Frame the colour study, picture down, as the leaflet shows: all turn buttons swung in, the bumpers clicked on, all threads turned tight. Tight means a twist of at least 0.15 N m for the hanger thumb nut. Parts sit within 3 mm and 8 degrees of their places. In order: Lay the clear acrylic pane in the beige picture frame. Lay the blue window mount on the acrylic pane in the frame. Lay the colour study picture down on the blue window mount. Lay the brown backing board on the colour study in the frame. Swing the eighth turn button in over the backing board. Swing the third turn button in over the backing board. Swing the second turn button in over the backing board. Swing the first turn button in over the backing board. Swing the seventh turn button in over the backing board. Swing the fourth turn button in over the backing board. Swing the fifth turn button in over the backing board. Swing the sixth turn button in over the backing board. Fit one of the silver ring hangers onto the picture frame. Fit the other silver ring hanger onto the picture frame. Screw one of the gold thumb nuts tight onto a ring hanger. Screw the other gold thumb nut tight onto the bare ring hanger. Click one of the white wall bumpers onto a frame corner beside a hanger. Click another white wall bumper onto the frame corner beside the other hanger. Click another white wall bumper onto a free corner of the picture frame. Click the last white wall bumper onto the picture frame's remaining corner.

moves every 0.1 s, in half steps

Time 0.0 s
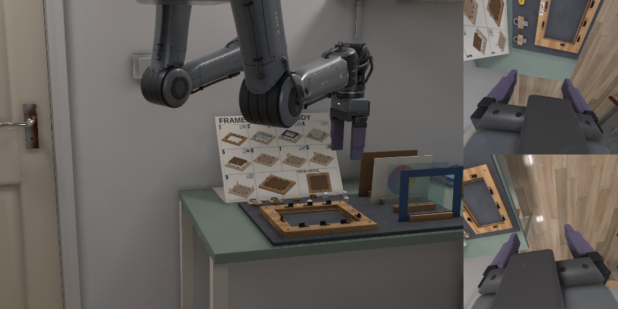C513 R566574570500600500525500403094e517532495 L518567650500600500525500403094e460536584

hold
R500496500 L500494500
R500484500e500484500 L500484500e500484500
R500474500e500472500 L500476500e500472500
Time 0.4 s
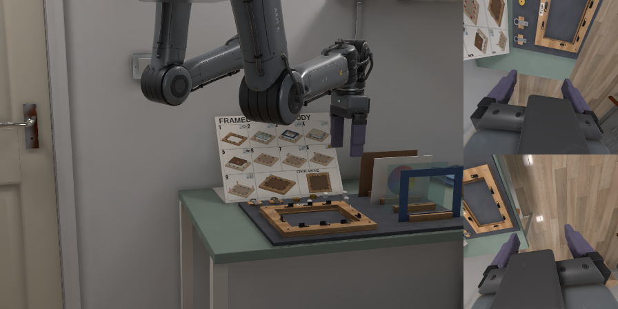C513 R566571570500600500525500403094e517531495 L518565650500600500525500403094e460535585

R500478500e500474500 L500480500e499474498
L500492500
hold
hold
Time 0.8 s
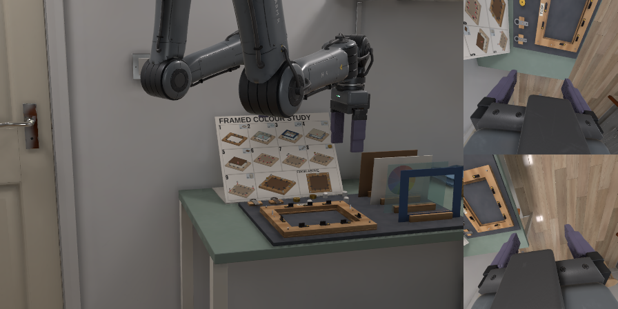C513 R566570570500600500525500403094e517528495 L518563650500600500525500403094e460531584

hold
hold
R501502489500508500500
R502504472500518500500
R502508449500532500500
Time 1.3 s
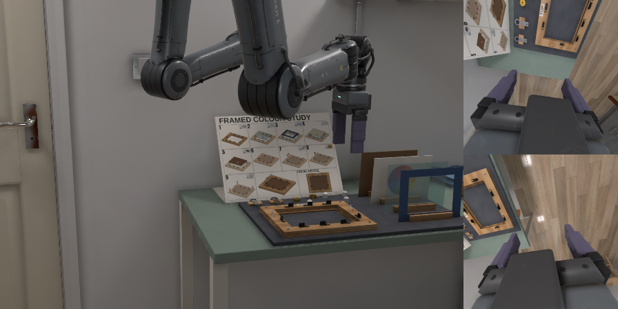C513 R566570567500600500518500402094e516529493 L518563650500600500525500403094e461532585

R499510434500544500500
R500512423500550500500
R501512420500554500500
R501512420500554500500
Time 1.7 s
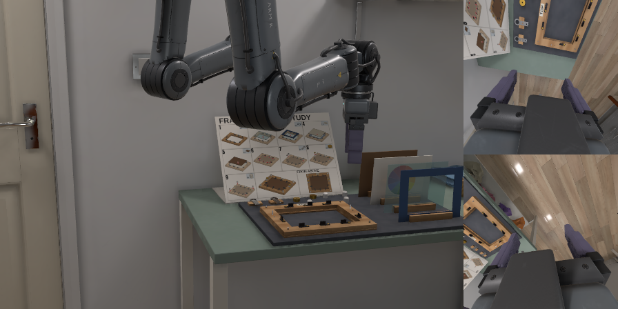C513 R566572551500600500481500402094e511532480 L518563650500600500525500403094e461532585

R501512418500552500500
R501514418498552501500
R501514420498554501500
R501512420500554500500
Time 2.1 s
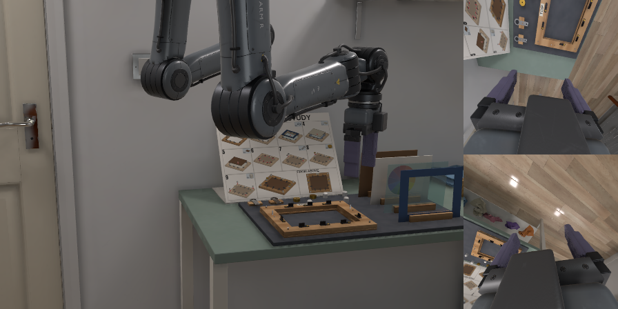C513 R567575533500600500443500418094e505532468 L518563650500600500525500403094e461532585

R501512418500552500500
R501512418500552500500
R501512420500554500500
R502512422498552501500
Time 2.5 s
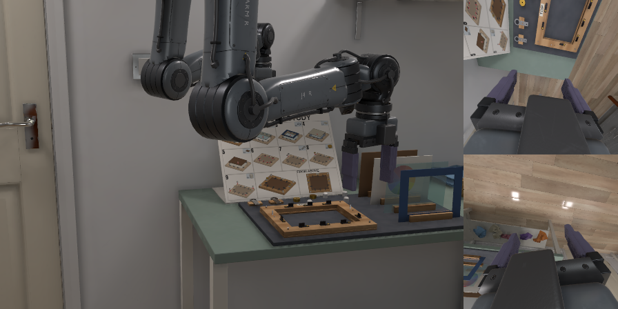C513 R567578515500600501414500448094e497531459 L518563650500600500525500403094e461532585

R502512429498546501500
R503508447500536500500
R501506466500522500500
R500502485498510499500
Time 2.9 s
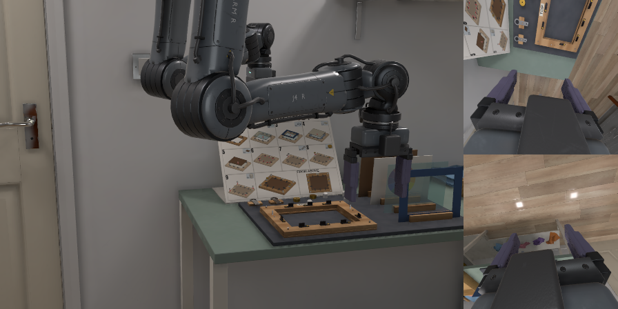C513 R567580503500600501403500474094e492530456 L518563650500600500525500403094e461532585

hold
R502500499500500500500
hold
hold
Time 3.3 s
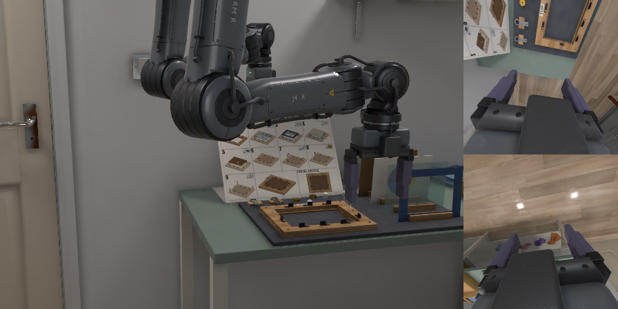C513 R567580502500600500403500475094e492530455 L518563650500600500525500403094e460532585

hold
B501499503
B503498509
B504497517
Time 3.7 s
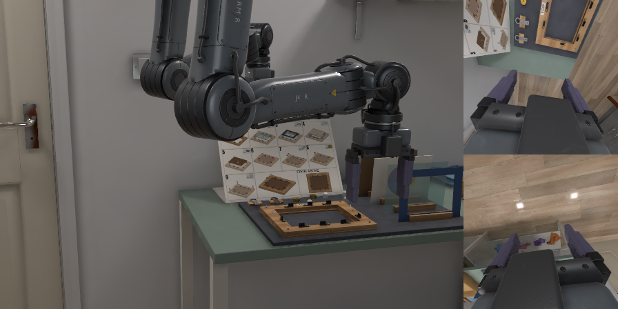C513 R568580503500600500404500473094e494530455 L516563651500600500527500404094e460532584

B506496523
B508494529
B510493535
B512492541
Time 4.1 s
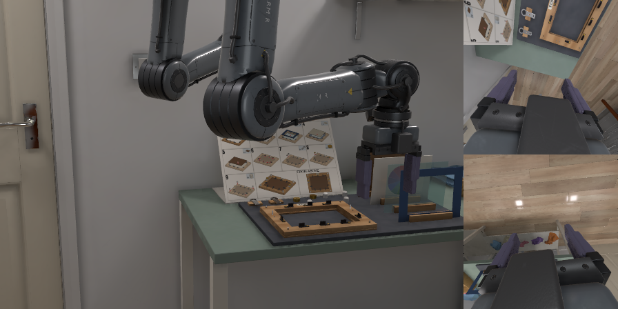C513 R575580511500600500407500464094e504530455 L509563652500600500536500407094e460532581

B513491547
B514490553
B516489558
B517488562
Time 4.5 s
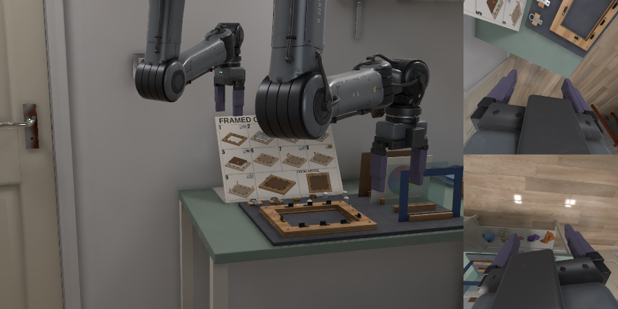C513 R584580525500600500414500449094e523530458 L495563653500600500551500414094e459532575

B518488566
B520487569
B521486573
B522486576
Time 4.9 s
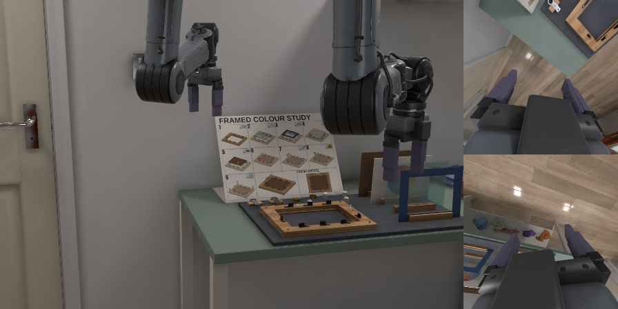C513 R593580545500600500427500431094e547530466 L478563651500600500569500427094e459532567

B522486578
B522486580
B523485582
B523485582
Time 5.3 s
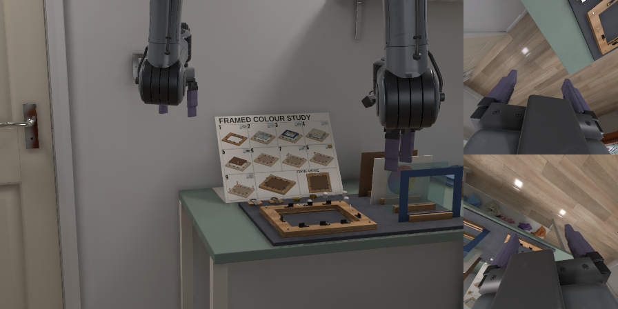C513 R596580570500600500447500415094e572530482 L458563644500600500585500447094e462532558

B523485582
B523485582
B523485581
B523485579
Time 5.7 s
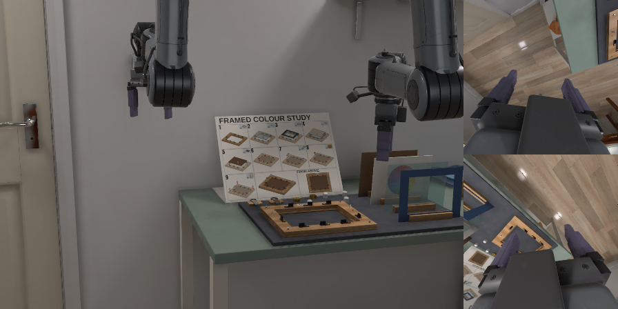C513 R594580595500600500470500405094e592530504 L442563632500600500595500470094e467532549

B522486578
B521486576
B520487572
B519487568
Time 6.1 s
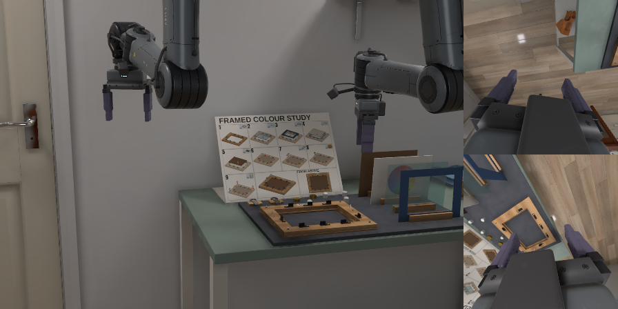C513 R586580617500600500493500400094e606530528 L430563618500600500600500493094e473532543

B518488565
B517489561
B516490556
B514490551
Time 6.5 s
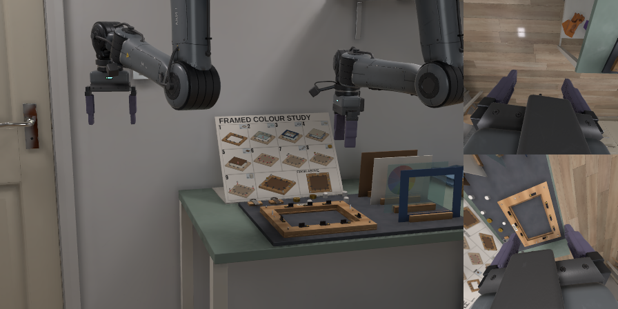C513 R576580633500600500511500401094e612530550 L422563605500600500599500511094e479532539

B513491545
B511492539
B509493533
B507495527
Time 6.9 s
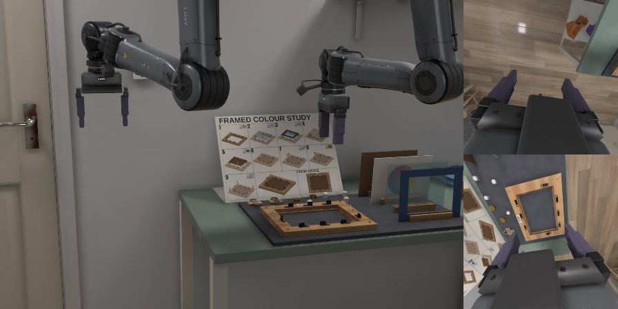C513 R568580642500600500523500403094e614530565 L419563596500600500597500523094e483532537

B506496521
B504497515
B502498508
hold
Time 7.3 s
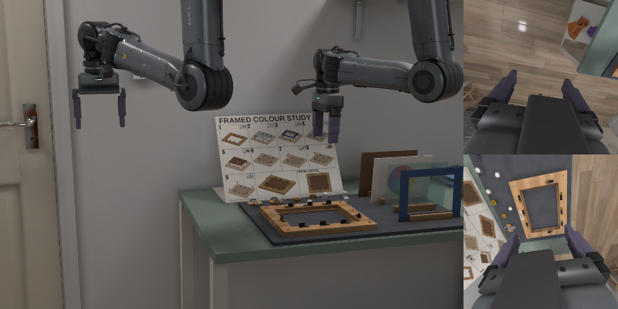C513 R566580645500600500527500404094e614530571 L418563593500600500596500526094e485532537

hold
hold
E499500
E488501
E465503
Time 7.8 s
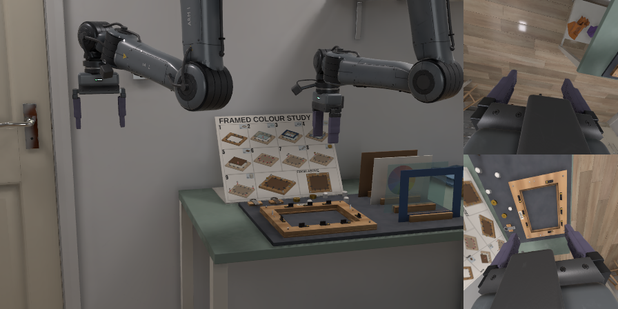C513 R566580645500600500526500404094e614530570 L418563593500600500596500526094e485532537

E435505
E404508
E378510
E359511
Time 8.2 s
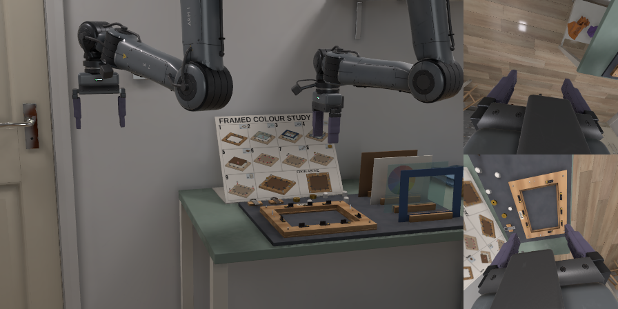C513 R566580645500600500526500404094e614530570 L418563593500600500596500526094e485532537

E348512
E345512
E352512
E367511
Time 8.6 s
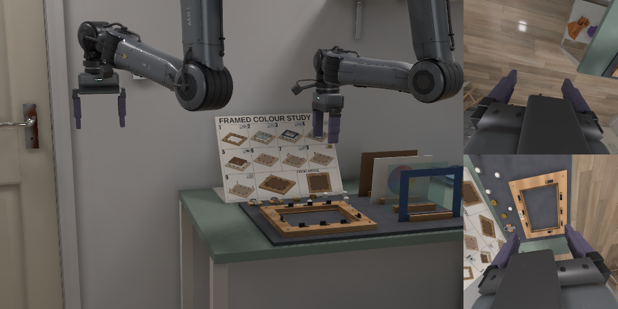C513 R566580645500600500526500404094e614530570 L418563593500600500596500526094e485532537

E391509
E421507
E454504
hold
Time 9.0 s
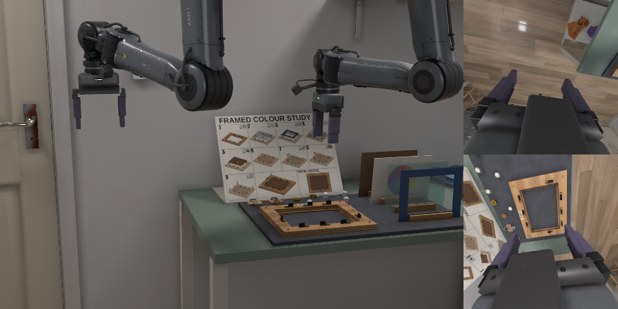C513 R566580645500600500526500404094e614530570 L418563593500600500596500526094e485532537

hold
hold
hold
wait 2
R511504504500500500460
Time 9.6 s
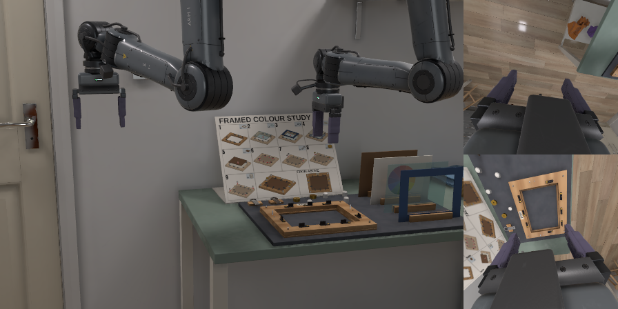C513 R566580645500600500526500404094e614530570 L418563593500600500596500526094e485532537

R524508510500500500460
R546514518500500500460
R566518527500500500460
R581524530500502500464
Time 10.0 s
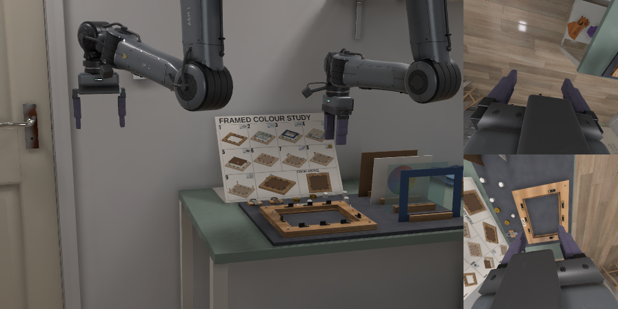C513 R575583649500600500526500404060e611530567 L418563593500600500596500526094e485532537

R587526533
R592526534
R592526536
R590526535
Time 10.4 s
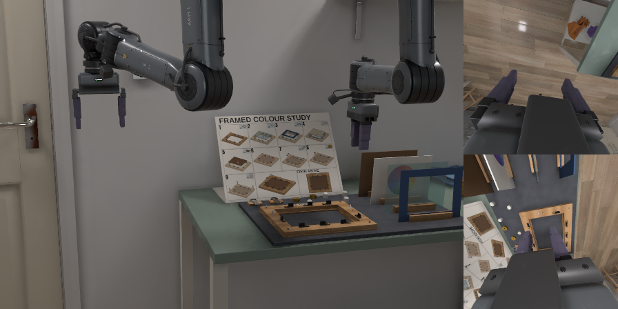C513 R596589656499600500526500403038e602531567 L418563593500600500596500526094e485532537

R590526537
R592526536
R590526537
R583524534502502498500
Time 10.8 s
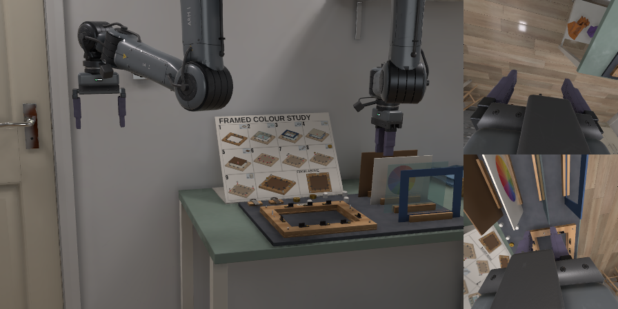C513 R616595664499600500526500403038e597532577 L418563593500600500596500526094e485532537

R572520530
R550514519
R530508511500500500500
R515504505
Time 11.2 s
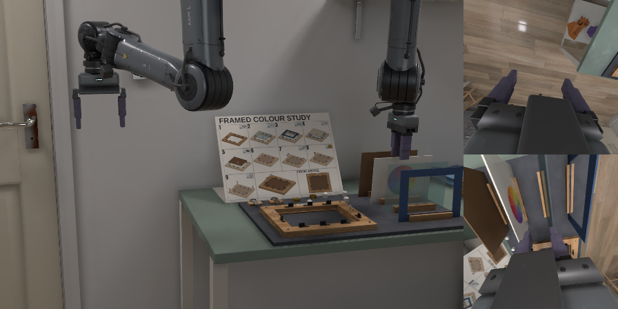C513 R628598668500600500525500403038e597532584 L418563593500600500596500526094e485532537

hold
hold
R500500500
hold
hold
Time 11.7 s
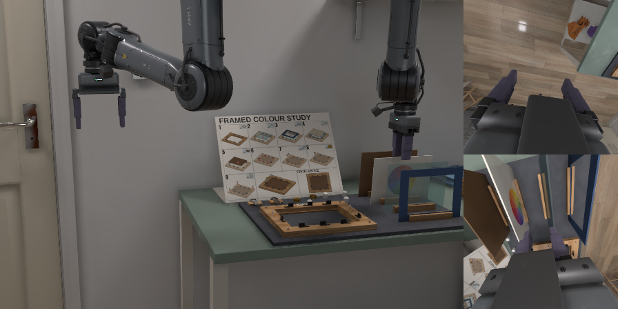C513 R628599669500600500525500403038e598532585 L418563593500600500596500526094e485532537

R502504489
R504510479
R506522475
R506530479
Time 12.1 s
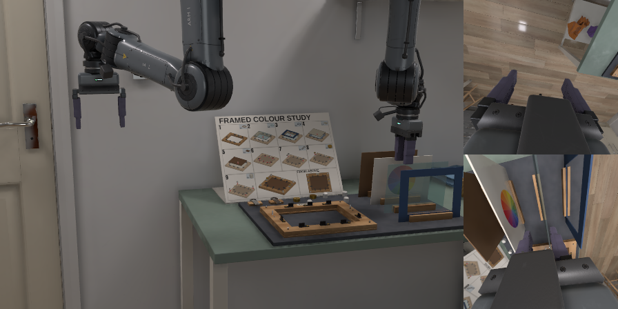C513 R629602665500600500525500403038e596532583 L418563593500600500596500526094e485532537

R503530485
R499524494500500500462
R500514500
hold
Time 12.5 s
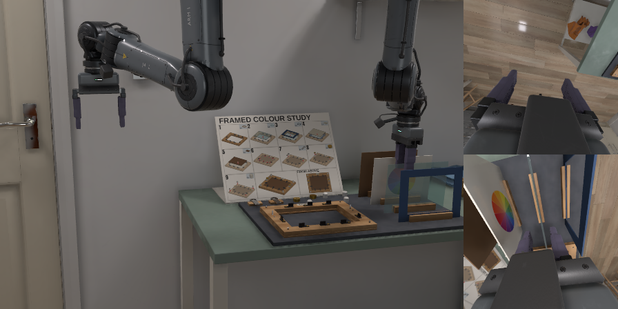C513 R630606663500600500525500403038e595532582 L418563593500600500596500526094e485532537

hold
R500500500
hold
hold
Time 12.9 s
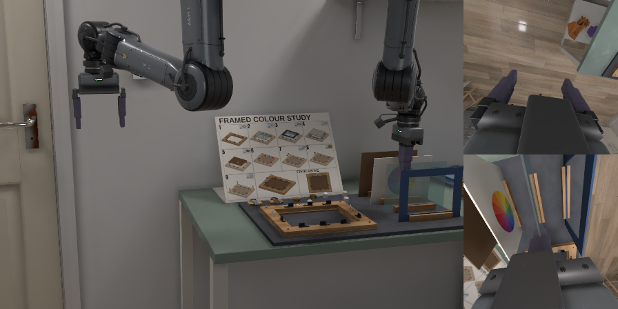C513 R630606663500600500525500403002e595532582 L418563593500600500596500526094e485532537

hold
hold
R500488500
R498472500
R492454499
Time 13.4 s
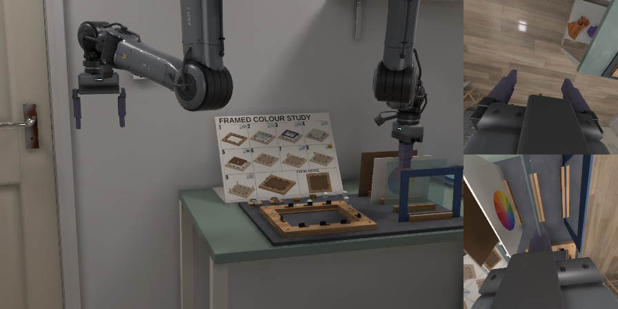C513 R629603663499600500525500403002e595532582 L418563593500600500596500526094e485532537

R479444496502500500500
R447460487506500501500
R415484481509500503500
R398498478509500503500
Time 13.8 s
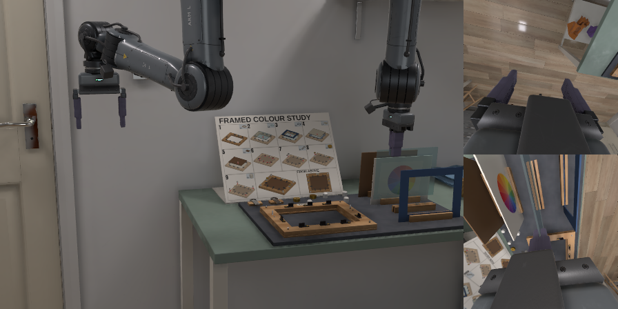C513 R618595661499600504525504403002e593532573 L418563593500600500596500526094e485532537

R400500477509500503500
R400500477511500502500
R398500478511500502500
R398502476511500504500
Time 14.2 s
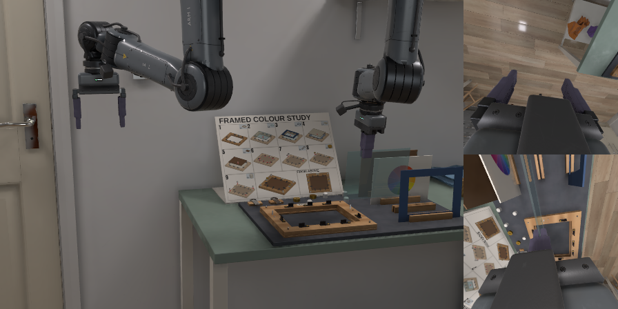C513 R595595656498599512525512404002e591530561 L418563593500600500596500526094e485532537

R402504475513500504500e494486454
R402508473517500503500e493484448
R405512470521500504500e498480445
R405516468525500506500e510478443
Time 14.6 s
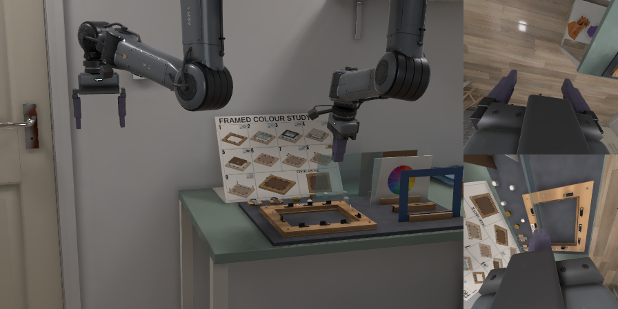C513 R573597650495597524524525406002e590526550 L418563593500600500596500526094e485531537

R408520466530500507500e513478447
R415520467530500507500e517484460
R425518469525500506500e520490476
R449512479517500503500e510494486
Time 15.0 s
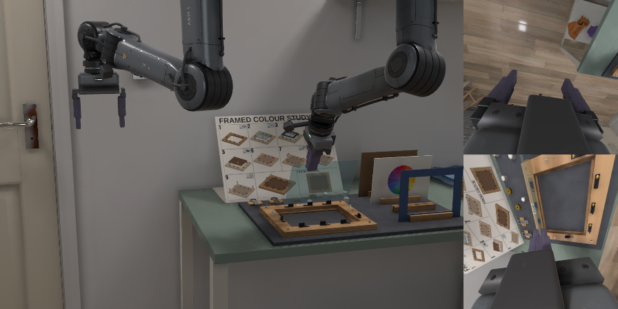C513 R554601643491589545522545414002e594523542 L418563593500600500596500526094e485532537

R469506487511500502500e499496492
R485502495
R495502497502500500500
R500500500
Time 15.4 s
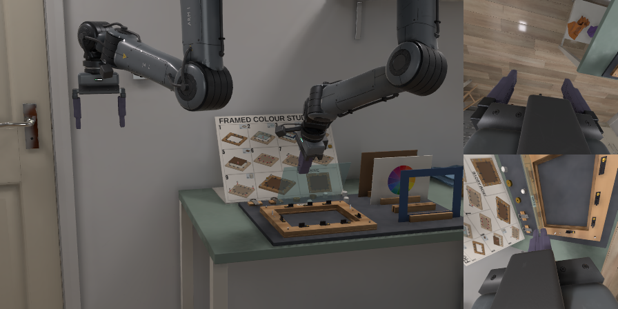C513 R550602641490587549522550416002e593522540 L418563593500600500596500526094e485532537

hold
hold
R500508500
R500518500
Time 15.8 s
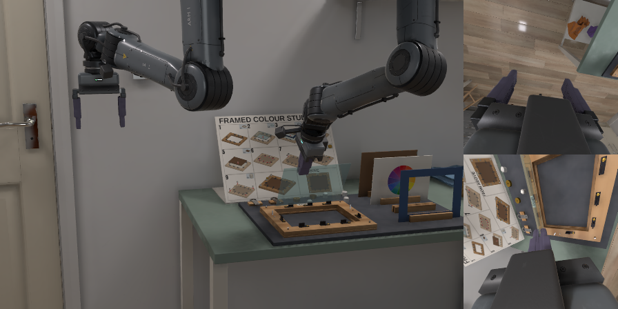C513 R550604641490587549522550416002e593522541 L418563593500600500596500526094e485532537

R500518500
R500512502
R500508502
R500506500
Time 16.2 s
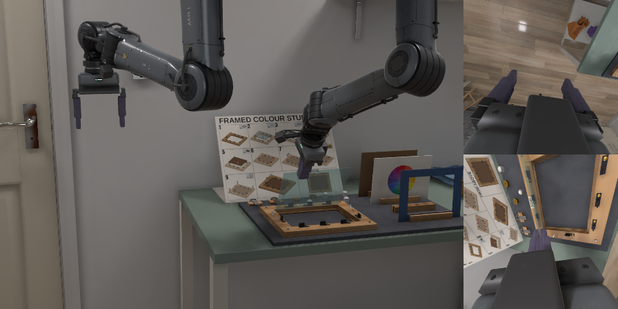C513 R550606641490587549522550416002e593523542 L418563593500600500596500526094e485532537

R498504498
R496500499
R496498499
R498500498500500502500
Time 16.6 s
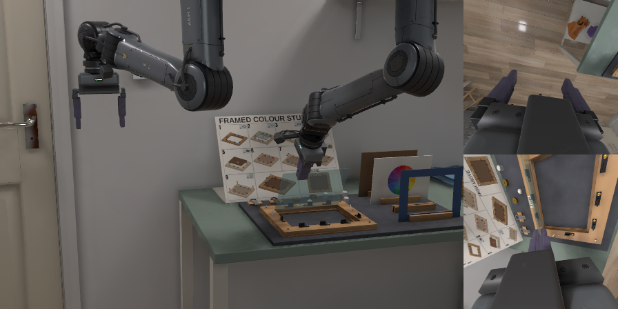C513 R549607640490587549522550416002e592523542 L418563593500600500596500526094e485532537

R500502500
R505504503500498502500
R505508503500498502500
R505512503
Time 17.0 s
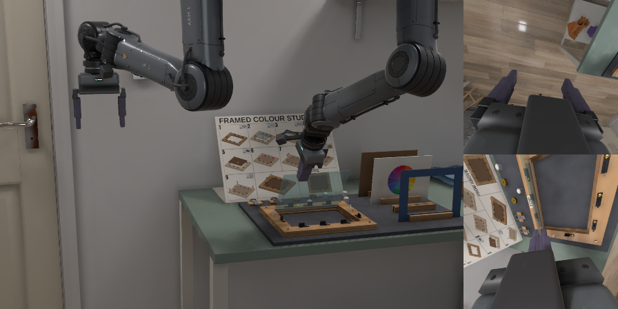C513 R550608641488587549521550416002e593523542 L418563593500600500596500526094e485532537

R503510504500500502500
R501506504500500502532
hold
hold
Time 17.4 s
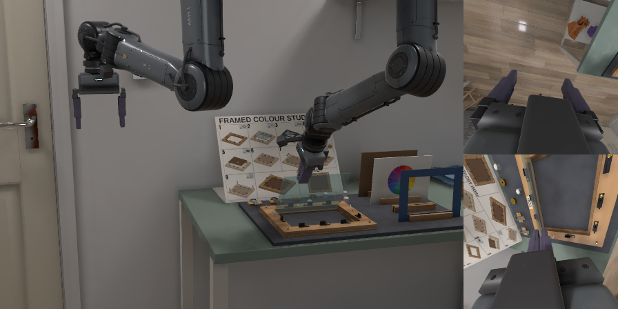C513 R550609641487586549521550416012e593523543 L418563593500600500596500526094e485532537

hold
hold
hold
hold
R501508492
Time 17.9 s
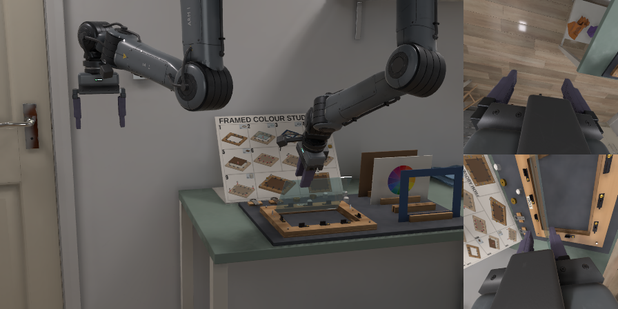C513 R550609641488586549521550416034e593523543 L418563593500600500596500526094e485532537

R505518483
R509530470
R509542462
R509550462
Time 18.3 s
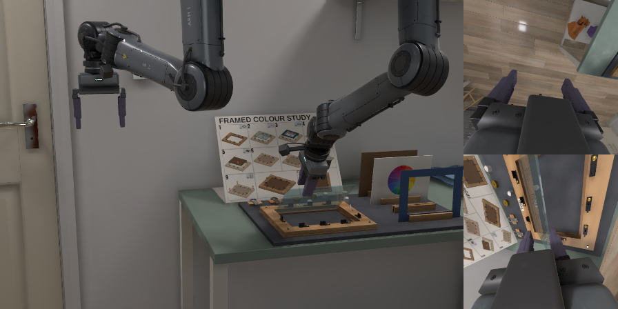C513 R552616635488586549521550416034e594522541 L418563593500600500596500526094e485532537

R508554466
R507556472
R506554477
R505540483e504506513
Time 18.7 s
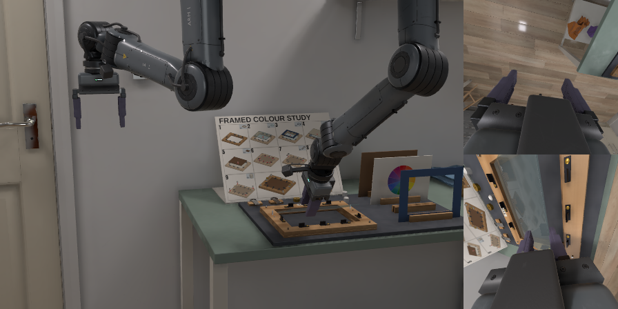C513 R553628629488586549521551416034e594523542 L418563593500600500596500526094e485532537

R505524485
R505512483
R504502479
R504492479
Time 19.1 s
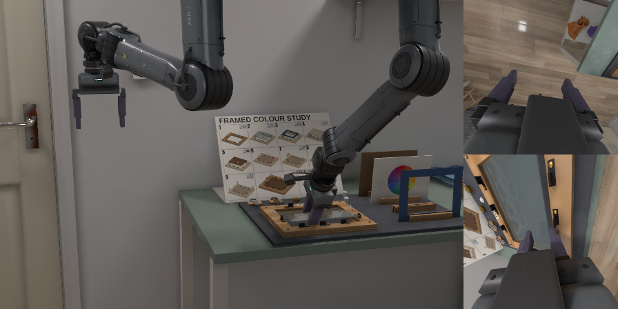C513 R554632625488586549521550416034e595523542 L418563593500600500596500526094e485531537

R507480482498500498500
R519466491495502493500
R531454503490504488500
R543452515487506484500
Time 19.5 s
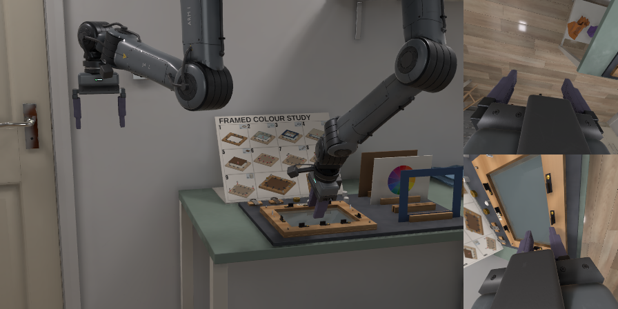C513 R559625623493589545522546414034e597520537 L418563593500600500596500526094e485531537

R549454524484506480500
R538466518487506484500
R520480511492504491500
R511492504497502494500
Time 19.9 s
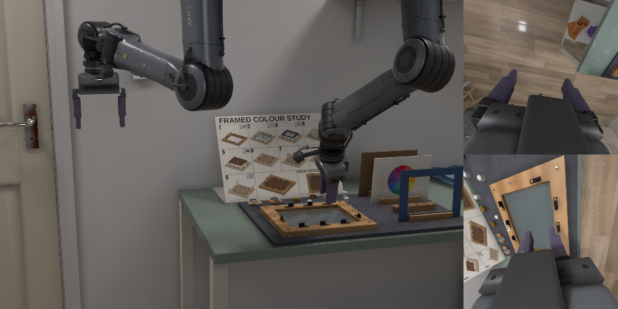C513 R567617626504593537523535409034e596520537 L418563593500600500596500526094e485531537

R507496503
hold
hold
Re509504504
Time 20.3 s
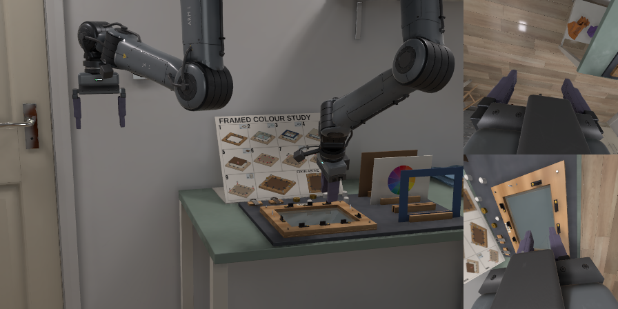C513 R567616627505593537523535409034e596520537 L418563593500600500596500526094e485531537

Re529508513
Re544510520
R500500500e549512526
R500500500498500500500e548510528
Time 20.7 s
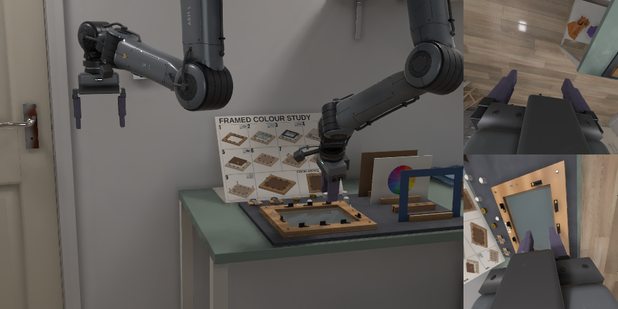C513 R567616627505593537523535409034e604522541 L418563593500600500596500526094e485532537

R502498502498500500504e545508526
R511494504498500500500e535502514
R526486508494500501500
R548474516489498504500
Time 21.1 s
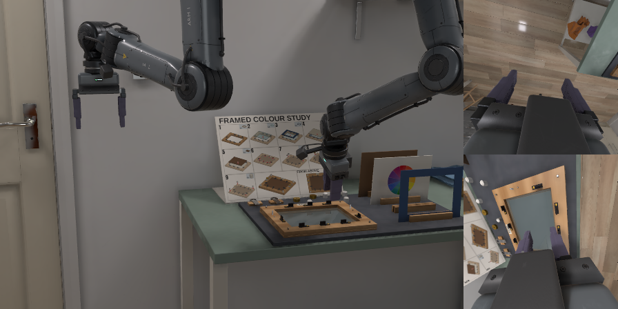C513 R570615627505594534523532408038e612523545 L418563593500600500596500526094e485532537

R567464524485498505500
R580456528483498505500
R585454531481496506500
R589456533481496506500
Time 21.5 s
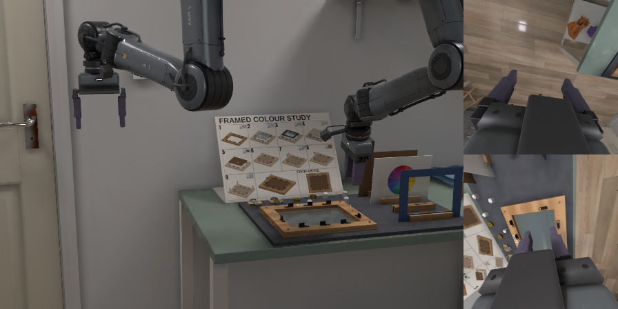C513 R587606634501598522524521405038e614521541 L418563593500600500596500526094e485532537

R593462532483498505500e410518510
R595472530484498503500e406526541
R601480531486498499500e410530567
R599490531487500498500e440530582
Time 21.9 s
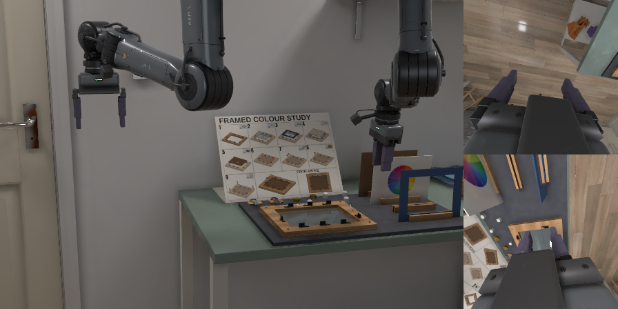C513 R608599640498599510525510404038e593526549 L418563593500600500596500526094e485531537

R599496531487500498500
R597500529489500498500
R584500528491500497500
R558500518493500497500
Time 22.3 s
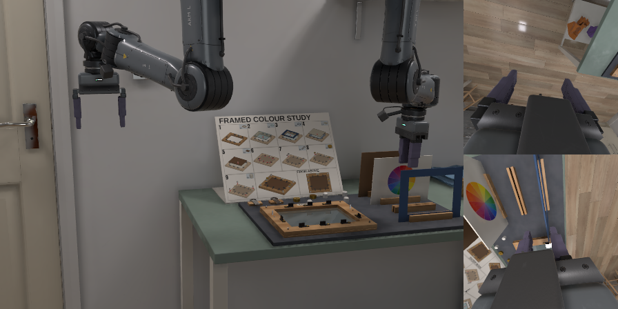C513 R629599647499600502525502403038e591531567 L418563593500600500596500526094e485532537

R535500512
R515502505
R507500503500500498500
hold
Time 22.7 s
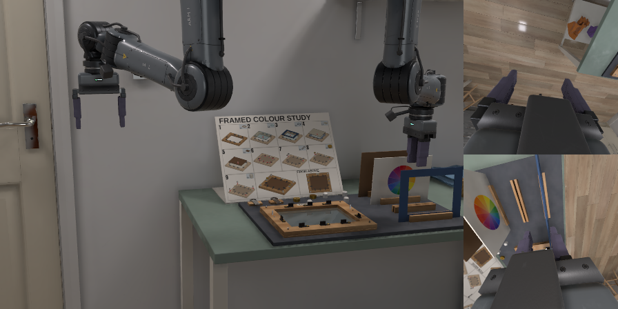C513 R634599648500600500525500403038e593532570 L418563593500600500596500526094e485532537

hold
hold
R502504489
R506510479
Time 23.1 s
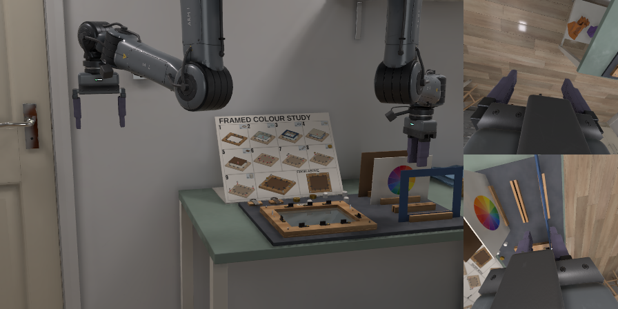C513 R634599647500600500525500403038e593532569 L418563593500600500596500526094e485532537

R506522475
R506532477
R504530487
R501522496500500500462
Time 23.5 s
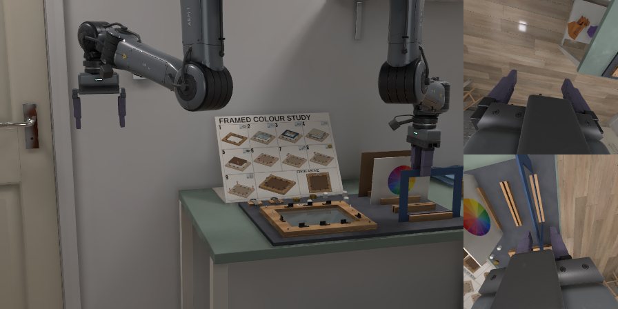C513 R635605643500600500525500403038e595531566 L418563593500600500596500526094e485532537

R500514500
hold
hold
hold
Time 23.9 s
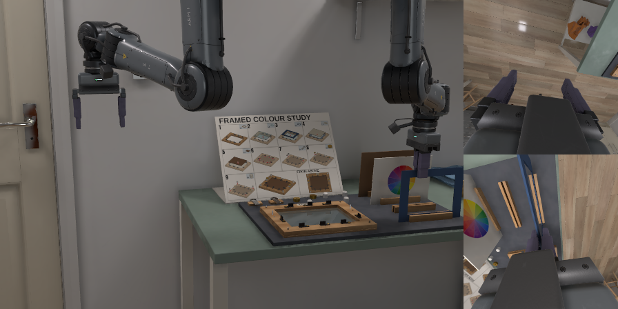C513 R635606643500600500525500403003e596531566 L418563593500600500596500526094e485532537

hold
hold
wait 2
Re513500502
hold
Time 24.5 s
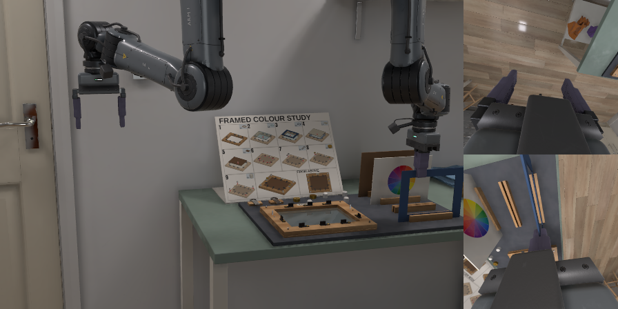C513 R635606643500600500525500403002e597531565 L418563593500600500596500526094e485532537

R502496500e509500504
R498484500
R496464501
R486446501
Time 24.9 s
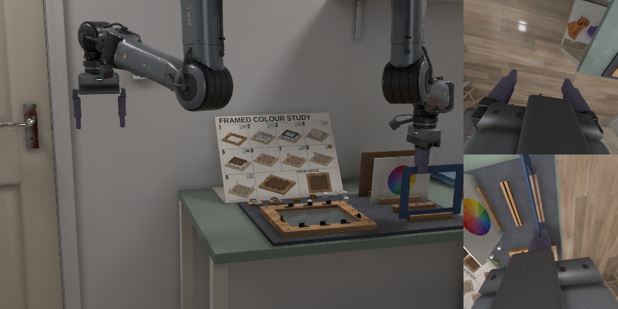C513 R635602643500600500525500403002e596531566 L419563593500600500596500526094e485532537

R464450500502500502500
R429472501507500503500
R405490501509500503500
R398498500511500502500
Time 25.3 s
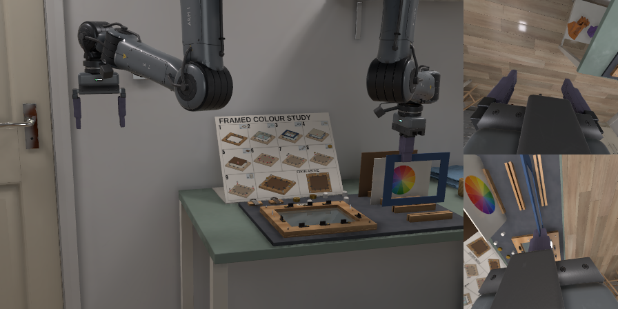C513 R620595643499600504525505403002e588530561 L418563593500600500596500526094e485532537

R397500502511500502500
R395502503509500503500
R395502503511500504500
R394502501513500504500
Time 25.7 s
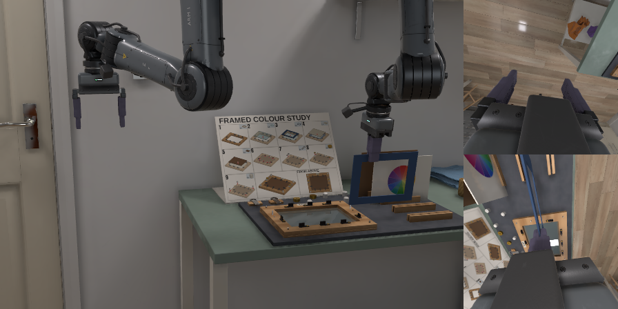C513 R597595644498599512524512404002e600526549 L418563593500600500596500526094e485532537

R394506499515500505500
R394510499519500505500
R394516497523500506500e616490556
R399520492528500507500
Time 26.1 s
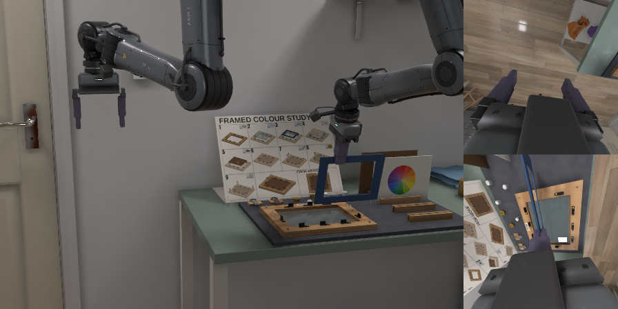C513 R573597643494596526524526406002e624524555 L418563593500600500596500526094e485532537

R407522490528500507500
R415520491527500505500
R428516493525500504500
R451510497518500501500
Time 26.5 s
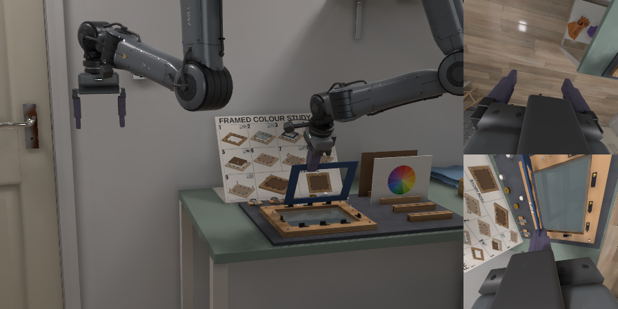C513 R554601641490589545522546414002e627526566 L418563593500600500596500526094e485532537

R473506499510500500500e482508511
R488502500e495502507
hold
hold
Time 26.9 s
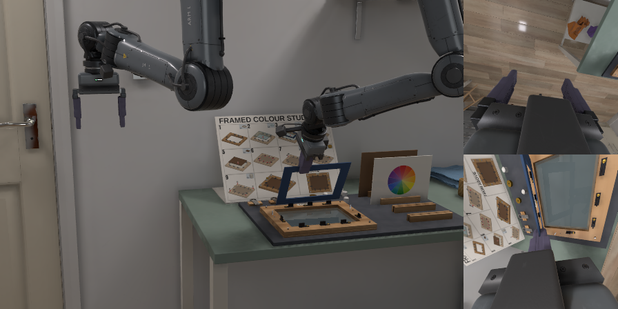C513 R550602641490587549522550416002e624527568 L418563593500600500596500526094e485531537

R498510500
R498520498
R498518498
R500512500
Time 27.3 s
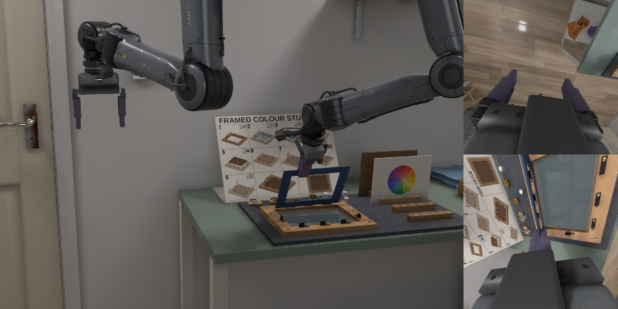C513 R550605641490587549522550416002e623528568 L418563593500600500596500526094e485531537

R500510502
R498506500
R496502499
R496500499
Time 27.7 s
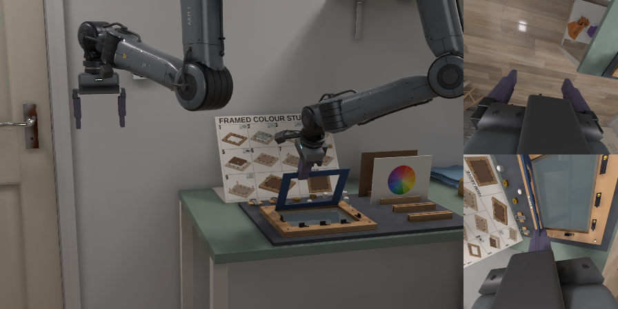C513 R550607641490587549522550416002e622528568 L418563593500600500596500526094e485531537

R498500498
R498500498500500502500
R500502500
R502504502499498504500
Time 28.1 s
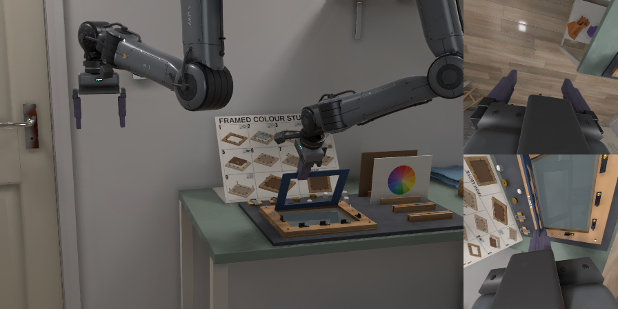C513 R549607641490587549521550416002e622528567 L419563593500600500596500526094e485531537

R503508504
R502508502500498502500
R501506504
R501504504500500500532
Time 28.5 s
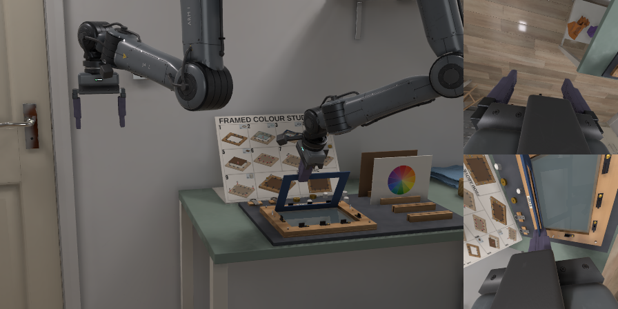C513 R550609641488587549522550416002e623527567 L418563593500600500596500526094e485531537

hold
hold
hold
hold
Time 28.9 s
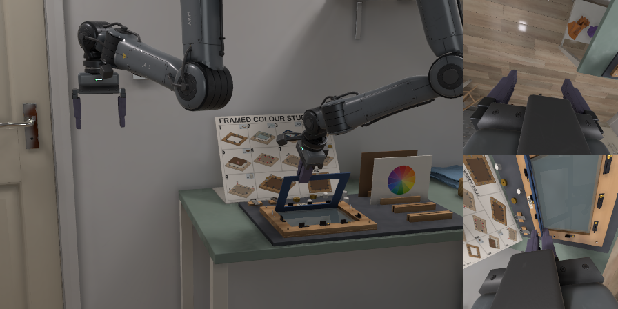C513 R550609642488587548521550416017e623527567 L418563593500600500596500526094e485531537

hold
hold
hold
R500502498
R503508491
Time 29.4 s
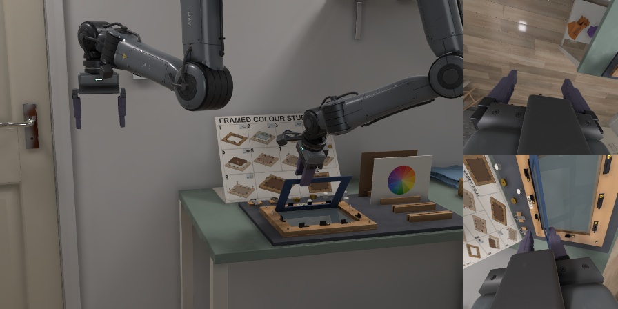C513 R550609641488587549521550416034e623527567 L418563593500600500596500526094e485531537

R505516483
R507530470e505498493
R509544462
R512550463
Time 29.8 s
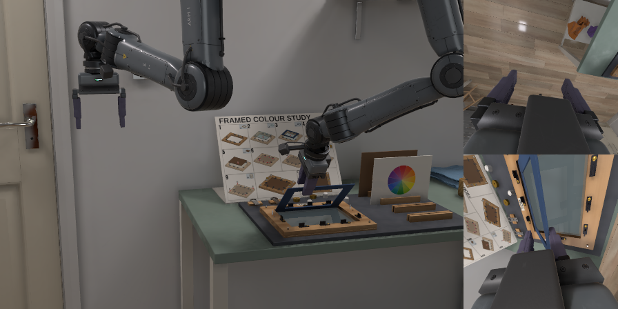C513 R552615636488587549522550416034e623527565 L418563593500600500596500526094e485532537

R508554466
R507556470
R506556475
R505542481
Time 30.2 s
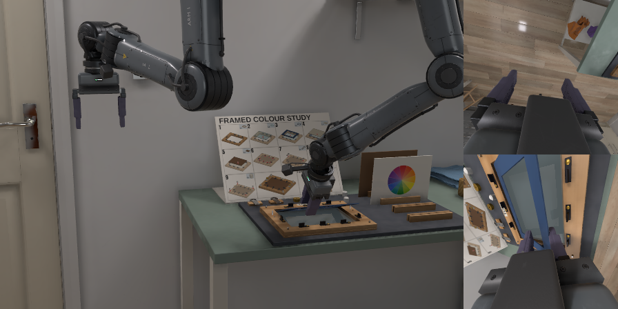C513 R553628629488587549521550416034e620528563 L418563593500600500596500526094e485532537

R505526485
R505514485e502500502
R505504481
R505492481
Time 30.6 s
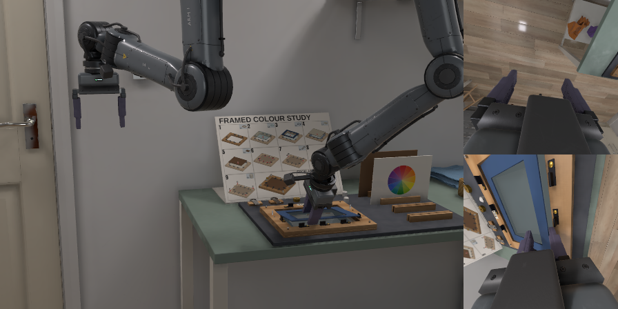C513 R554632625488587549521550416034e619528563 L418563593500600500596500526094e485532537

R507482481
R519468491495502495500
R533454502490504488500
R543450515487506482500
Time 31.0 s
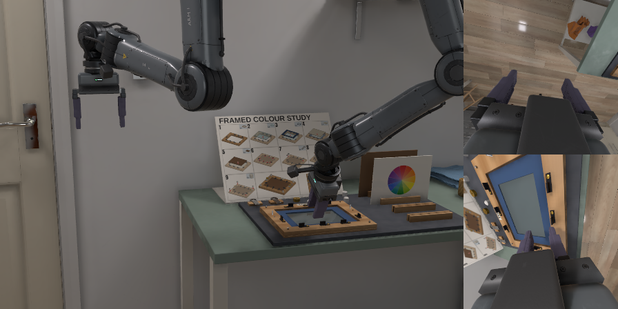C513 R558625623492589545522546414034e624526560 L418563593500600500596500526094e485532537

R549454524484508480500e523494514
R538466520487506486500
R524480512492502491500
R511492502497502494500
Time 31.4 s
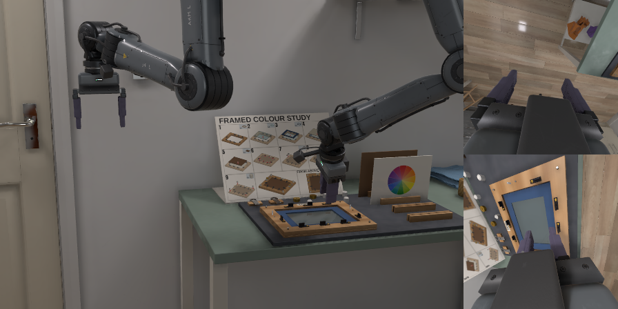C513 R567617626504593537523535409034e628525562 L418563593500600500596500526094e485531537

R505496503
hold
hold
hold
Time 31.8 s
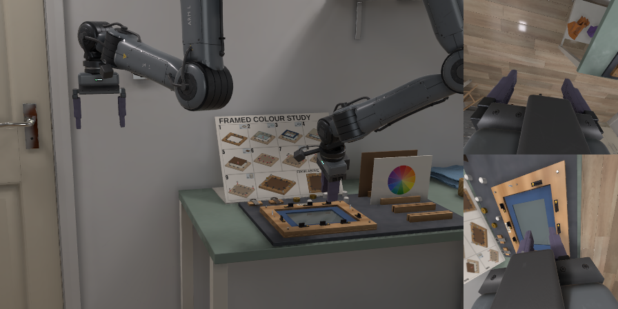C513 R567616627505593537523535409034e628525563 L418563593500600500596500526094e485531537

hold
R505496507498500500504
R513490518496500501500
R525482536492498501500
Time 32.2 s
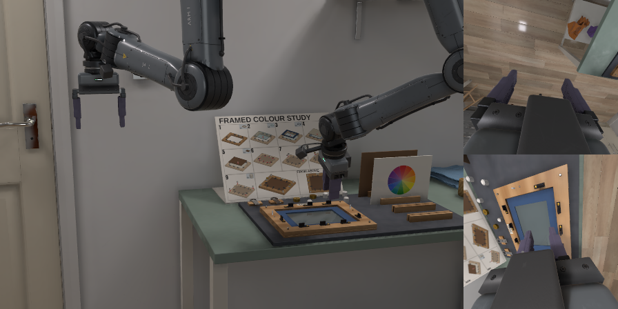C513 R569615630504594535523533408034e629524563 L418563593500600500596500526094e485531537

R536476552488498502500
R546470565487498504500
R549466568487498504500
R551464570487498504500
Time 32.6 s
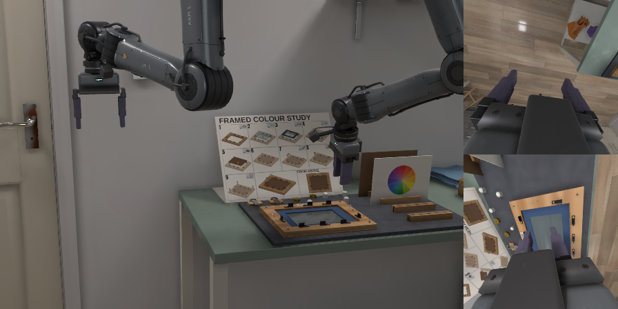C513 R580608644502597525524524406038e628524560 L419563593500600500596500526094e485531537

R552464572487498504500
R556466571487498504500
R557470571486498502500
R561476570486498501500
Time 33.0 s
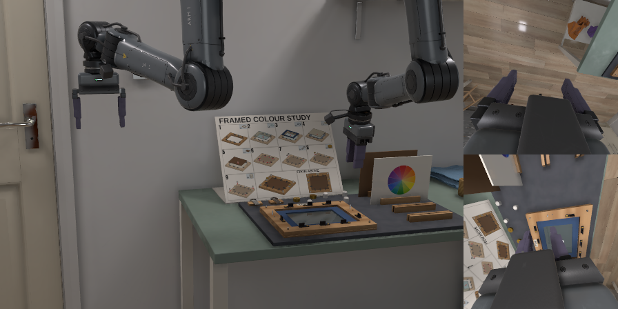C513 R592601660498599515525515404038e609530563 L418563593500600500596500526094e485531537

R563480570488500500500
R565486568490500500500
R569492567490500500500
R573498568491500497500
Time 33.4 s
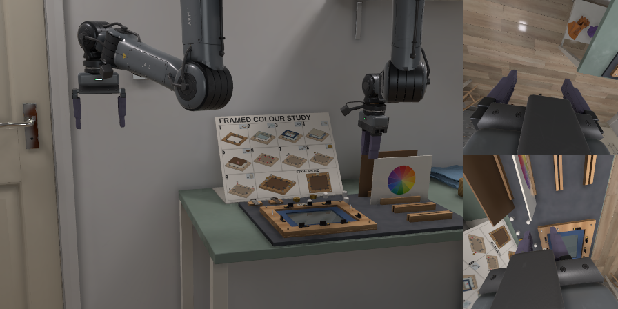C513 R607598675498600506525507403038e600532581 L418563593500600500596500526094e485531537

R573500566491500497500
R568500559491500497500
R556500553493500497500
R541500535
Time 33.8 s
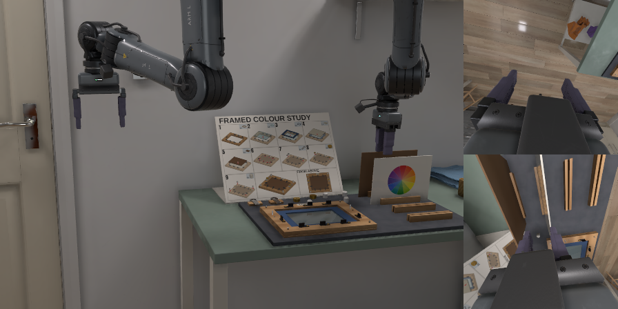C513 R621599687499600500525501403038e605530599 L418563593500600500596500526094e485531537

R524500520
R512502508500500498500
hold
R500500502
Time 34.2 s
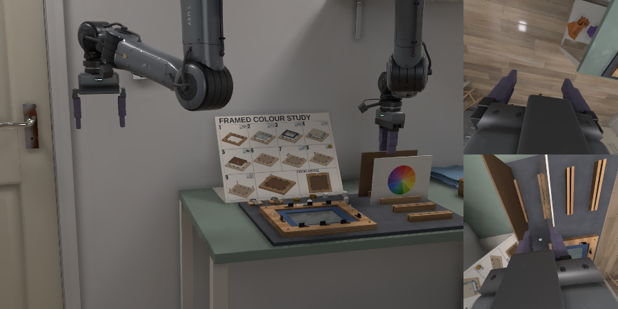C513 R623599689500600500525500403038e608529603 L418563593500600500596500526094e485531537

hold
hold
R503502491
R505508481
R506522475
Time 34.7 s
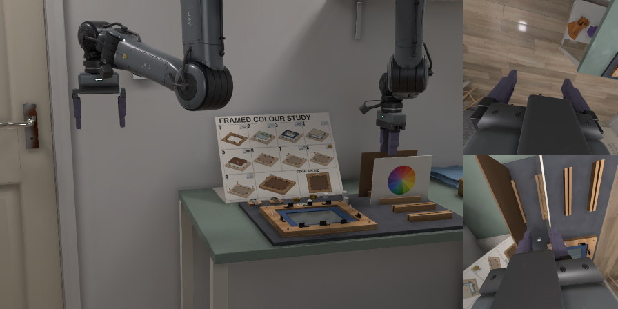C513 R624600687500600500525500403038e608529601 L418563593500600500596500526094e485531537

R506532477e514502485
R503530485e517500495
R503524493500500500462
R500514500
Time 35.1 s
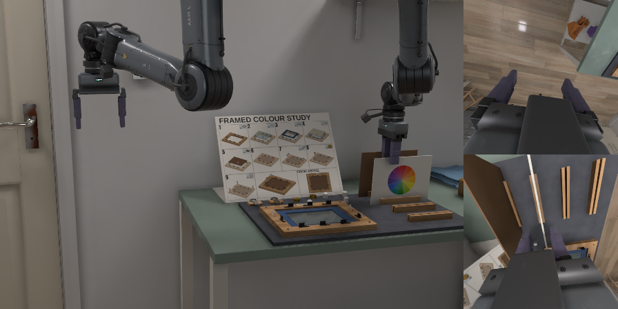C513 R624606684500600500525500403038e611530599 L418563593500600500596500526094e485532537

hold
R500500502
hold
hold
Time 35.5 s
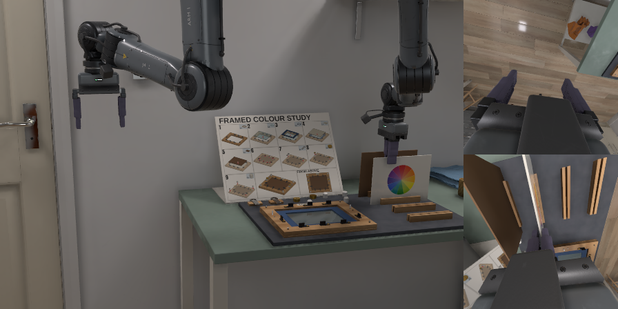C513 R624606684500600500525500403003e611529599 L418563593500600500596500526094e485532537

hold
hold
hold
R500486500
R498470498
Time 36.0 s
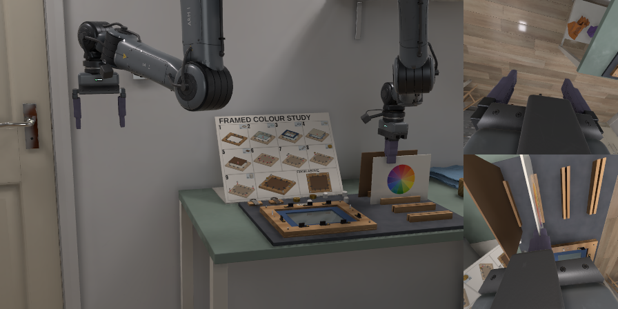C513 R624605684500600500525500403002e610530599 L418563593500600500596500526094e485532537

R489454496
R474444489502500502500
R444460473504500501500
R418486460506500501500
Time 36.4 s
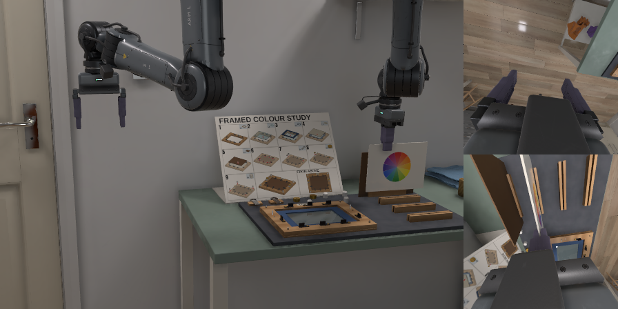C513 R618595681499600503525503403002e602531593 L419563593500600500596500526094e485532537

R404500454509500503500
R404502454511500504500
R403502457511500504500
R405502456511500502500
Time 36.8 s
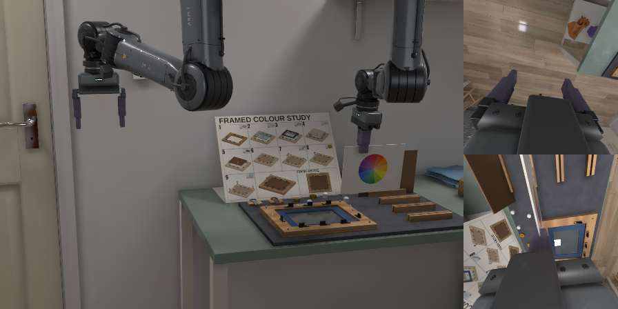C513 R596595671497599510525510404002e599532577 L418563593500600500596500526094e485532537

R406502454511500502500
R408504452513500504500e559490453
R410508449519500505500
R413514447523500506500
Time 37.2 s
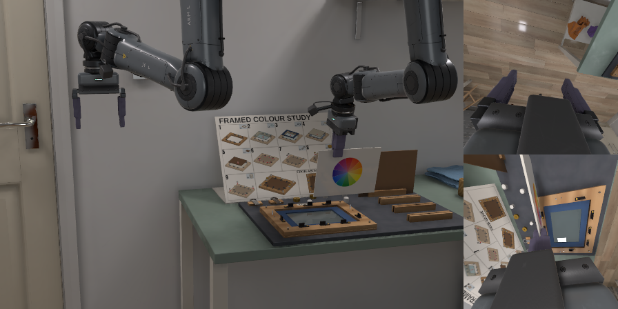C513 R575596660496598521524521405002e613530567 L418563593500600500596500526094e485532537

R418518442523500506500
R424518440525500506500
R429518444525500506500
R435520445525500506500
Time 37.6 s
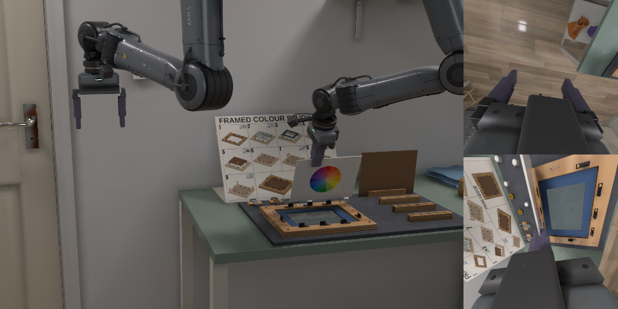C513 R558600648492592539523540411002e632525574 L419563593500600500596500526094e485532537

R452514458519500505500
R471508475511500502500
R486502488506502501500
R493500495
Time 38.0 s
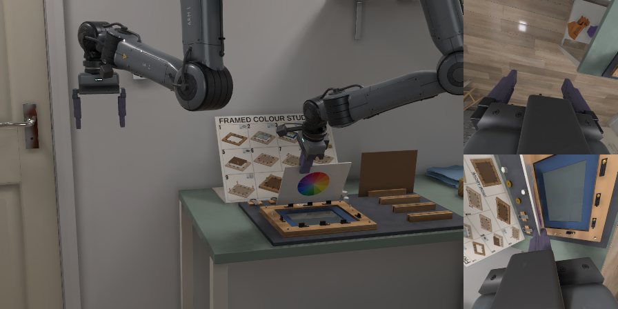C513 R550602641490587549521550416002e629526576 L418563593500600500596500526094e485532537

hold
R500500500
hold
hold
R500510500
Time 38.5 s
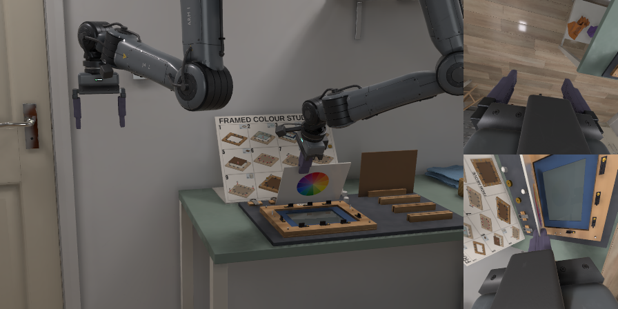C513 R550602641490587549521550416002e629527576 L418563593500600500596500526094e485532537

R500518498
R500518498
R500514500
R500510502
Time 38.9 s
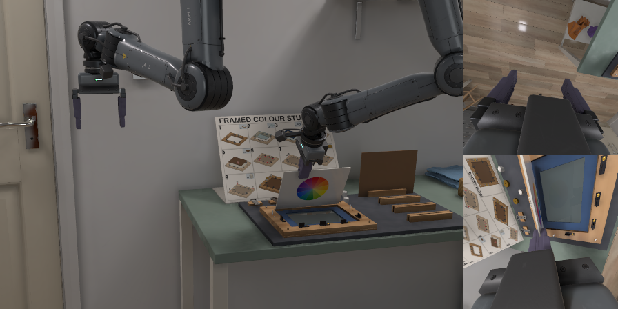C513 R550606641490587549521550416002e628527576 L418563593500600500596500526094e485532537

R500504500
R496502499e499500508
hold
R498500500
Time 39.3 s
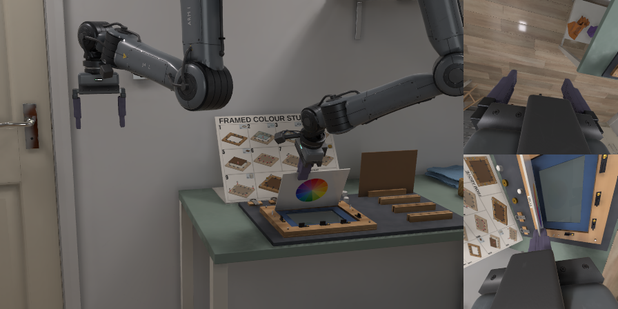C513 R549607641490587549521550416002e627527577 L418563593500600500596500526094e485531537

hold
R500502500500498502500
R503504504
R503504506500498502500
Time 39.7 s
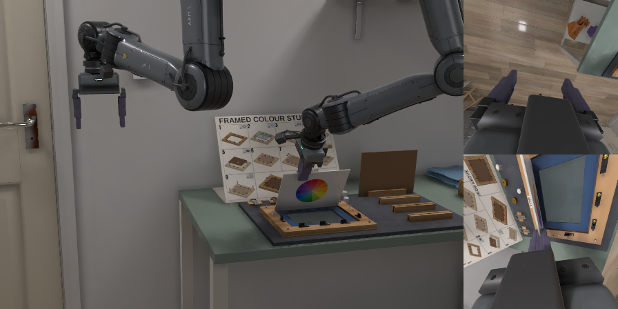C513 R550607641489587549522550416002e628527576 L419563593500600500596500526094e485531537

R503504506498498502532
R503504504
R500502502500500500500
R500500500
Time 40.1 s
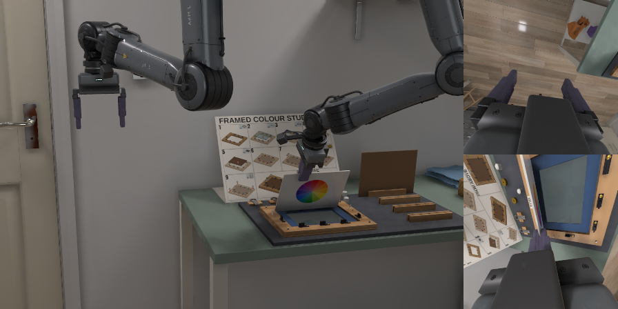C513 R550608642488587548522550416002e628527576 L418563593500600500596500526094e485531537

hold
hold
hold
hold
R500502498
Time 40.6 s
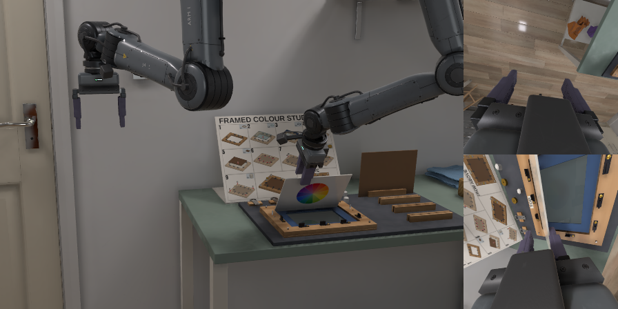C513 R550608642488587548522550416034e629527576 L418563593500600500596500526094e485531537

R503508491
R505518483
R507530470
R507542462
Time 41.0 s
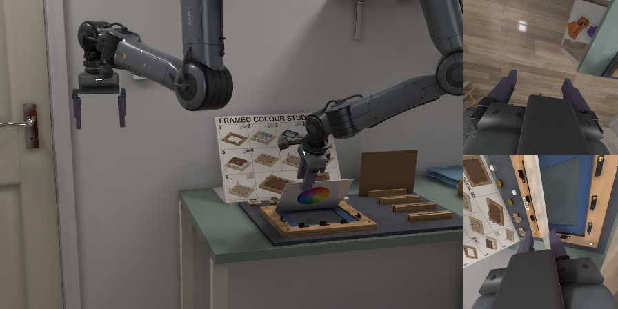C513 R551612638488587548522550416034e628526574 L418563593500600500596500526094e485531537

R509552462
R510556466e490504490
R507556472e485506497
R506554477e479506496
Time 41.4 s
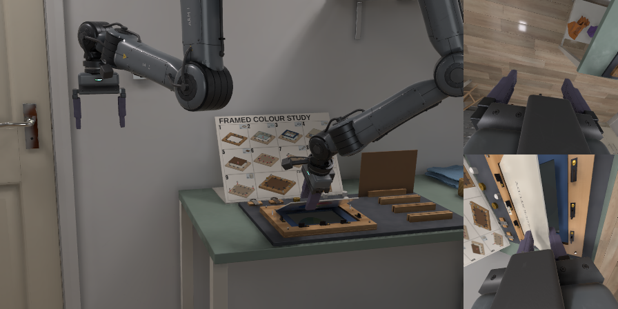C513 R553624630488587548522550416034e626527572 L418563593500600500596500526094e485532537

R503544481e481506495
R503530485e487504496
R505516485e497500494
R507506481e503498491
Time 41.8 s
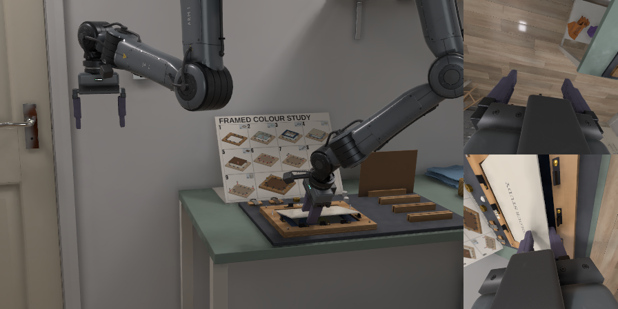C513 R554631626488587548522550416034e623528570 L418563593500600500596500526094e485531537

R506494479e510496490
R507482482
R519466491495502495500
R531454501492504487500
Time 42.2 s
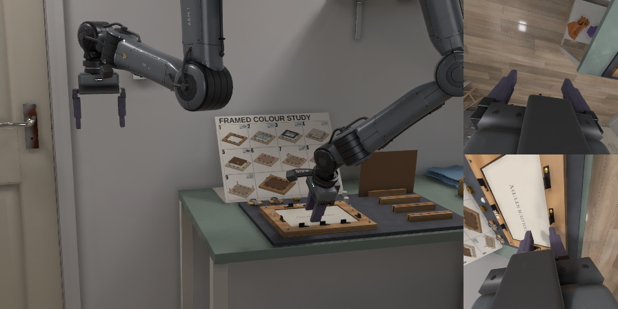C513 R556627622489588547522548415034e627527568 L418563593500600500596500526094e485532537

R543450515487506482500
R549454522484508480500e527490515
R540466519487506484500
R524480512492504491500
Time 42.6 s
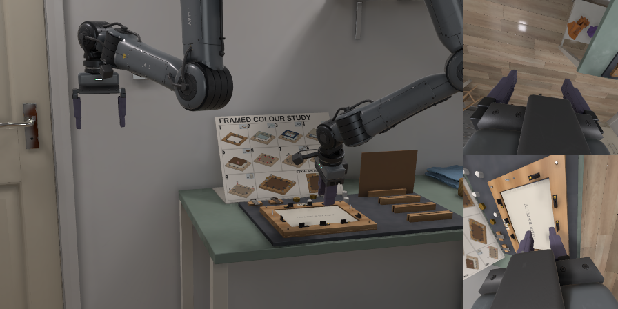C513 R566618626503592538523536410034e632524570 L418563593500600500596500526094e485531537

R509490504497502494500
R504496501
R500500502500500500500
hold
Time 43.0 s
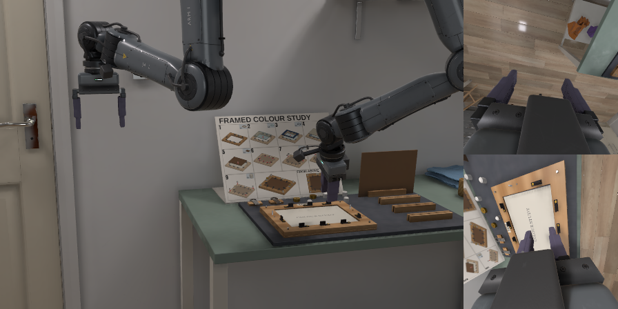C513 R567616627505593537523534409034e633524571 L418563593500600500596500526094e485531537

hold
hold
R504496509498500500504
R510490523496500501500
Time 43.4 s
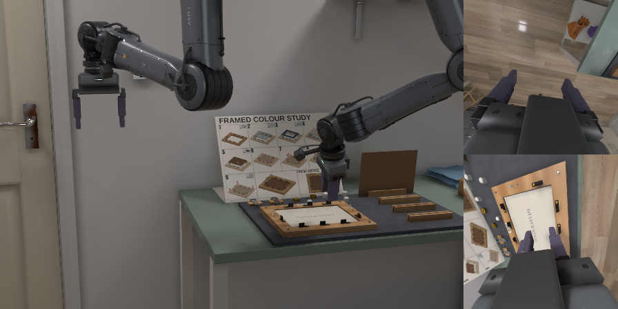C513 R568616628505593536523534409034e633524571 L418563593500600500596500526094e485531537

R520484543494500501500
R529478560491498504500
R534472575489498504500
R539470582489498504500
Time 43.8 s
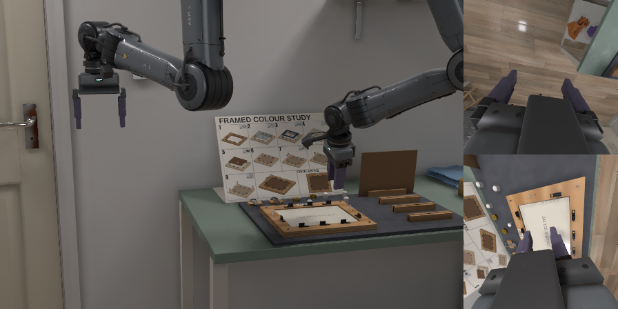C513 R575610643503596529523528407038e634523569 L419563593500600500596500526094e485531537

R538470585489498504500
R539470582486498502500
R542468584486498502500
R542468584489498504500
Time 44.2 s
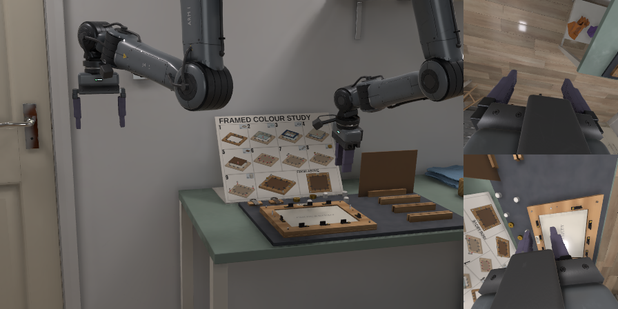C513 R584604661499598519524519405038e619529568 L418563593500600500596500526094e485531537

R543472582488498502500
R547476583488500502500
R550482585490500502500
R553486582490500500500
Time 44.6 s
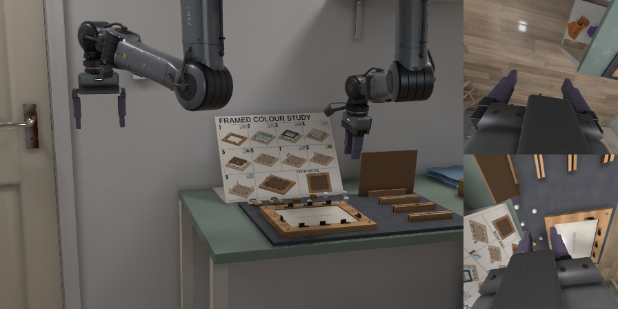C513 R594599679497599511525511404038e604532584 L418563593500600500596500526094e485531537

R557492579491500497500
R559496579491500497500e518482598
R561498578491500497500
R563498580493500497500
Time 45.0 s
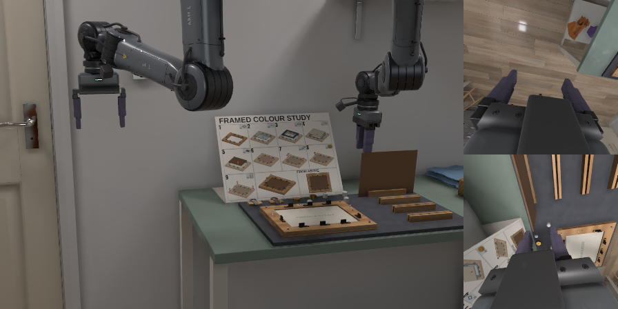C513 R607598697499600504525504403038e606528606 L418563593500600500596500526094e485532537

R556502571493500497500
R549502560
R536500542498500498500
R521500525498500498500
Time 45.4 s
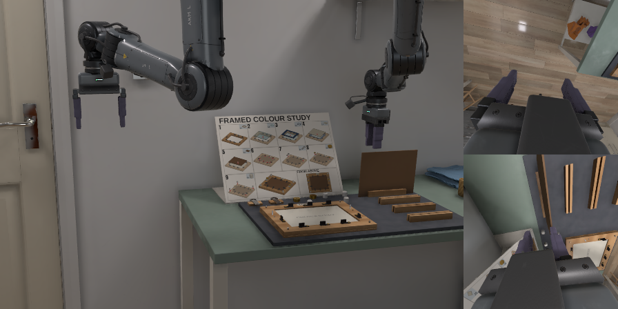C513 R617598709500600500525500403038e612520623 L419563593500600500596500526094e485531537

R508500511
R503500506
hold
hold
hold
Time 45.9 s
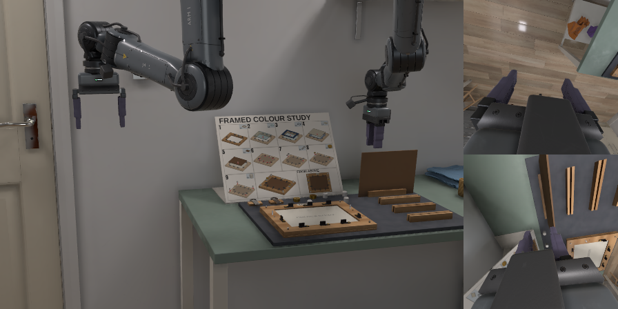C513 R618598710500600500525500403038e612518625 L418563593500600500596500526094e485531537

R502504489
R506510479
R508522474
R506532477
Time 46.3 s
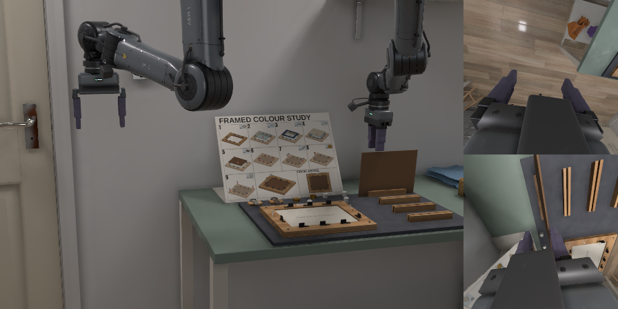C513 R619601706500600500525500403038e613520622 L418563593500600500596500526094e485531537

R502530487
R501524496500500500462
R500514500
R500506500
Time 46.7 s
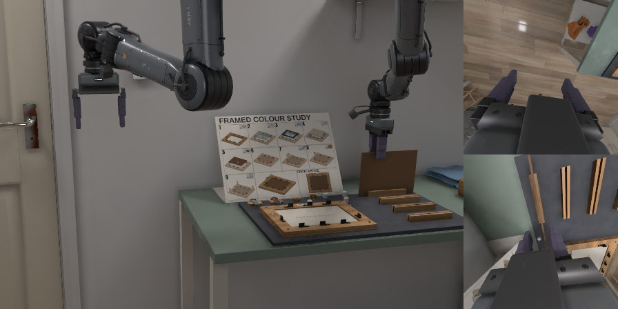C513 R619606704500600500525500403038e614520621 L418563593500600500596500526094e485531537

hold
hold
hold
hold
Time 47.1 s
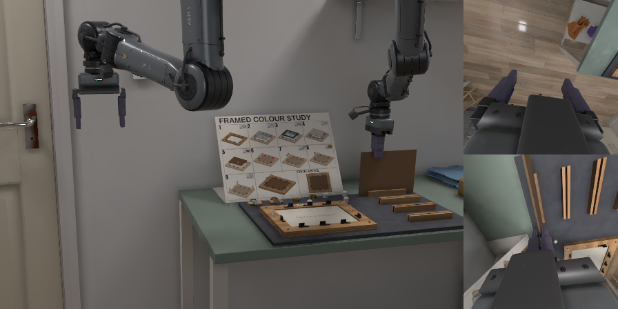C513 R619607704500600500525500403002e614520621 L418563593500600500596500526094e485531537

hold
hold
R500486500
R498472498
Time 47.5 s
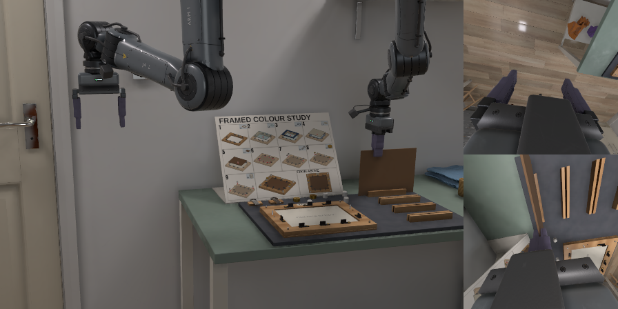C513 R619604704500600500525500403002e613521621 L418563593500600500596500526094e485532537

R491454496
R481444485502500502500
R455460465504500501500
R431486445506500501500e467532431
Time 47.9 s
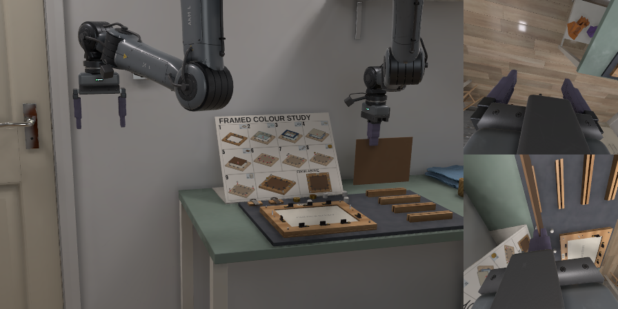C513 R612595699499600503525503403002e608525613 L419563593500600500596500526094e485531537

R418500438509500503500
R418500438509500503500
R416502438509500503500
R416502438509500503500
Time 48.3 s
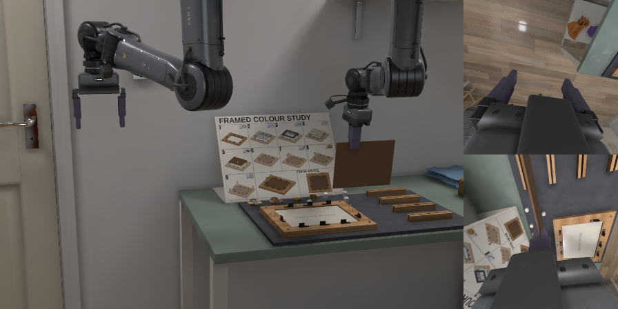C513 R593595685498599510525510404002e603531595 L418563593500600500596500526094e485531537

R418502438509500503500
R419502435511500504500
R423504435513500504500
R427508432515500503500e568492449
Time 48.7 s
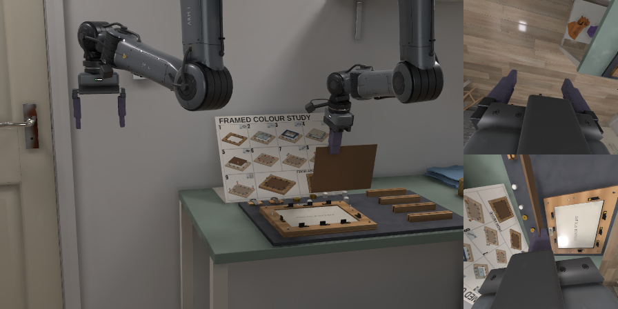C513 R575596671496598519524519405002e607532579 L418563593500600500596500526094e485531537

R431512431519500505500e598482466
R434516429523500506500e608472489
R438518424523500506500
R440518425523500504500
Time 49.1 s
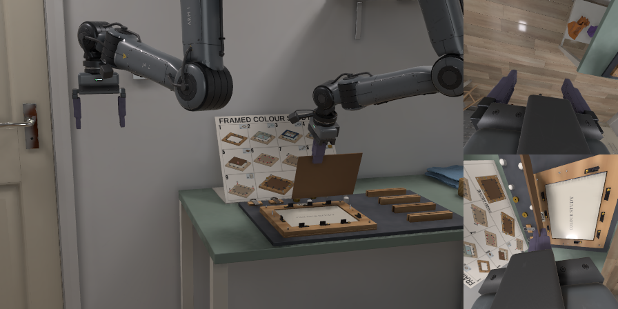C513 R560599654492593535523536410002e629527576 L418563593500600500596500526094e485532537

R444516429523500504500
R452514436521500504500
R465512451515500503500
R479508471508500501500
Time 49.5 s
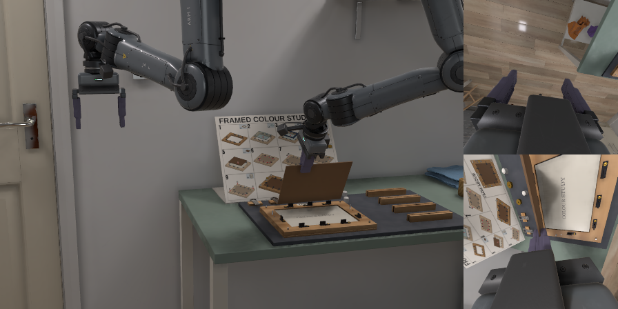C513 R551602642490587548522549415002e633525583 L418563593500600500596500526094e485532537

R489502486504500499500
hold
hold
R500500500
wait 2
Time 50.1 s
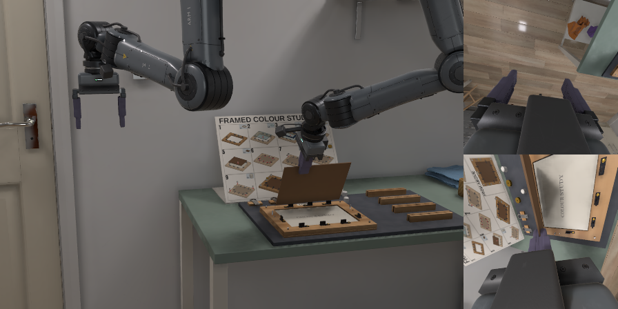C513 R550602641490587548522549416002e631526583 L418563593500600500596500526094e485532537

R498510500502502500500
R498518500
R498518498e498502502
R500514500
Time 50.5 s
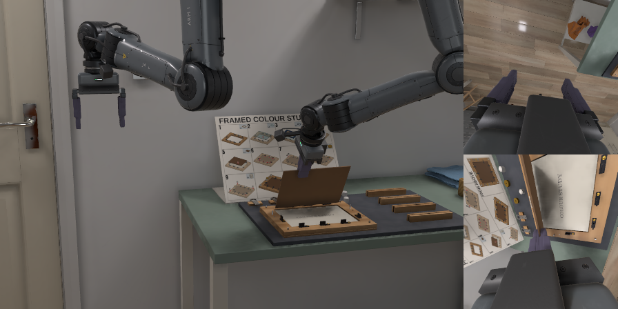C513 R550606640491587549521550416002e630526583 L418563593500600500596500526094e485532537

R500508502
R498504500
R498504498
R498502498
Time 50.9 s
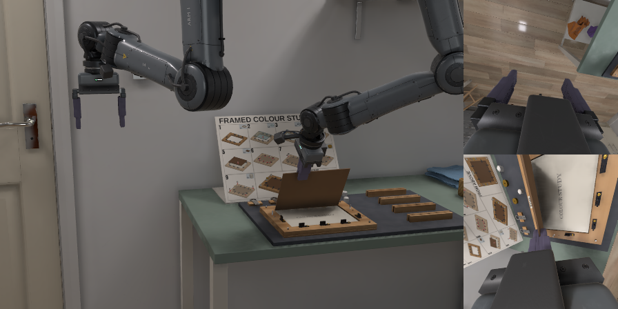C513 R549607641491587549521550416002e629527583 L418563593500600500596500526094e485532537

R498500498
R498500498500500502500
R500500500498498502500
R502502502499496504500
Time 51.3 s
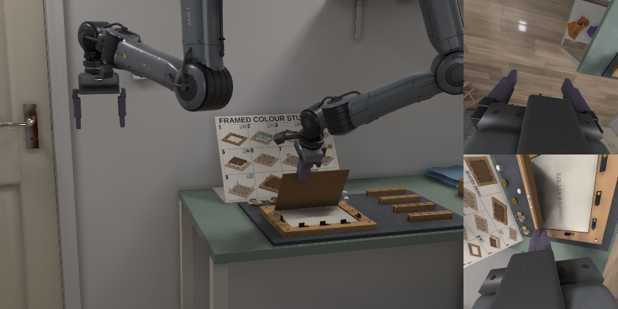C513 R549607640490587549521550416002e630526583 L418563593500600500596500526094e485532537

R503502504
R501500506500500502532
hold
hold
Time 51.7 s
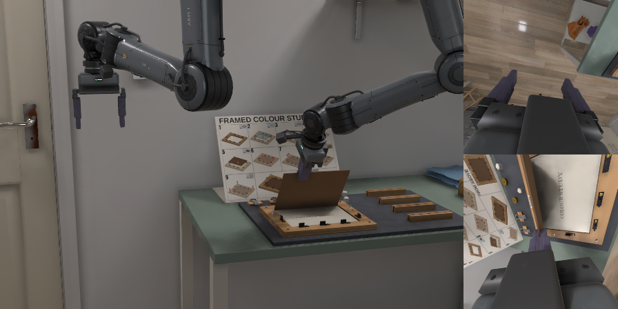C513 R550607641488586549521550416006e631526582 L418563593500600500596500526094e485532537

hold
hold
hold
R502502500
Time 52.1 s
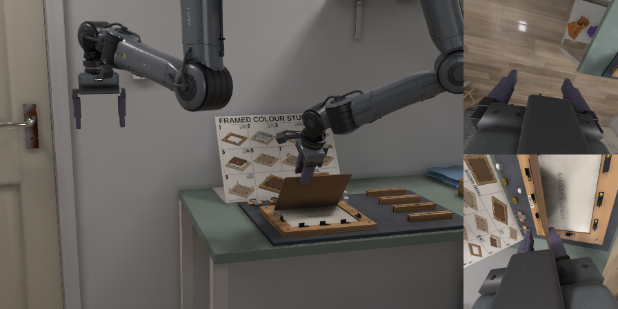C513 R550607641488586549521550416034e631526582 L418563593500600500596500526094e485532537

R503508491
R505518483
R507532470
R509544462
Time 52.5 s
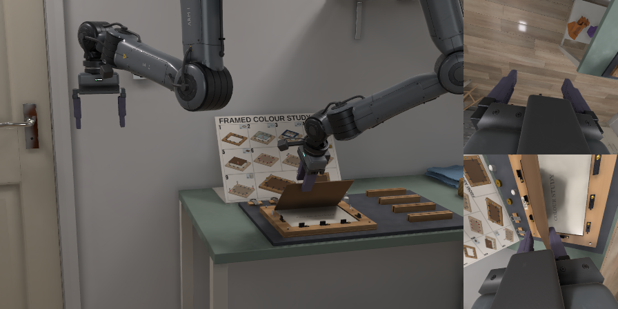C513 R551613637488586549521550416034e630526580 L418563593500600500596500526094e485532537

R511552459e494502487
R510556464e490504492
R507558472
R504558477
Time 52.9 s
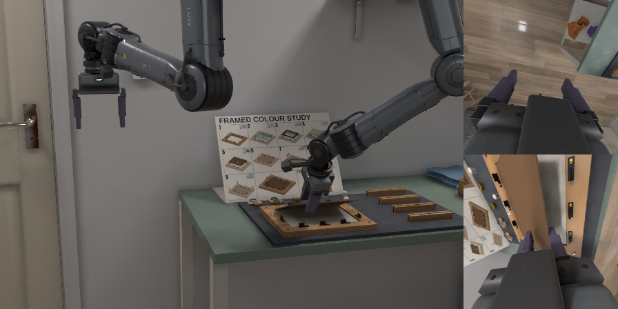C513 R553626629488586549521550416034e627527577 L418563593500600500596500526094e485532537

R505546481
R503532485
R505516483
R505504481
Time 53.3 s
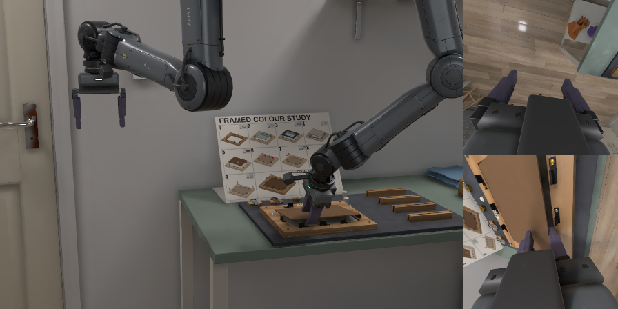C513 R554632625488586549521550416034e624528575 L418563593500600500596500526094e485532537

R507494481
R509484482498500498500
R518468487493502495500e529488501
R531454501490504490500e536486508
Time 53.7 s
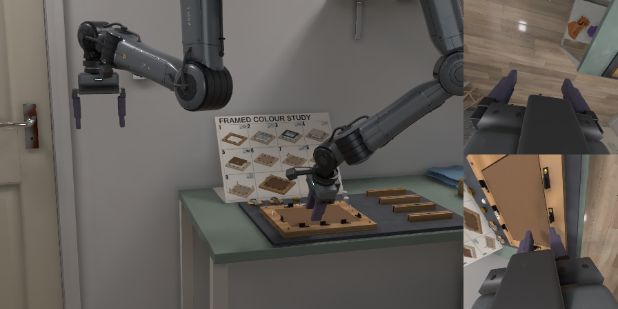C513 R557626622491588546521547414034e628527574 L418563593500600500596500526094e485532537

R544448517487504482500e537486512
R551452521484506480500e531488517
R540466519487506484500
R523480512492504489500
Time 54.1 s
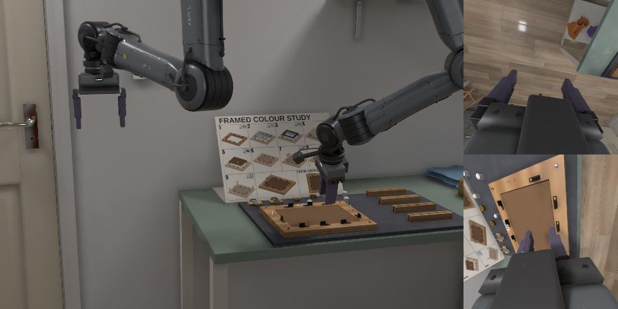C513 R566617626504593537523535409034e635524577 L419563593500600500596500526094e485532537

R509490504
R505496503
hold
hold
hold
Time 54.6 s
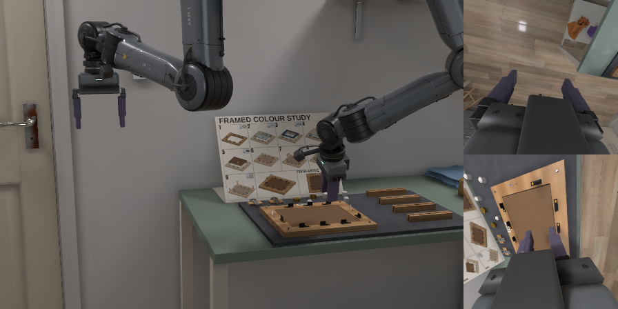C513 R567616626505593536523534409034e636524577 L418563593500600500596500526094e485532537

R511508504495482497484
R523514512490460492500
R538522518484438491500
R544528520480424489500e543474525
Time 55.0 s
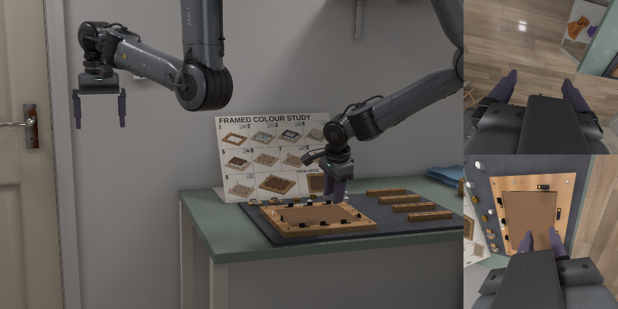C513 R571619629500595531550527417032e641521579 L418563593500600500596500526094e485532537

R550530519477418488500e534478541
R551528521477416488500e521484551
R553528521477416488500e509488559
R552530519477416488500e500492565
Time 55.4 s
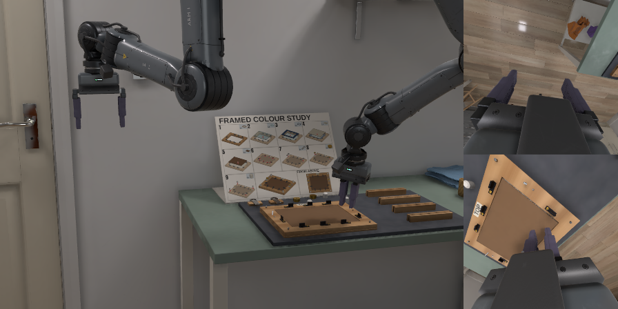C513 R583626633496599513592509461018e646517590 L418563593500600500596500526094e485532537

R548530520479420487500e489494565
R541528515484426489500e484496560
R524526508491442494500
R509524503496460499482
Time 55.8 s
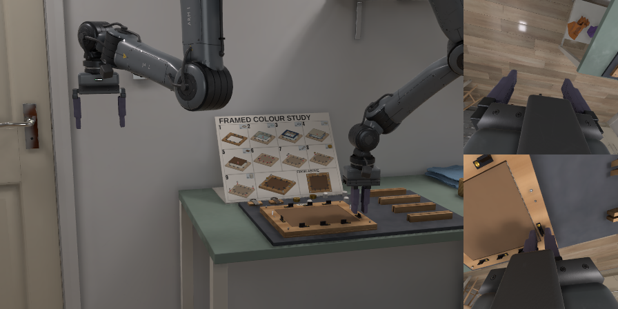C513 R591632637500600501599500514018e644516602 L418563593500600500596500526094e485532537

R500516500498478500500
R498506500500490500500
hold
R500500500
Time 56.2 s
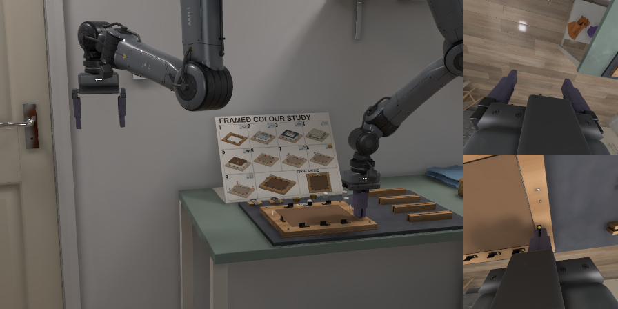C513 R591634637500600500597500526003e642516603 L418563593500600500596500526094e485532537

hold
hold
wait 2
R496500501500534500500
R492500501500570500500
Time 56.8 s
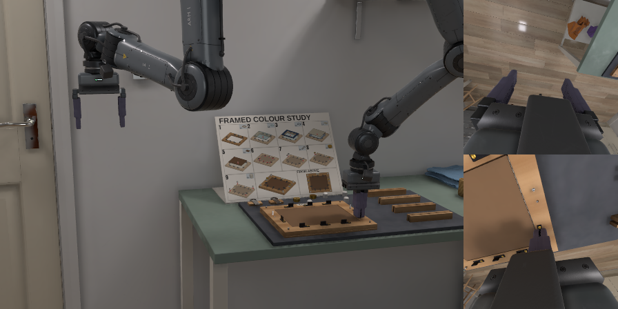C513 R591634637500600500600500508002e642517602 L418563593500600500596500526094e485532537

R488500502500594500500
R487500504500608500500
R487500506502612500500e470526448
R489500508502610500500e467524451
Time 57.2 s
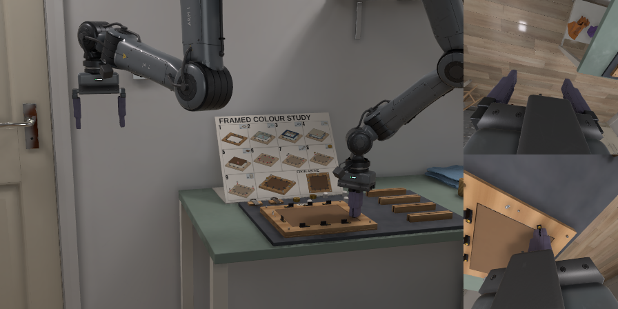C513 R588634638500600500574500433002e637522591 L418563593500600500596500526094e485532537

R492500510502600500500e465522451
R496500509500586500500e466518459
R497500507500560500500
R499500504500534500516
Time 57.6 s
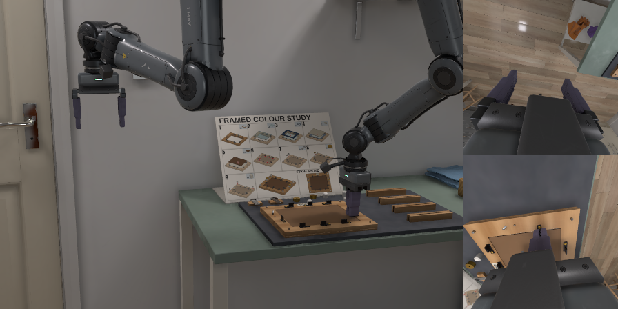C513 R587634639500600500527500404002e629526583 L418563593500600500596500526094e485532537

R500500502500518500500
hold
hold
hold
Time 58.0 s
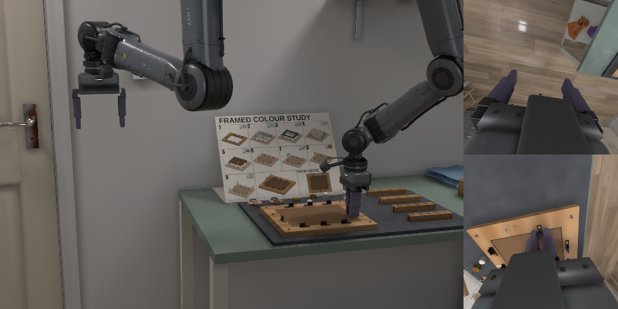C513 R587634640500600500523500403018e628527582 L418563593500600500596500526094e485532537

R500500500500502500500
hold
hold
hold
R500486498500474500500
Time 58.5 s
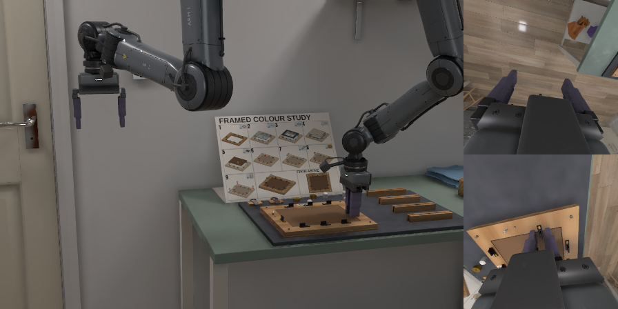C513 R587634640500600500522500402018e628527581 L418563593500600500596500526094e485532537

R497472496500444500500
R495478493500420500500
R491492485500406500500e537478546
R488500480500400500500e534478553
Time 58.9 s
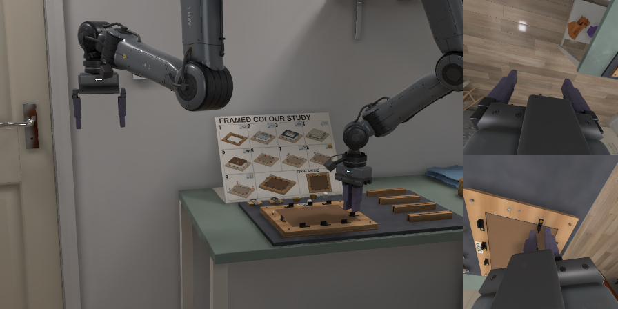C513 R586630637500600500571500430018e636523588 L418563593500600500596500526094e485531537

R490500479500400500500e527480550
R488500480500400500500e521480547
R488500480498398500500e514480546
R488500480498398500500e510482545
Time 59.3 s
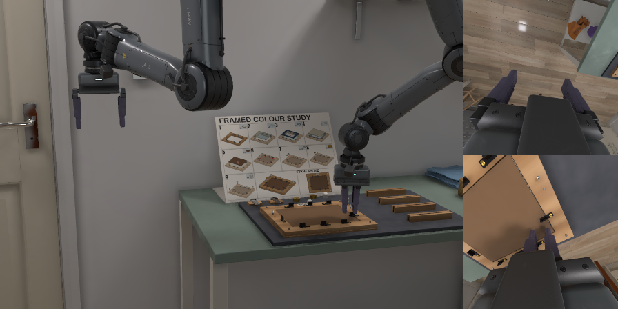C513 R583630633500600500600500501018e640519599 L418563593500600500596500526094e485531537

R488500480500400500500e506484544
R490500479500400500500
R491500481498400500500
R489500482498398500500
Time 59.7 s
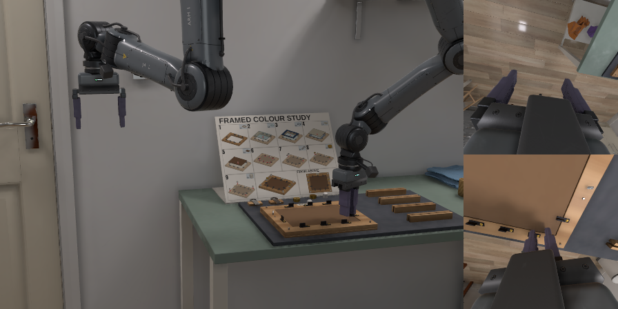C513 R581630628500600500570500571018e641515608 L418563593500600500596500526094e485532537

R487500482500398500500
R489502482500400500500
R491504481500406500500
R494514489500426500500e483494531
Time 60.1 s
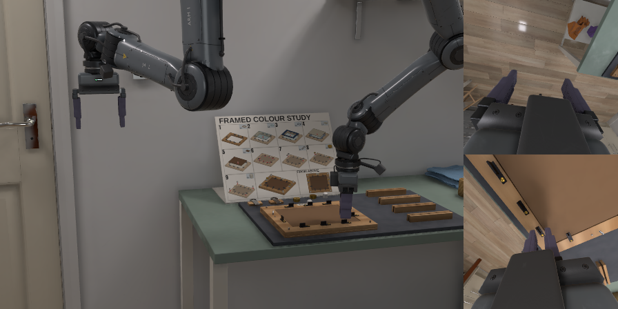C513 R578631624500600500501500600018e639513616 L418563593500600500596500526094e485532537

R499522496500448500482
R500516500500470500500
R500508500500488500500
R500502498
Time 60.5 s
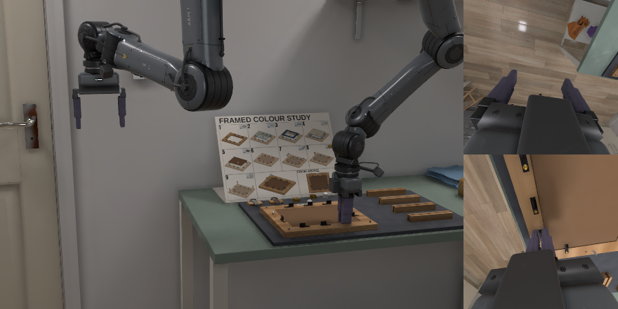C513 R578634624500600500475500597003e636513619 L418563593500600500596500526094e485532537

hold
R500500500500500500500
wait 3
R499500504500534500500
R497500509500570500500
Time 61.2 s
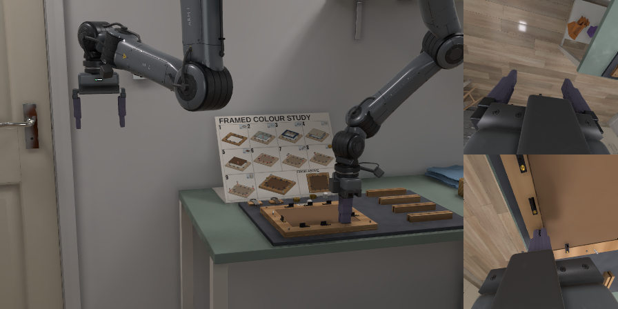C513 R578634624500600500485500599002e637514618 L418563593500600500596500526094e485532537

R500500510500592500500
R502500512500606500500
R506500513500612500500e507514458
R508500513500610500500
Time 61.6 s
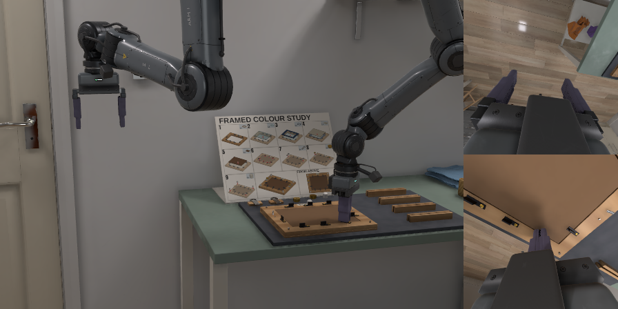C513 R579634627500600500559500581002e638517609 L418563593500600500596500526094e485532537

R510500508500600500500
R509500506502584500500
R507500505502558500500
R505500503500534500516
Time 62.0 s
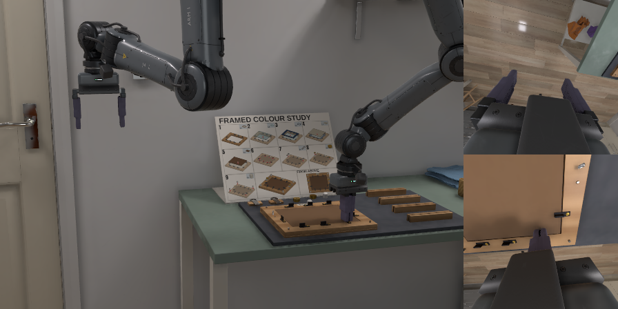C513 R581634628500600500595500530002e639520600 L418563593500600500596500526094e485532537

R502500502500518500500
R500500502502508500500
hold
hold
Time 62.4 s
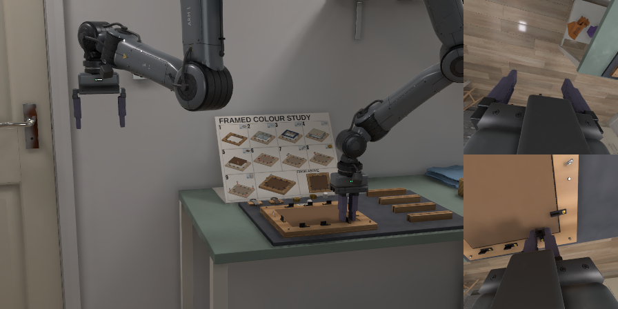C513 R581634628500600500598500522018e639520598 L418563593500600500596500526094e485532537

hold
hold
hold
R498486498500474500500
R491472496500444500500
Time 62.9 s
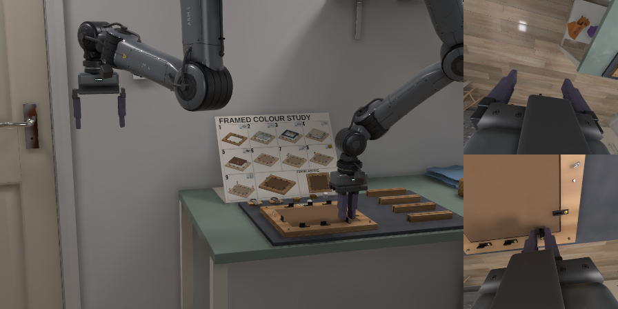C513 R580632628500600500593500536018e640519599 L418563593500600500596500526094e485532537

R476478488500422500500e500486543
R458494479498406500500e481494550
R447500475498400500500e470502548
R447500475500398500500e463502545
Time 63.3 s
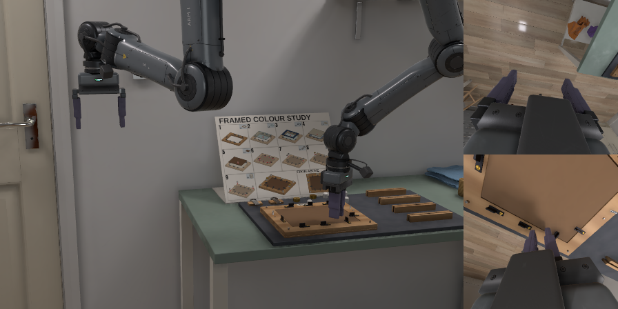C513 R571630623500600500547500588018e637518609 L418563593500600500596500526094e485532537

R451500476500400500500
R456506480500406500500
R471516487500424500500
R489520494500448500482
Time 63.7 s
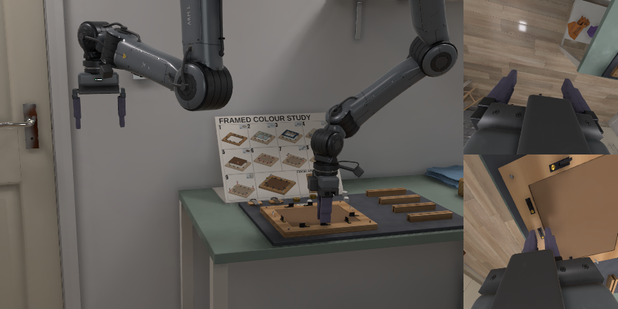C513 R563633620500600500484500599018e628518617 L418563593500600500596500526094e485531537

R500516498500472500500
R500508500500488500500
hold
hold
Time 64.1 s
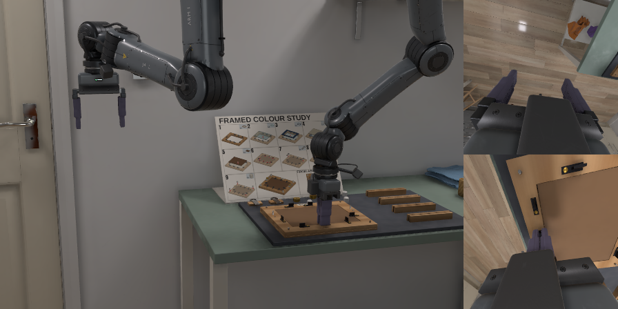C513 R563634620500600500475500597003e626518619 L418563593500600500596500526094e485531537

hold
hold
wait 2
R501500504500534500500
R500500510500570500500
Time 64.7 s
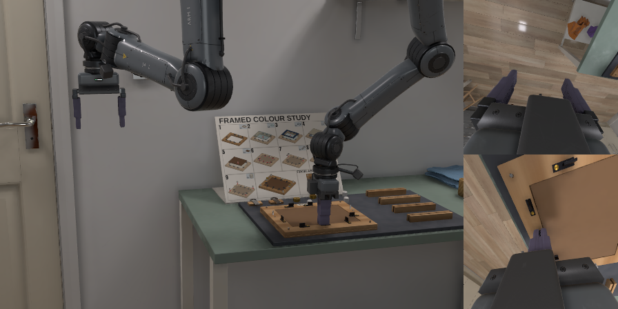C513 R563634620500600500493500600002e626519617 L418563593500600500596500526094e485531537

R502500512500592500500e511514461
R504500513500606500500e510516455
R506500513500612500500e510516445
R508500511500612500500e510516441
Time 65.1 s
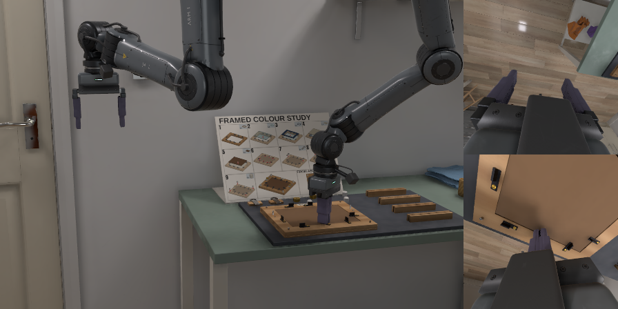C513 R564634623500600500567500574002e629522607 L418563593500600500596500526094e485531537

R510500508500600500500
R509500504500584500500
R507500503502558500500
R504500501502534500516
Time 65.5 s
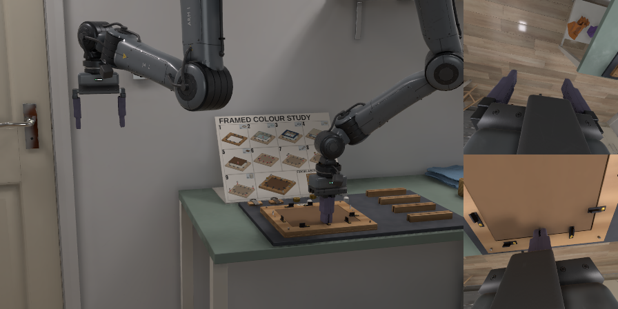C513 R566634624500600500596500528002e629525597 L418563593500600500596500526094e485532537

R502500500500518500500
R500500500500508500500
hold
hold
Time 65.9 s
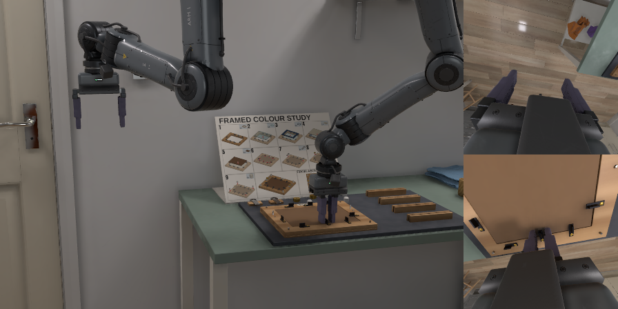C513 R566634624500600500598500522018e629525595 L418563593500600500596500526094e485532537

hold
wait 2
R498484498500474500500
R491472496500444500500
R476480490500422500500
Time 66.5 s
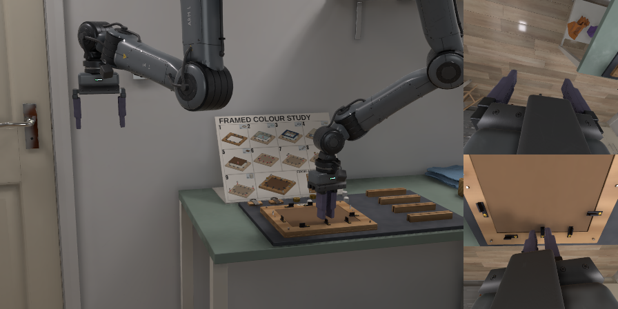C513 R564631624500600500587500549018e631524598 L419563593500600500596500526094e485532537

R458492479500406500500e480494556
R447498475500400500500e466494561
R449500477500400500500
R451502476498400500500
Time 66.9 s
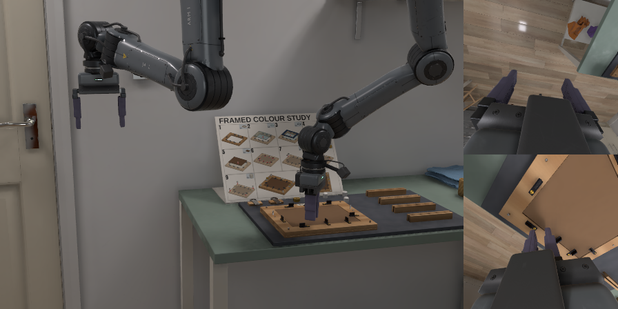C513 R553630618500600500529500596018e624523610 L418563593500600500596500526094e485531537

R455506478498404500500
R471514487500424500500
R491522496500448500482
R500516498500472500500
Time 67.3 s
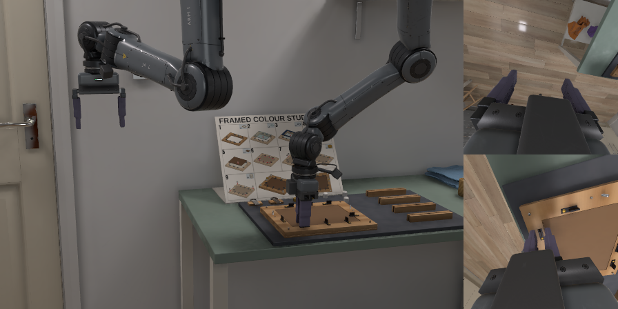C513 R548634616500600500478500597018e615522618 L418563593500600500596500526094e485532537

R498506498500488500500
R498502498
hold
hold
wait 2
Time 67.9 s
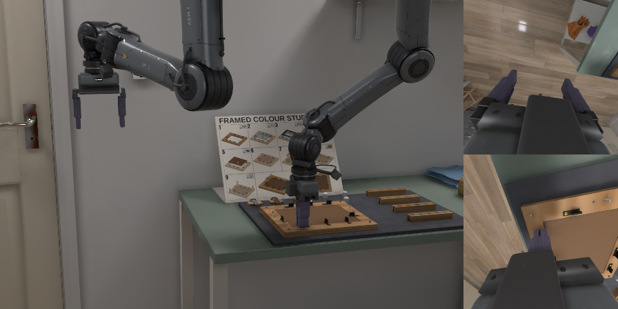C513 R548634616500600500475500597002e614522618 L418563593500600500596500526094e485532537

R501500506500534500500
R500500510500570500500e511512472
R502500512500594500500e515514459
R504500513500606500500
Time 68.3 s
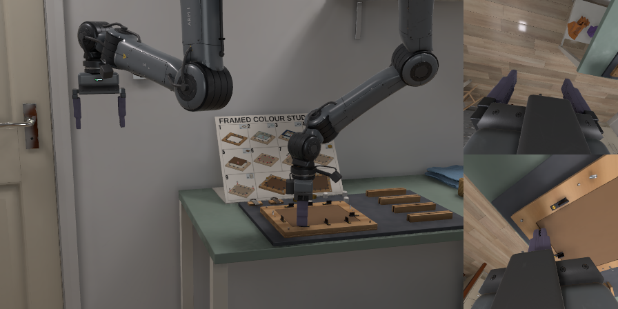C513 R548634618500600500520500598002e616524612 L418563593500600500596500526094e485532537

R506500513500612500500
R510500510500610500500
R510500508500600500500
R509500504502586500500
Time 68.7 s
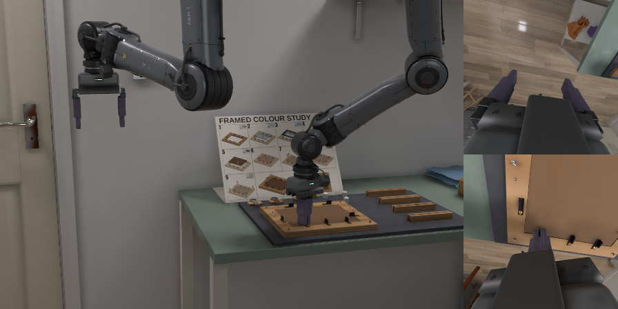C513 R550634620500600499585500552002e618528598 L418563593500600500596500526094e485531537

R507500503502558500500
R504500501500534500516e503502485
R502500500500518500500
hold
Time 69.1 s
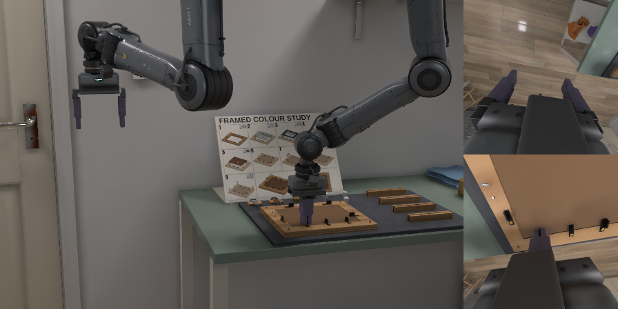C513 R551634621500600500597500523006e619529593 L418563593500600500596500526094e485532537

R500500500500502500500
hold
hold
hold
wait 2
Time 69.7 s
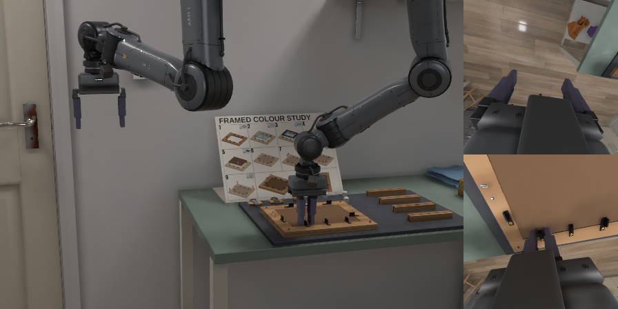C513 R551634621500600500598500522018e619529593 L418563593500600500596500526094e485532537

R494484503
R483472509
R454478527500496500500
R428490541
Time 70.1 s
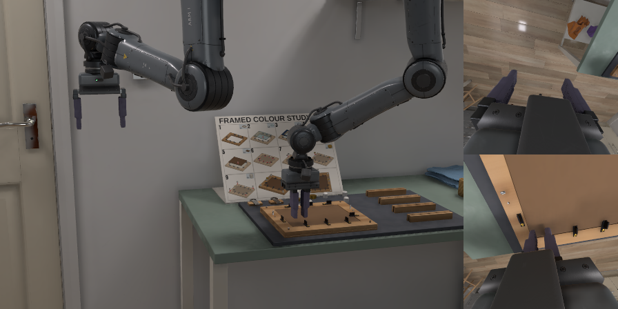C513 R544630625500600500597500524018e616530594 L419563593500600500596500526094e485532537

R430494541500496502500
R456496526
R482500511
R494500503
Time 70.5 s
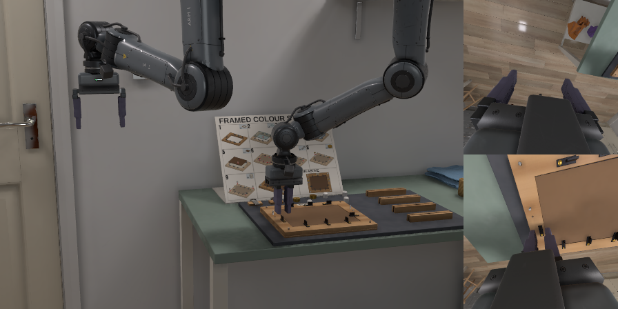C513 R535630630500600500597500525018e606530598 L418563593500600500596500526094e485532537

hold
hold
hold
L500502500
R500498500e502508502 L500508500e500508500
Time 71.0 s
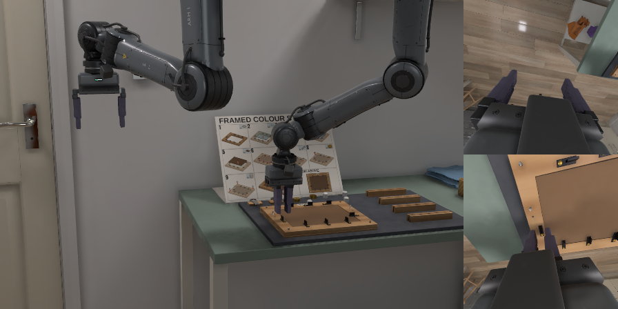C513 R535629630500600500597500525018e606530598 L418563593500600500596500526094e485532537

Re506516499 L500516500e500516500
Re507522495 L500520500e500522500
Re506526491 L500524500e500526500
Re506532489 L500528500e500530500
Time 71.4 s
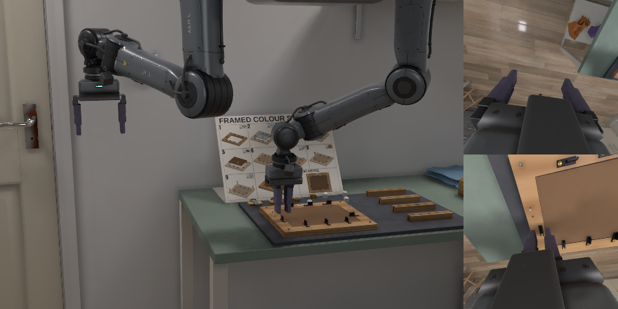C513 R535629630500600500597500525018e607535597 L418568593500600500596500526094e485536537

Re505536485 L500532500e500534500
Re505540483 L500534500e500538500
Re503542481 L500538500e500540500
Re500544478 L500540500e500540500
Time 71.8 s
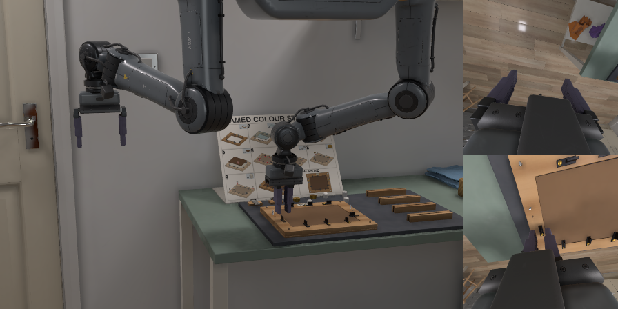C513 R536629630500600500597501525018e609544593 L418576593500600500596500526094e485544537

Re496544476 L500542500e500540500
Re491544475 L500542500e500540500
Re489544472 L500540500e500540500
Re486544470 L500538500e500540500
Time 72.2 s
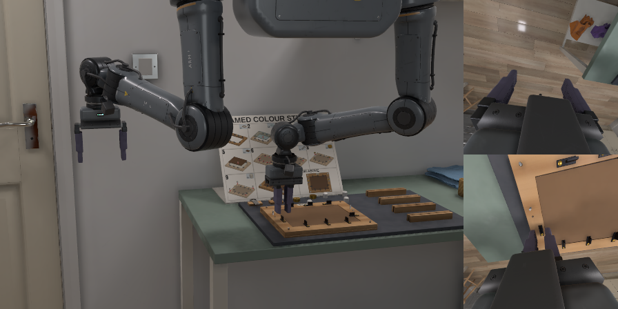C513 R536629630499600500597501525018e608553587 L418585593500600500596500526094e485553537

Re483542471 L500536500e498540500
Re483538473 L500532500e498536500
Re483532475 L500528500e500530500
R500502502e486526478 L500524500e500524500
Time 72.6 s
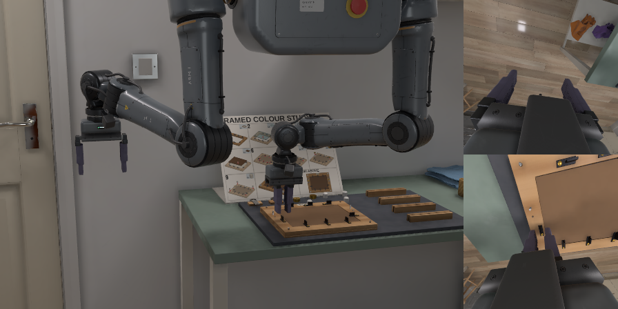C513 R536629630499600500597501525018e604562581 L418592593500600500596500526094e485561537

Re489520484 L500520500e500520500
Re492514489 L500516500e500514500
L500510500e500508500
hold
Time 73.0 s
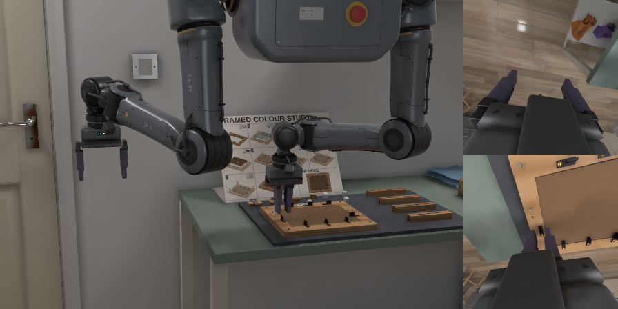C513 R536629630500600500597500525018e602565578 L418596593500600500596500526094e485564537

hold
R498510498
R498520498502498498500
R500522500
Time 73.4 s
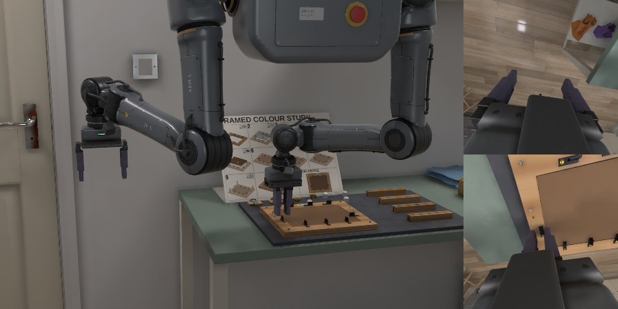C513 R535631630500600500597500525018e603565580 L418596593500600500596500526094e485564537

R500518502500500500482
R500512500
R500506500
R500502500
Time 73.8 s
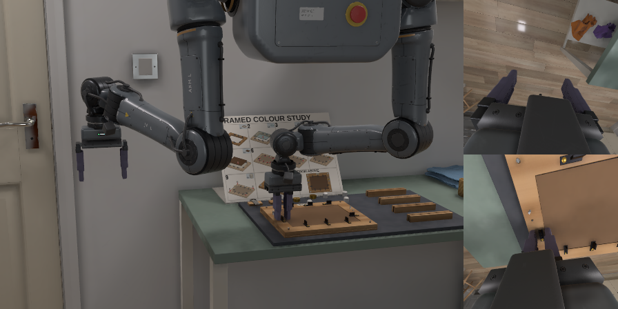C513 R535634630501600500597499525018e605565583 L418596593500600500596500526094e485564537

hold
hold
hold
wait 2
R504500499500534500500
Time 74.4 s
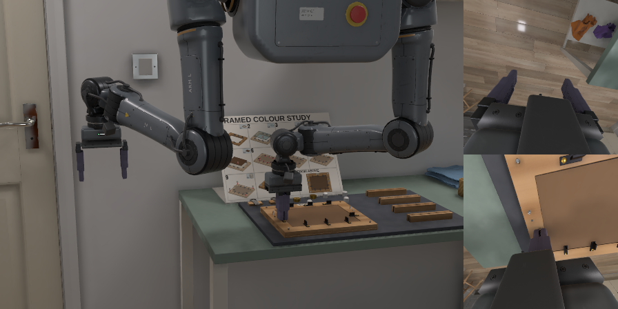C513 R535634630500600500597500525002e605565583 L418596593500600500596500526094e485564537

R508500501500570500500
R512500498500594500500
R513500496500608500500
R513500492500614500500
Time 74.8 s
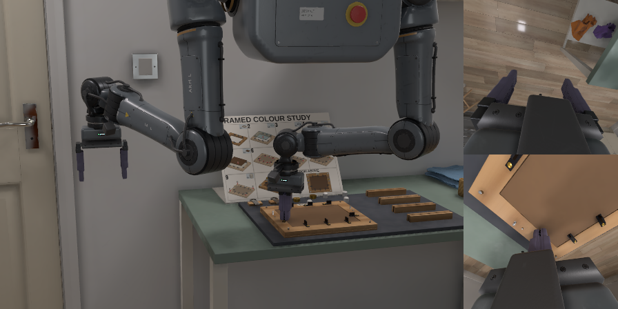C513 R538634630500600500592500461002e607565577 L419596593500600500596500526094e485564537

R510500490500612500500
R508500488500602500500
R506500489500588500500
R503500491500562500500
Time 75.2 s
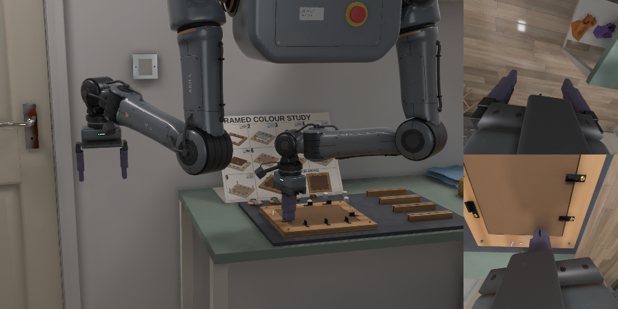C513 R540634628500600500540500408002e610564572 L418596593500600500596500526094e485564537

R501500494500536500516
R499500496500518500500
R500500498500508500500
R500500498500504500500
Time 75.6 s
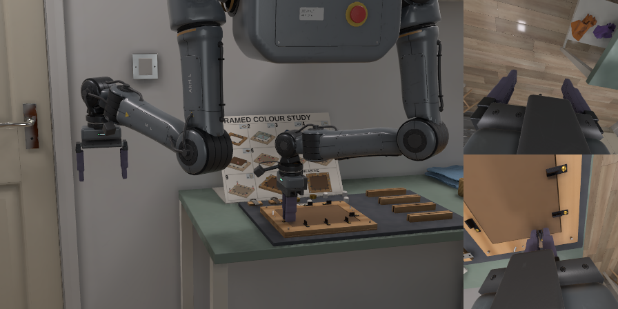C513 R540634627500600500523500403018e610564572 L418596593500600500596500526094e485564537

hold
hold
hold
hold
R500486502500474500500
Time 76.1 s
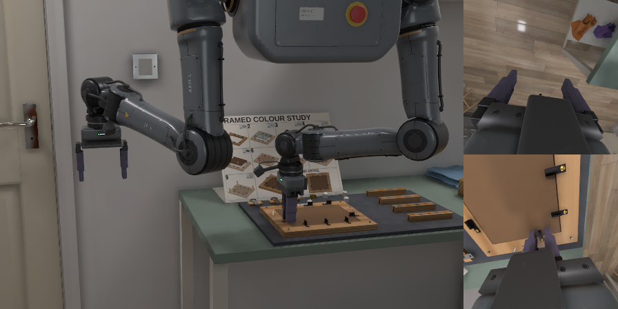C513 R540634627500600500525500403018e610564572 L418596593500600500596500526094e485564537

R501472508500444500500
R504480522500422500500
R504494534500406500500
R504498542498400500500
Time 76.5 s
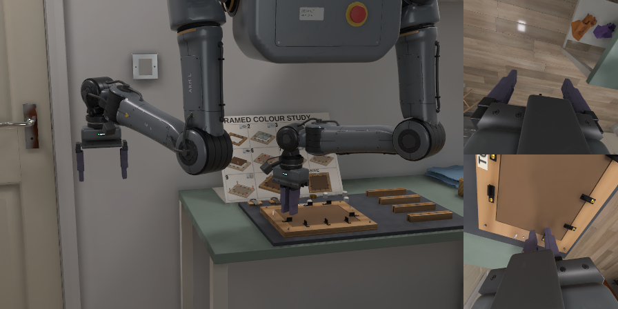C513 R541630632500600500578500437018e608564572 L418596593500600500596500526094e485564537

R506500544498398498500e464506527
R505500542500398500500e470504536
R505500542500400500500
R505500540500400500500 L500500500
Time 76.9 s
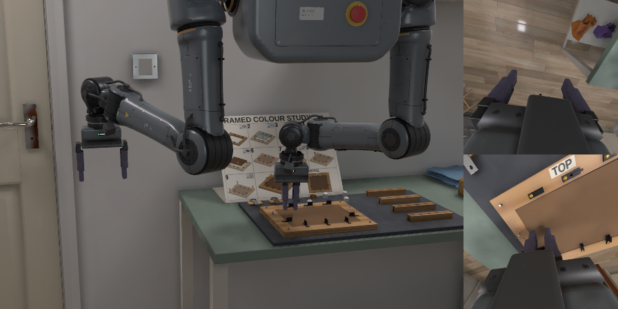C513 R542630642500600500599500510018e601565580 L419596593500600500596500526094e485564537

R503500540500398500500
R505500542500398500500
R506500544500398498500
R505500542500400498500e485494550
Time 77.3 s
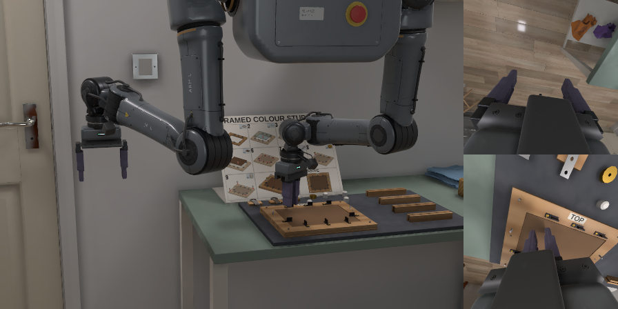C513 R543630651500600501562499578018e598565591 L418596593500600500596500526094e485564537

R505500542498400500500e489494541
R505502538498400500500e495494540
R504504536500404500500e503492540
R502514522500424500500e517492540
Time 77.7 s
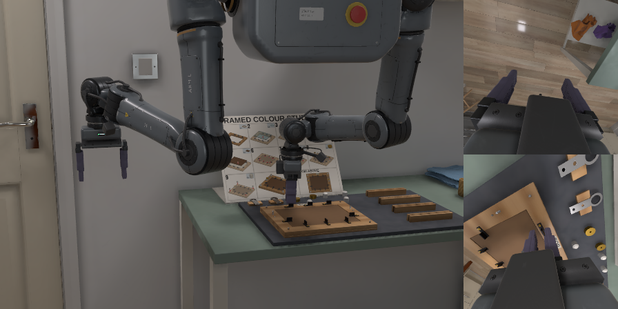C513 R544631659500600500494500600018e597563600 L418596593500600500596500526094e485565537

R501522508500448500482
R502516502500472500500
R502506500500488500500
R500502498
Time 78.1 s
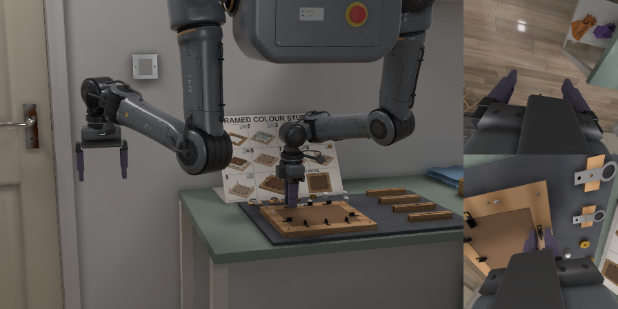C513 R544634660500600500475500597013e601562606 L418596593500600500596500526094e485565537

hold
hold
hold
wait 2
R501500496500534500500
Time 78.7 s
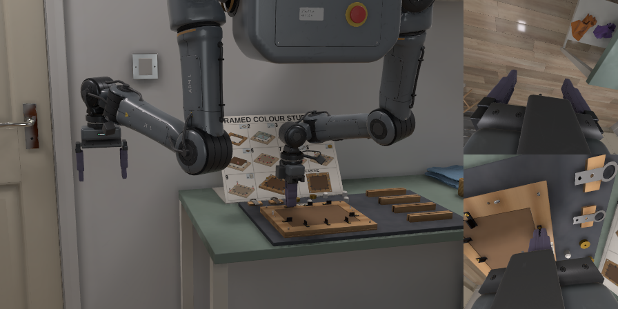C513 R544634660500600500478500598002e601562606 L418596593500600500596500526094e485565537

R501500492500570500500
R498500488500592500500
R496500487500606500500
R494500487500614500500
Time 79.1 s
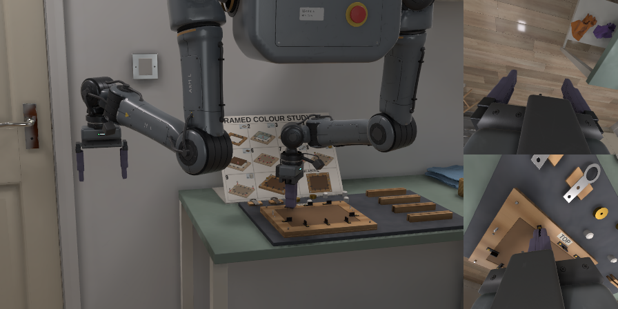C513 R544634657501600500549500587002e599564596 L418596593500600500596500526094e485565537

R490500488500612502500
R488500490500602502500
R488500492500588502500
R491500496500560502500
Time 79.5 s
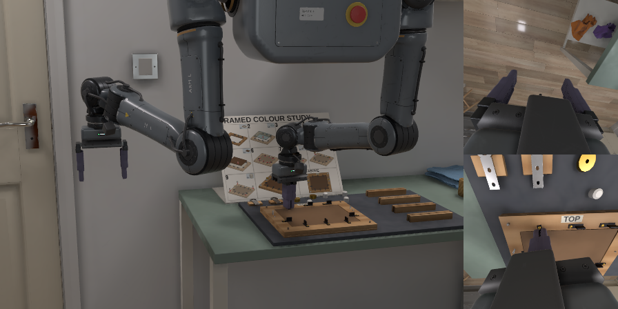C513 R542634656500600500594500534002e597565588 L418596593500600500596500526094e485565537

R495500497500536500516
R495500497500518500500
R498500498500508502500
hold
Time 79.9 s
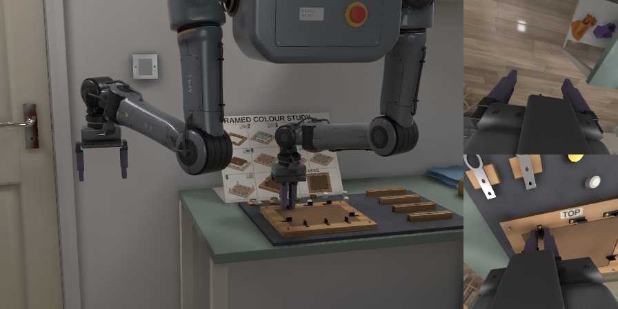C513 R542634655500600500598500522018e597565587 L418596593500600500596500526094e485565537

hold
hold
hold
hold
R502486502500474500500
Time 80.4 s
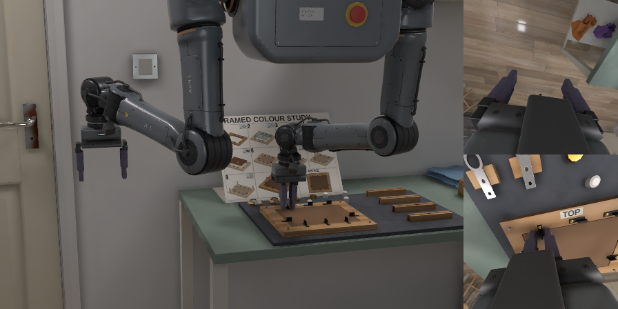C513 R542634655500600500598500522018e597565587 L418596593500600500596500526094e485565537

R509472504500444500500
R527478513500422500500
R542494521500408498500
R551500525500400498500
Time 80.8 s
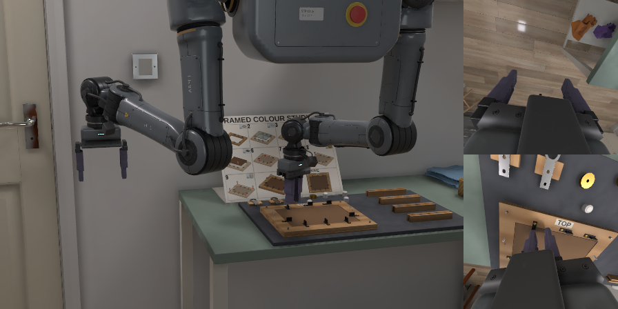C513 R547630658500600500571500571018e597565588 L418596593500600500596500526094e485565537

R552500527500398500500
R549502524500400500500e515494538
R546506520500406500500e522494541
R529514515500426500500e528494532
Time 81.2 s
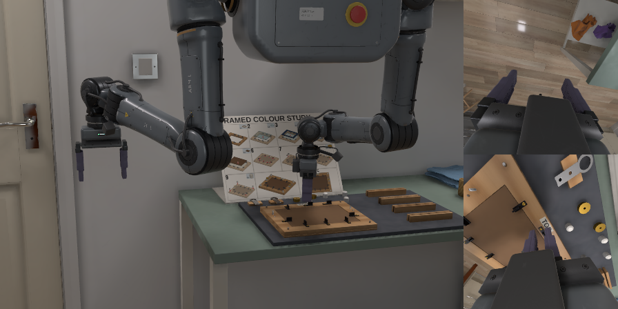C513 R558631663500600501502499600018e600564595 L418596593500600500596500526094e485565537

R511522504500448500482
R502518498500470500500
R500508500500488500500
R498502500
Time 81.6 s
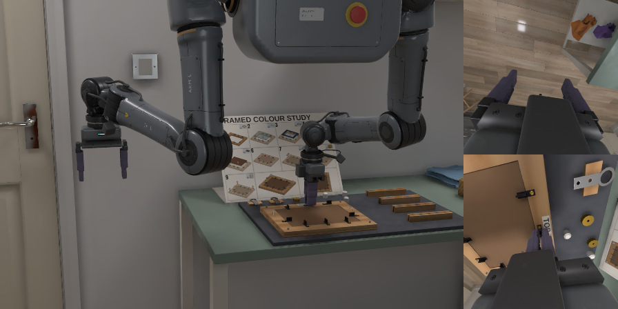C513 R560634664500600501475499597003e606563600 L418596593500600500596500526094e485565537

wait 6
R498500500
hold
hold
R497500496500534500500
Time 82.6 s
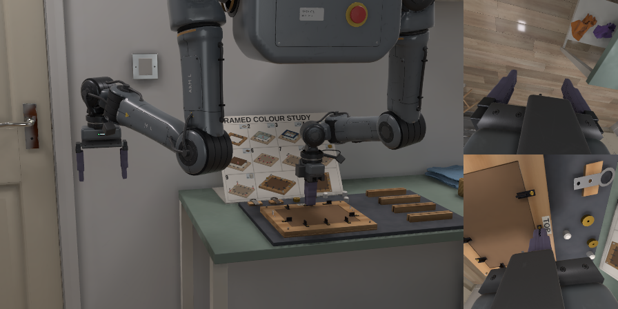C513 R560634664500600500479500598002e606563600 L419596593500600500596500526094e485565537

R499500492500570500500
R496500489500594500500
R494500487500608500500
R490500488500612500500
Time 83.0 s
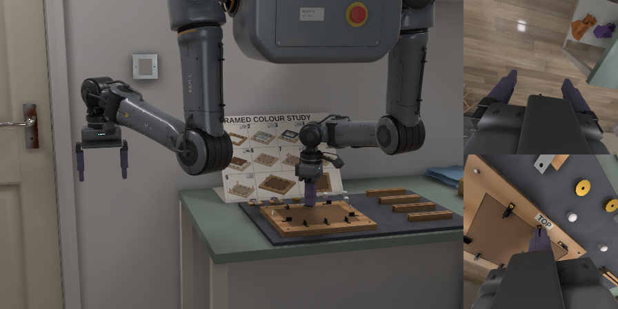C513 R559634661501600501550499587002e602565590 L419596593500600500596500526094e485565537

R488500488500612502500
R488500492500602502500
R489500494500586502500
R491500497500560502500
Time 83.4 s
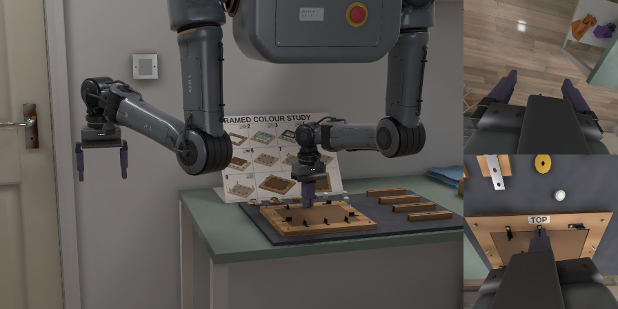C513 R557634660501600500594499534002e600565584 L418596593500600500596500526094e485565537

R494500499500536502516
R496500499500520502500
R496500501500510502500
hold
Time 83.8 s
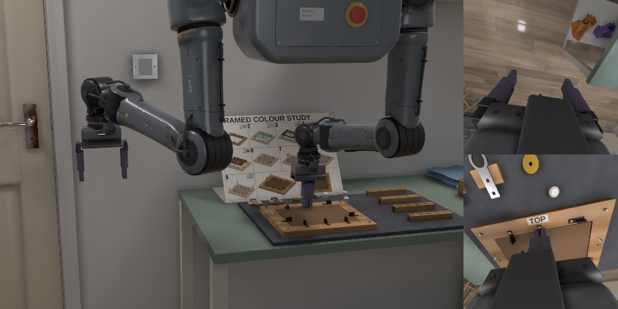C513 R557634659500600500598500522008e600566583 L419596593500600500596500526094e485565537

hold
R500500500
hold
hold
hold
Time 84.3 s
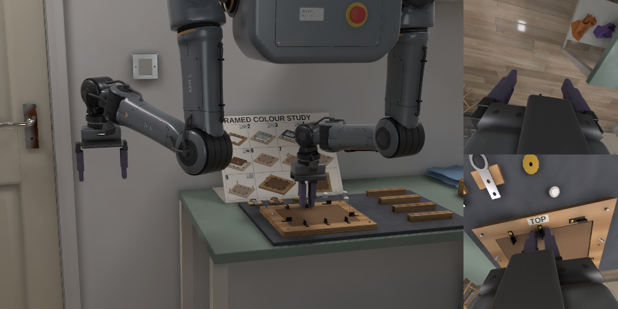C513 R556634659500600500598500521018e599566582 L418596593500600500596500526094e485565537

R502486502500474500500
R509474504500444500500
R525480514500420500500
R542492521500406498500
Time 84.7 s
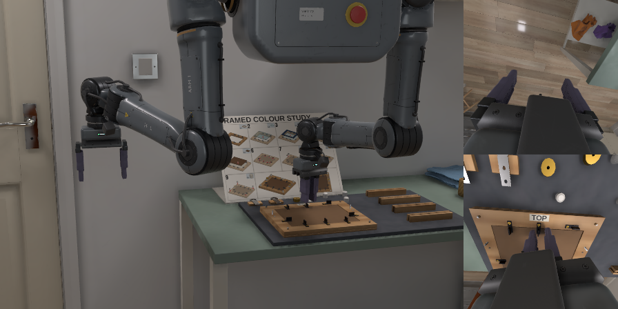C513 R559630661500600500583500556018e598566583 L418596593500600500596500526094e485565537

R551498525500400500500
R553500525500398500500
R549502524500400500500
R544506520500406500500e527492548
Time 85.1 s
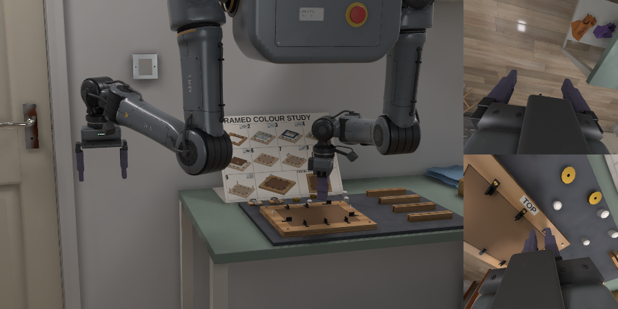C513 R570630666500600500520500598018e600565590 L418596593500600500596500526094e485565537

R527514513500426500500e541490545
R513520506500448498482e543490533
R502518500500470500500
R500510498500488500500
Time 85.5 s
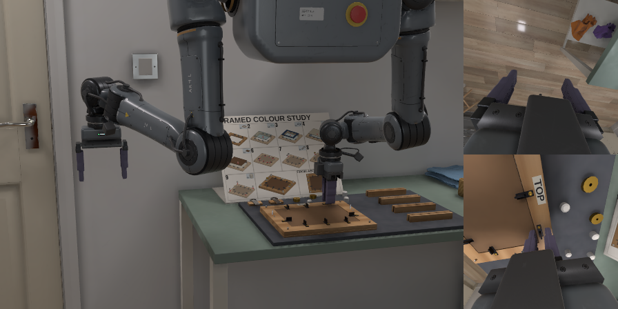C513 R574634668500600500477500597018e609563597 L418596593500600500596500526094e485565537

hold
hold
hold
hold
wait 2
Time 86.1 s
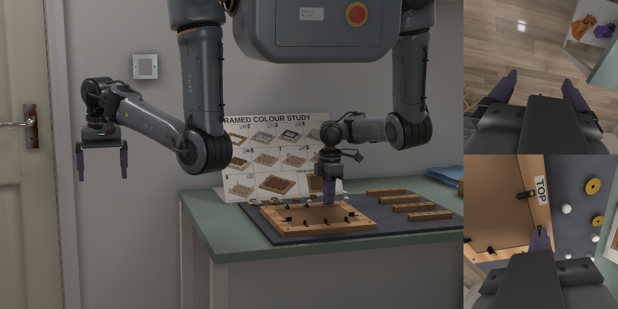C513 R574634668501600500476500597002e609563597 L418596593500600500596500526094e485565537

R499500496500534500500
R499500492500570502500
R498500488500592502500
R496500487500606502500
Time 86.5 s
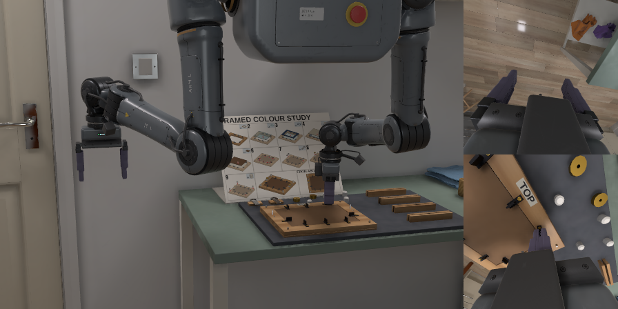C513 R574634666501600501520499598002e606564591 L418596593500600500596500526094e485565537

R492500487498612502500
R490500488498612502500
R488500490500602502500
R489500494500586502500
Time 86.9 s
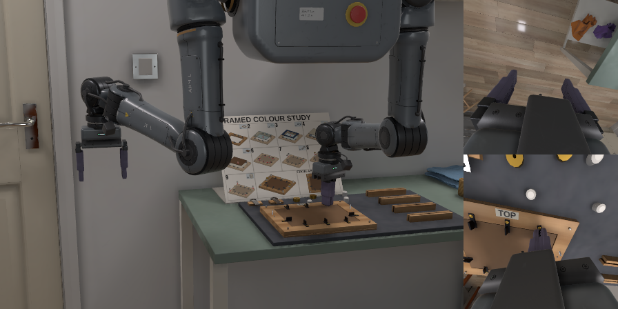C513 R573634664501600500585500552002e602565582 L418596593500600500596500526094e485565537

R491500496500560502500
R493500497500536500516
R496500499500518500500
R498500498500508502500
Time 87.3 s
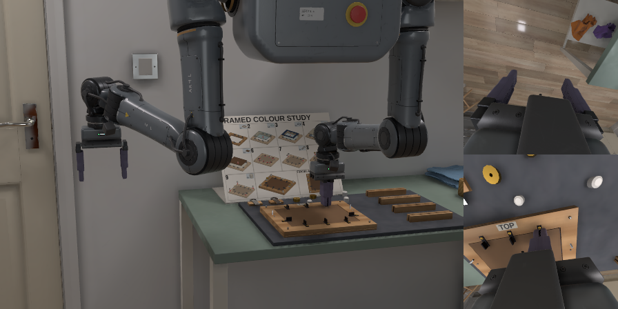C513 R572634663501600500597499523006e601565581 L419596593500600500596500526094e485565537

hold
hold
hold
hold
hold
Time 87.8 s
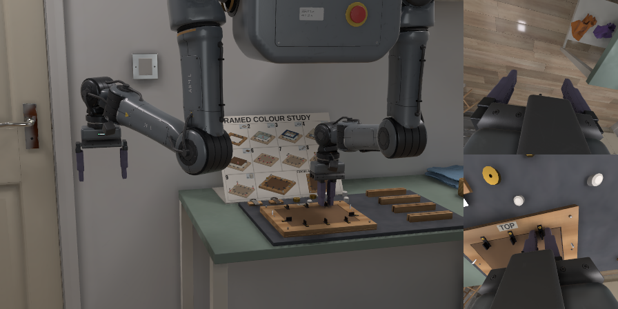C513 R571634663500600500598500521018e600565580 L418596593500600500596500526094e485565537

R500486500500500500512
R494476503
R469476508
R440482515
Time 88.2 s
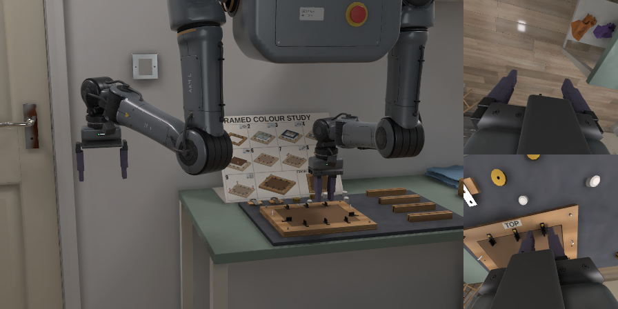C513 R569630664500600500598500521030e598565581 L419596593500600500596500526094e485565537

R416490521500498500500
R405496523
R401500524500498500500
R401500524500496500500
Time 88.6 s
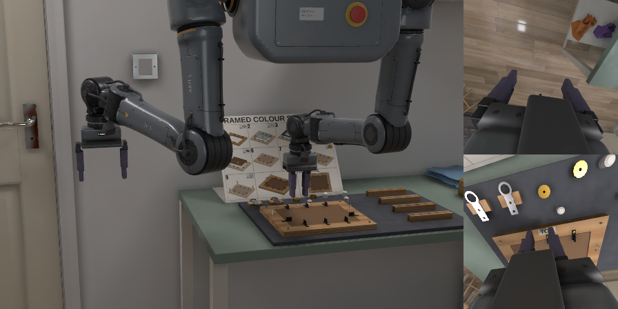C513 R548629669500600500597500523030e593565592 L418596593500600500596500526094e485565537

R401500524
R401500526500498500500
R409504523
R422506518
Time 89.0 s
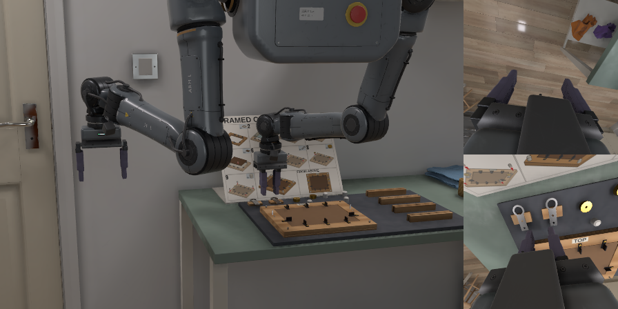C513 R527630675501600500597499524030e582560605 L418596593500600500596500526094e485564537

R445508512500498502500
R469510508
R487506504
R496502501
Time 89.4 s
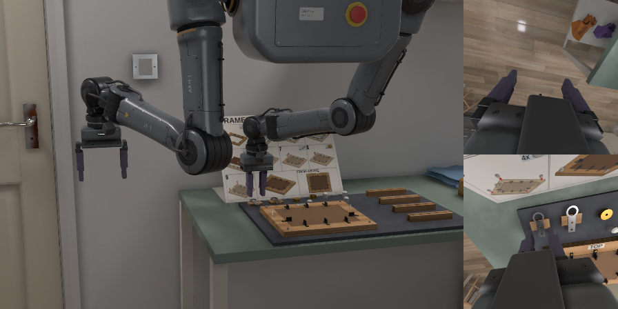C513 R518631677500600500597500525030e577557611 L418596593500600500596500526094e485565537

hold
R500502500
hold
hold
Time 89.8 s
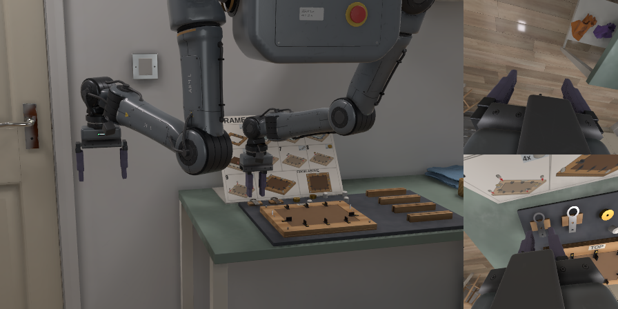C513 R518632677500600500597500525030e577557611 L418596593500600500596500526094e485565537

R500506500
R502512500
R502520500
R500524502
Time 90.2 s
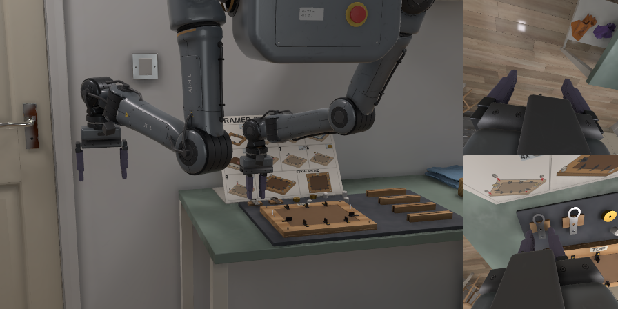C513 R518634677500600500597500525030e576557611 L418596593500600500596500526094e485565537

R500522500
R500514500
R500508500
R500502500
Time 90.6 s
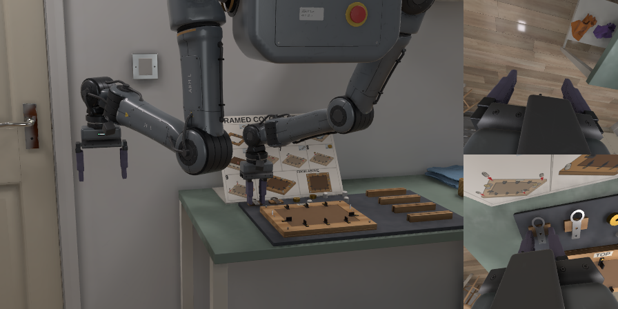C513 R519638677500600500597500525031e576556612 L418596593500600500596500526094e485564537

hold
R500500500502500500470
R500502500
hold
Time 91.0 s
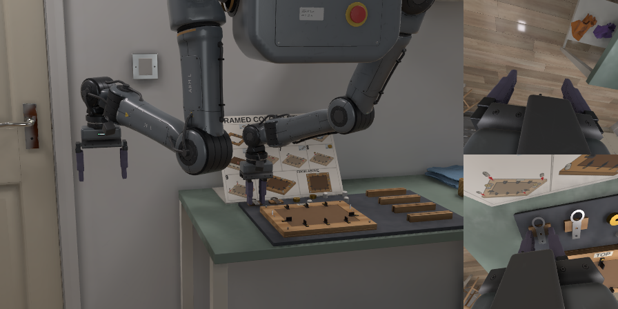C513 R518638677500600501597500525030e576556612 L418596593500600500596500526094e485565537

hold
R500502500
hold
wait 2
R500490500
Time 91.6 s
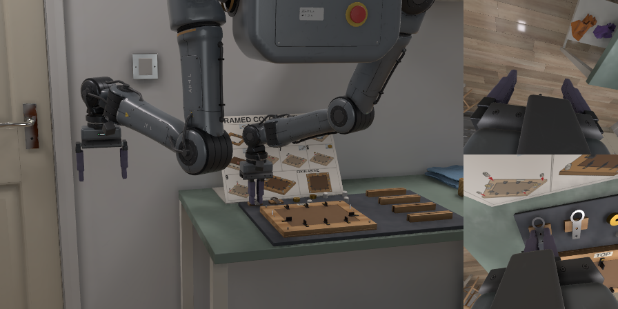C513 R518638677500600500597500525015e576556612 L418596593500600500596500526094e485565537

R502476498
R504462487
R509456472
R518470444
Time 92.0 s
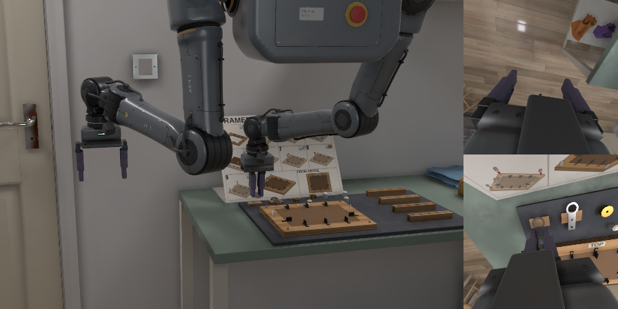C513 R519630674500600501597500525015e579559607 L418596593500600500596500526094e485565537

R526490416
R529502403
R530504405498502500500
R527504414
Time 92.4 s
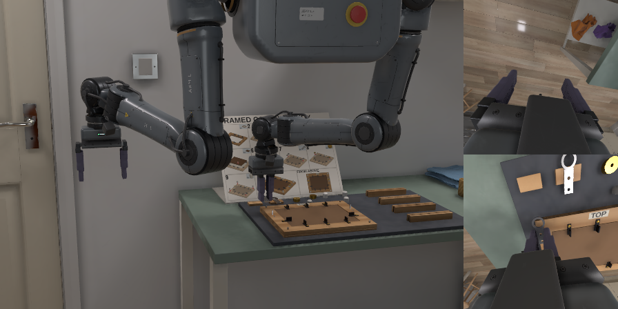C513 R526629654500600500597500525015e589564591 L418596593500600500596500526094e485565537

R523508427
R517510448
R509508472
R502504489
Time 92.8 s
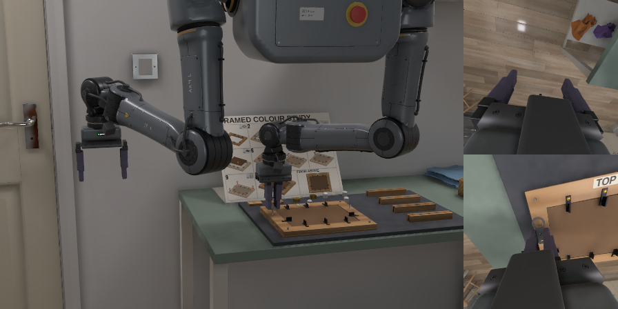C513 R529631642500600500597500524015e597565582 L418596593500600500596500526094e485565537

R499502496
hold
hold
R502500500
hold
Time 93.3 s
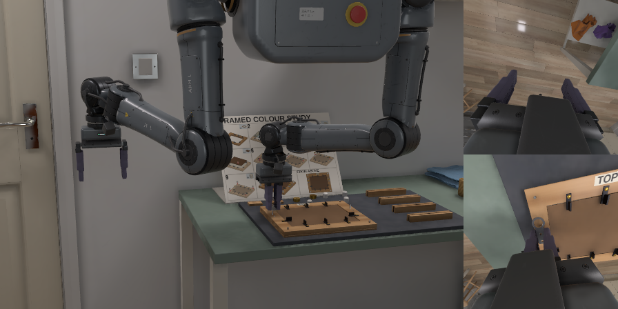C513 R530631641500600500597500524015e597565582 L418596593500600500596500526094e485565537

R500500500
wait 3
R500502500
R500506500
R500506500
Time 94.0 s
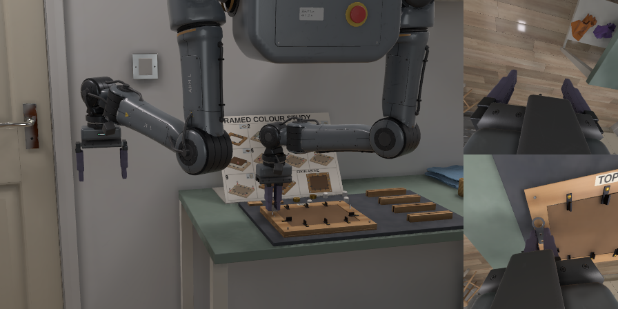C513 R529632641500600500597500524015e597565582 L418596593500600500596500526094e485565537

R500506500
R500508500
R500508500
R500508500
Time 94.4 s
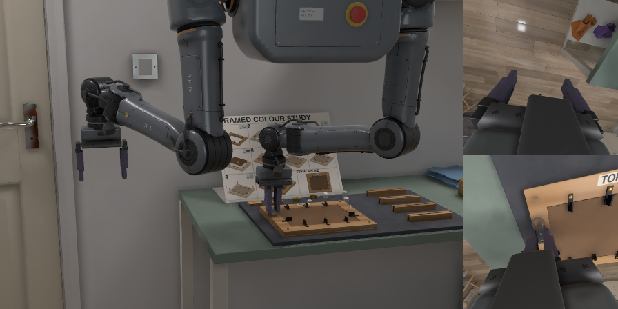C513 R529633641500600500597500524015e597565583 L418596593500600500596500526094e485565537

R500508500
R500506500
R500506500
R502506500
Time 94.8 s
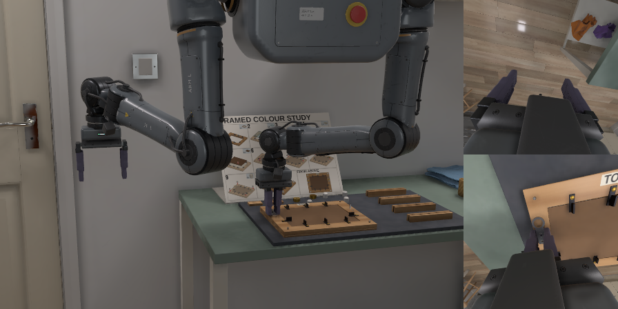C513 R529635641500600500597500524015e597565583 L418596593500600500596500526094e485565537

hold
hold
hold
hold
R500500500500500500515
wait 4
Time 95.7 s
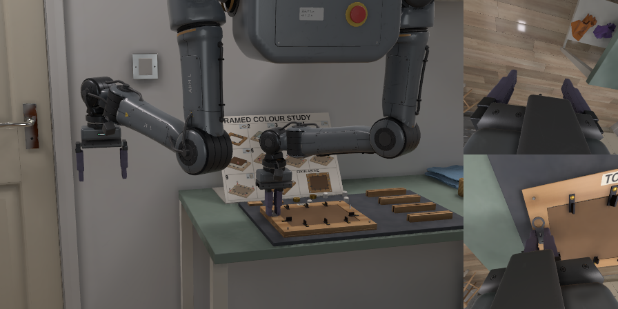C513 R530635641500600500597500524015e597565583 L418596593500600500596500526094e485565537

hold
hold
hold
R500498500
R500488500
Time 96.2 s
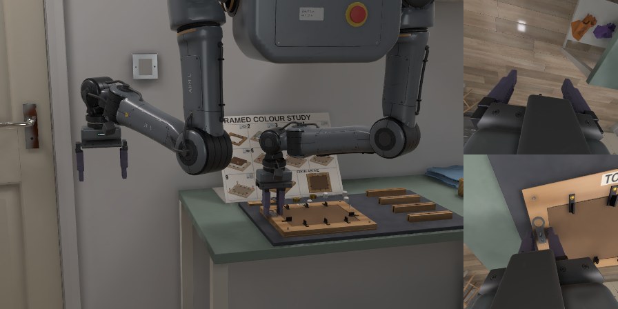C513 R530635641500600500597500524030e597565583 L418596593500600500596500526094e485565537

R501478504
R502474524
R507474550
R510482577
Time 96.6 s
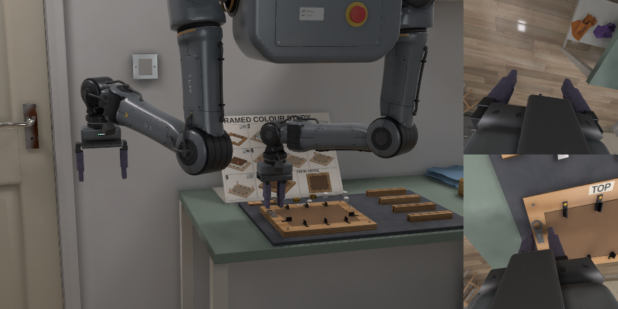C513 R531630647500600500597500524030e595565584 L418596593500600500596500526094e485565537

R513494593
R513500597
R513500597
R512504589
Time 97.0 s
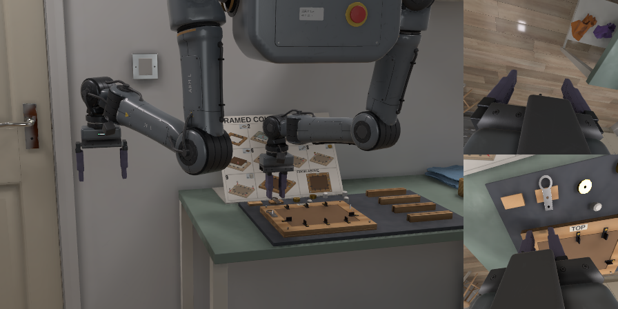C513 R533629668500600500597500525030e588563597 L418596593500600500596500526094e485565537

R512508577
R509510551
R505510530
R502506512
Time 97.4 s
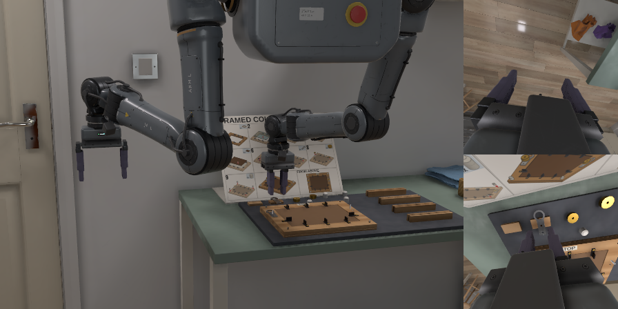C513 R535631680500600500597500524030e584560606 L418596593500600500596500526094e485565537

R501502506
hold
hold
hold
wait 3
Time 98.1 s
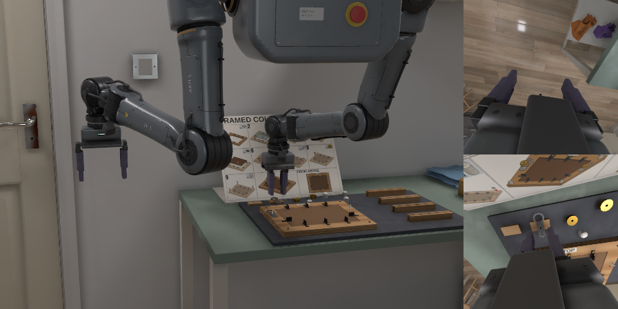C513 R535631681500600500597500524030e584560607 L418596593500600500596500526094e485565537

R502500498
hold
hold
hold
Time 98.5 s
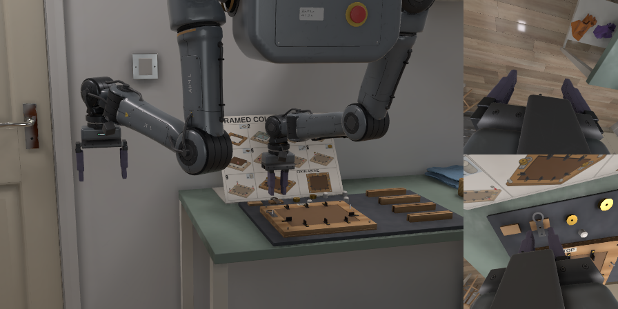C513 R536632681500600500597500524030e585560607 L418596593500600500596500526094e485565537

R500506502
R500514500
R500522500e504496513
R498524500
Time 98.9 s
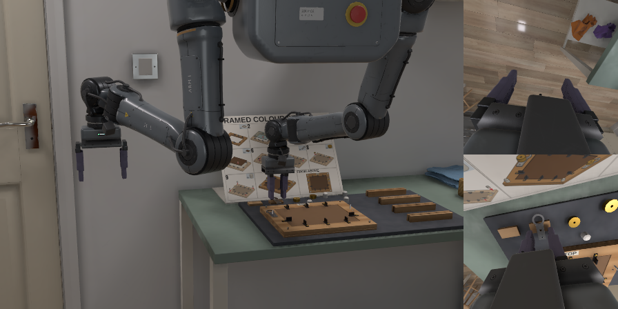C513 R536635681500600500597500524030e585560608 L418596593500600500596500526094e485564537

R500520502
R500514500
R500508498
hold
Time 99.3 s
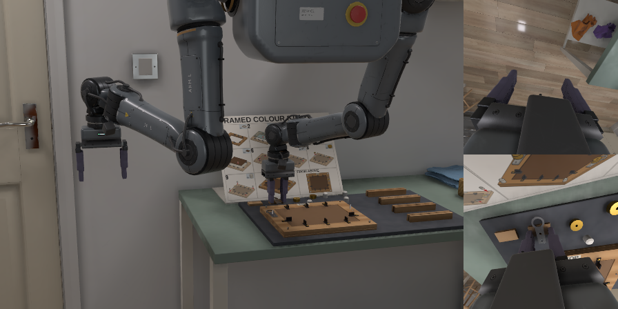C513 R536638681500600500597500524030e585559609 L418596593500600500596500526094e485564537

hold
R500502500500498500470
hold
R498502500500500500500
hold
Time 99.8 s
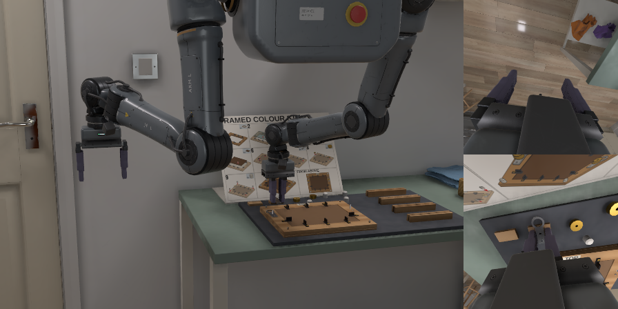C513 R536638681500600500597500525015e585559610 L418596593500600500596500526094e485564537

hold
R500502500
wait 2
R500492500
R502478500
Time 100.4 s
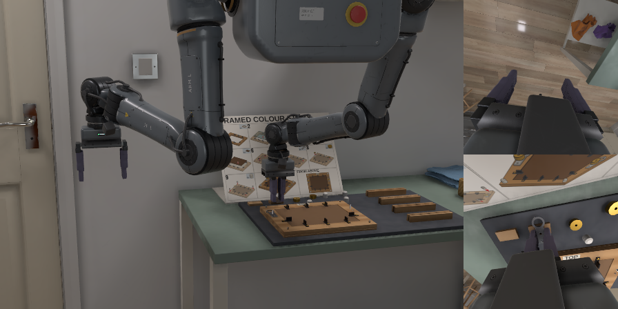C513 R536636681500600500597500525015e585559609 L418596593500600500596500526094e485564537

R511460494
R526452487
R555470476
R579490465
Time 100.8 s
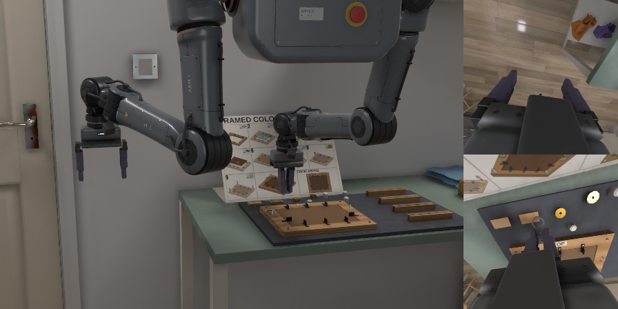C513 R544629677500600500597500525015e589562602 L418596593500600500596500526094e485564537

R590500459
R592502457
R590502459
R590500459
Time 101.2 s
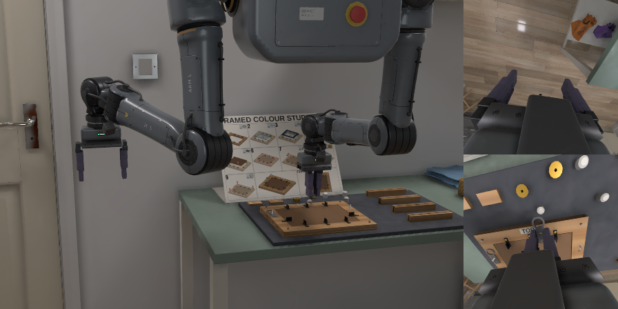C513 R565629668500600500597500525015e596565587 L418596593500600500596500526094e485564537

R590500459
R588502460
R581504463
R571508467
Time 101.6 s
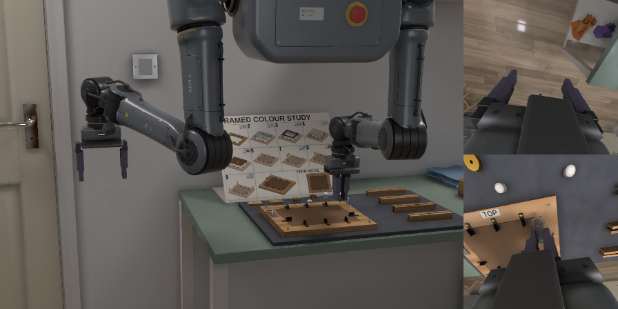C513 R584629659500600500597500525015e599565573 L418596593500600500596500526094e485564537

R549508477
R526508487
R511506496
R506502499
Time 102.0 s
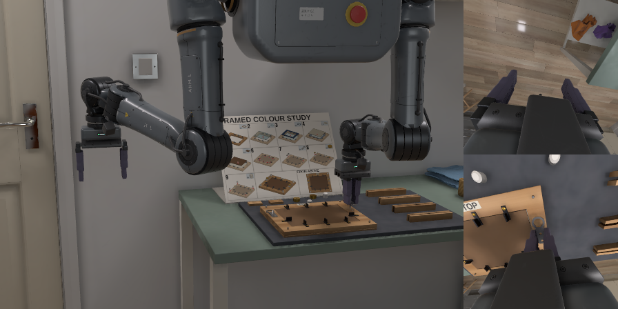C513 R589631656500600500597500525015e600565569 L418596593500600500596500526094e485564537

hold
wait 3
R500502502
R498504502
R498506500
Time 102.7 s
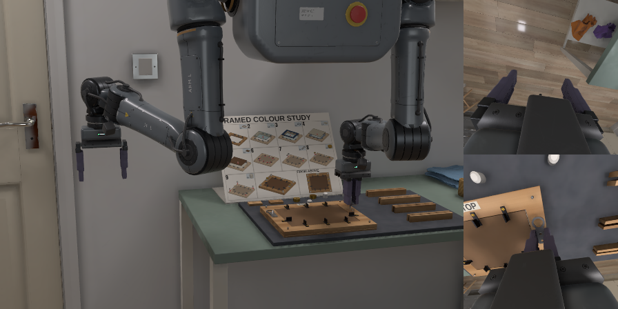C513 R589631656500600500597500525015e600565570 L418596593500600500596500526094e485564537

R500506500
R500508498
R500508500
R500508500
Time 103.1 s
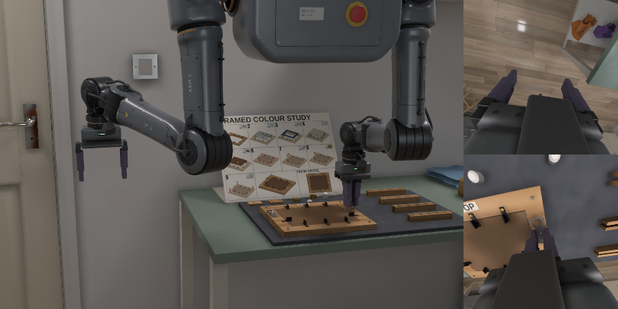C513 R589633656500600500597500525015e601565570 L418596593500600500596500526094e485564537

R500508500
R500506500
R500508500
R500508500
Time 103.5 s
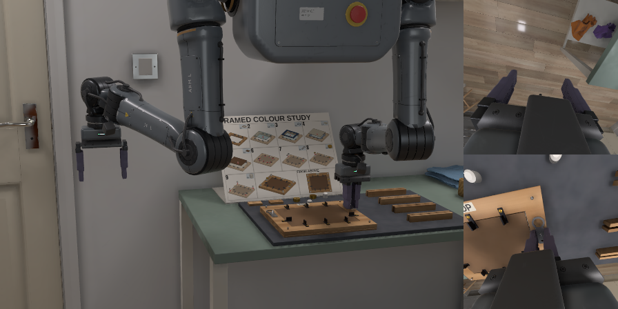C513 R589635656500600500597500525015e602565570 L418596593500600500596500526094e485564537

hold
R500502500
hold
hold
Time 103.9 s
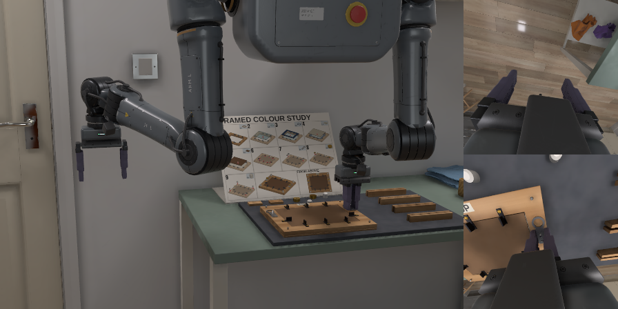C513 R589635656500600500597500525015e603565570 L418596593500600500596500526094e485564537

hold
R500500500500500500515
hold
hold
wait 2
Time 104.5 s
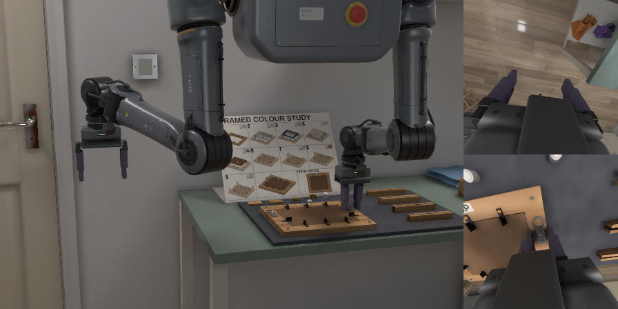C513 R589635656500600500597500525030e603565570 L418596593500600500596500526094e485564537

hold
R500494500500500500504
R500484500
R496476509500492500500
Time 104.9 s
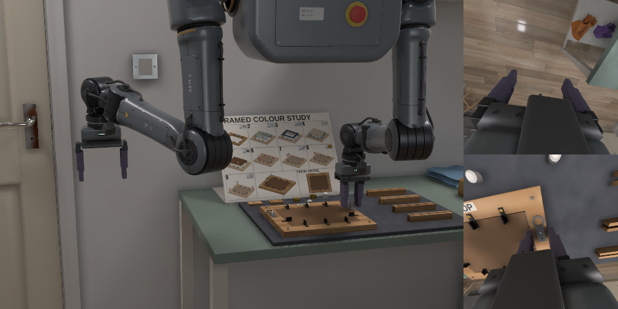C513 R589633656500600500597500526034e602565570 L418596593500600500596500526094e485564537

R484472525500478500500
R472476548500462500500
R461488568500444500500
R455498579500434500500
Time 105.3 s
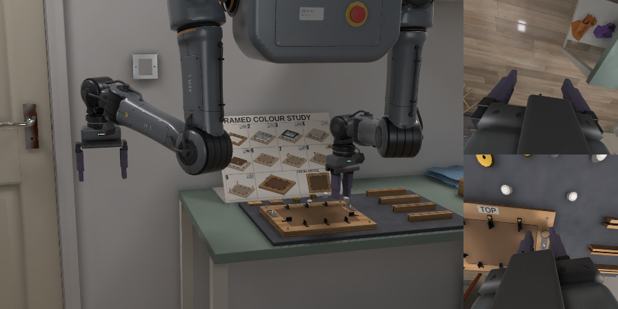C513 R582629668500600500582500557034e598565580 L418596593500600500596500526094e485564537

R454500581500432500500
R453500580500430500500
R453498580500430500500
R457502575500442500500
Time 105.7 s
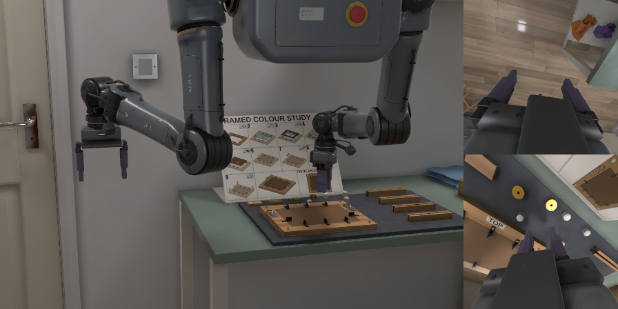C513 R572629686500600500542500591034e598562603 L418596593500600500596500526094e485564537

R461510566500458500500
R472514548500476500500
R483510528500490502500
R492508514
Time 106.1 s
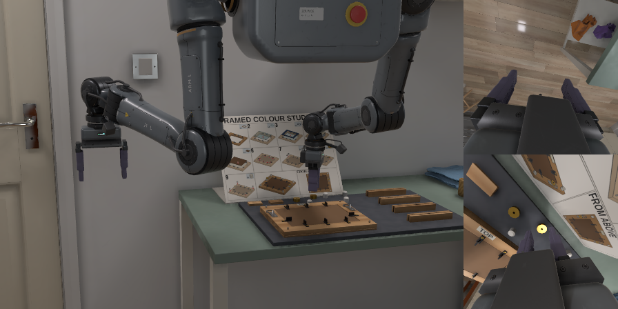C513 R566632696500600500526500596034e598557618 L418596593500600500596500526094e485564537

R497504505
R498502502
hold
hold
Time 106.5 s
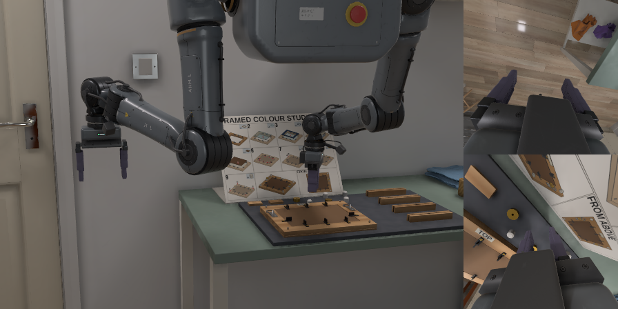C513 R566632696500600500527500596034e598556619 L418596593500600500596500526094e485564537

hold
hold
R500490498
R503480495500494500500
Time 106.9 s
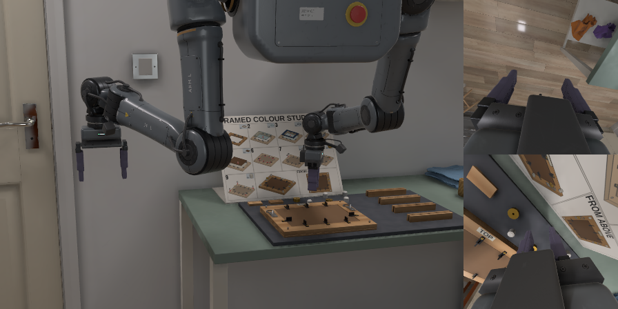C513 R566630696500600500526500597034e598556619 L418596593500600500596500526094e485564537

R519484480500462500500
R536496463500434500500
R545506455500434500500
R541512458500448500500
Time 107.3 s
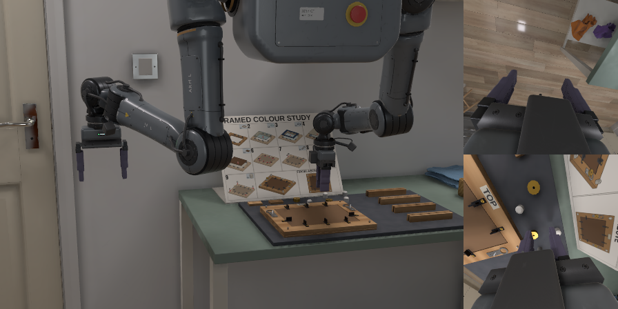C513 R574630688500600500483500599034e603558614 L418596593500600500596500526094e485564537

R529512470500472500500
R517510483
R506508491
hold
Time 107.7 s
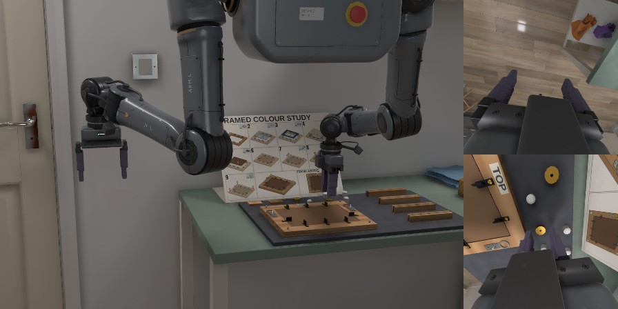C513 R577632684500600500476500597034e607559610 L418596593500600500596500526094e485564537

R502502500
hold
hold
hold
R500506500500498500500
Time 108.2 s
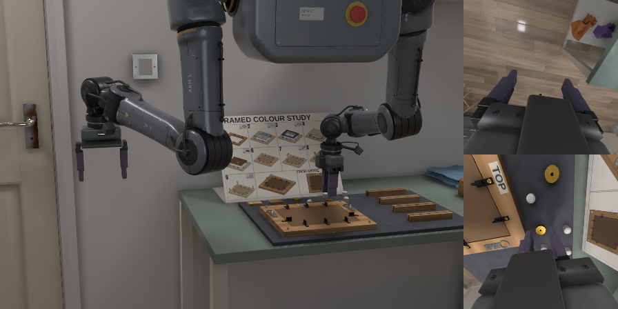C513 R577632684500600500476500597034e607559610 L418596593500600500596500526094e485564537

R502514500
R502522500
R502528500
R500524500
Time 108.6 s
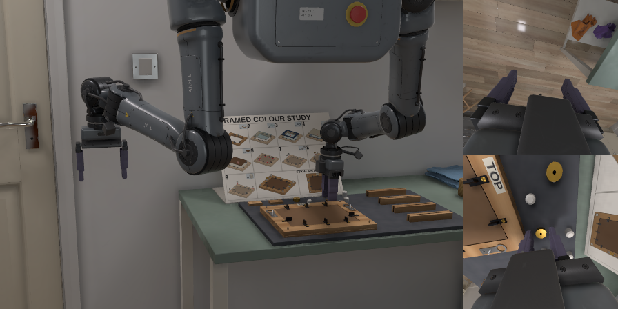C513 R578637684500600500475500597034e610559611 L418596593500600500596500526094e485564537

R500516500
R500508500
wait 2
R500500500500500500466
hold
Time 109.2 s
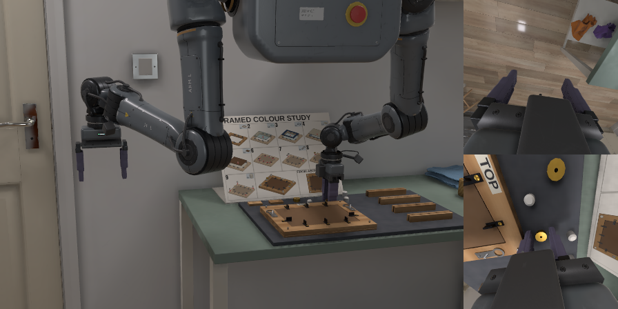C513 R578639684500600500475500597034e611558612 L418596593500600500596500526094e485564537

hold
R498500500
hold
hold
R500500500
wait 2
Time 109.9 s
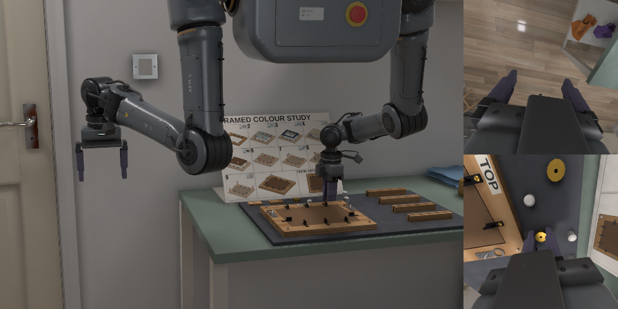C513 R578639684500600500475500597022e611558612 L418596593500600500596500526094e485564537

R500488500
R500472500
R500458498500496500500
R503450493500486500500
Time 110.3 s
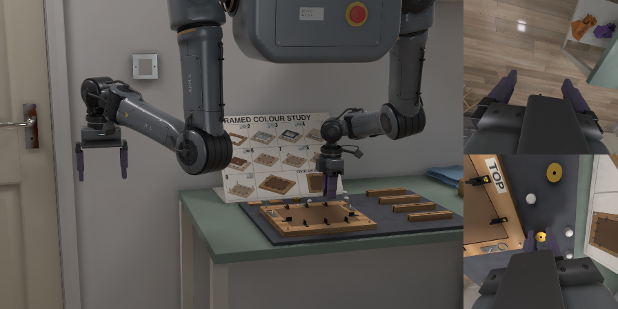C513 R578633684500600501474499597022e609559611 L418596593500600500596500526094e485564537

R509464480498456498500e474510482
R515484469498424498500e476514468
R515496461500406500500e482516458
R517498456500402500500e488514455
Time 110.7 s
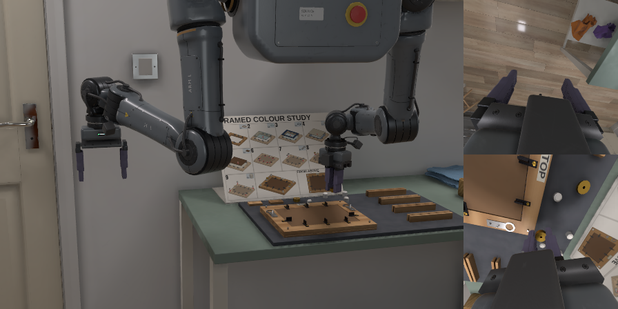C513 R580628678500600500430500571022e604562604 L418596593500600500596500526094e485565537

R519500458500400500500e490510455
R517500460500400500500e490510455
R517500458500400500500e488510455
R517502458500402500500e488508455
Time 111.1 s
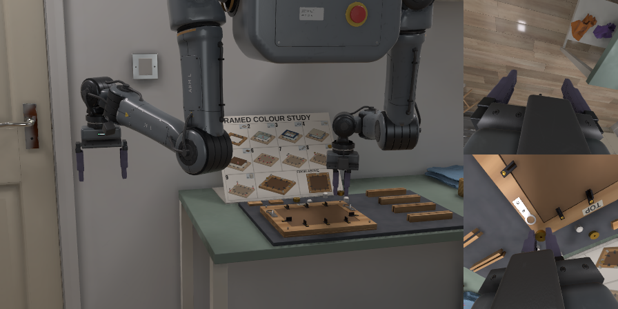C513 R584628669500600500400500502022e601564594 L418596593500600500596500526094e485564537

R518504454500410498500e493506452
R520506452500424498500e503504451
R515508461500454500500e511502459
R511510474e515500471
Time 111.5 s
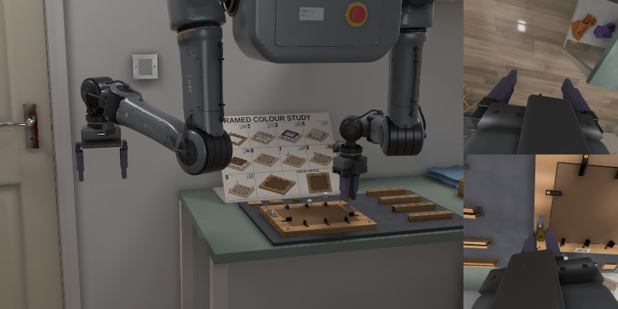C513 R588629659500600500413500450022e602565584 L418596593500600500596500526094e485565537

R506506487e509500482
R501502496e502498489
hold
hold
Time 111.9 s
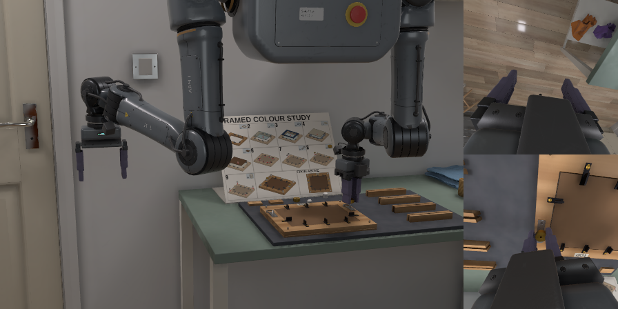C513 R589630657500600500414500450022e603565581 L418596593500600500596500526094e485565537

R500500500500500500500
hold
hold
R500502502
hold
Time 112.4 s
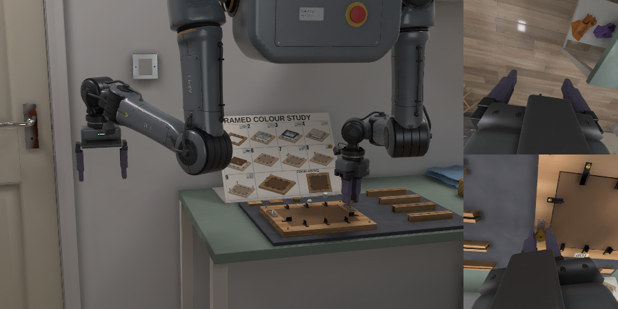C513 R589631657500600500414500450022e604565581 L418596593500600500596500526094e485565537

R500502502e499500494
R500504502e503500491
R500508500
R500508500
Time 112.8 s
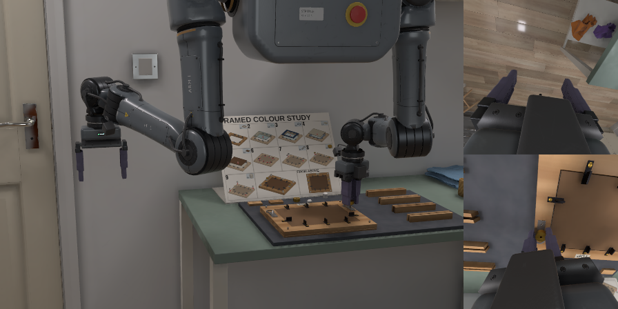C513 R589632657500600500414500450022e605565580 L418596593500600500596500526094e485565537

R500506500
R500506500
R500508500
R500506500
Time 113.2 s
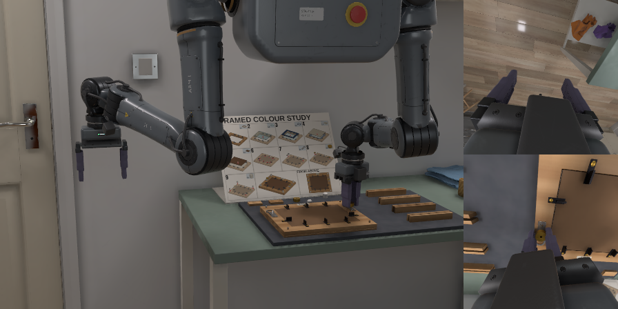C513 R589633657500600500414500450021e608565581 L418596593500600500596500526094e485565537

R500504500
hold
hold
R500502500500532500500
R500502500500566500500
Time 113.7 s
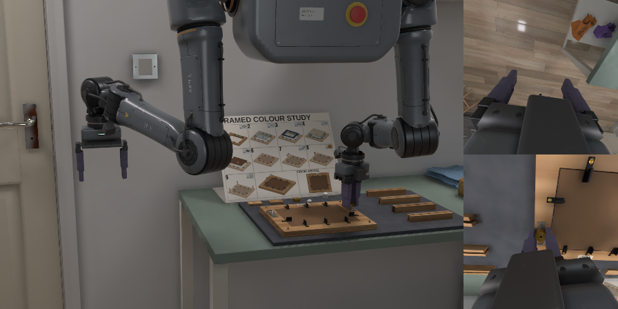C513 R589633657500600500409500458021e608565580 L418596593500600500596500526094e485565537

R500502500500588500500
R500502500500602500500
R500502500500608500500
R500502500500610500500
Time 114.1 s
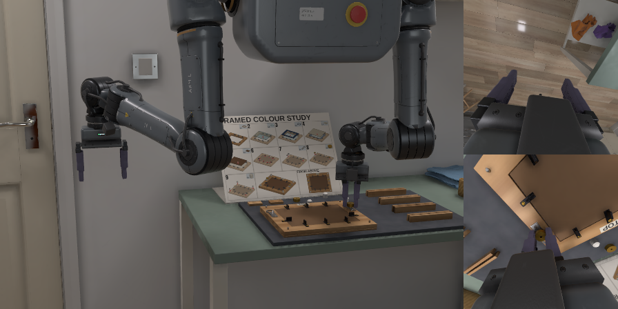C513 R589633657500600500405500530021e604565574 L418596593500600500596500526094e485565537

R498502500500610500500
R498502500500610500500
R498502500500608502500
R498502500500608502500
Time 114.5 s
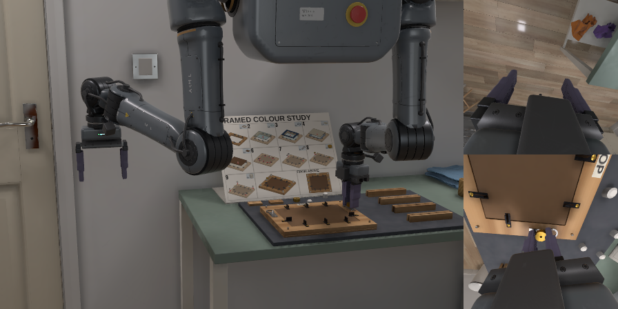C513 R589633657500600500458500591021e601565570 L419596593500600500596500526094e485565537

R498502500500610500500
R498502500500610500500
R498502500500610500500
R496502503500608500500
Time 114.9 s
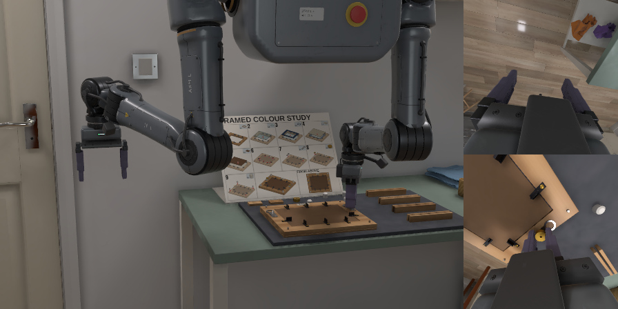C513 R589633657501600500539500592021e600565568 L418596593500600500596500526094e485565537

R496502503500608502500
R498502502502610502500
R498502502502610500500
R498500502500610500500
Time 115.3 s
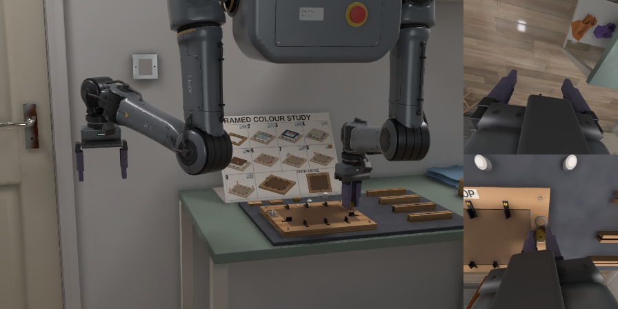C513 R589633657500600500594500534021e598565569 L418596593500600500596500526094e485565537

R499500504500610500500e483502519
R499500504500608500500
R499500504502608500500
R501500504502610500500
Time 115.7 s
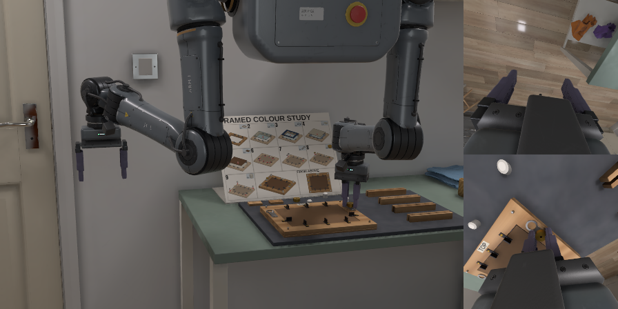C513 R589633657500600500589500454021e595565572 L418596593500600500596500526094e485564537

R501500504500610500500
R501500504500610500500
R500500502502610500500
R500500502502608500500e464498517
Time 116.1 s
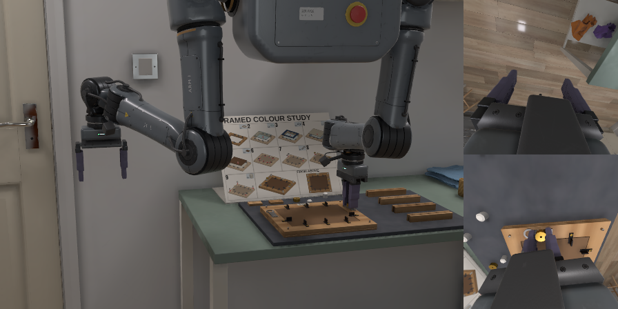C513 R589634657500600500525500403021e589565577 L418596593500600500596500526094e485564537

R498500502500608500500e481500509
R500500502500610500500e494500501
R500500502500610500500e496500499
R500500500500608500500e498500500
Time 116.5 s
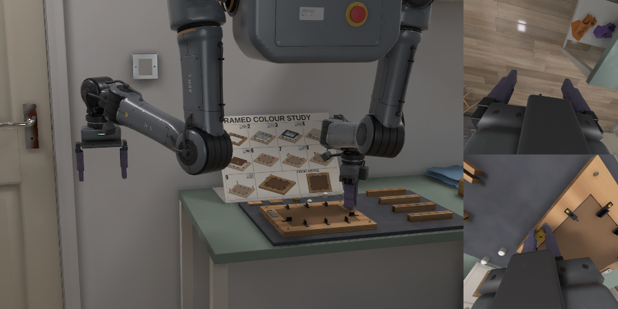C513 R589634657500600500445500417021e587565579 L418596593500600500596500526094e485564537

R500500500500608500500e498500498
R500500500500604500500e498500498
R500500500500594500500e502500498
R498500500500578500510e504502497
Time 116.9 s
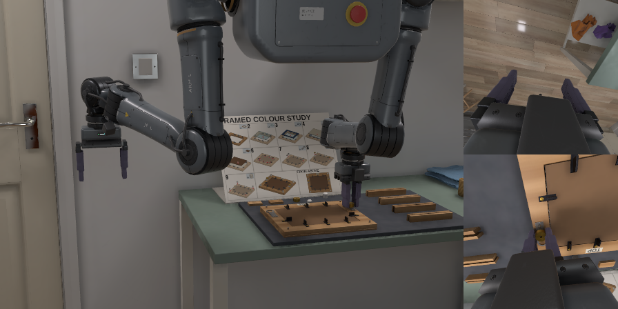C513 R589634657500600500402500480021e587565579 L418596593500600500596500526094e485564537

R498500500500544500500
R498500500500514500500
hold
hold
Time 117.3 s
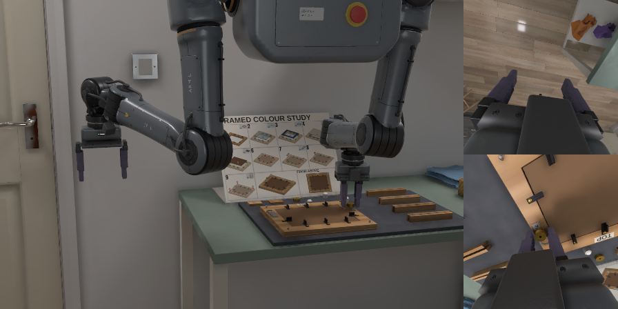C513 R589634657500600500400500500031e587565579 L418596593500600500596500526094e485564537

hold
R502500500500494500500
R500500500500468500500
R500500500500436500500
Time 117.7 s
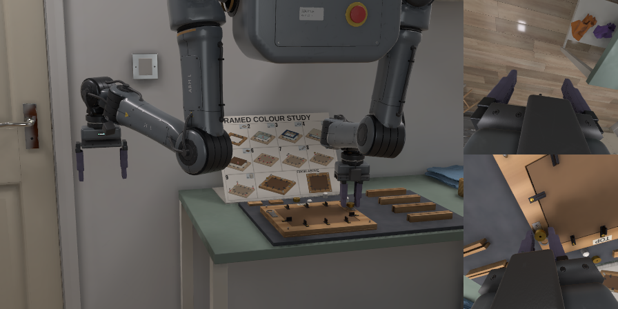C513 R589633657500600500401500489031e588565578 L418596593500600500596500526094e485564537

R502500498500412500500
R502500500500400500500
R500500500500394500500
R498500500500394500500
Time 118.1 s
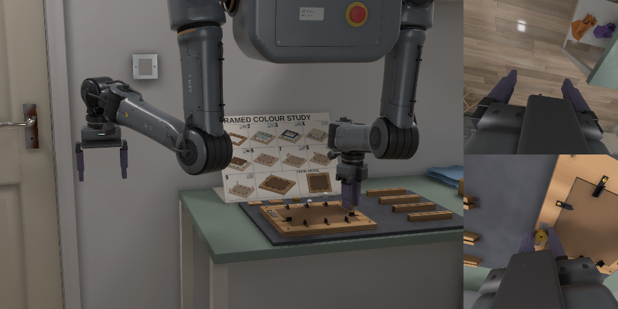C513 R589634657501600500435500424031e595565574 L418596593500600500596500526094e485565537

R500500500500394502500
R500500500500394502500
R500500500500394502500
R500500500500394500500
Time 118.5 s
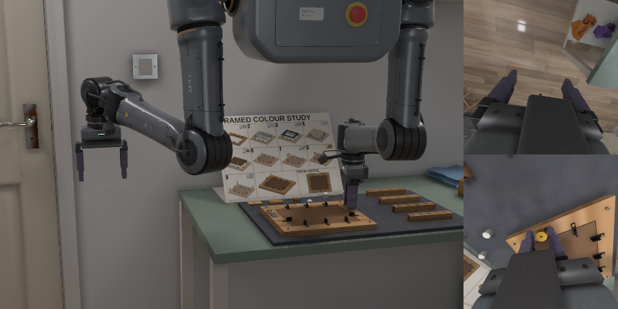C513 R589634657500600500511500401031e597565570 L418596593500600500596500526094e485565537

R500500500500392500500
R500500500500392500500
R498500500500394502500
R500500500500394502500
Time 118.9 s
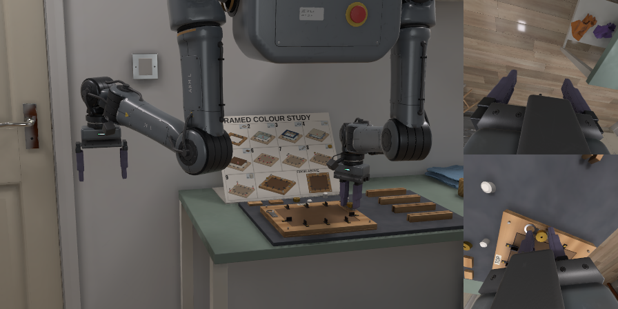C513 R589634657500600500581500442031e599565568 L418596593500600500596500526094e485564537

R500500500500394500500
R500500500500394500500
R500500500500394500500
R500500500500394500500
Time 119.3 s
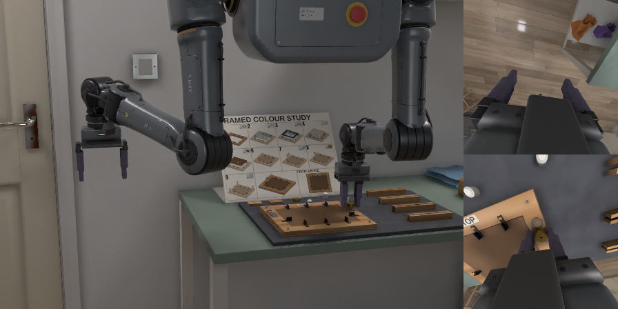C513 R589634657500600500598500520031e601565569 L418596593500600500596500526094e485564537

R500500500498392500500
R500500502498392500500e509502525
R498500502500394500500
R500500500500394500500
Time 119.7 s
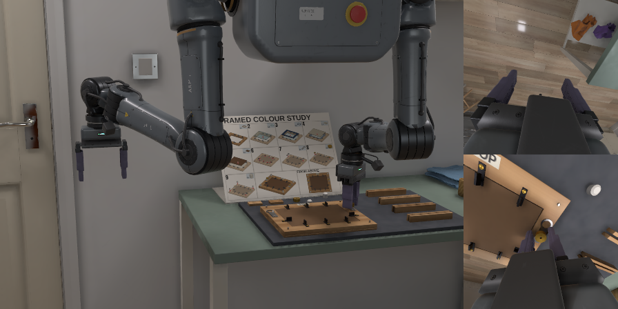C513 R589634658501600500551499586031e604565573 L418596593500600500596500526094e485564537

R500500498498394500500
R500500498498394500500
R500500502500394502500
R500500500500394500500e523498528
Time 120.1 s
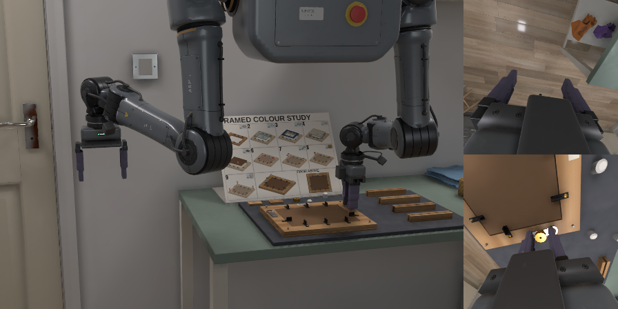C513 R589634657500600500471500596031e608565580 L418596593500600500596500526094e485564537

R500500500500394500500e509500517
R498502498498392500500e499500506
R498500498498392500500e498498502
R500500500500394500500e500498500
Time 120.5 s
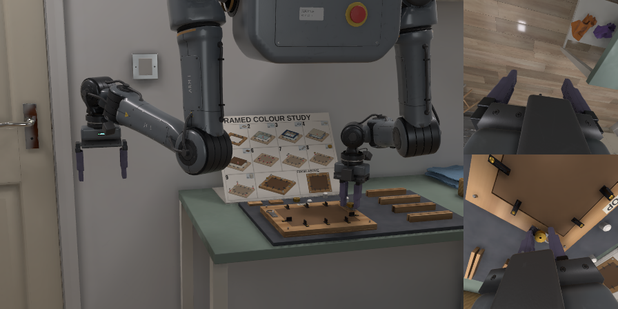C513 R589634657500600500410500543031e610565582 L418596593500600500596500526094e485564537

R502500502500394500500e502500500
R500500500500394500500e500500500
R498500500500406500500e498500498
R500500500500424500500e500500500
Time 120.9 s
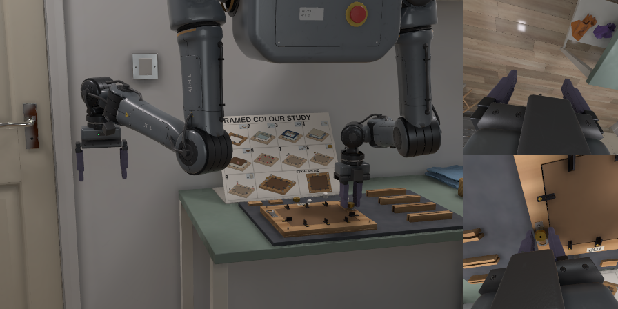C513 R589634657501600500406500467031e610565582 L418596593500600500596500526094e485564537

R500500498500456500500
R500500500500486500500
hold
R500500500500500502469
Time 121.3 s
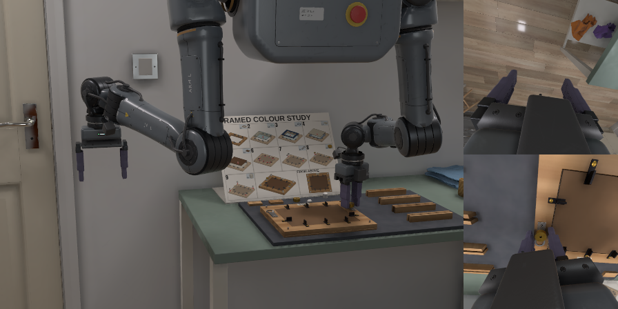C513 R589634657501600500414500449031e611564582 L418596593500600500596500526094e485564537

hold
hold
hold
hold
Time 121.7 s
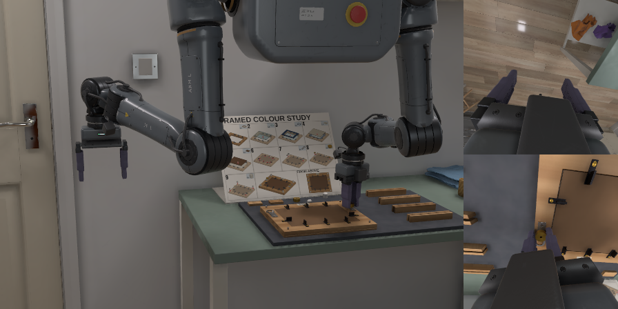C513 R589634657500600500414500449022e611564582 L418596593500600500596500526094e485564537

hold
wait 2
R500500500500532500500
R500500500500568500500
R498500500500590500500
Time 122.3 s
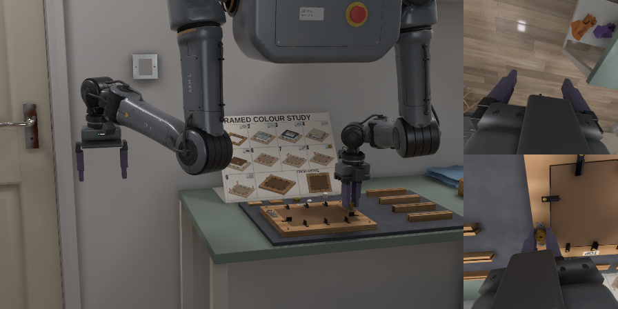C513 R589634657500600500404500472022e608565580 L418596593500600500596500526094e485564537

R498500500500602500500
R498500500500606500500
R498500500500608500500
R498500500500610500500
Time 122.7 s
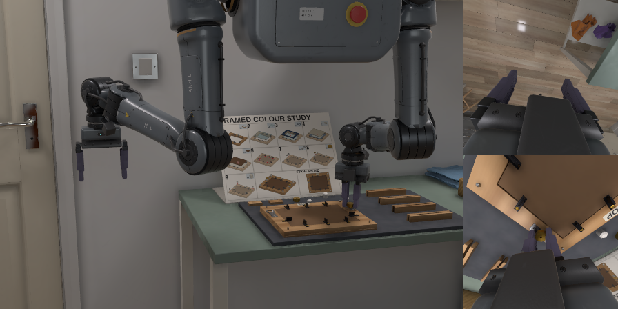C513 R589634657500600500413500549022e604565574 L418596593500600500596500526094e485564537

R498500500500608500500
R498500500500608500500
R498500500500608500500
R498500500500608502500
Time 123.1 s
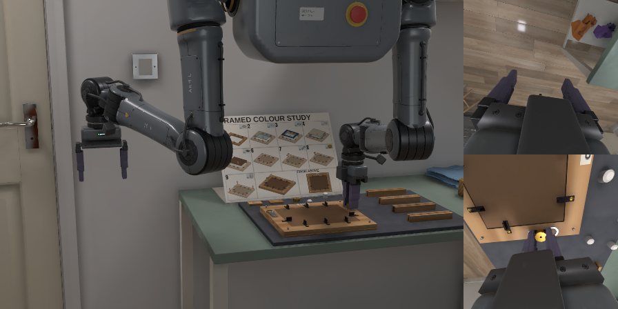C513 R589634657501600500478500597022e602565570 L418596593500600500596500526094e485564537

R496500501500610502500
R496500503500610500500
R496500503500608500500
R498498502500608500500
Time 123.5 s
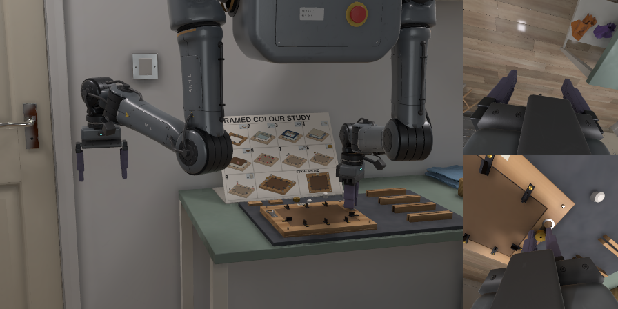C513 R589634657501600500557500582022e600565568 L418596593500600500596500526094e485564537

R498498502502608502500
R498498502502608500500
R498498502500608500500
R498498502500610500500
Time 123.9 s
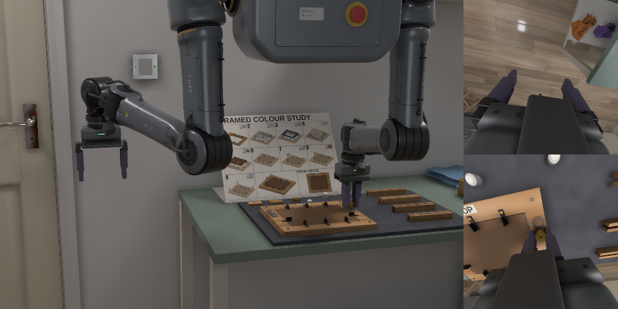C513 R589634657500600500599500513022e598565569 L418596593500600500596500526094e485565537

R498498502500608500500e483502517
R498498502500608500500
R498498502500608500500
R498498502500608500500
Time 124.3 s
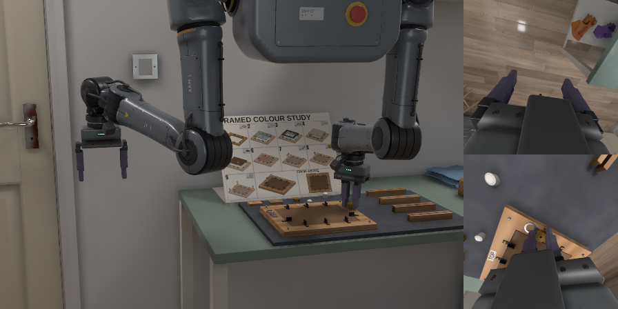C513 R589634657500600500576500435022e594565573 L418596593500600500596500526094e485564537

R500498502500608500500
R500498502500606500500
R500498502500606500500
R500498502500606500500e480498516
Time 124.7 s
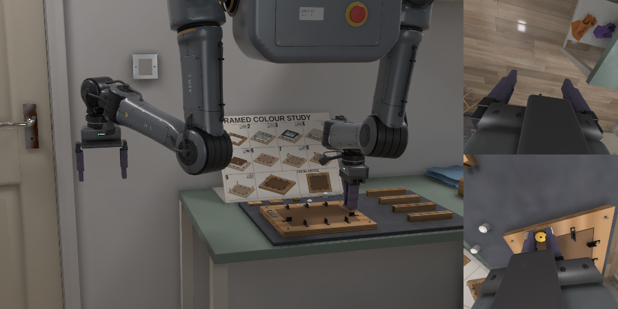C513 R589634657500600500504500400022e587565578 L418596593500600500596500526094e485564537

R498498502500608500500e497500505
R500498500500608500500e502500502
R500498500500606498500e504500501
R500498500500606500500e504500501
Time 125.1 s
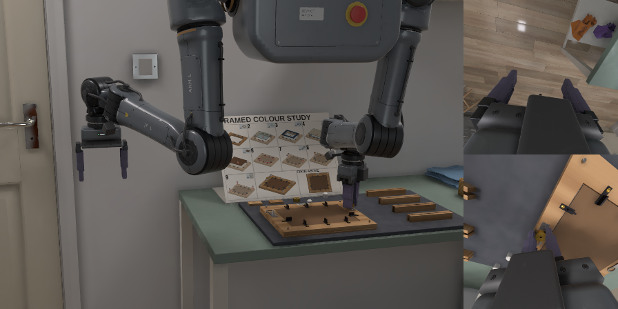C513 R589634657500600500429500429022e587565578 L418596593500600500596500526094e485564537

R500500500500606500500e502502502
R500500500500594500500e506502499
R500498502500576500510e508500499
R500498500500544500509
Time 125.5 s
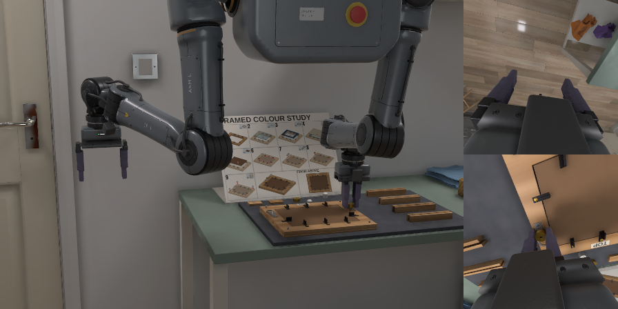C513 R589634657500600500400500493022e587565578 L418596593500600500596500526094e485565537

hold
R500498500500502500500
R502500500500496498500
R500500500500468500500
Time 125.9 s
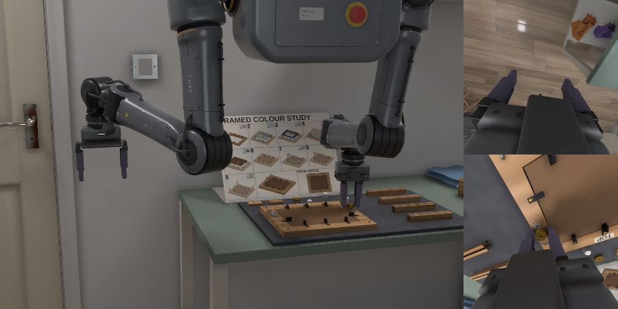C513 R589633657500600500400500498031e587565578 L418596593500600500596500526094e485565537

R500500500500436500500
R500502498500412500500
R500500500500400500500
R498500500500394500500
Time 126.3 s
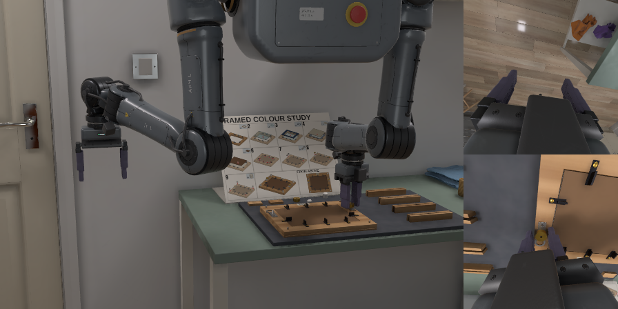C513 R589634657500600500420500440031e593565575 L418596593500600500596500526094e485565537

R500500500500392500500
R500500500500394502500
R500500500500394502500
R500500500500394500500
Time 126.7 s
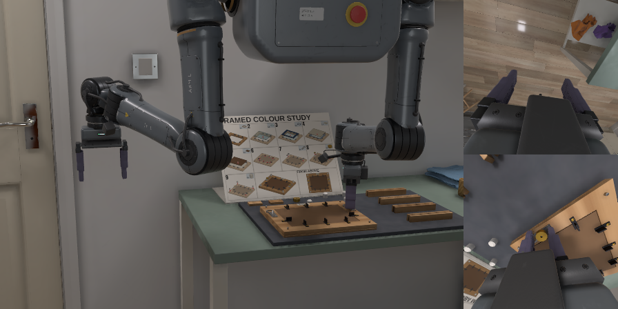C513 R589634657500600500491500400031e597565570 L418596593500600500596500526094e485565537

R500498500500394500500
R500500500500394500500
R500500500500394502500
R500500500500394502500
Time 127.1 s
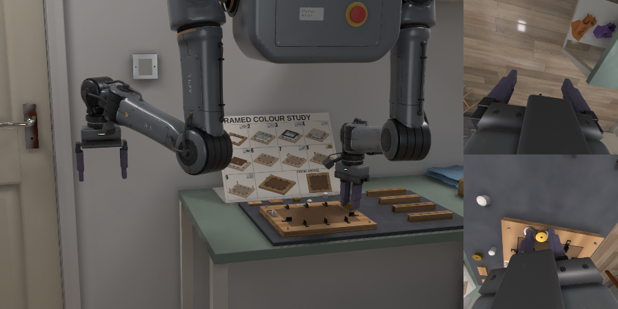C513 R589634657500600500567500426031e599565568 L418596593500600500596500526094e485565537

R500500500500392500500
R500500500500392500500
R500500500498394500500
R498500500500394500500
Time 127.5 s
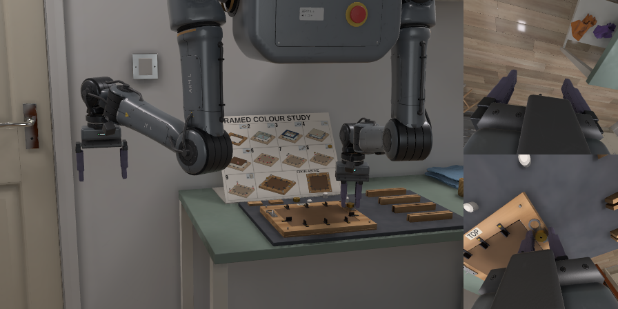C513 R589634657500600500600500500031e600565569 L418596593500600500596500526094e485565537

R500500502500394500500
R502500500500394500500
R500498500500392500500e510502523
R498500500498392500500
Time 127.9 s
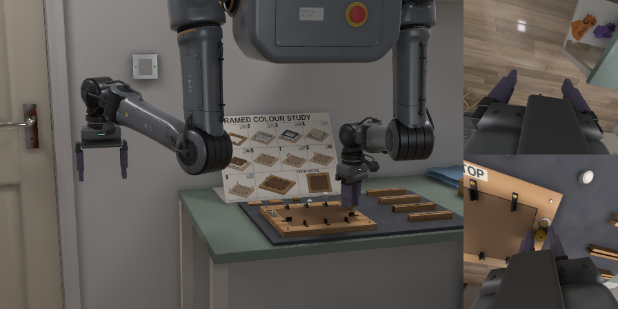C513 R589634657500600500568499574031e603565572 L418596593500600500596500526094e485565537

R500500502498394500500
R500500500500394500500
R500500498500394500500
R500500500500394500500
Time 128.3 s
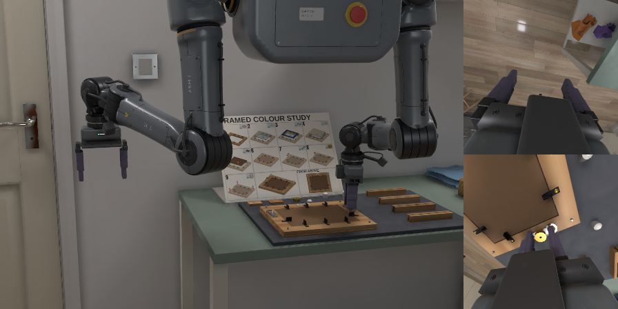C513 R589633657501600500491500600031e607565578 L418596593500600500596500526094e485565537

R500500500498394500500e516498523
R500500500498394500500e499500508
R498502498498394500500e496500501
R500502500500392500500e500500500
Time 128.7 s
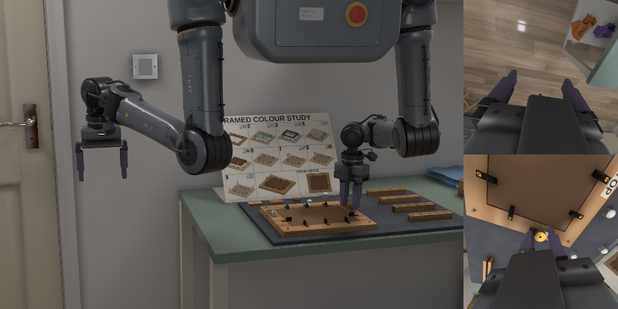C513 R589634657500600500421500561031e609565581 L418596593500600500596500526094e485564537

R500500502500392500500e502500500
R502500500500392500500e500500500
R500500498500396500500e500500500
R500500500500406500500e500500500
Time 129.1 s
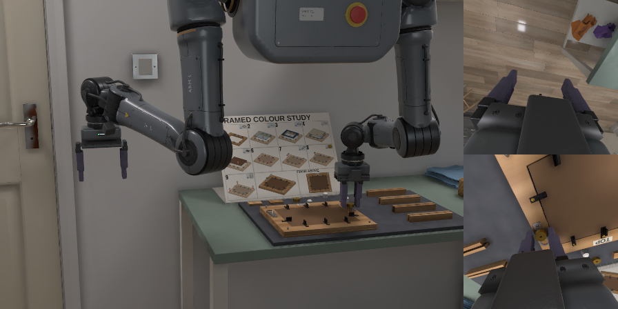C513 R589634657500600500401500484031e609565581 L418596593500600500596500526094e485565537

R500500500500424500500e500498502
R500500500500456500500
hold
hold
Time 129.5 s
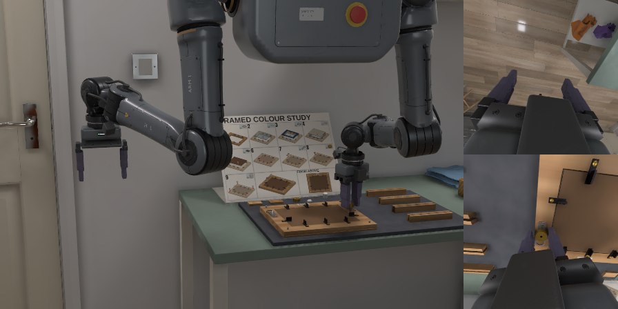C513 R589634657501600500414501449031e610565582 L418596593500600500596500526094e485565537

R498500500500500502469
hold
hold
hold
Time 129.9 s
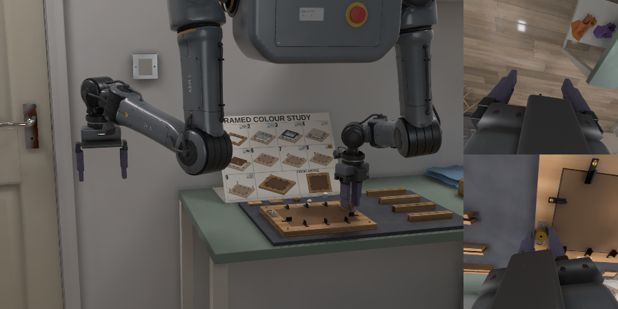C513 R589634657500600500414500449027e610565582 L418596593500600500596500526094e485565537

hold
hold
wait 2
R500500500500532498500
R500500500500568500500
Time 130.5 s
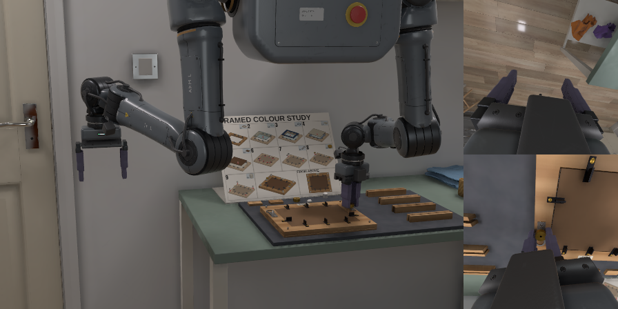C513 R589634657500600500409500458022e609565581 L418596593500600500596500526094e485565537

R500500500500590500500
R500500500500602500500
R500500500500606500500
R498500498500608500500
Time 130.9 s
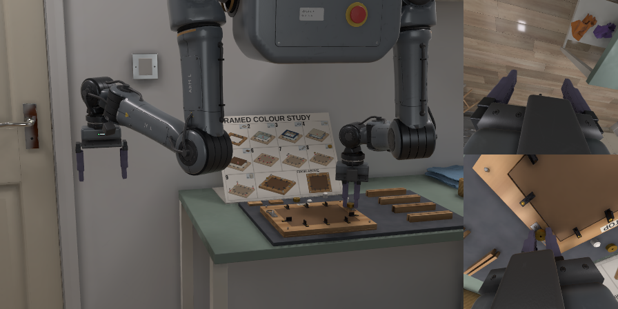C513 R589634657501600500405500530022e604565575 L418596593500600500596500526094e485565537

R498500498500608500500
R498500498500608502500
R496500501500608502500
R496500501500610500500
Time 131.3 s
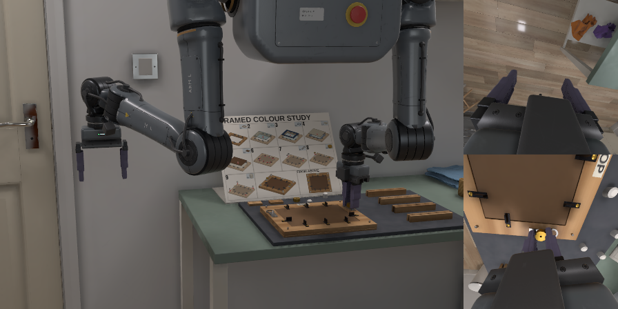C513 R589634657500600500458500591021e602565570 L419596593500600500596500526094e485565537

R496500501500608500500
R496500501500608502500
R496500503500608502500
R496498503500608500500
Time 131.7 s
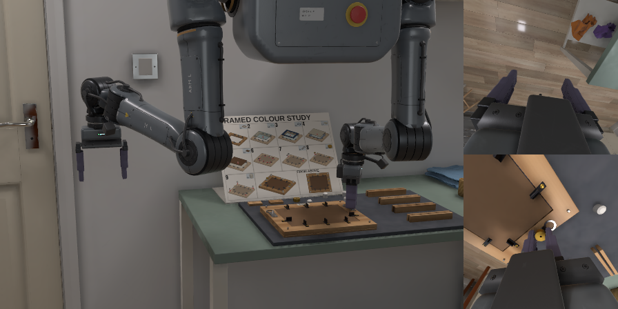C513 R589634657500600500539500592021e600565568 L418596593500600500596500526094e485565537

R496498503502610500500
R497498505502610500500
R497498505500608500500
R499498504500608500500
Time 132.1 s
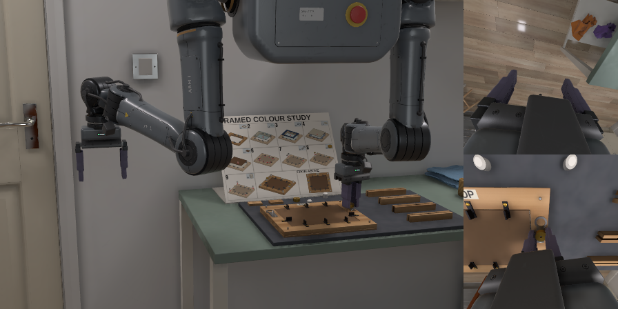C513 R589634657501600499594500533021e599565569 L418596593500600500596500526094e485565537

R498498502502608500500e482500513
R498498502502608500500
R498498502500608500500
R500498502500608500500
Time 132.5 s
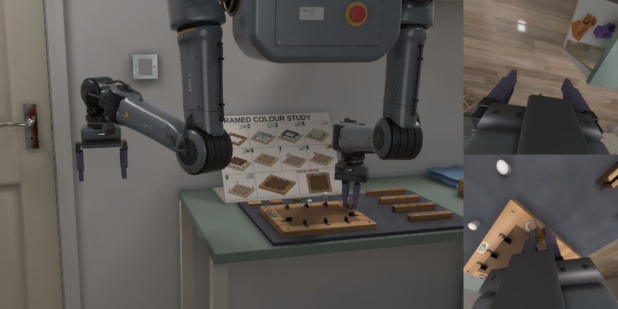C513 R589634657500600500588500453021e595565572 L418596593500600500596500526094e485564537

R500498502500608500500
R500498502500608500500
R500498502502608500500
R498498502500606500500e473500519
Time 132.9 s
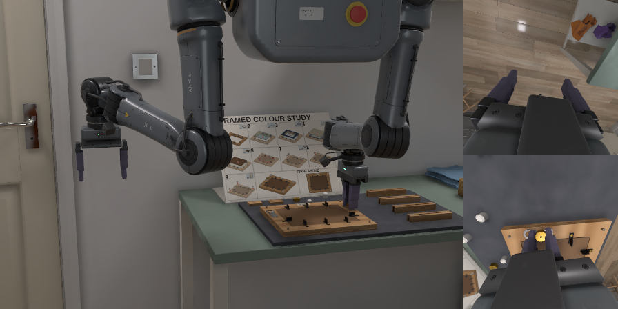C513 R589634657500600500524500403021e588565577 L418596593500600500596500526094e485564537

R498498502500606500500e490500512
R500498502500608500500e499500504
R500498500500608500500e502500502
R500498500500608500500e504500501
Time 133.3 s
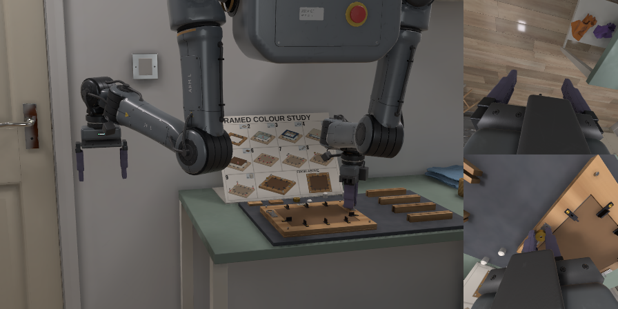C513 R589634657500600500445500417021e587565578 L418596593500600500596500526094e485564537

R500498500500608500500e502500502
R500498500500604500500e502500502
R500498500500592500500e506500499
R500498500500576500511e510502498
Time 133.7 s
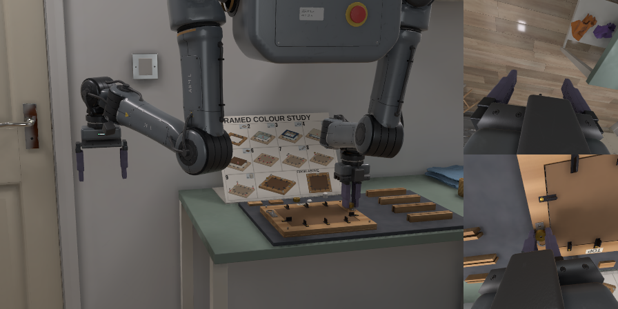C513 R589634657500600500402500479021e587565578 L418596593500600500596500526094e485564537

R500498500500546500500
hold
hold
hold
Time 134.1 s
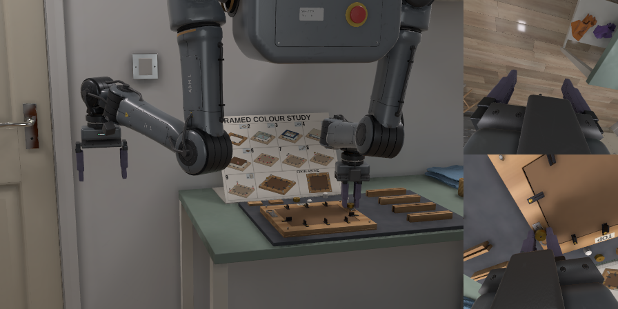C513 R589634657500600500400500500031e587565579 L418596593500600500596500526094e485565537

R500500500
R500502500500494500500
R500502500500468500500
R500500500500440500500
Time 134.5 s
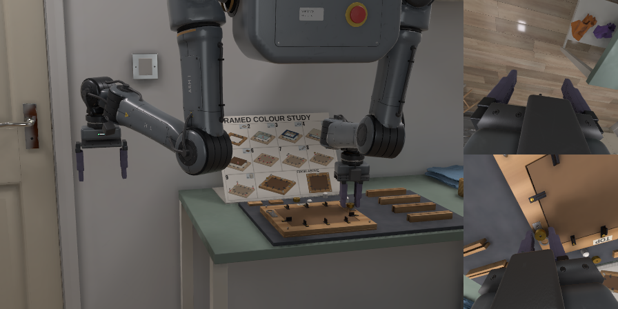C513 R589634657500600500401500489032e588565578 L418596593500600500596500526094e485565537

R502500500500416500500
R502500500500402500500
R500500498500398500500
R498500500500398500500
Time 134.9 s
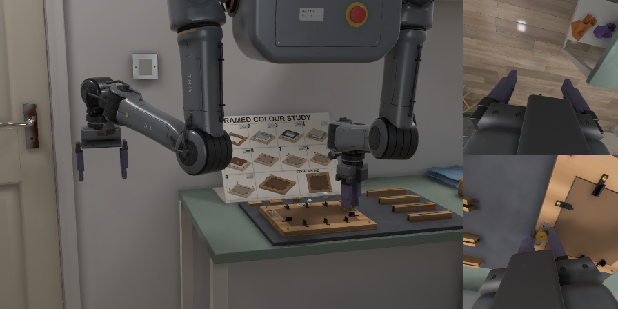C513 R589634657501600500432500426032e594565574 L418596593500600500596500526094e485565537

R498500500500398502500
R500498500500398502500
R500500500500398500500
R500500500500398500500
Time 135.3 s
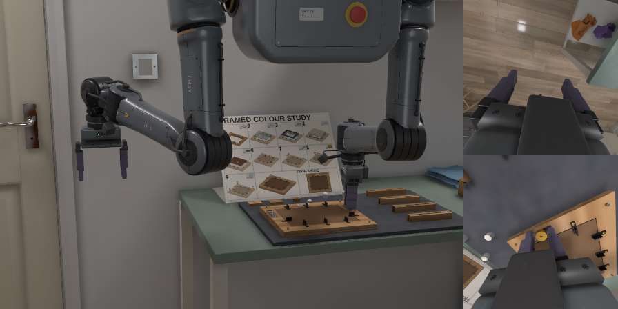C513 R589634657500600500505500400032e597565570 L418596593500600500596500526094e485565537

R500500500500396500500
R500500500500396500500
R500500500500398500500
R500500500500398502500
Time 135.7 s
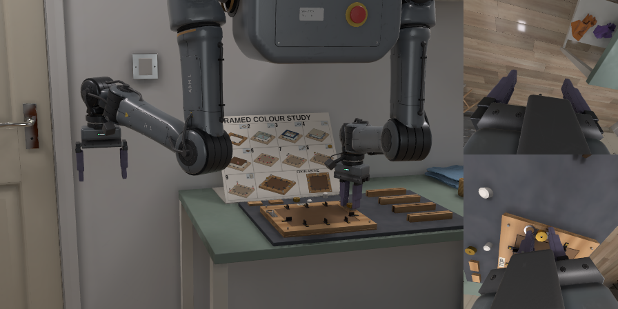C513 R589634657501600500575500434032e600565568 L418596593500600500596500526094e485565537

R500500500498398502500
R498500500498398500500
R500500502500396500500
R502500502500396500500
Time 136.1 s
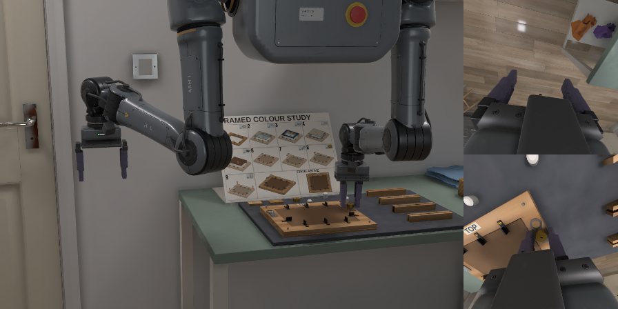C513 R589634657500600500600500508032e600565569 L418596593500600500596500526094e485565537

R500498500500398500500
R500498500500398500500e511500518
R500500500500396500500
R500502500500398500500
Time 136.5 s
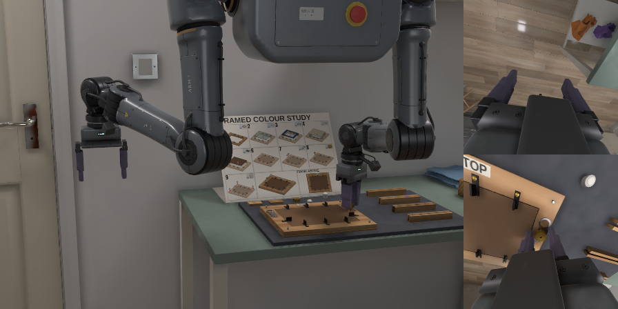C513 R589634657501600500563499578032e603565572 L418596593500600500596500526094e485564537

R498500500498398500500
R498500500498398500500
R500500500500398502500
R502500500500398500500
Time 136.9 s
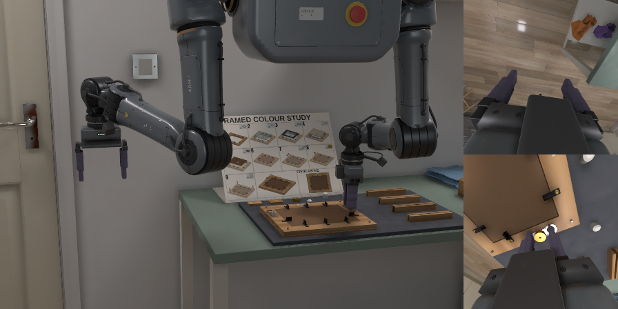C513 R589634657500600501489499599032e607565578 L418596593500600500596500526094e485564537

R500500498498396500500e514500524
R500500500498398500500e498500511
R498502498498410500500e496500501
R500500500500428500500e500500500
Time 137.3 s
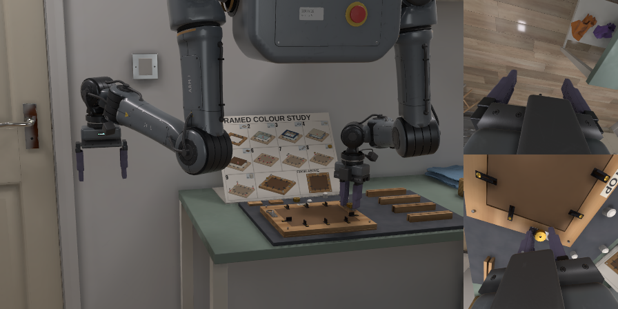C513 R589634657500600500423500564032e609565581 L418596593500600500596500526094e485564537

R500500502500460500500
R500500500500488500500
R500500500500498500500
R500500500500500500469
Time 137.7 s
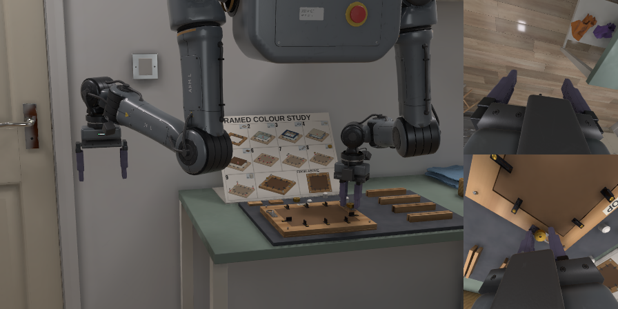C513 R589634657500600500413500549032e609565582 L418596593500600500596500526094e485564537

hold
hold
hold
hold
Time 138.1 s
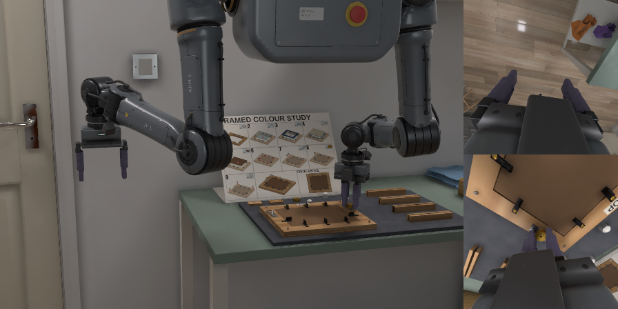C513 R589634657500600500413500549022e609565582 L418596593500600500596500526094e485564537

hold
hold
hold
R500500500500530500500
R500500500500564500500
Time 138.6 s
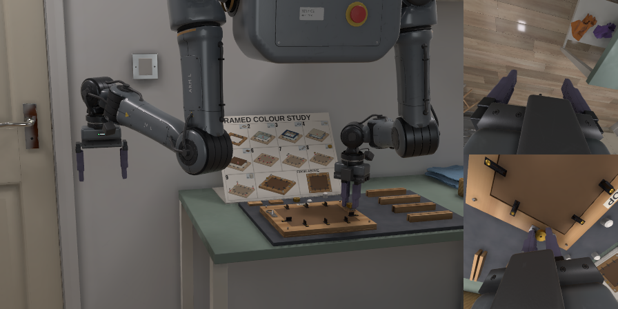C513 R589634657500600500422500563022e608565581 L418596593500600500596500526094e485564537

R500500500500584500500
R498500500500596500500
R498500500500602500500
R498500500500602500500
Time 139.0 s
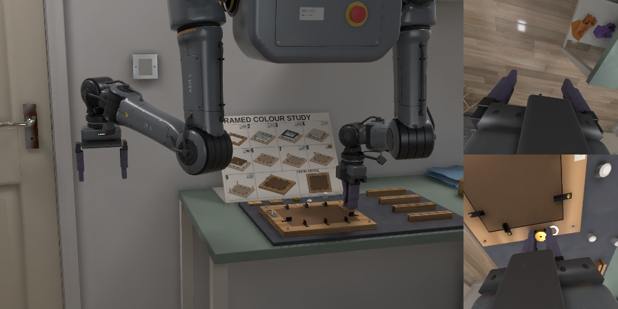C513 R589634657501600500485500599022e604565575 L418596593500600500596500526094e485564537

R498500500502602500500
R498500500502602500500
R498500500500602502500
R498500502500602502500
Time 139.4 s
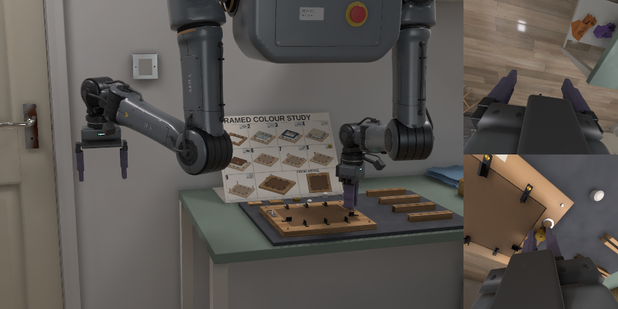C513 R589634657500600500559500581022e602565571 L418596593500600500596500526094e485564537

R498500502500602500500
R498500502500602500500
R498500502502604500500
R498500502502604500500
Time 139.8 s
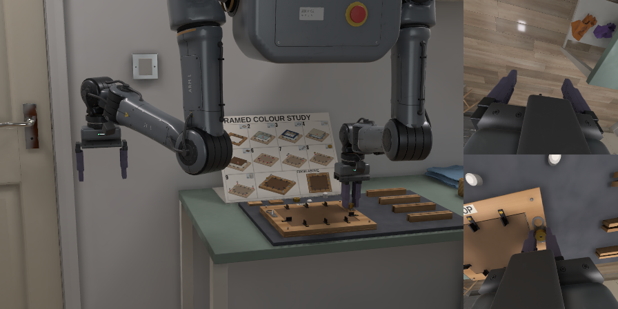C513 R589634657500600500599500514022e600565569 L418596593500600500596500526094e485564537

R500498502502602500500
R500498502502600500500
R500498502500600500500
R500498502500602500500
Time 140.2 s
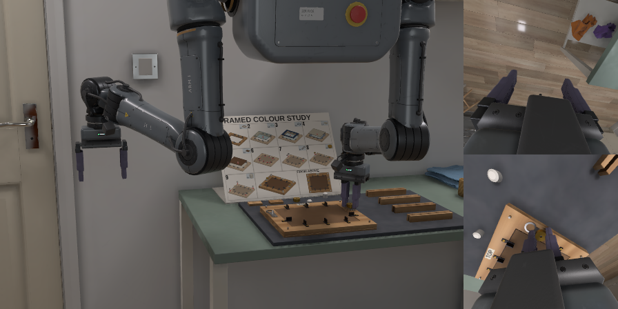C513 R589634657500600500580500440022e598565569 L418596593500600500596500526094e485564537

R500498502500602500500
R500498502502598500500
R500498502502588500500
R500498502500576500500
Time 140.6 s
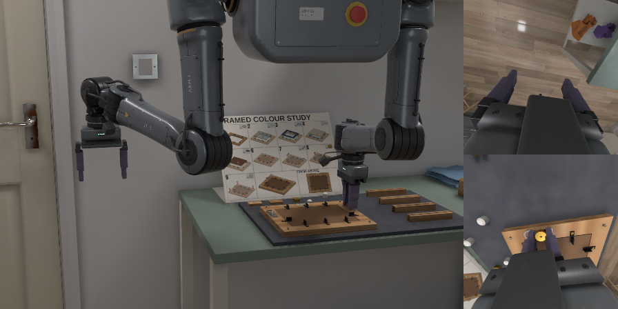C513 R589634657500600500521500402022e596565571 L418596593500600500596500526094e485564537

R500498502500564500500
R500498502500556500500
R500498502500554500500
R500498502500552500500
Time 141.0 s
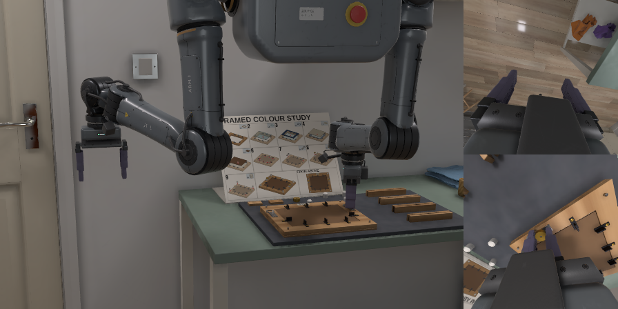C513 R589634657500600500476500403022e594565573 L418596593500600500596500526094e485564537

R500498502500552500500
R500498500500552500500
R500498500500552500500
R500498500500554500500
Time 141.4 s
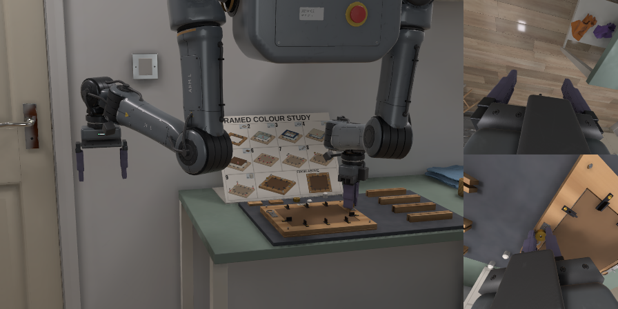C513 R589634657500600500439500420021e591565576 L418596593500600500596500526094e485564537

R500498500500554500500
R500500500500552500500
R500500500500552500500e493500507
R498500500500554500500e502500502
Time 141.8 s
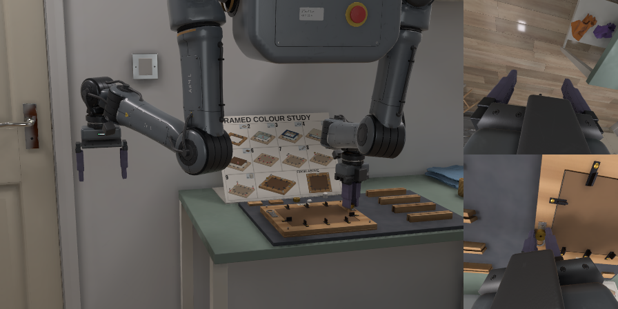C513 R589634657500600500413500451021e587565578 L418596593500600500596500526094e485565537

R498500500500554500500e502500500
R500500500500498500500e500500500
hold
hold
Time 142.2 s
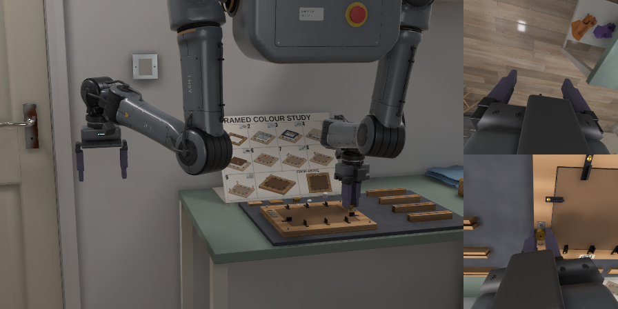C513 R589634657500600500410500456020e587565578 L418596593500600500596500526094e485565537

hold
hold
R500500500500512500500e502500500
R500500500500526500500
R500500500500522500500e500500500
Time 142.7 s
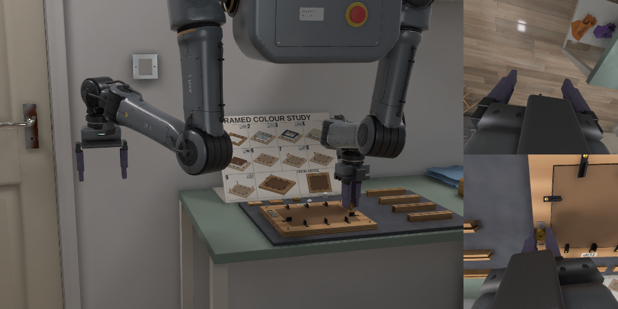C513 R589634657500600500407500463021e587565578 L418596593500600500596500526094e485565537

hold
hold
hold
R500500500500504500513
hold
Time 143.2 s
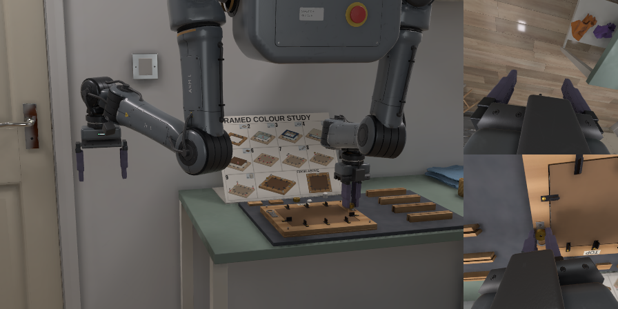C513 R589634657500600500406500467021e588565578 L418596593500600500596500526094e485565537

R500500500500502500500
hold
hold
hold
R500492500
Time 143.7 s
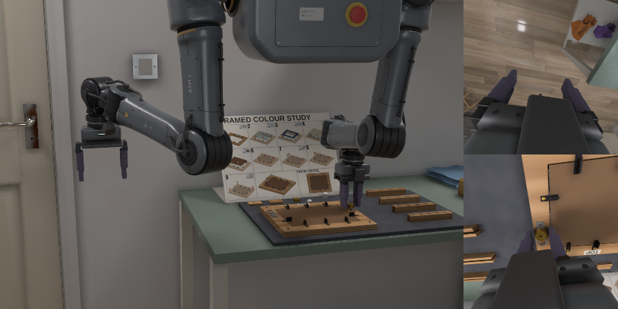C513 R589634657500600500405500467034e588565578 L418596593500600500596500526094e485565537

R500480500e540504499
R495478505500480500500e555504498
R486482513500442500500e543502500
R475488519500414500500
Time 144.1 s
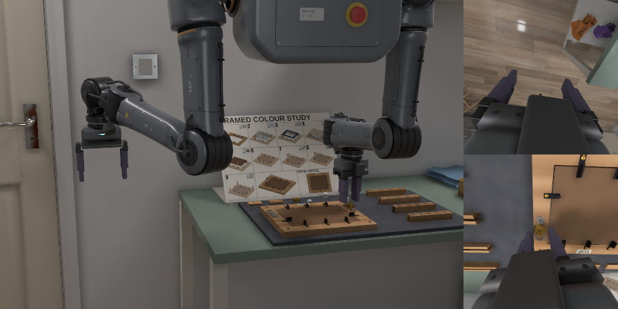C513 R588630659500600500414500449034e597566578 L419596593500600500596500526094e485565537

R471494521500404500500
R471500521500402502500
R473500521500400502500
R471500521500402500500
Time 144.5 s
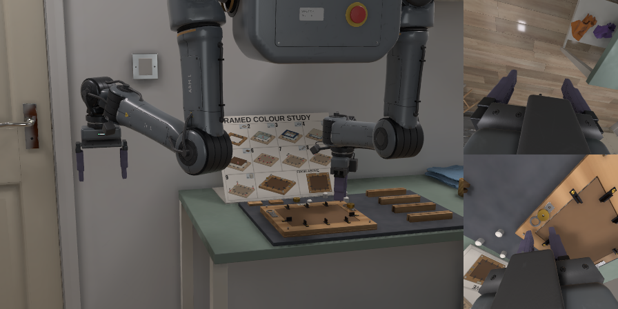C513 R581629663500600500473500404034e598566579 L418596593500600500596500526094e485565537

R471500521500402500500
R471498521500402502500
R473500521500400502500
R473500521500400500500
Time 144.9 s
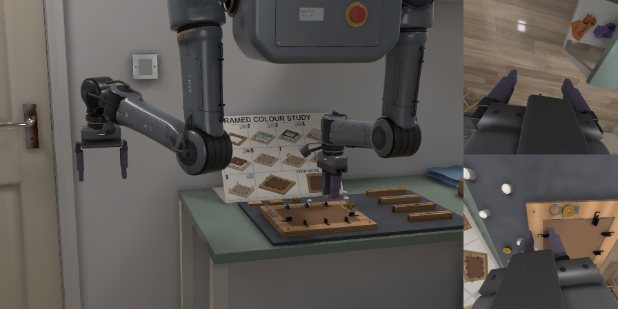C513 R575629668500600500548500412034e597566582 L418596593500600500596500526094e485565537

R471500521500402500500
R471500521500402500500
R471500521500400502500
R473500521500400502500
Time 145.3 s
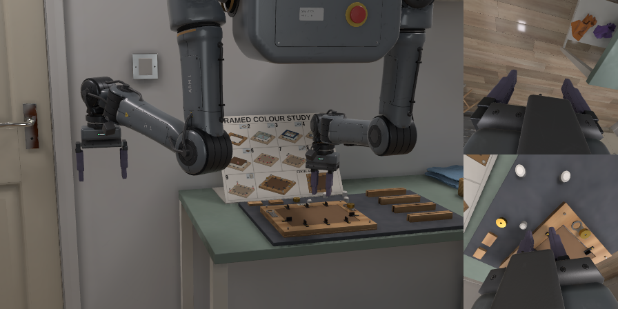C513 R569629673500600500596500471034e596565587 L418596593500600500596500526094e485565537

R471500521500402500500
R472498523500402500500
R472498523500400500500
R473500521500400500500
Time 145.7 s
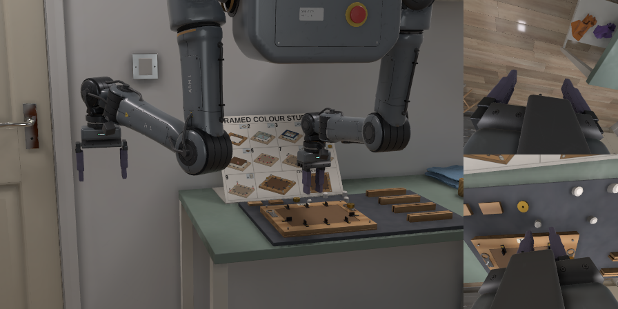C513 R562629678500600500589499546034e594564594 L418596593500600500596500526094e485565537

R473500521498402500500
R470502524498408500500
R464508527500416502500
R466512526500440502500
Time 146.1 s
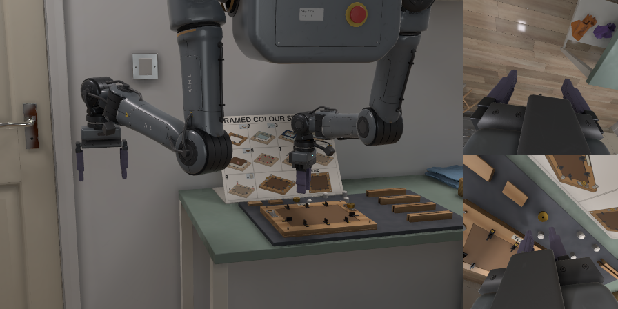C513 R555630683500600500537500593034e593562604 L418596593500600500596500526094e485565537

R475512519500474500500
R484510511
R493506505
R498502502
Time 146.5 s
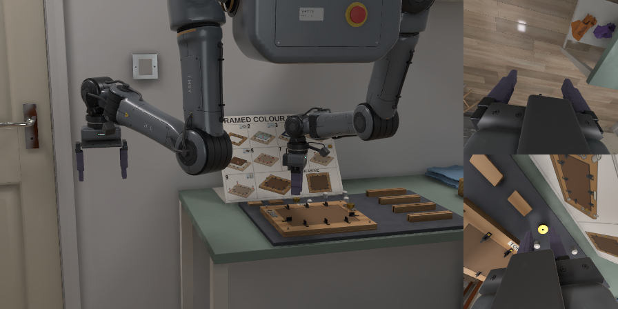C513 R552632686500600500526500597034e592560610 L418596593500600500596500526094e485565537

hold
hold
R500506502
R501514504500502500500
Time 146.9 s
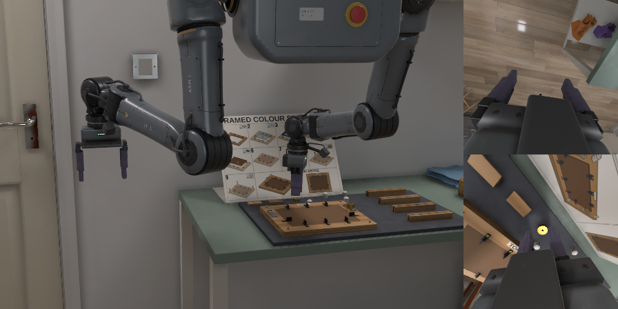C513 R552633687500600500526500597034e592560610 L418596593500600500596500526094e485565537

R501522506
R501526506
R502524502
R502518500
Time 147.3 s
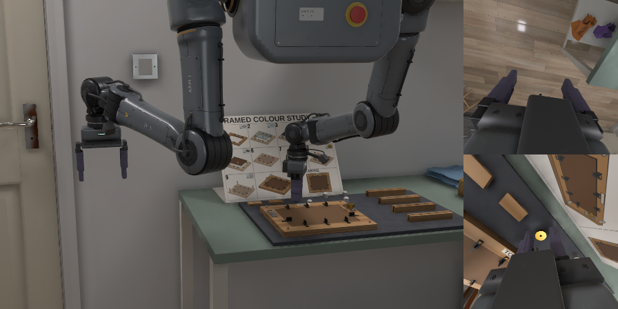C513 R552638687500600500527500596034e593559613 L418596593500600500596500526094e485565537

hold
hold
R498500500500502502466
hold
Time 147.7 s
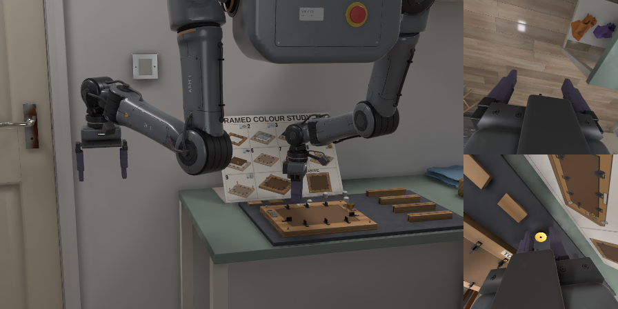C513 R552639687500600500528500596034e593559613 L418596593500600500596500526094e485565537

R500502500500500500500
hold
hold
hold
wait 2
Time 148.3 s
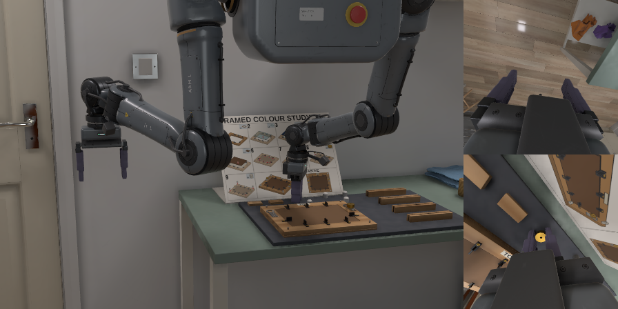C513 R552639687500600500527500596021e593559613 L418596593500600500596500526094e485565537

R500488500
R500474500
R498460498500496500500
R497452492500488500500
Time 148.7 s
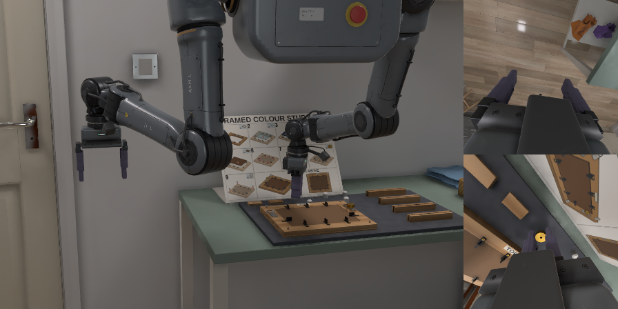C513 R552634687500600500526500597021e592560611 L418596593500600500596500526094e485565537

R489462475500462500500
R481480461500434500500
R475494450500418498500
R474498446500410498500
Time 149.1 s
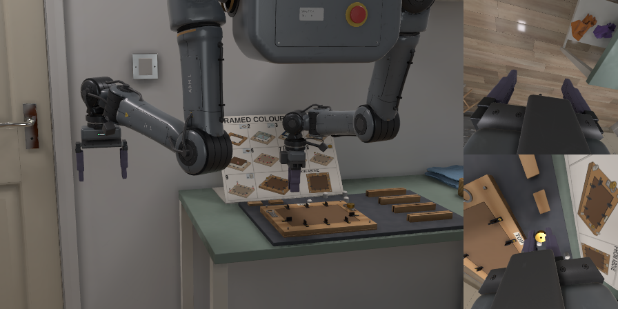C513 R548628679500600501482499598021e592561607 L418596593500600500596500526094e485565537

R474500446498406500500
R474500444498406500500
R472500444498408500500
R472502444498408500500e498504488
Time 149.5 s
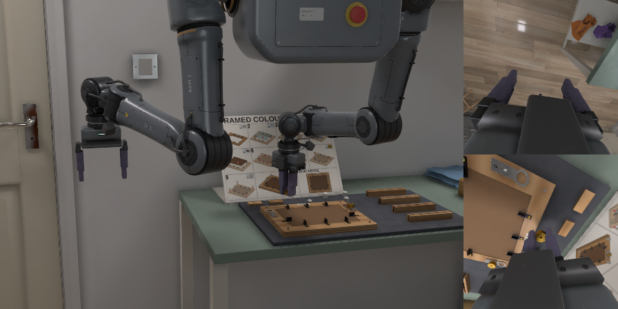C513 R542628667500600500421500561021e592562604 L418596593500600500596500526094e485565537

R472500446500408500500e496506476
R472500444500408500500e496508466
R472500444500406500500e496508464
R474502444498408500500e499506470
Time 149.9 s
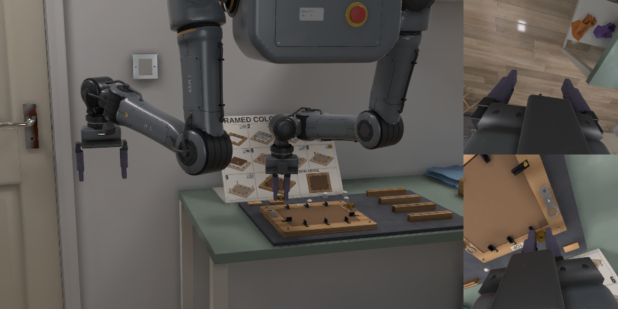C513 R535628655500600501400500494021e592564598 L418596593500600500596500526094e485565537

R474504446498422500500e502504477
R474506448500440500500e508502486
R480510459500466500500e509504494
R489510475
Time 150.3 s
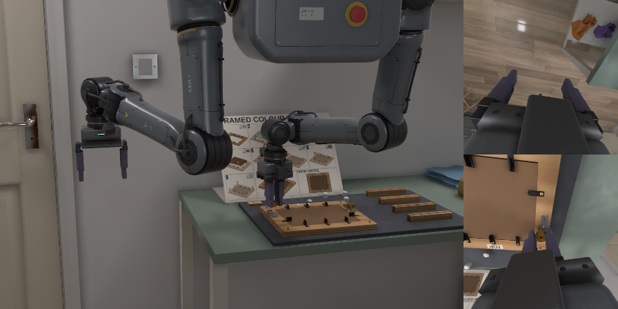C513 R530630643500600500414500450021e593564595 L418596593500600500596500526094e485565537

R494504489
hold
R498500498500500500500
hold
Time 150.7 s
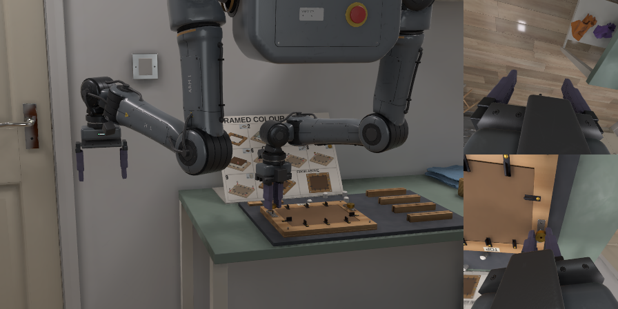C513 R529630642500600500414500449021e593564594 L418596593500600500596500526094e485565537

hold
hold
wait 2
R500502502
R502504502
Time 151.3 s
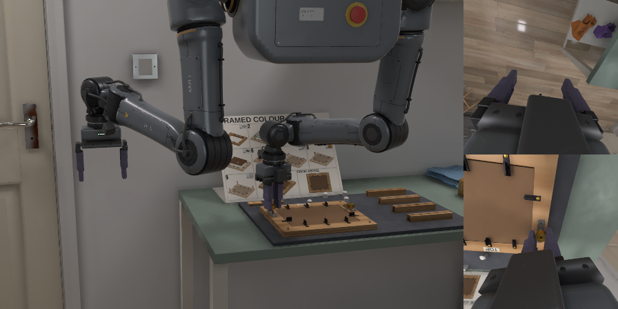C513 R529631642500600500414500449021e593564595 L418596593500600500596500526094e485565537

R502504500
R500506500
R500508500
R502508500
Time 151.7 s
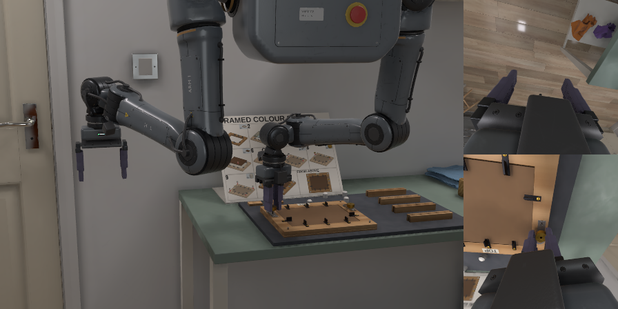C513 R530632642500600500414500449021e595564596 L418596593500600500596500526094e485565537

R500506500
R500506500
R500506500
R500506500
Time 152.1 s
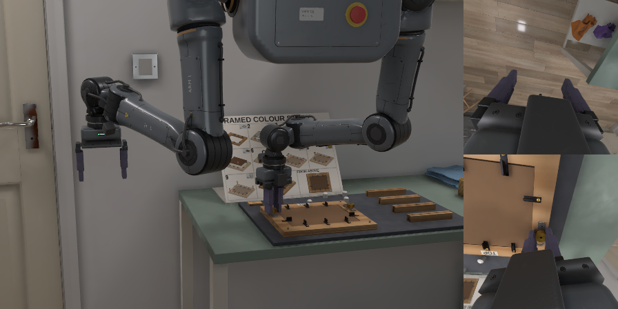C513 R530633642500600500414500449021e596564597 L418596593500600500596500526094e485565537

hold
hold
R500502500500532500500
R500502500500566500500
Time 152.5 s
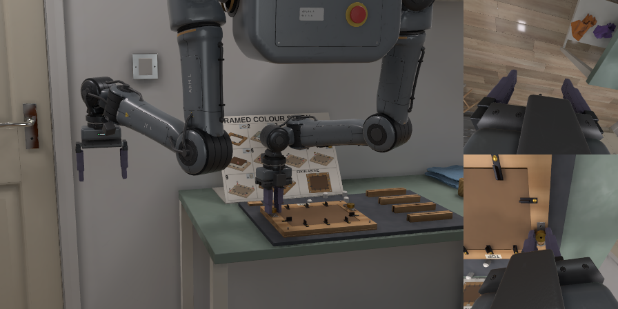C513 R530633642500600500406500465021e596564596 L418596593500600500596500526094e485565537

R500502500500588500500
R500502502500602500500
R500502502500608500500
R500502502500610500500
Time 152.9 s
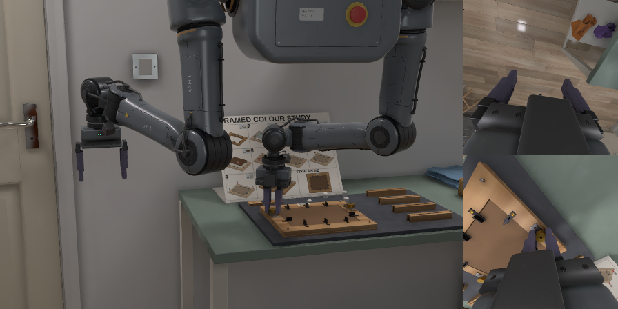C513 R529633642500600500408500539021e596565589 L418596593500600500596500526094e485565537

R500502502500610500500
R500502500500610500500
R500500500500610500500
R500500500500608500500
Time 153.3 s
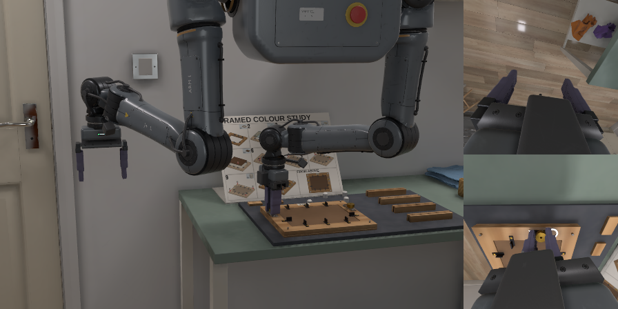C513 R529634642500600500468500595021e597566585 L418596593500600500596500526094e485565537

R502500500500608500500
R502500500500608500500
R502500500500608500500
R502500500500608500500
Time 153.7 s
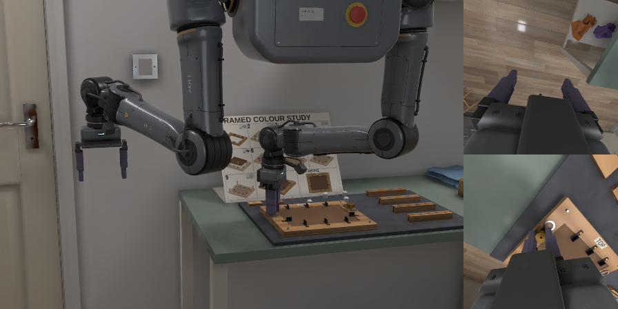C513 R529634642500600500549500587021e596566582 L418596593500600500596500526094e485565537

R502500500500606500500
R502500498500606500500
R500500498500606500500
R500500498500606500500
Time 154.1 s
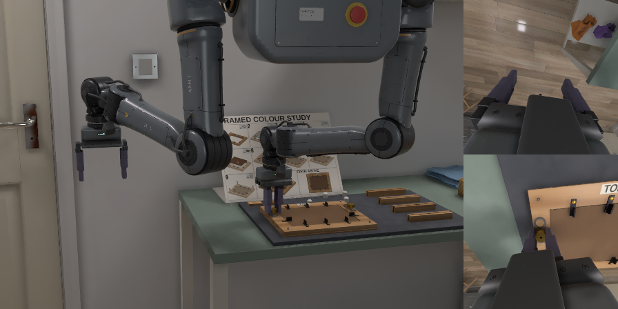C513 R530634642500600500597500523021e594565581 L418596593500600500596500526094e485565537

R500500498500608500500
R500500498500608500500e467496500
R500500498500606500500
R498500498500606500500
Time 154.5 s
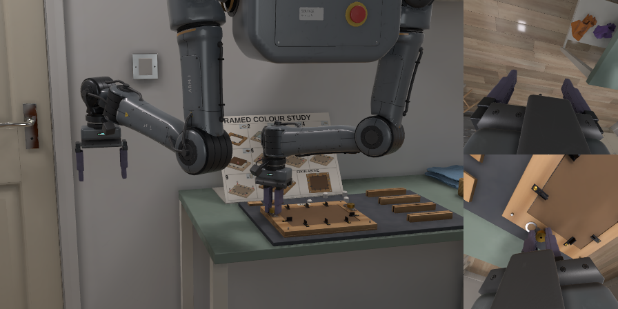C513 R530634642500600500583500444021e588565581 L418596593500600500596500526094e485564537

R498500500500606502500
R498500500500606502500
R498500500500608500500e462492493
R498500500500608502500e481496495
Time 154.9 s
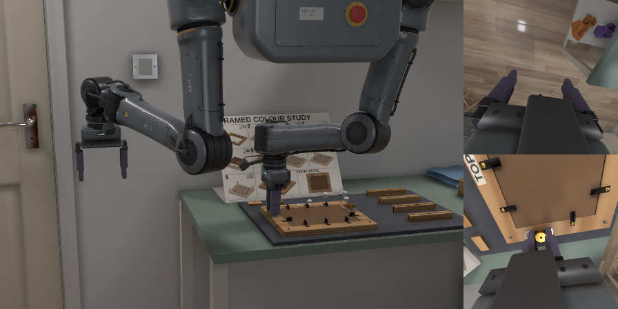C513 R530634642500600500514500401021e579563580 L418596593500600500596500526094e485564537

R498500500500606502500e493500497
R498500500500606500500e500500500
R498500500500608500500e500498498
R498500500500608500500e498500498
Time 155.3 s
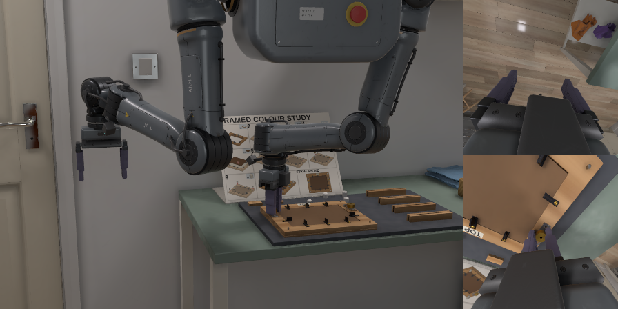C513 R530634642500600500437500423021e578563580 L418596593500600500596500526094e485564537

R498500500500606500500e498500498
R498500502500604500500e500500500
R498500502500594500500e498500500
R498500502502578500511e498500498
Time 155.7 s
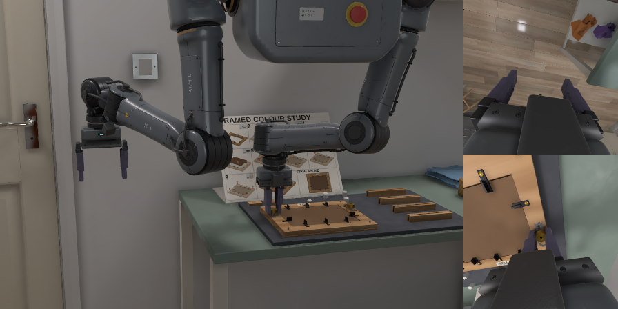C513 R530634642500600500401500486021e578563580 L418596593500600500596500526094e485565537

R500500502500500500500e500500500
hold
hold
hold
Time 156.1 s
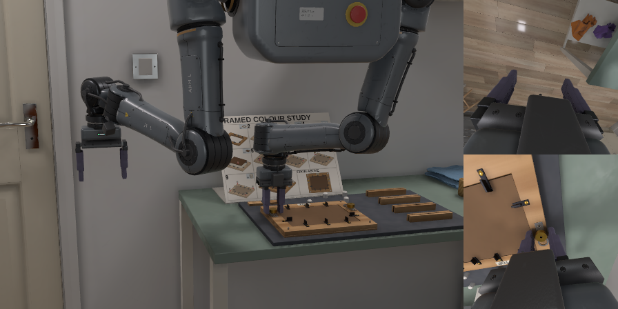C513 R530634642500600500402500479032e578563580 L418596593500600500596500526094e485564537

hold
R500500498
R498500498
R498500498500494500500
R498500500500468500500
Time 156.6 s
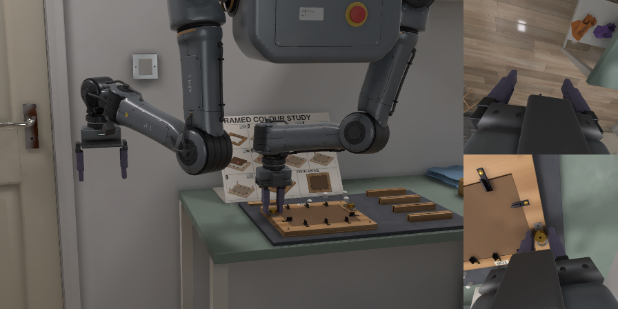C513 R529634642500600500403500474032e578563580 L418596593500600500596500526094e485564537

R500500500500438500500
R502500502500414500500
R502500500500402500500
R500500500500396502500
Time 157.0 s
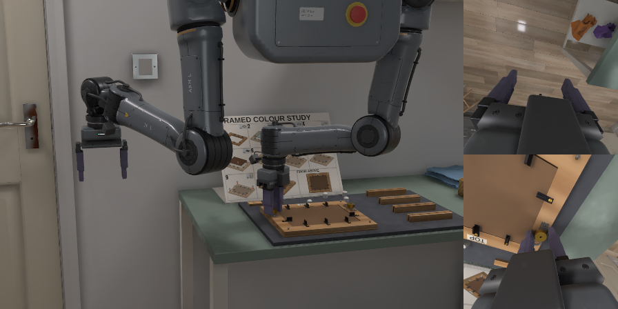C513 R530634642501600500441500419032e585565582 L418596593500600500596500526094e485564537

R500500498500394502500
R500500500500396502500
R500500500500396500500
R500500500500396500500
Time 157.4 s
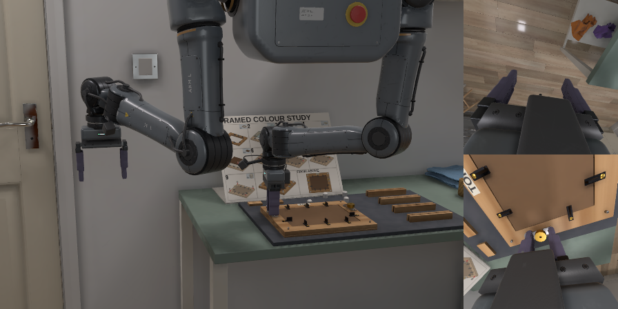C513 R530634642501600500519500402032e592565581 L418596593500600500596500526094e485564537

R500500500500396500500
R500500500498396500500
R500500500498396500500
R500500500500394502500
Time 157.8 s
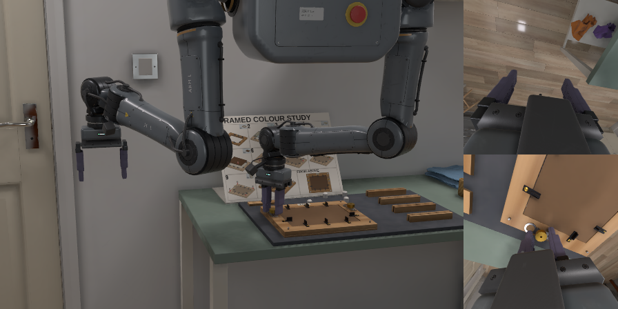C513 R530634642500600500584500446032e595565582 L418596593500600500596500526094e485564537

R500500500500394502500
R500500500500396500500
R498500502500396500500
R498500500498396500500
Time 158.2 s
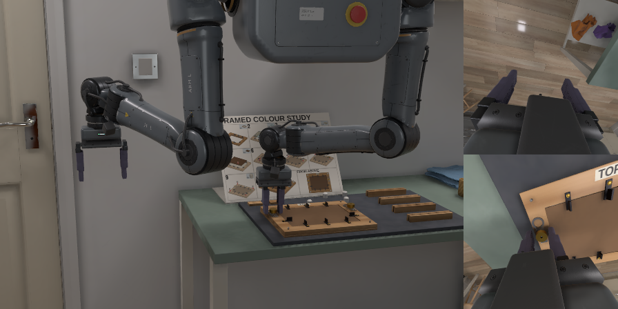C513 R529634642500600500597500525032e597565583 L418596593500600500596500526094e485564537

R500500500500396500500
R500500500500394500500e500498524
R502500500500394500500
R500500500498396500500
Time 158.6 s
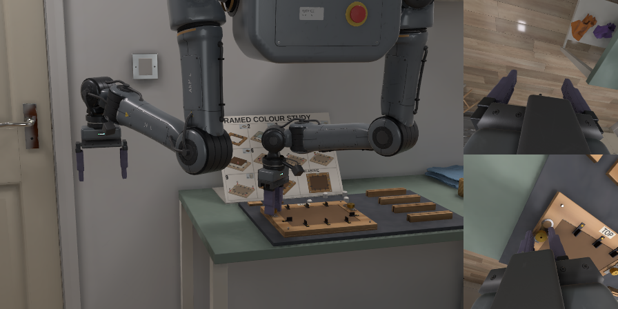C513 R530634642500600501548500588032e597565587 L418596593500600500596500526094e485564537

R498500500498396500500
R498500500500396500500
R500500500500394500500
R502500500500396500500
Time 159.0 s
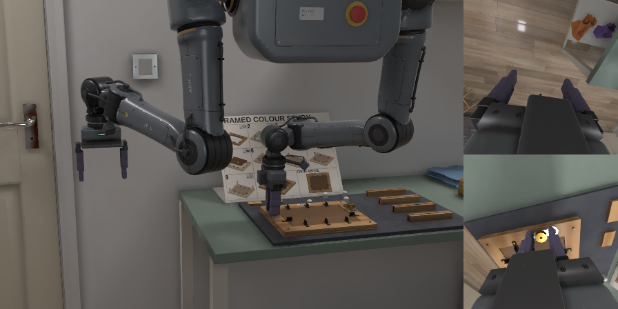C513 R529634642500600500469500595032e597564594 L418596593500600500596500526094e485564537

R500500500500396500500
R500500500500396500500
R500500500500396500500
R500500500500396498500
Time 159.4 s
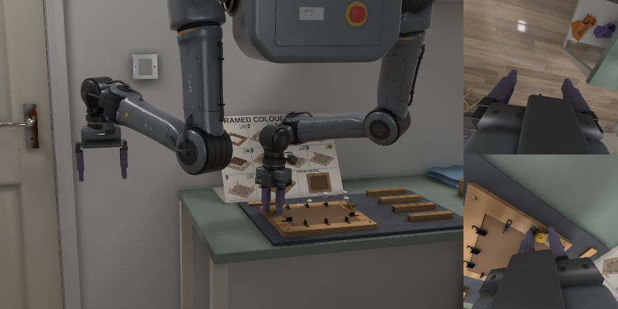C513 R530634642500600501410499543032e599561607 L418596593500600500596500526094e485564537

R500500500498398498500
R500500500498408500500
R502500500500426500500
R500500500500458500500
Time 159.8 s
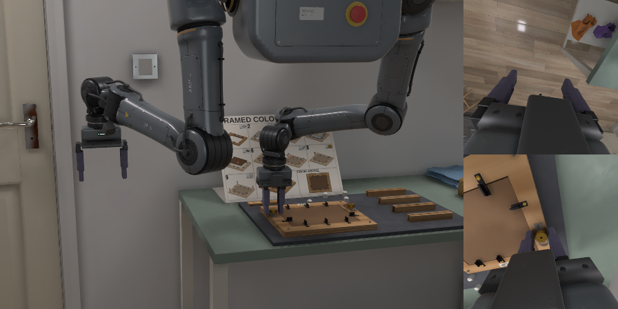C513 R530634642500600500402500481032e601557618 L418596593500600500596500526094e485564537

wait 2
R500500500500500500468
hold
R500500500
hold
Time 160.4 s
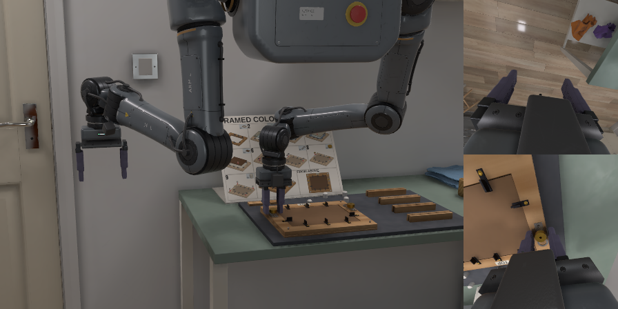C513 R529634642500600500402500479029e600556619 L418596593500600500596500526094e485564537

hold
hold
hold
hold
R500500500500532500500
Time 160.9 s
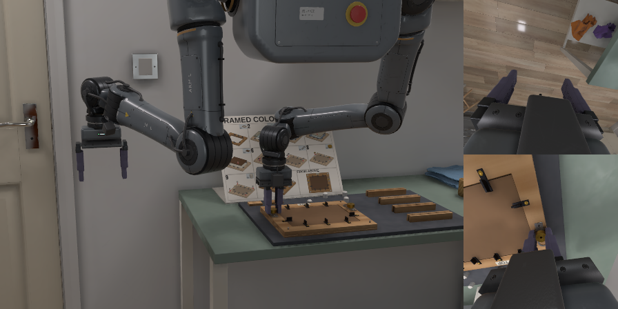C513 R530634642500600500402500482020e601556619 L418596593500600500596500526094e485564537

R498500500500564500500
R498500500500584500500e490522455
R498500500500596500500
R498500498500600502500e487522437
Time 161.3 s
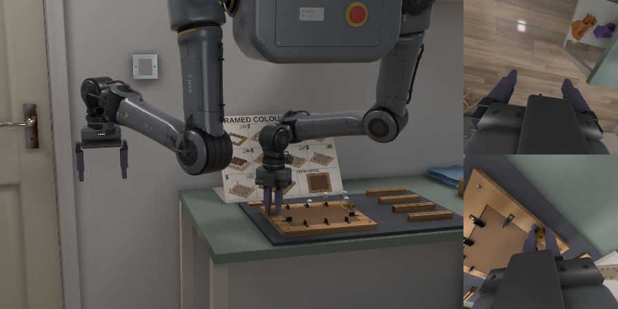C513 R530634642500600500412500547020e598560610 L418596593500600500596500526094e485565537

R498500498500600502500e486522423
R498500498500602500500
R500500498500602500500
R500500498500602502500
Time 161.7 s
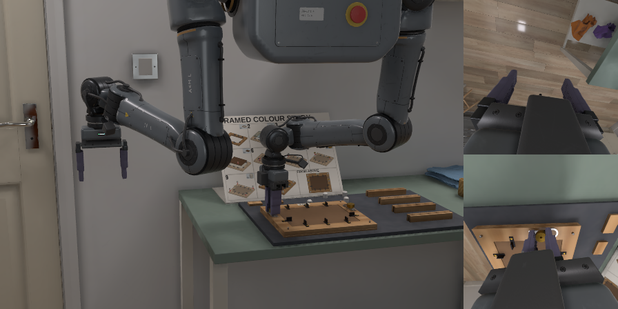C513 R530634642500600500470500595020e596564596 L418596593500600500596500526094e485565537

R500500498500602502500
R500500498500602500500
R500500498500602500500
R500500498500602500500
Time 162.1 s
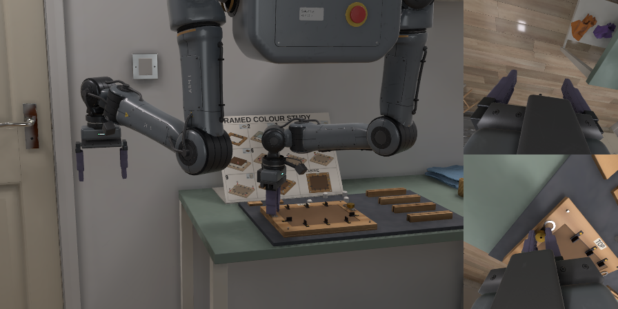C513 R530634642500600500547500588020e597565588 L418596593500600500596500526094e485565537

R500500498500602500500
R500498498500602500500
R500498498500602500500
R500498500500602500500
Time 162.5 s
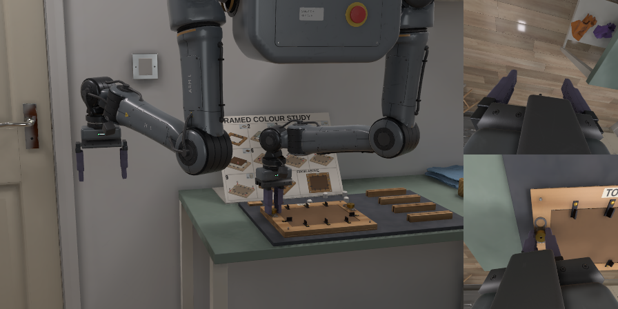C513 R530634642500600500596500529020e597565584 L418596593500600500596500526094e485565537

R500498500500602500500
R498498500500602500500
R498498500500600500500
R498498500500600500500
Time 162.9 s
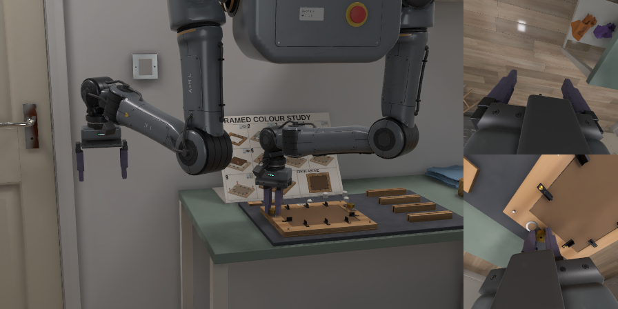C513 R530634642500600500589500454020e596565582 L418596593500600500596500526094e485565537

R498498500500602500500
R498498500500602500500
R498498500500600500500
R498498500500600500500e488498500
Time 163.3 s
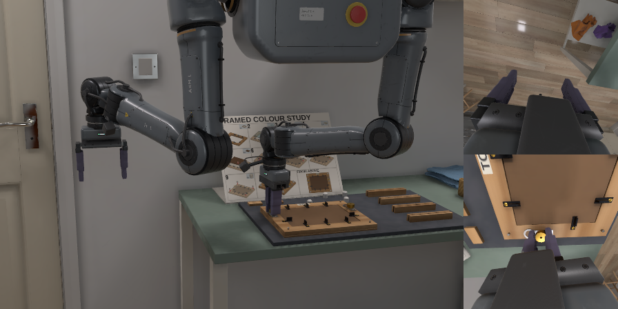C513 R530634642500600500529500404020e593565581 L418596593500600500596500526094e485565537

R498498500500600500500
R498498500500602500500
R498498500500602500500
R498498502500600500500
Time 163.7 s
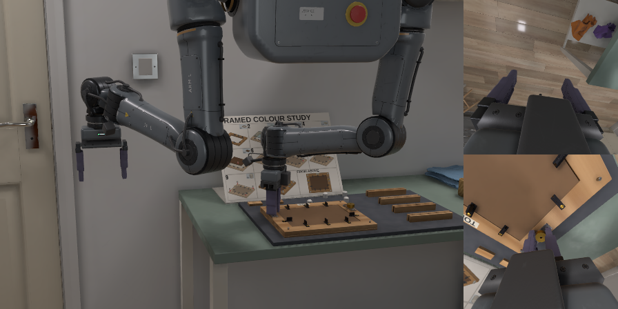C513 R530634642500600500453500411020e588565581 L418596593500600500596500526094e485564537

R498498502500598500500
R498498502500588500500e469496499
R498498502500572500511
R498498502500542500500
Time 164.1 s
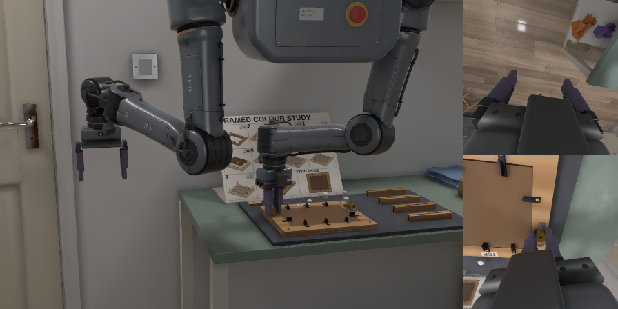C513 R530634642500600500411500454020e581564580 L418596593500600500596500526094e485565537

hold
hold
R502500500500494500500
R502500500500468500500
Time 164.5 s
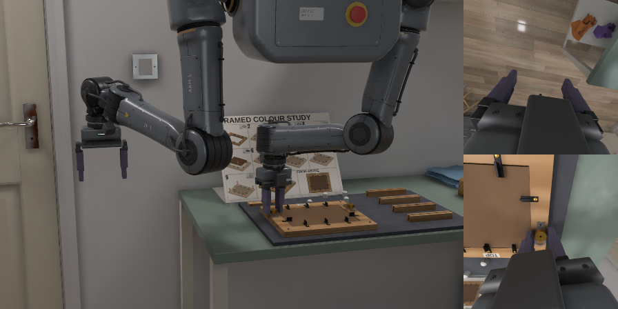C513 R529634642500600500412500452031e581564580 L418596593500600500596500526094e485564537

R500502500500436500500
R500500500500414500500
R500500500500400500500
R500500500500396500500
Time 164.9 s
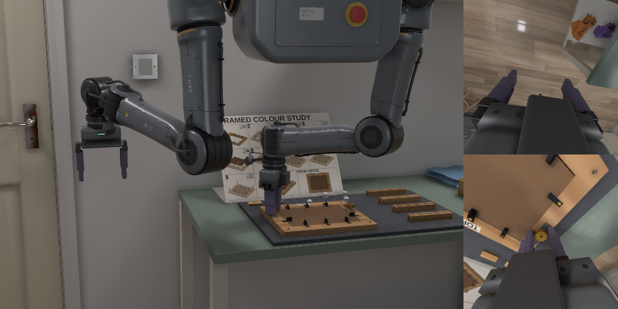C513 R530634642501600500463500407031e587565581 L418596593500600500596500526094e485564537

R500500498500396502500
R500500498500394502500
R500500500500396500500
R500500502500396500500
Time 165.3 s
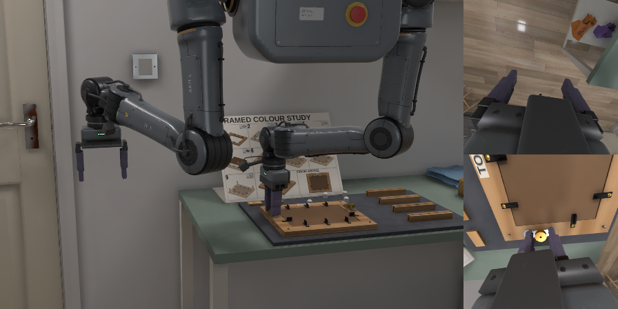C513 R530634642501600500542500409031e593565581 L418596593500600500596500526094e485564537

R500498502500396502500
R500500500498396500500
R500500498498394500500
R498500500500394502500
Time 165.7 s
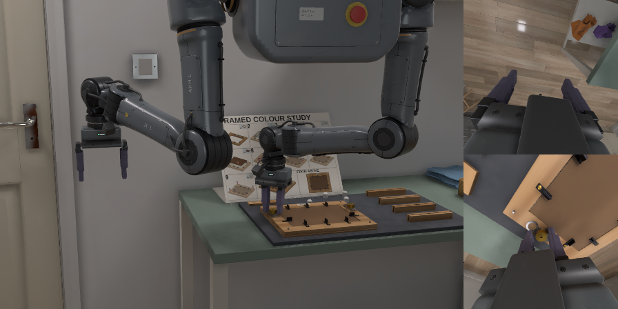C513 R529634642500600500595500469031e596565582 L418596593500600500596500526094e485564537

R500500500500396500500
R500500500500396500500
R500500500500396500500
R500500500500396500500
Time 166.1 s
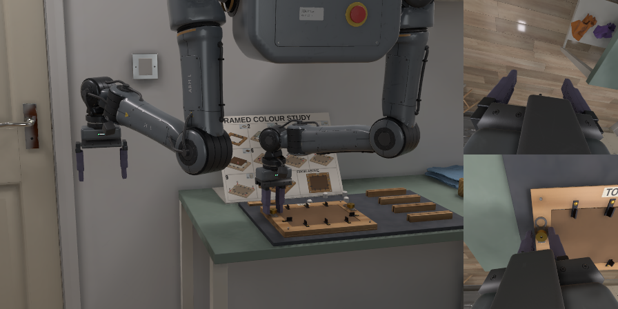C513 R530634642500600500588500547031e597565584 L418596593500600500596500526094e485564537

R500500500500394500500e496498523
R500500502500394500500
R500500502498396500500
R500500498498396500500
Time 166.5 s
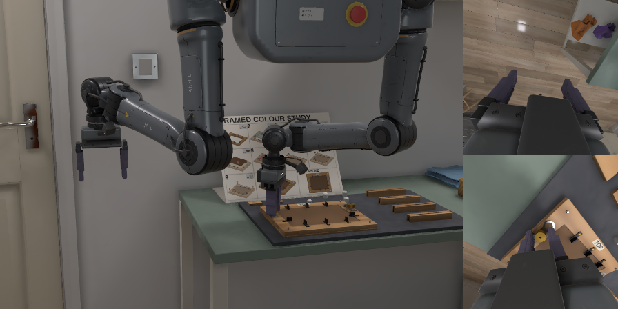C513 R530634642500600500526500597031e597565589 L418596593500600500596500526094e485564537

R498500498500396500500
R500500500500396500500
R500500502500396500500
R500500500500394500500
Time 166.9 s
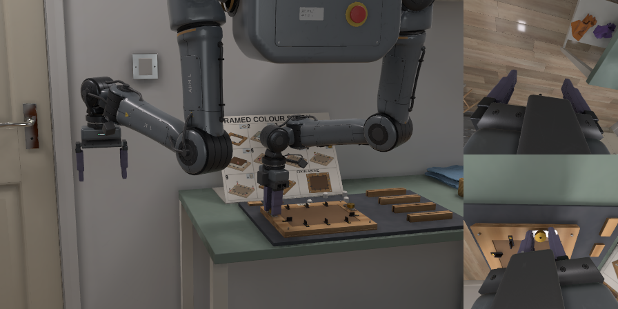C513 R529634642500600501447499585031e597564597 L418596593500600500596500526094e485564537

R502500500500394498500
R500500500500396500500
R500500500498396500500
R500500500498396498500
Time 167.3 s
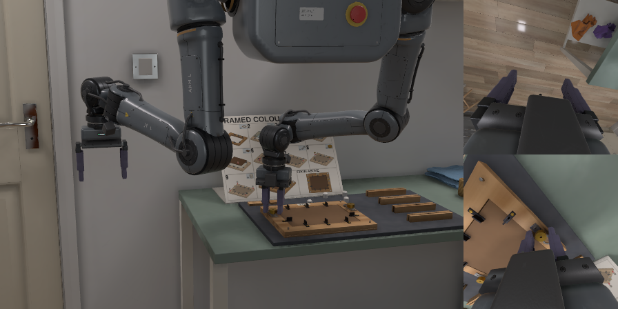C513 R530634642500600500402500519031e599560611 L418596593500600500596500526094e485564537

R500500500500398500500
R500500500500410500500
R502500500498426500500
R498500500498458500500
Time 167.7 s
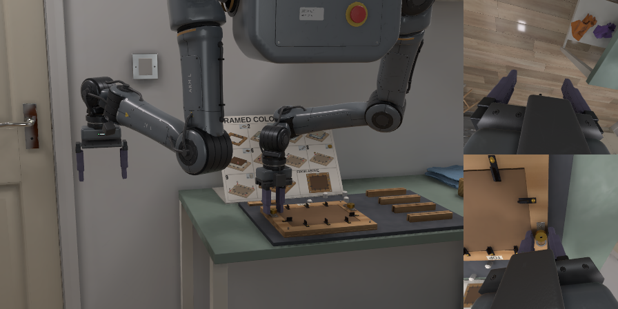C513 R530634642500600500409500458031e601555621 L418596593500600500596500526094e485564537

R498500500500488500500
hold
R500500500500500500469
hold
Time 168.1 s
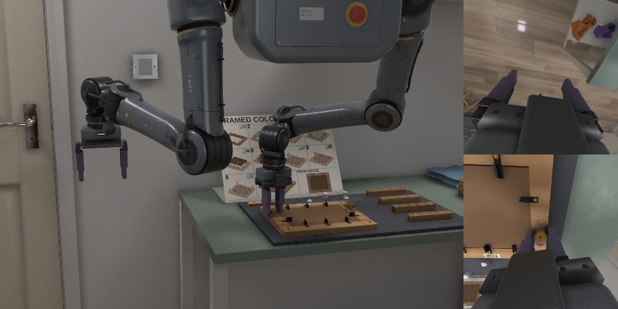C513 R530634642500600500410500455031e601555622 L418596593500600500596500526094e485564537

R500500500
hold
hold
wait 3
R500500498500532500500
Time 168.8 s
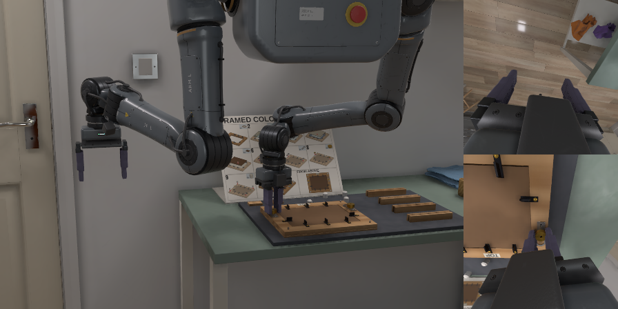C513 R530634642500600500410500456021e601555622 L418596593500600500596500526094e485564537

R500500498500566500500e496518466
R500500498500586500500
R500500498500600500500
R498500498500606502500e489524441
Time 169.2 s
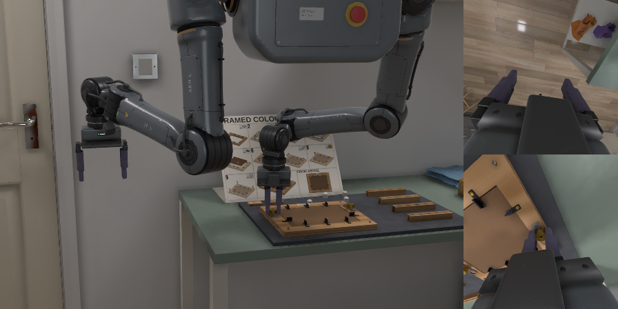C513 R530634642500600500401500516021e599559614 L418596593500600500596500526094e485564537

R498500500500606502500e485526426
R498500498500606500500e485524419
R498500498500608500500
R498500498500608502500
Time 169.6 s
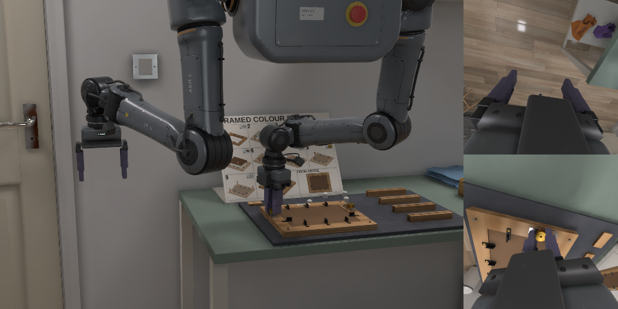C513 R530634642500600500445500583021e596564598 L418596593500600500596500526094e485564537

R498500500500606502500
R498500500500606500500
R498500500500606500500
R498500500500608500500
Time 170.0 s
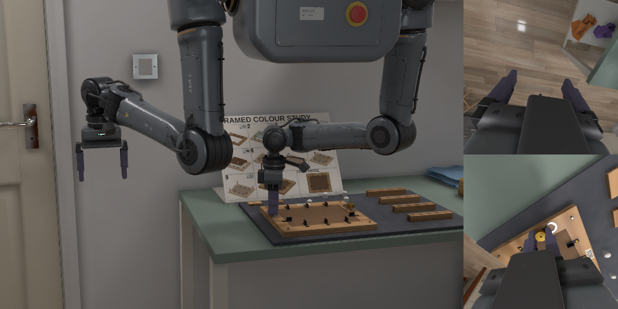C513 R530634642500600500522500598020e597565589 L418596593500600500596500526094e485564537

R498500500500608500500
R498500500500606500500
R498500502500606500500
R498500502500606500500
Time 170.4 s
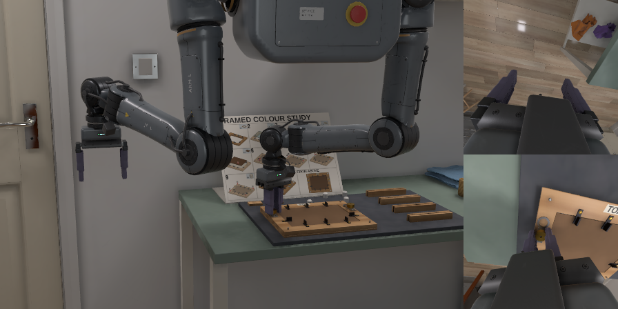C513 R530634642500600500586500550020e597565584 L418596593500600500596500526094e485564537

R498500502500606500500
R498500502500606500500
R500500502500606500500
R500500502500604500500
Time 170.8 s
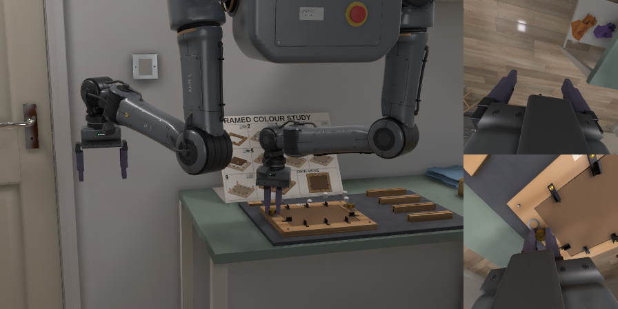C513 R529634642500600500596500471020e596565582 L418596593500600500596500526094e485564537

R500500502500604500500
R500500502500606500500
R500500500500606500500
R500500500500606500500e490500500
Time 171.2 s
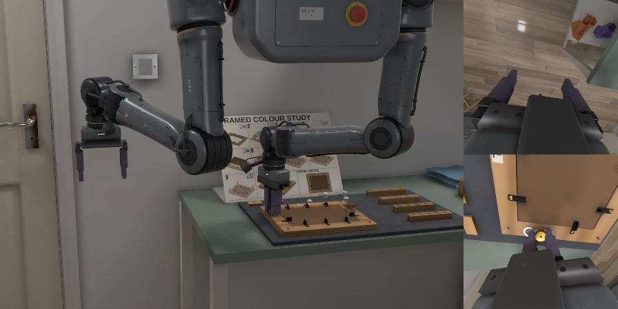C513 R529634642500600500544500410020e593565581 L418596593500600500596500526094e485564537

R500500500500604500500
R502500500500604500500
R502498500500606500500
R500498500500606500500
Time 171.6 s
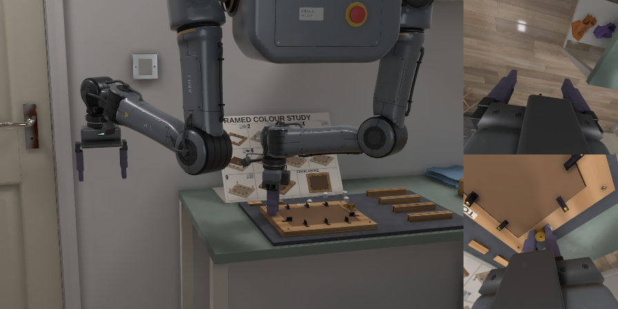C513 R530634642500600500465500406020e589565581 L418596593500600500596500526094e485565537

R500498500500602500500
R500498500500590500500
R498498500500574500511
R498498500500542500500e484496499
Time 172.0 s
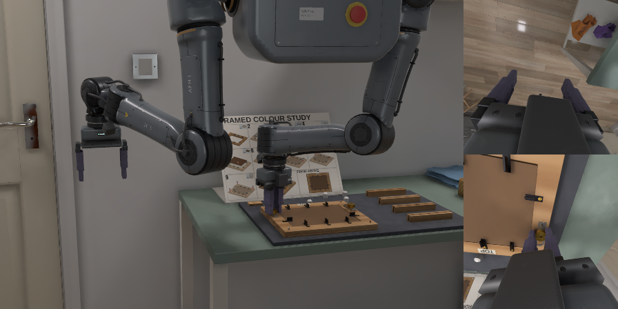C513 R530634642500600500413500451020e580564580 L418596593500600500596500526094e485565537

R498498500500514500500
hold
hold
hold
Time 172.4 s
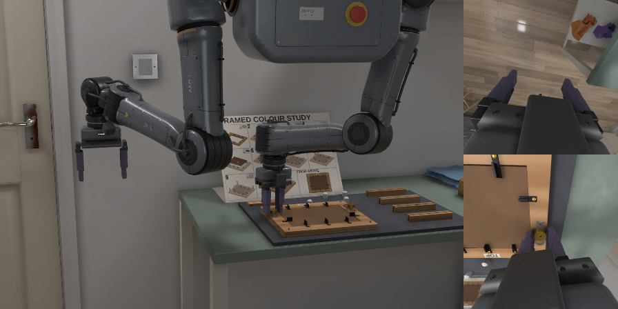C513 R529633642500600500410500456031e580563580 L418596593500600500596500526094e485564537

R502502500500494500500
R500502500500468500500
R500500500500436500500
R500500500500414500500
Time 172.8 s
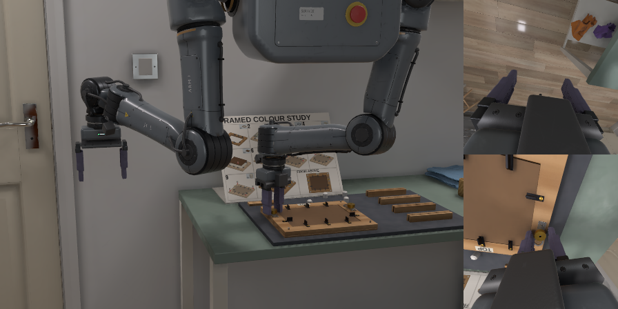C513 R529634642500600500424500435031e583564581 L418596593500600500596500526094e485564537

R500500500500400500500
R500500500500396500500
R500500500498396500500
R500500500498396500500
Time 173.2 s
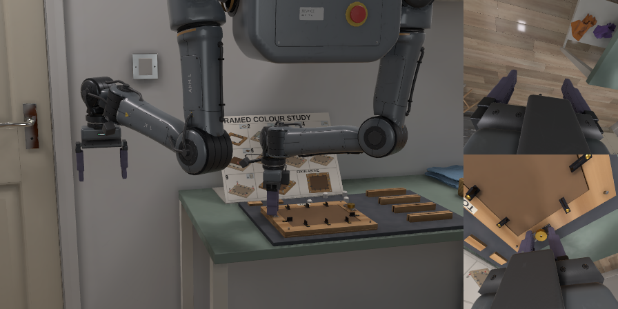C513 R529634642501600500492500400031e590565581 L418596593500600500596500526094e485564537

R500498500500394502500
R502500500500394502500
R500500500500396500500
R500500500500396500500
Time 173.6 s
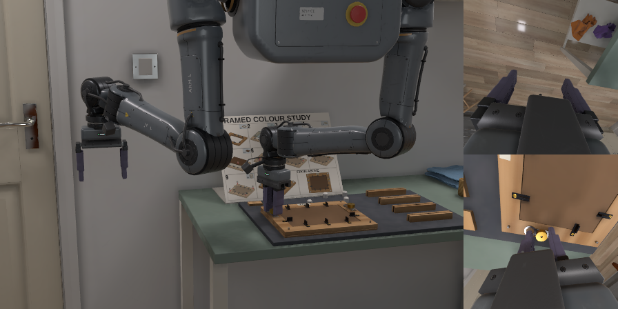C513 R530634642500600500568500426031e595565581 L418596593500600500596500526094e485564537

R500500500500396500500
R500500500498396500500
R498500500498396500500
R498500500500396502500
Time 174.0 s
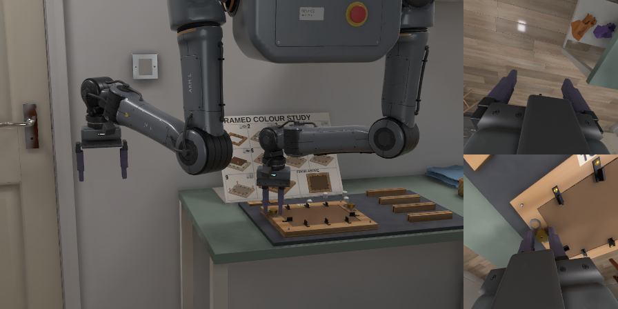C513 R529634642500600500600500498031e596565583 L418596593500600500596500526094e485564537

R500500500500394502500
R502500500500394500500
R500500500500394500500
R500500500500396500500e495498527
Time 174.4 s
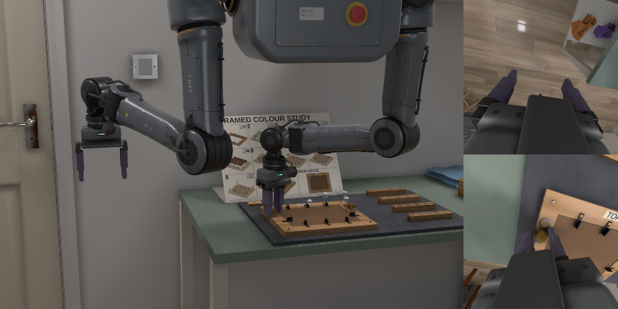C513 R530634642500600500569500572031e597565585 L418596593500600500596500526094e485564537

R500500500500396498500
R500500502500396500500
R498500500498396500500
R500500498498396500500
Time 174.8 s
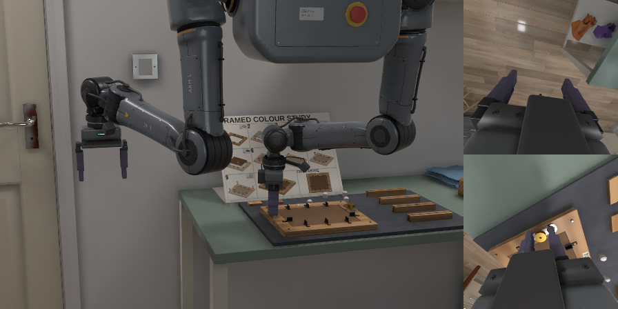C513 R530634642500600500495500600031e597565592 L418596593500600500596500526094e485565537

R500500500500394500500
R500500500500394500500
R500500500500396498500
R498500500500396500500
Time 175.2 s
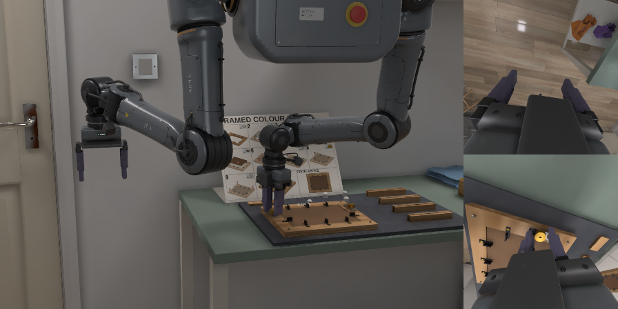C513 R529634642500600500424500565031e597562603 L418596593500600500596500526094e485565537

R500500500500396500500
R502500502498396500500
R500500500498398500500e509478549
R500500500500408500500
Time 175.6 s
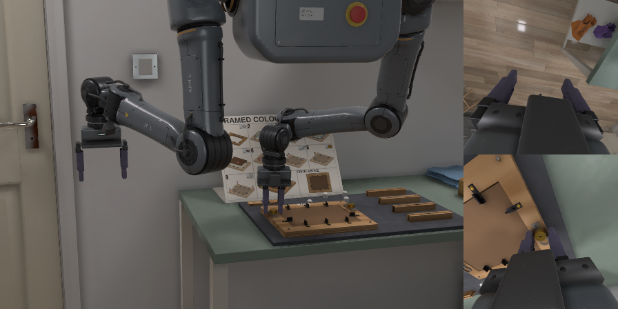C513 R530634642500600500401500490031e600557616 L418596593500600500596500526094e485564537

R500500498500426500500
R500500500500458500500
hold
hold
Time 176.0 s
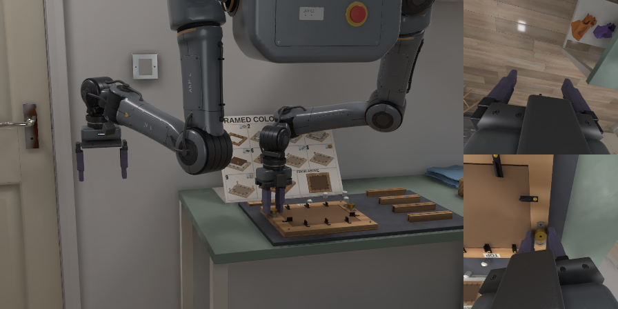C513 R530634642500600500410500456031e601555621 L418596593500600500596500526094e485564537

R500500500500500500469
hold
hold
hold
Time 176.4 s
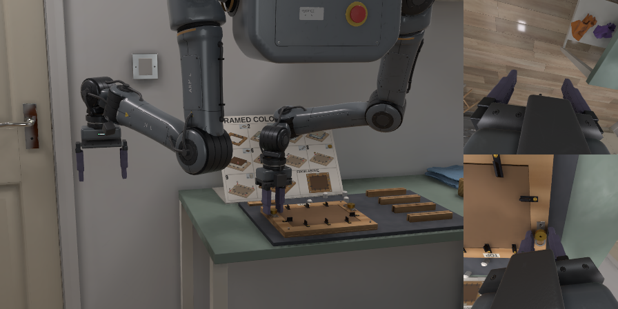C513 R530634642500600500410500455030e601555621 L418596593500600500596500526094e485564537

hold
hold
hold
hold
R500500500498532500500
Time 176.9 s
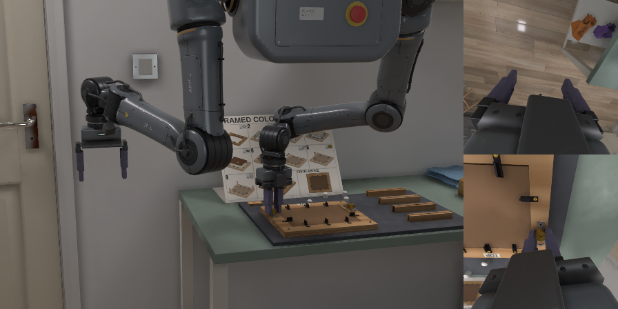C513 R530634642500600500409500459020e601555621 L418596593500600500596500526094e485564537

R498500498500564500500
R498500498500582500500e493522459
R498500498500594500500
R498498498500600500500
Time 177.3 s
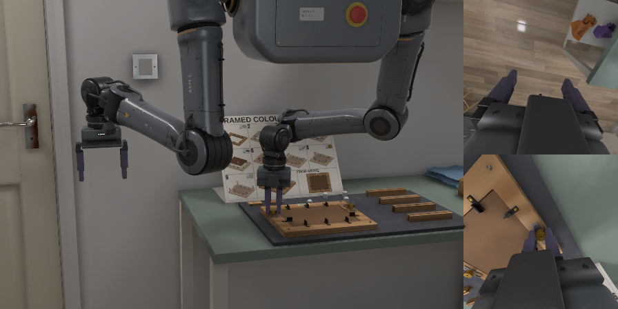C513 R530634642500600500403500523020e599559613 L418596593500600500596500526094e485565537

R496498499500602502500e485524429
R496498501500602502500e485524419
R498498498500596500500
R498498500500572500500
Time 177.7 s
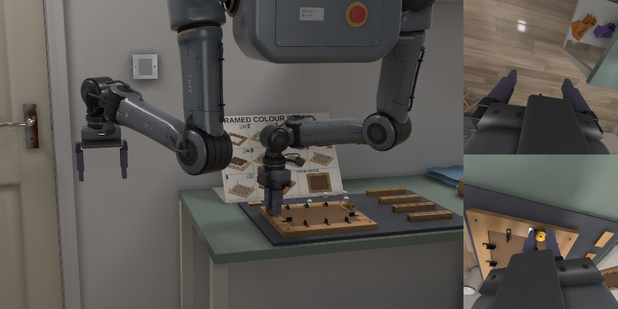C513 R530634642500600500443500582020e596564599 L418596593500600500596500526094e485565537

R498498500500548500500
R498498500500536500500
R498498500500534502500
R498498500500534502500
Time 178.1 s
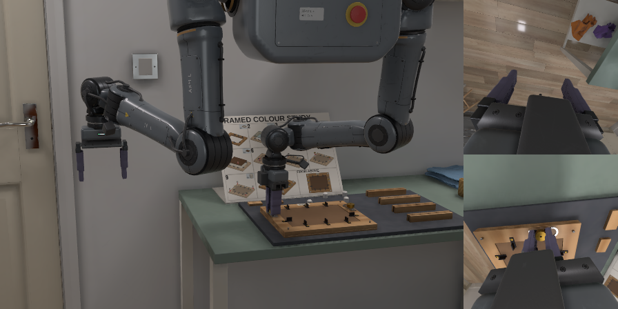C513 R530634642500600500469500595020e596564594 L418596593500600500596500526094e485565537

R496498501500538500500
R496498501500562500500
R496498501500586500500
R498498500500598500500
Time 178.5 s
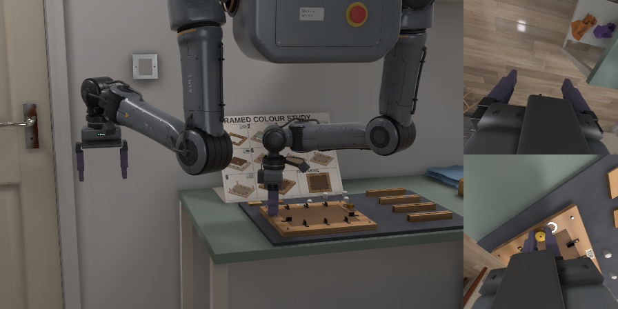C513 R530634642500600500522500598020e596565590 L419596593500600500596500526094e485565537

R498498500500600500500
R498498500500602500500
R498498500500596500500
R500498500500572500500
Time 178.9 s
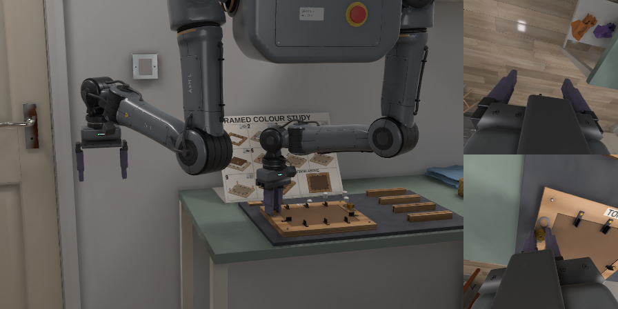C513 R530634642500600500582500557020e597565585 L418596593500600500596500526094e485565537

R500498500500546500500
R500498500500534500500
R500498500500532500500
R500498502500532500500
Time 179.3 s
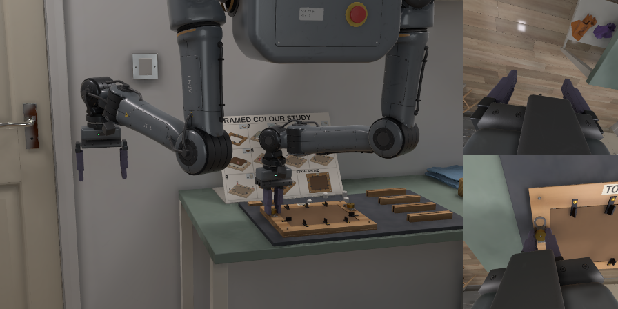C513 R529634642500600499595500532020e597565583 L418596593500600500596500526094e485565537

R500498502502538500500
R500498502502562500500
R500498500500588500500
R500498500500598500500
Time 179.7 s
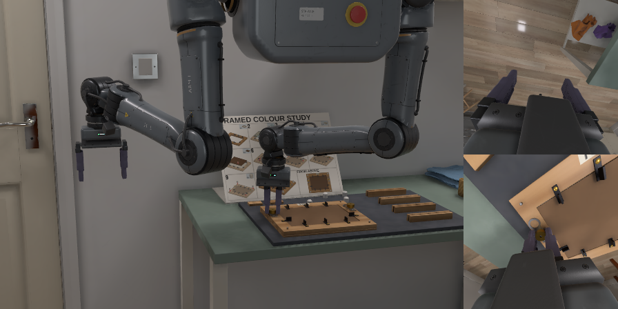C513 R529634642500600500598500479020e596565582 L418596593500600500596500526094e485565537

R502498500500594500500
R502498500500572500500
R502498500500546500500
R500498500500534500500
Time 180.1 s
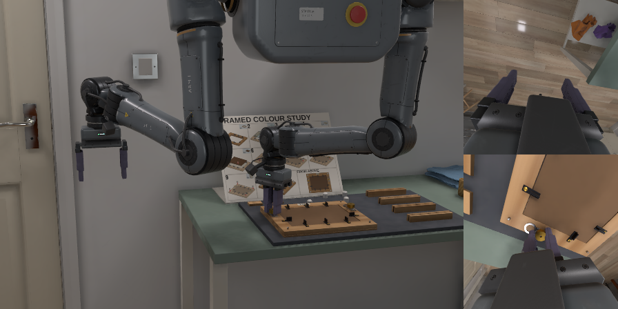C513 R529634642500600500576500435020e595565581 L418596593500600500596500526094e485565537

R500498500500532500500
R500498500500532500500
R502498500500538500500
R502498500500562500500
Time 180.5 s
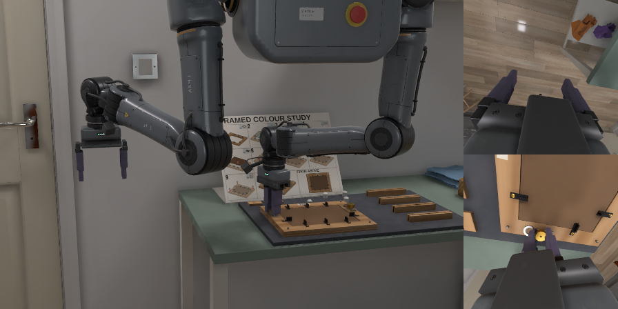C513 R529634642500600500553500415020e594565581 L418596593500600500596500526094e485565537

R502500500500586500500
R500498500500598500500e488498500
R500498500500598500500
R500498500500588500500
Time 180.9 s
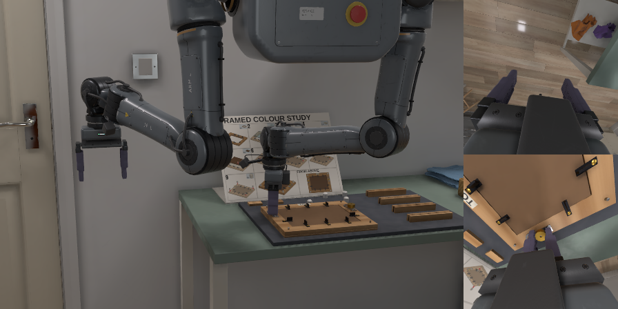C513 R530634642500600500482500402020e590565581 L418596593500600500596500526094e485564537

R500498500500574500500
R500498500500558500500
R498498500500548500500
R498498500500544500500
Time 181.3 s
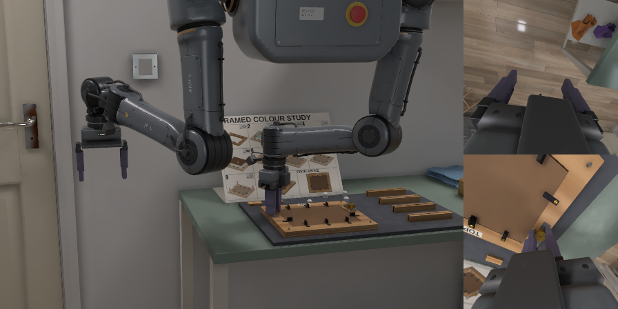C513 R530634642500600500442500419020e586565581 L418596593500600500596500526094e485564537

R498498500500540500500
R498498500500530500500
R498498500500520500500
R498498500500514500500
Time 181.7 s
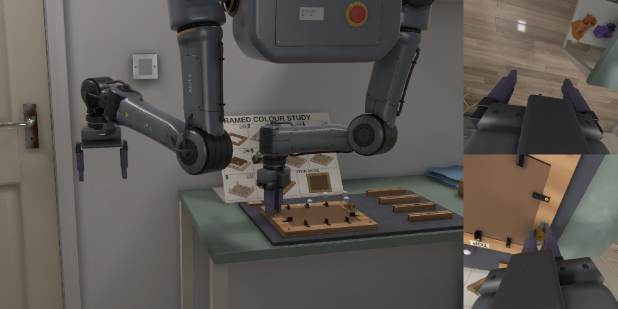C513 R530634642500600500426500433020e583564580 L418596593500600500596500526094e485564537

R498498500500514500500
R498498500500514500500
R498498500500514500500
R498498500500516500500
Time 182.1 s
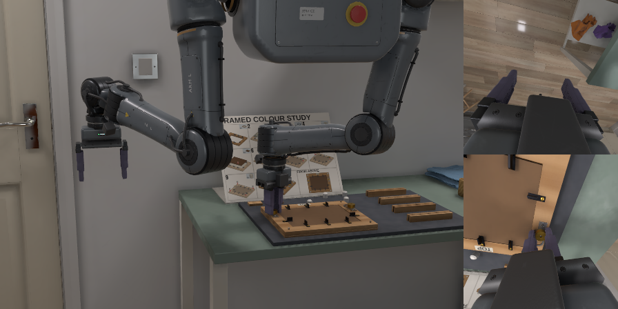C513 R530634642500600500419500441020e581564580 L419596593500600500596500526094e485564537

R498498500500516500500
R498498500500514500500
R498498500500514500500e500500502
R498498500500516500500
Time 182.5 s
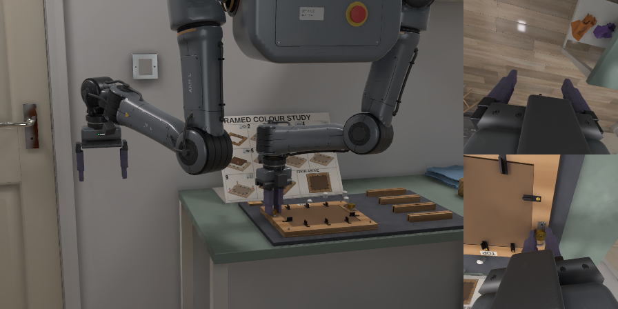C513 R530634642500600500413500450020e580564580 L418596593500600500596500526094e485564537

R498498500500516500500
hold
R498500500500494500500
hold
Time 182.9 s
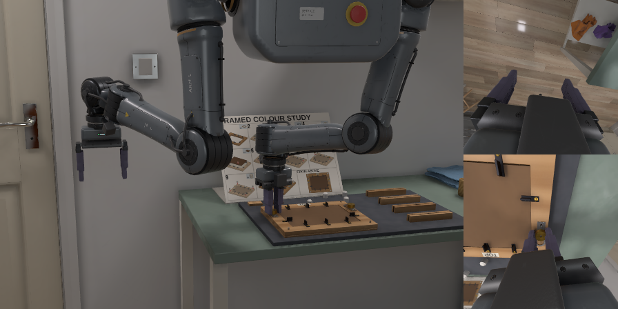C513 R530634642500600500412500453020e580563580 L419596593500600500596500526094e485564537

hold
hold
hold
R500500500500514500500
R500500500500528500500
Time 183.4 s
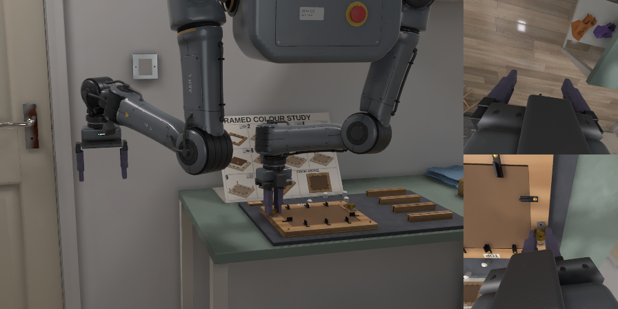C513 R530634642500600500409500459020e579563580 L418596593500600500596500526094e485564537

R500500500500522500500
hold
hold
R500500500500500500500
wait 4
R500500500500502500500
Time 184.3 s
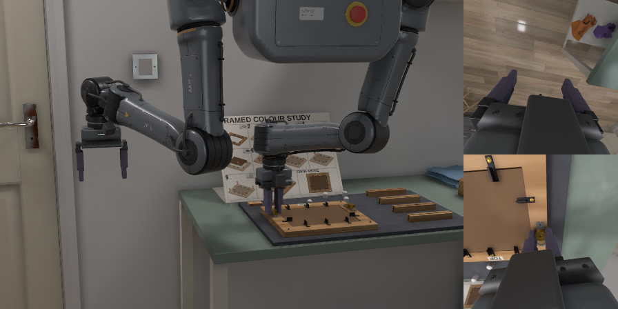C513 R530634642500600500407500464020e578563580 L418596593500600500596500526094e485564537

R500500500500508500500
R500500500500514500500e500500500
R500500500500512500500
hold
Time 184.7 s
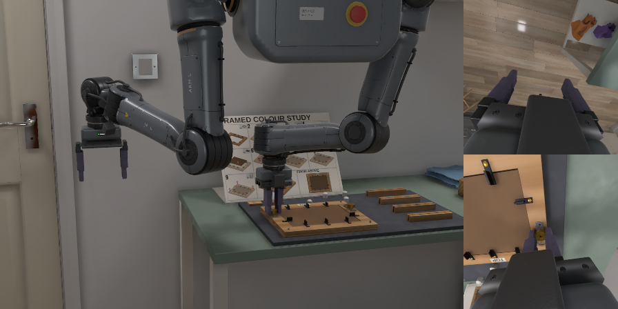C513 R530634642500600500405500469021e578563580 L418596593500600500596500526094e485564537

hold
R500500500500502500514
hold
hold
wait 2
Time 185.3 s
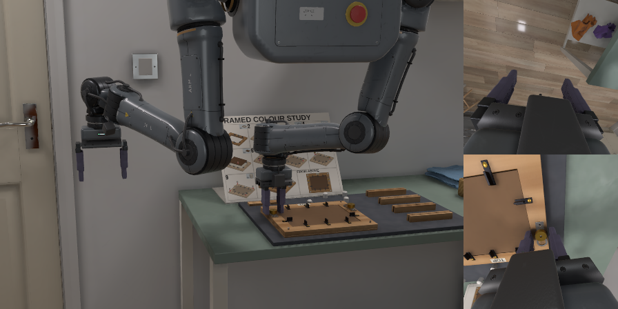C513 R530634642500600500405500470035e578563580 L418596593500600500596500526094e485564537

hold
R500494500500502500495
R500482500
R508476509500480500500e540508529
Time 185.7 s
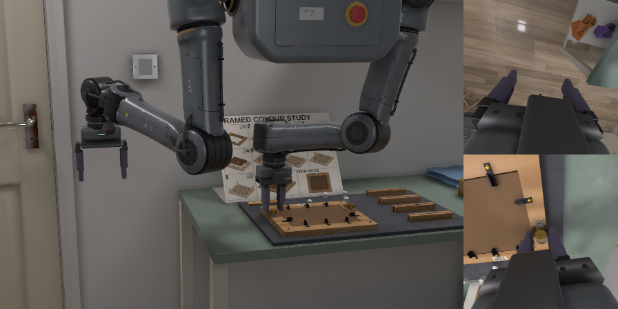C513 R530631642500600500405500469035e579563581 L418596593500600500596500526094e485564537

R521480527500444500500e556510530
R533488539500416500500
R536494542500404500500
R536498542498402500500
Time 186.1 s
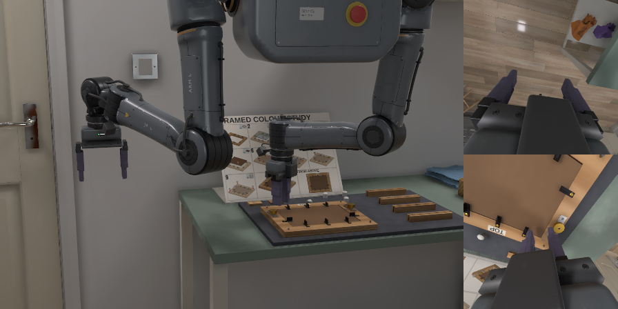C513 R537629650501600500443501418030e590565586 L418596593500600500596500526094e485564537

R536500544498400502500
R538500544500400502500
R538500542500400500500
R538500544500400500500
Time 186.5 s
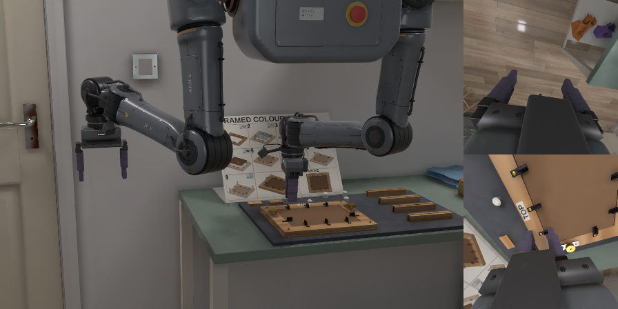C513 R545629660501600500517500401030e593565586 L418596593500600500596500526094e485564537

R536500544500402502500
R536500542500402502500
R536500542500400500500
R537502546500406500500
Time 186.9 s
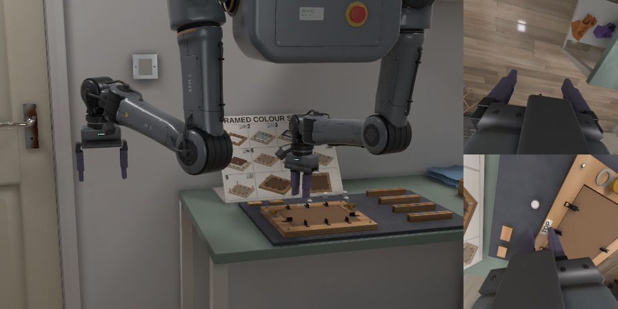C513 R554629670500600500580500440030e593565588 L418596593500600500596500526094e485564537

R539506548500418500500
R534508541500442500500
R525510528500474500500
R515508518
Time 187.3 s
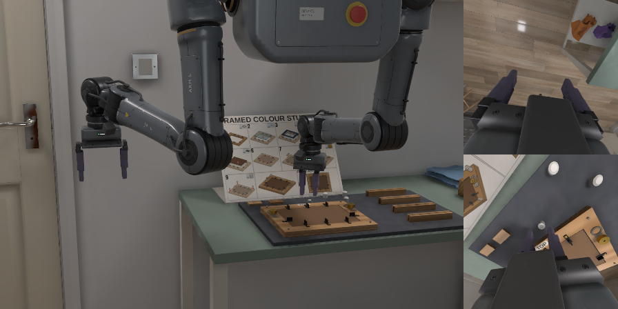C513 R561631678500600500596500472030e593564594 L418596593500600500596500526094e485564537

hold
R503500504
R500500502
hold
hold
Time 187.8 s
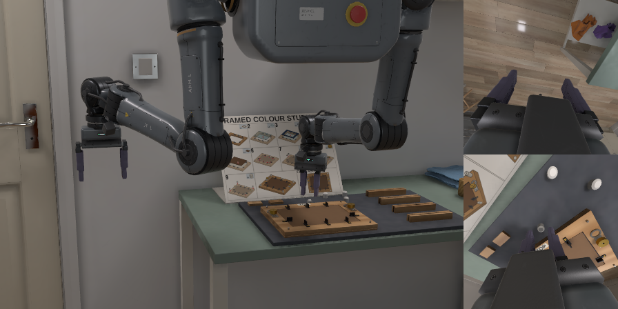C513 R561631679500600500596500471030e593564595 L418596593500600500596500526094e485564537

R500508500
R500516502
R500524502
R500526502
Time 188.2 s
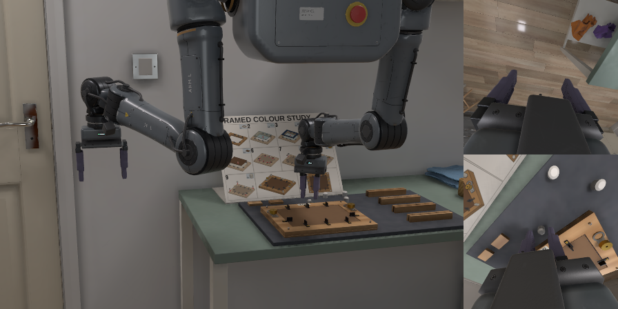C513 R561635679500600500596500471030e593564596 L418596593500600500596500526094e485564537

R502524500
R502518500
hold
hold
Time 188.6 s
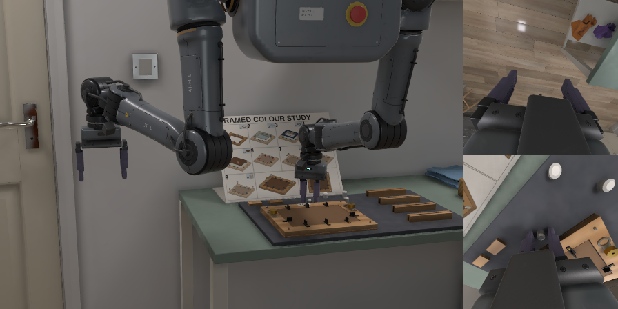C513 R561638679500600500596500471030e593564597 L418596593500600500596500526094e485564537

R500500500500500500471
R500502500
hold
hold
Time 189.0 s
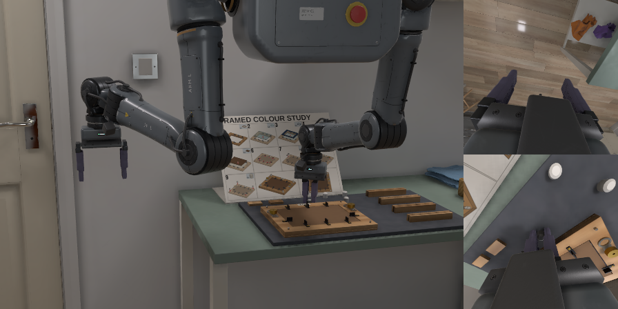C513 R561639679500600500596500471015e593564597 L418596593500600500596500526094e485564537

hold
hold
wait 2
R500490500
R500476498
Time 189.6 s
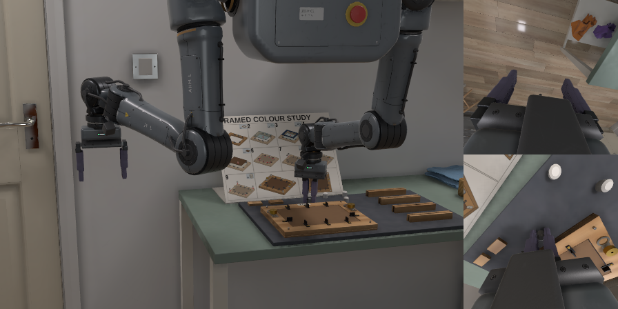C513 R561637679500600500596500471015e593564596 L418596593500600500596500526094e485564537

R498460498
R491448494
R464460480
R436480463500500500500
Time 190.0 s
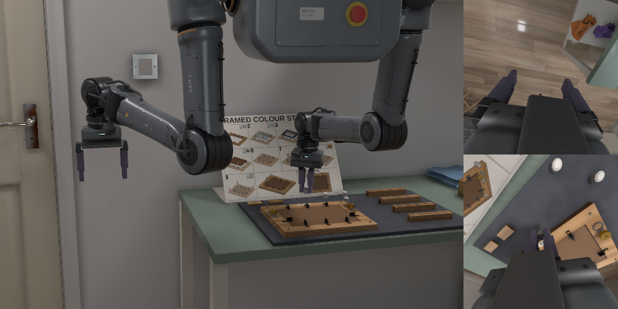C513 R556628676500600500596500471015e593564594 L419596593500600500596500526094e485564537

R422494453
R422500451
R422500453
R422502453
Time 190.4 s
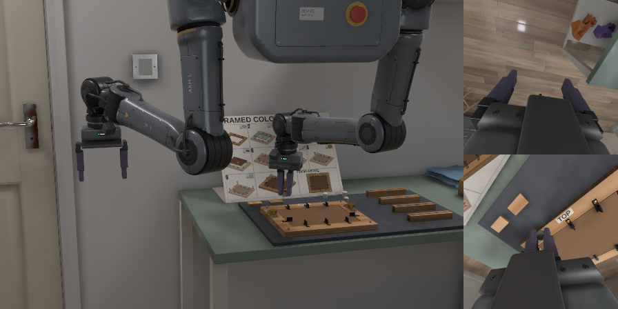C513 R538628665500600500596500471015e591564591 L418596593500600500596500526094e485564537

R429510458
R441516464
R461516477
R479512487
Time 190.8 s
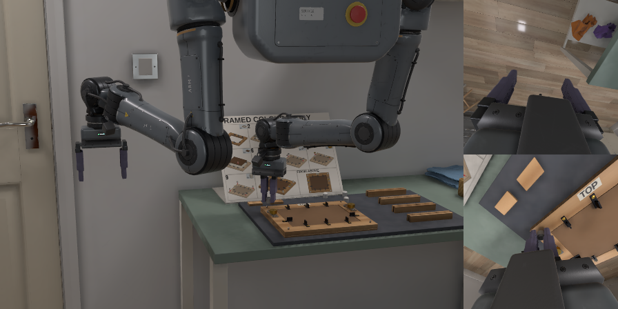C513 R527631658500600500596500471015e588564592 L418596593500600500596500526094e485564537

R491506496
R496502499
hold
R500500500
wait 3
R502502500
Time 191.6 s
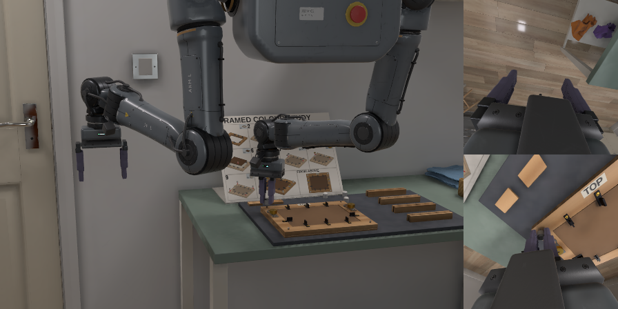C513 R526631658500600500596500471015e587564592 L418596593500600500596500526094e485564537

R502504500
R500506500
R498506500
R498506500
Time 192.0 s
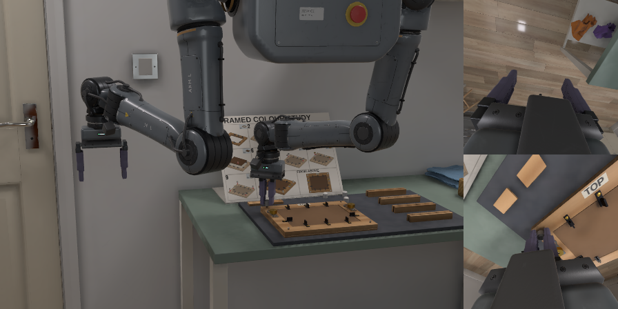C513 R526633658500600500596500471015e587564592 L418596593500600500596500526094e485564537

R500508500
R502508500
R500508500
hold
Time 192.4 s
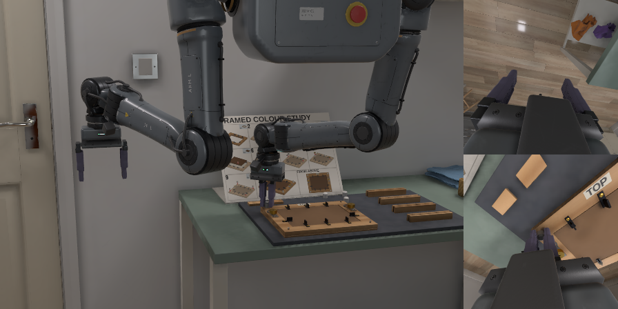C513 R526634658500600500596500471015e587564592 L418596593500600500596500526094e485564537

hold
R500506500
R500510500
R500514498
R502518498
R502522498
R502524498
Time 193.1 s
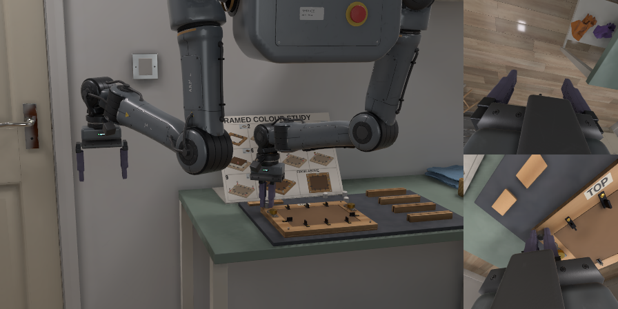C513 R526634658500600500596500471015e586564592 L419596593500600500596500526094e485564537

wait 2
R500518498
hold
R500516498
R500510498
R500502498500500500514
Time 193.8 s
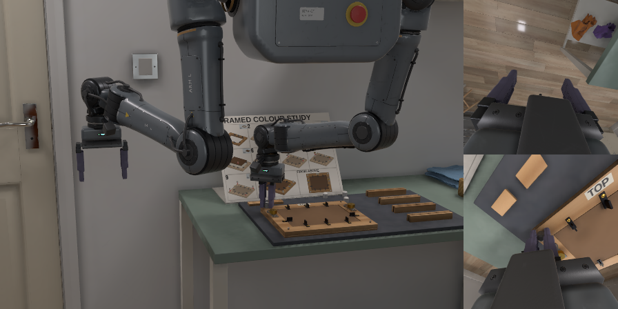C513 R526635658500600500596500471015e586564592 L419596593500600500596500526094e485564537

R500500498
hold
hold
hold
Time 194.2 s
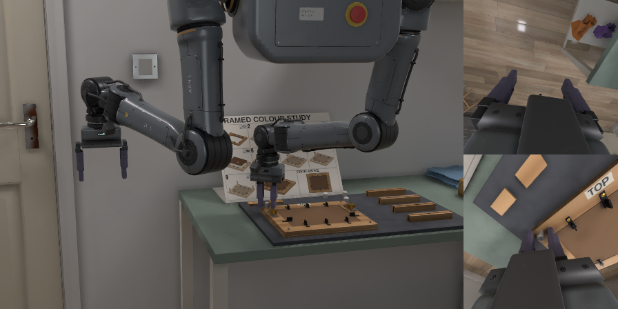C513 R526635658500600500596500471029e586564592 L418596593500600500596500526094e485565537

hold
R500498500
R500488500
R505478503
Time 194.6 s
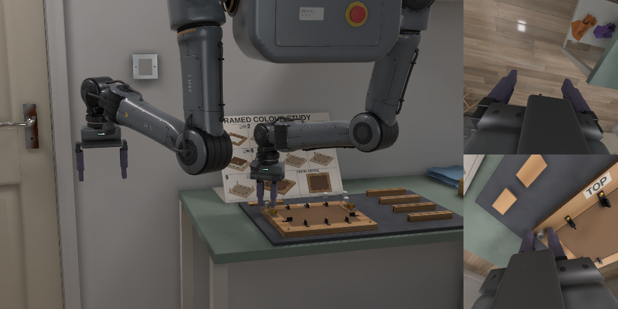C513 R526633658500600500596500471029e587564592 L418596593500600500596500526094e485564537

R522474518
R543476535
R564486551500498500500
R574496562
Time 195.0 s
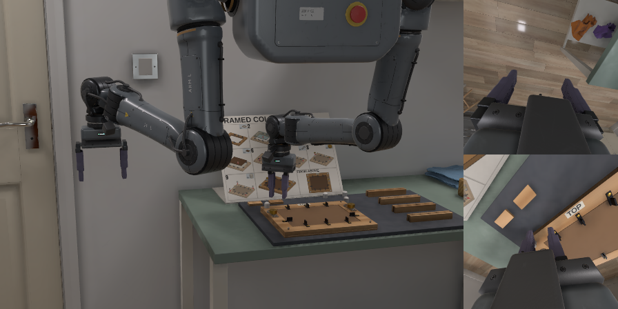C513 R537629667500600500596500472029e589564593 L418596593500600500596500526094e485564537

R578500563
R578500563
R578500563
R579502565
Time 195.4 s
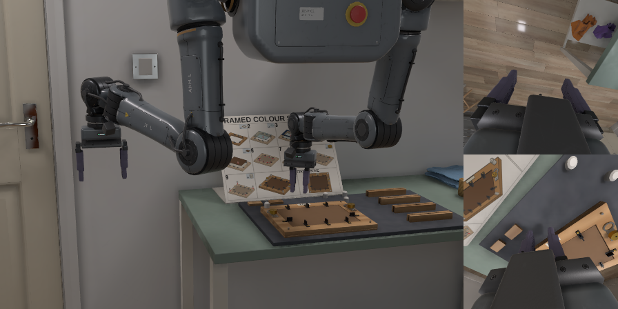C513 R555629681500600500596500472029e590563597 L418596593500600500596500526094e485564537

R579500565
R578500563
R571504556500498500500
R562508550
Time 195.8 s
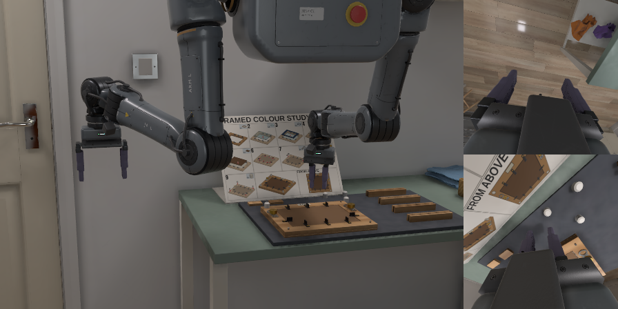C513 R571630694500600500596500473029e592561606 L418596593500600500596500526094e485564537

R543510535
R524510520e514492522
R510508508
hold
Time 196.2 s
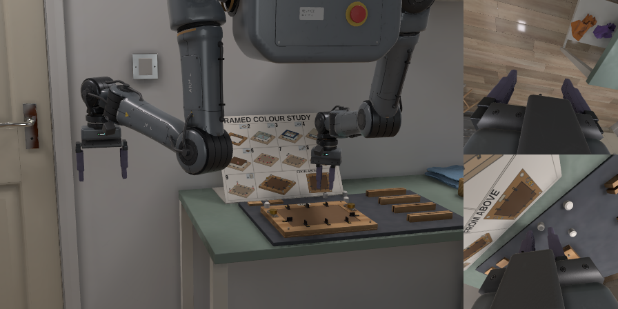C513 R576631698500600500596500473029e594559612 L418596593500600500596500526094e485564537

R502500502
hold
hold
hold
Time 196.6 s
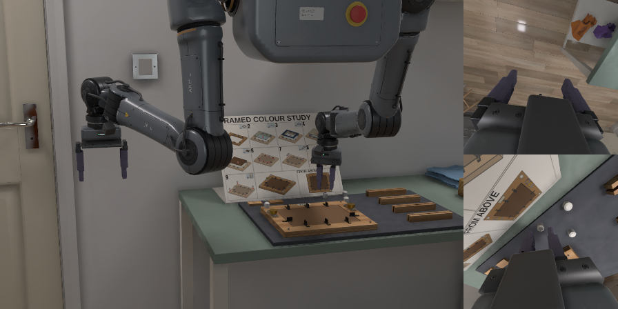C513 R577631698500600500596500473029e595559612 L418596593500600500596500526094e485564537

R500508502
R501516504
R503522504
R503526504
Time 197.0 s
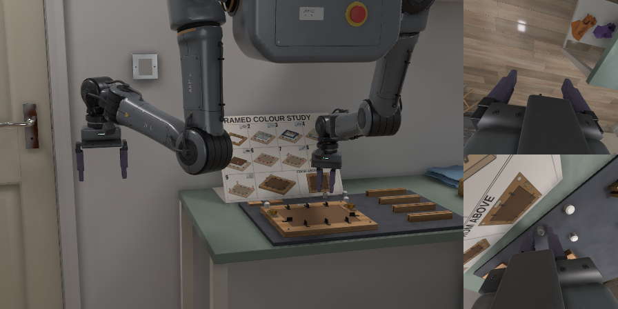C513 R577635699500600500596500473029e595559613 L418596593500600500596500526094e485564537

R500524502
R498516502
R498508500
hold
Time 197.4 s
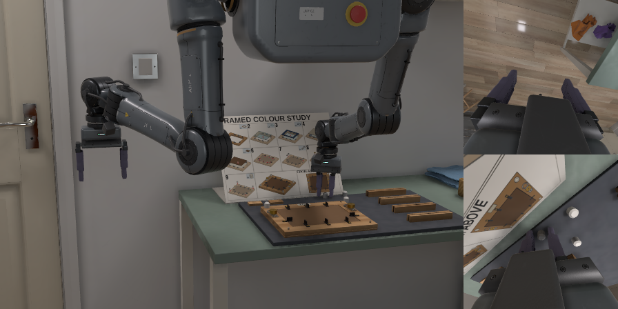C513 R577638699500600500596500473029e595558615 L418596593500600500596500526094e485564537

hold
R500502500500500500471
R500502500
hold
hold
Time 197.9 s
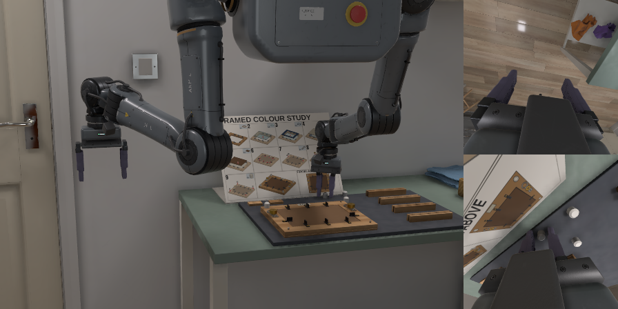C513 R577639699500600500596500473027e595558615 L418596593500600500596500526094e485564537

hold
hold
hold
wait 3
R500490500
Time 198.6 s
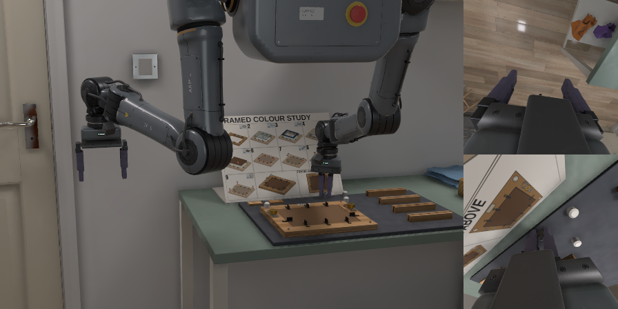C513 R577638699500600500596500473015e595558615 L418596593500600500596500526094e485564537

R500478500
R500462498
R503450491
R510460466
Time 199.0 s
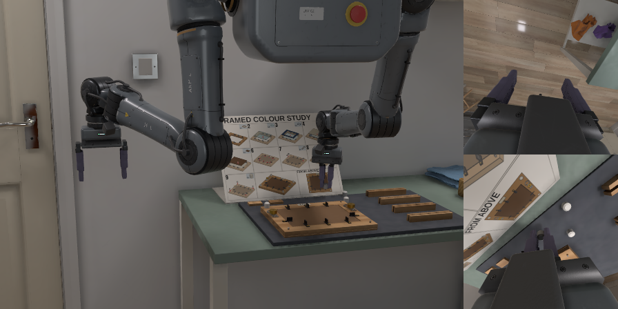C513 R577629698500600500596500473015e595560611 L418596593500600500596500526094e485564537

R519478438
R524494418
R526502416
R523510427
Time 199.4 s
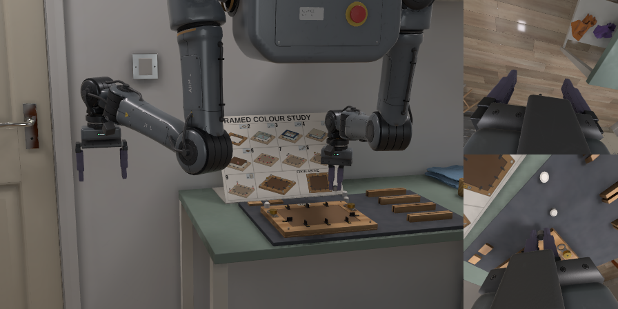C513 R583628681500600500596500473015e596564594 L418596593500600500596500526094e485564537

R520516440
R511518459
R506514479
R503506491
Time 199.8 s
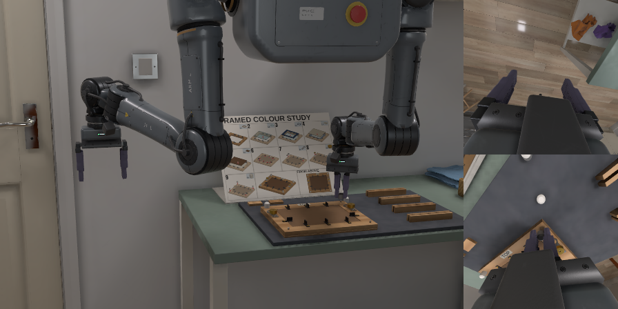C513 R585631673500600500596500473015e598565585 L418596593500600500596500526094e485564537

R502502498
hold
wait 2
R498502500
hold
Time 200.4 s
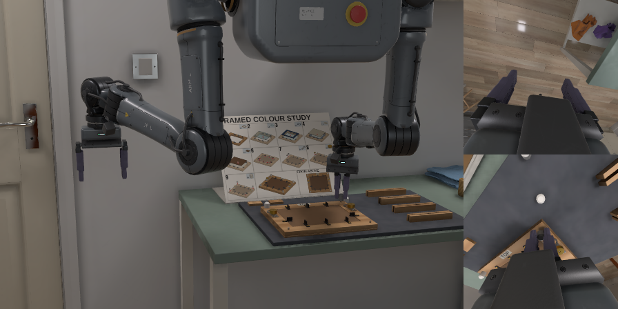C513 R585632673500600500596500473015e598565584 L418596593500600500596500526094e485564537

R500504500
R500506500
R500506500
R500506500
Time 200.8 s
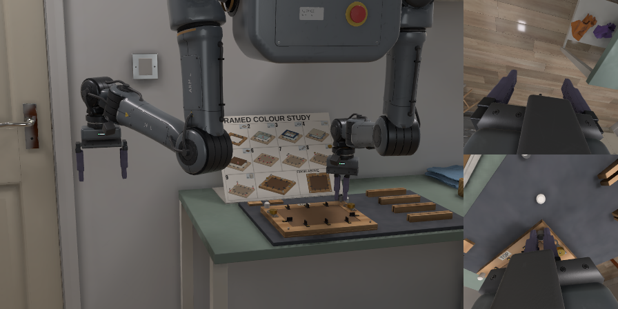C513 R585633673500600500596500473015e598565584 L418596593500600500596500526094e485564537

R500508500
R500508498
R500506498
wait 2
R500508498
R500512498
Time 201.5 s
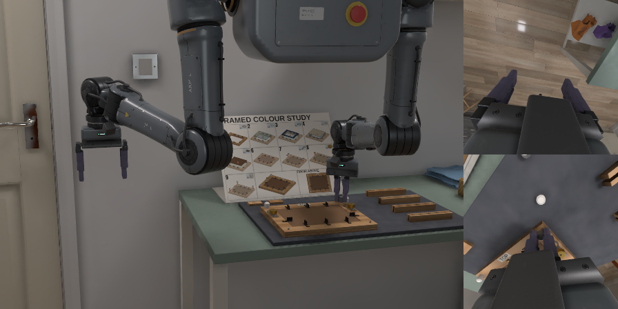C513 R585634673500600500596500473015e599565585 L418596593500600500596500526094e485564537

R500516498
R500520498
R500522498
R500524498
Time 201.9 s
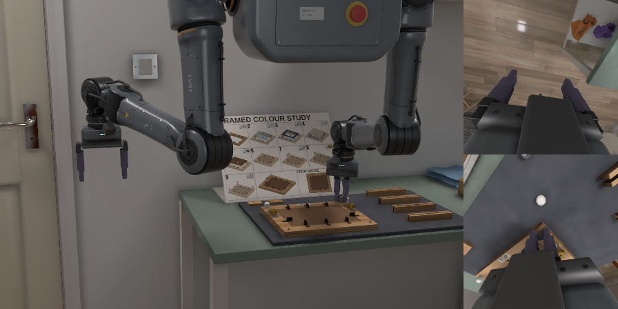C513 R585634673500600500596500473015e599565585 L419596593500600500596500526094e485564537

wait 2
R499520496
hold
R499516496
R499510496
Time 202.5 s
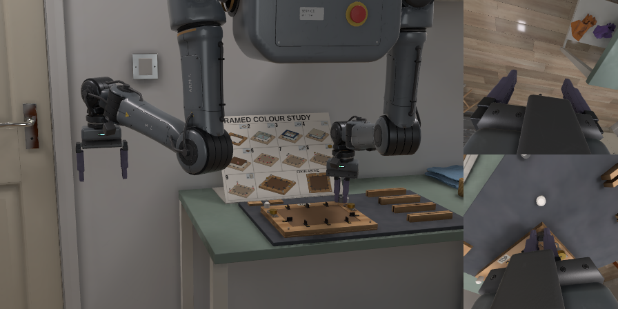C513 R585635673500600500596500473015e599565585 L419596593500600500596500526094e485564537

R499502496500500500514
R499500496
hold
hold
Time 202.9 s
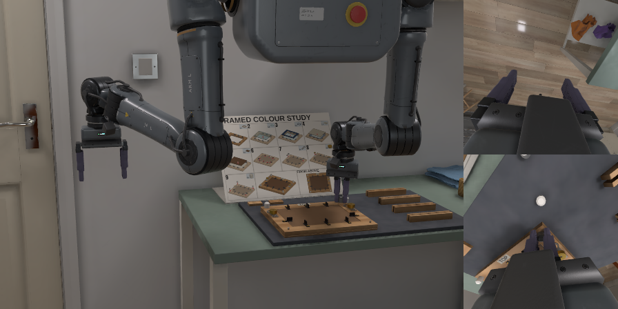C513 R585635673500600500596500473020e599565585 L418596593500600500596500526094e485564537

hold
hold
R500498502
R500490500
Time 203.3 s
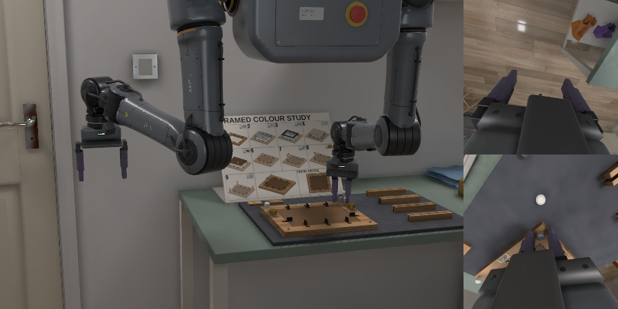C513 R585635673500600500596500473029e599565585 L418596593500600500596500526094e485564537

R500480502
R509476519
R517476540
R524488555
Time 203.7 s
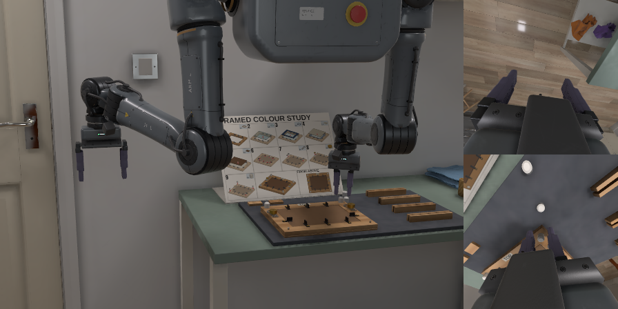C513 R587630678500600500596500473029e598565588 L418596593500600500596500526094e485564537

R529504558
R522508543
R512508524
R504506509
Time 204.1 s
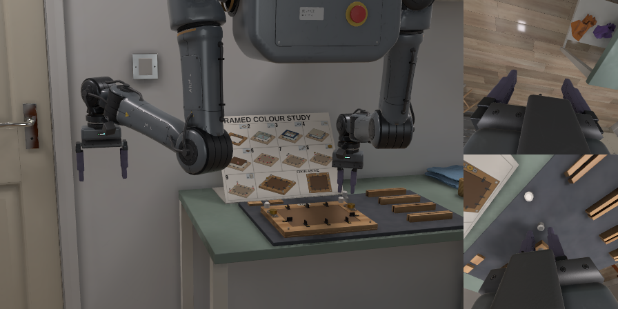C513 R592631686500600500596500473029e598564597 L418596593500600500596500526094e485564537

R501502504
hold
hold
hold
R502508500
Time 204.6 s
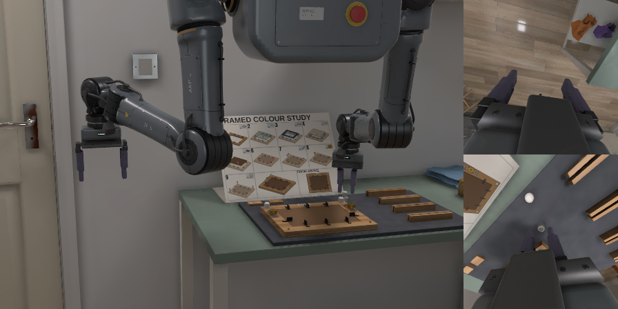C513 R592631687500600500596500473029e599564598 L418596593500600500596500526094e485564537

R502516502
R501524504
R501528504
R502524502
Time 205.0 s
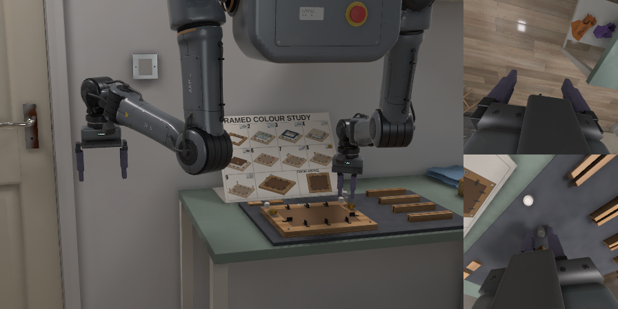C513 R592636687500600500596500473029e599563599 L418596593500600500596500526094e485564537

R502516500
R500508500
hold
hold
R500500498500500500471
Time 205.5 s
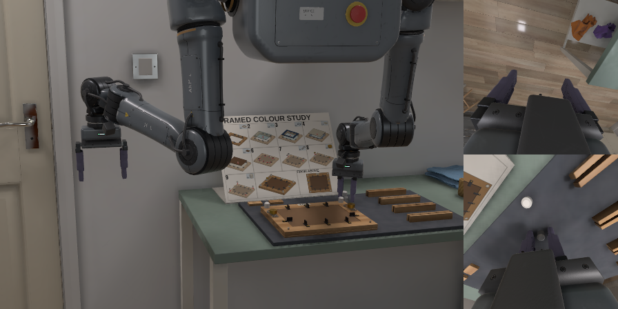C513 R592638687500600500596500473029e600563600 L418596593500600500596500526094e485564537

hold
R498502500
hold
hold
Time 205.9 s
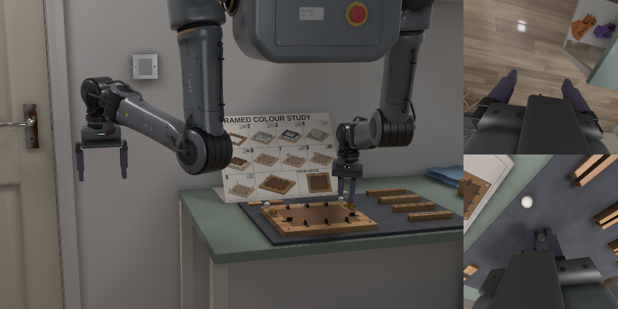C513 R592639687500600500596500473018e600563600 L418596593500600500596500526094e485564537

hold
hold
hold
R500486500
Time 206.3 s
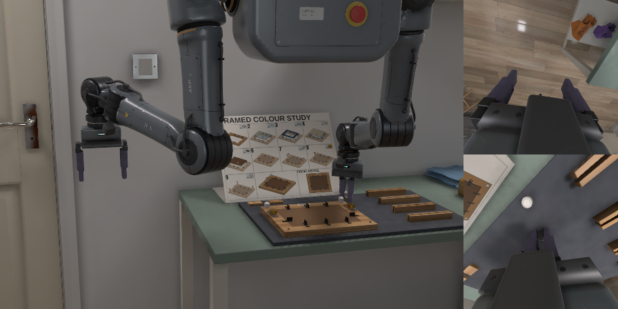C513 R592638687500600500596500473015e600563600 L418596593500600500596500526094e485564537

R502472498
R502454489
R502444475
R504464442
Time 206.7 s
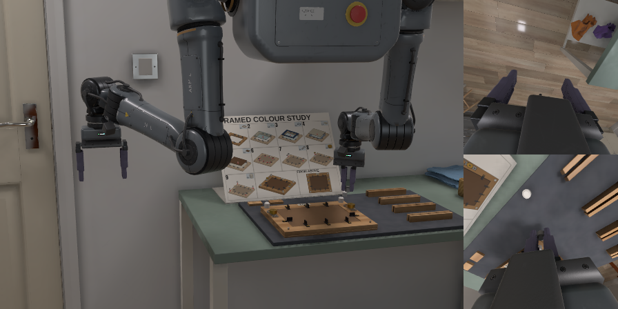C513 R592628683500600501596500473015e598564595 L418596593500600500596500526094e485564537

R506490409
R509500393
R509502393
R507502395
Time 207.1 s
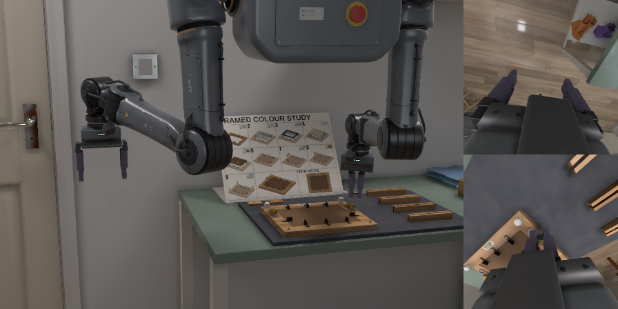C513 R594628660500600500596500473015e598565573 L418596593500600500596500526094e485564537

R507502395
R507502395
R508502397
R507508403
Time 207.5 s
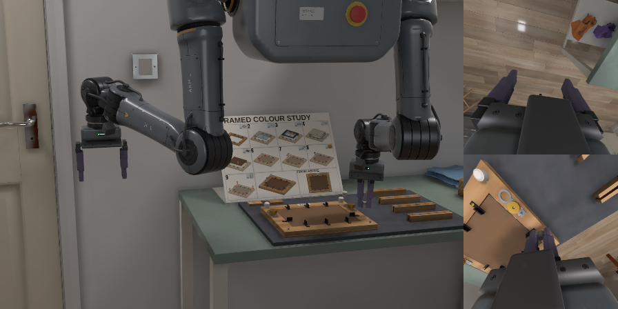C513 R596628637500600500596500473015e598560551 L418596593500600500596500526094e485564537

R507514417
R506516444
R503514469
R500510488
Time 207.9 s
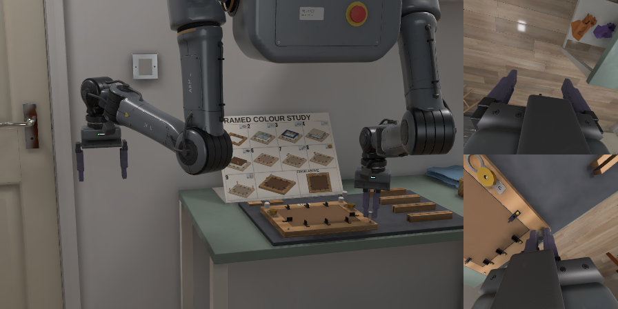C513 R597631626500600500596500473015e601554539 L418596593500600500596500526094e485564537

hold
R500502498
hold
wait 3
R502502500
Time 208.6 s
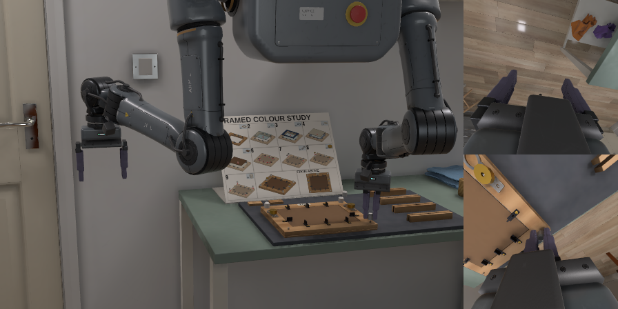C513 R597632626500600500596500473015e601554539 L418596593500600500596500526094e485564537

R502504500
R500504500
R500506500
R500508500e513502504
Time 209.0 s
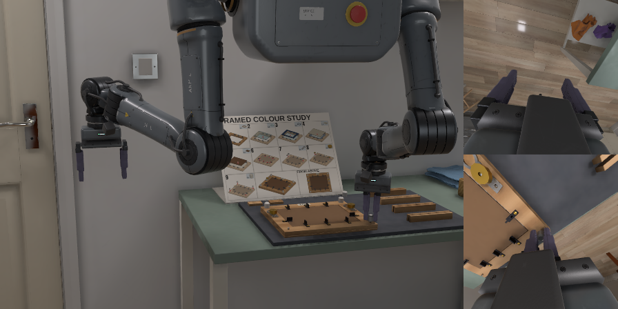C513 R597633625500600500596500473015e602554539 L418596593500600500596500526094e485564537

R500508500
R500510500
R498508498
R500504498
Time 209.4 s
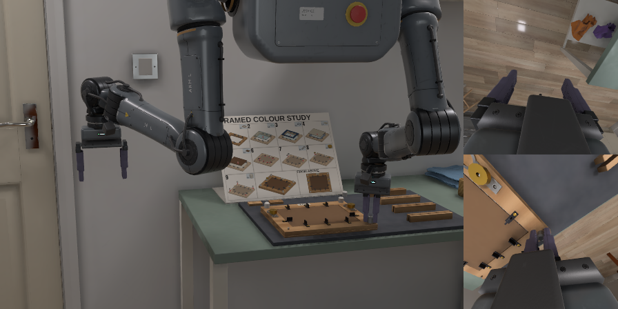C513 R597634626500600500596500473015e604555540 L418596593500600500596500526094e485564537

hold
hold
R500508498
R500512498
R500516498
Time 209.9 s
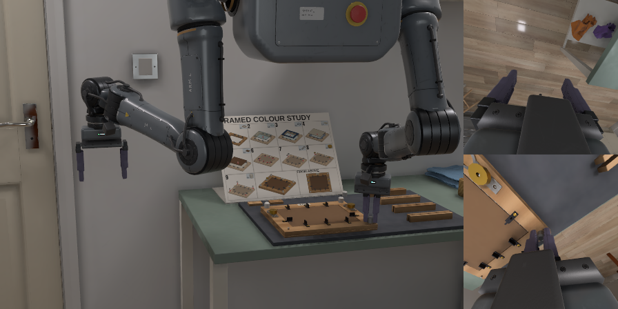C513 R597634626500600500596500473015e604554540 L419596593500600500596500526094e485564537

R500520498
R500522498
R499522496
R499522496
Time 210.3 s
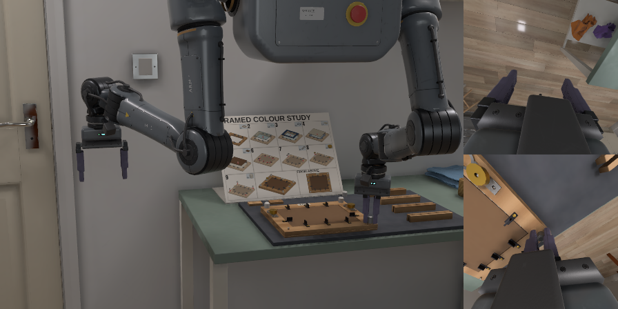C513 R597635626500600500596500473015e604555540 L419596593500600500596500526094e485564537

hold
R499518496
hold
R499516496
R499508496
R499502496500500500514
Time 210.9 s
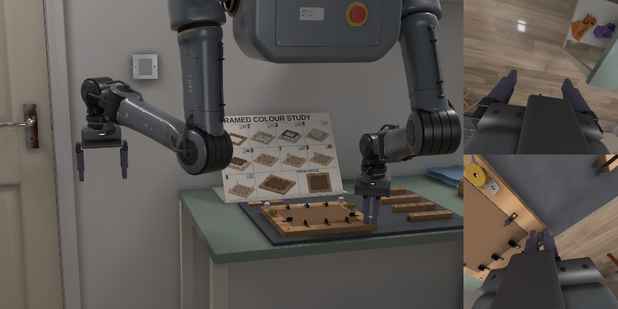C513 R597635626500600500596500473015e604555540 L418596593500600500596500526094e485564537

hold
hold
hold
R499500496
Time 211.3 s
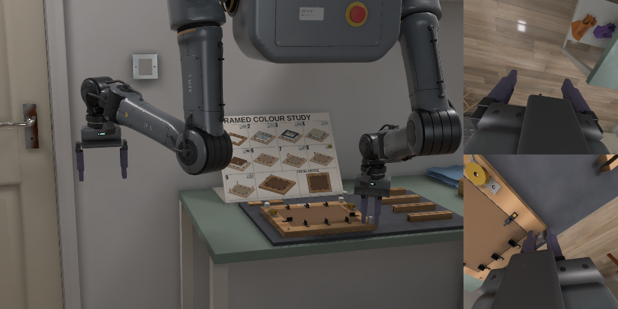C513 R596635626500600500596500473029e605555540 L418596593500600500596500526094e485564537

hold
R502498500
R500488502
R499478506
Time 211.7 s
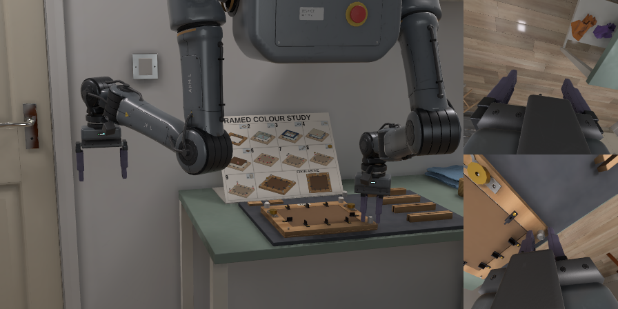C513 R597633626500600500596500473029e604554539 L418596593500600500596500526094e485564537

R499472529
R496474558
R495484584
R495496598
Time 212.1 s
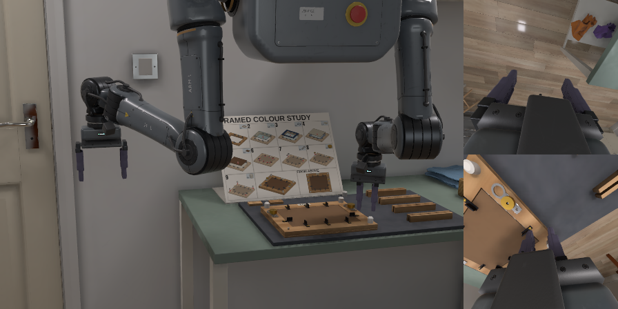C513 R596629640500600500596500473029e599559548 L418596593500600500596500526094e485564537

R496500604
R498500604
R496498604
R496498604
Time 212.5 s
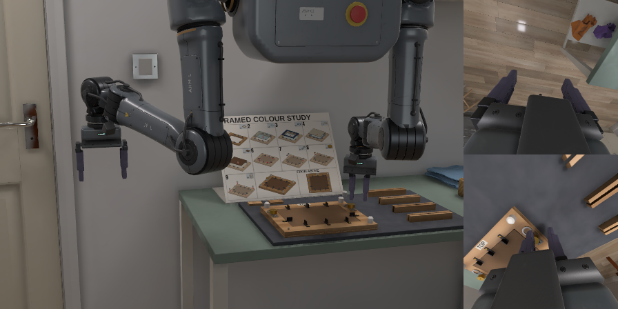C513 R595629663500600500596500473029e598565571 L418596593500600500596500526094e485564537

R496500602
R496500602
R496500602
R496500602
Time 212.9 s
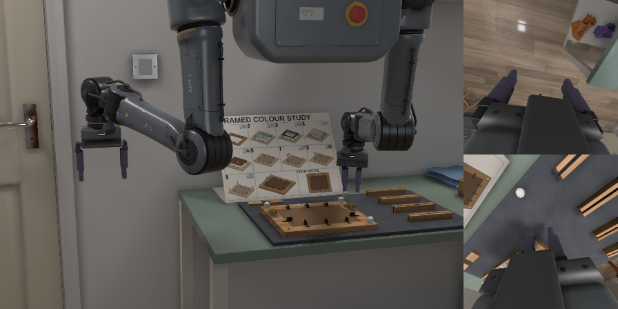C513 R595629686500600500596500473029e599564594 L418596593500600500596500526094e485564537

R497502594
R496506582
R496510558
R498508533
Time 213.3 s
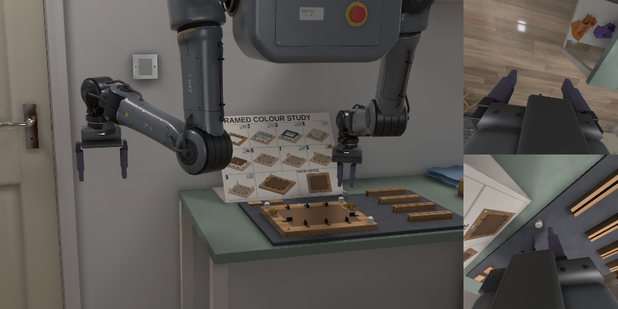C513 R594631702500600500596500473029e599559613 L418596593500600500596500526094e485564537

R498506513
R501504504
hold
hold
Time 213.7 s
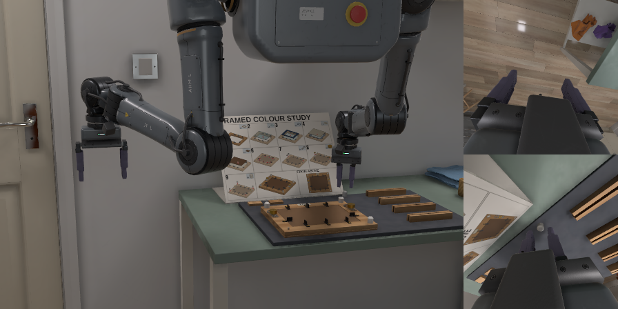C513 R594631703500600500596500473029e600558615 L418596593500600500596500526094e485564537

hold
hold
R500506502
R501516504
R503524504
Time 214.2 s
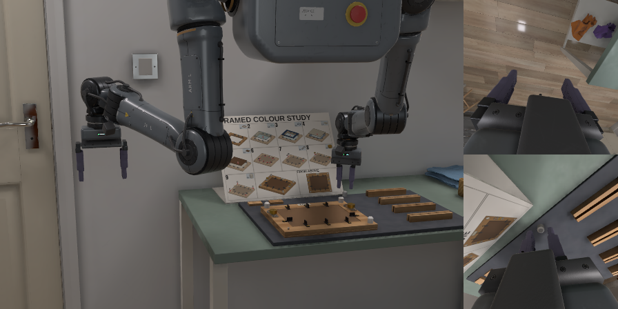C513 R594633704500600500596500473029e600558616 L418596593500600500596500526094e485564537

R503526504
R500522502
R498516500
R498510498
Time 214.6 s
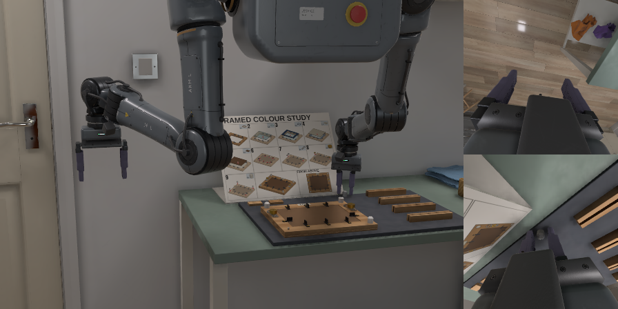C513 R594638704500600500596500473029e600557618 L418596593500600500596500526094e485564537

R500504500
R500500502500502500500
R500498500500502500471
R500500498
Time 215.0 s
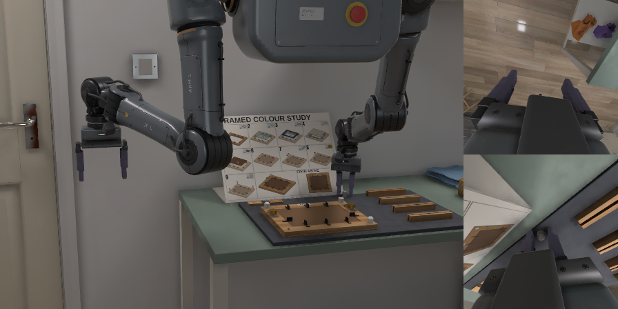C513 R594638704500600500596500472029e600557618 L418596593500600500596500526094e485564537

hold
R500502500
hold
hold
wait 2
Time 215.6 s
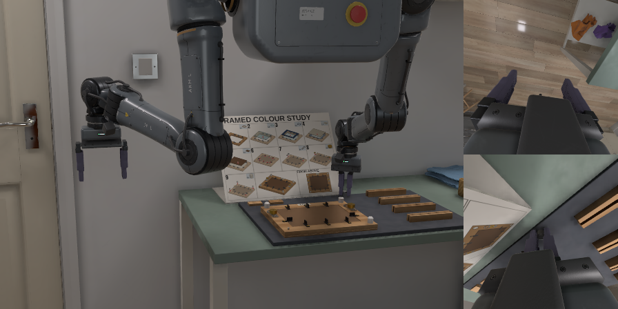C513 R594638704500600500596500472015e600557618 L418596593500600500596500526094e485564537

R500488502
R500472500
R494454491
R486446478
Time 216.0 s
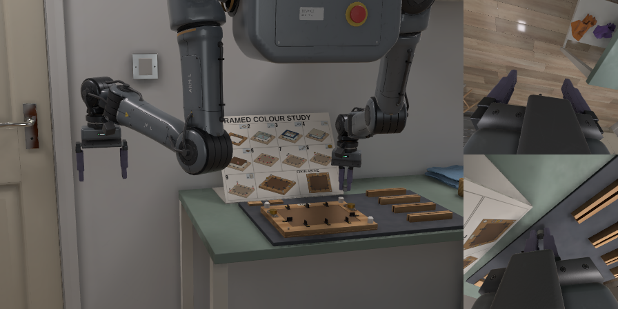C513 R594632703500600500596500472015e599558615 L418596593500600500596500526094e485564537

R471464450
R454488423
R447500408
R445502406
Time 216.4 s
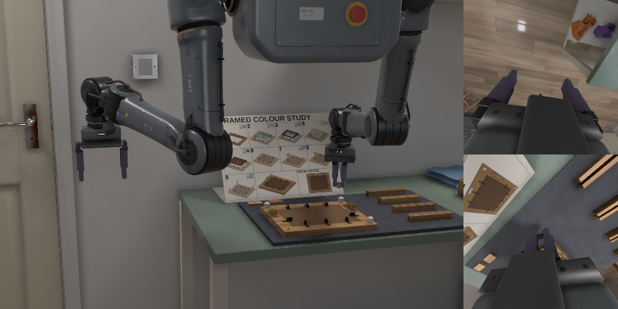C513 R585627688500600500596500472015e597563599 L418596593500600500596500526094e485564537

R445502410
R445500410
R445500408
R447502408
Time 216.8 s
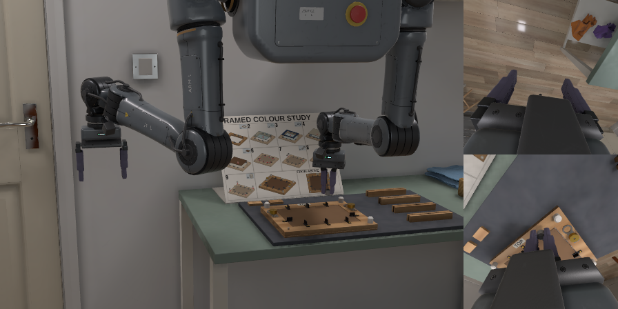C513 R572627668500600500596500472015e598565582 L418596593500600500596500526094e485564537

R447502410
R447500410
R445500410
R445502410
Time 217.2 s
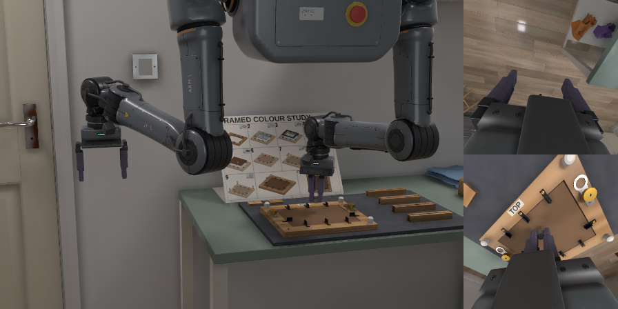C513 R560627648500600500596500472015e605564569 L418596593500600500596500526094e485564537

R448502412
R448500412
R445500410
R446502412
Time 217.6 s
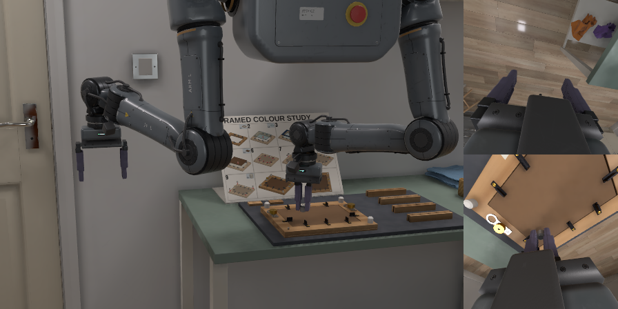C513 R548628628500600500596500472015e614563566 L418596593500600500596500526094e485564537

R451508417
R457514429
R471516450
R483514475
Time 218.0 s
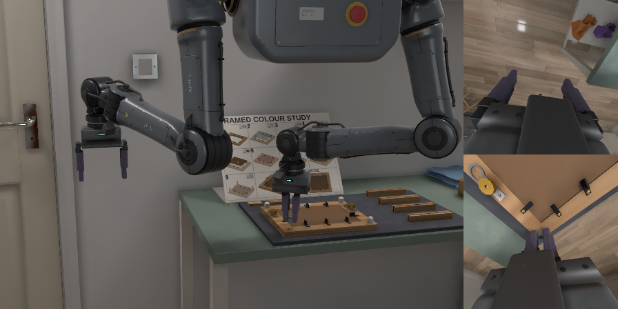C513 R539630612500600500596500472015e618562571 L418596593500600500596500526094e485564537

R494508489
R497504494
hold
hold
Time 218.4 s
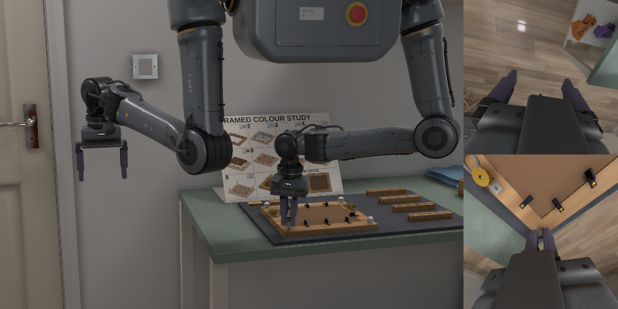C513 R538631611500600500596500472015e618562571 L418596593500600500596500526094e485564537

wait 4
R500502502
R502504502
R500504500
R500506500
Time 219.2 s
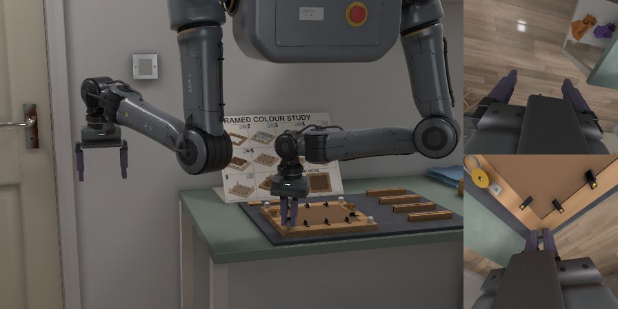C513 R538632611500600500596500472015e618562570 L418596593500600500596500526094e485564537

R500508500
R500508500
R500508500
hold
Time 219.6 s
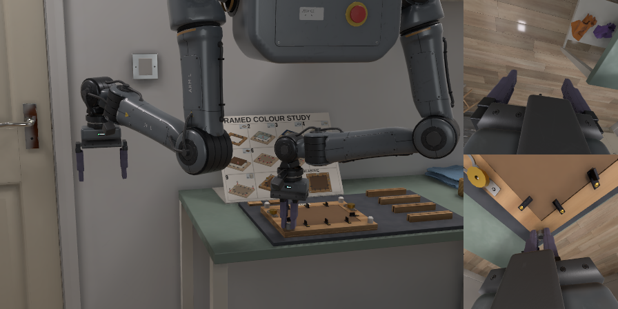C513 R538634611500600500596500472015e617562570 L418596593500600500596500526094e485564537

hold
R500506500
R500510500
R500514500
R500518500
R500520502
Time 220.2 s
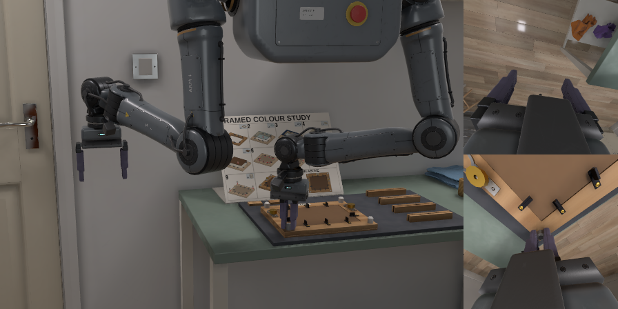C513 R538634611500600500596500472015e617562570 L419596593500600500596500526094e485564537

R500522502
hold
hold
hold
R500510502
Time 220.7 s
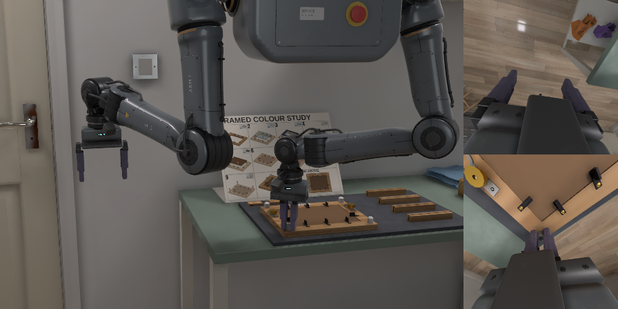C513 R538635611500600500596500472015e617563570 L419596593500600500596500526094e485564537

R500502502500500500514
R500500502
hold
hold
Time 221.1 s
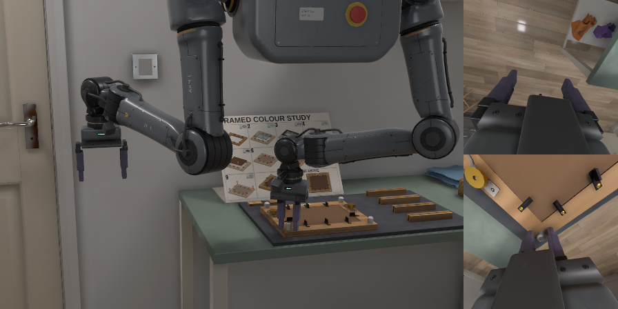C513 R538635611500600500596500472029e617563570 L418596593500600500596500526094e485565537

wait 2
R500498498
R500488500
R500478500
R500484500
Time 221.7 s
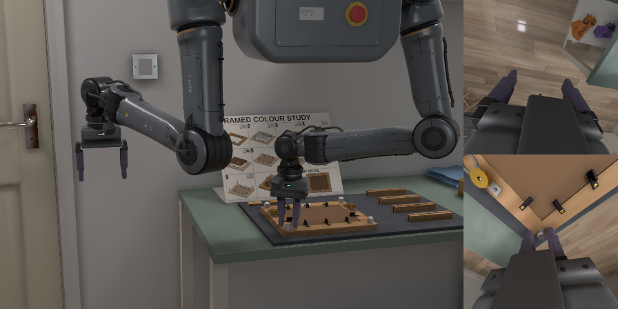C513 R538632611500600500596500472029e618562570 L418596593500600500596500526094e485564537

hold
hold
R500500500
Re492502501
hold
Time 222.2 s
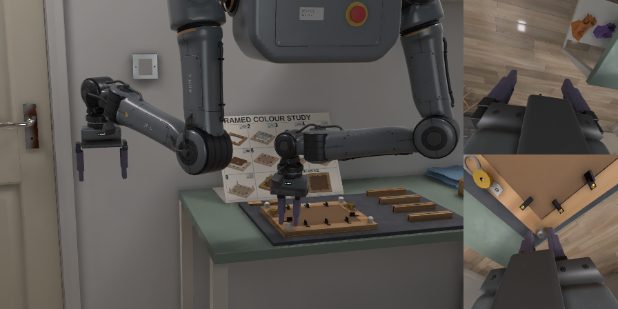C513 R538631611500600500596500472029e617563570 L419596593500600500596500526094e485564537

R502496500500500500531e492502503
R513476506e508498511
R528456511e531494513
R561464522e543488490
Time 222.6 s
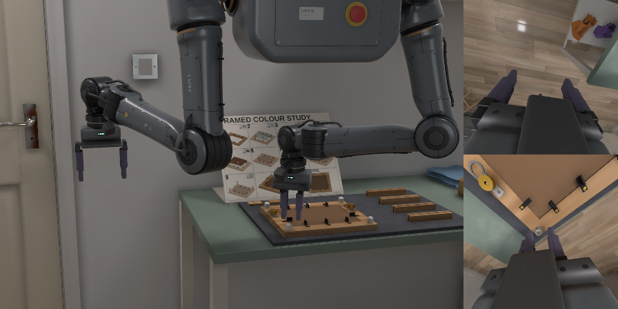C513 R541626612500600500596500472029e619562572 L418596593500600500596500526094e485564537

R585482531
R593490532
R594492534
R596492536
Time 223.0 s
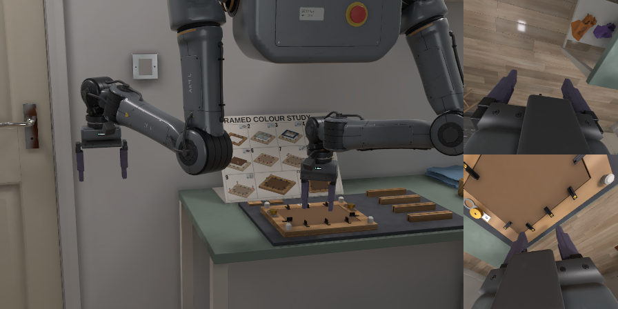C513 R561623619500600500596500472060e624558559 L418596593500600500596500526094e485565537

R598490535502500500500
R596490536
R596492538
R596492538
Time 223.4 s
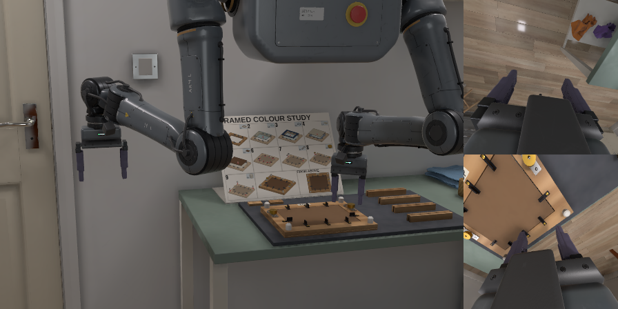C513 R582620627499600500596501472060e614556544 L418596593500600500596500526094e485565537

R596492536
R596490536
R598490535
R596492538
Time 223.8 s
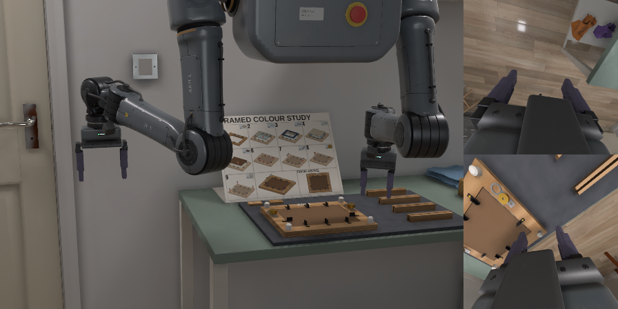C513 R604618635499600500596501473060e598558545 L418596593500600500596500526094e485564537

R594492536
R587490533
R578492529
R557494522
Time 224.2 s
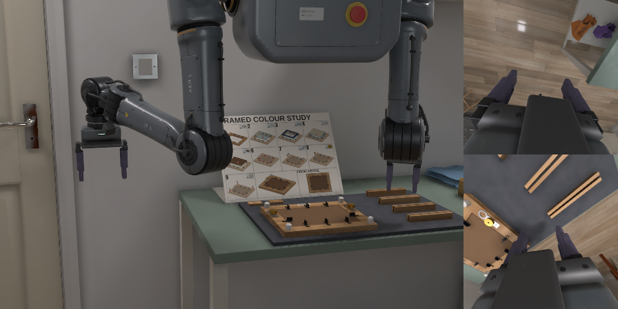C513 R624616642499600500596501473060e593562557 L418596593500600500596500526094e485564537

R533496514
R515500505
hold
hold
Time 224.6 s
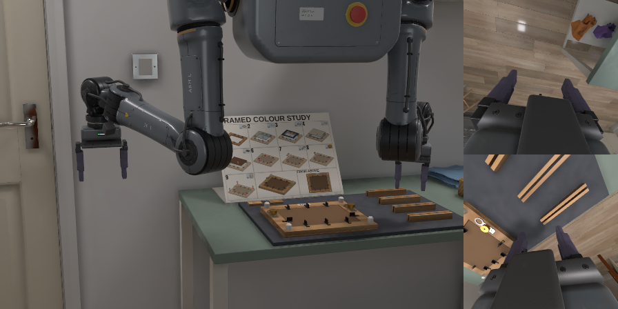C513 R628616643500600500596500472060e593563560 L418596593500600500596500526094e485565537

hold
hold
hold
hold
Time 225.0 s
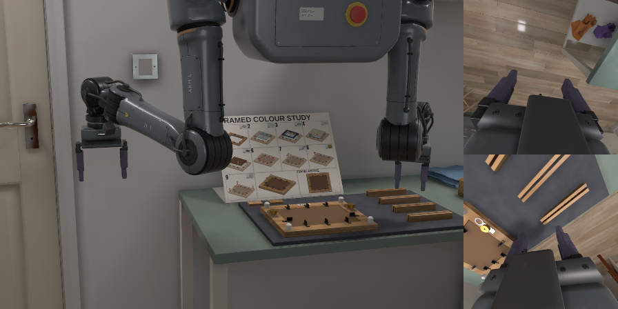C513 R628616643500600500596500472060e594563560 L418596593500600500596500526094e485564537

hold
hold
hold
hold
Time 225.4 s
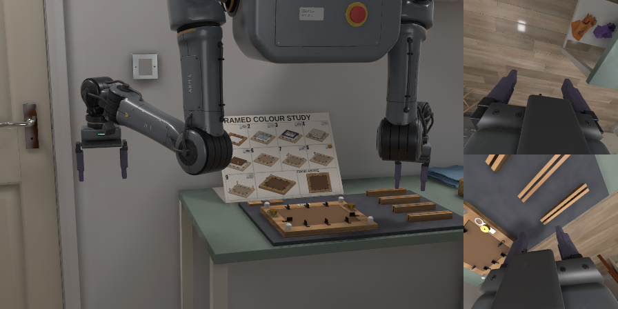C513 R628616643500600500596500472060e594563560 L418596593500600500596500526094e485564537

done
